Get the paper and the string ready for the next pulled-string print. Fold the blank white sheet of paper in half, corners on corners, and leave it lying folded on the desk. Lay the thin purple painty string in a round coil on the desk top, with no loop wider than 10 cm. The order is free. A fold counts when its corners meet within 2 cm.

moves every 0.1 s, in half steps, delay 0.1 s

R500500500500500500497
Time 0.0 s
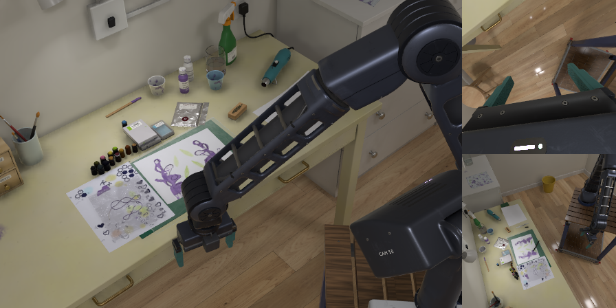C544 R479775449494599515590500543110e578635449

R492502506
R481506518501500502491
R462514540501502504500
R443520559502502507490
R426528575502504507500
R416530583504504507493
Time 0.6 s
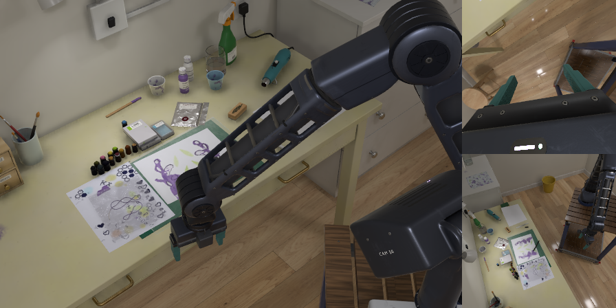C544 R470778458491598516591502542094e571639453

R412532590504504509500
R412532590504504509493e436546529
R411532592504504509500e436548529
R410532588504504509493e436552529
R410532590504504509500e437554533
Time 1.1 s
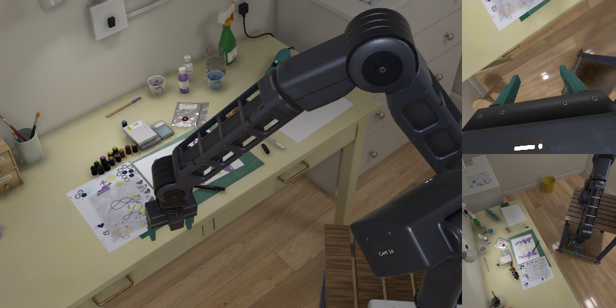C544 R453784475486597518592506539073e557649460

R412534590504504509493
R412532590504504509500
R412532590504504509493
R409532592505504512500
R410532590505502512493
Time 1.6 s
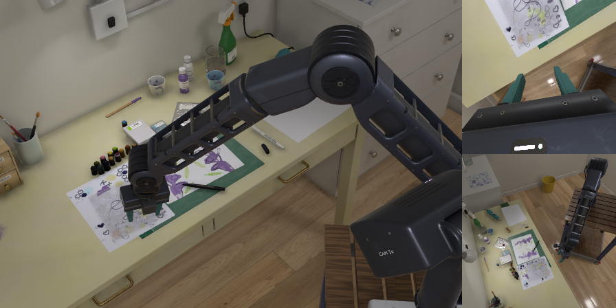C544 R434791495481596521593511536059e544663469

R410532590505504512500
R412532590504504509494
R413532586504504509500e447580535
R418530583504504509500
R430524568
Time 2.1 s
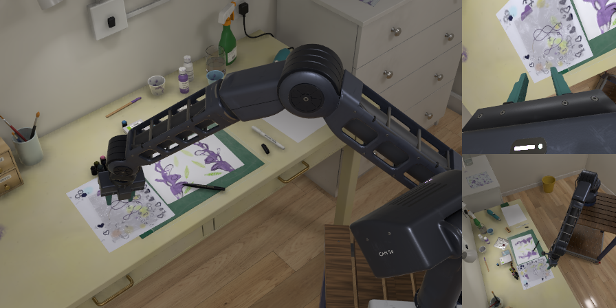C544 R414799515475594525593516534046e532680477

R449518552502502507500
R469510531
R486504515501500502497
R495500503502500501497
R500500500500500500497
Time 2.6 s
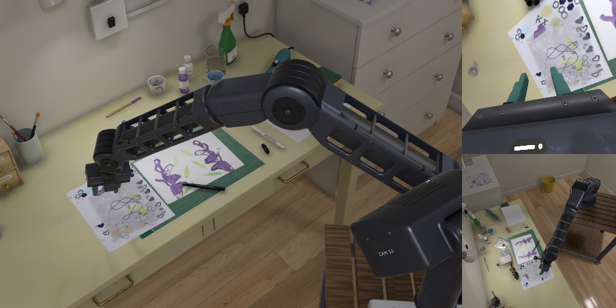C544 R405802524472592526592519533045e528687481

hold
hold
hold
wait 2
R500508500497502497497
R498518501492504492489
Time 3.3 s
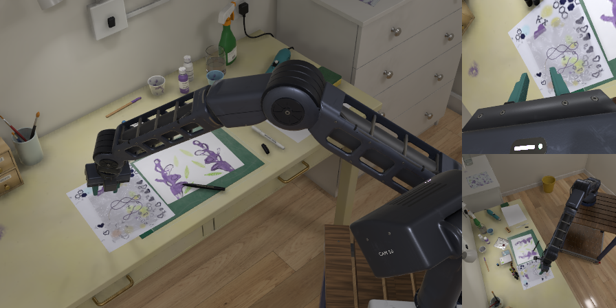C544 R405802523472592526592519533043e528687481

R495538505485506486500
R493550504479508480479
R492564506474512474500
R492566506470512473491
R493564504472512474500
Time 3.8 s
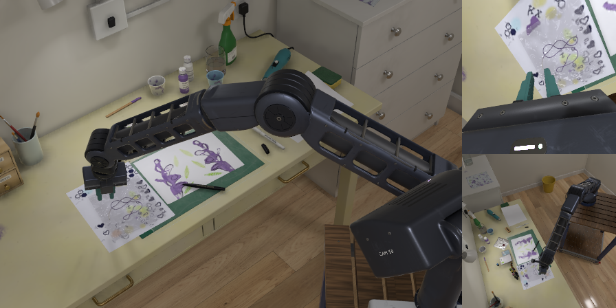C544 R404811524486598514596510526014e523705490

R495560505473512476500
R494558498482508483500
R497560503
R499550502
R499540502
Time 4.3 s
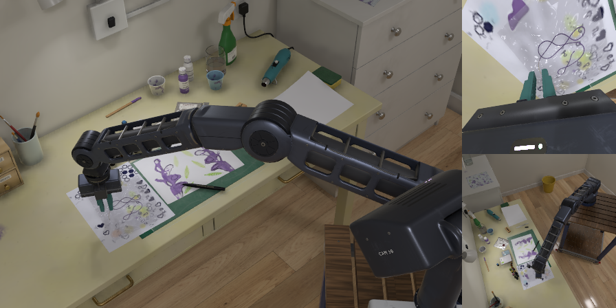C544 R403825525500600500598500519013e517726494

R500526500
R500522500
hold
hold
R500502500
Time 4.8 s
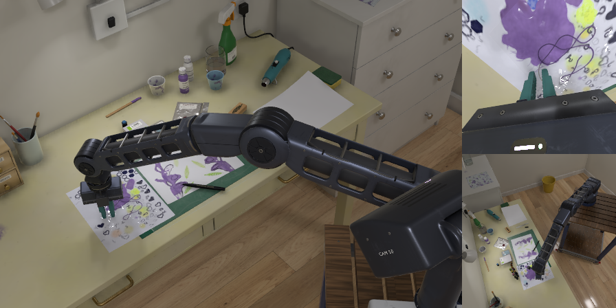C544 R403830525500600500598500519013e517728494

hold
hold
R500506500
R500510500
R500512500
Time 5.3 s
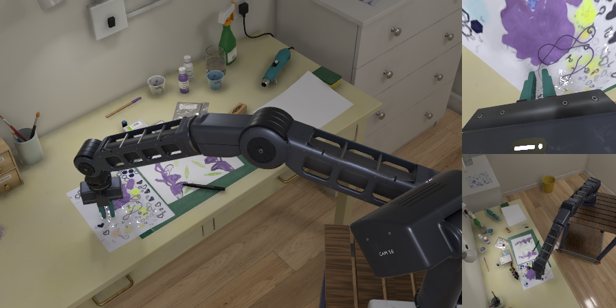C544 R403830525500600500598500519013e517728494

R500514500
R500516500
hold
hold
R500516500500500500493
R500516500500500500493
R500516500500500500493
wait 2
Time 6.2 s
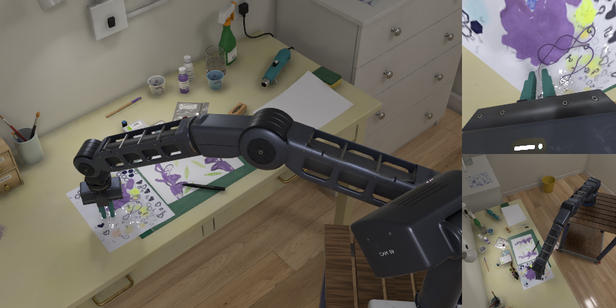C544 R403830525500600500598500519004e517729494

R502518499500500500495
hold
hold
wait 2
R502506499
R502494499498498499500
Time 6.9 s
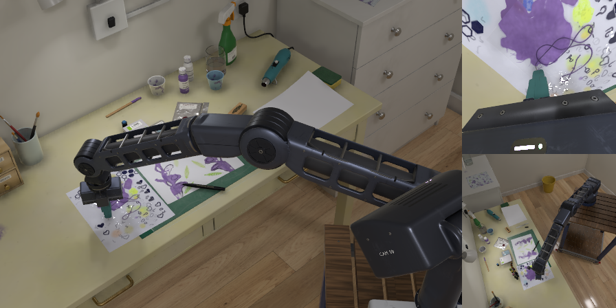C544 R403830525500600500598500518000e517728494

R502472499499490504500
R502448501502480509500
R503420503505472514500
R507408504504468516500
R511394505504468516500
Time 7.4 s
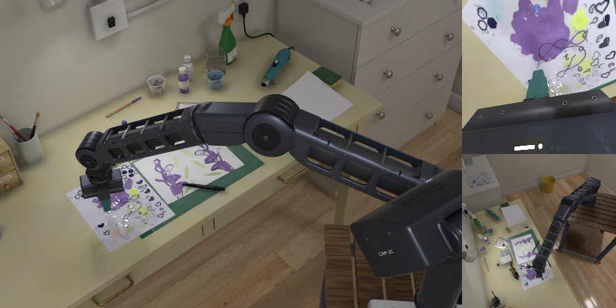C544 R404816525492600501593507535000e521715496

R515388504504468516500
R519384505507470514500
R524382504507470514500
R527382509508470515500
R529382508508468515500
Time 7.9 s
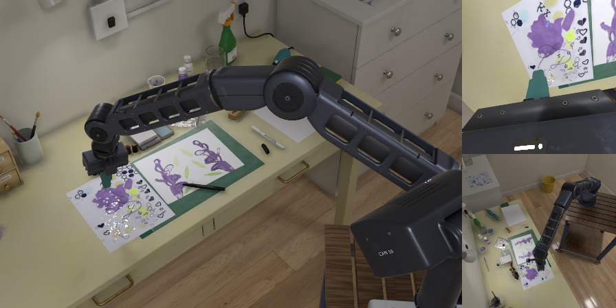C544 R408794527481598503583514554000e533692500

R531384508508470515500e569402506
R533384509508470515500
R533382509511470513500
R533382509511470513500
R529382508513470514500
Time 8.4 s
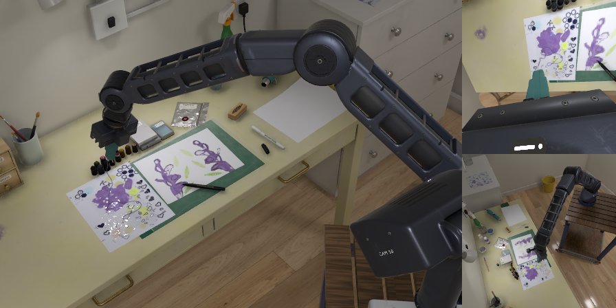C544 R415768528470595505566517573000e549672501

R527384507513470514500
R523384506513470514500
R519382505513472514500
R515382504515472514500e558448493
R512382503515472514500
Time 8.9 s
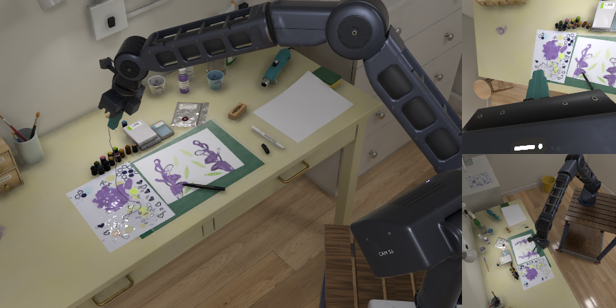C544 R420743530459591506547515587000e563659502

R507384504517472513500e551462501
R503384503517472513500e551478526
R499390502517474513500e549490540
R498398501517474513500e546496545
R496414501517474513500e539498539
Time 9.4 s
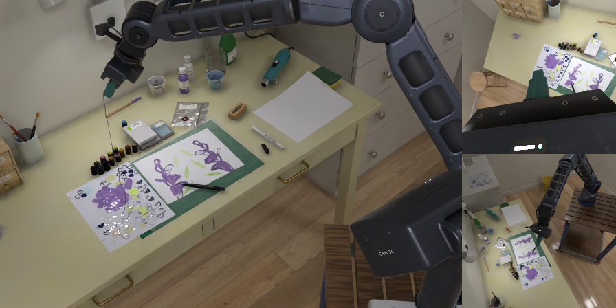C544 R420718530448585508527507596000e574654506

R496430499517474513500e534506544
R498448499512482509500e526508536
R498466499507492506500e512506524
R494482492
R490492485
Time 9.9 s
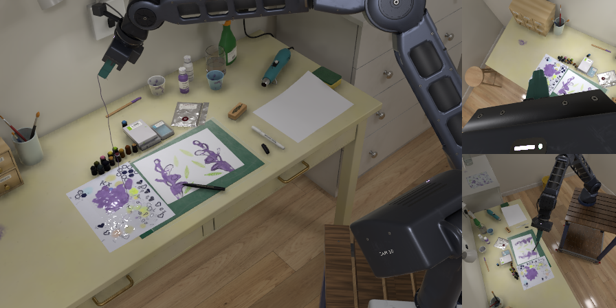C544 R420707530442581509515500599000e578655512

R482498474
R474500464
R465500451
R460500442
R451500427
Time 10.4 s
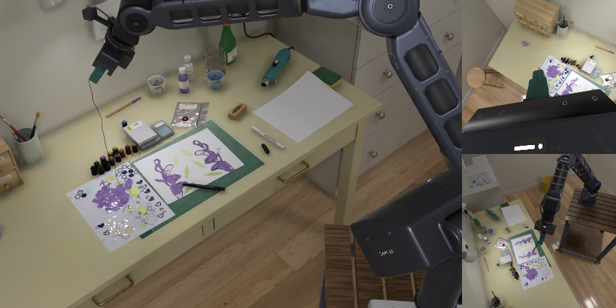C544 R414707522442581509515500599000e573656509

R445500419
R440500414
R440500414
R442500416
R446498417
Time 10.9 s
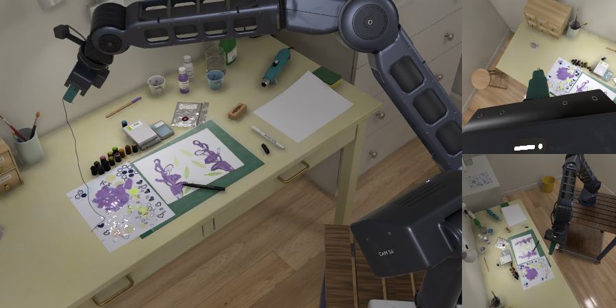C544 R402707504442581509515500599000e561660500

R451500429
R458502439
R467498452
R475498462
R482500474
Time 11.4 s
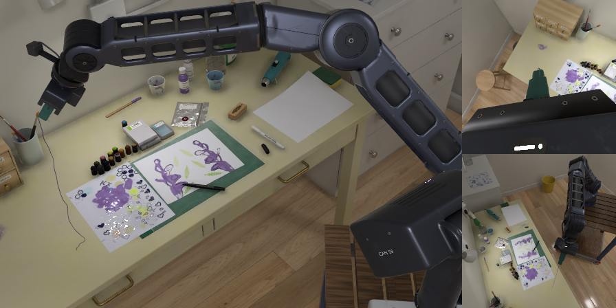C544 R393707491442581509515500599000e552664493

R489500487
R494500492
hold
hold
hold
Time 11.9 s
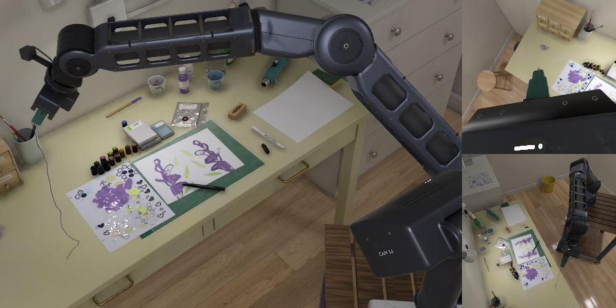C544 R391707489442581509515500599000e550665492

hold
hold
hold
hold
hold
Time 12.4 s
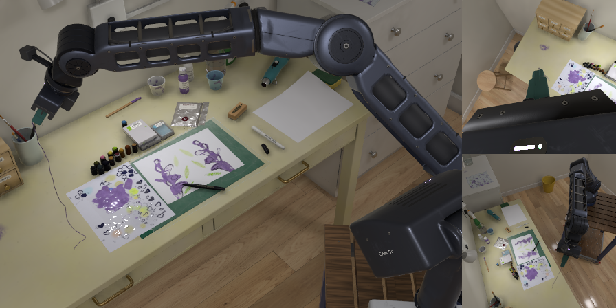C544 R391707489442581509515500599000e550665492

hold
hold
hold
hold
hold
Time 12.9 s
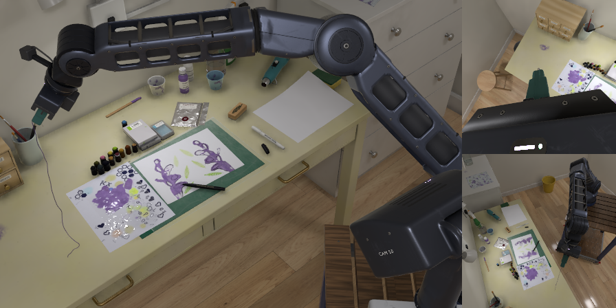C544 R391707489442581509515500599000e550665492

hold
hold
hold
hold
hold
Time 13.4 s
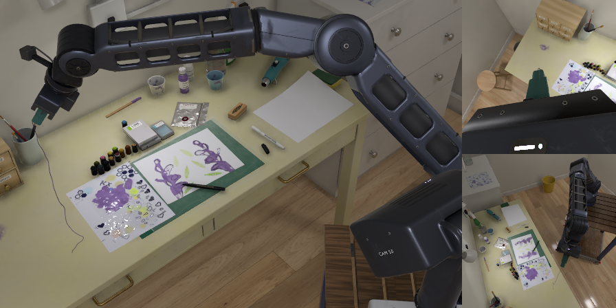C544 R391707489442581509515500599000e550665492

hold
hold
hold
hold
hold
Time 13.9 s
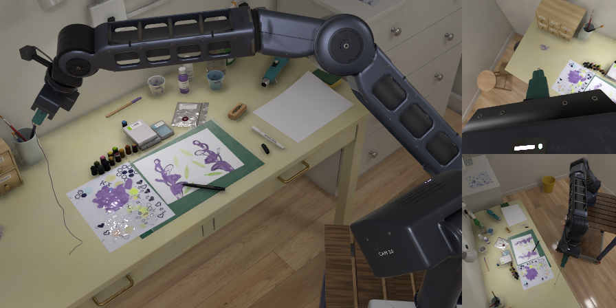C544 R391707489442581509515500599000e550665492

hold
hold
R509512498501500498500
R515528498499500496500
R522550496500500494500
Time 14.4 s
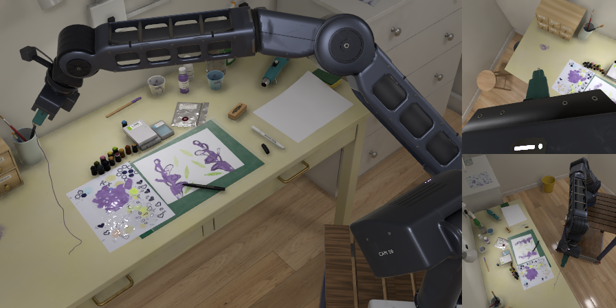C544 R393709489443582509515500599000e551664492

R520560495500500494500
R521560491500500494500
R520548489500500494500
R518536486
R515526483499500496500
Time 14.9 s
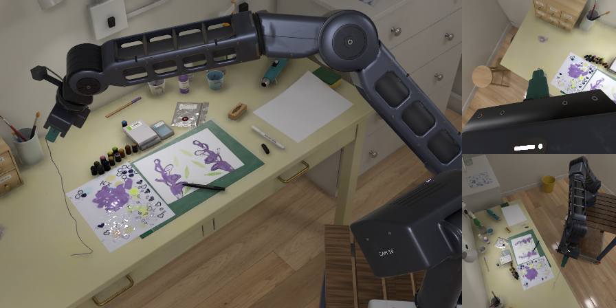C544 R397720487447584509515499599000e553663493

R513522481497502497500
R511520476494508498500
R509522467485520500500
R505526460477534500500
R502530455473544501500
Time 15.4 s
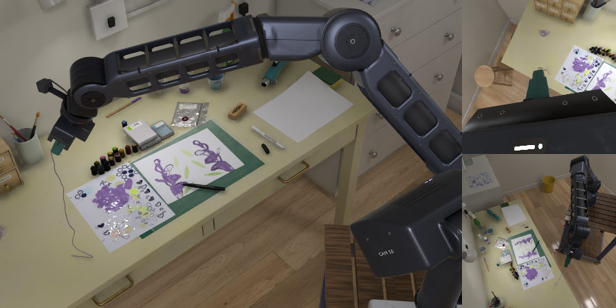C544 R399725481448585508525507597000e553662491

R496534451473546499500
R493536448473546499500
R487540447473544499500
R483542448473544499500
R479544453476544498500
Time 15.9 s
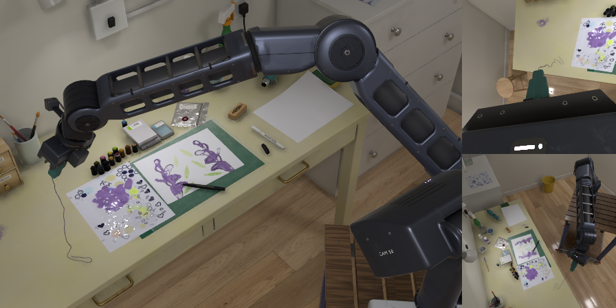C544 R397733470451587507556525579000e549663483

R475542460476546498500
R471540469473548499500
R466538480473550501500
R463536490471552500500
R461534500471556500500
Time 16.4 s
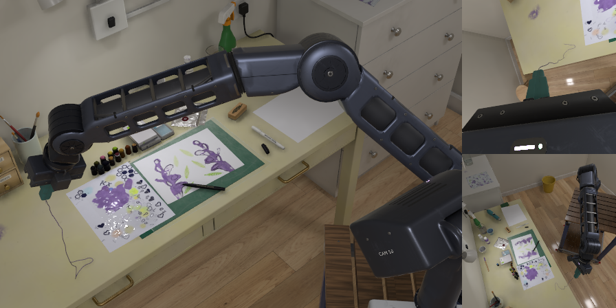C544 R391742464454589507580537548000e540669476

R460532512471558500500
R458532518470560502500
R456532525468562502500
R457532530468564502500
R459532537467568501500
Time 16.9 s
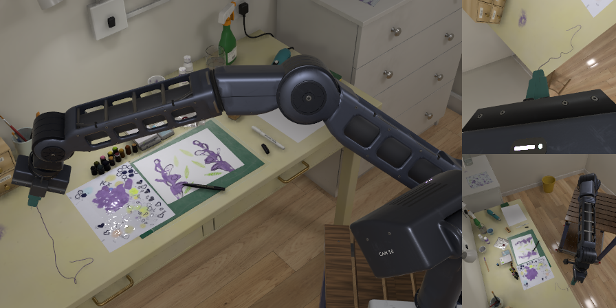C544 R382749468457590506590543498000e531680473

R465534538465574501500
R471538538463580500500
R479540538460586502500
R488544536460588502500
R501546533460590502500
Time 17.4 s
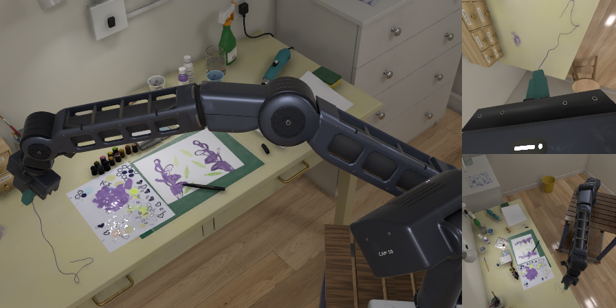C544 R376758476460591505569534436000e524691471

R510548532463590500500
R523544529463590500500
R534542528463590500500
R547536527463592500500
R555530525465592501500
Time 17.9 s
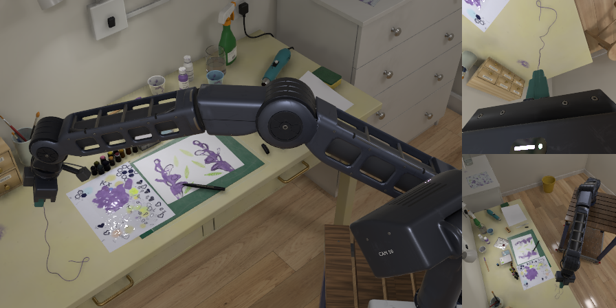C544 R381768482463593505511510401000e525689471

R562522525464592503500
R566514524464592503500
R568514524464592503500
R565514520466592503500
R558518514466592503500
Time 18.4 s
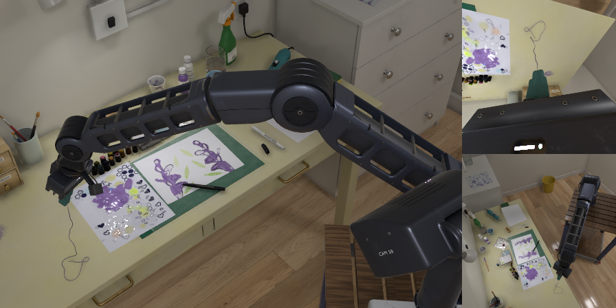C544 R395772488465593505445484418000e533676469

R547522509466592503500
R532532502466592503500
R521540499466592503500
R509546490466592503500
R503550488468592504500
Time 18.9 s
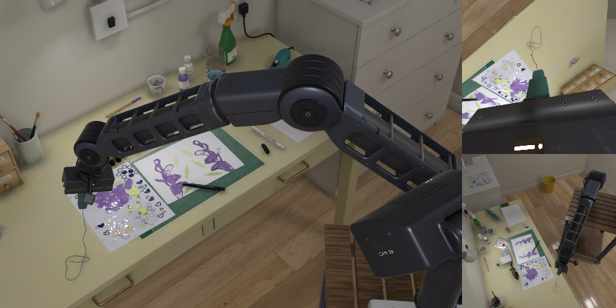C544 R402779488466594505408468479000e534673462

R494548484468592504500
R491546481467592506500
R487540480467592506500
R488538476467592506500
R486534474467592506500
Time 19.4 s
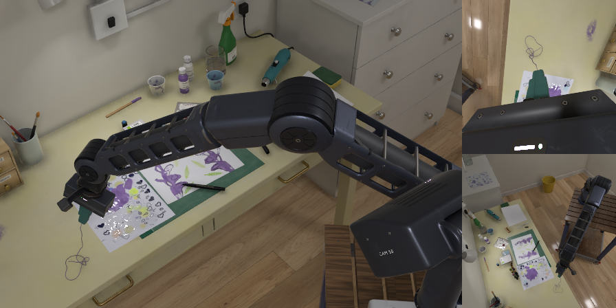C544 R400789484466594506419468550000e529679452

R487534472467592506500
R486536467467592506500
R487538463467592506500
R490546460467592506500
R491550458467590506500
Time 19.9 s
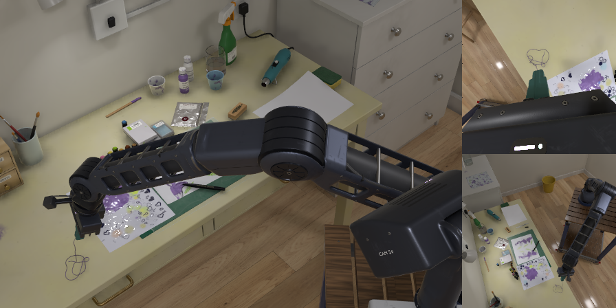C544 R397797477466594506473485595000e524686440

R490554460470582504500
R487554463476568504500
R483554473485542502500
R478550482
R471546494498506499500
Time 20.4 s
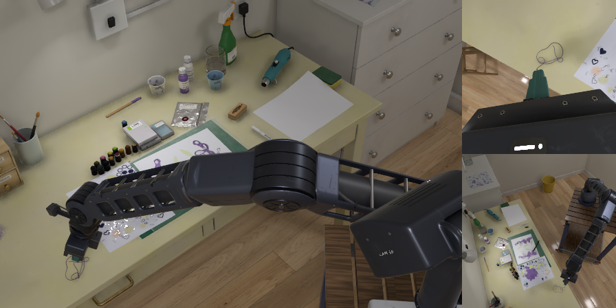C544 R394809470467594505518501598000e519696432

R465540505
R461536514500500500500
R458532524
R459526530
R462524533
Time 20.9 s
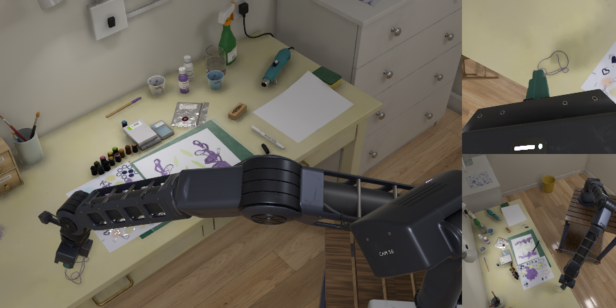C544 R386817473467594505518501598000e514708435

R468518535
R472518534
R482516535
R490516530
R502518532
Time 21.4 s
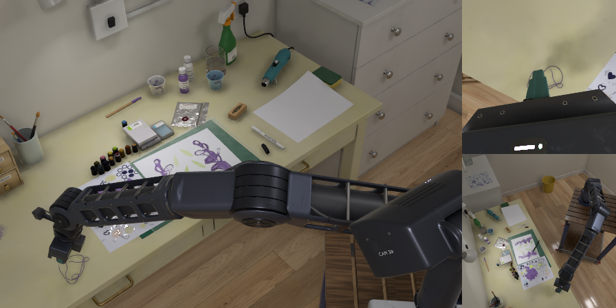C544 R380821481467594505518501598000e510717442

R513522528
R527526524
R538528521
R550528515
R558524514
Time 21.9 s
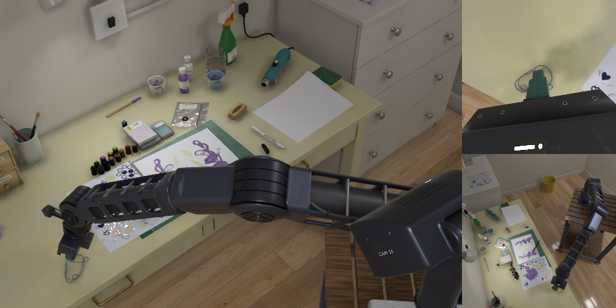C544 R386826485467594505518501598000e511715444

R565512513e519448493
R565506511
R546500506
R524500502
hold
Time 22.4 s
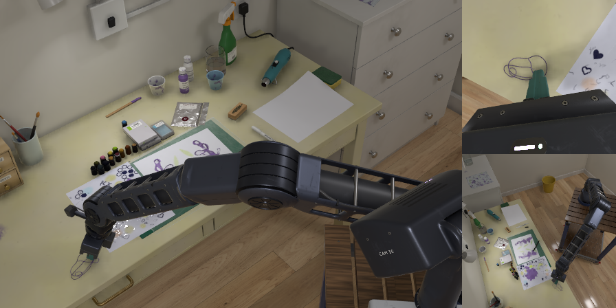C544 R397828487466594505518501598000e515705443

hold
hold
R479500501
R461500500
R452500502
R458498501
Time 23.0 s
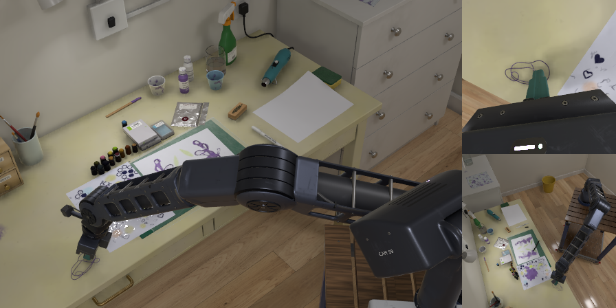C544 R393828487467594505518501598000e513710444

R472500505
R481500507
R495500511
R503498511
R517498513
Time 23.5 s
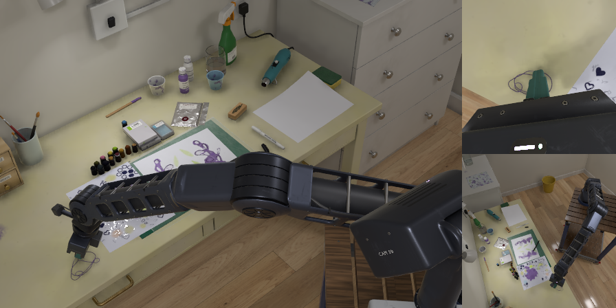C544 R389828489467594505518501598000e511714445

R527500514
R541500517
R547500517
R536498512
R519500505
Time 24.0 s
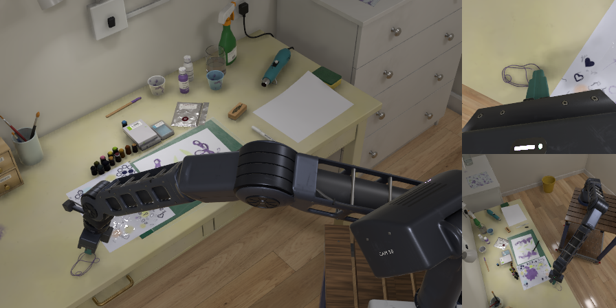C544 R397828492466594505518501598000e514706447

hold
hold
hold
R500500500500500500520
R500498500
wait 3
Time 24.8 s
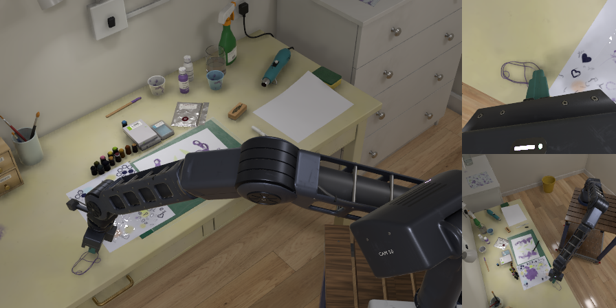C544 R397828492467594505518501598015e514706447

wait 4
R500498500
R500494500
R500480500
R500462500500500500503
R505440503
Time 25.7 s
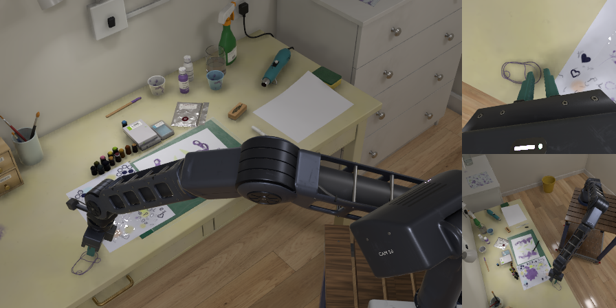C544 R397826492467594505518501598020e515704447

R513424506500500500508
R522406510
R528400512
R525410513
R520434510
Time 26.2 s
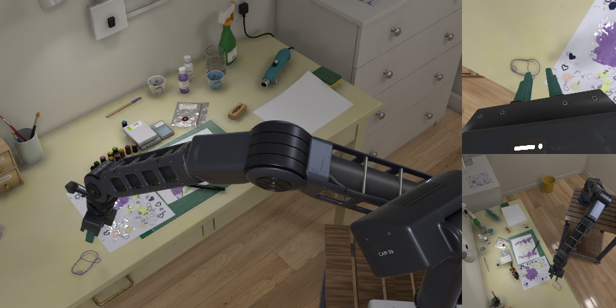C544 R401808494466594505518501598028e521691446

R511464505
R505486503500500500503
hold
hold
hold
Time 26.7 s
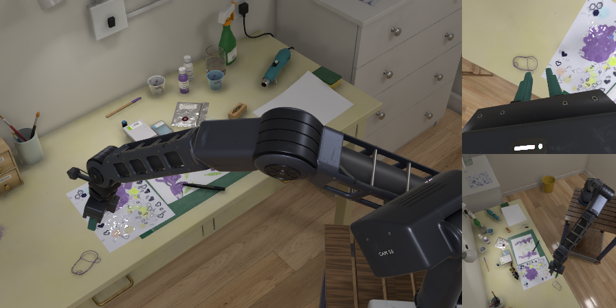C544 R403802495466594505518501598030e523687446

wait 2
R499502498501496498500
R496506493501490496495
R493514488502480492500
R492520485505470491491
R488524484505464489500
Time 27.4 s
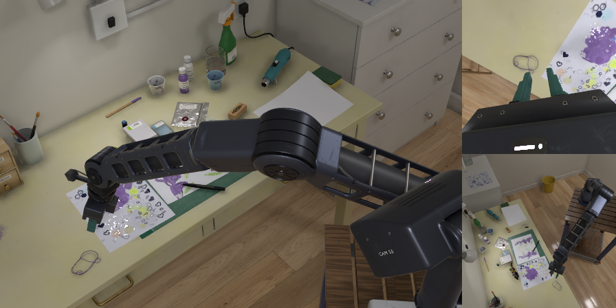C544 R402804494469595503508499600022e522690447

R489526480506460487496
R487528480506460487500
R488528482506458487497
R486528482504458486500
R487526480504458486496
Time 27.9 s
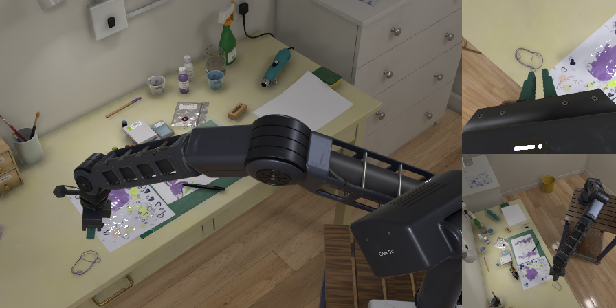C544 R399809490478598499477496597015e518698451

R487528480504460485500
R489526480506460487500
R488526482506460487500
R488526482506458487496
R486528482506458487500
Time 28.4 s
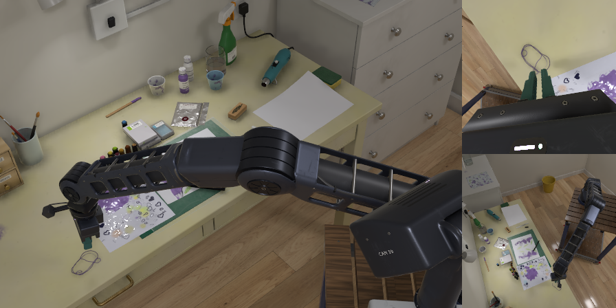C544 R397815486488599498451496587004e513708453

R486526482506460487495
R488526484506460487500
R491526487506464487500
R492532490503472490500
R494538492502482494500
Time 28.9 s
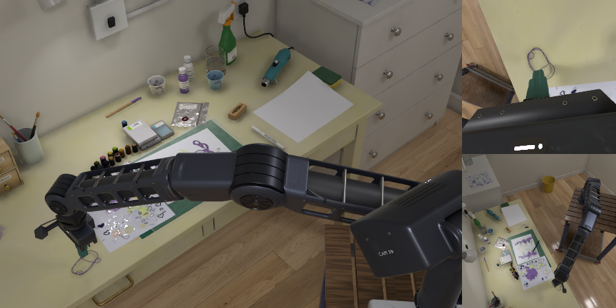C544 R394821483498600500427499569000e510721454

R495542495
R497540497
R500526500
hold
hold
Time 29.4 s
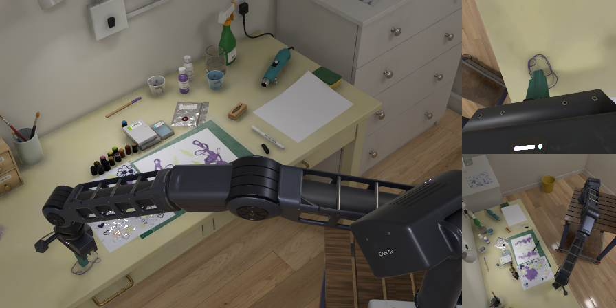C544 R394829482500600500424500565000e508727455

hold
hold
R500504500
R500508500
R500510500
R500508500500500500512
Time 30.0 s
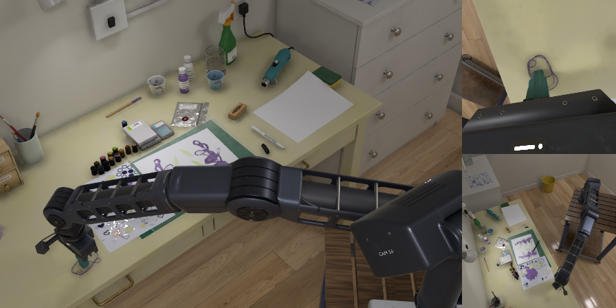C544 R394830482500600500424500565000e508728455

R500504500500502500500
R502502501500504500524
R505502503500508500500
R507502504500512500512
R507502506500514500500
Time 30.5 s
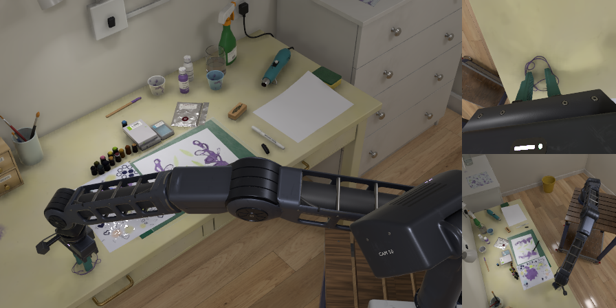C544 R394830482500600500426500568036e508727455

R507502504500514500511
R509500506500514500500
R509500505500514500500
R507500506500514500500
R505500503500512500500
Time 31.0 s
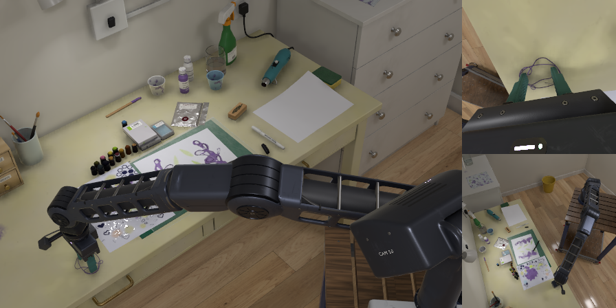C544 R396830483500600500434500575047e509725454

R505500503500510500500
R505500503500508500500
hold
hold
hold
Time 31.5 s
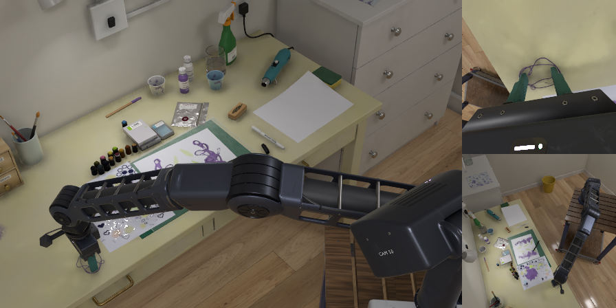C544 R396830484500600500438500579047e509724454

R500500500500500500490
R500500500500500500490
R500500500500500500490
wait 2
R500500500502500501490
R500500500502500501490
R500500500500500500490
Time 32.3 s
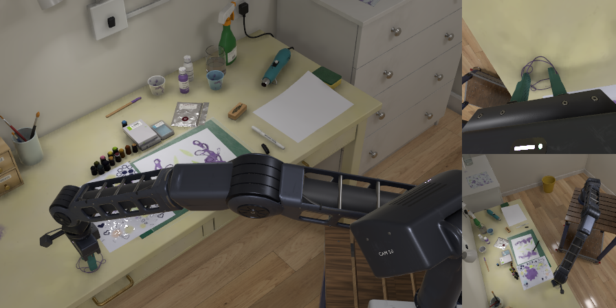C544 R396830484500600501438499579036e509724454

hold
R500502500500500500495
hold
R500500500500500500494
hold
hold
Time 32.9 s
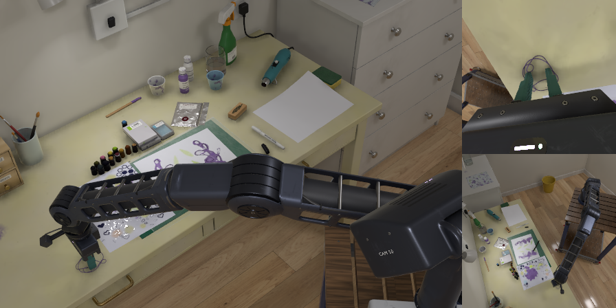C544 R396830484500600500439500579021e509724454

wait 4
R500486500
R502470501500500500503
R503452503501498502500
R508440508502494507511
R516428519505486514500
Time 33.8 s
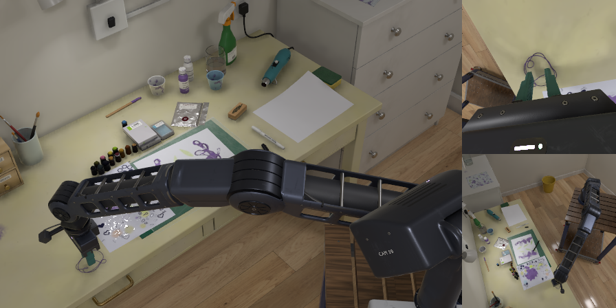C544 R397824484498600501438499578032e510719453

R526416526505478520506e540380488
R529414531506474522500e549374495
R530420529506476522500
R522438525506482518500
R516456517505488514500
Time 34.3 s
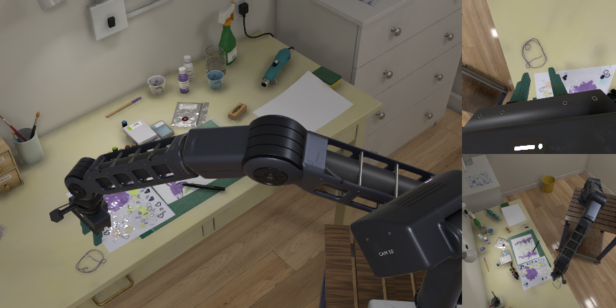C544 R402807490483598503427485567038e520694453

R509478506502492507500
R505490503501496502503
R502498501
hold
hold
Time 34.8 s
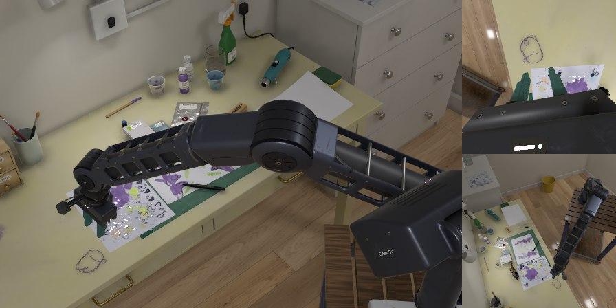C544 R404804491480598504425482564041e522690453

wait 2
R505498505500498500500
R510498511502492501500
R521496520506484502500
R532496529508476502503
R545494541510466501500
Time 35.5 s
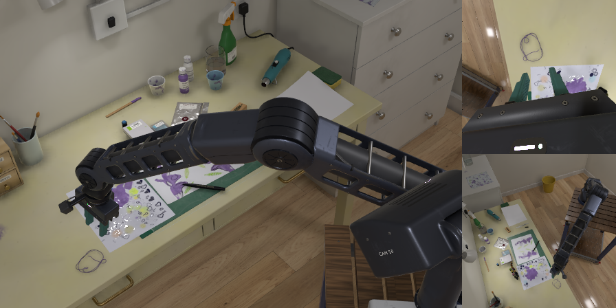C544 R406804493479598505422480559041e524687455

R556492552512458501506
R570492562516446500500
R582488574518438501503
R588488580521434499500
R590488580523432500503
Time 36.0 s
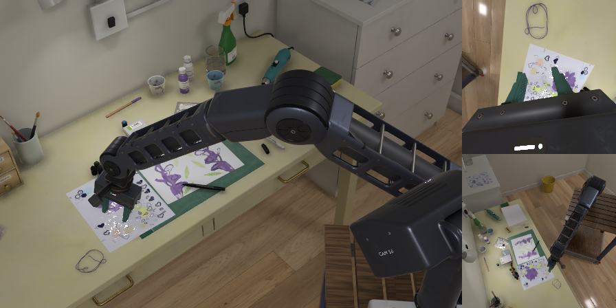C544 R420802506476597507406475524050e533675466

R590488580523432500500
R590488580525432498503
R590488582526434497500
R590488580526434495503
R590488582526434495500
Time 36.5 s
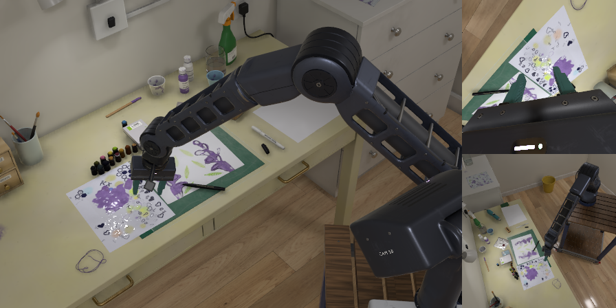C544 R439799523472595512407476471059e547663481

R590488582526432495503
R590490582527434493500
R592488583526434488504
R592490581526434486500
R592488581525434484500
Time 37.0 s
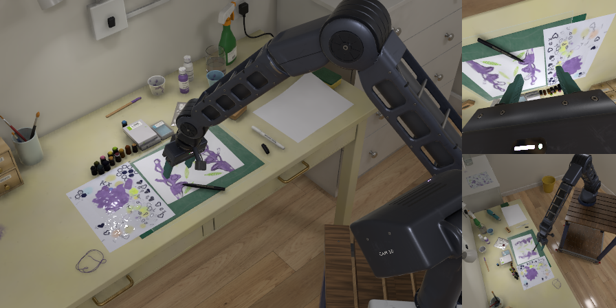C544 R459797541470594516433491426066e562656495

R592490581525434484500
R592488581525434484506
R594488581525434484500
R592490581524436481503
R592490583524436481500
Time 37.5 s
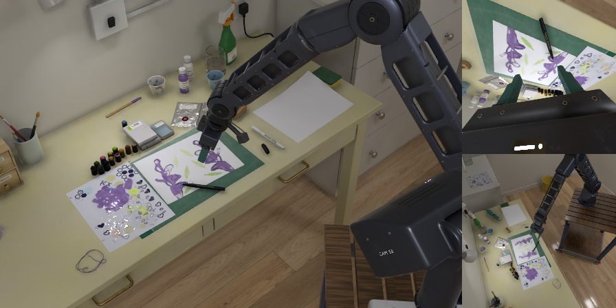C544 R479795559472594520478514404075e577652507

R592490581522436481503
R594490581522434481500
R592488581522434479503
R592488581522434479500
R592490581520434479503
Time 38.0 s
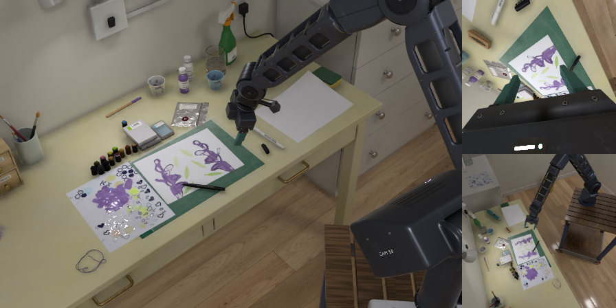C544 R499792577476594523528530409081e594650519

R594490581521434477500
R592490581519434476503
R592488581519434476500
R592490583519436476503
R592490581519436476500
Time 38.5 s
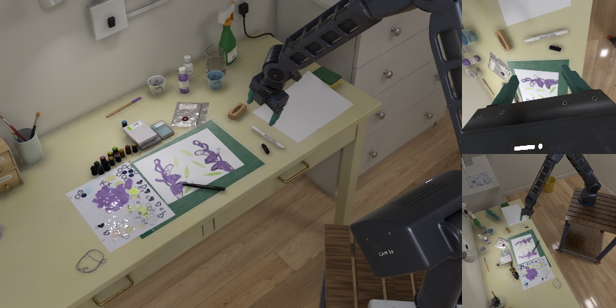C544 R520790594480594526573532440090e612652529

R592490581517434476503
R594490581515434475500
R594490581515434475503
R592488581515434475500
R591488578513436475500
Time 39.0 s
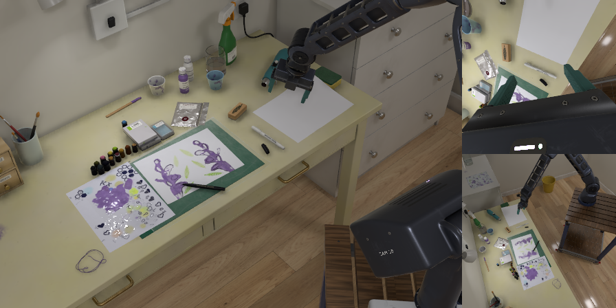C544 R540788612484594529597521486096e630655537

R584490572513440476500
R574492565510448478504
R559494551509458482500
R547496542506466485500
R532494527505476491500
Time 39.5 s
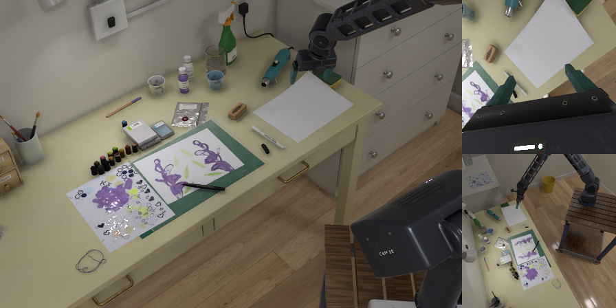C544 R556786626488594530596504527100e643660542

R521496520502486494500
R510498509501492496500
hold
hold
hold
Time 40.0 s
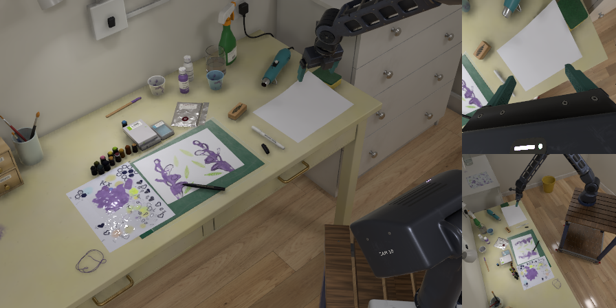C544 R560785630488594531593500537100e646661543

R493516504502500501496
R485536508502498501488
R471566517502494501500
R463588523499490502488
R454606531500488500500
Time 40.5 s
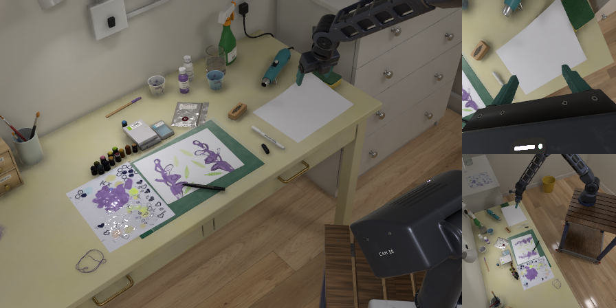C544 R556795632487594531592499539077e642667549

R452614531502488501492
R453610529504488501500
R463602523502490501500
R474590518501492502500
R485578510
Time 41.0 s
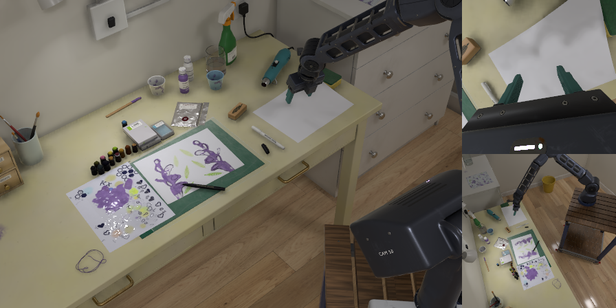C544 R547818638484594530588500547069e633683561

R493564504
R498550501
R500530500
hold
hold
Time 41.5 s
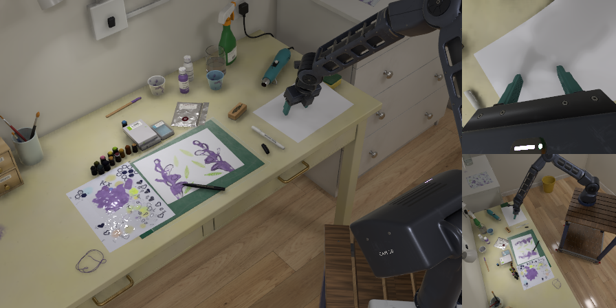C544 R546828639483594531588500547069e630689564

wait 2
R500500500
R500504500
R500506500
R500508500
R500506500
R500500500
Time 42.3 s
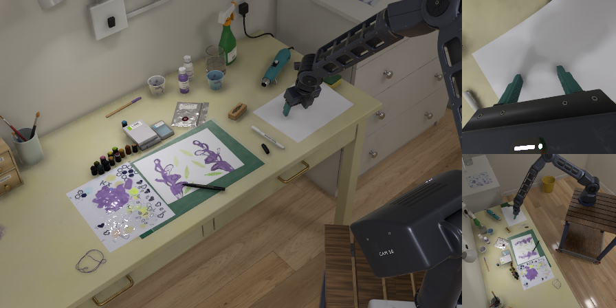C544 R546829639483594531588500547069e630689564

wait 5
R503504497
R506506491500502500500
R521506475500504500500
R539506457499506498500
R553506442499506498500
R556506436498508499500
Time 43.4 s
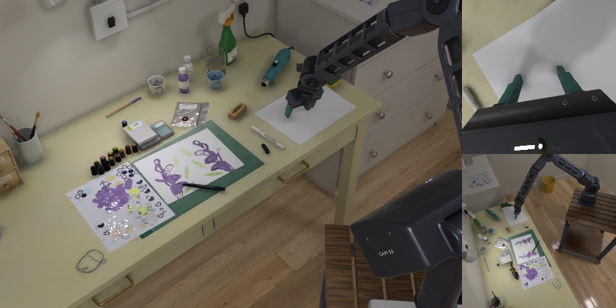C544 R550829634484594531589500545070e629684561

R557506441498512499500
R550506451497518497500
R539508471495528497500
R525508490492538498500
R519508505492546498500
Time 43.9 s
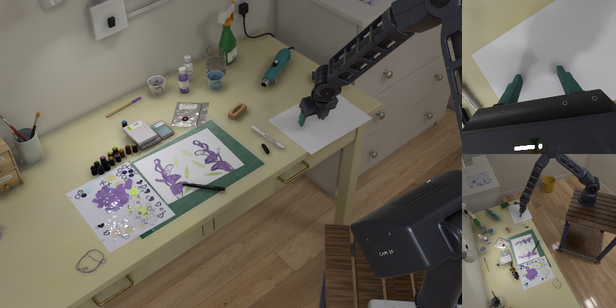C544 R560829624489594532594500534069e626676555

R513508514492548498500
R510508517494548498500
R509506519494548498500
R509506521494548500500
R507508520494550500500
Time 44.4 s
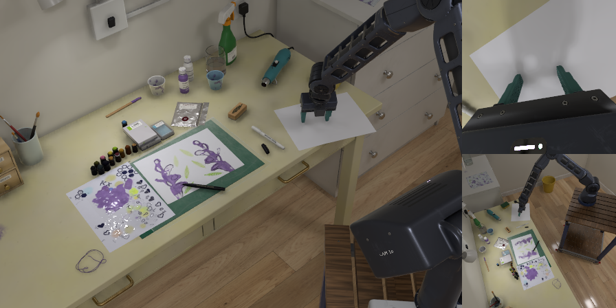C544 R562829627500596529600500499069e621677555

R507508519493550502500
R507506514493548502500
R508506515495548503500
R505506512495548503500
R505506512495548505500
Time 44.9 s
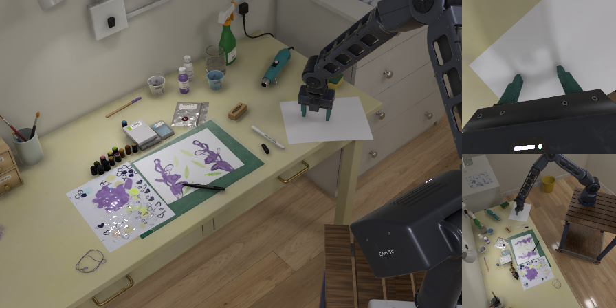C544 R564829630508597523593500464070e618680557

R505506512495548505500
R505506512497548505500
R503506511497548505500
R503506511497548505500
R503508511495548505500
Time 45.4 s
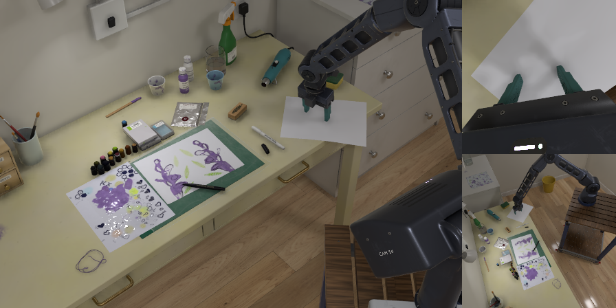C544 R565829633513598515575501434070e616683558

R503508511495548505500
R503506511497548505500
R503506511497542505500
R504506509497534503500
R503498505498522501500
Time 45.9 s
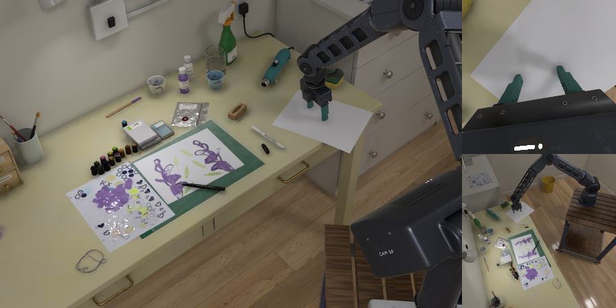C544 R565829635513599507547500412070e615686560

R504490501499512502504
R503476495503498505500
R506462491506488510511
R510446486508478517500
R513432481508472523507
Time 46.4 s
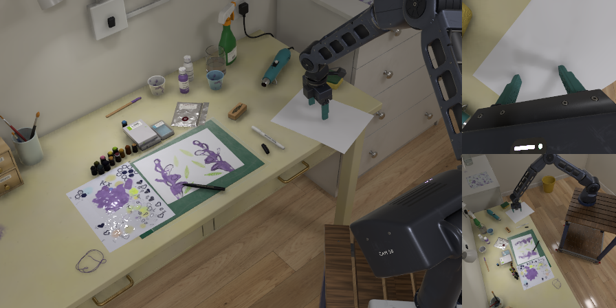C544 R566825635509599508546503411080e620680557

R514426479510468525500
R514426477510468525500
R511442482509474521500
R510458486506482516500
R504478493
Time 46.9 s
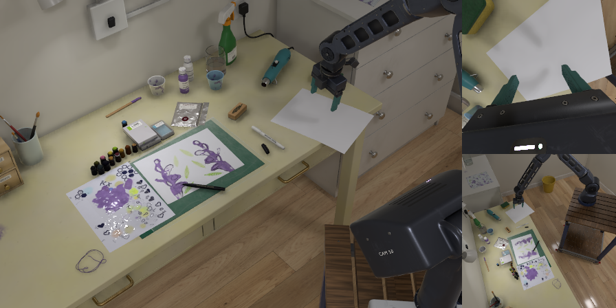C544 R569811630490598515562518424088e638669551

R502488499501496504503
hold
hold
hold
hold
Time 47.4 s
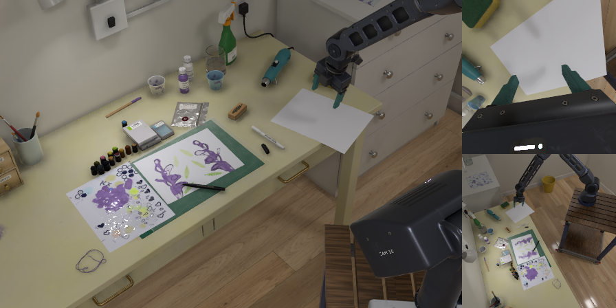C544 R569809630486598515564521426090e640669550

hold
hold
R508502494503498503500
R520502487508494508494
R538504473516490517500
R551504466520488524490
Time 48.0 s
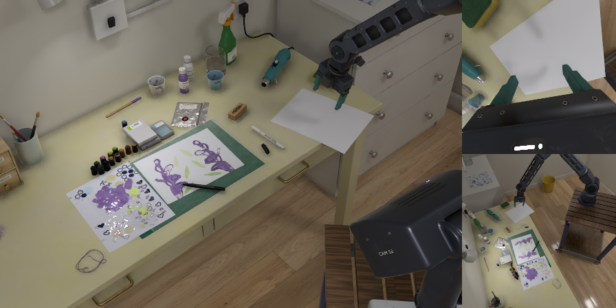C544 R572809628482596519565526429085e644667549

R561504458525484530500
R566504456527484532496
R569504452529482533500
R567504452529482533496
R564506453529482533500
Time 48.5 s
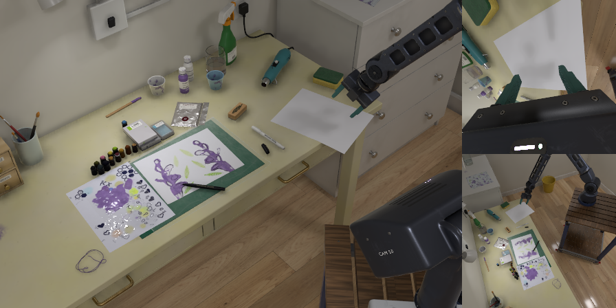C544 R586810618458584534564554445073e667664543

R559510456529482533496
R554516461528486534500
R547520465528488536496
R541530470527494538500
R536538474527496538497
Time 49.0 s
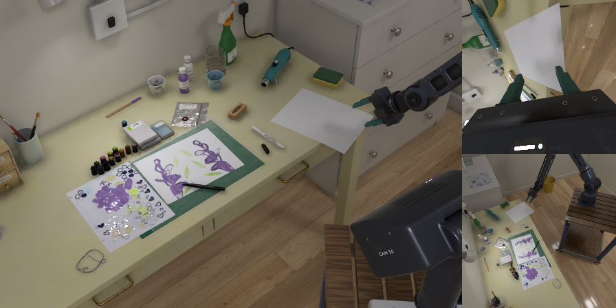C544 R598814610435562544551579465065e697677541

R529546479527500538500
R523552485527500538500
R513560489525500538500
R505566497523500537496
R483556510519500530500e552652529
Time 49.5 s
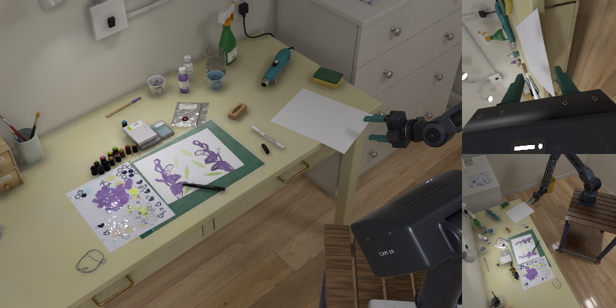C544 R602825607421532553526595482058e719707546

R464540526513500520496e516614533
R443516536e479562538
R437504543
R442496540
R454496531
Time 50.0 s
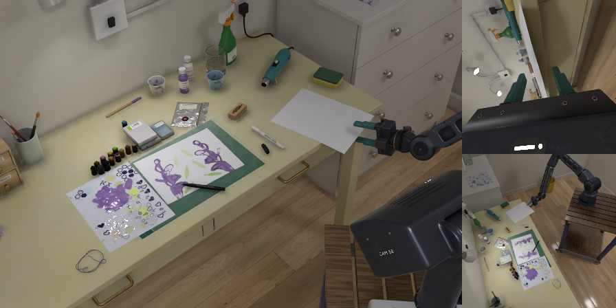C544 R592830614419521554518598488054e716723554

R472498519
hold
hold
R502500501500500500460
R500500500500500500460
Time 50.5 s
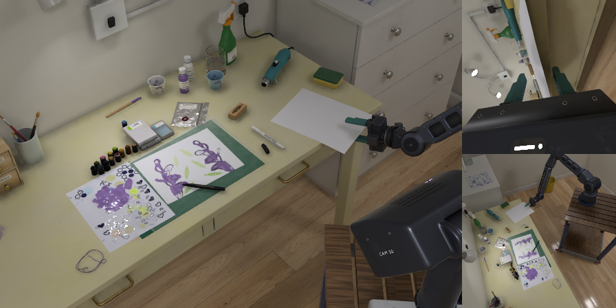C544 R588830616419521554518598488054e713723556

R500500500500500500460
R500498500500500500460
hold
hold
hold
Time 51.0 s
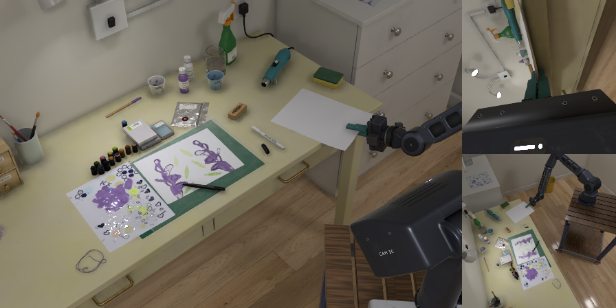C544 R588830616419521554518598488002e713723556

hold
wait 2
R498494501497502495500
R495484505492502490500
R487466509486502482500
R482450512480502474500
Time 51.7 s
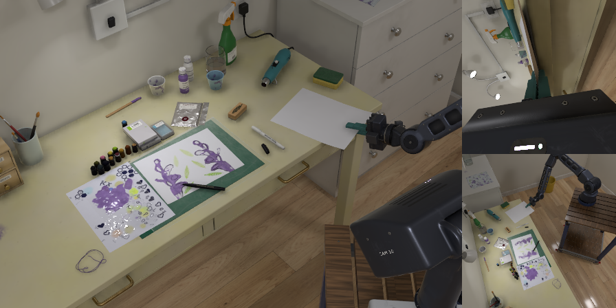C544 R588828617420527554522596484002e710716556

R477440515478504467500
R479434517474504464500
R479434517475504462500
R479432517472504464500
R477432517473504462500
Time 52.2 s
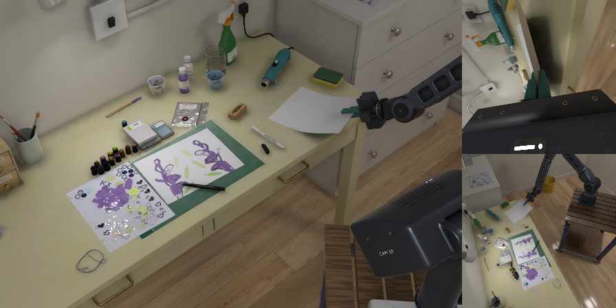C544 R583814620432555549544583467002e688683551

R477432517472506464500
R475434516472506464500
R473436516472506464500
R471438517472506466500
R471440517470508465500
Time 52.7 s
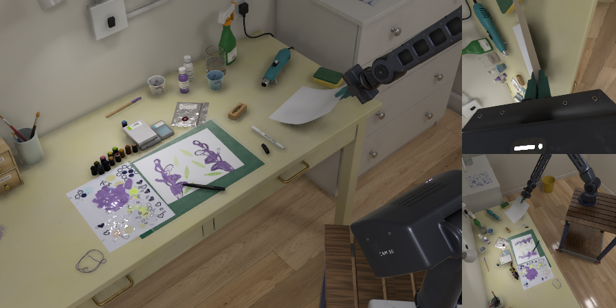C544 R577800624452580537562560450002e668663542

R468444518470510467500e419466486
R466444518470508467500e417476492
R464444517470508467500e417486501
R464442517470508467500
R462442517470510467500
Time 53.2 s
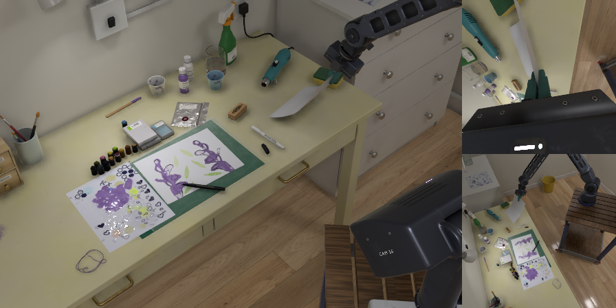C544 R570787628476595519570531435002e651658540

R462444517470510467500
R465444515470510467500
R465442515470510467500
R467444516471510469500
R467448514472508472500
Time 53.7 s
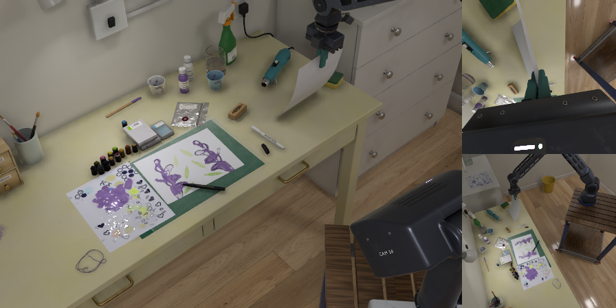C544 R562775632500600498568498427002e635663545

R474458512479506478500
R481470507484504483500
hold
hold
hold
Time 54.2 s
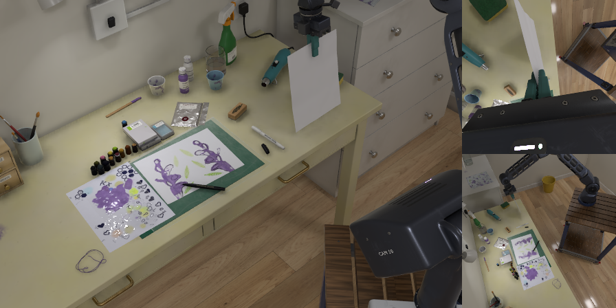C544 R558769633511598486565482426002e626669549

hold
hold
R499512502502500501500
R497524503503500503500
R497532505509500506500
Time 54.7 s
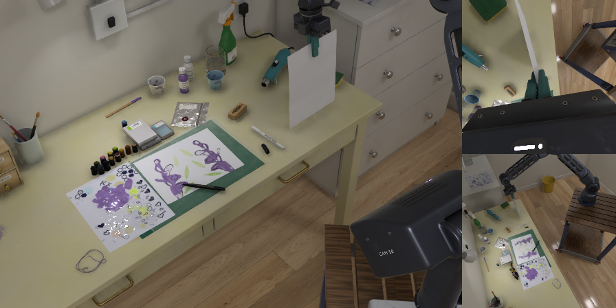C544 R558771633511599487565484426002e626669550

R494530507513500512500
R494522507520500518500
R492518508527500524500
R492514508532500527500
R494514509533500530500
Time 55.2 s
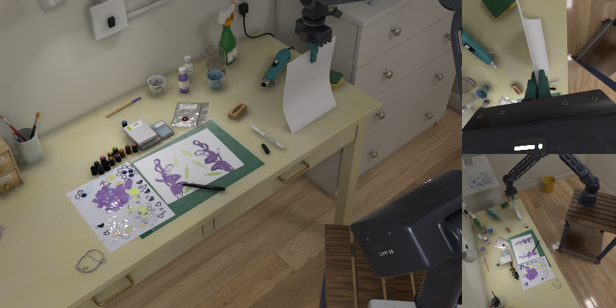C544 R557776635497600503566504425002e632665547

R494514509535500530500
R495516509535500530500
R492516506535500530500
R495520505533500530500
R495520505533500530500
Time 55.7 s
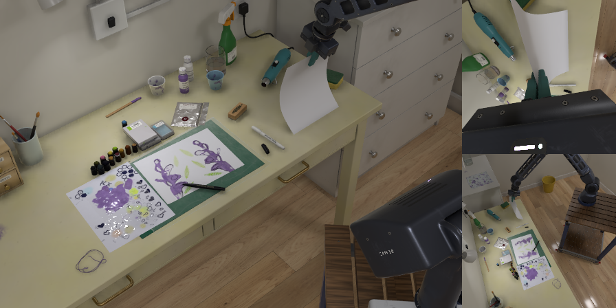C544 R555780637476593528561537430002e639658540

R497522505535500530500
R497522503535500530500
R495520503535500532500
R497524503533500532500
R498524501535500530500
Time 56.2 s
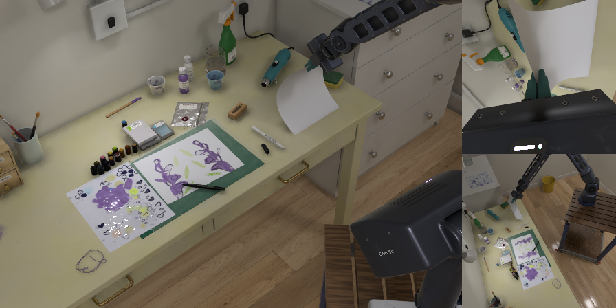C544 R555785638456575550549566443002e637655537

R498526501535500530500
R498524499535500530500
R501530502535500530500
R500534500535500530500
R500542500535500530500
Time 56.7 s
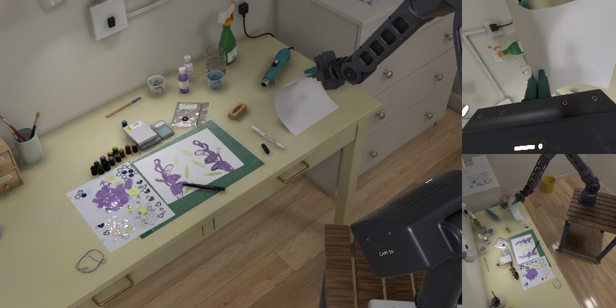C544 R554791638442549566532587463002e626659540

R502546501535502530500
R500554500532500527500
R500560500527500524500
R501570498
R503578495503500503500
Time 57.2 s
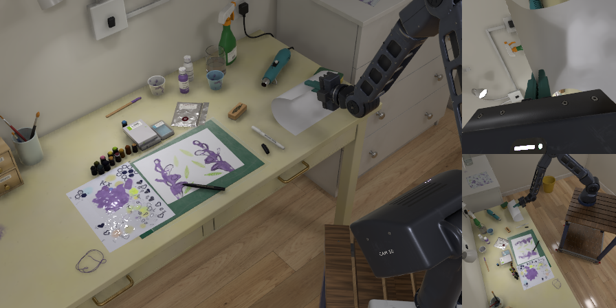C544 R555803638436522573514598483002e625676555

R509576490490500491500
R512568487482500483500
R512550485480500482500
R509534488483500485500
R506518493
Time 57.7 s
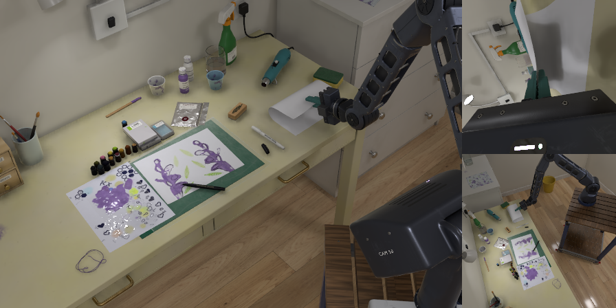C544 R557817635438535570523594474002e622680557

hold
hold
hold
R503508497498500499513
R506518493498500499523
R509522490495500497500
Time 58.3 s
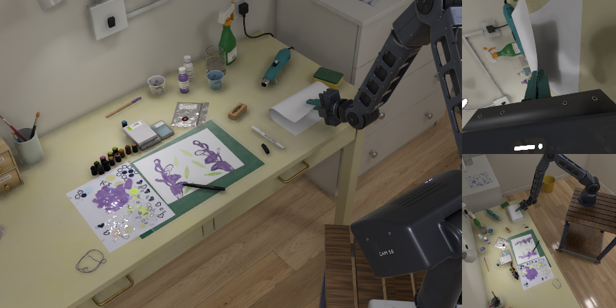C544 R557819635439538570525593471002e622680557

R506518491492500492531
R506510491483500485500
R506508491477500479522
R509506490470500473500
R509506488467500470507
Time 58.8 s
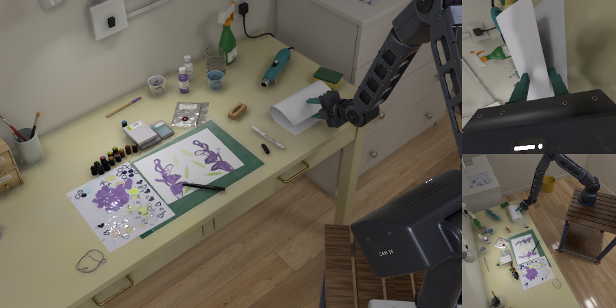C544 R559822632444553564535585460040e621676554

R509504488465500470500
R511506490465502470506
R508506492465500470500
R509506490465500468505
R509506490465500470500
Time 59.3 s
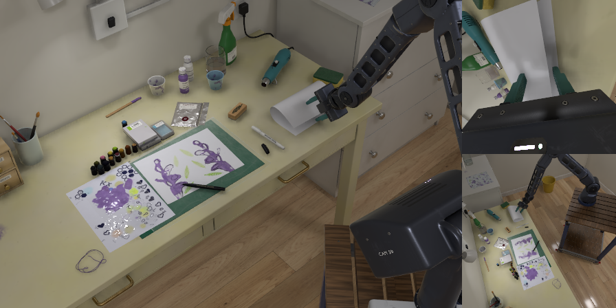C544 R561823630459579546551562441059e622670550

R507508489465500470505
R508510492465500470500
R506510491465500470500e513524520
R506512493465500470500e498528522
R504512493465500470504e487534524
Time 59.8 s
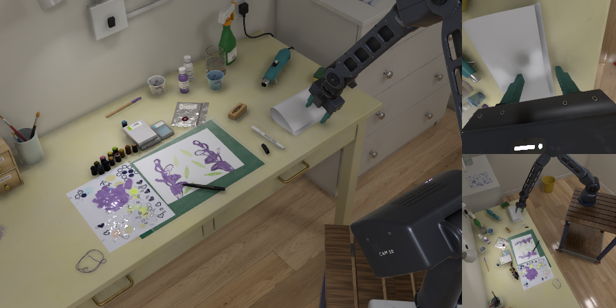C544 R563826628479595524562531428064e626673553

R503512495465500470500
R503510495465500470500
R503512497467500470500
R502510499470500473500
R500508500477500479500
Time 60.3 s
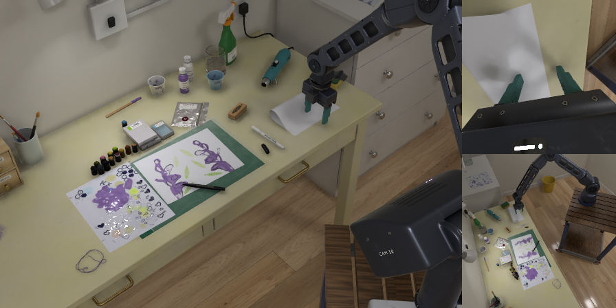C544 R563828628501600498565498424068e621683559

R498506499483500485500
R500502500490500491500
hold
hold
hold
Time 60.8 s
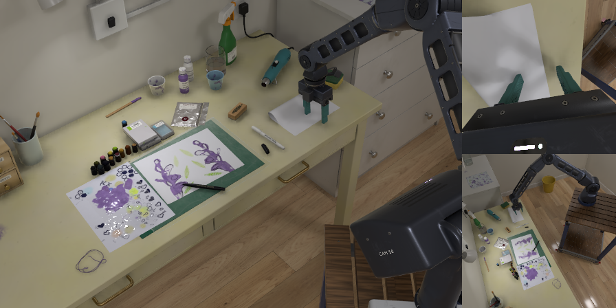C544 R563828628508599490565488425068e618687561

R495502505490500491484
R489498511480500482462
R482500520473500476500
R482504522477500479460
R482508520493500494477
R486510515510500509500
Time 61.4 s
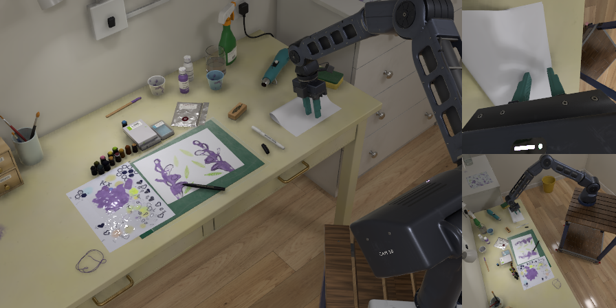C544 R560828631519595477562470428021e611698565

R492508508515500514500
hold
hold
R500504500502500501495
hold
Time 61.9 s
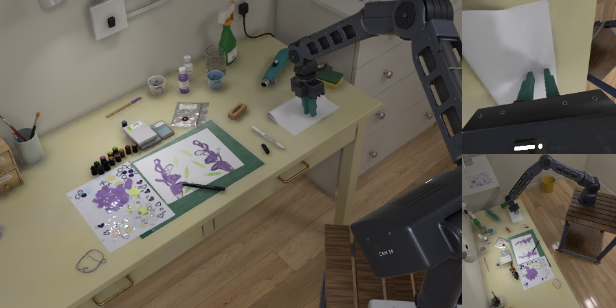C544 R559829632514598483564478426015e613695564

R500504500503500503500
R500508500512500509500
R500508500523500521500
R500508500532500527500
R502506501535500530500
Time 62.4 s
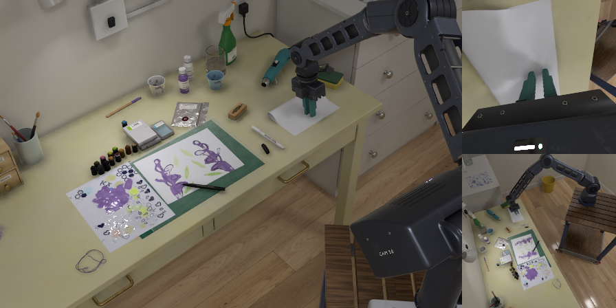C544 R559829633507599492565489425015e617689562

R501502498537500533500
R501496498537500533500
R502496499537500533500
R500496500537500533511
R499494502537500533500
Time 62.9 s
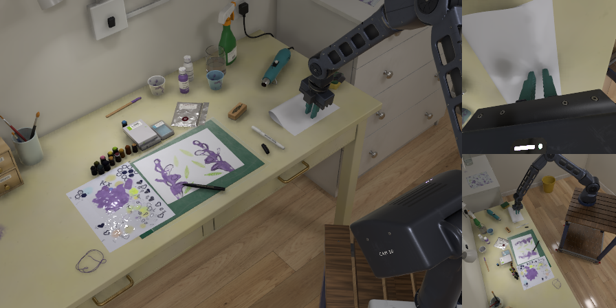C544 R559829632484597518563525427015e624678557

R495492505535500530533
R491488510532500527500
R489494511525498523530
R488496513513494522500
R492504508499490520500
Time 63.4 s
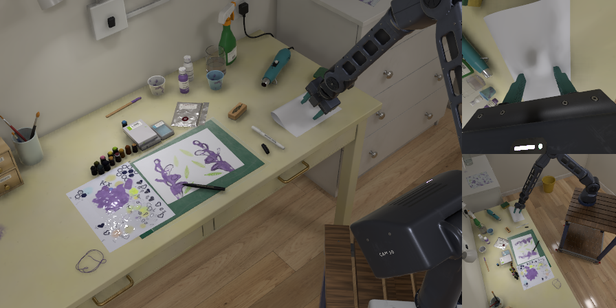C544 R557824635465585540556553436071e625673553

R491504510492488521500
R488502515486486521516
R485500519480488521500
R493506519477498517503
R496506522483518510500
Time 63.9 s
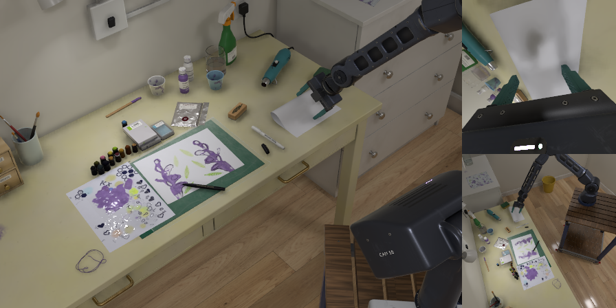C544 R556822637452583528554553435089e657690564

R503506519491532502504
R506506518495542497500
R508510517496540491500
R503510513496532484500
R499512510496522478500
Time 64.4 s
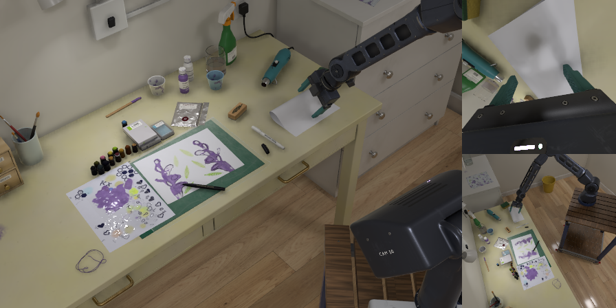C544 R557823640460586531538546420093e639681560

R497514510495518474500
R498514508496516470503
R497514510496516470500
R498512508493512473504
R498512508487506480500
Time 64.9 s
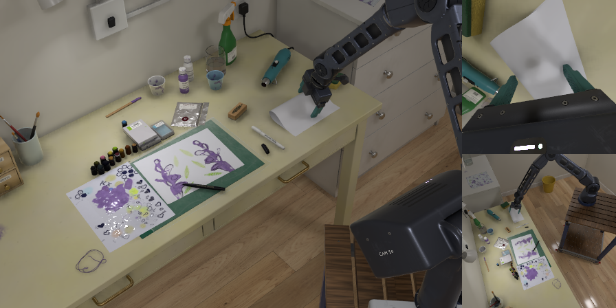C544 R556825642483594530536534413094e615678555

R499516504483502487500
R498516506480500490500
R499512504483502493492
R501510498
R502508492496500499490
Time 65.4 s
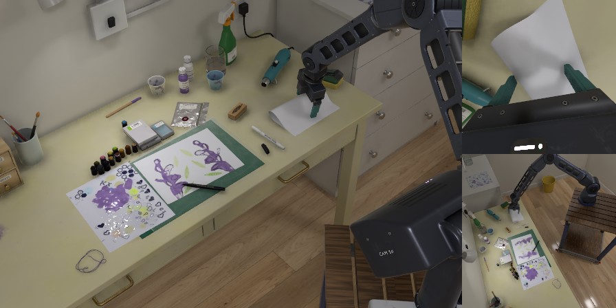C544 R556827643493598517536519409097e616684559

R503506490500500500492
R503506490500500500490
R503506488500500500492
R503508490495500497500
R502510492485500494500
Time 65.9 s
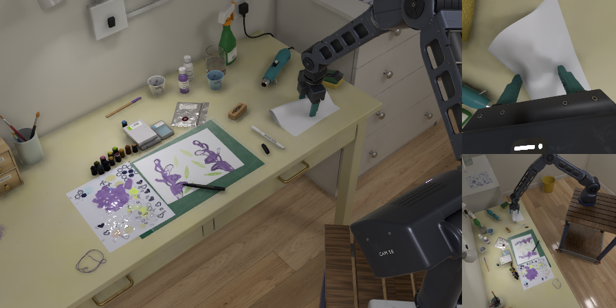C544 R557828641493598517536518409073e616684558

R501516496477500492497
R501518498473498491500
R501516498477498492500
R500512500485498494500
hold
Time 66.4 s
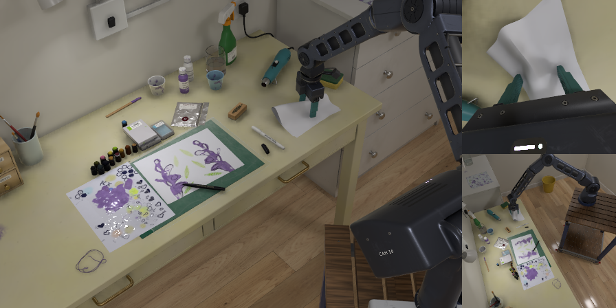C544 R557830640499600501538502407070e616691563

hold
hold
R499502502513502506505
R499494502527502509511
R499488504536500514500
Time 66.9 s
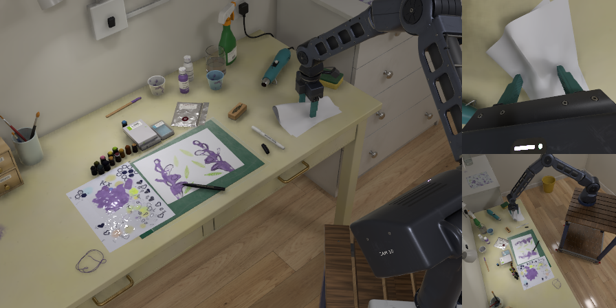C544 R557829641497600506537507407081e616688562

R499488502537500516503
R499488502531496523500
R499488502527494530503
R499488502521490537500
R500488500519488538505
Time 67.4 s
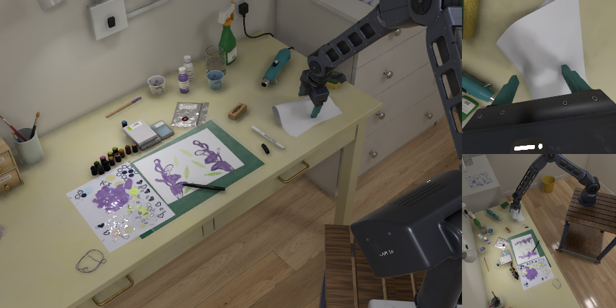C544 R557825641477593527536534413092e622679557

R500488500519486538500
R501490498517484536497
R497494495516474527500
R492498490512464518494
R489502487511456511500
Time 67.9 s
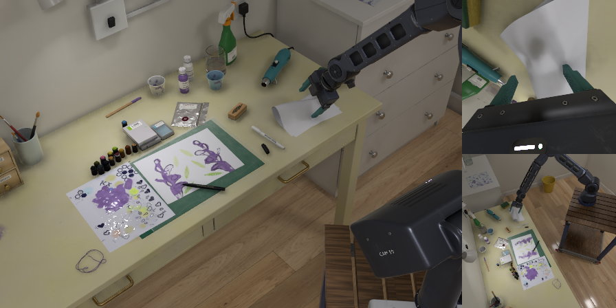C544 R556822639456585530540548422088e647684561

R489502487510456509500
R494500492509468506500
hold
hold
hold
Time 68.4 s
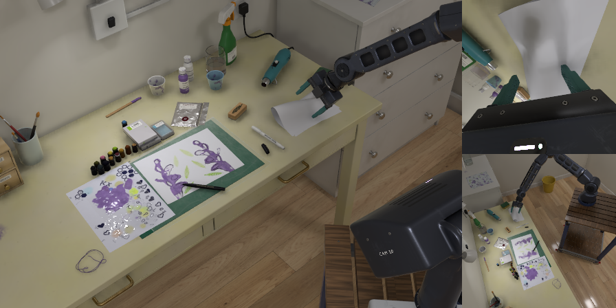C544 R555822638447582524553553434085e663695565

hold
hold
R501504498508502500495
R502506494517504498489
R503506490523506498500
R505508491522506496486
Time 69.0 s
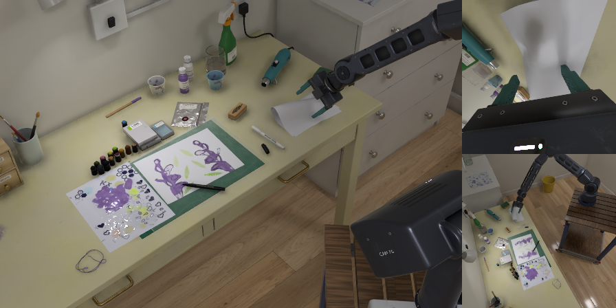C544 R555822637449580530553557437076e656688563

R503510497509506488500
R500512500496506476500
R499518504484506467500
R497520503479506463500
R497522503477506461500
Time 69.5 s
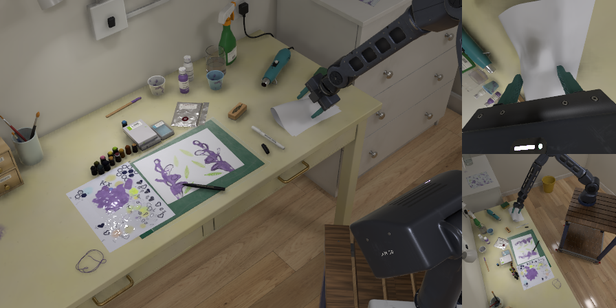C544 R555824637464588530559547434070e637680559

R497522503477504461500
R495520503476502465500
R497518503475502470503
R497518503475502477500
R495516503477500479505
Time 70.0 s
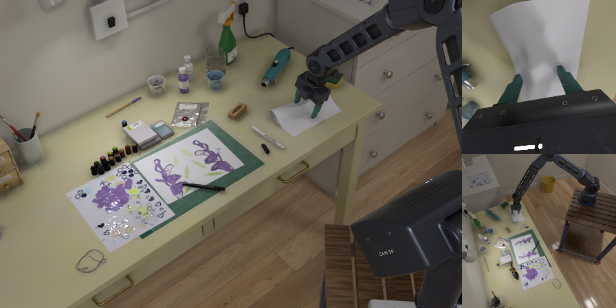C544 R555828637487598514565519427071e626686562

R497514503480500482500
R497514503483500485500
R498514501487500488500
R498512501489500489500
R498510501492500492500
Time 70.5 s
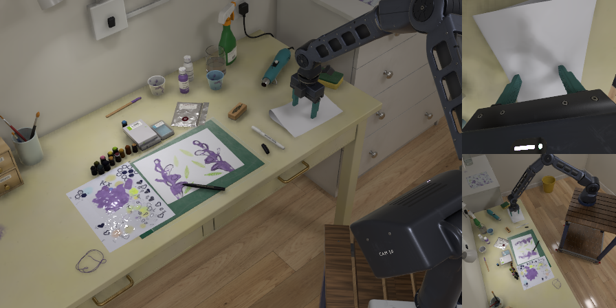C544 R554829638498600502567503426075e622692565

R498508501495500495503
hold
hold
hold
hold
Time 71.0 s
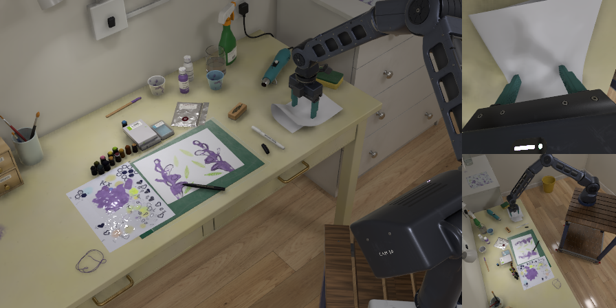C544 R554830638500600500567500426077e620694565

hold
R499506498498500499497
hold
hold
R498506499500500500509
hold
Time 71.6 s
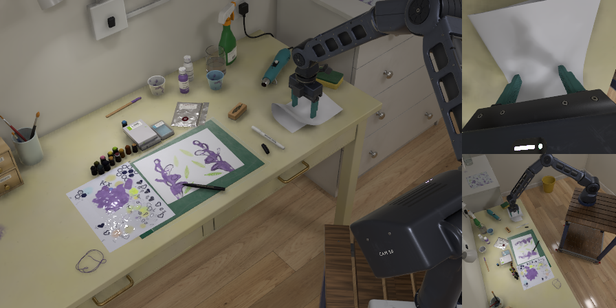C544 R554830638500600500567500426075e621694565

R501506498
hold
hold
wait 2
R500502500493500494500
R501500498488500491518
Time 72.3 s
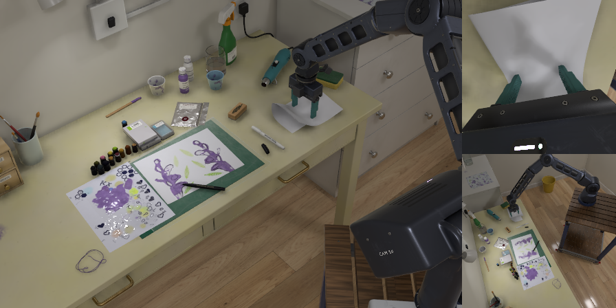C544 R554830638500600500567499426077e620694565

R504498493488500491500
R510500486493500494532
R515502483499500498500
R515506483500500500500
R511506489501500502500
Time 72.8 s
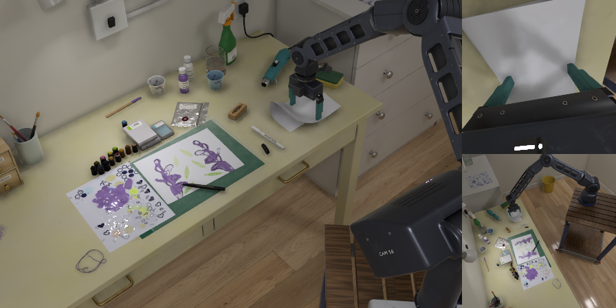C544 R556829636503600496567495426109e620693565

R506506491501500502500
hold
hold
hold
R501506498500500500500
R501508498503500503500
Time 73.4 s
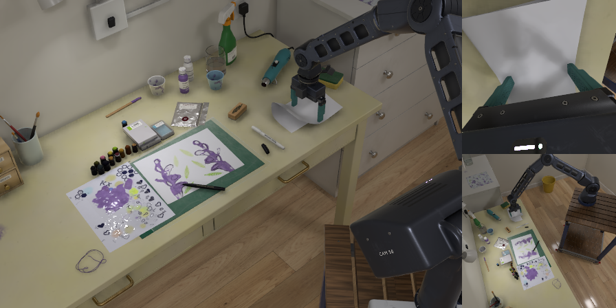C544 R556829636501600498567498426108e621692564

R501510498
R501508498501500502493
R498508499
R497508503498500499490
R495508505498500499493
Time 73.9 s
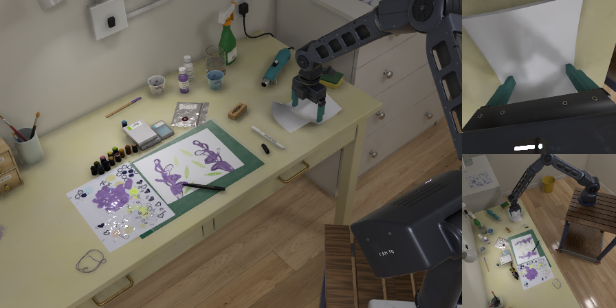C544 R556830636500600500567500426099e622692564

R494508507500500500490
R495508505
R495508505500500500495
R494508507
R492508506498500499493
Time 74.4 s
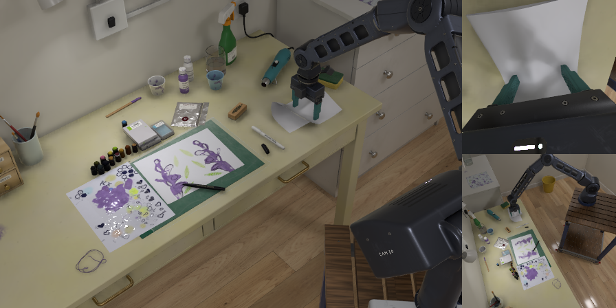C544 R555830637500600500567500426085e621693565

R492508506
R493508504500500500494
R495508505500500500500
R494508507500500500494
R492508506
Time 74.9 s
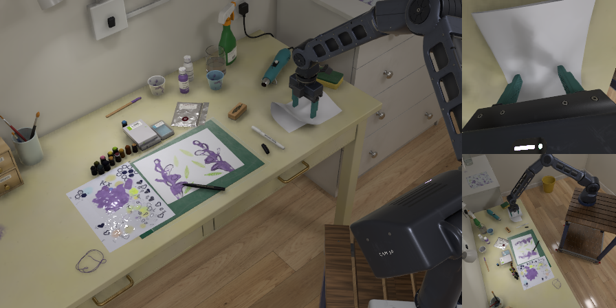C544 R554830638500600500567500426067e620694565

R492508506
hold
hold
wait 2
R500500500
hold
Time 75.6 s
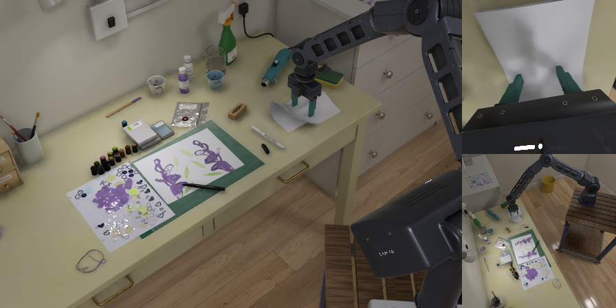C544 R553830639500600500567500426066e620694565

hold
hold
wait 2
R500500500503502503500
R500500500511504507500
R502496501519504515500
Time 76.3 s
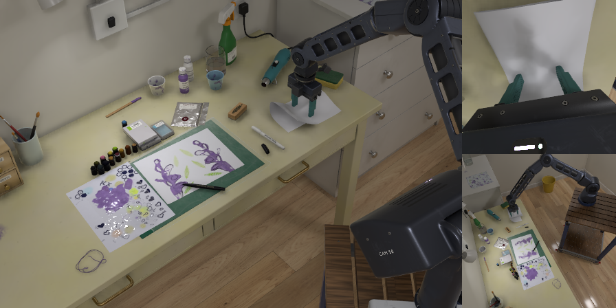C544 R553830639499600501566502425066e621693565

R500492500527502524503
R500488500533500530500
R500486500537500533510
R499486502537500533500
R500486500537500533510
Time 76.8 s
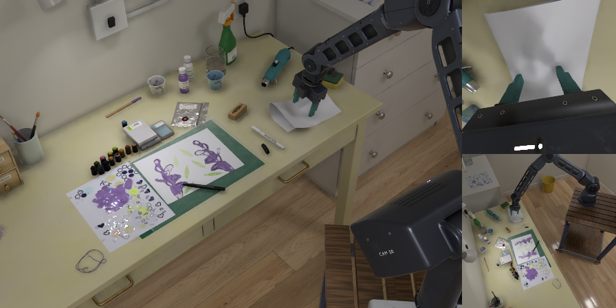C544 R553826639482596522563528428076e626682559

R498486501537500533500
R500488500535500530500
R498492501525500523500
hold
R499502504507500506500
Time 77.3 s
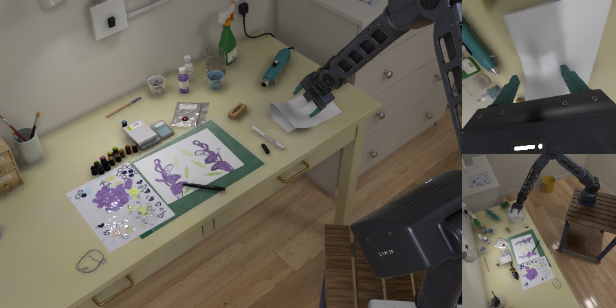C544 R553823639464583542555555437084e621675553

hold
hold
hold
R499496502
R499488502
R500482500499500498500
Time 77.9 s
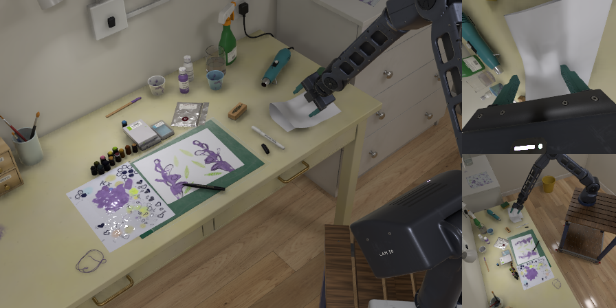C544 R553822639463582543554557438084e620674553

R501478498493500494500
R503474495485500488500
R508470494477500479504
R509466490470500473500
R509462488467500470505
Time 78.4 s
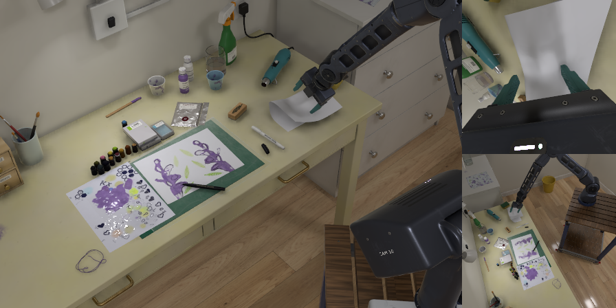C544 R554817639470589535558546433084e629674554

R512462487466500472500
R509464488467500475500
R507472489475500479500
R504480493481500485500
R503488495
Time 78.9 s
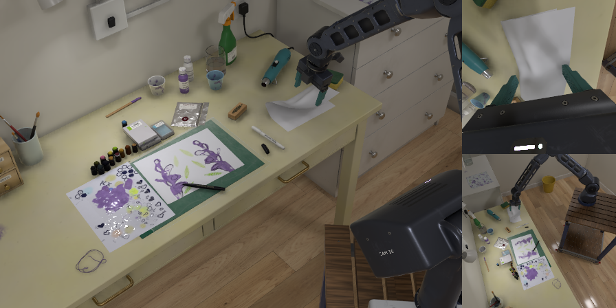C544 R556810636489598513564518426089e631676556

hold
hold
hold
R500498500500500500503
R502488499502500501500
R506474493503500503510
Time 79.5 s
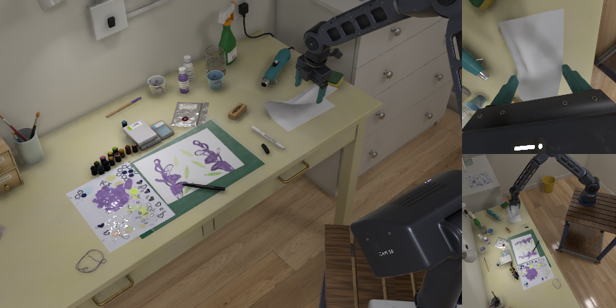C544 R556808636491599511565514425091e631676556

R512450487507500506500
R518434478508500508478
R527432470515500512500
R533446463522500518460
R536462460525500521460
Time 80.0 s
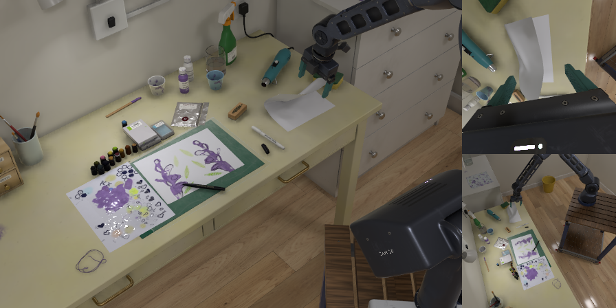C544 R561796631484597520563525427089e638664546

R533474461523500521461
R527484468517500515500
R518490478511500511500
R511494489
R503498495503500503500
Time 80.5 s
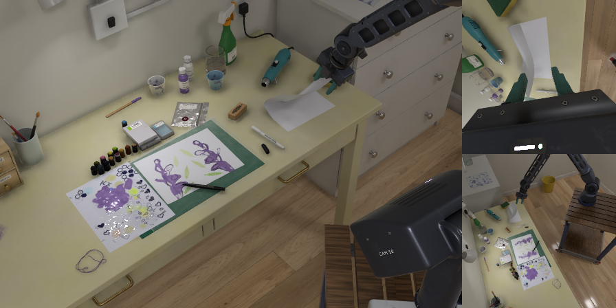C544 R566793625473591532559542431050e643654537

hold
hold
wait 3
R498504501503500503500
R495508505508502508500
R492516508517504515500
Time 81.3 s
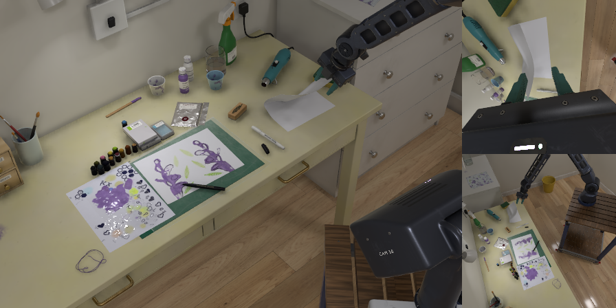C544 R566793625472590533559543432050e643654537

R487520511526504519500
R484524514531504523500
R482526514533506525500e385496482
R483524516534506528500e389508491
R484522521534506528500e404520503
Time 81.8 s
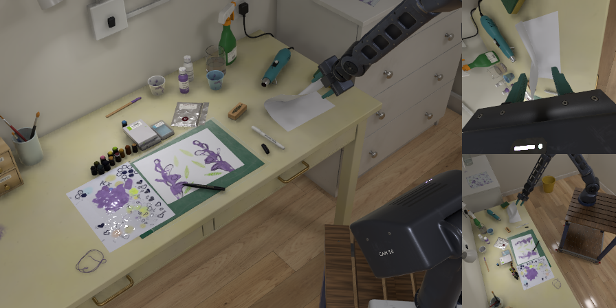C544 R563798627460577550548564440050e624653534

R483526524529506522500
R477532531521504516496
R471540538514502510500
R465544546509500506493
R460546549507500504500
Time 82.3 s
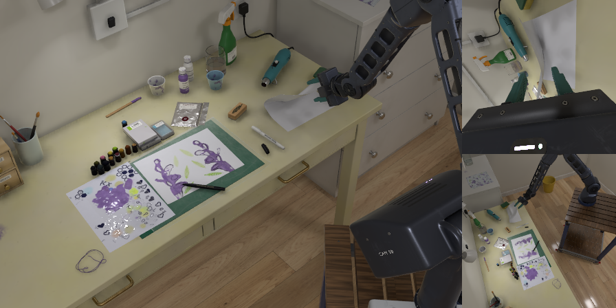C544 R558805634452560564536580452050e611662540

R462544550507500504496
R468538543
R474530534505500503500
R484518521
R494508509
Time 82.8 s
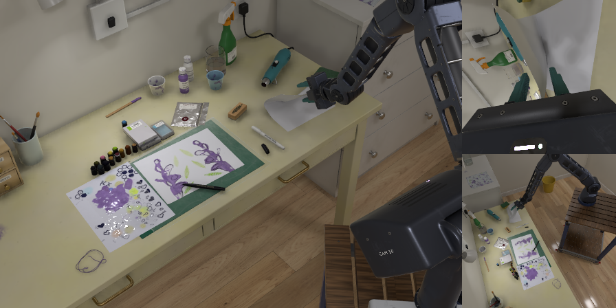C544 R550813643450556566534583455042e606672547

hold
R500498500500500500460
R500500500500500500460
R500500500500500500460
hold
R500500500500500500477
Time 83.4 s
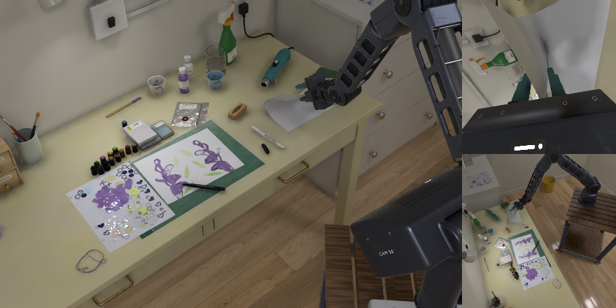C544 R550814644450556566534583456012e606672548

hold
hold
hold
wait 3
R498498501495500497500
R497496505489500493500
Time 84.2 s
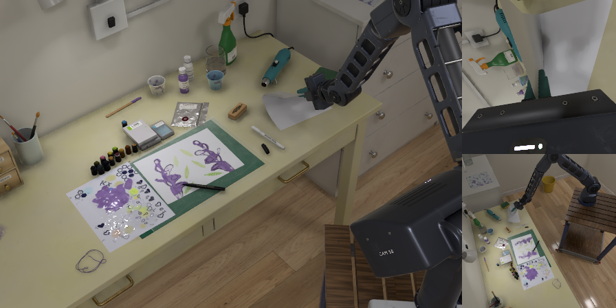C544 R550814644450556566534583456002e606672548

R493494511481500487500
R491492512476500481500
R486490515469500477500
R486488515466500474500
R489488518466500474500
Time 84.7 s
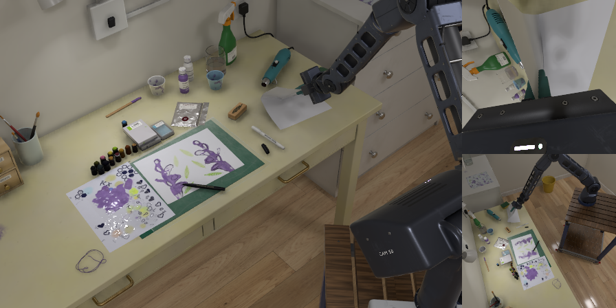C544 R548813646458571556543570443002e611671548

R489488518466500472500
R489490518466500474500
R487492517464500474500
R488492515464500474500
R488494515464500474500
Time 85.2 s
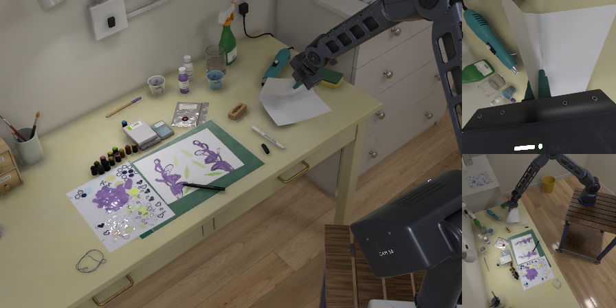C544 R545810650474590535554543428002e622678556

R488496515464500472500
R488498515464500472500
R486498515464500472500
R488496515466500474500
R490496516467500475500
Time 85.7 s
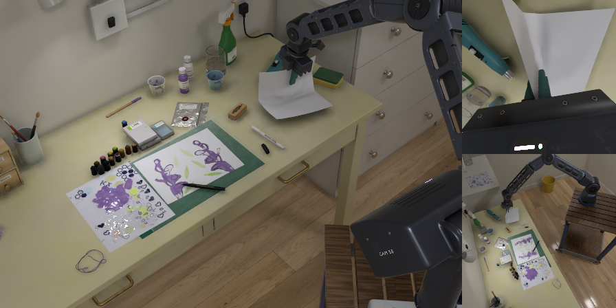C544 R543809653494599509560511421002e615693564

R491496512469500477500
R491498510476500481500
R494498507483500487500
hold
R500500500495500497500
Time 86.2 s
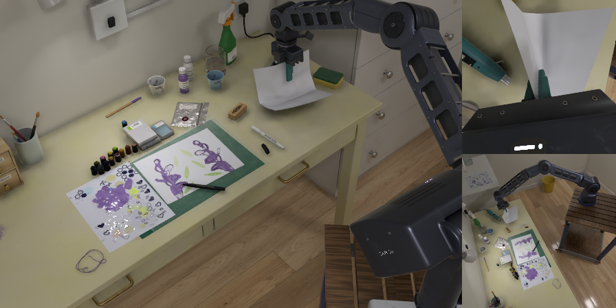C544 R541809656508599490560488421002e606706568

hold
R500500500
hold
hold
R501500498505500503500
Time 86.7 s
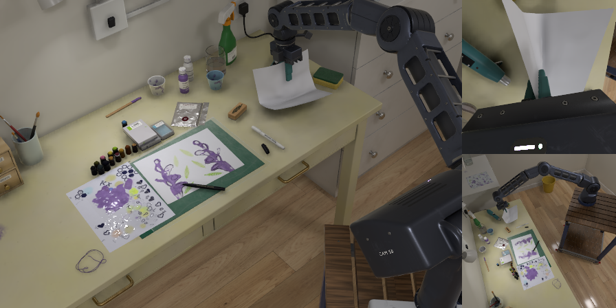C544 R541809656508599489560486421002e605707568

R503500495511500507500
R509500488517500513500
R512502485524500519500
R516504479529500522500
R516504477533500525500
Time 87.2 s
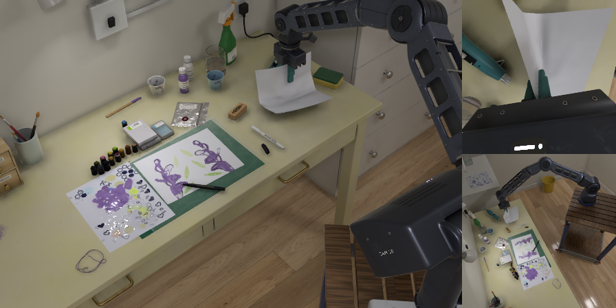C544 R543810653497600505560506420002e613695564

R519502476534500526500
R518502478536500526500
R516502477536500526500
R517504476536500528500
R517504476534500528500
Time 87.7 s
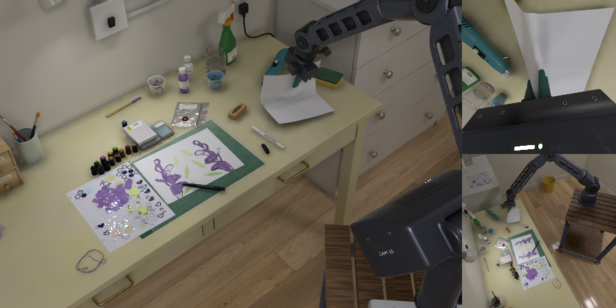C544 R546810649480594528557535425002e622679556

R519506476534500528500
R517508476534500526500
R517510474536500526500
R517510474536500528500
R521508477536500528500e415484463
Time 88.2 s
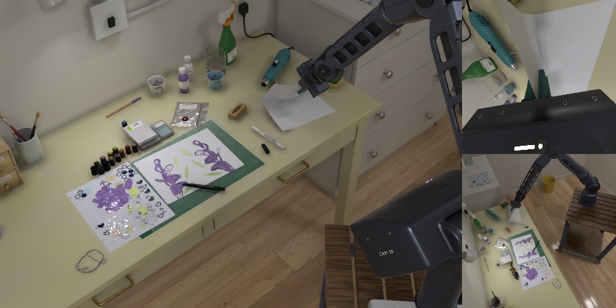C544 R550813643462577551547563438002e613669547

R520508479534500526500
R518506480531500523500
R513506483524500517500
R509504488517500513540
R504502493511500507500
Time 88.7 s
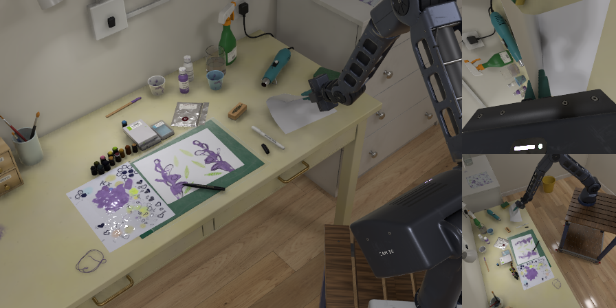C544 R554814639451558565535581454002e603670544

hold
hold
hold
hold
hold
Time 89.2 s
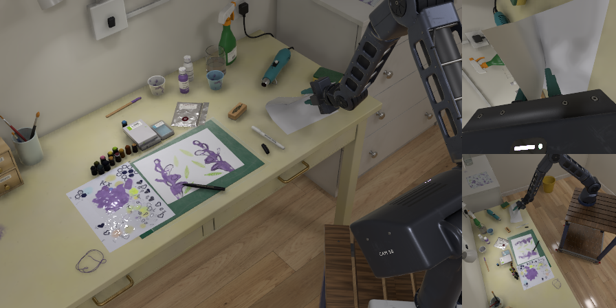C544 R554814638450556566534583455042e602670544

hold
hold
hold
R509490490
R519476476498500499505
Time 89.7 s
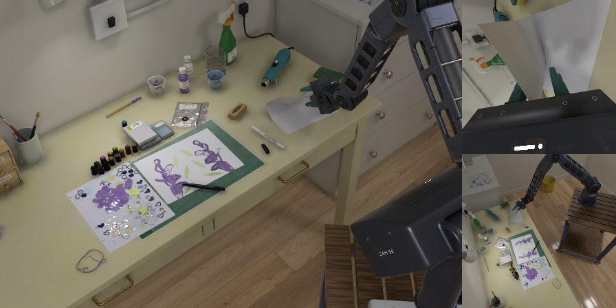C544 R554814638450556566534583455042e603670544

R535456455495500497500
R545444440491502494506
R545438442487506494500
R537446454485514496503
R520462479480524499500
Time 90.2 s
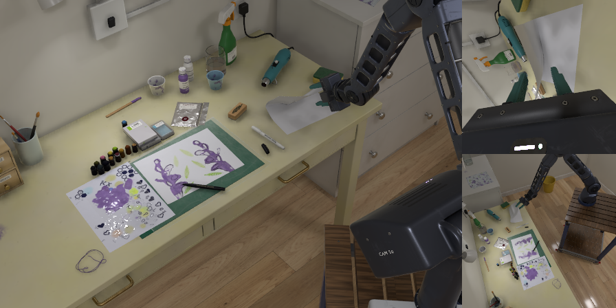C544 R562803628454562564535579449048e609656533

R505478497477530502492
R494490515474536503500
R490494522474538503490
R486496523474538503500
R486496523474538503496
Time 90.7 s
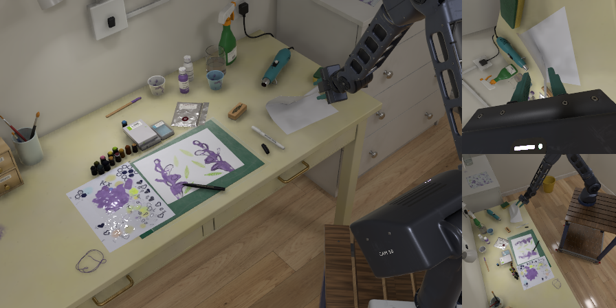C544 R562800629469573561517568429036e605653528

R486498523474538503500
R486496523474538503496
R484496523474538503500
R486494523474538505496
R484496523474536503500
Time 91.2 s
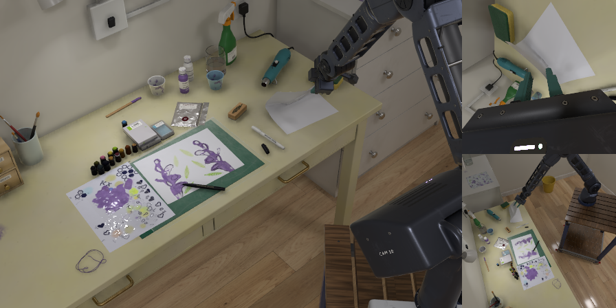C544 R559799634483583553493552415024e597655527

R484494523474536503496
R482496520474536503500
R482496520474538503496
R484496521474538503500
R482496520474538503496
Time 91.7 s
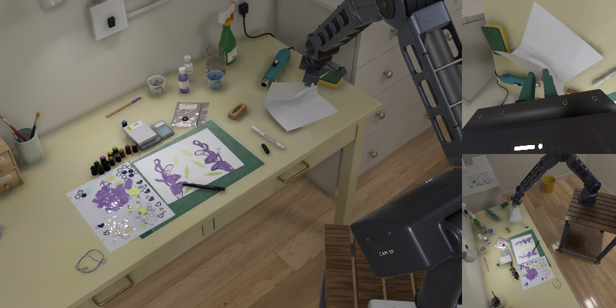C544 R555798639493592539467534412016e588660528

R484494521476538504500
R480494520476538504497
R480494520474538503500
R482494520474536503497
R482494520474536505500
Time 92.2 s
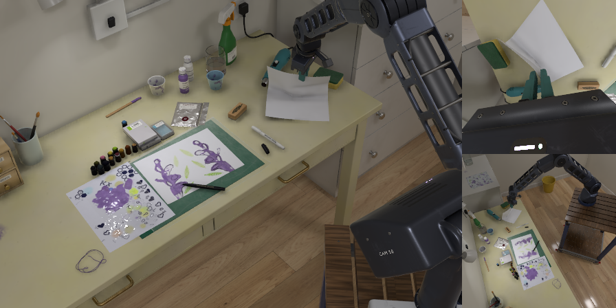C544 R551797644499598520440515422002e583668533

R482494520476536504500
R482494520476536504500
R481494518478532504500
R486496513482526504500
R489498510487518503500e491528518
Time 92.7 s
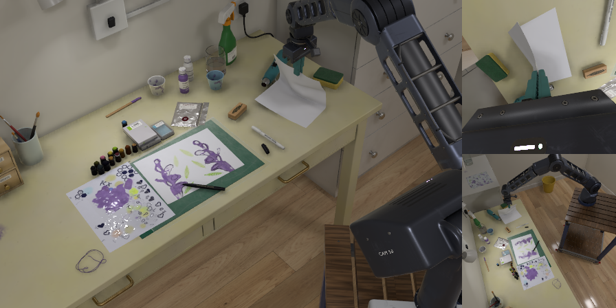C544 R547796647499600505423502436002e581677540

hold
R498500501496504501500
hold
hold
hold
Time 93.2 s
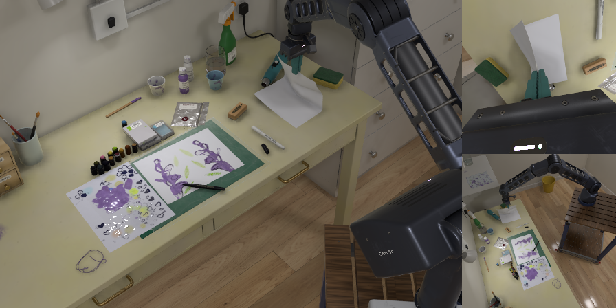C544 R547796648499600501420500439002e580680541

hold
hold
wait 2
R505500491503500495500
R508502477507502489500
R513506458513500481500
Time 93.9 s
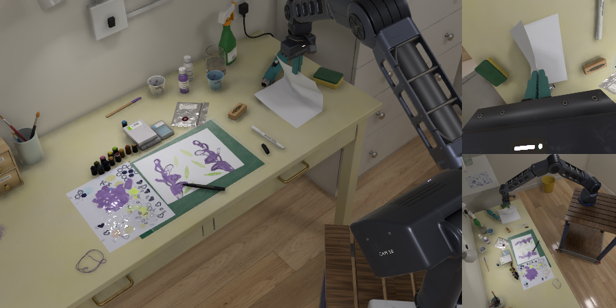C544 R547796647500600502420501439002e579678539

R519510443517500474500
R517516438521500468500
R509520442524502465500
R497526458524500465500
R489524470523500467500
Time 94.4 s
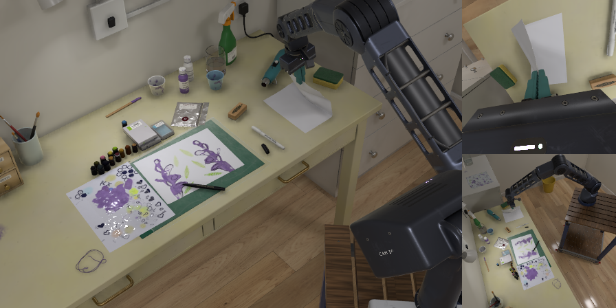C544 R550799636520597516423526442002e564675524

R488522484517500474500
R489516489513500483540
R493508496506500491540
R497504497503500497540
R500500500502500499540
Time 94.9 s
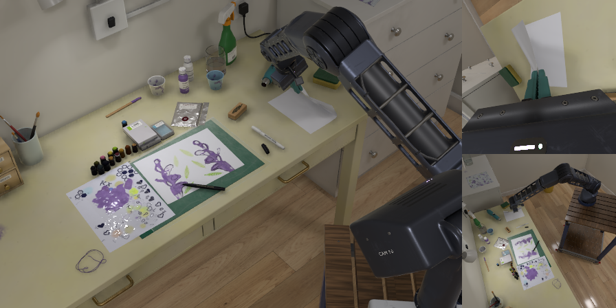C544 R548803632534590526428543445002e553680517

R500498500501500498540
R500498500500500500540
R500500500500500500540
R500500500500500500540
R500500500500500500540
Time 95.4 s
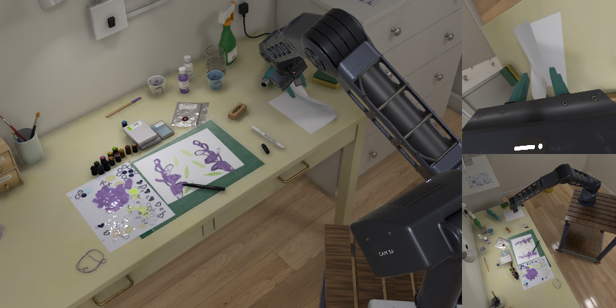C544 R548803632535590526428544446042e552680516

R500498500500500500540
R500500500500500500521
hold
R500500500
hold
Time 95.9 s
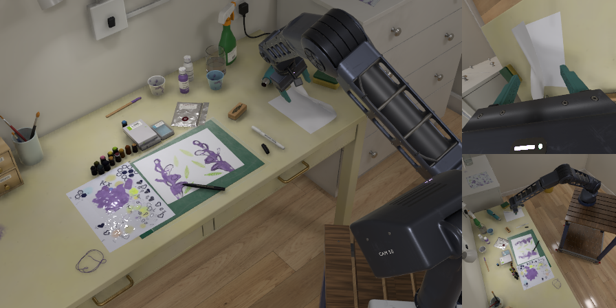C544 R548803632535590526428544446084e552680516

hold
hold
hold
R497498497497500503500
R489494493494500509508
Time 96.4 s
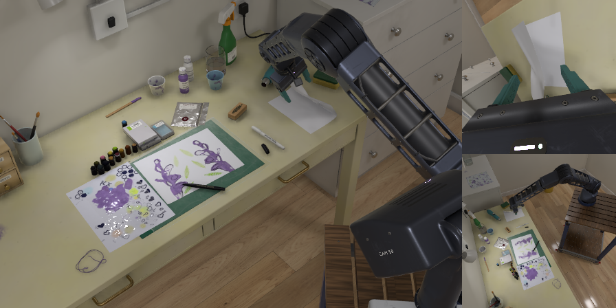C544 R548803632535590526428543446084e553680516

R483490487490500516500
R474486481484500521512
R475480479481500526500
R476472481478500529500
R485464488478500529500
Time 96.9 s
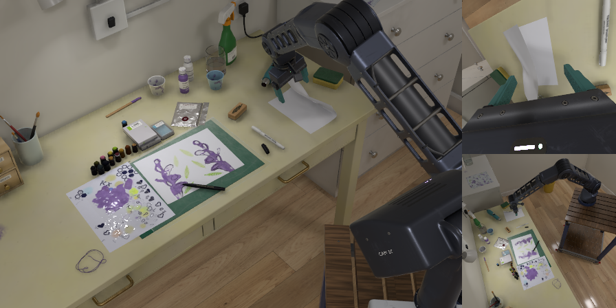C544 R543800629521597515423526442096e563673521

R491462495480500528500
R496468499484500521500
R498478499490500516500
R499488498
hold
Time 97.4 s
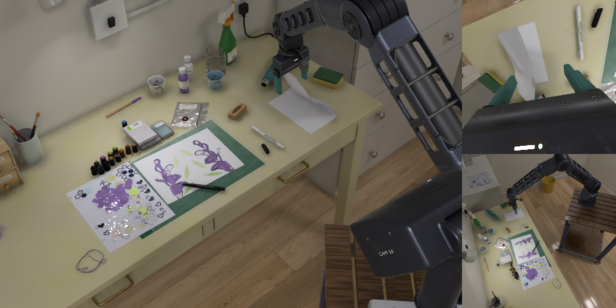C544 R542794628506600505420507440096e574668526

hold
hold
R505500503498494499497
R508502508498488499488
R517502515498476499500e513504514
R520502520498468501478e520502518
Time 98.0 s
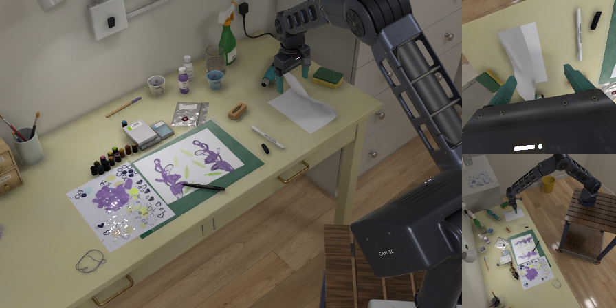C544 R543794629505600504425507435084e576668527

R525502523498460501500
R526504526498456501491
R526504526498454501500
R528504528498454501490
R528502526499454502500
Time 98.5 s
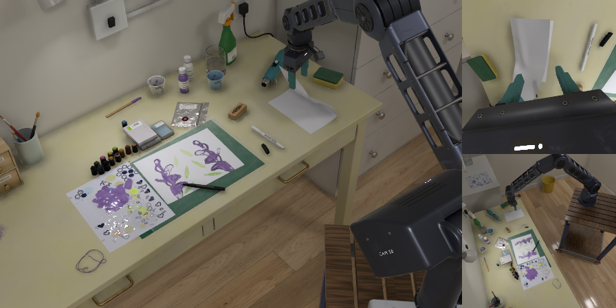C544 R548794634503600503449505414055e583669533

R528504526499454502491
R528502526500454500500
R528504528498456499490
R524504525498456499500
R523508523498454501492
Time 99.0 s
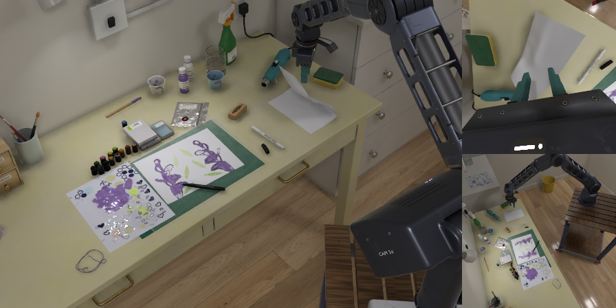C544 R554795640502600503481504402036e591670539

R522512518498454501500
R520516518498454501493
R515520514498454501500
R513524514498454501494e520518524
R508530508498454501500
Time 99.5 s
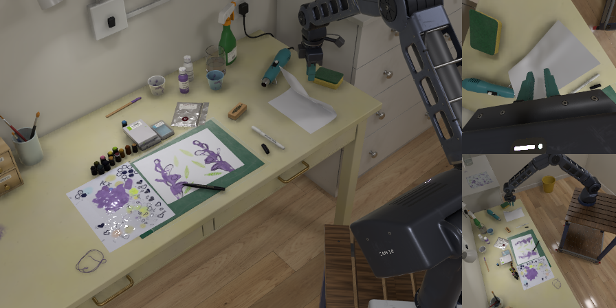C544 R558799644500600502516502401015e598673545

R509534506498456501494
R507534504498456501500
R507534506498456499500
R503534505498456499500
R505532505500460500492
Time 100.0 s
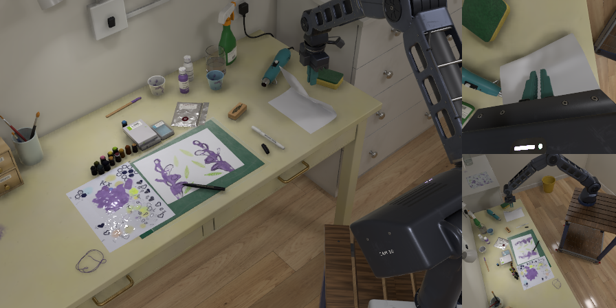C544 R560806645500600499548500412008e602678550

R505524503499468502500
R504518501499478502500
R502510501
R502504501500494500500
hold
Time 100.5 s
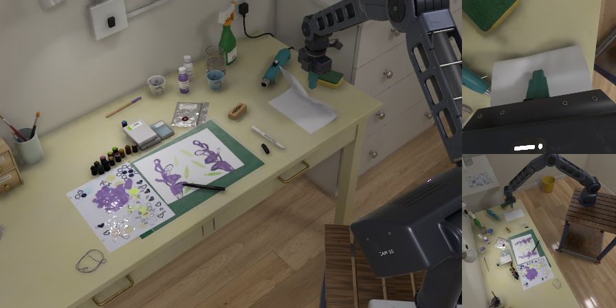C544 R561810646499600499562500421000e604680553

hold
hold
R499514498
R497530495
R496548491
R498554491
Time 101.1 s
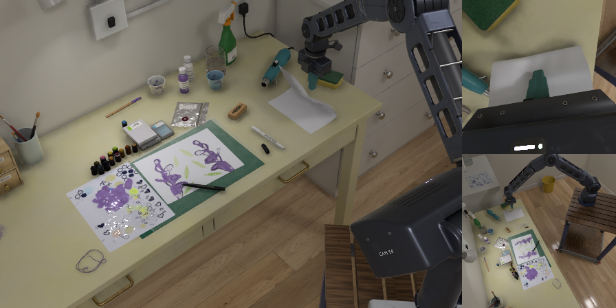C544 R560813645499600499562500422000e604682554

R501554496
R504550499
R507542504
R509534506
R510530509
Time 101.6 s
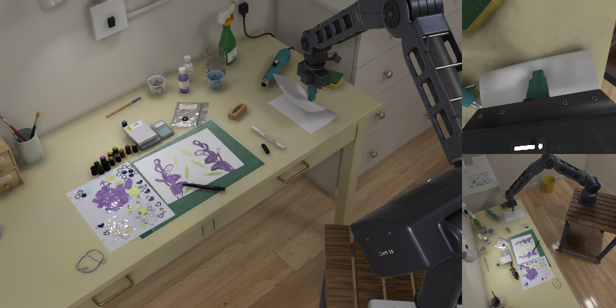C544 R561824645499600499562500422000e603687557

R510524509
R509514506
hold
hold
hold
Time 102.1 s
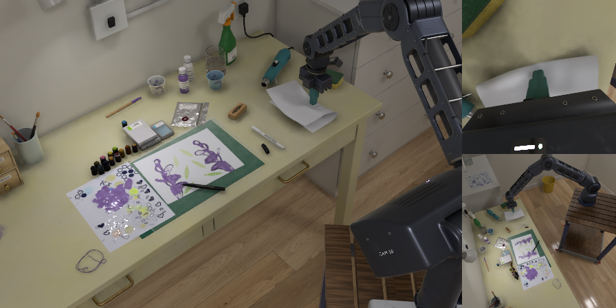C544 R563828646499600499562500422000e604690559

hold
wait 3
R505500503
R510502509
R513506512
R512510509
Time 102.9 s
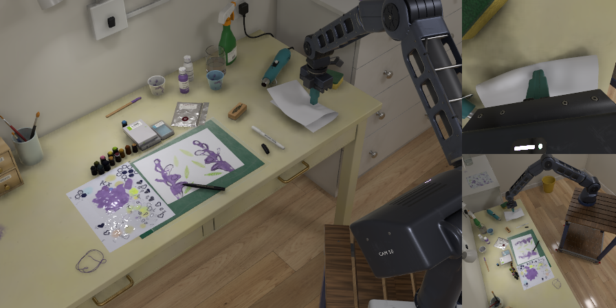C544 R564828647499600499562500422000e605690559

R509514506
R505514503
hold
hold
hold
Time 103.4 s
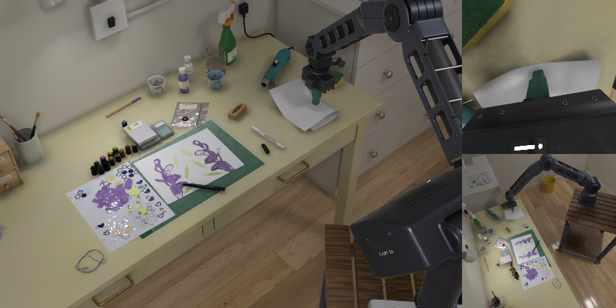C544 R565830648499600499562500422000e605691560

hold
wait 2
R499508502501500502510
R497508503503500503520
R494508509
R489508511502500501538
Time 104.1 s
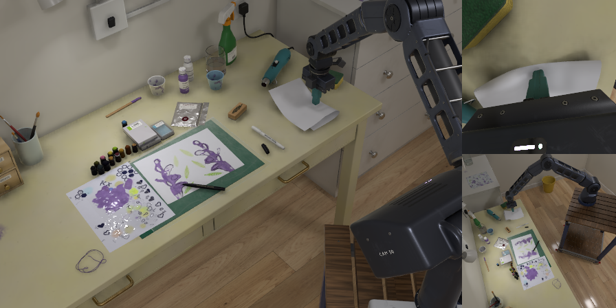C544 R565830649498600500562502422000e606691560

R485508517e486516505
R485508517500500500540e486520507
R482508520501500502524e488522507
R484508521
hold
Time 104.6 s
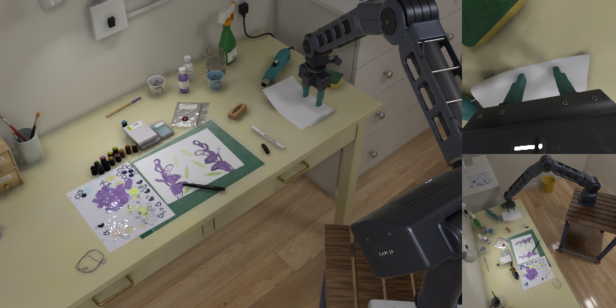C544 R561830653497600501562502422056e603694561

R494508507500500500500
hold
hold
hold
hold
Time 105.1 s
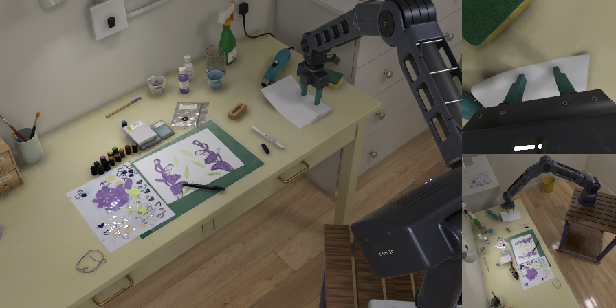C544 R561830654498600501562502422056e603695562

hold
R498504501491500494500
R500500500481500487490
R501496496474500481490
R507496489474500481490
R510500486479500484490
R513502483486500490490
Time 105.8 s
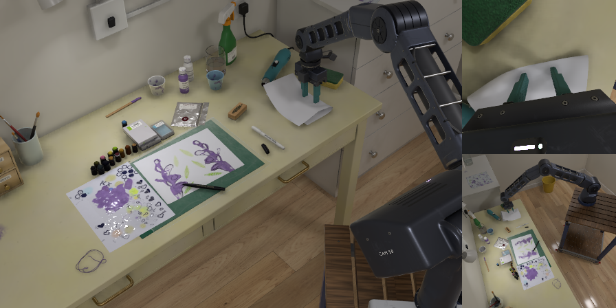C544 R561828653508599487561485422046e598703564

R515506483499500498490
R513512483509500506467
R512514487519500515500
R506512491525500521500
R505510495529500524500
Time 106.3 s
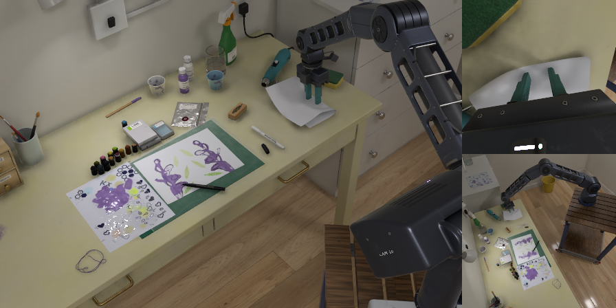C544 R564829650505600492562491422019e602696562

R501504496533500525500
R501500498534502528500
R501498498536502528509
R498498501536502528500
R495496503533500525521
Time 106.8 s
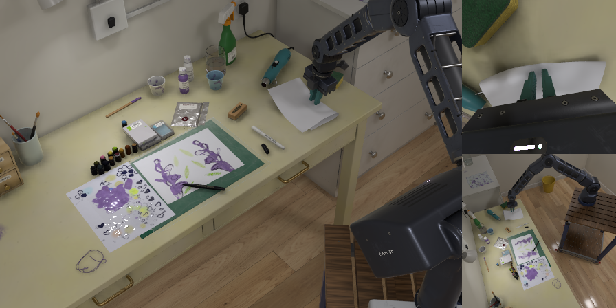C544 R564829650485598516560522423013e613684558

R494498507522500518500
R494502509508500508500
R491508510491500495500
R492512508477500484500
R492514506467498475500
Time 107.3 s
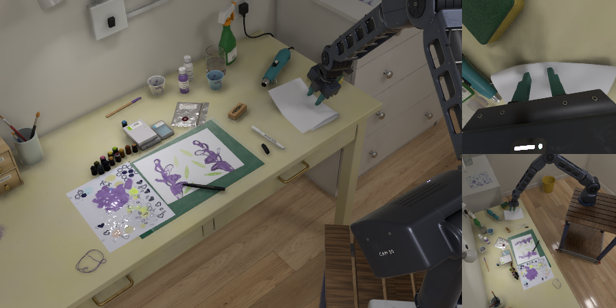C544 R563827651479595525558533425034e615684558

R495516503466498472503
R498514501468500473500e438556514
R500514500471500478500e447552513
R500512500481500485500e464540511
R500512500
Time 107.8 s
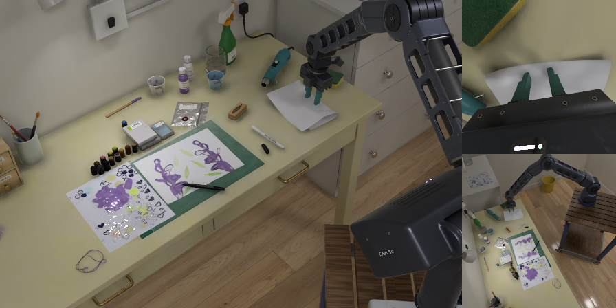C544 R562830652497600501562503422036e603694561

R500510500497500497497
hold
hold
hold
hold
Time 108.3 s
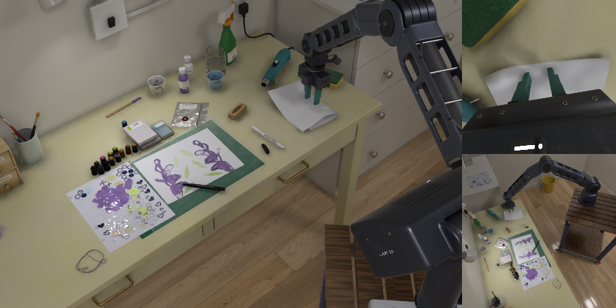C544 R562830652499600499562500422034e603695561

hold
R501504498512500509500
R501498498524500519506
R500494500534502528500
R499492502536502528521
R498492508531510525500
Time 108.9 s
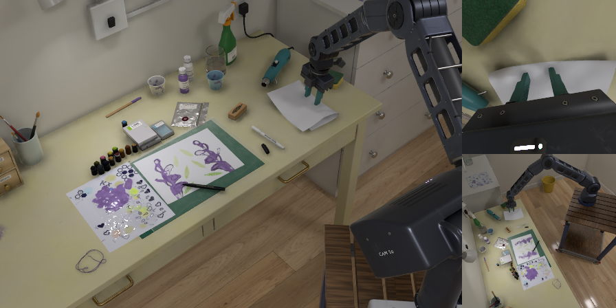C544 R562828652486598515560520423054e609687559

R497496512524520517508
R495502517507524506500
R493508517491524495500
R494514515476516487500
R494518509468508481500
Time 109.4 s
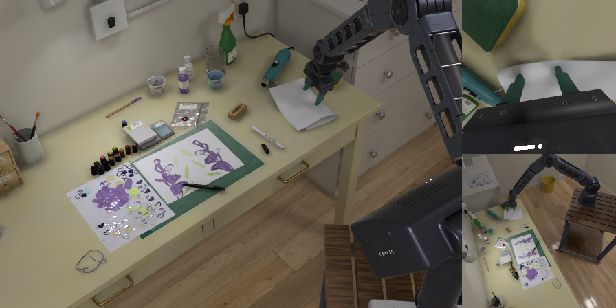C544 R561827655487597520548524416062e606686558

R497520503464502480500
R498520501466500480500
R500516500478500488500
R500512500489500493500
R500510500
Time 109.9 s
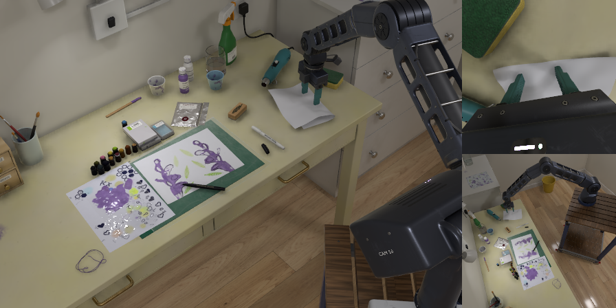C544 R561830655499600499549500413062e600697562

hold
hold
R498502499512498507503
R498494501525496515520
R492490506528490518500
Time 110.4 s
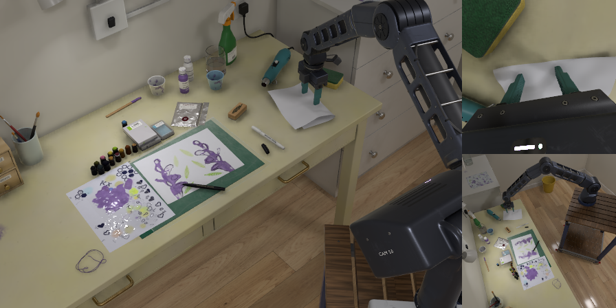C544 R561829655496600505550506413062e601694561

R487492511523484514528
R485500510507478506500e511502505
R485508508495476497500e496526514
R488516505481484487500
R493520504476492481500
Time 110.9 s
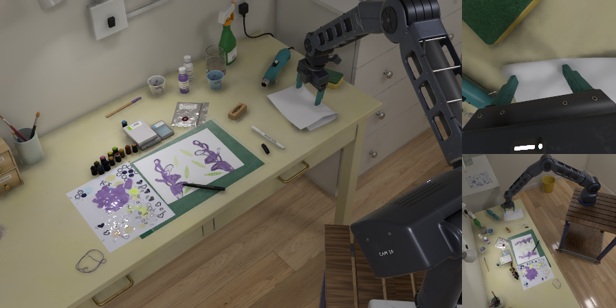C544 R559828657493599507561510421090e603694561

R496518501
R498514501491498494500
hold
R500508500501500502495
R502500499512500509500
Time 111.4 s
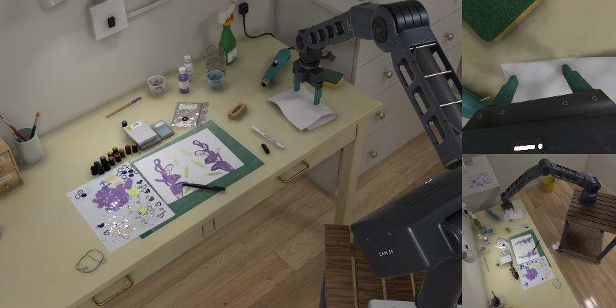C544 R558830657499600499562500422090e600700563

R505492495522500518490
R512492487524500519490
R516498477519500515490
R520504472510500509490
R522508471505500505490
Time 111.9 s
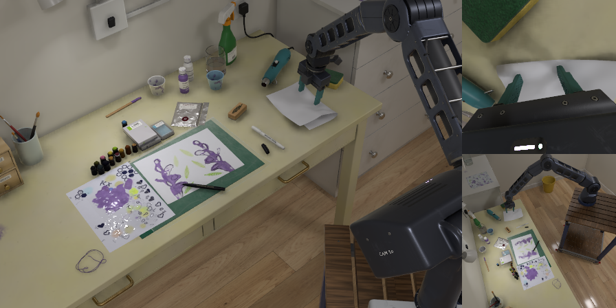C544 R561828654489599512561516423069e606690560

R522512473500500500490
R519514474493500494490
R513516483483500487490
R506514491472500480490
R501512498467500475490
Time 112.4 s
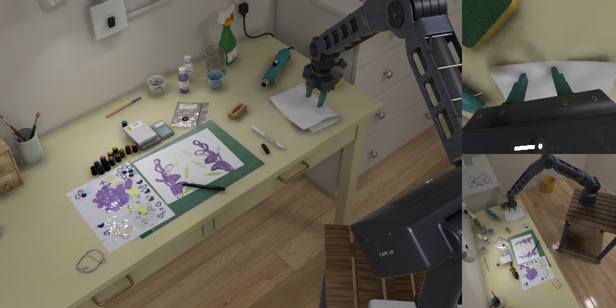C544 R564829650495600504562506422039e605690560

R500504500466500472490
R504496493467500475500
R510496484469500477527
R516496477477500484500
R519494474487498488540
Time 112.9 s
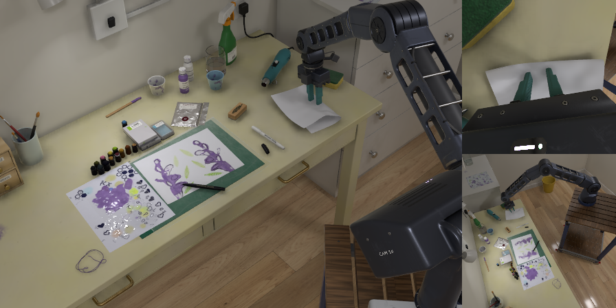C544 R565828648512597481560478424034e598701563

R522494471495498495540
R522500471500500500536
R519508474508500508500
R514516479517500515500e522452481
R510522484525500521500
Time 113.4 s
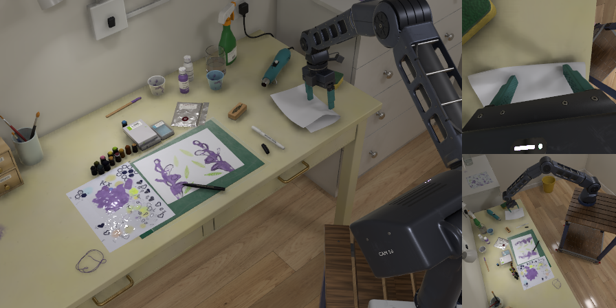C544 R570827643510598485561482423092e601693560

R505524491529502522500
R503520497520502518500
R501514498510500509500
R502510499
hold
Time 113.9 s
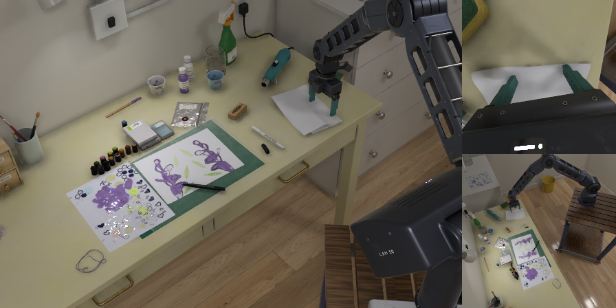C544 R570830642499600499562500422092e606686557

hold
R501508498
R501500498
R501488498
R501476498
R500462500
R499448502
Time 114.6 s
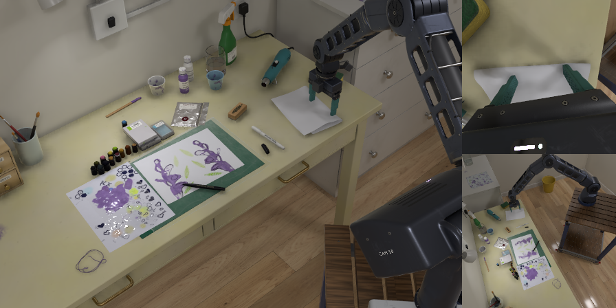C544 R570828642499600499562500422092e606684556

R495432503
R484420506
R473414509
R461410514
R455414515e479478478
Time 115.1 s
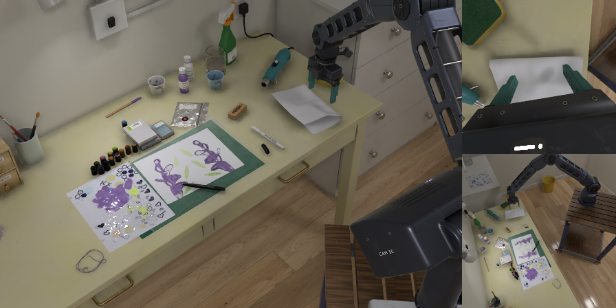C544 R567812643499600499562500422092e607677551

R459428514
R468450510
R484474506
hold
hold
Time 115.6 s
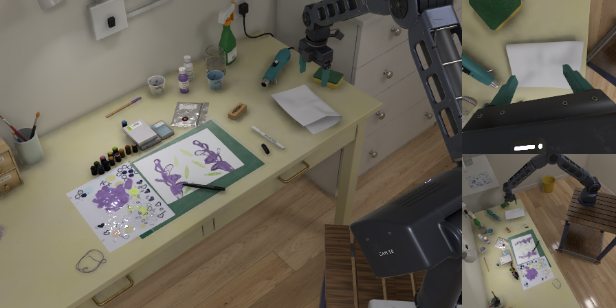C544 R560800645499600499562500422092e604675549

hold
hold
hold
R505500491503502503500
R510502480509504506503
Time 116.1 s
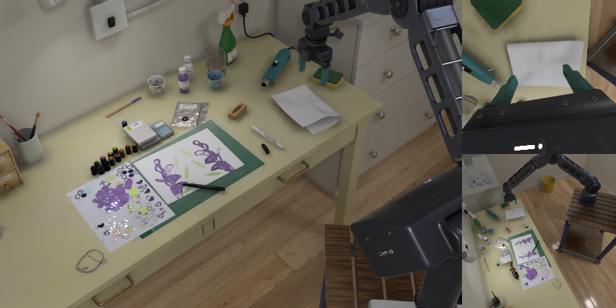C544 R560800645499600499562500422092e604674549

R519502462518506511500
R524506449527508515504
R530506435532508519500
R532506428534510521500
R535506424536510522500
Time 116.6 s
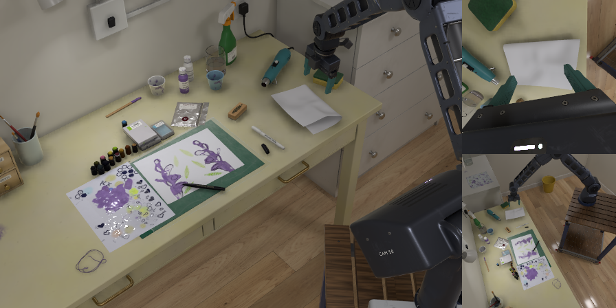C544 R565801636489598516557519420096e611660538

R537506425536512522503
R534510426536510522500
R533512430535510524500
R527520437536510522500
R523524446537508522500
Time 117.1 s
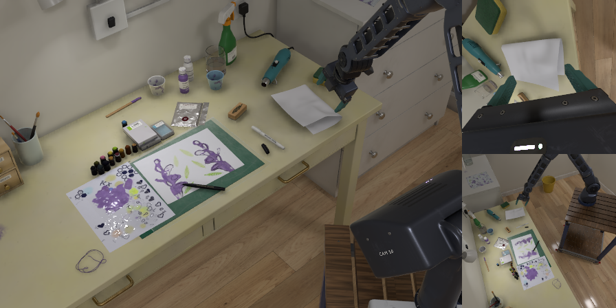C544 R572803620475587542545549425099e622650530

R514528456537506522500e545514525
R511528466537502522500e549528542
R506532471537500522500
R503534474540500521500
R500540475540500521500
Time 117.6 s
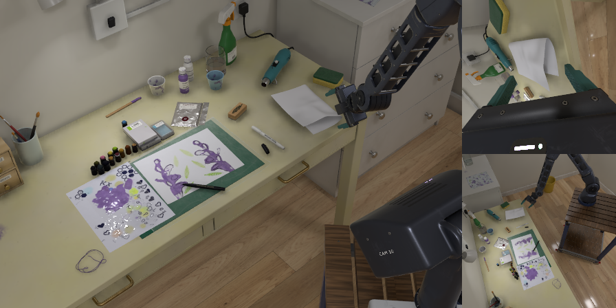C544 R575809611464567565533574442099e630656538

R498540477540500521500
R500542477537500522500
R500540475537500522500e510604587
R502538476538500521500
R502534478534500520500
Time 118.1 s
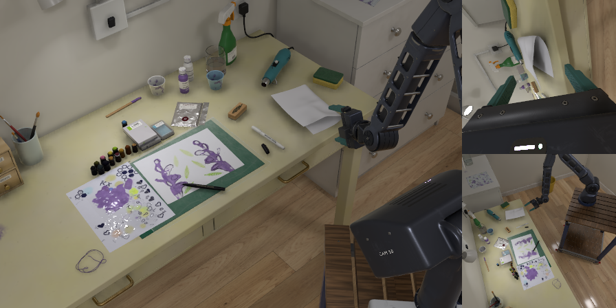C544 R575818606455539580519592466099e632676556

R503526482527500514500
R501518488520500511500
R500510494
hold
hold
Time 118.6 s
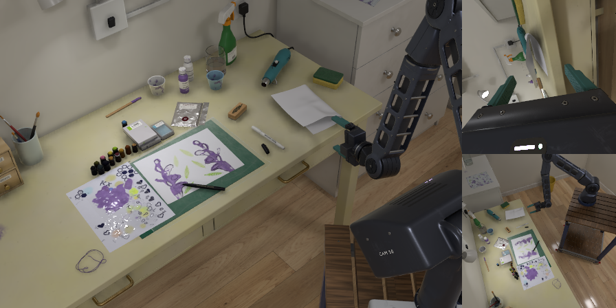C544 R575823603453521586510598481099e631689564

hold
R502496509499500504491
R505492520495502511467
R511486536490504520500
R514482549486506527460
R516478558485508531460e563492498
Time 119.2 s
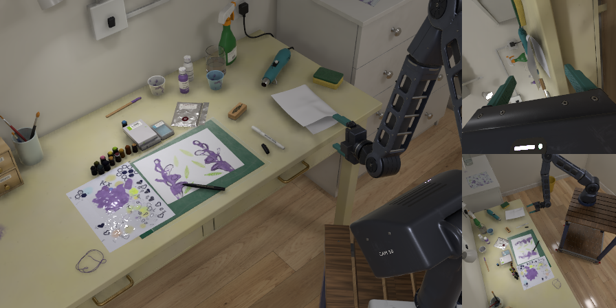C544 R576822606452520586502598478088e636688564

R516478562485508531460
R507484558487506525474
R496492553491502518472
R483502547
R479506548
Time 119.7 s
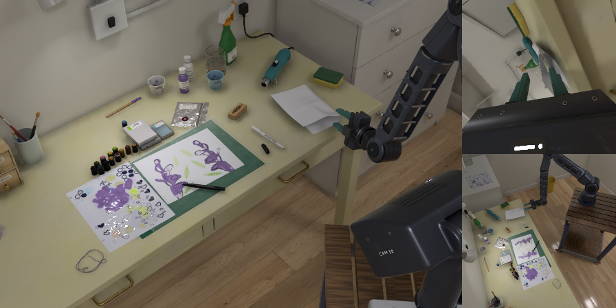C544 R578818619452519586483594469031e645688564

R476508543
R480508536500500500483
R484510521
R492510506500502500494
R495510497
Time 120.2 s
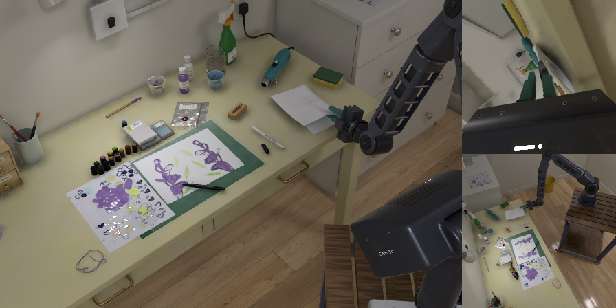C544 R573820627452519586482593469006e642691566

R498508493
R497506495
hold
hold
R500500500500500500494
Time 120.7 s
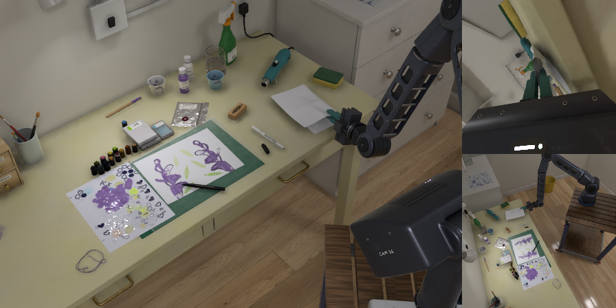C544 R573822626453519586482593469006e641692566

hold
hold
hold
hold
hold
hold
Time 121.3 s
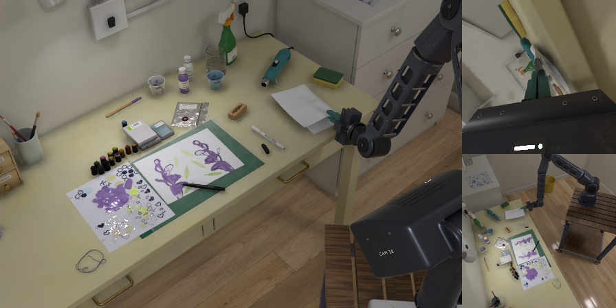C544 R573822626453519586482593469002e641692566

hold
R503500495500494500500
R507500489500486500500e525498498
R513500481500476500500
R517498476500472500500
R517500476500472500500
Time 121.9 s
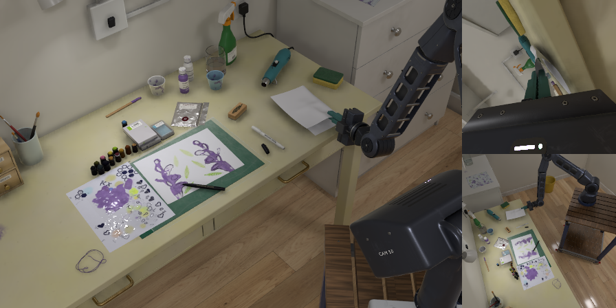C544 R574822624445519582484593468002e646692566

R513500481500478500514
R507500489
hold
hold
hold
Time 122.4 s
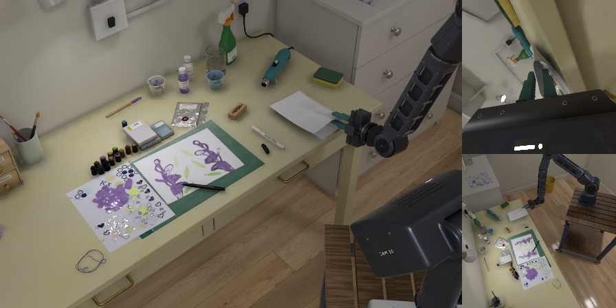C544 R576822621436519574488593466016e650691565

hold
hold
hold
hold
R494500509
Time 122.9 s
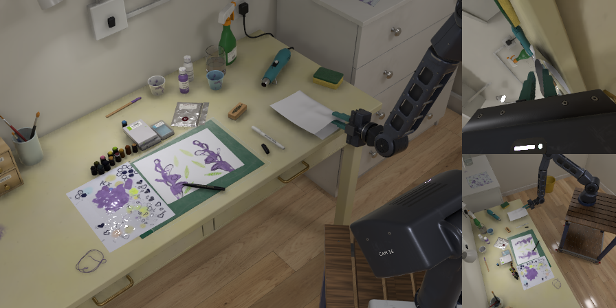C544 R576822621436519574488593466016e650691565

R487502517500500500503
R480502528502500501500
R479504532502500499505
R479504534
R479504532502498499500
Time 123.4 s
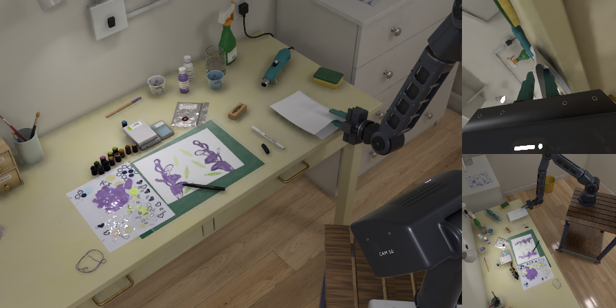C544 R573822626436519575489594467021e647693566

R480502530
R483502524502500501488
R488504513
R494508500
hold
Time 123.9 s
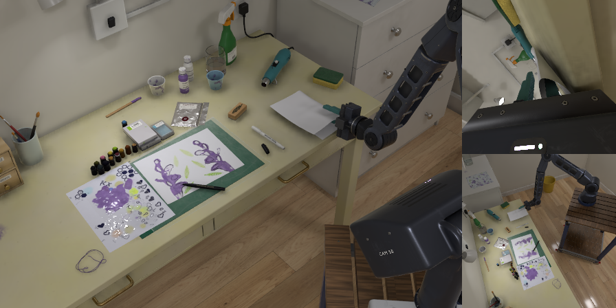C544 R570823631436518575489594468020e645695568

hold
hold
R500500500500500500493
hold
hold
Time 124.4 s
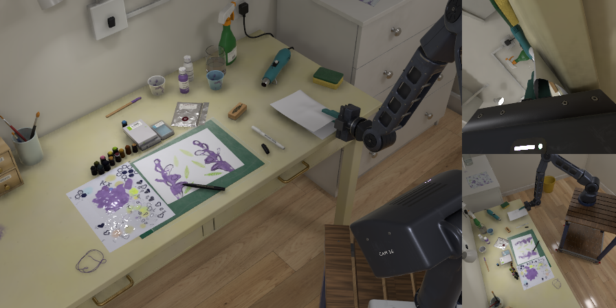C544 R569824630436518575489594468002e645696568

hold
hold
hold
hold
hold
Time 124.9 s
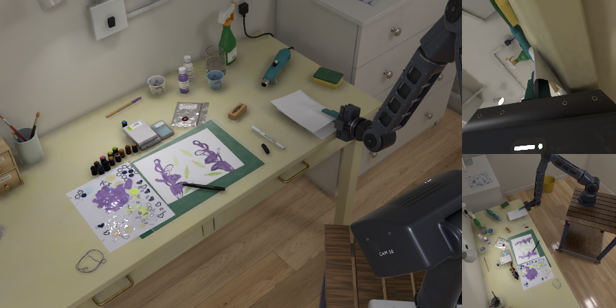C544 R569824630436518575489594468002e645696568

hold
hold
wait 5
R500496500498500506500
R501492498494500513500
R502488499488502522500
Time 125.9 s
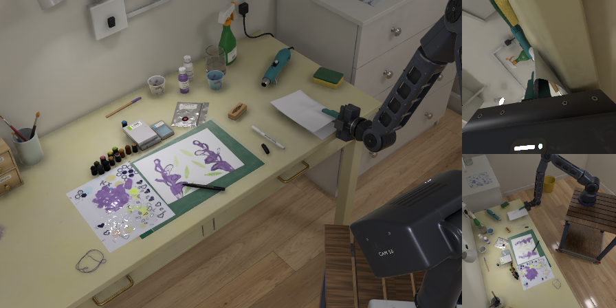C544 R569823630436517575486593467002e646696568

R505484497483504531500e551514503
R507482498480504536500
R509482496478504542500
R507480496478504542500
R509480496476506543500
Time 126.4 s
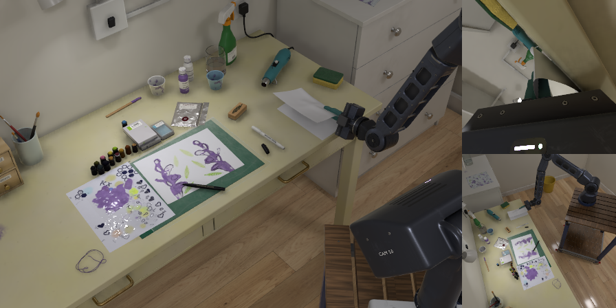C544 R571820630434510575462581455002e658699568

R507480498476504541500
R509484498476504541500
R506486502475504539500
R506488502471504538500
R505492503469502537500
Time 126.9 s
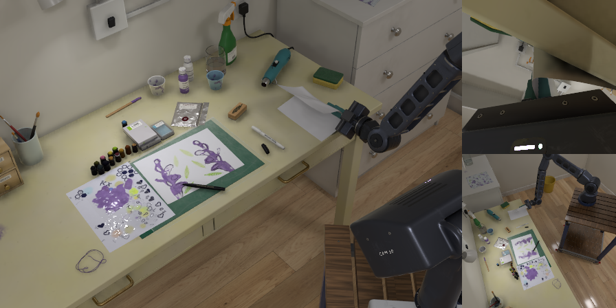C544 R572816629435505576439556444002e669704568

R505494503469502537500
R505494505470502535500
R505492505470502535500e555526494
R505492503468502535500
R505494503467500537500
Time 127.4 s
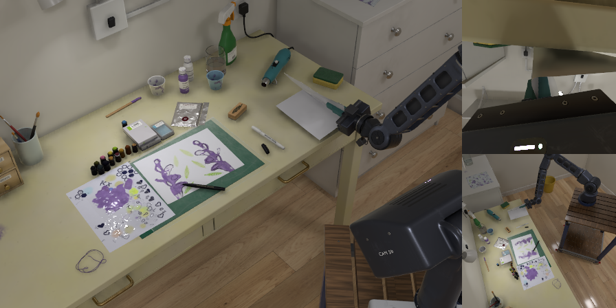C544 R573815630435505576427523436002e681709567

R505494503469500537500
R505494505469502537500
R505498503470502535500
R505502503470502535500
R505508503470502535500
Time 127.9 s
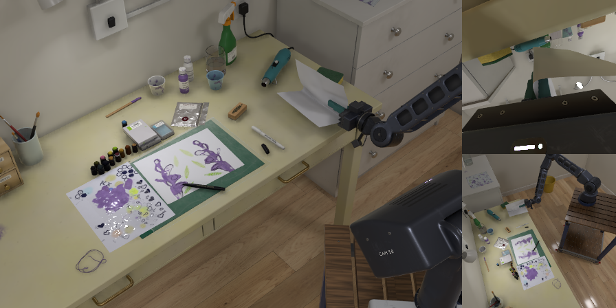C544 R574814631434504575425487435002e691716566

R505510503469502537500
R505508503467502537500
R505510503467502537500
R505510503470502535500
R505510503472502534500
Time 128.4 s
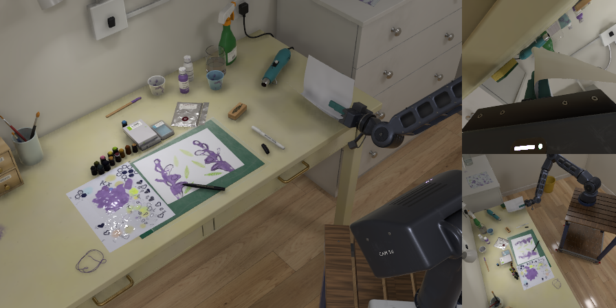C544 R576816632435505576432453444002e701727564

R505512503476500529500
R503514503479500523500
R501522502485500517500
R500530500491500512500
R502536501494502509500e510546501
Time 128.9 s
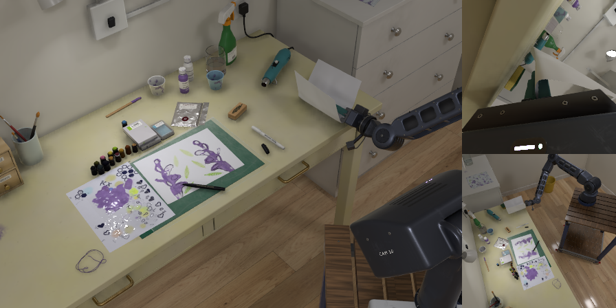C544 R576820633434504575441435452002e707737563

R502534501495502505500e508542500
R500522500e506528502
R500510500498500501500e502512501
hold
hold
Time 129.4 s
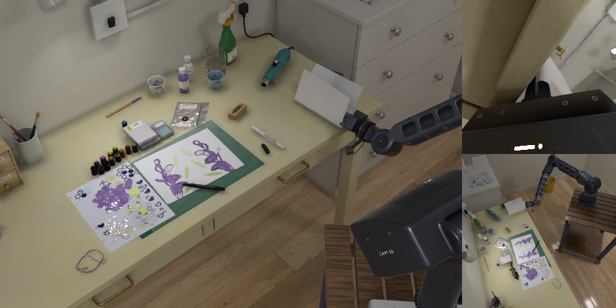C544 R576825633435505576443432454002e708742563

hold
hold
hold
R500500500503500495500
R500500500509500490500
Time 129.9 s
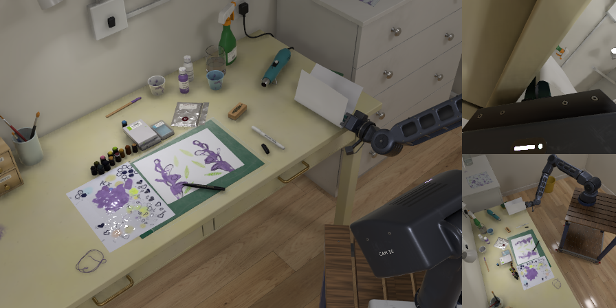C544 R576825633435505576442432454002e708742563

R500500500515498481500
R500500500521498477500
R500500500527498470500
R498500499529498468500
R498502499530498465500
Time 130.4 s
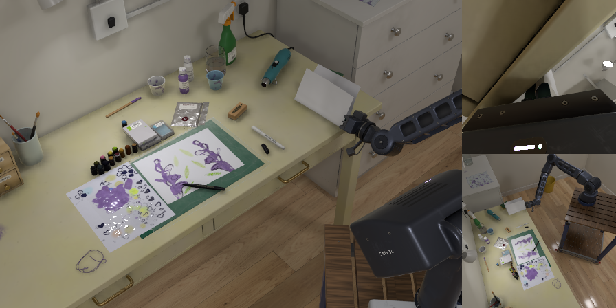C544 R576825633434504575433452444002e702735565

R498502499528498466500
R498502499528498464500
R500502500528500464500
R500504500528500466500
R500504500525500467500
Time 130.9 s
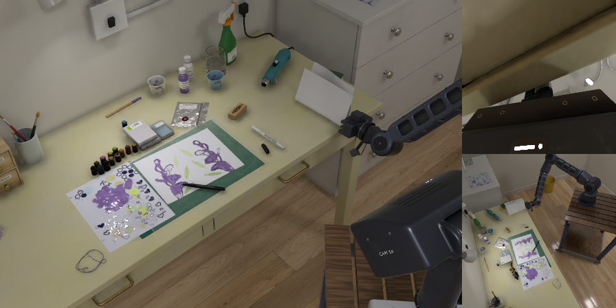C544 R576825633434504575425484436002e693727568

R500506500519500474500
R501506502513500481500
R501506502507500489500
hold
R502504501
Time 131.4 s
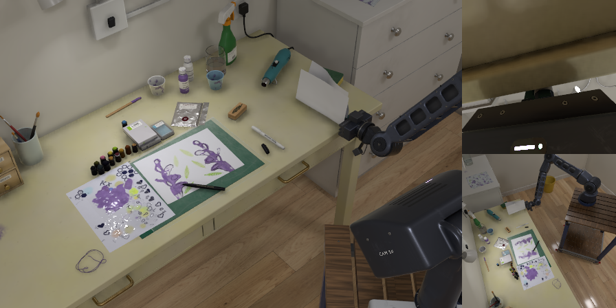C544 R576825633434503575425500434002e688723569

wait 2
R502504501502500494500
R500504500505500491500
R501504498513500483500
R501504498518500478500
R499502498522500471500
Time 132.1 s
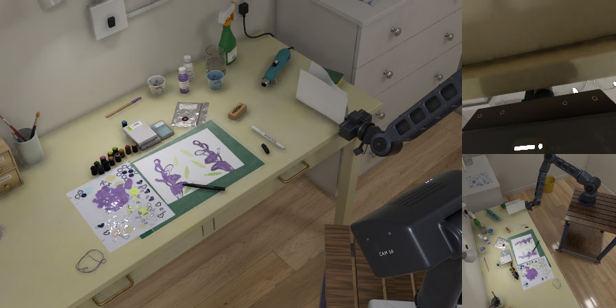C544 R576825632434504575425508434002e685721569

R498502499525500467500
R499502498526498466500
R498502499527498468500e464476505
R500500500525498469500e466478503
R498500499522500473500e468480502
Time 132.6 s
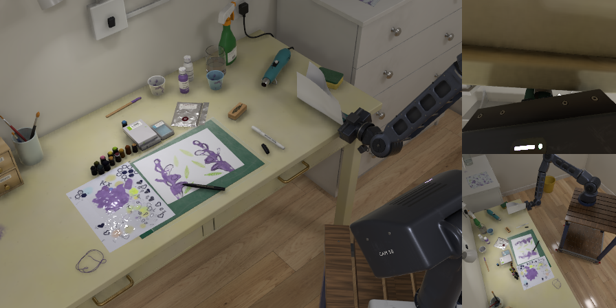C544 R575825632434504575431537438002e677716570

R501498498518500478500
R501498498512500485500
hold
R498500499503500495500
hold
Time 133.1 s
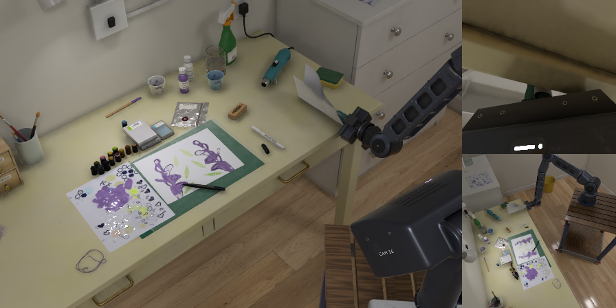C544 R575825632435505575437553442002e673713571

hold
R500500500500500500500
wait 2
R500500500503500497500
R500500500506500491500
R500502500515498483500
R500502500521498477500
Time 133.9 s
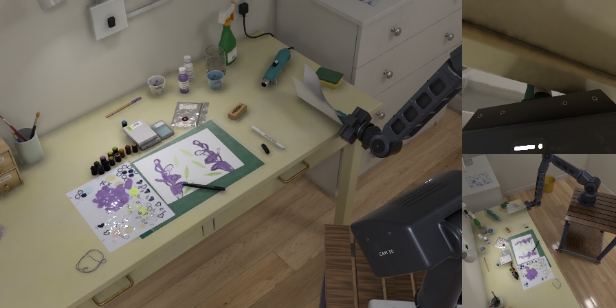C544 R575825632435505576439556444002e671712571

R500502500524498471500
R500500500527500468500
R500502500528500466500
R498502499530498467500
R500502500527498468500
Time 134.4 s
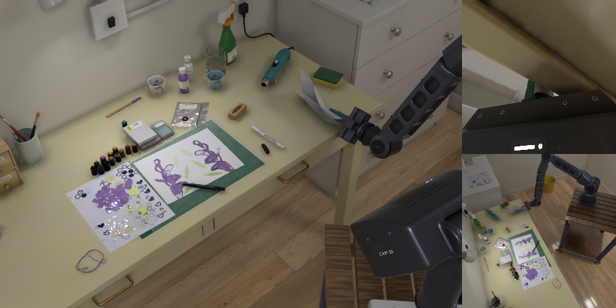C544 R575825632435504576454577456002e663708571

R498502499524498471500
R500500500519500476500
R498500499513500483500
hold
R500500500503500497500
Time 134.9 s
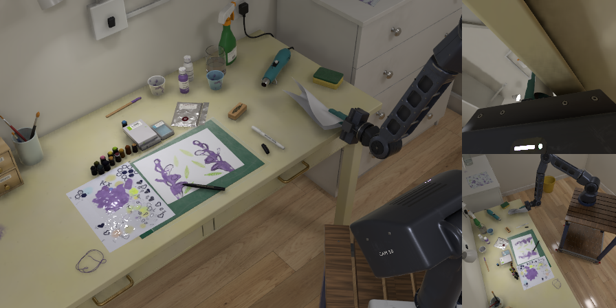C544 R575825632435505576470590469002e656706571

hold
hold
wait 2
R498500499503500495500
R498498499507498488500
R495496497514498479500
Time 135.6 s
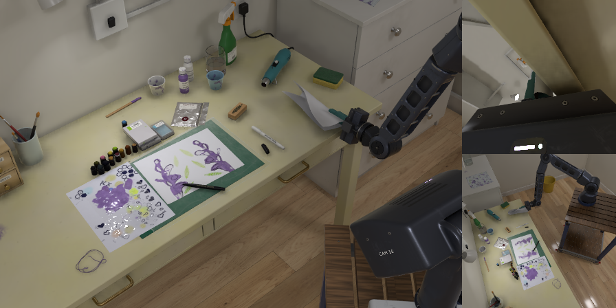C544 R575825632435505576472591470002e655705571

R493492496520498470500
R493494496526498466500
R492496498527498462500e456478494
R494502498526498464500e458484495
R494504498526498466500
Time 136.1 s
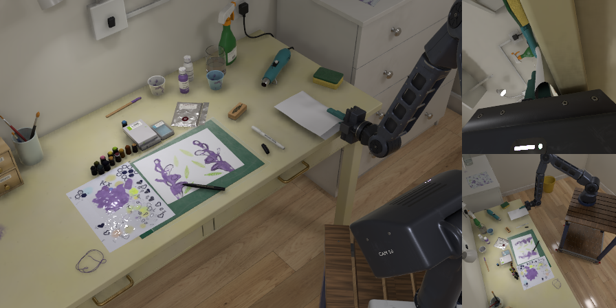C544 R574824631435507575494599485002e647700570

R496504499520498472500
R498502501515498481510
R500498500507498489507
R500496500503500495512
R498494499501500498500
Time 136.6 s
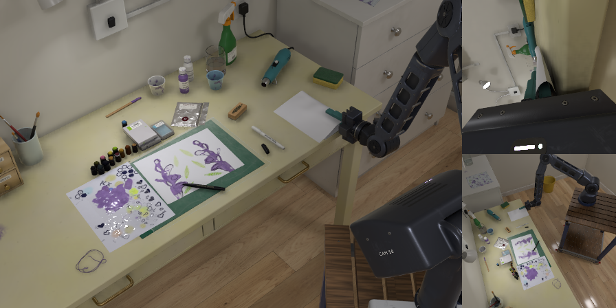C544 R573825631435509575511599498012e641699569

R498496499
R500496500
hold
hold
hold
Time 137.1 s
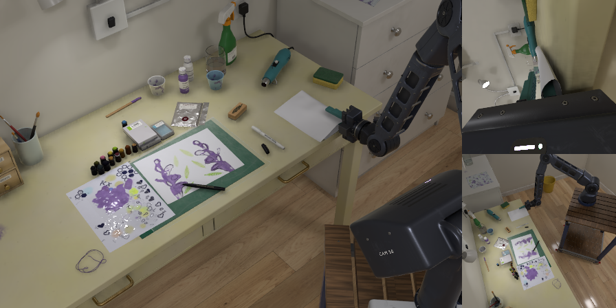C544 R573824631435509575511599498014e641698569

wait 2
R502502492
R509502484
R515504473
R523502469
R528500464
R533500461
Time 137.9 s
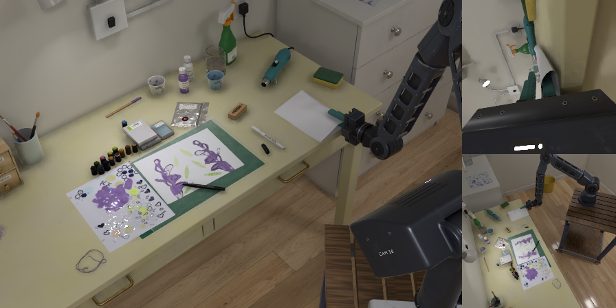C544 R575824626435509575511599498014e643698569

R536500460
R536500460
R536500460
R533498461
R530500465
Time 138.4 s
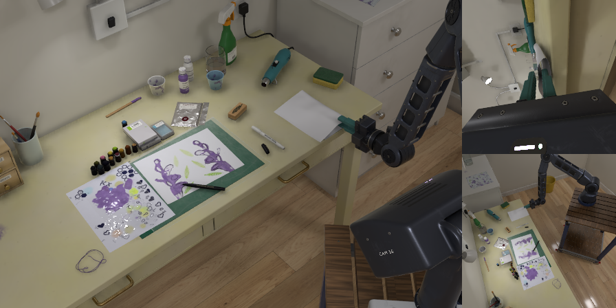C544 R583824618435509576511599498014e647696568

R524498471
R515500481
hold
R502500499
hold
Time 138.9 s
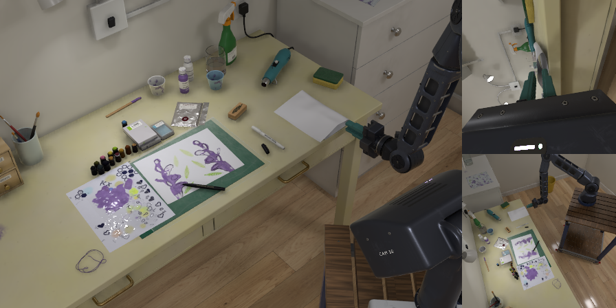C544 R587824613435509575511599498014e648696568

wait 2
R488500491499500502512
R473502476499500502539
R450506454498500506500e481516507
R434508437497500505540e472522511
R425510426496500507534
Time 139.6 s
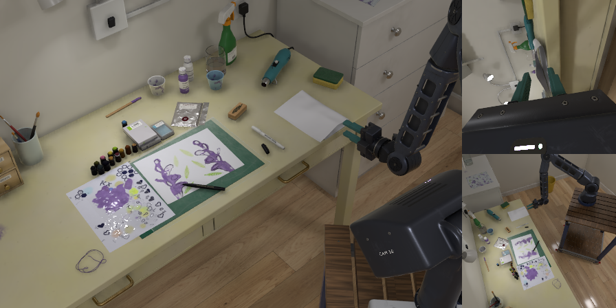C544 R582825608435508575509600497056e646698569

R425508426496500507526
R437506440
R456504457499500504500
R475502477499500502500
hold
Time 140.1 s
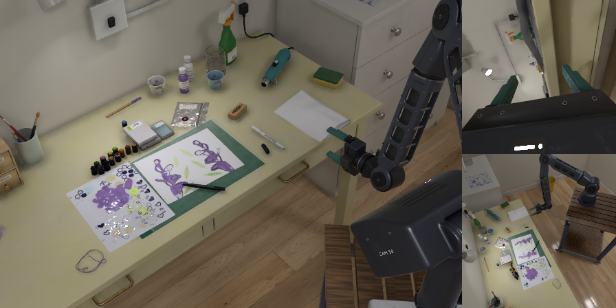C544 R568827595435507575505600495090e638703571

hold
hold
R503492505
R505486512
R506480516
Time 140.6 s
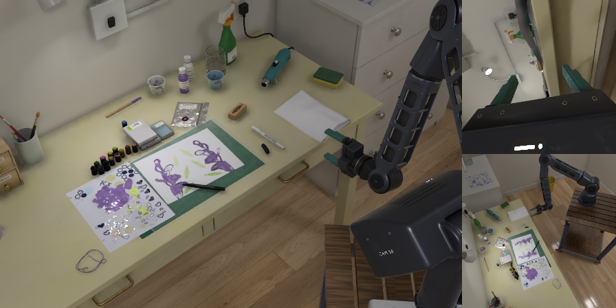C544 R568826595435507575505600495090e639702571

R506482516
R505486512
hold
hold
hold
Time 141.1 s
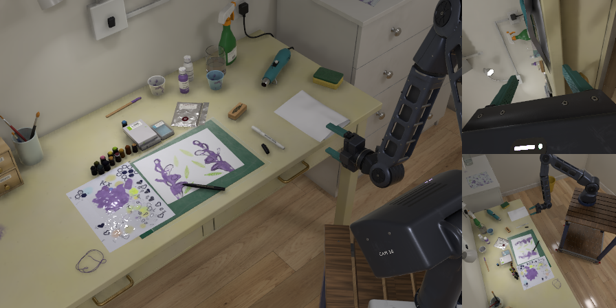C544 R569823597435507575505600495090e639699569

R489490495497500497500
R476476487491500494500
R458456478485500488500
R449448474481500485500e467402446
R449448474483500485500e469408444
R462462479487500488500
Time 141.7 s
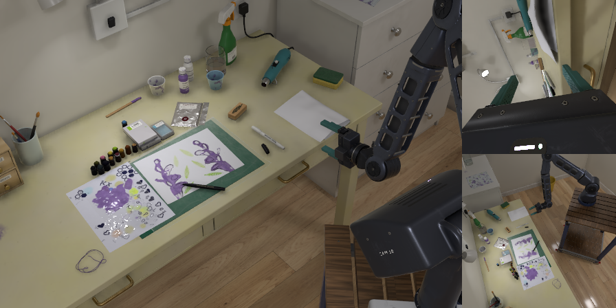C544 R562816594436518574512598486090e634684561

R478478488
hold
R496498499498500499500
hold
hold
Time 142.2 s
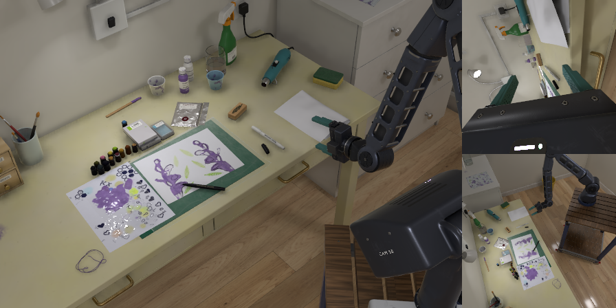C544 R558812592437524573516597482090e632678557

hold
R501498504496502501497
R501496511487506501493
R501494519477512502500
R502492525468516502494
R502490532464518505500
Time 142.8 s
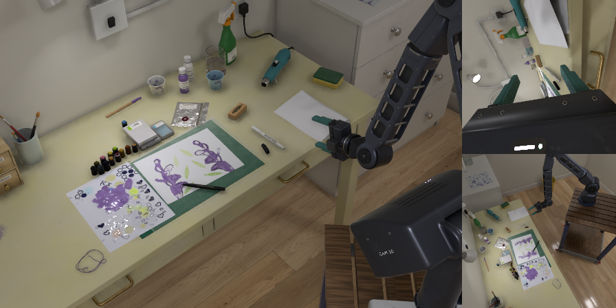C544 R558812594440530574514595473077e633674554

R501490533460518504494
R503490536457520505500
R501490533457520505495
R501490533457520505500e518460465
R500490531458520503494e515464469
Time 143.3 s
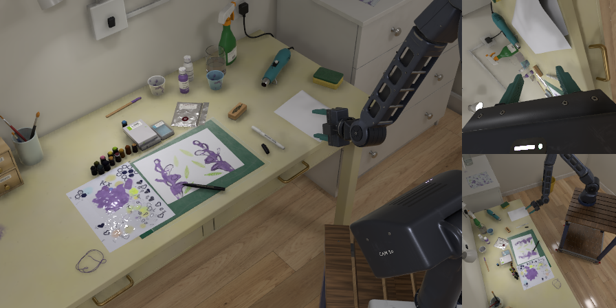C544 R559810601448550570505583444066e637664546

R500490531456520503500
R500490531458520503494
R500492531457520505500
R500494531457520505495
R500498531458522503500
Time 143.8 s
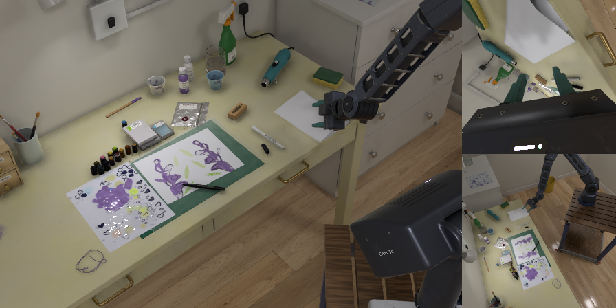C544 R559808609457571556490558419049e638658541

R499502529460522502497
R499504529466526497500
R501506527469528494496
R499508527473530493500
R502510525475530491500
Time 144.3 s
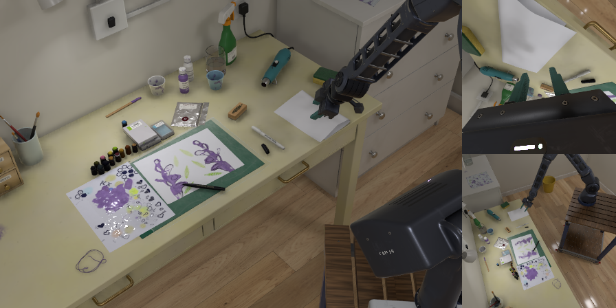C544 R559809615466584543476537410042e622655536

R500512525475530491497
R497512526473530491500e366514466
R499516529472534490497e372526474
R500520529472534488500
R499520529470536488496
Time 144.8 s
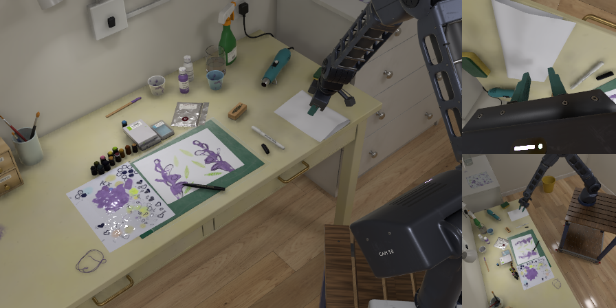C544 R559812620480593531457520412036e595659530

R499518529470536488500
R497518528470536490497
R497520526472534490500
R498520524472534490497
R499520520472532490500
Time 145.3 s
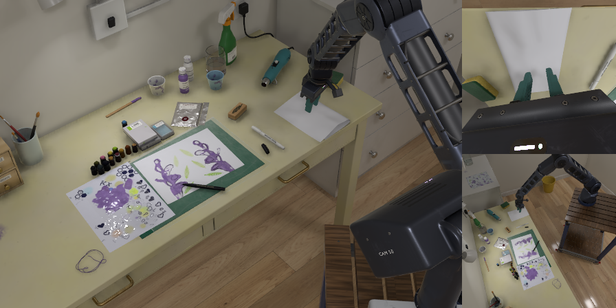C544 R558816626494599513436506424026e578671532

R498524516475528491500
R498536514485518494500
R497550510493510496500
R500554506
R501550502e489532518
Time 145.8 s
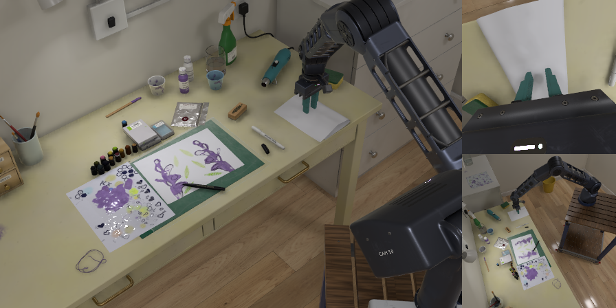C544 R558823630500600500424500435026e572682538

R502538501e493524512
R500526500e494516509
R500512500e499508504
Re499504502
hold
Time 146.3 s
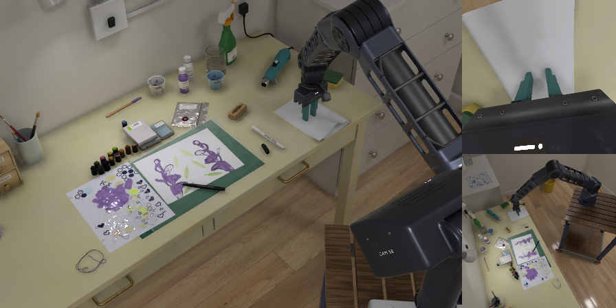C544 R558830630500600500424500435026e571685539

hold
R502504499500494500500
R505504497500486500500
R508504494500476500500
R513504491500468500500
R515504490500460500500
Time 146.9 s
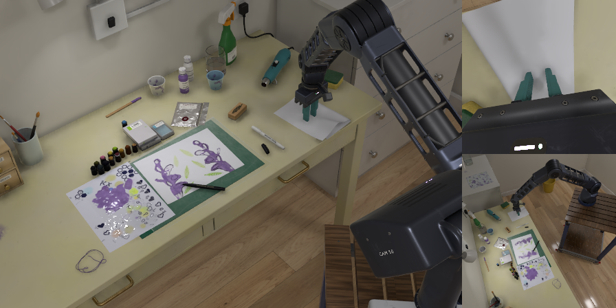C544 R558830629500600500430500428026e573684540

R518504488500456500500
R517504490500454500500
R518504488500454500500
R516504488498454499500e525490509
R518504488498454499500e523490506
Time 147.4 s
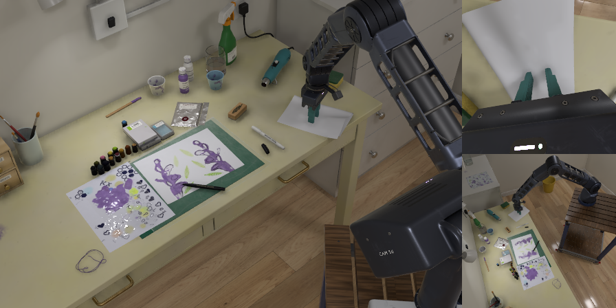C544 R562830627500600500457500410026e580681542

R515504490500452500500
R518504488500452500500
R518504488500454500500
R518504486500454500500
R520504487500454500500
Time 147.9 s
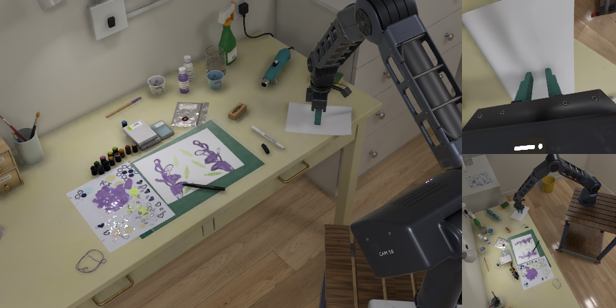C544 R565830625500600500490500401026e586678543

R521504485500454500500
R521504483498454499500
R521504483500454500500
R521504483500452500500
R521504483500452500500
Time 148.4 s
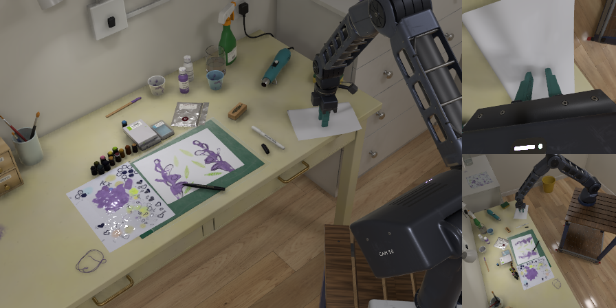C544 R570830622500600500524500403026e594675545

R521504485500454500500e526492505
R521504485500454500500e524492504
R521504485500456500500e524492504
R518504486501460498500e529492506
R514504487500468500500e523496506
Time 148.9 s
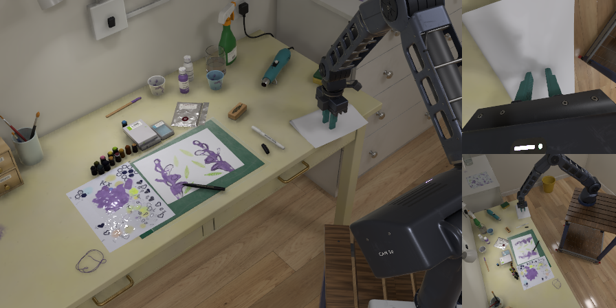C544 R574830619500600500555500416026e600672546

R511504490500476500500e517498505
R506504493e510500503
hold
hold
hold
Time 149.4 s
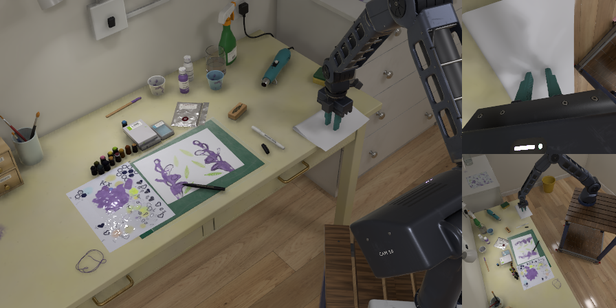C544 R576830618500600500565500424026e603672546

R502494499
R502482499
R502472499502500501500
R502466499505500503508
R505456495513500512500
R509448490521500520515
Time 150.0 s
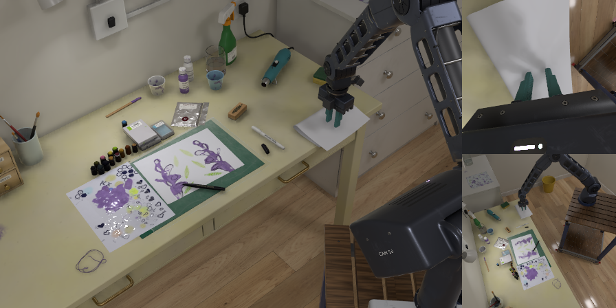C544 R576824617498600503565504424034e605667543

R513446483530500527500
R518454478533500530500
R521468477535500530500
R521480477535500530504
R521492477533500530500
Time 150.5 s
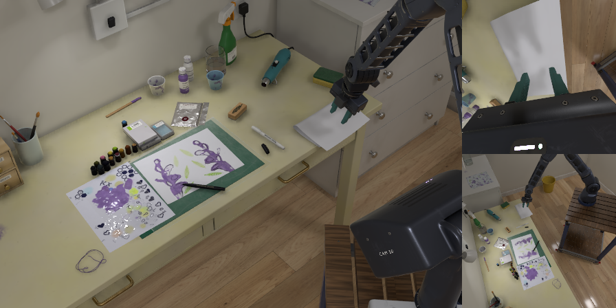C544 R580815613477594527561535429045e627656537

R521498475532500527500
R524498473532498527500
R522498471533498530505
R526500474535500532500
R521504475535500532500
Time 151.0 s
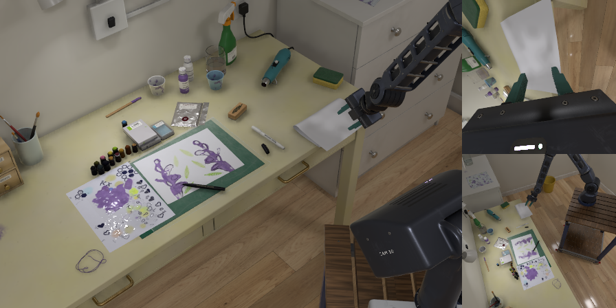C544 R585815607459577548551564442050e659661542

R519510476537500533500
R516514477537500533500
R515520481537500533500
R512524485535500532500
R512528487535498530500
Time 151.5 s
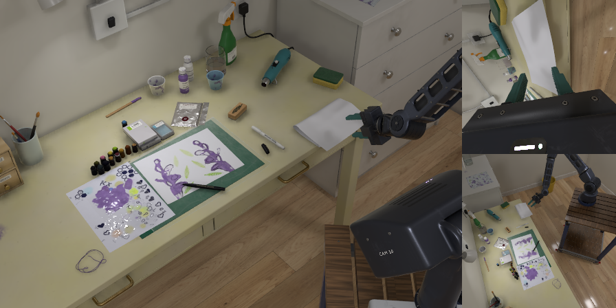C544 R588818603444550566533587462050e685682551

R511528489533500530500
R509524488529500524500
R507518489521500520500
R504510493513500512500
hold
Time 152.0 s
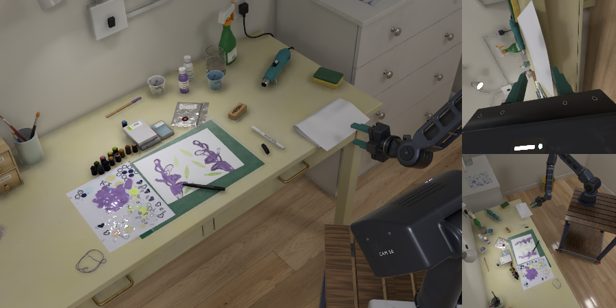C544 R591823601437526573517597481050e699705557

hold
hold
hold
R500510508505500503493
R499518518509500506484
R498528531513500512500e524576517
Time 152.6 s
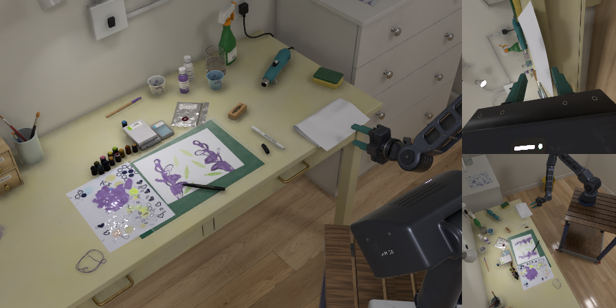C544 R590824602437522574514598484050e700709559

R495526536515500512500
R486518536515500512500
R479500534511500511500
R481480524
R488464515503500503500
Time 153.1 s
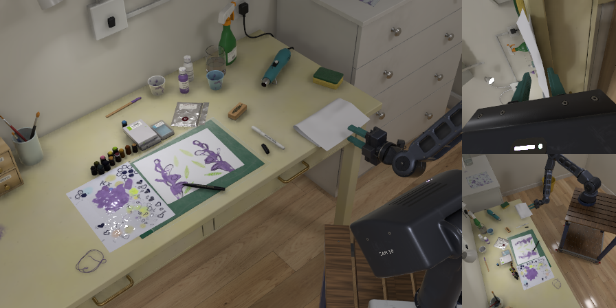C544 R587827609435509575506600493034e702722562

R496458507
R497462503e503468488
R500476500e506482491
hold
hold
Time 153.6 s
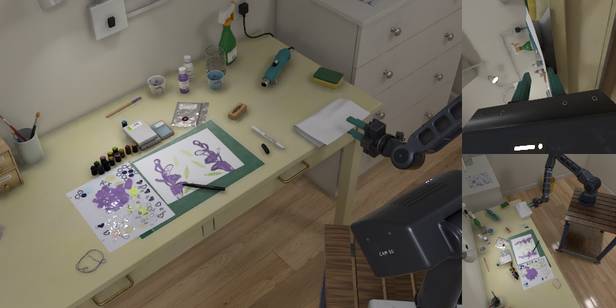C544 R587820610435509576506600493034e702716560

hold
R491502510
R482502520501500502496
R471504532
R467506539501500502493
R462506542502500501500
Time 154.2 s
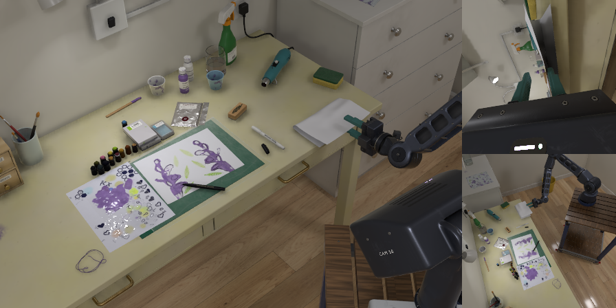C544 R584820613435508576505600494027e699718563

R463508544504500501500
R467506537e479524517
R476506529501500502483e486524513
R488510515
R494514507499500502490
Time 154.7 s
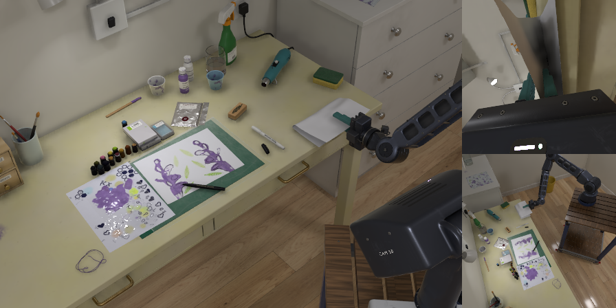C544 R577822621435506576504600496010e694722566

R498516501500500500500
R500514500
hold
hold
hold
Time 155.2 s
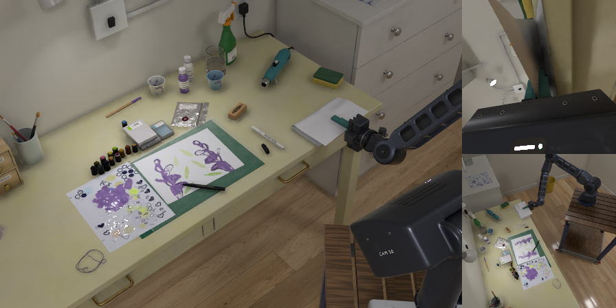C544 R576825622435506576504600496002e694725567

R500500500
R500500500500500500511
R500496500
R500490500
hold
R498494499
R495498505
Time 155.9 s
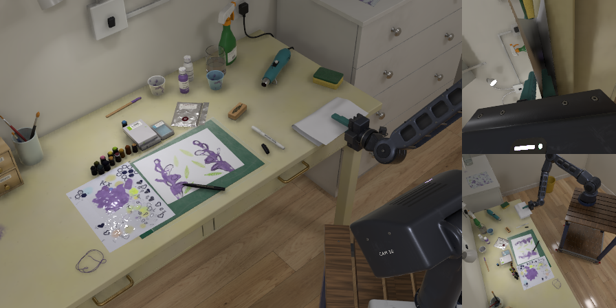C544 R576824622435506576504600496013e694723567

R489498511500500500495
R491504512
R494508507
R499510502
hold
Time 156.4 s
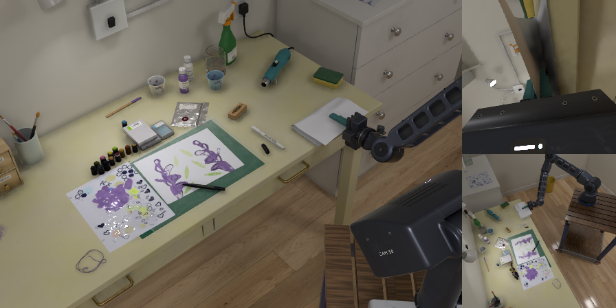C544 R575824624435506576504600496005e692724568

hold
R500500500500500500495
hold
hold
hold
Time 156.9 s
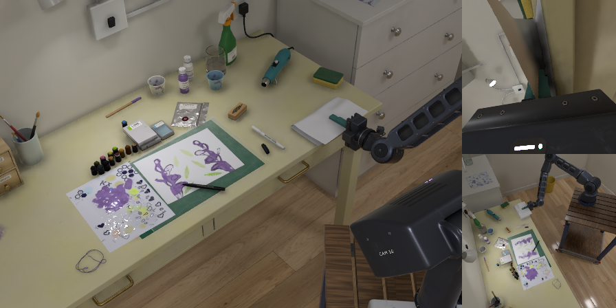C544 R575825624435506576504600496002e692725568

R495496503497500497500
R488492505492500492500
R478486511481500485500e466434495
R469482515475500477500e449408490
R464478519468500473500
R461476521467500470500
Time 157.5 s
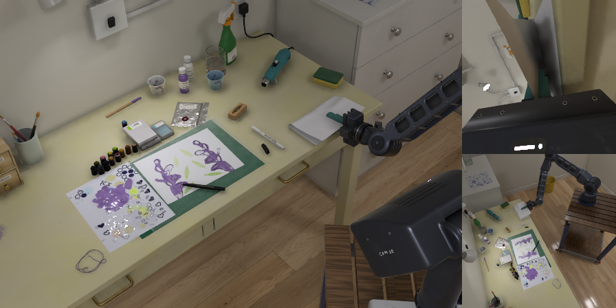C544 R571823626436520574513598485002e684711566

R463476521465500470500
R464474519465500470500
R468476518465500470500
R474478518465500468500
R479482517465500468500
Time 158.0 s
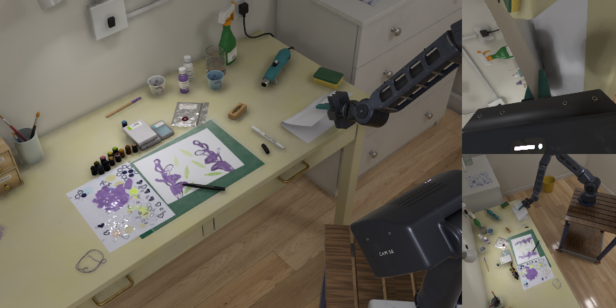C544 R563818630444551565533586461002e663685560

R483482516465500468500
R485482517465502470500
R486480515465502470500
R485480517465500470500
R485480517465500468500
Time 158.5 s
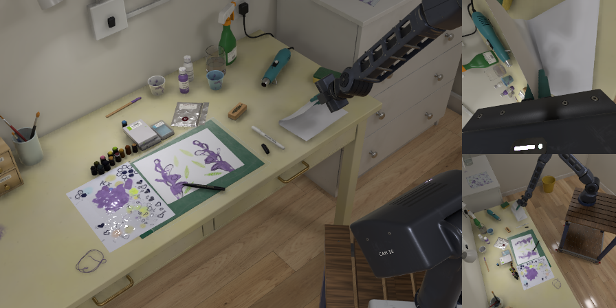C544 R560814633458577548550564442002e634668550

R487482517465500468500
R483482516465500468500e349492460
R485484519465500470500e367512472
R483486518465500470500e386528486
R485490517465500470500
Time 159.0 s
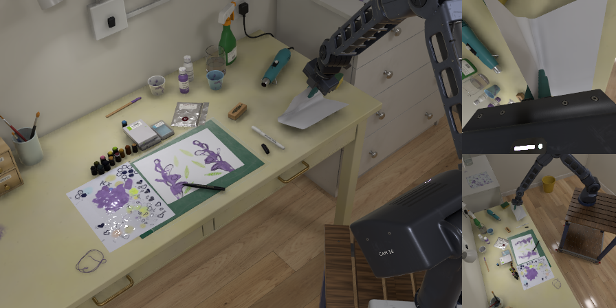C544 R556810637478594525562534429002e604667542

R488494515467500468500
R488496513472500474500
R488500513477500479500
R491510512
R493520511499500498500
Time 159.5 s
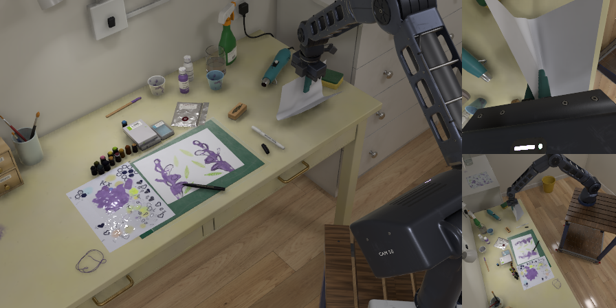C544 R553809641497600504566505425002e592676545

R497528505512500509500
R498526501520500518500
R502520499520500518500
R502514499517500515500
hold
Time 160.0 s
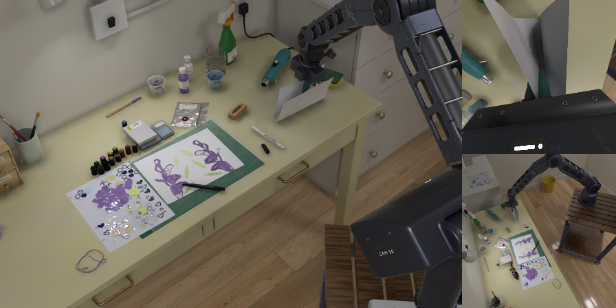C544 R553814641488598514565518426002e596675546

hold
hold
hold
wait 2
R501502498505500503500
R501504498510500509500
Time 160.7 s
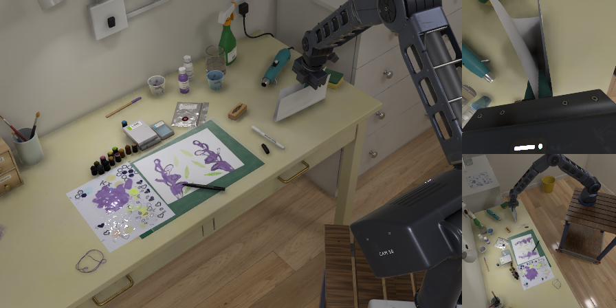C544 R553815642487598515564520426002e597674546

R503506497519500515500
R503508497523500521500
R503510495528500526500
R503510495532500529500
R506510493533500530500
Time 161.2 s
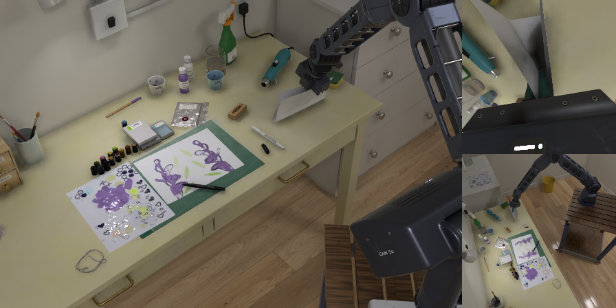C544 R553816641474592530560540431002e610671548

R506508493535500530500
R506512493533500530500
R506512493533500530500
R506514493532500529500e652574557
R506514493530500527500e639582552
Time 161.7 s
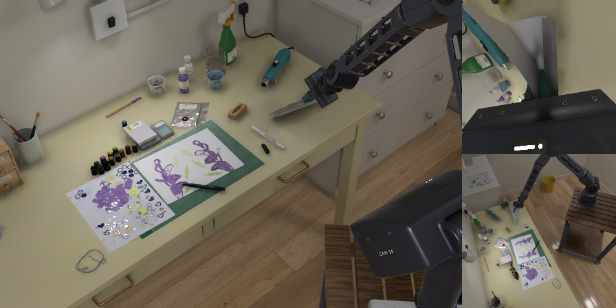C544 R555819639456574551548567444002e640678558

R505512495525500521500
R503508497519500515500
hold
hold
hold
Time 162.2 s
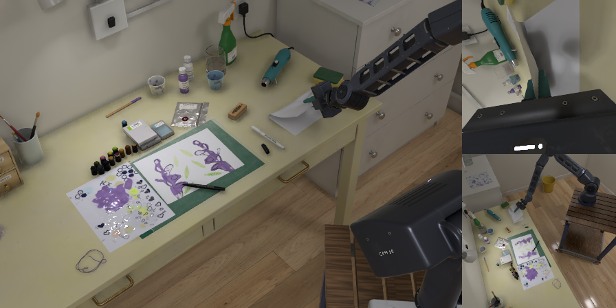C544 R556820639448559561539581455002e655689563

hold
R498498499497500497500
R498494501491500494500
R495486505483500485500
R496482507477500479500
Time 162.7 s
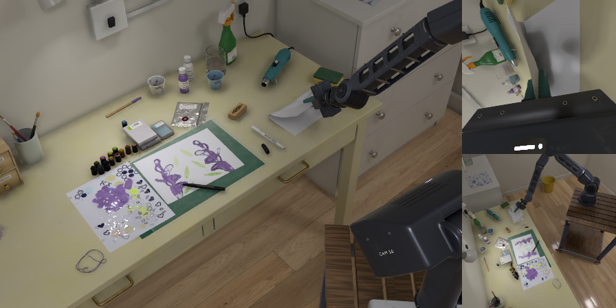C544 R555820639450564559542577452002e651685562

R492476508470500473500
R494476509468500473500
R492476508467500470500
R494478509467500470500
R492480508467500470500
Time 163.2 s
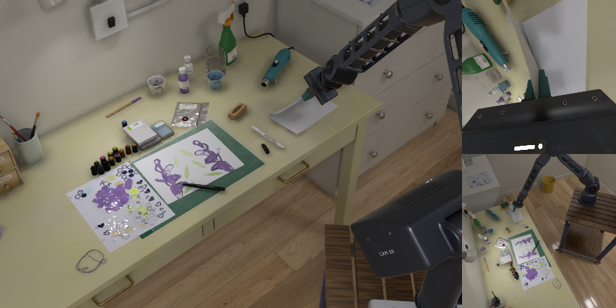C544 R554815640464584541555554437002e621670550

R493484511467500470500
R492486508465500470500
R492488508465500470500e387528480
R492488508467502470500e403538491
R492488508467500468500
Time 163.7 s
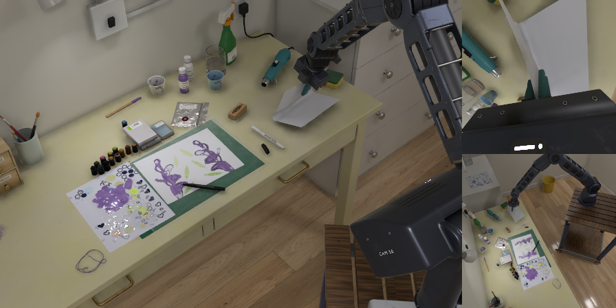C544 R552812642484597518564524427002e595673544

R494494509467500468500
R494496509467500470500
R494502509467500470500
R492504508467500470500
R492506508465500470500
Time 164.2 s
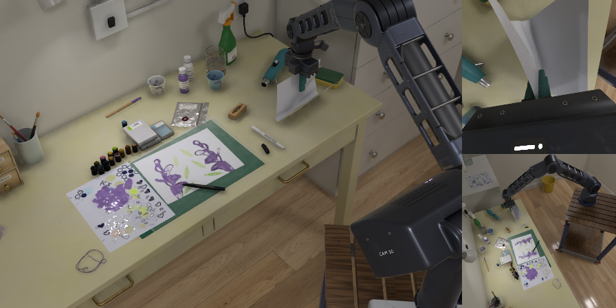C544 R550811644507600493565490425002e583687548

R494506509468500473500
R494510507478500482500
R495516505
R495520505502500501500
R497518503507500506500
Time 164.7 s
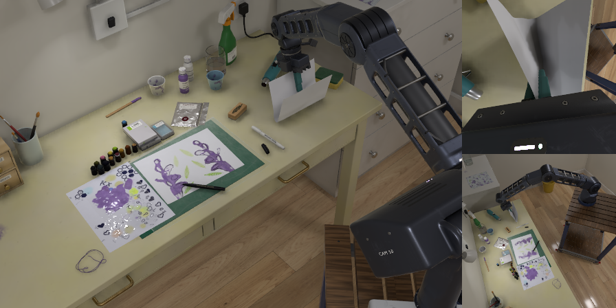C544 R549814646519596479563472427002e579701554

hold
R500504500
hold
hold
hold
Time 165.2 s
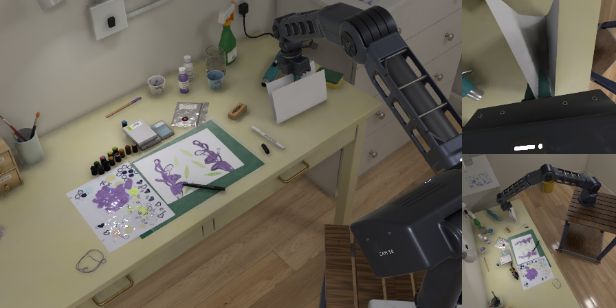C544 R549815646516597481563475427002e579700554

hold
hold
hold
hold
hold
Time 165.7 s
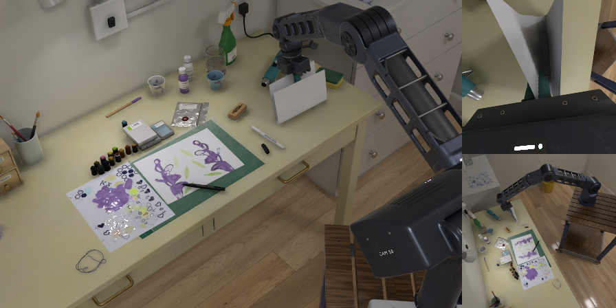C544 R549815646516597482563475427002e579700554

hold
hold
hold
hold
hold
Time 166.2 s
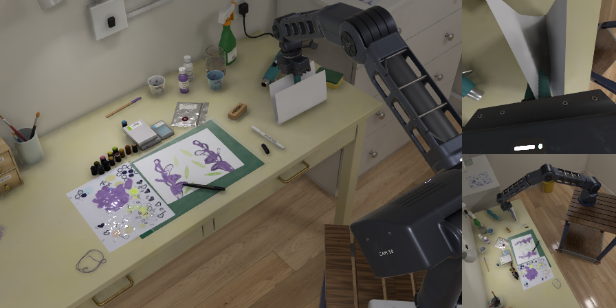C544 R549815646516597482563475427002e579700554

hold
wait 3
R501500498505500503500
R503500497510500509500
R505500495518500517500
R508500494525500523500
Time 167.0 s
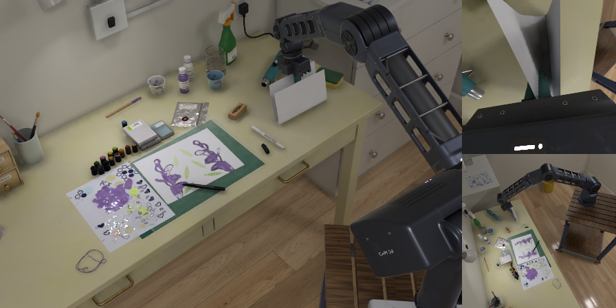C544 R549815646513598485564480426002e581695552

R508498492530500527500
R509496490534500528500
R509498490535500530500e546422469
R509500488537500531500
R511502489535500530500
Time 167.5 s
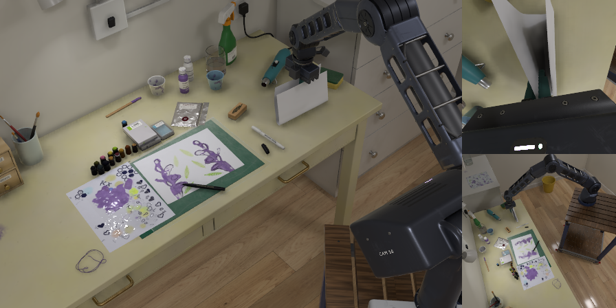C544 R550815644493599508565511425002e590679546

R512504487535500530500
R512506487535500532500
R512508487535500532500
R514510487533500530500
R512512487530500527500
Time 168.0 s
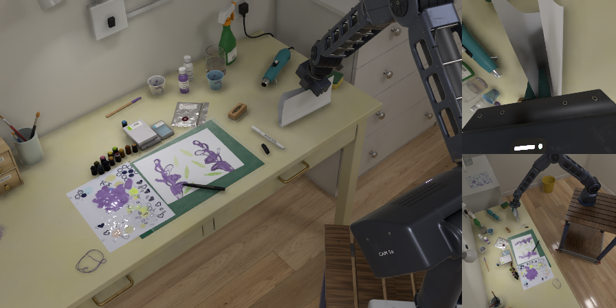C544 R553817641471590534559544432002e612671548

R509510488525500521500
R506506491519500515500
hold
R501502498505500505500
hold
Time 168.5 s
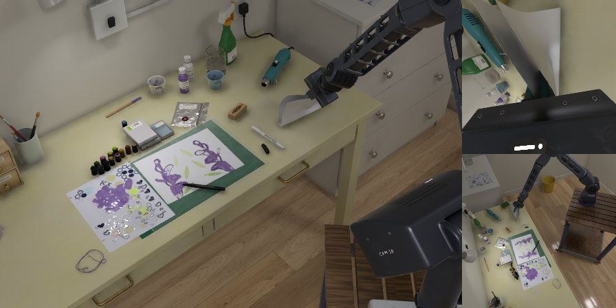C544 R555818639461579546552561440002e630674554

hold
hold
R503498497503500503500
R506494493509500506500
R511494489513500512500
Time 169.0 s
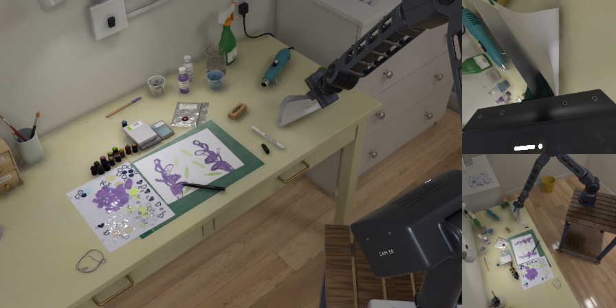C544 R555818639459578547551562441002e634674555

R512496487513500512500
R512502487511500511500
R507506489
R504508493
R501506496
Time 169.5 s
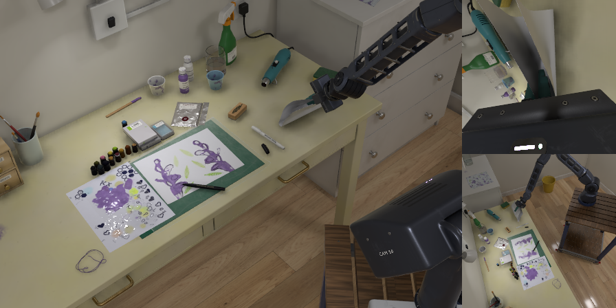C544 R557818636454571553546570446002e646678558

hold
hold
hold
R500506500502500501500
R502512499
R503518497503500503500e525526515
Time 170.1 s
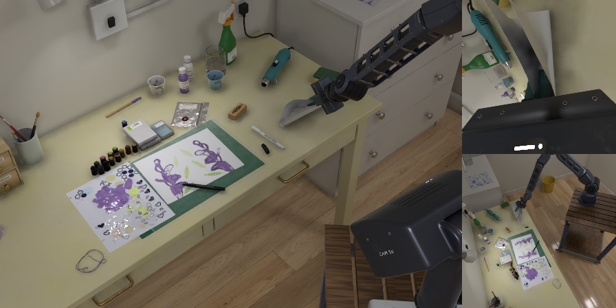C544 R557819636454571554546571447002e647679558

R503520497503500503500
R503520497503500503500
R501518496
R503512497
hold
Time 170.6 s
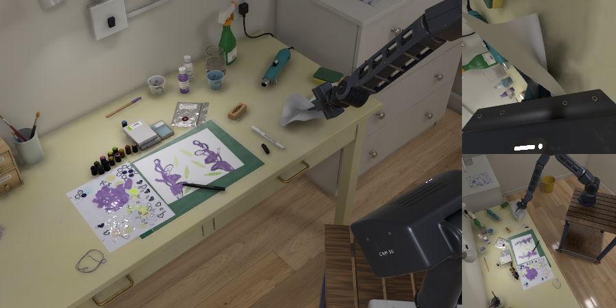C544 R558823635453569555545573448002e651684561

hold
R500502500502500501500
hold
hold
hold
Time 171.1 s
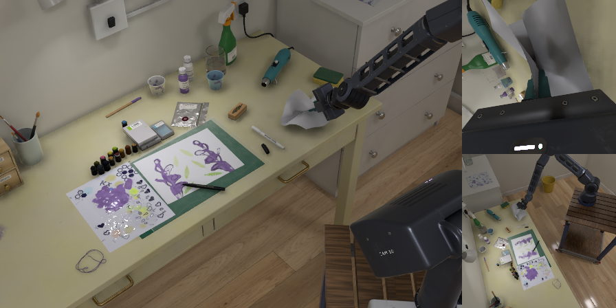C544 R558823635452568556545573449002e652685561

hold
R501490498501500502500
R503478495503500503500
R511474489509500506500
R515478483512500509500
R520488479515500514500
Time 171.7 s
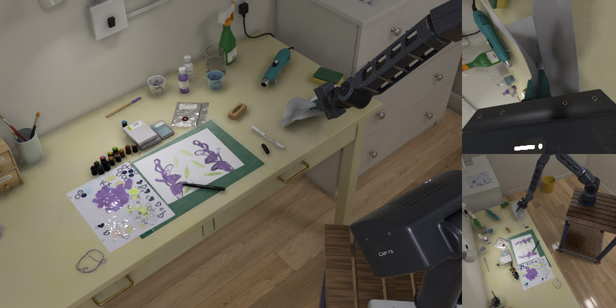C544 R560820633450563559542577452002e657684560

R521498477517498515500e594552513
R521508477519500515500
R520514479519500515500
R513520481517500515500
R509522488515500514500
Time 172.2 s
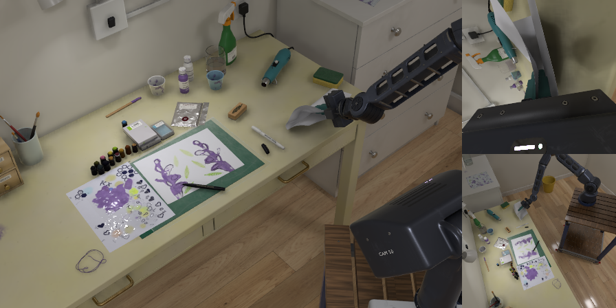C544 R564821629444551566533586462002e674696563

R498520501511500511500
R486514515
R479506525503500503500
R477502525
R487500519
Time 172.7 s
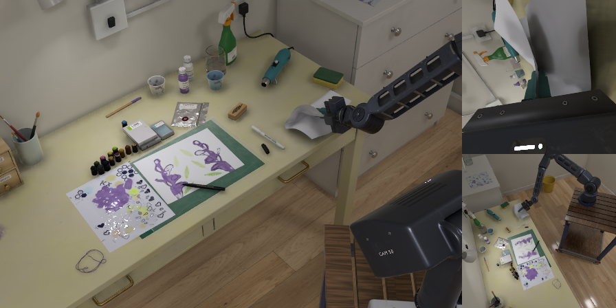C544 R562824631442544568529590466002e676705567

R492500508e499508504
Re506508502
hold
hold
hold
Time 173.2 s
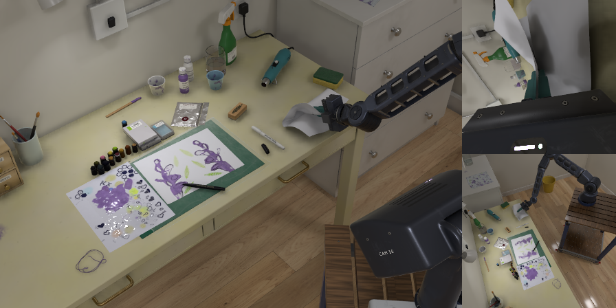C544 R561824632442544568529590466002e676706567

hold
R500498500
R500490500497500497500
R500480500492500492500
R500468500485500486500
R500458500480500482500
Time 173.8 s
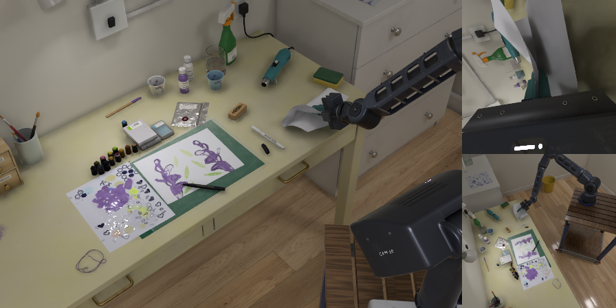C544 R561821632443549566532587463002e673699565

R499452502478500482500
R497450505478500482500
R494456507482500483500
R495464505485500486500
R497478503490500491500
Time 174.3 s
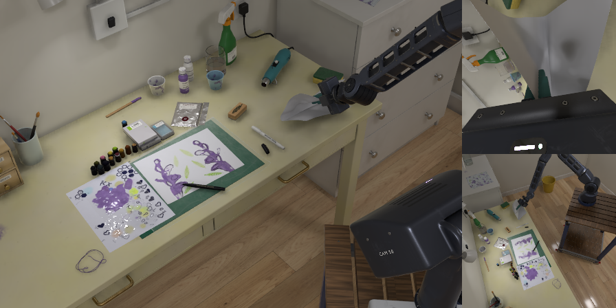C544 R560812633450565558543576451002e657677556

hold
hold
hold
hold
hold
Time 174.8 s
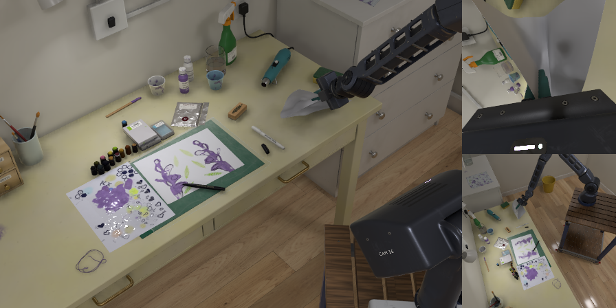C544 R560810633452567556544574449002e654675554

hold
hold
hold
hold
hold
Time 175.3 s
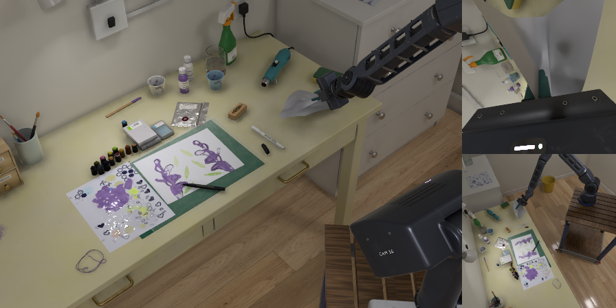C544 R560811633452567556544574449002e654675554

hold
R492502506503500503500
R486502515509500506500
R476504527515500512500e541558534
R470506533518500517500
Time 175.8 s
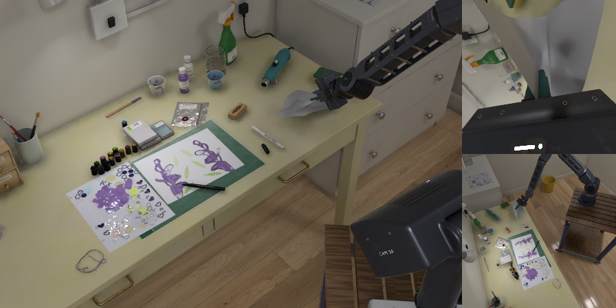C544 R558811635450563559542578453002e656679557

R473516532520500518500
R479524525520500518500
R490534514521500516500
R497540503517500515500
R506542491513500512500e552588529
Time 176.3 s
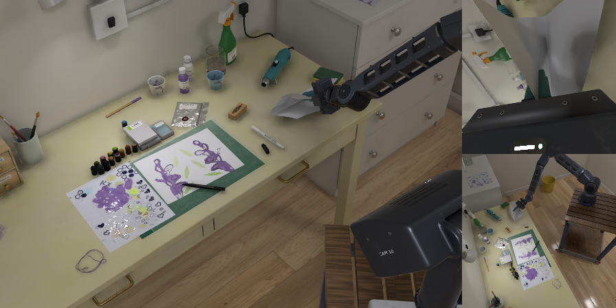C544 R554817640442546567531589465002e667698566

R512540485510500509500
R518536480507500506500
R517528482505500505500
R510518486
hold
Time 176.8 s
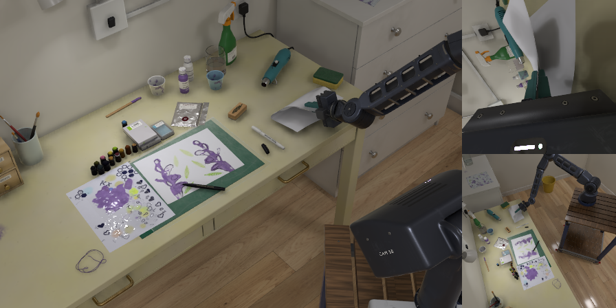C544 R557824637441541569527591469002e675710569

hold
hold
hold
R502498499501494498500
R505496497499486498500
R512492495497476495500
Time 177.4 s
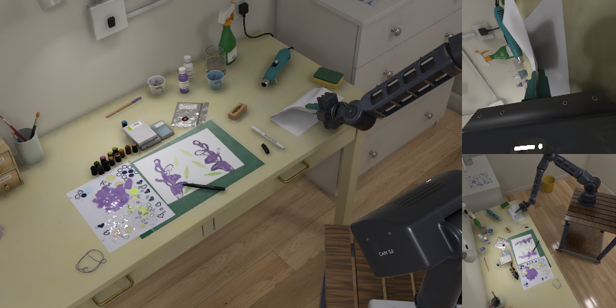C544 R557824636439541567528591470002e677710569

R515488492494466492500
R520486489492460492500e587522478
R520486487492456492500e602546476
R522488487494456492500e614578477
R522488487496454493500
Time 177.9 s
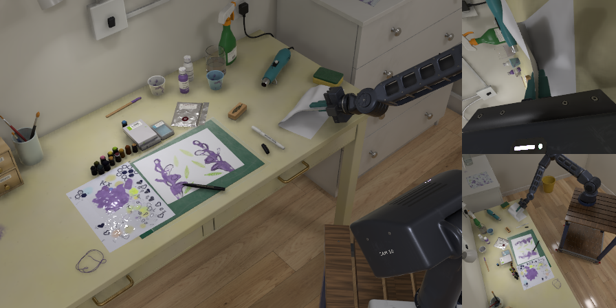C544 R561821634425548546541588475002e694716564

R522492487497454495500
R522494487499452496500
R522496487499454498500
R524498488501454498500
R524500486501454498500
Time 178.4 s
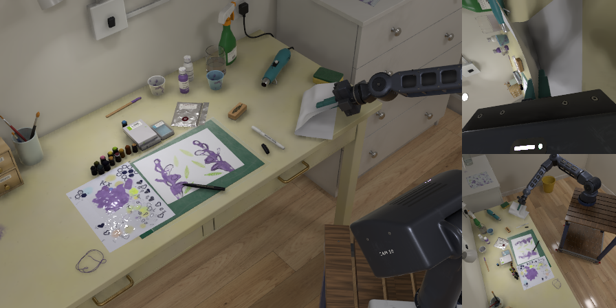C544 R566820631416552518551586490002e715746559

R523500483501452498500
R523500483499452498500
R523500483499452498500
R523500485498454499500
R521500485499454502500e477564508
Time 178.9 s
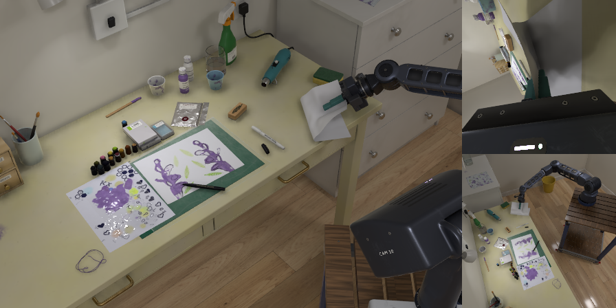C544 R571820628416553488552585508002e716766558

R523502483499454502500e473572509
R523504483499452504500e466566512
R523502483499452502500e459564514
R523502485499454504500e452586510
R523504485498460501500e450612501
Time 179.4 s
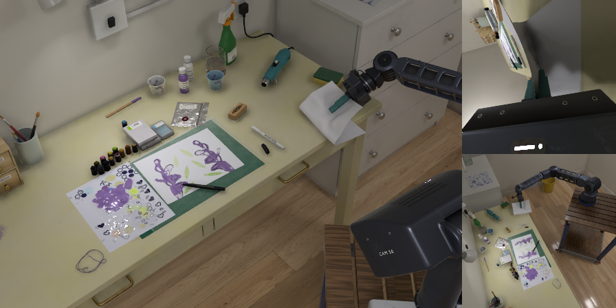C544 R576820625424551459545586525002e709781560

R520508489497468503500e448620494
R516514494497478503500e455606490
R513518499497488505500e464588488
R506516500497494505500e478556490
R504508501e489528495
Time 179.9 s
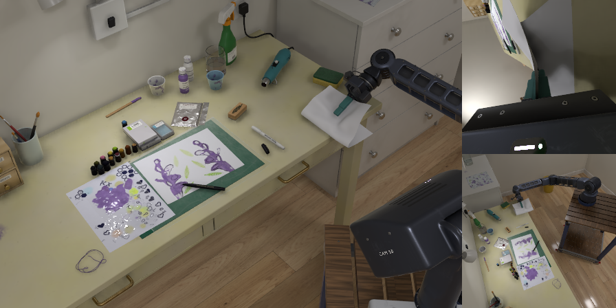C544 R580823623430547446538588529002e700802558

hold
hold
hold
R498500499500500500520
hold
hold
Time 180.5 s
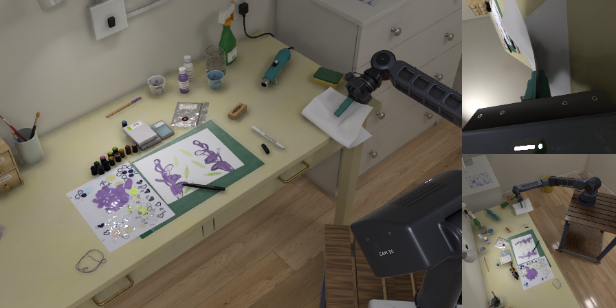C544 R580824623430547446537588529012e700803558

hold
hold
hold
hold
R507498504
R515496512e497508497
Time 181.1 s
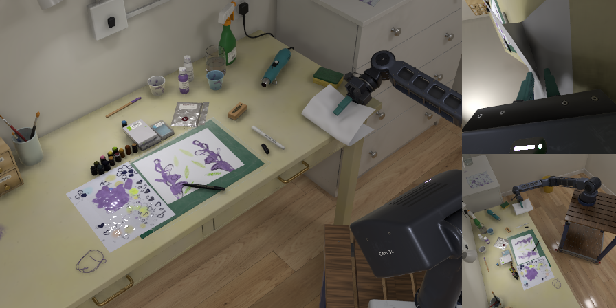C544 R580824623430547446537588529022e700803558

R525496521e493516496
R528496526e486522496
R532496529501500498500e488520497
R535496530e488518499
R541494534503502497500e490514497
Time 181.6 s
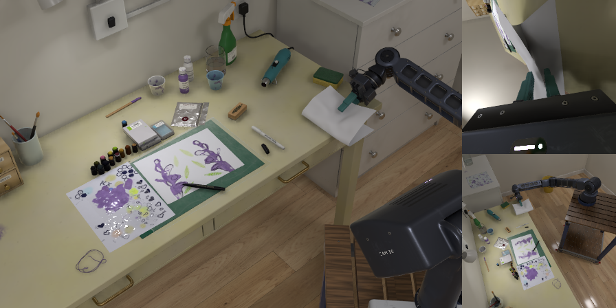C544 R585823628430547446537588529022e697807558

R546494537503504495500e492512498
R551494541505504495500e490512499
R553494543504504493500e485512500
R547494540503504495500e483514502
R539494533503502495500e483512502
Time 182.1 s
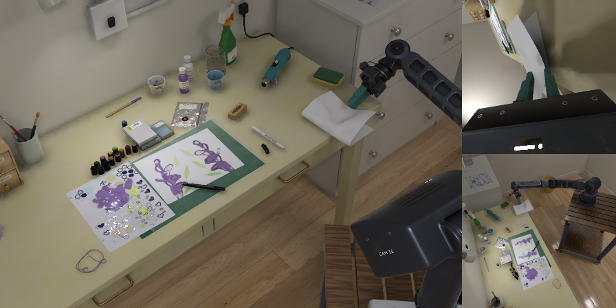C544 R596822637431551449541586530022e695810558

R525498521e487510501
R514498510502500499500e492506500
hold
hold
hold
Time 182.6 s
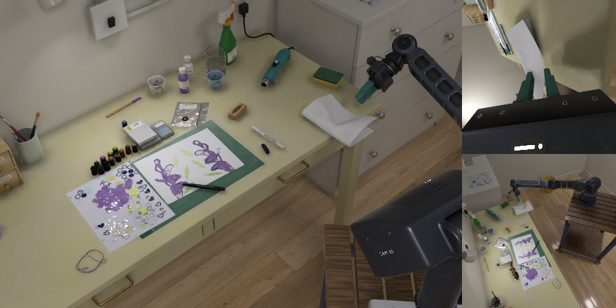C544 R600821640431553450543585531022e693811558

R498494499501506496503
R497488497504512493505e529482493
R494480492506520485500e555466490
R491474487510526480504e574444487
R492468485511532476500e587422486
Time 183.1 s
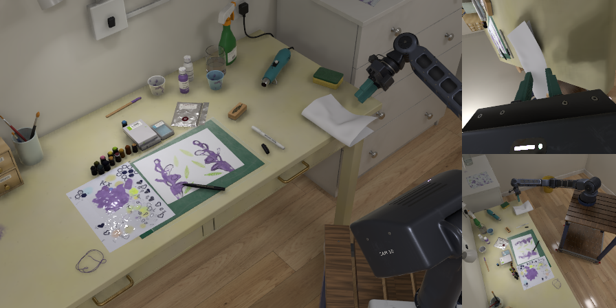C544 R599818639431559459552580529031e701806556

R492464485513536475504e592396488
R492466485511538474500e590374489
R492470485512538472500e575378489
R492476483507538473500e554396492
R490480483505538472503e536414495
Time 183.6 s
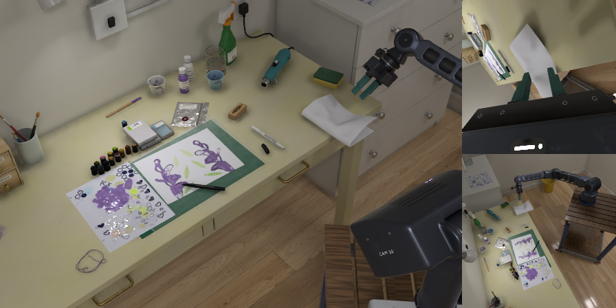C544 R597812636437576483573565518035e718783554

R489486480499538473500e523422500
R489488480497538472500e513422506
R489492480497538472500e504422507
R489494480497538472500e497418512
R489494478497538472500e490418514
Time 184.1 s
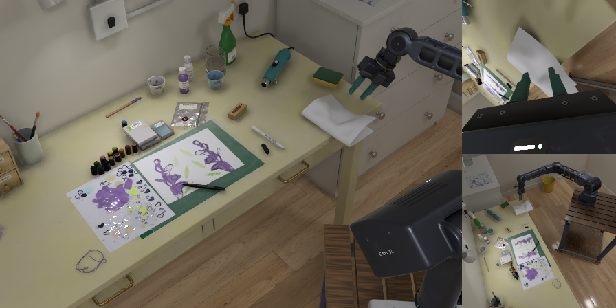C544 R595809632451587499587549494038e721766555

R489494478495538472503e483416516
R490494477495538472500e476418519
R490496477496538470504e470418521
R490496477496536470500
R489496478495536472500
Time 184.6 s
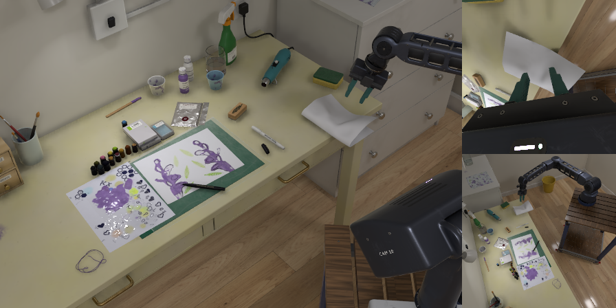C544 R592809627472596507590528467042e716748558

R491498479493536471500
R492500477489534472500e445442527
R492504477483532471500e438452529
R492506477479532471500e434466530
R490508477477530471500e432470531
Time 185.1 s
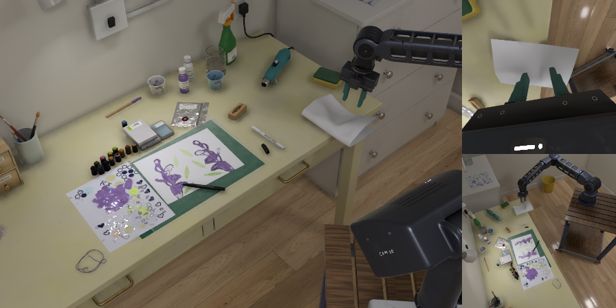C544 R590809622494600502582506443042e704735564

R492510477477530471500e430476529
R492508477479528471500e433480527
R493508480480526474500
R492506483483520479500
R495504488488514484500
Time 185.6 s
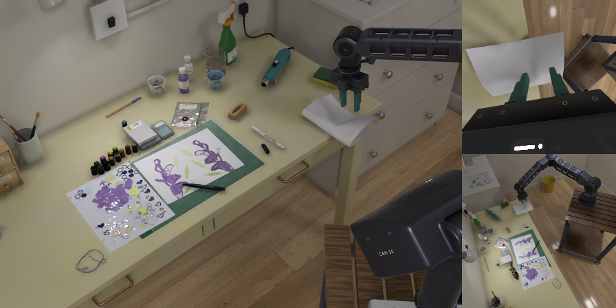C544 R589811617513598485567480429042e691731570

R496502493494508492500
hold
hold
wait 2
R497512503499500498500
R495526509495500497500
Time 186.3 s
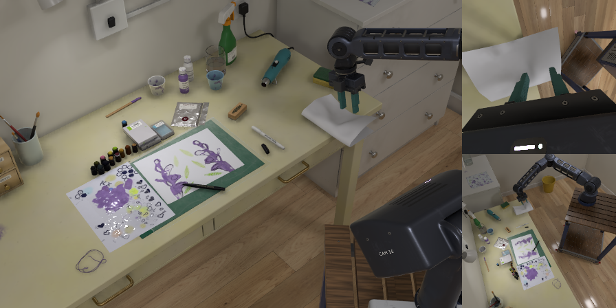C544 R588811616516597482564476427042e688731571

R490544514493500494500e469532516
R490550516491500494500e466538518
R490546514e471534515
R495538509e483524510
R497530505502500501500e497518503
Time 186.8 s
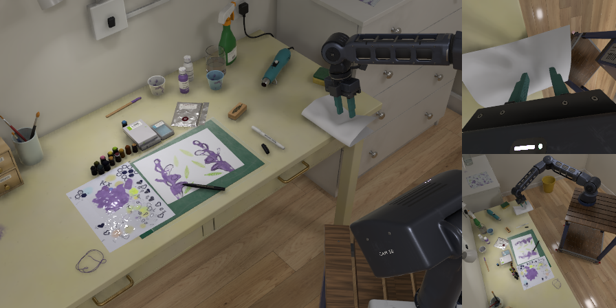C544 R586820619520595477563470428042e682737574

R499526502503500503500
R500524500505500503500
R500524500505500503500
R500524500505500505500
R501522498505500505500
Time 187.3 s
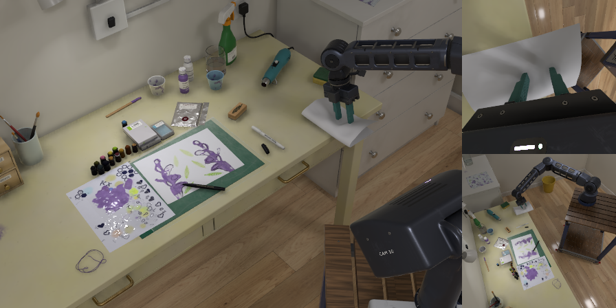C544 R586826620518596480563473427042e683740574

R505514495505500505500
R506508491507500504500
R512506487507500506500
R512506485507500506500
R512508487509500506500e537508487
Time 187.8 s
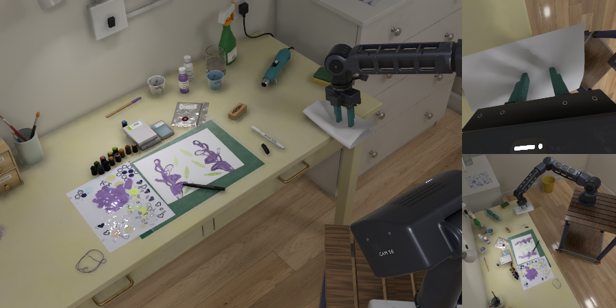C544 R587828618513598485564480426042e689740572

R507508489510500509500
R506510493517500515500
R505512497522500518500
R502514499527500524500
R502514499530500527500e568520469
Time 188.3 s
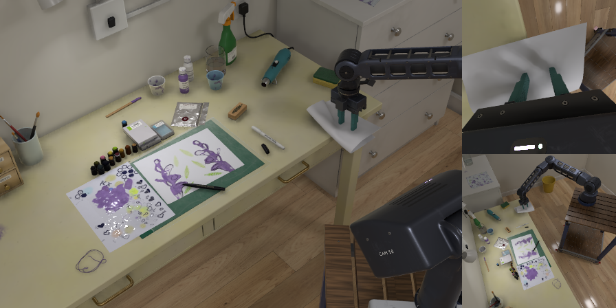C544 R589829617503600497565495425042e699741568

R502514499532500527500e574526464
R500514500534500528500e572532463
R500514500532500527500e568536462
R500514500532500529500
R498512499530500527500
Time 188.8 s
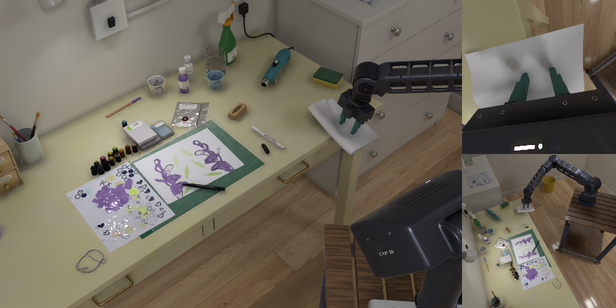C544 R589831617483596521563527427042e714748560

R498512501529500524500
R498510501522500518500
R498508499515500514500
hold
R500506500503500503500
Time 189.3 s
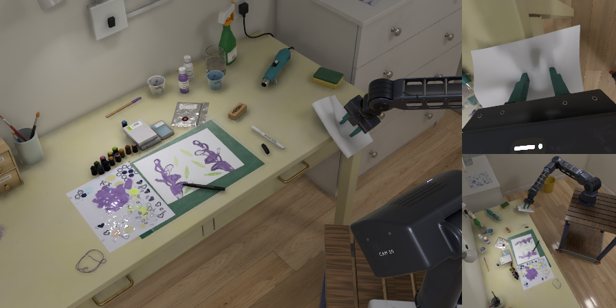C544 R588832617468587537557549434042e723755554

R500504500
hold
hold
R500504500495500495500e490496508
R500504500489500489500e479484515
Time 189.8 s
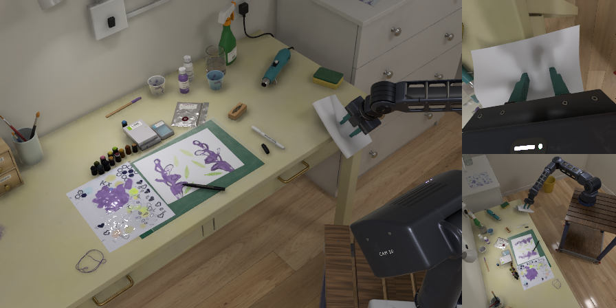C544 R588832617467586538557550435042e723755554

R501502498480500482500
R502500499471500476500
R502498499467500470500
R501496498463500467500e426450544
R501496498463500467500
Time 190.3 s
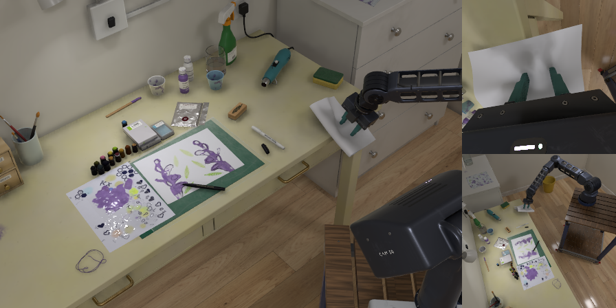C544 R589831617480595523562531428042e712745561

R501496498463500467500
R499496502463500467500
R497494505465500468500e414482541
R494496509470500473500
R491496510477500479500
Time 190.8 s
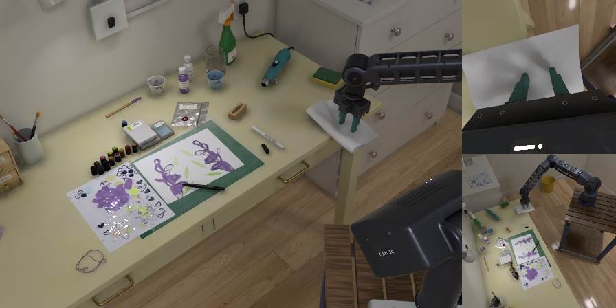C544 R588829617503600498565496425041e696740569

R486498515483500487500
R480500521488500491500
R474502526491500494500
R474502528494500492500
R476502529495500495500
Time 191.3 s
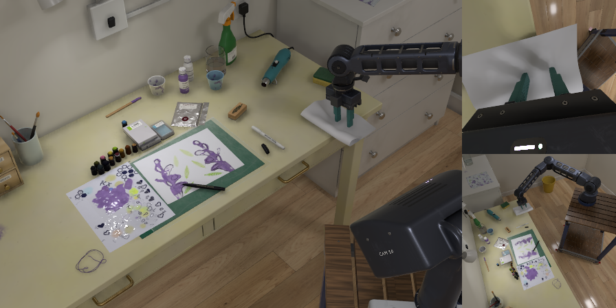C544 R585828621511599487565483426041e685740573

R479502525495500495500e459510514
R485494517495500497500e470508511
R492486508495500495500e480500507
R498476501495500495500
R500472500
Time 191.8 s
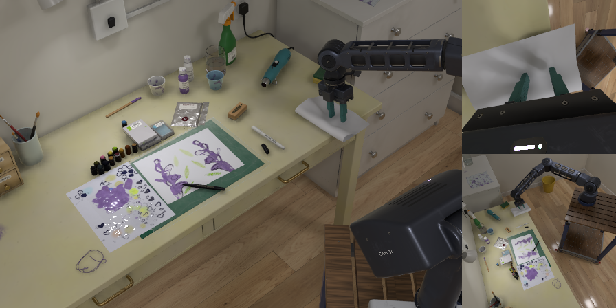C544 R581827625514598483564478426042e679740575

R500464500497500497500
R500458500
R500448500e501474496
R500440500e503472495
R500444500e503474495
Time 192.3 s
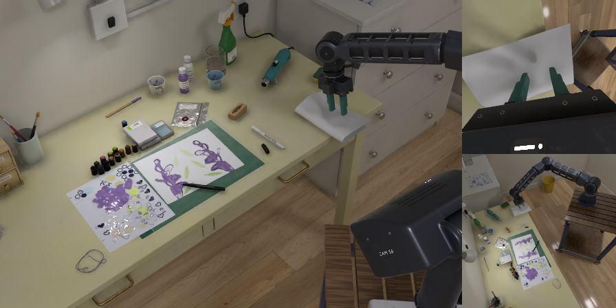C544 R581818625516597482564476427042e678735575

R500456500e501478496
R500474500
hold
hold
hold
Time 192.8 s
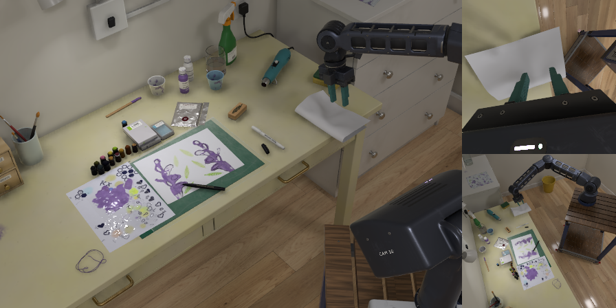C544 R581811625516597482564476427042e678732574

hold
Re496484499
Re485454494
Re475426491
Re468412487
Re462412486
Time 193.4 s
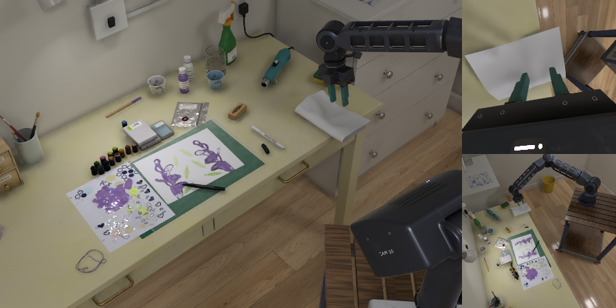C544 R581811625516597482563476427042e675721573

Re459414485
Re455418484
Re453422481
Re449426480
Re447430480
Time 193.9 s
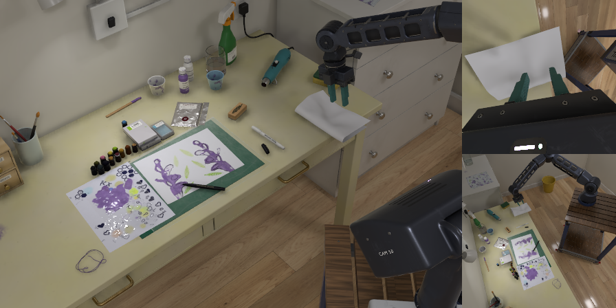C544 R581811625516597482564476427042e665704569

Re446434479
Re457450484
hold
R502500501
hold
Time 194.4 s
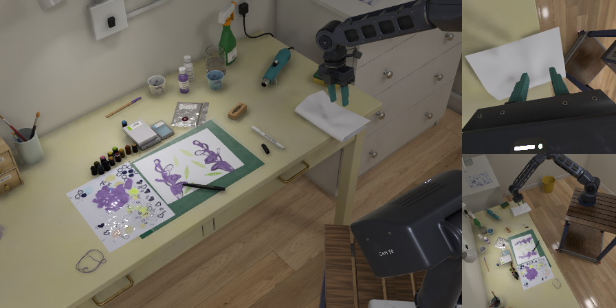C544 R581811625516597482564476427042e657695566

hold
R501500496501506502500
R502500492505512505500
R506500487508522508500
R506502485511530511497
R507502481513538514500
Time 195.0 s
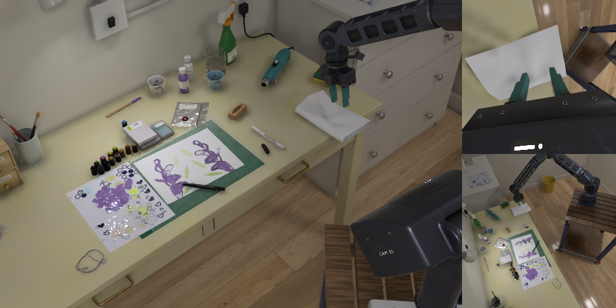C544 R582811624512598484558480421042e661692564

R508502479514542516500
R508502477514542516500
R510502480514542516500
R508500479514542516497
R510500480514542516496
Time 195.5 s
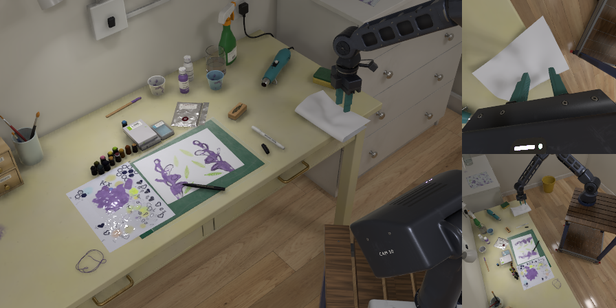C544 R583812620496600493532495406036e668683558

R508500479514542516500
R510500480515542514500e511456466
R511500480515542514500e504454464
R511500480514542516497e493450463
R510500480514542516500
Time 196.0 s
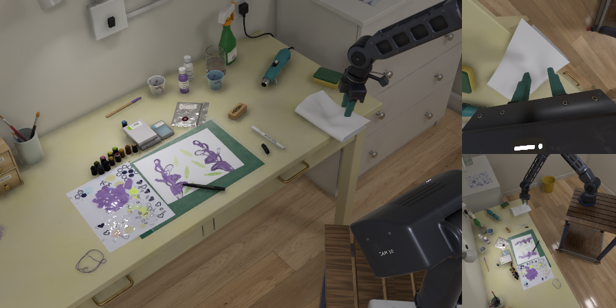C544 R586812615485599507501508400032e669673550

R509500482514542516500
R509500482515540514500
R512502485514540516497
R509500484509538521500
R509502484503538526500
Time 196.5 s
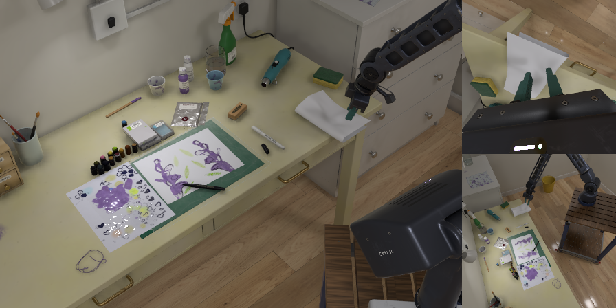C544 R588812611478595524469516406029e658660541

R507502483500536531500
R504504485499534533500
R506504485499534533500
R506504487500534531497
R504504486498534531500
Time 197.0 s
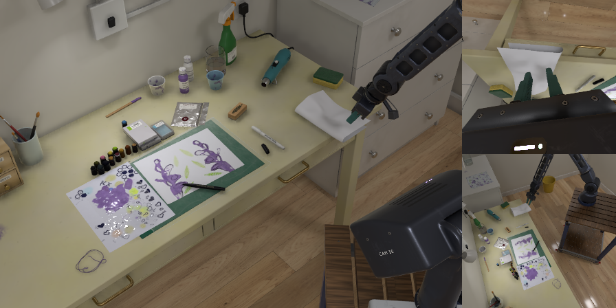C544 R589813608464588532442506419029e656657538

R506504487498534531500
R506506487498534532500
R506504487499534533500
R506504487499534533500
R507504488499534533500
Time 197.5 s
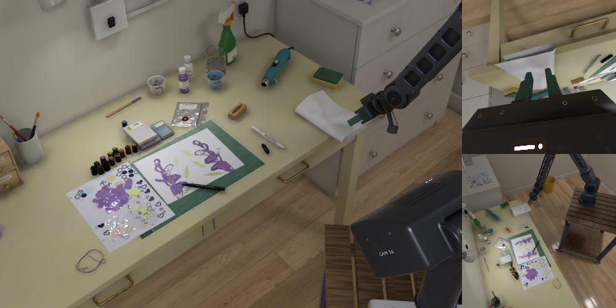C544 R590814605454578542424489436026e657657538

R507504488499534533497
R507504488499536533500
R507504488500536531500
R507506489499534533500
R506506491497530534500e536532522
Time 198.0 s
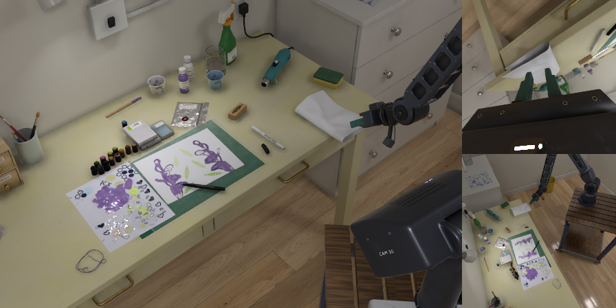C544 R592815602449566555415468458023e661661541

R505508491492526537500
R502508492490522539500
R502510494489518541500
R502510494489516542497
R502512494489516542497
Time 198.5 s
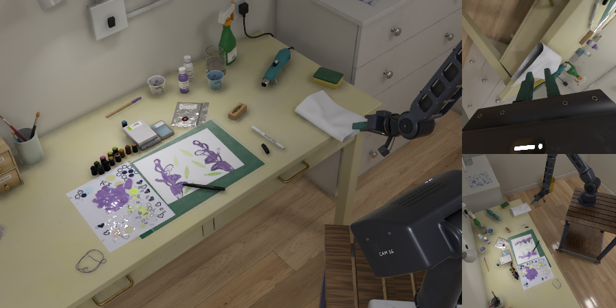C544 R592817601442554561421443476023e676672547

R501510496489518542500
R501510496489518542500
R501510496489518542500
R501510496489516542500
R501510496489516542500
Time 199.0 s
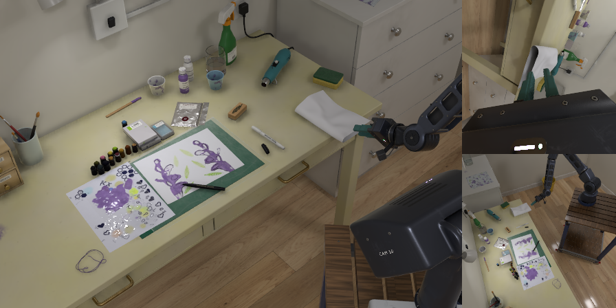C544 R593819600436540565442419492020e695689551

R505510497489518542500
R503510497489518542500
R503512497489518542500
R503510497489516541500
R505510497490516539500
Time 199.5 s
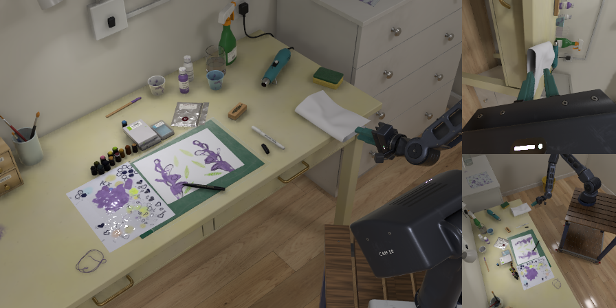C544 R593821600434525571470405506020e711710553

R505506497492512531500
R503506497494508521500
R502502499497504512500
hold
hold
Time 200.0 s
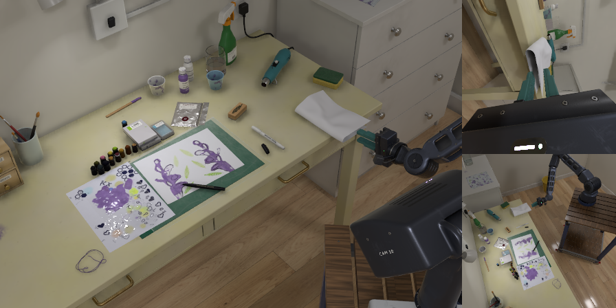C544 R594823599435517574489401513020e718722552

hold
hold
R493502504500500506500
R487504511501502511500
R478506519504502518500
R472504528504502518500
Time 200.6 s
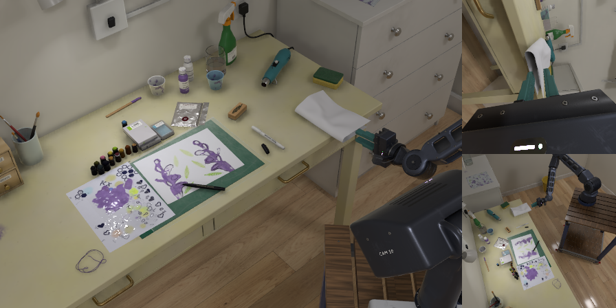C544 R592823601435513575494401512020e719727553

R466504534
R462502542
R459500545
R460500547
R459500545
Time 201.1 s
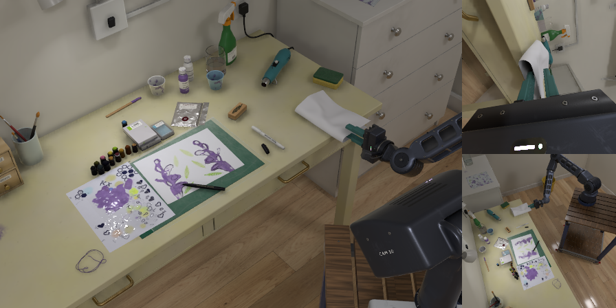C544 R584824609435509575499401511020e714733558

R461500545
R462500540
R470500535500500500490
R482504522
R491506510500500500480
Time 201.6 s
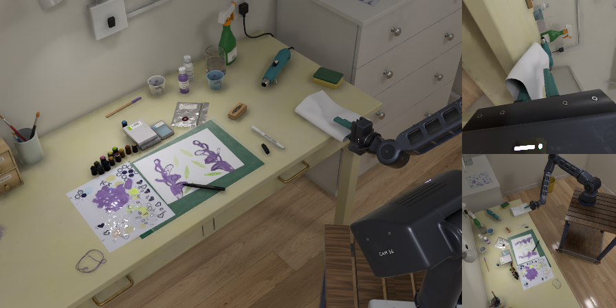C544 R577824618435509575499401511020e708735562

R498510501
R501510498
hold
hold
R500500500
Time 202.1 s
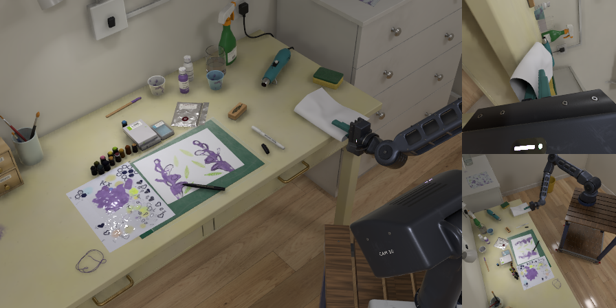C544 R576826618435509575499401511002e707736563

hold
hold
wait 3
R499498502505500497500
R498494501509500490500
R495490503517498482500
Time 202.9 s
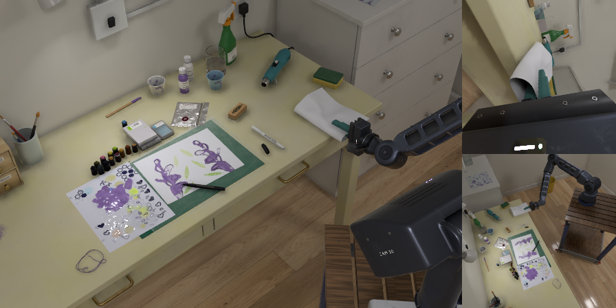C544 R576826618435508575498400509002e706736563

R491486504523498475500
R488486505529496470500
R488482505532496467500e444446516
R490482506532498465500
R488480505534498466500
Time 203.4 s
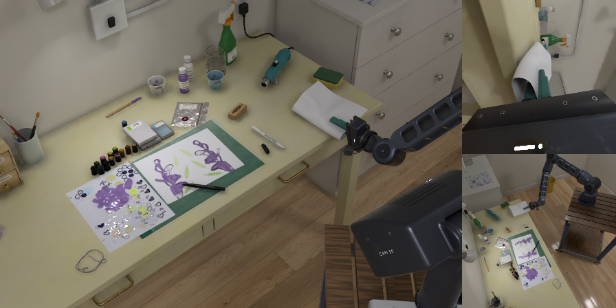C544 R574822619435507575476404488002e697725566

R488484505532498467500
R488482505534496468500
R488484505532496465500
R490482506532498465500
R488486505532498465500
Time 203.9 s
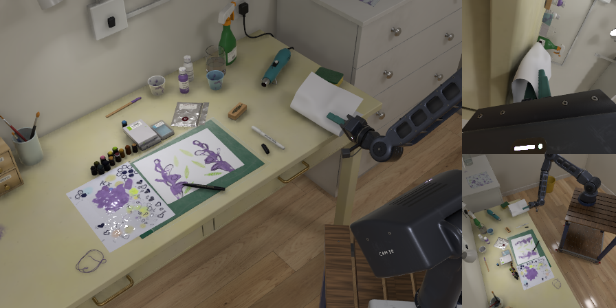C544 R572819620434505575454418465002e685715568

R488488505532498465500
R490492506532498465500
R489492503530498465500
R491494504530498465500
R487492503530498465500
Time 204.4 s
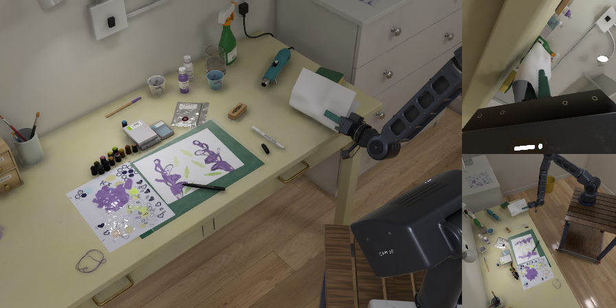C544 R570817621434504575436444448002e674707569

R489494503530498465500
R489492503530498465500
R489492503530498465500
R489494503530498465500
R489496501530498465500
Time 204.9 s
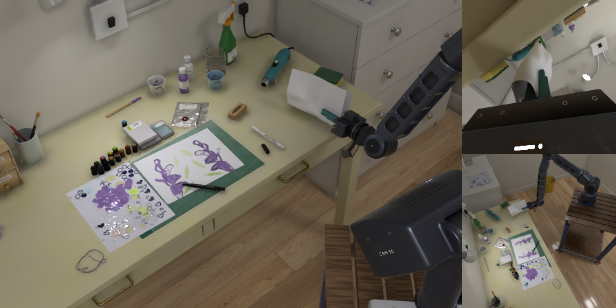C544 R567815622434505575426476437002e662701568

R492498500530500465500
R492502498530500465500
R493504496532498465500
R495506497533498463500
R495508497531498463500
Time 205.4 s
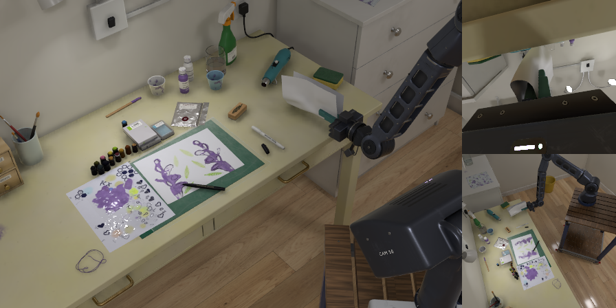C544 R566816621434504575425511434002e650697568

R495508497530498465500
R495510497530498467500
R495520495527498468500
R495528497521500475500
R499528498506500493500
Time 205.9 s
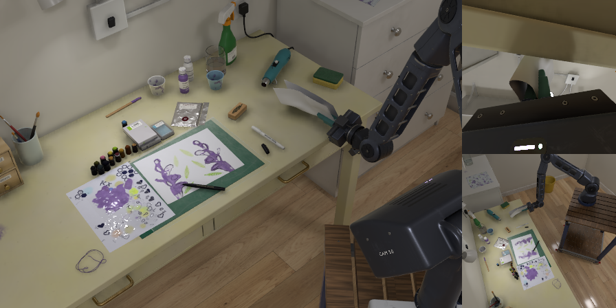C544 R564819620435505575433542439002e640697568

R500520500488502513500
R504510501476502527500
R501504502470502533500
R501502502470500535500
R501502502470500535500
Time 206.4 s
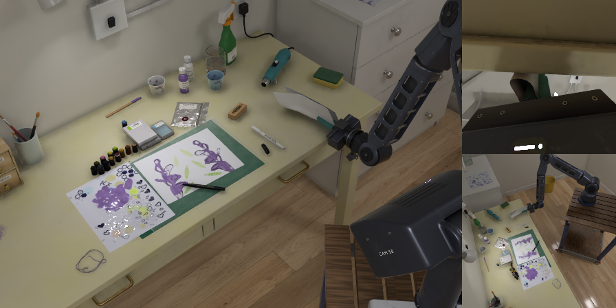C544 R565822621435505576427521435002e646701570

R502502501470502535500
R503502503470502535500
R503500503469502537500
R505500503470502535500
R505500503470502535500
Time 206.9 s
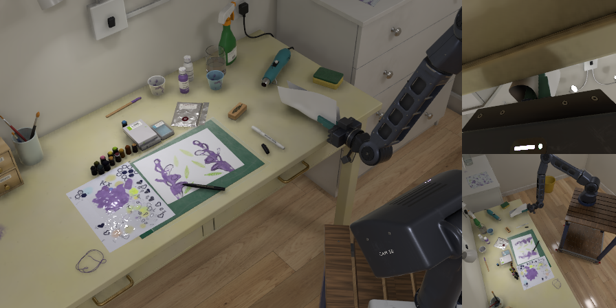C544 R565822621435504576425486436002e657706571

R505500503470502535500
R507500504470502535500
R505502503473500532500
R503502503479500525500
R501500502485500517500
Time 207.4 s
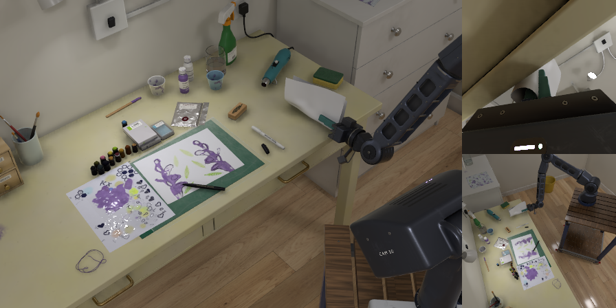C544 R567822622434504575431455443002e667711572

R500500500491500510500
hold
hold
hold
hold
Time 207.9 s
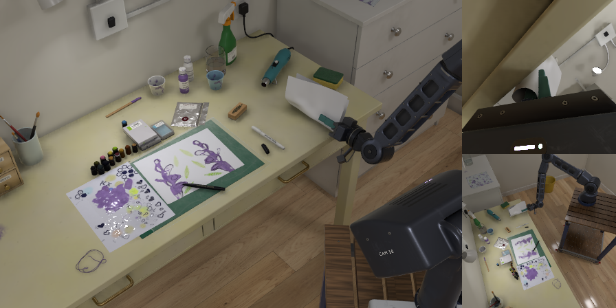C544 R566822622434504575433450444002e669712571

R502500501495500503500
R502500501492502508500
R504502501486502515500
R502504501482502522500
R503504503476502527500
R503502503475502531500
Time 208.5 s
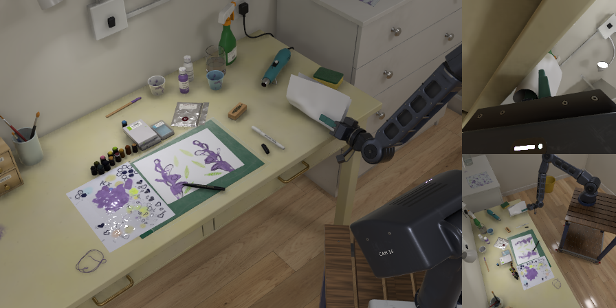C544 R567823623435504576439437451002e673715571

R503504503473500532500
R501504502473500532500
R503506503473502532500
R501506502473502530500
R504506501476502529500
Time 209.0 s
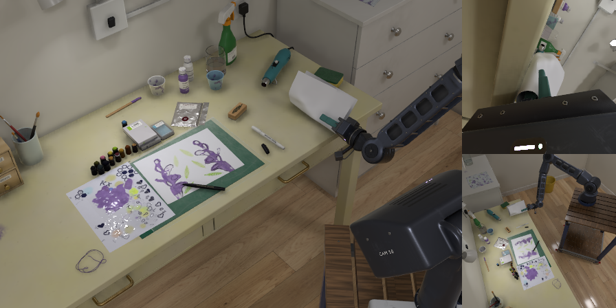C544 R568824623435504576458415468002e683723571

R502504501477500525500
R504504501482500520500
R502504501488500515500
hold
hold
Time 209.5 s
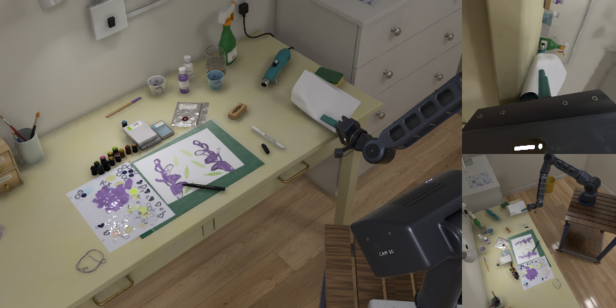C544 R568825623434504575469408478002e689728570

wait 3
R500500500495500505500
R500502500490502508500
R502504501483502516500
R501504502478502521500
R505504505472502526500
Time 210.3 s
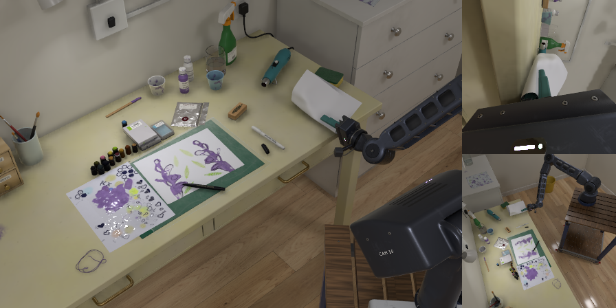C544 R568825623435505576475405484002e692731569

R507504506470502527500
R510504509473502524500
R512504509478502519500
R514506510482502512500
R510510509488500507500
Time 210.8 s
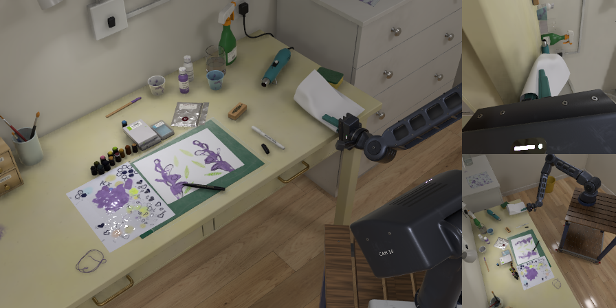C544 R570826625435508575492400503002e699735567

R507510506491500502500
hold
hold
hold
hold
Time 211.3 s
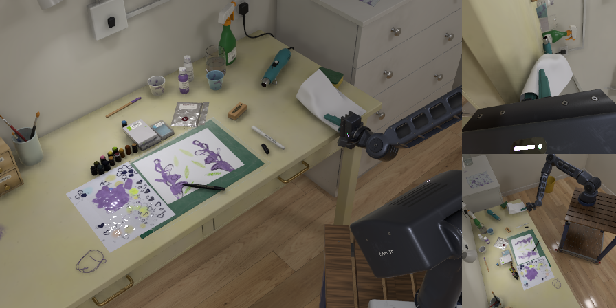C544 R571827626435510575494401508002e700735566

R501496498500500500500
R501486498501500502500
R499480498501500504500
R497480497498500508500
R491484494492502514500
R490486491489502518500
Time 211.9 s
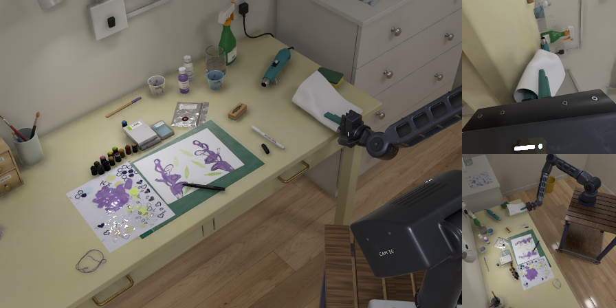C544 R571824626434508575497400508002e702735565

R487490488489502518500
R487496488492502514500
R485504488495500511500
R485508488497500510500
R490508491
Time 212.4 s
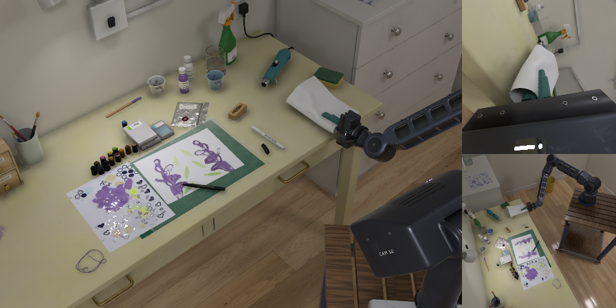C544 R568823623435506575508401515002e703741565

hold
hold
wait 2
R500498500500500500516
R501498502
hold
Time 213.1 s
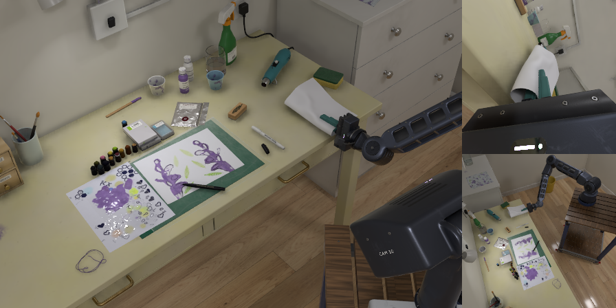C544 R567823622434505575510402515002e703743566

R502498499
R509498488
R521500475498500499500
R533500461
R542500453
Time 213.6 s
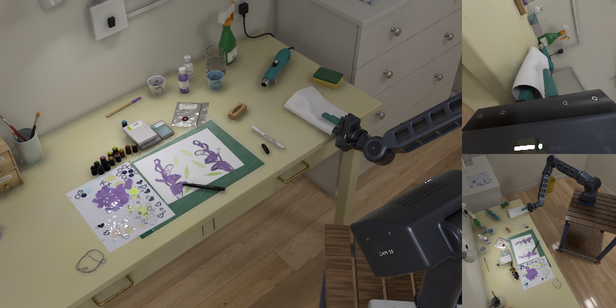C544 R569823620434505575509402515018e706742564

R543498449
R546498450499500498500
R542496451
R543492456498500493506
R539482463494498482500
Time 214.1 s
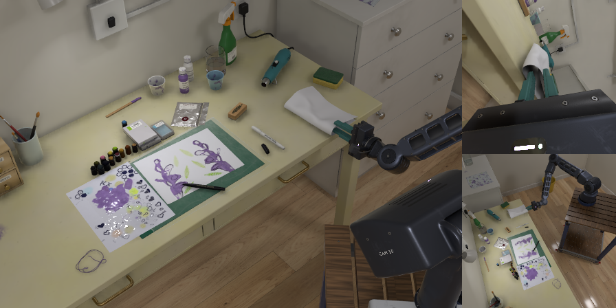C544 R579823609435507575508402516018e714738558

R537472471493496471511
R536466474491496464500
R533468478491496464500
R527472483493498471500
R520480489495498480500
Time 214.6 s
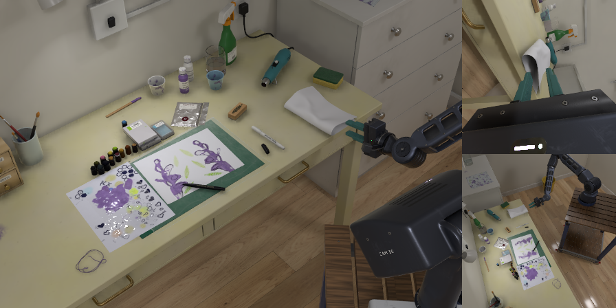C544 R587817603436525573487403522029e711710553

R512490495497500489500
hold
hold
hold
hold
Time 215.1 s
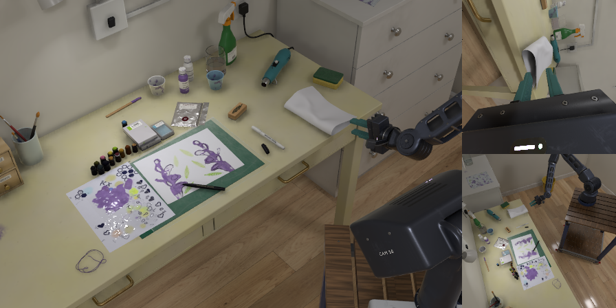C544 R589815602438531572480405523029e709704552

R497498505495500497500
R494494513490498491500
R491490525481498485500
R489488532477500479500
R486484538470500473500
R485482541468500471500
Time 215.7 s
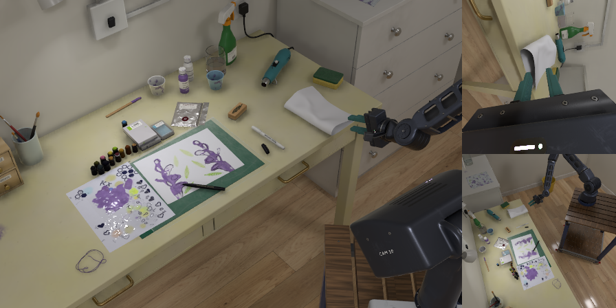C544 R587814606441544568471410533029e698689550

R485482541465500470500
R486484544465502470500
R484486543465502470500
R482490545467500470500
R479496546470500473500
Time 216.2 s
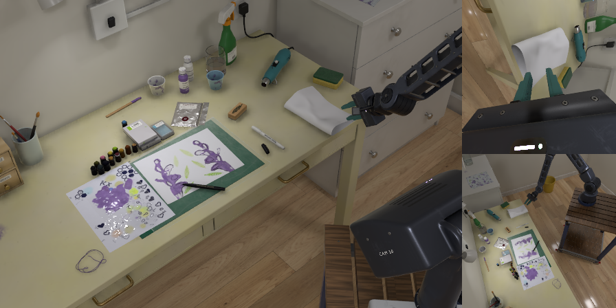C544 R584811616454571553453430554029e668665544

R479502548471500476500
R477506548473500476500
R475510547473500476500
R474510549475500477500e351502499
R473514553474500474500e359520508
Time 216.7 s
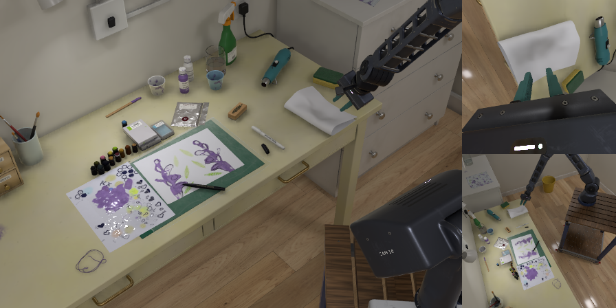C544 R579812626468588535442452566029e635660542

R472516557470500473500
R470518558468500471500
R470516556468502471500
R475514545475500477500
R482508535482500483500
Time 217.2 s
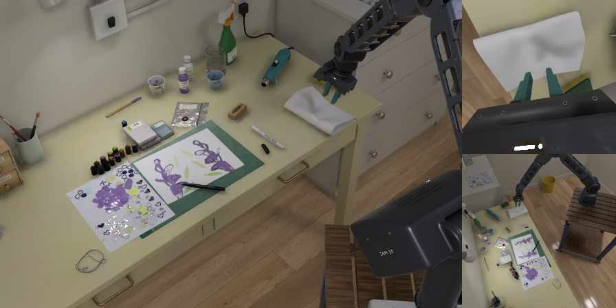C544 R573815638487598514436481574029e610670547

R493506519490500489500
R495502509
hold
hold
hold
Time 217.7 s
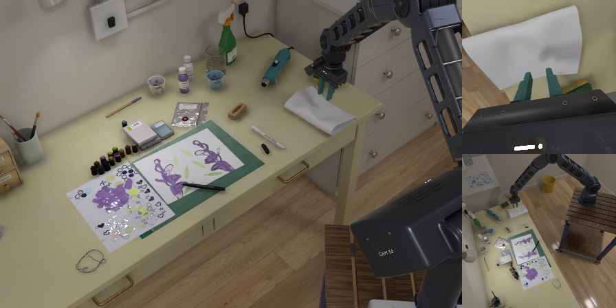C544 R571816641493599508435489575029e606674549

R499514502496500499500
R500528506493500496500
R500546508490500491500
R500550508489500489500
R500546506490500491500
R500536506493500494500
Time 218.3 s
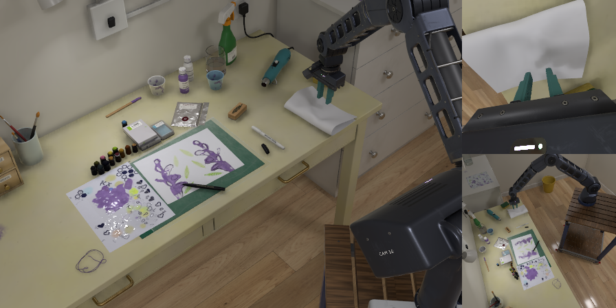C544 R571824643498600502434497575029e602682554

R499524502
R498520499
R500518500
R500518500
R498512501500494500500
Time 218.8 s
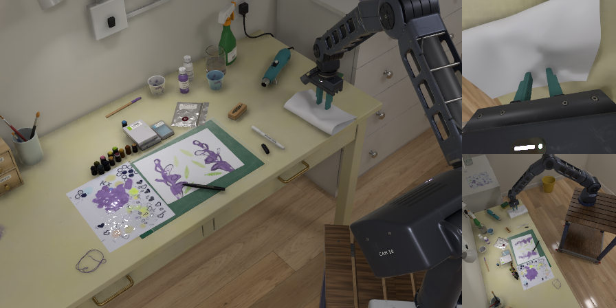C544 R571829643500600500434500575029e601686556

R494506500500486500500
R487504501500474500500
R481504501500466500500
R477504500500458500500
R475504500500454500500
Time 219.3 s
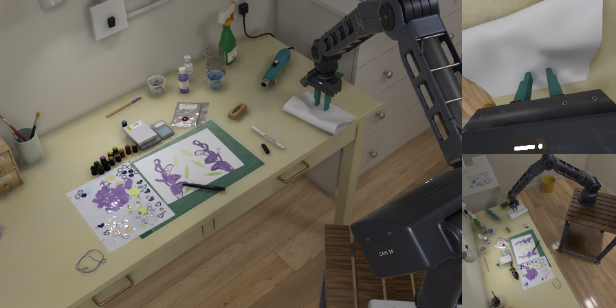C544 R569830643500600500424500565029e601687556

R473504499500452500500
R476504498500452500500
R474504497500452500500
R476504496500452500500
R472504495499452502500
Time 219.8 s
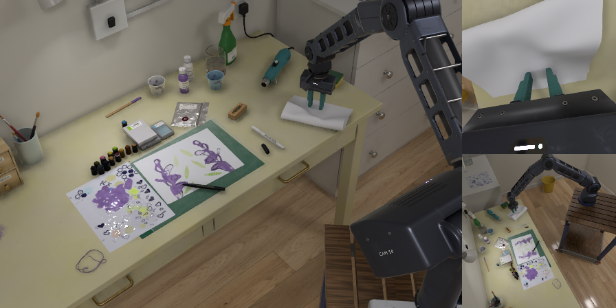C544 R564830643500600500406500534029e603688558

R475504493500452500500
R473504491500450500500
R473504491500450500500
R476504489500452500500
R476504487500452500500
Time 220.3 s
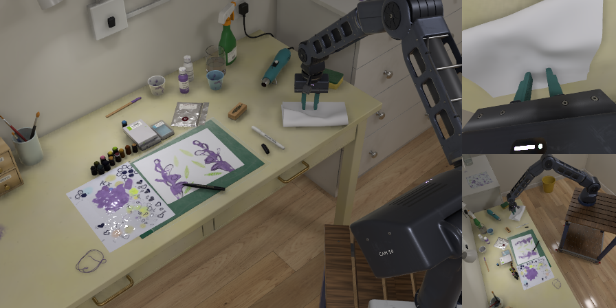C544 R558830641500600500400500495029e605689559

R477504486500452500500
R477504486498452499500
R477504484498452499500
R480504482500452500500
R480504480500452500500
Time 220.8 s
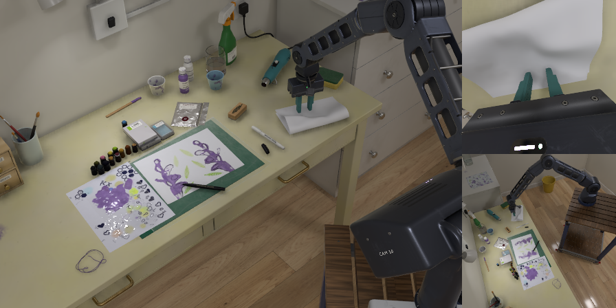C544 R553830639500600500407500464029e606690560

R482504481500452500500
R484504481498450499500
R488504482500450500500e523504508
R490504483500450500500e523504508
R493504481500452500500
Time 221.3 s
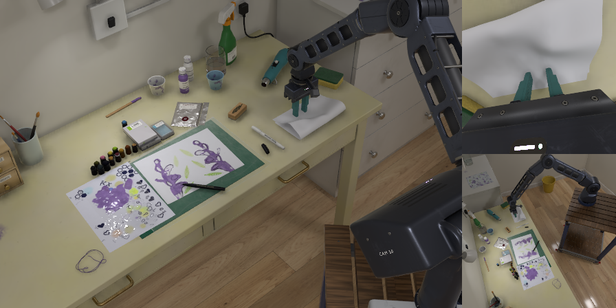C544 R550830635500600500426500433029e610690561

R496504482498452499500
R496504482498452499500
R498504483500452500500
R498504483500452500500
R501504482500452500500
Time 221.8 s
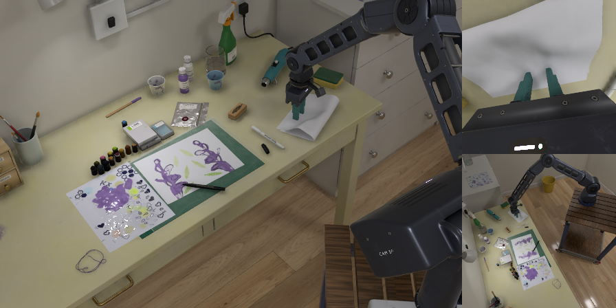C544 R549830632500600500454500411029e614689561

R501504482498452499500
R503504480500452500500
R505504481500452500500
R507504481500452500500
R507504481498450499500
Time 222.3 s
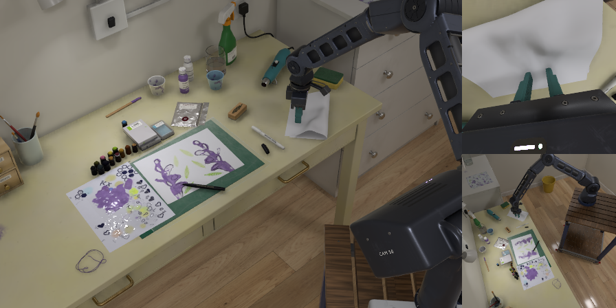C544 R549830628500600500488500401029e618689562

R509504482498450499500
R511504482500452500500
R511504482500452500500
R511504482500452500500
R513504483500452500500
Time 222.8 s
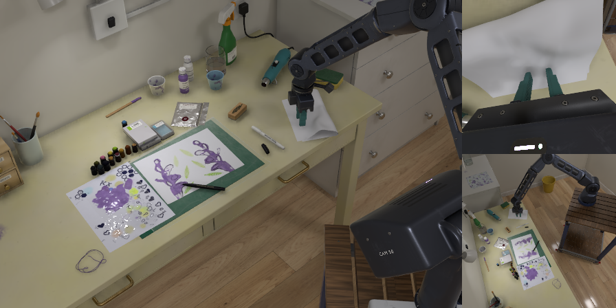C544 R551830624500600500524500403029e624689563

R515504483500452500500
R515504483500454500500
R516504488498456499500
R511504489498464499500
R510502492500474500500
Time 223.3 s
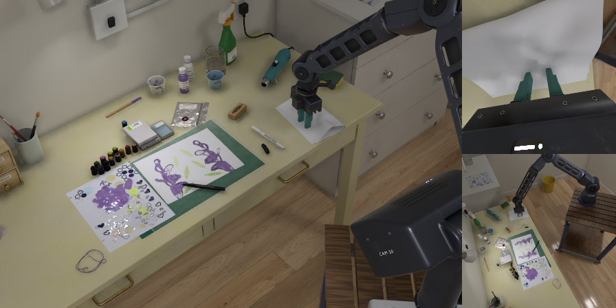C544 R553830621500600500555500417029e629689564

R505492495
R503480497
R500468500e512486493
R502460501500498500500
R508454502505496503500
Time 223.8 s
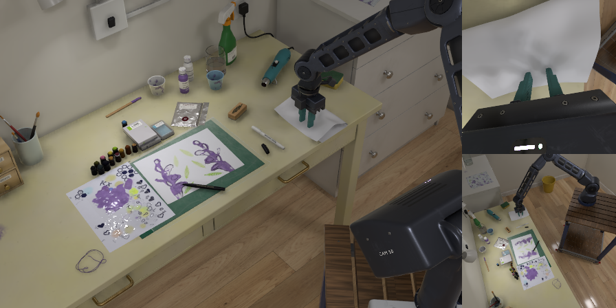C544 R554826620500600500562500421029e632687563

R514446504510494509500
R515450504514494510500
R512458503512494509500
R508476500507496506500
R504488501
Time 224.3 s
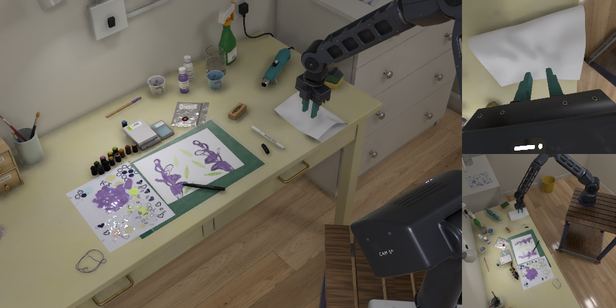C544 R557816621494600507565509424029e638678557

hold
hold
hold
R507500498505500503500
R514498495510500509500
R526498488519500515500
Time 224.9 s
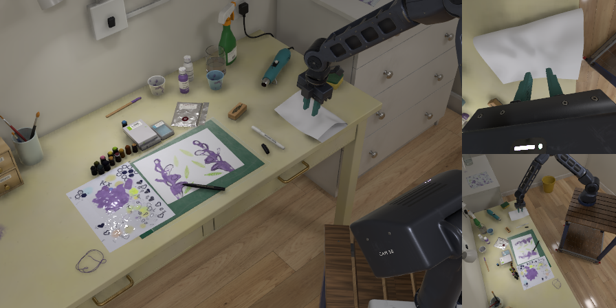C544 R557816621492599509565512425029e639676556

R533496486523500521500
R538494481531500525500
R539494479532500527497
R534496480527500524500
R525496484520500518500
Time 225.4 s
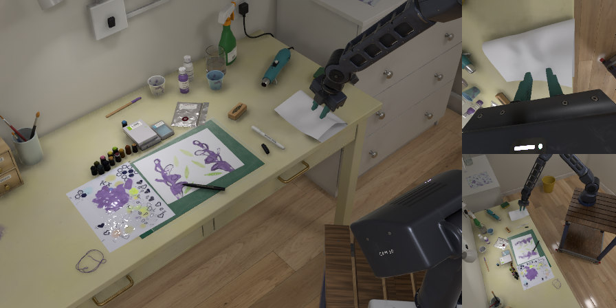C544 R565815617476593528561537430029e638663546

R520500489513500512500
R516502488511500511500
R519498491511500511500e385470449
R520494487517500515500e370474442
R526488486522500518500e378482445
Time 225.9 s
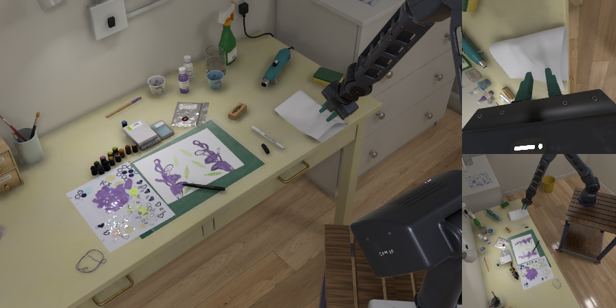C544 R569815615467586538556550435026e617656535

R533490484527500522500e405496462
R539492486531500525500e434508484
R540498484532500527497
R535506485534502528500
R531512485535502530500
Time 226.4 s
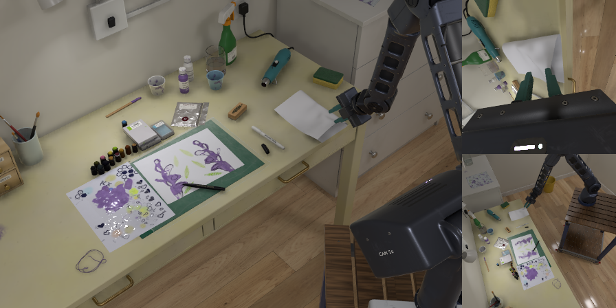C544 R576813611453570554546572447026e603657532

R526518486535500530500
R524522488535500530500
R522524487535500530500
R520524489533500530500
R522524487532500527497
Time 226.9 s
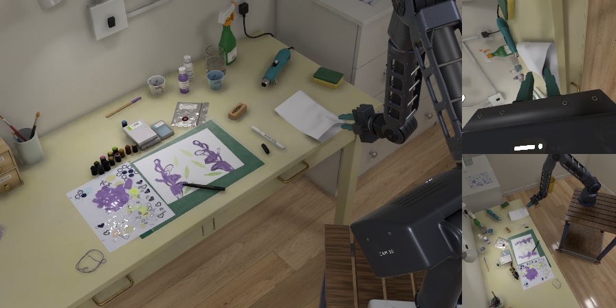C544 R582818608441541569527591469023e603673547

R520522489531500525500
R515516490523500521500
R510510494517500515500
R505504497
hold
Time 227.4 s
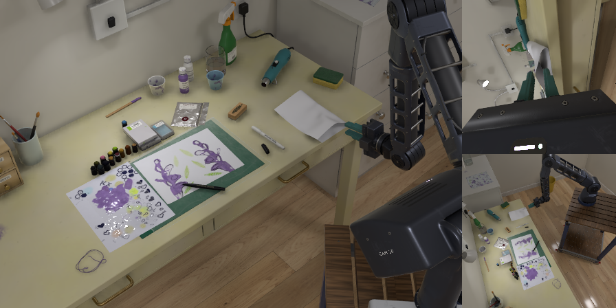C544 R586821606436518575512598486020e606687558

hold
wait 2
R497500503498500506503
R494500507495500511506
R493500512490502520500
R489498518489504526504
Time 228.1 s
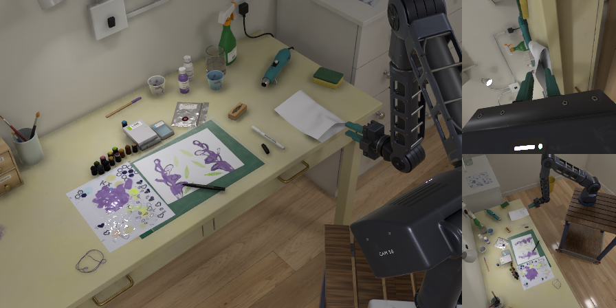C544 R585822607435516575508599485026e608688559

R488498522487504532500
R486498523487504532500
R483500526492502523500
R475500533494502513500
R467500539
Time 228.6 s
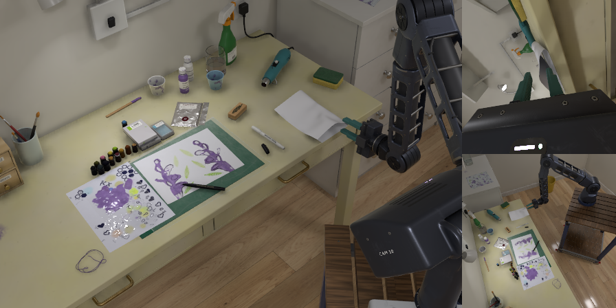C544 R582822612435509575487597477030e613691562

R464500540
R464500542
R466500543
R463500544
R463500544
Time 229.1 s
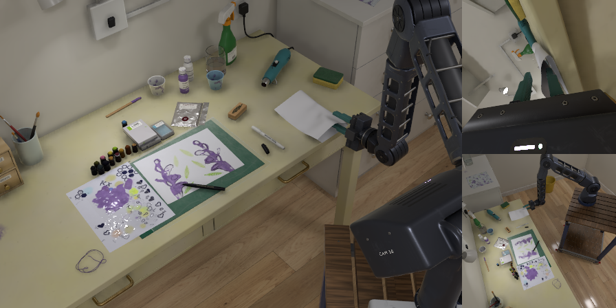C544 R575822621435509575486596476030e610692562

R467500539
R475500533500500500485
R485502519497500503500
R492504508497500505470
R496506499
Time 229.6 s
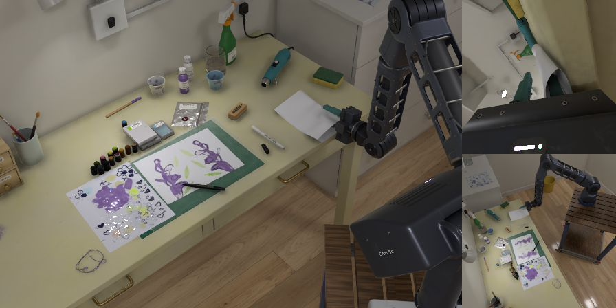C544 R569822628435509575485596476030e608693562

R497506495498502501500
R499504496
hold
R501502498
hold
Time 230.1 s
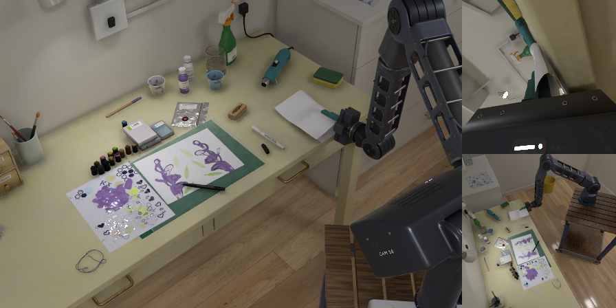C544 R568823627435509576484595475002e608694563

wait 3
R500498500497500505500
R500496500493500512500
R502490499484502521500
R503488497478502529500
R505484495474502534500
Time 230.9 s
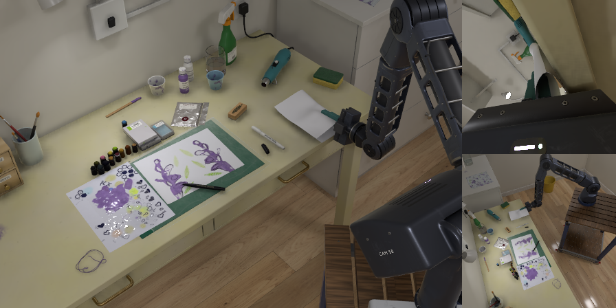C544 R568822627435508576476592469002e612693563

R505484495474502536500
R505482497473502538500
R503482497471502538500
R505484497471502538500
R505484497471502538500
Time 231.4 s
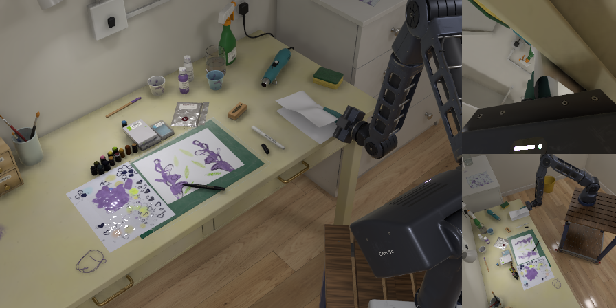C544 R569819626434506575452574453002e623692565

R506488500469504537500
R505490503469502537500
R505494503469502537500
R505494505470502535500
R505494503470502535500
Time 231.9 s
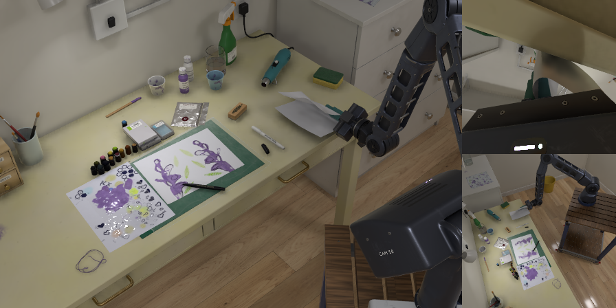C544 R570817627435504576434545440002e633692566

R503494503468502535500
R505496503467500537500
R505496503467502537500
R505500505469502537500
R505504503470502535500
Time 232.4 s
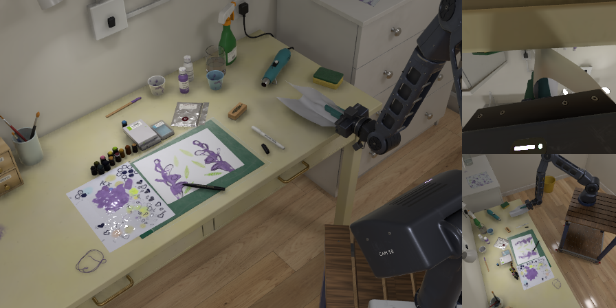C544 R572815628435505576425511435002e644693566

R505508505470502535500
R505508503470502535500
R505508505469502537500
R505510503470502533500e537522508
R505522503482500522500
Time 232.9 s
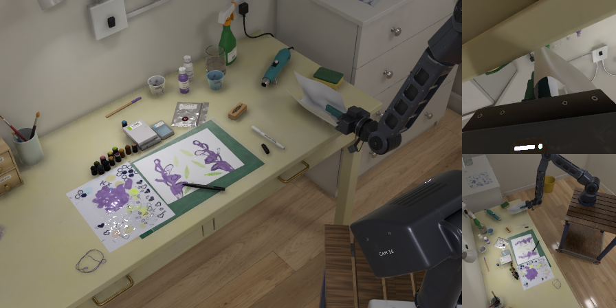C544 R573817629435504576426475437002e654698568

R502530501495500505500
R502528501512498487500
R498516499521498475500
R498506499528498466500
R498504499530498465500
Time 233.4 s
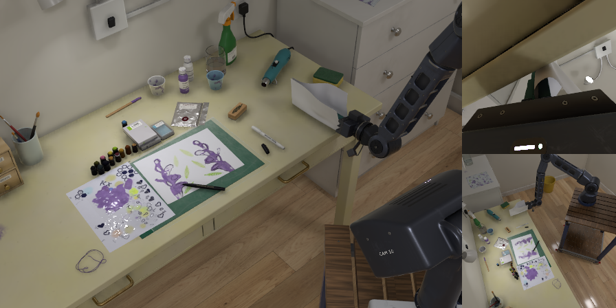C544 R573822629434504575426479436002e650701570

R499502498531500463500
R497502497533498463500
R495500497531498463500
R495500497530498465500
R495500497530500465500
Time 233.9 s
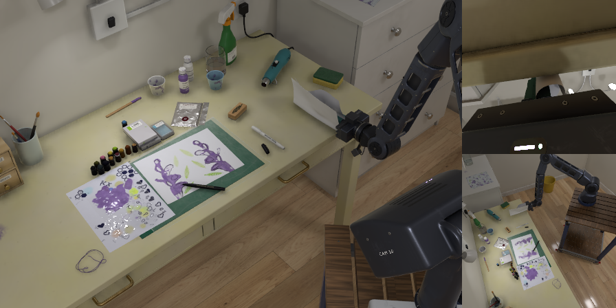C544 R572822628434505575426515434002e640698569

R495502495532498465500
R495502495533498463500
R495502495531498463500
R495502497531498463500
R497504497531498463500
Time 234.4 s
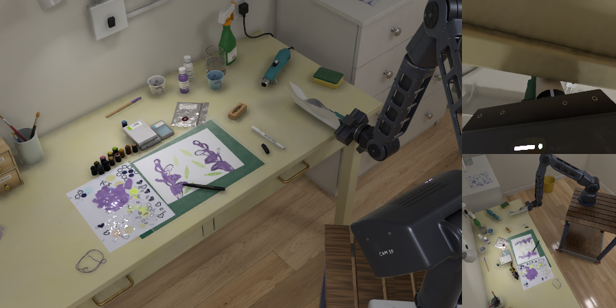C544 R571823627434505575437552442002e629697568

R497506497530498465500
R495506497530498465500
R497506497530500465500
R495506497532498465500
R497506497530500465500
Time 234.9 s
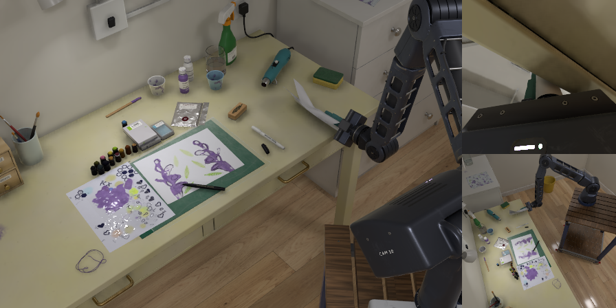C544 R570824627435505575453576455002e619697567

R497506497527498468500
R499504498522500473500
R501502498515500481500
R499502498509500490500
hold
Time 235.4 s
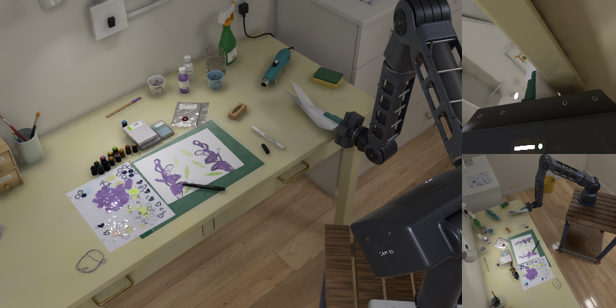C544 R570824626435505576471591469002e612697565

hold
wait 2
R500502500503500495500
R500502500507498488500
R500504500514498479500
R498504499520498472500
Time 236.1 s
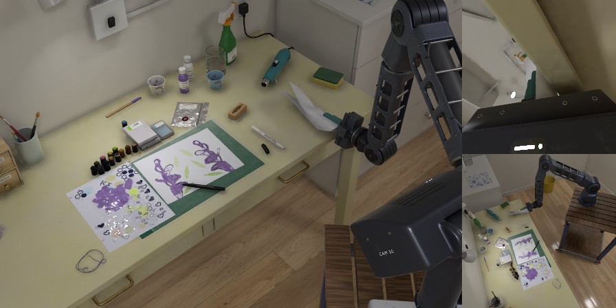C544 R570825626435505576475593473002e610697565

R495506497523498469500
R493504494526498466500
R490504491521498468500
R489504489518498472500
R487506488510498480500
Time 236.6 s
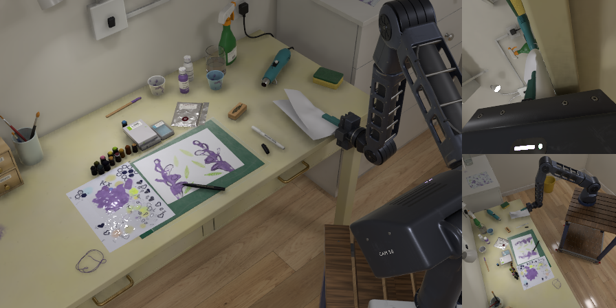C544 R569826625435507575498599489002e601697562

R488510491504498485500
R491508494
R495506497499500496500
R500496500
R500486500502500501500
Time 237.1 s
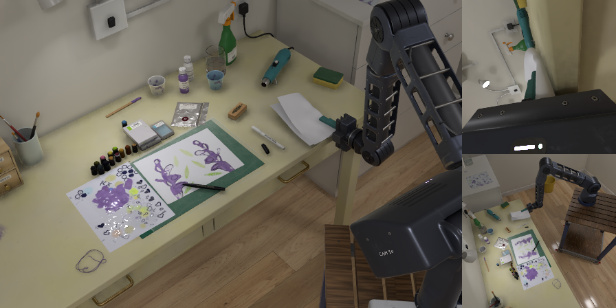C544 R567827623435510575507599493002e598697561

R503478503504500501500
R507478506507500498500
R511480511510500494500
R515486512512500493500
R515496512514498493500
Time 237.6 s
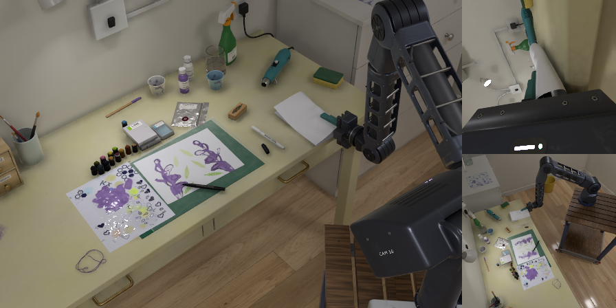C544 R568823624435508576509600497002e598694560

R513504512512498495500
hold
hold
hold
hold
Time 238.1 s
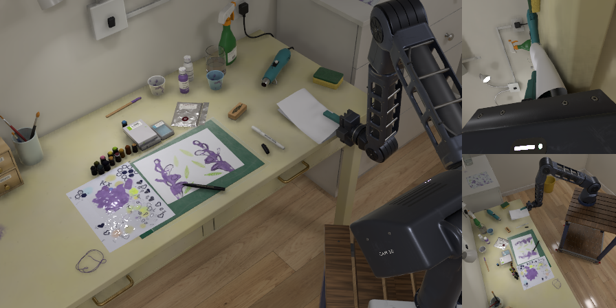C544 R570823626435505575511599503002e598697561

hold
R497500505
R491500510499500498500
R491500510
R495500505501500498516
R496500501500500500500
R494498498
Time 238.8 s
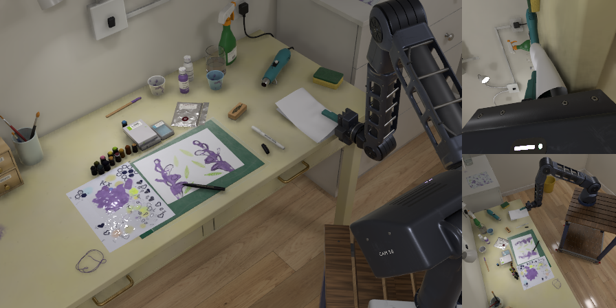C544 R569823628435506575512599502002e597697560

hold
R499498496
R510498486
R524498471
R536498458
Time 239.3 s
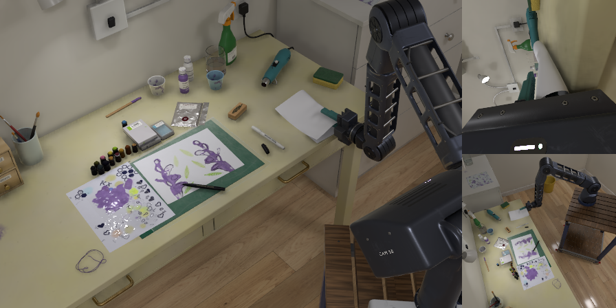C544 R569823626435506575512599502018e597696560

R545500450
R546498444
R548498445498500499504
R543492449495502497500
R537486454489502495517
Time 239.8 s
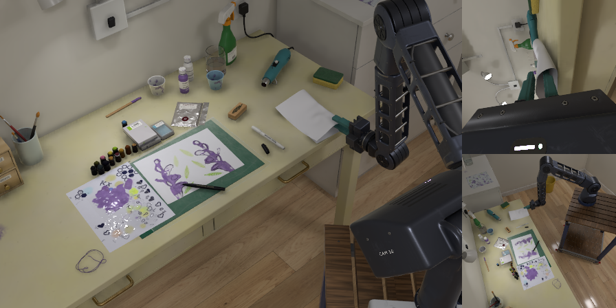C544 R579822615435507575512599501018e601694560

R527472460478502490500
R521460462467502485524
R518450465462502481500
R515452467462502481505
R514460473469502485500
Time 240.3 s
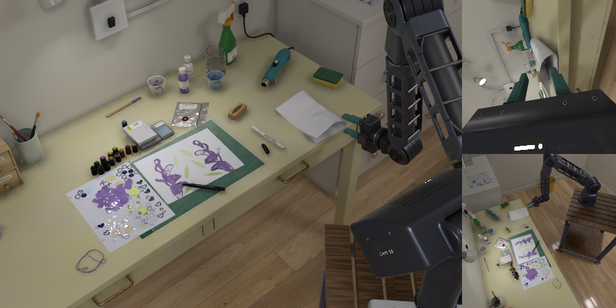C544 R584815606438528573521596482050e603673547

R510472480478502490500
R505484489487502494500
hold
R500498500498500499500
hold
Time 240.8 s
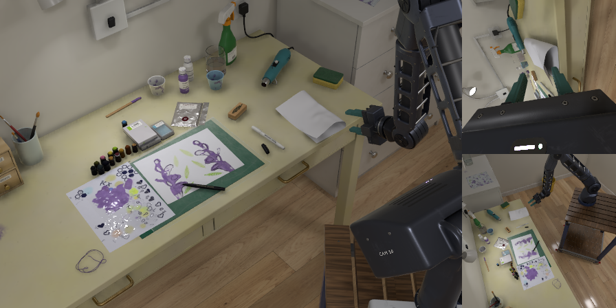C544 R586811603441541569527591469050e605664540

hold
R500500500
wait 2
R495498505497500497500
R487496509490500491497
R473492516481500485500
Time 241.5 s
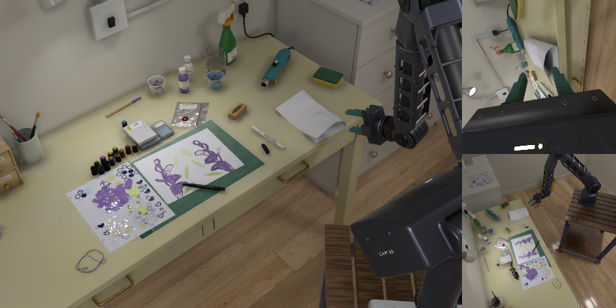C544 R585811603441542569527591468050e604663539

R466488520475500479500
R456486524469500475500
R456484525468500471500
R454484525467500470500
R454486525465500470496
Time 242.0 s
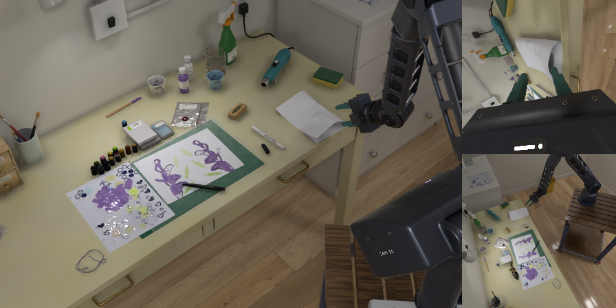C544 R577808608450564558542577452047e603653527

R461490523466500472500
R464494519468500473500e555486504
R474496514475498477500e556496515
R481498507480498482500e545500516
R490500506487500488500e531504515
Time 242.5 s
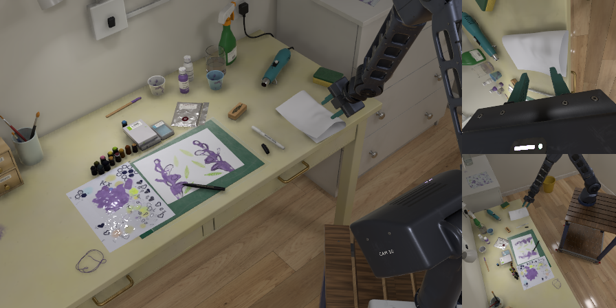C544 R569806612464584541555554437043e613650527

R492502506490502491500e508506508
R492504508492500492500e466506497
R492504506490500491500e426508482
R491502502488500491500e401510469
R491502502485500488500e383516465
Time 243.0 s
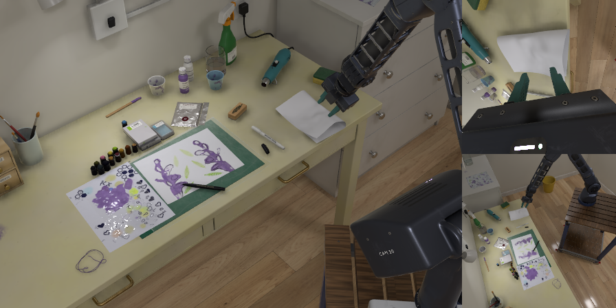C544 R567807614470589534559545433043e605651526

R489504503482500483500e379526465
R486506507479500480500e379536472
R484510506473500476500
R481512507470500473500e367566479
R480512507467500470500
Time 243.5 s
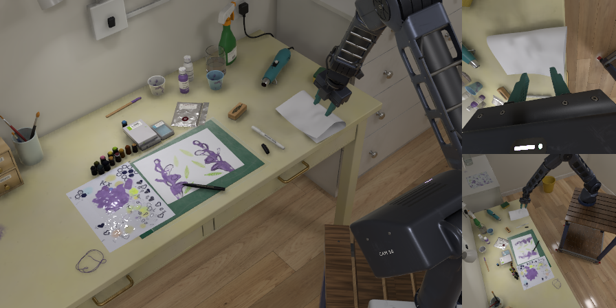C544 R565808615483597519564526427043e579660520

R479510509467500468500
R481508507468502471500
R482508506470502473500e421580508
R486506505477500479500e436570506
R489504503483500485500e448556503
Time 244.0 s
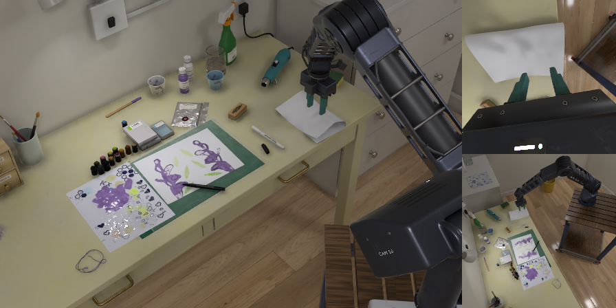C544 R560810616504600495565494424043e558677520

R495502503492500492500
hold
R500500500
hold
hold
R502514509497502497500
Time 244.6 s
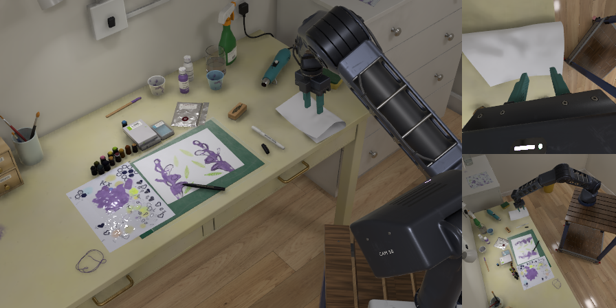C544 R559811617510599490565486425043e555681520

R504528518491506495500
R505546526488510491500
R505550528488512491500
R504548524492510492500
R504538518
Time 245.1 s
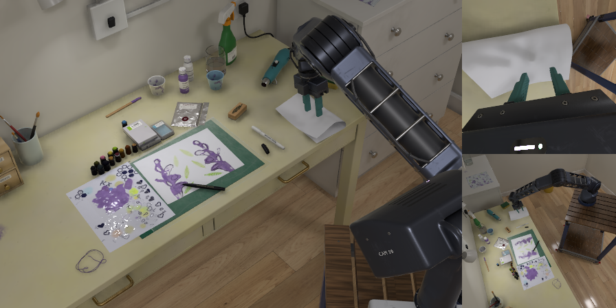C544 R560819622514597482558477422043e552692528

R500530506500502500500
R499526502501502502500
R500526500
R500526500501500502500
R500526500
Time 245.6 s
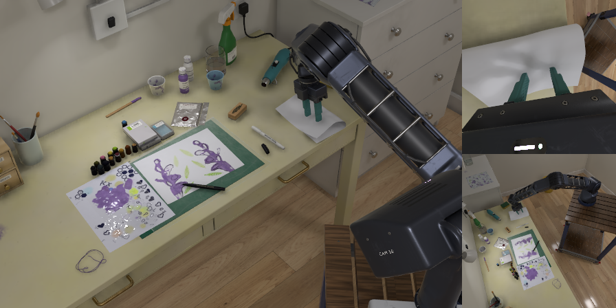C544 R560825622513597482557477421043e552697530

R502524499503500503500
R511516490504500501497
R520508479504498501500
R530504467502496501500
R536504460
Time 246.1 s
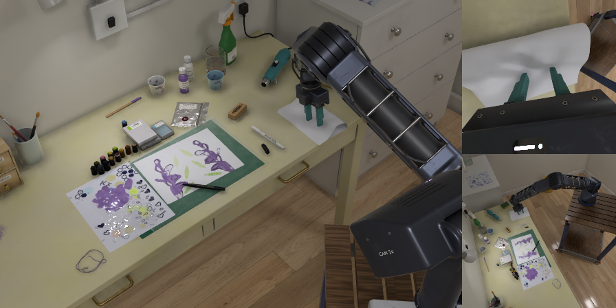C544 R563828620512598485559480421043e552695529

R536504458500494500500
R537504456500494500500
R537504456502494501500
R537504456501496502500
R534504459501496502500
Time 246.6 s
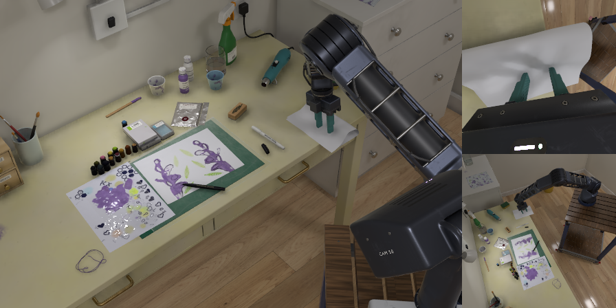C544 R571828611511598487562483423040e554688525

R530506467505496503503
R521508475512498509500e530458496
R513512483520498518500
R508514492527500524500
R503514495532500527500
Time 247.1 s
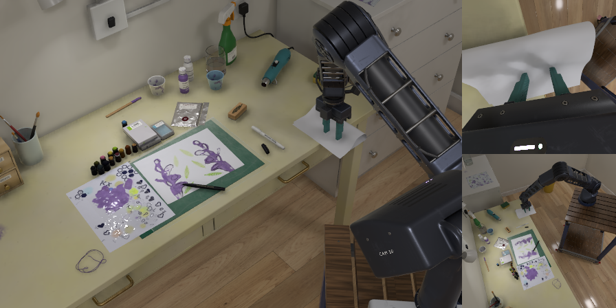C544 R575830606502600498564497423044e562677525

R501514496534500528497
R501512498534500528500e625442542
R501512498527500524508e621456545
R502510499520500518500
R499510502515500514500e606482545
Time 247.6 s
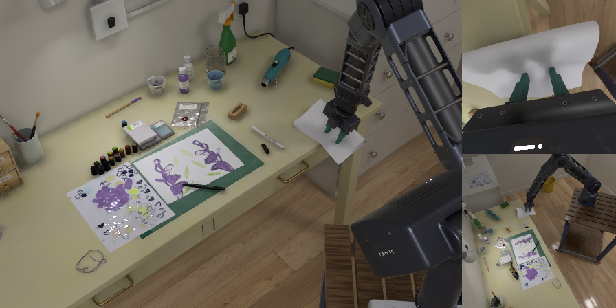C544 R575831606483596521562527426041e587665532

R497510503515500512500e617490550
R500510500511500511500e612494547
R500510494510500511500e550502524
R499510498511500511500e474508497
R498508499515500512500e427514480
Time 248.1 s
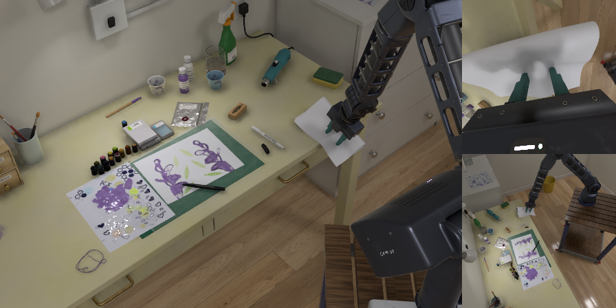C544 R575832606474592530559539429042e602663538

R499508504518500511500e426518482
R499508504516500510500e439520488
R499506504512500509500
R499506504507500506500
hold
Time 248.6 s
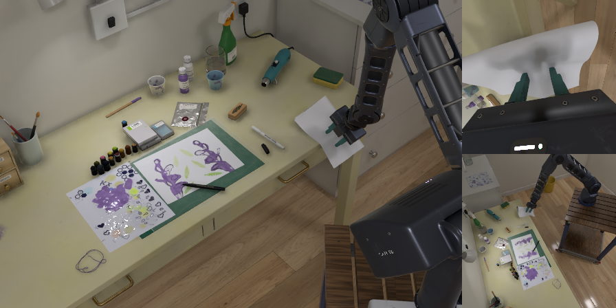C544 R575832606467586539555551434042e590666535

hold
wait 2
R499504502495500497500
R500504500490500491500
R500504500487500488500
R498502499487500488500
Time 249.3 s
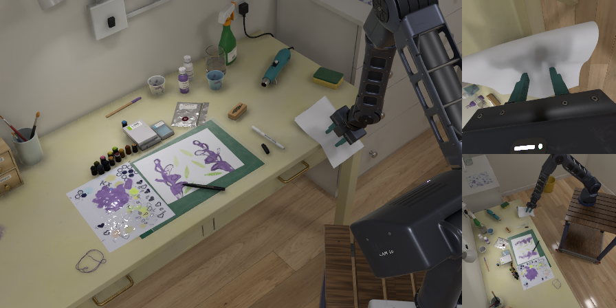C544 R575832606469588537556548433042e594665536

R500508494482500489500e585494531
R500506494483500487500
R499504504e599500539
R495504509492500492500e517506513
R497504505490500491500e433508480
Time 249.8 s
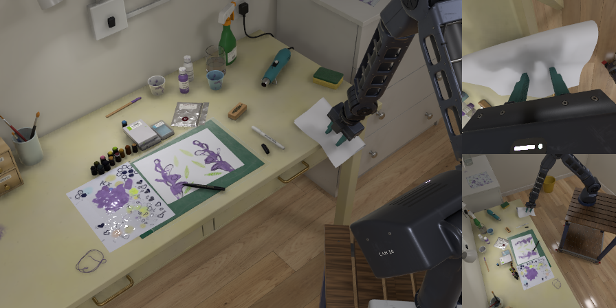C544 R575832606476593529559537429042e609663541

R501504496485500488500e384508461
R503504495483500487500
R503502495483500485500
R501500496481500485500
R501500498477500479500
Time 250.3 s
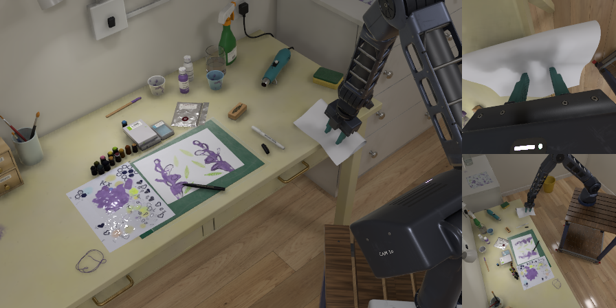C544 R575831606483597520562526426042e586666532

R500498500469500475500
R498496499467500470500
R498494501467500470500
R495494503470500471500
R493494511475500477500
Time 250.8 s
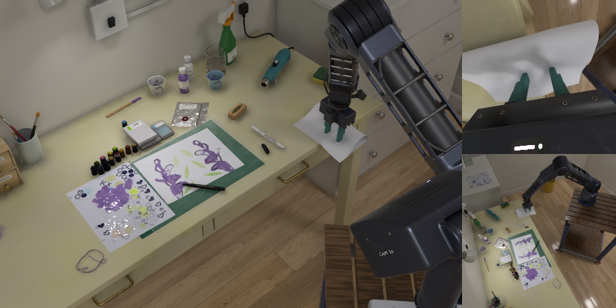C544 R575830606501600499564498423042e561678525

R485498517483500485500
R479500525490500491500
R474502528493500496500
R473502530495500497500
R476502529495500497500
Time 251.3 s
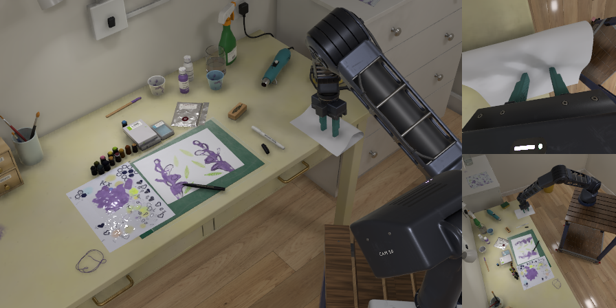C544 R571829610510599488563485424041e555686526

R479498523
R486490515
R494482507
R498474501
R498468499
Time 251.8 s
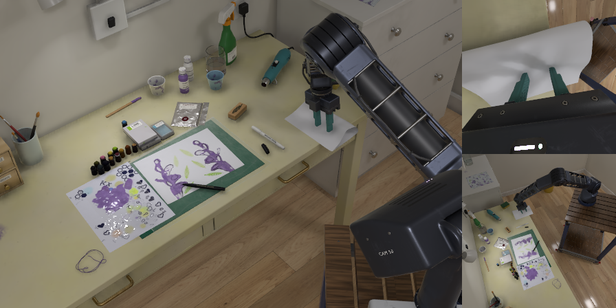C544 R568827614511598487563483424042e554688526

R497462497502500501500
R495452495
R491440494503500503500
R491438494503500503500
R491446494503500503500
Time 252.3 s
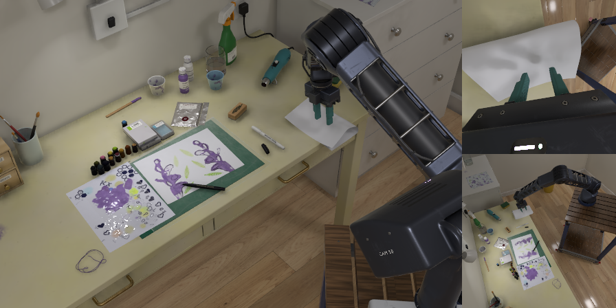C544 R567817613510599488563484424042e556681521

R493462494
hold
hold
hold
hold
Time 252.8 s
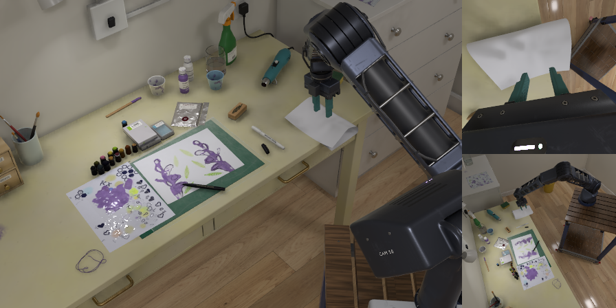C544 R566811612509599489563486424042e556678518

hold
R505510491497500497500
R510522480491498494500
R517538467487498488500
R519546460483498485500e466542503
R519546462483498485500e453554498
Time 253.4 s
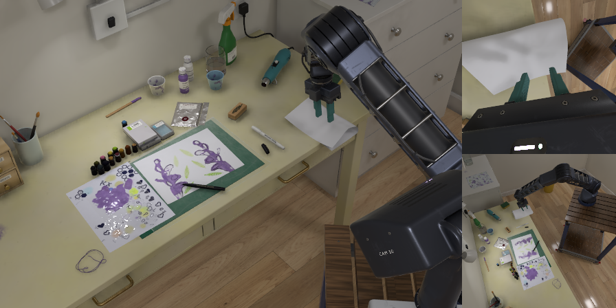C544 R569816608515597483563477426042e553682519

R515544467487498488500e457552497
R510534480e471538499
R507530489
R502526494501500502500
R501526498
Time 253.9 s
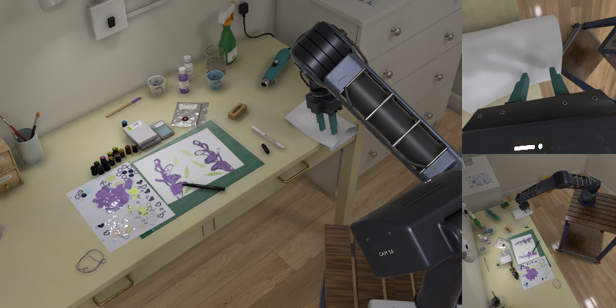C544 R571824603520595477562470428042e547690519

R500524500503500503500
R500522500503500503500
R501516498507500506500
R502510499512502509500
R503510497519502515500
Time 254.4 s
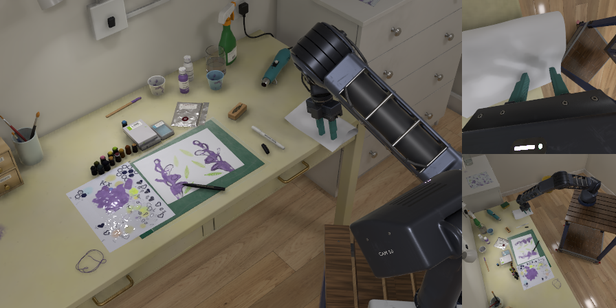C544 R571828603516597482563476427042e548689520

R503514495525504521500
R503514495532502527500
R503516495535502530500
R503516497535500530500
R501514498535500530500
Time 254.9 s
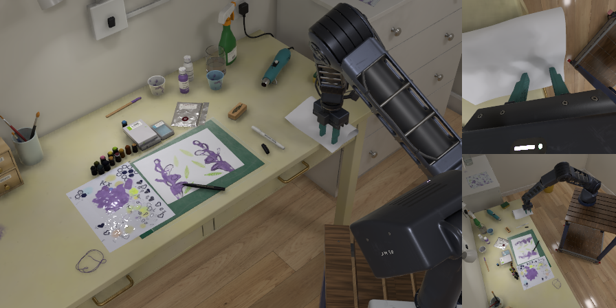C544 R571830603496600505564506424042e560675521

R501512498531500525500e616440546
R501510498525500521500e608456546
R500510500522500518500e594472542
R500510500520500518500e575482537
R501510498519500515500e539494523
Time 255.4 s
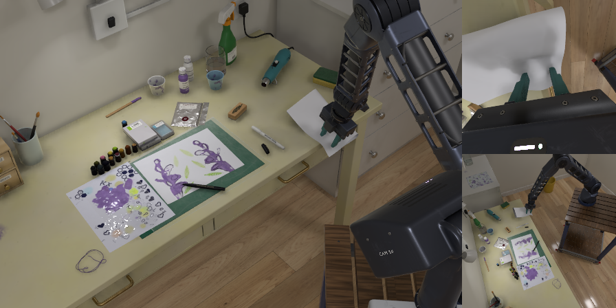C544 R571831603479595525561532427042e583665530

R501510498517500515500e489510503
R500510500517500515500
R498510501520500518500
R497510503525500521500
R497510503525500521500
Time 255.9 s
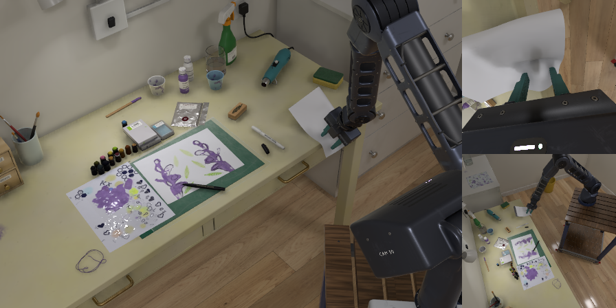C544 R571832602468587538555550433042e576668528

R497508505523500516500
R499506504516500510500
R497506503
hold
hold
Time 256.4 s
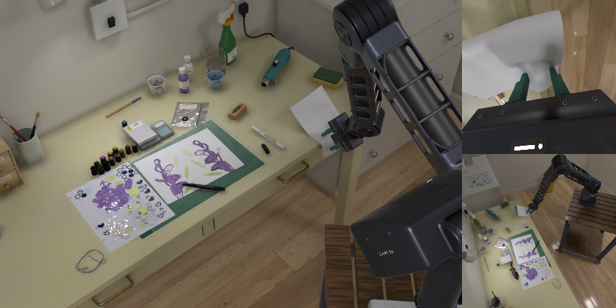C544 R571833603461579548551562440042e569673527

hold
R498504501495500497500
R498502501489500493500
R500502500481500485500
R501500498475500479500
R501500498473500478500
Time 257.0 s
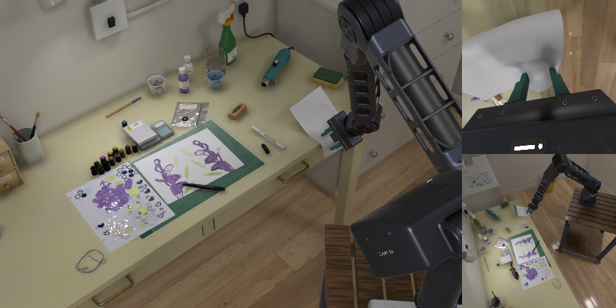C544 R571833603466585541554553435042e574669528

R499500498475500479500e574470524
R500500500476498481500e570478525
R498500501480498482500e543488518
R499500502479498484500e511498507
R499500502481500485500e468510489
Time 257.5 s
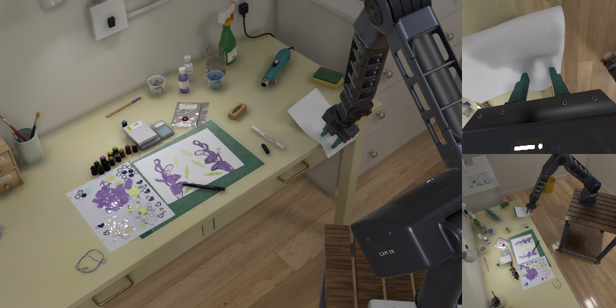C544 R571832602478594526560534428042e586664531

R499500502481500485500e433522474
R500500500479500480500e393538459
R500500500471500476500e361560448
R500496500467500470500e355576447
R499494502465500470500e370584459
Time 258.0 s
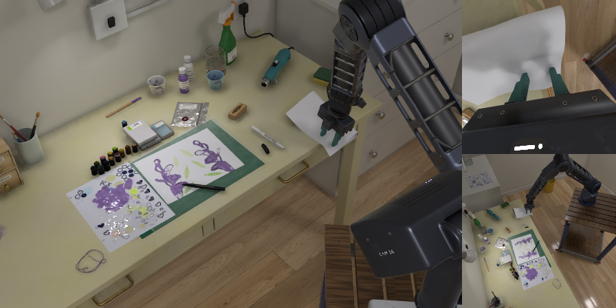C544 R571830602492599509564512424042e566672523

R497494503467500470500e401578474
R497494505472500474500
R489496511479500480500
R480498521487500488500
R473500532
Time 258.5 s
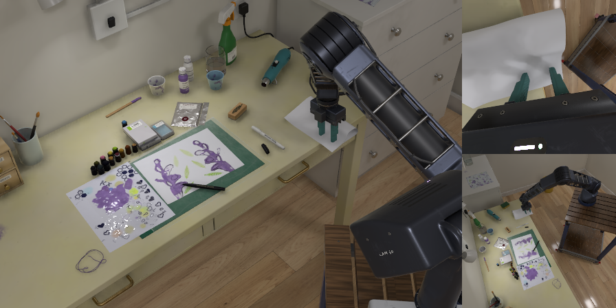C544 R570829604509599490564487424041e551685520

R468502535497500497500
R467502537497500497500
R468502535
R467502537
R467502537499500498500
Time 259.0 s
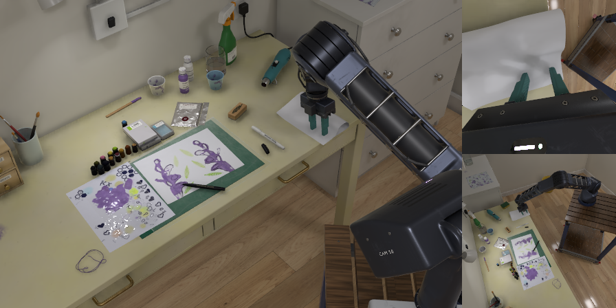C544 R563829612510599488563484424041e548692522

R470502535
R473502530
R482496522498500499500
R489486511
R495478505
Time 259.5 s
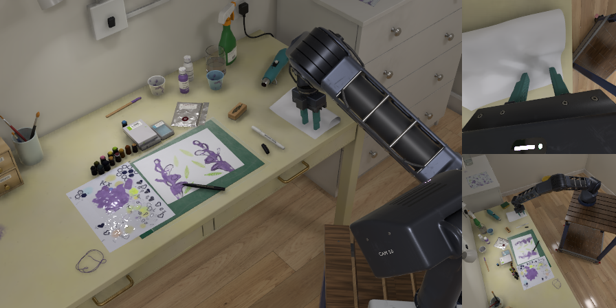C544 R558827618511598487563483425042e547696525

R498470501
R497466505
R494458509
R486448515501500502500
R482440520503500503500
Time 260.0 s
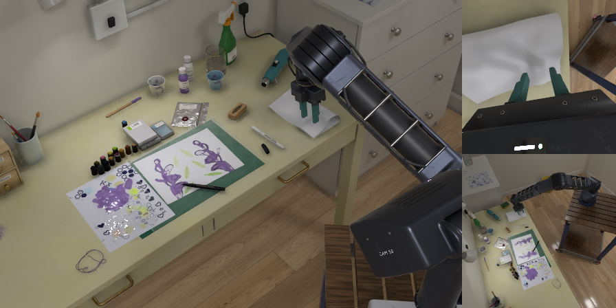C544 R557820619511599487563483425042e548693523

R482442522505500503500
R485452519
R489468511
hold
hold
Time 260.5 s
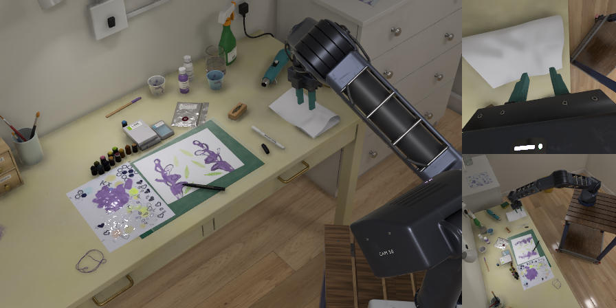C544 R554811623510599489564486424042e549689521

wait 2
R496500501500494500500
R491500504501488502500
R483500508501476502500
R478498511501466502503
R472500511502458501500
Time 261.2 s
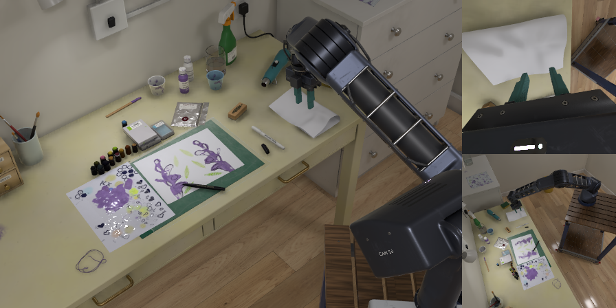C544 R552811624509599491570487430042e550689521

R472500513502456501504
R470500513502454501500
R469500515501454502500e489510495
R467498514503452503500e488510493
R469500515503454503500
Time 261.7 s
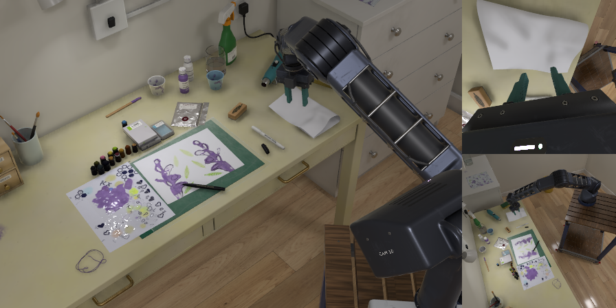C544 R545811627511599495590488457046e548690521

R469498515503454503500e494504498
R469500515501454502503e487514494
R469500515502454501500e485514494
R467500514502454501504e494508498
R469500515503454503500e505500505
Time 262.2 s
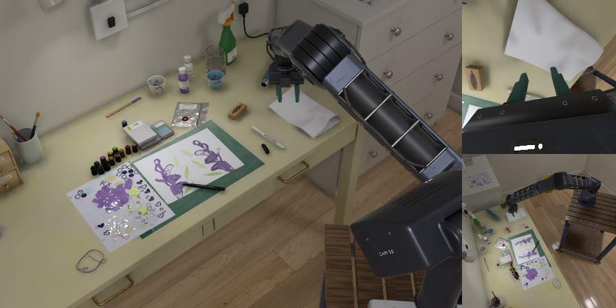C544 R538811630510599501599490494050e546692520

R467498514503454503500e499502502
R469500515503454503500e499504502
R467500514501454502500e492510500
R467500514501454502500
R467500514501454502504
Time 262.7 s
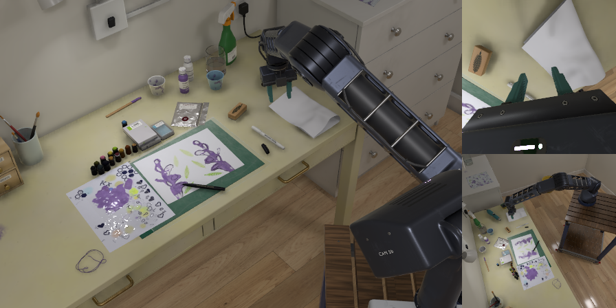C544 R532811633507600506596492525050e546693521

R467498514503454503500e494510500
R469498515503454503500e490512497
R465498513504452501500e494510500
R467500514504452501506e508502510
R467500514502454501500
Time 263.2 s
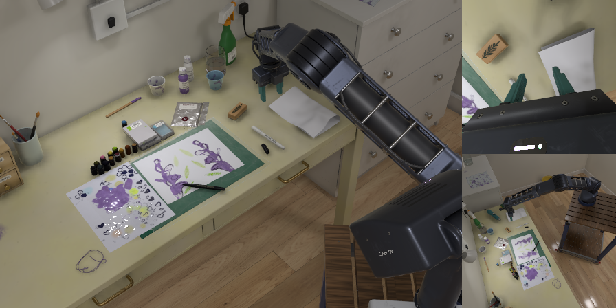C544 R523811636503599510579492560056e546695522

R468500512501454502500
R466500512501454502500e508504515
R466500512501454502500e498512506
R467500514503454503500e496514507
R467500514503454503503
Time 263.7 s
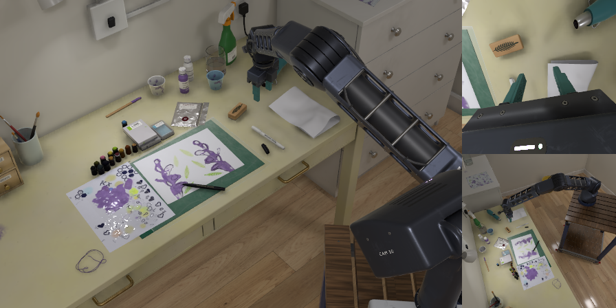C544 R517811639498599511557492582056e547696524

R468500512503454503500
R468498512501454502504
R468498512501456502500
R470498511501460502500
R477498508502468501500
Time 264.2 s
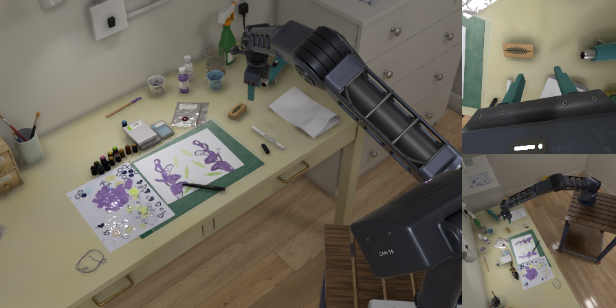C544 R510811641493599511526491596060e549698528

R484500506502476501500e498508506
Re496508501
R496500501
hold
hold
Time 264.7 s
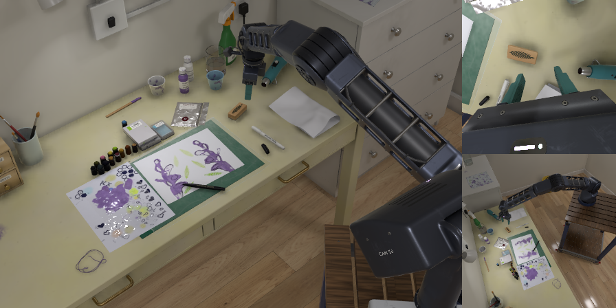C544 R507811642491599511513490599060e549699529

hold
R511500489503500503500
R526500474507498506503
R547498448512498509500
R564500432515498512504
R579500415519498515500
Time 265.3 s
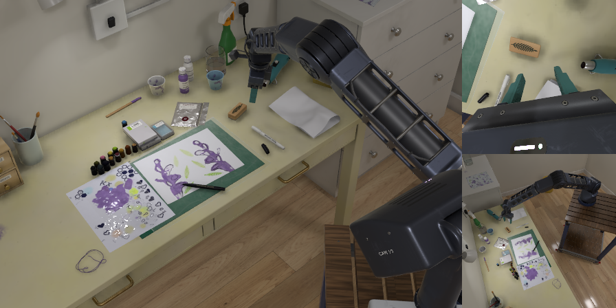C544 R514811635486598517512485598064e552687523

R586500409523498516500
R587498405522496518500
R583498408523496516503e625390498
R567498429517498513500e609420509
R545500450511498507500e580450509
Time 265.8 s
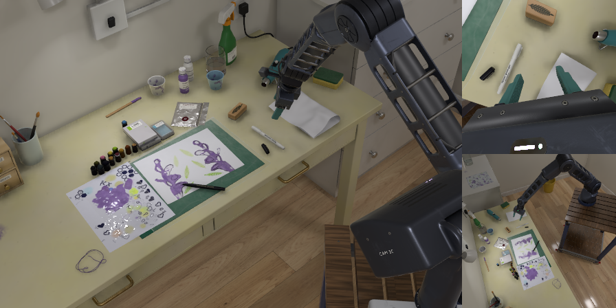C544 R531811616473591532513471595067e575663520

R529500470505498505500e562472515
R525500476505498505500
R523500477505500505500
R523502475505500503500
R521502475505500503500
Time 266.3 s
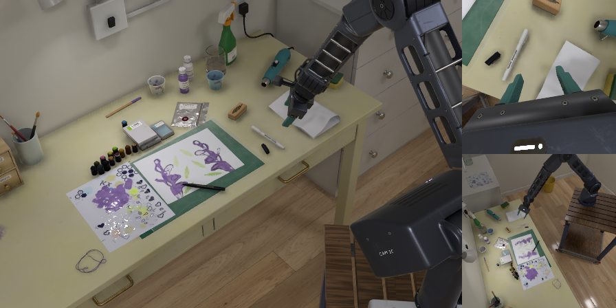C544 R537811610470588536514467593067e590657525

R526502474505498503500
R525500476505498505500
R524498473505498505500e632506556
R524496473507500506500e618510546
R524496473507498506500e600510535
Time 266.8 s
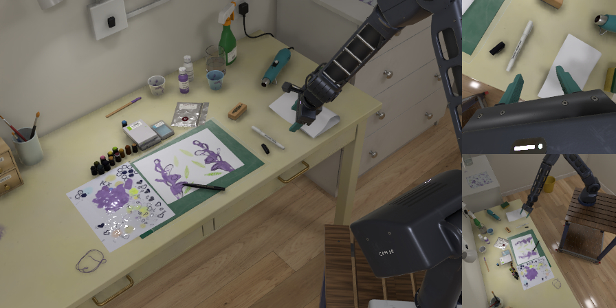C544 R543811604467586539514463592067e617657536

R526498474507498506500e588510528
R526500474507498506500e580512526
R529502468509498506503e586516527
R543508456512498509500e610528536
R555512442515498512508
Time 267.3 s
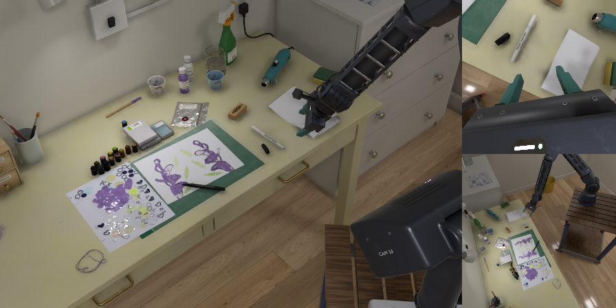C544 R549811598463581544515458590067e636660542

R568524433518498517500
R572538426521498520512
R565544437521500520500e662622568
R543536454517500515500e642624559
R528526472511500511500e628626547
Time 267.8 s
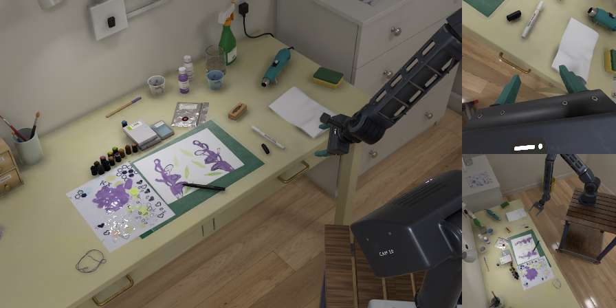C544 R563818584453569555520447583079e669680555

R520522480508498508500e625630538
R519522482507500506500e630646531
R519522482507500506500e637668522
R519520484507500506500e640686511
R518520486507500506500e633696498
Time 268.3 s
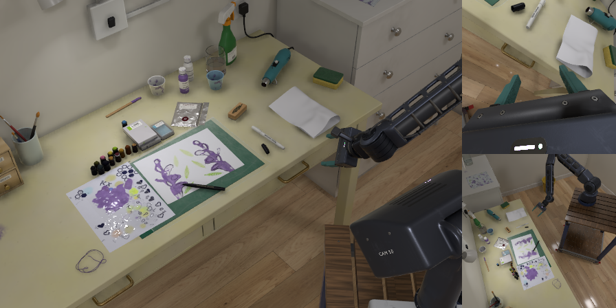C544 R567822580449563559523444580079e697712561

R516518486507500506500e622698485
R514516485507500506500e611706472
R511512489e585674467
Re550610476
hold
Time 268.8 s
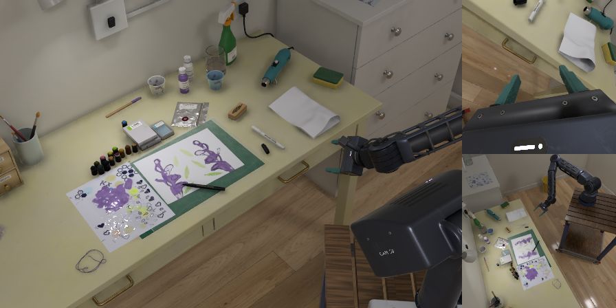C544 R570825578447559561525442577079e719750557

R500500500
hold
hold
hold
hold
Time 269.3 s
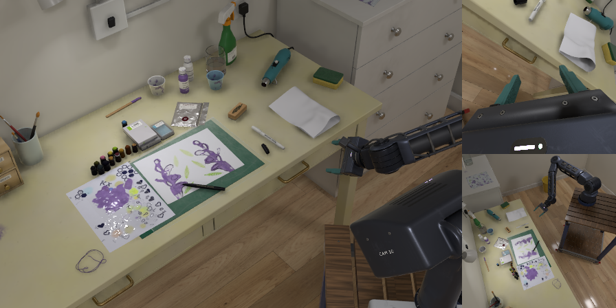C544 R570826578447559561525442577079e719751557

hold
hold
hold
hold
hold
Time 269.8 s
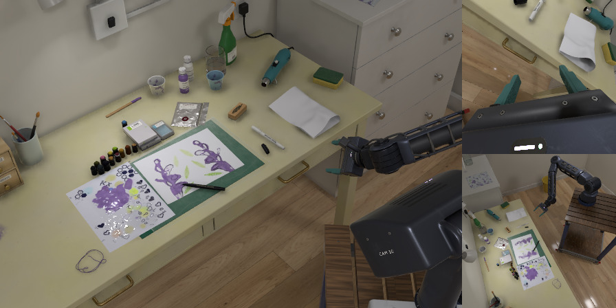C544 R570826578447559561525442577079e719751557

done
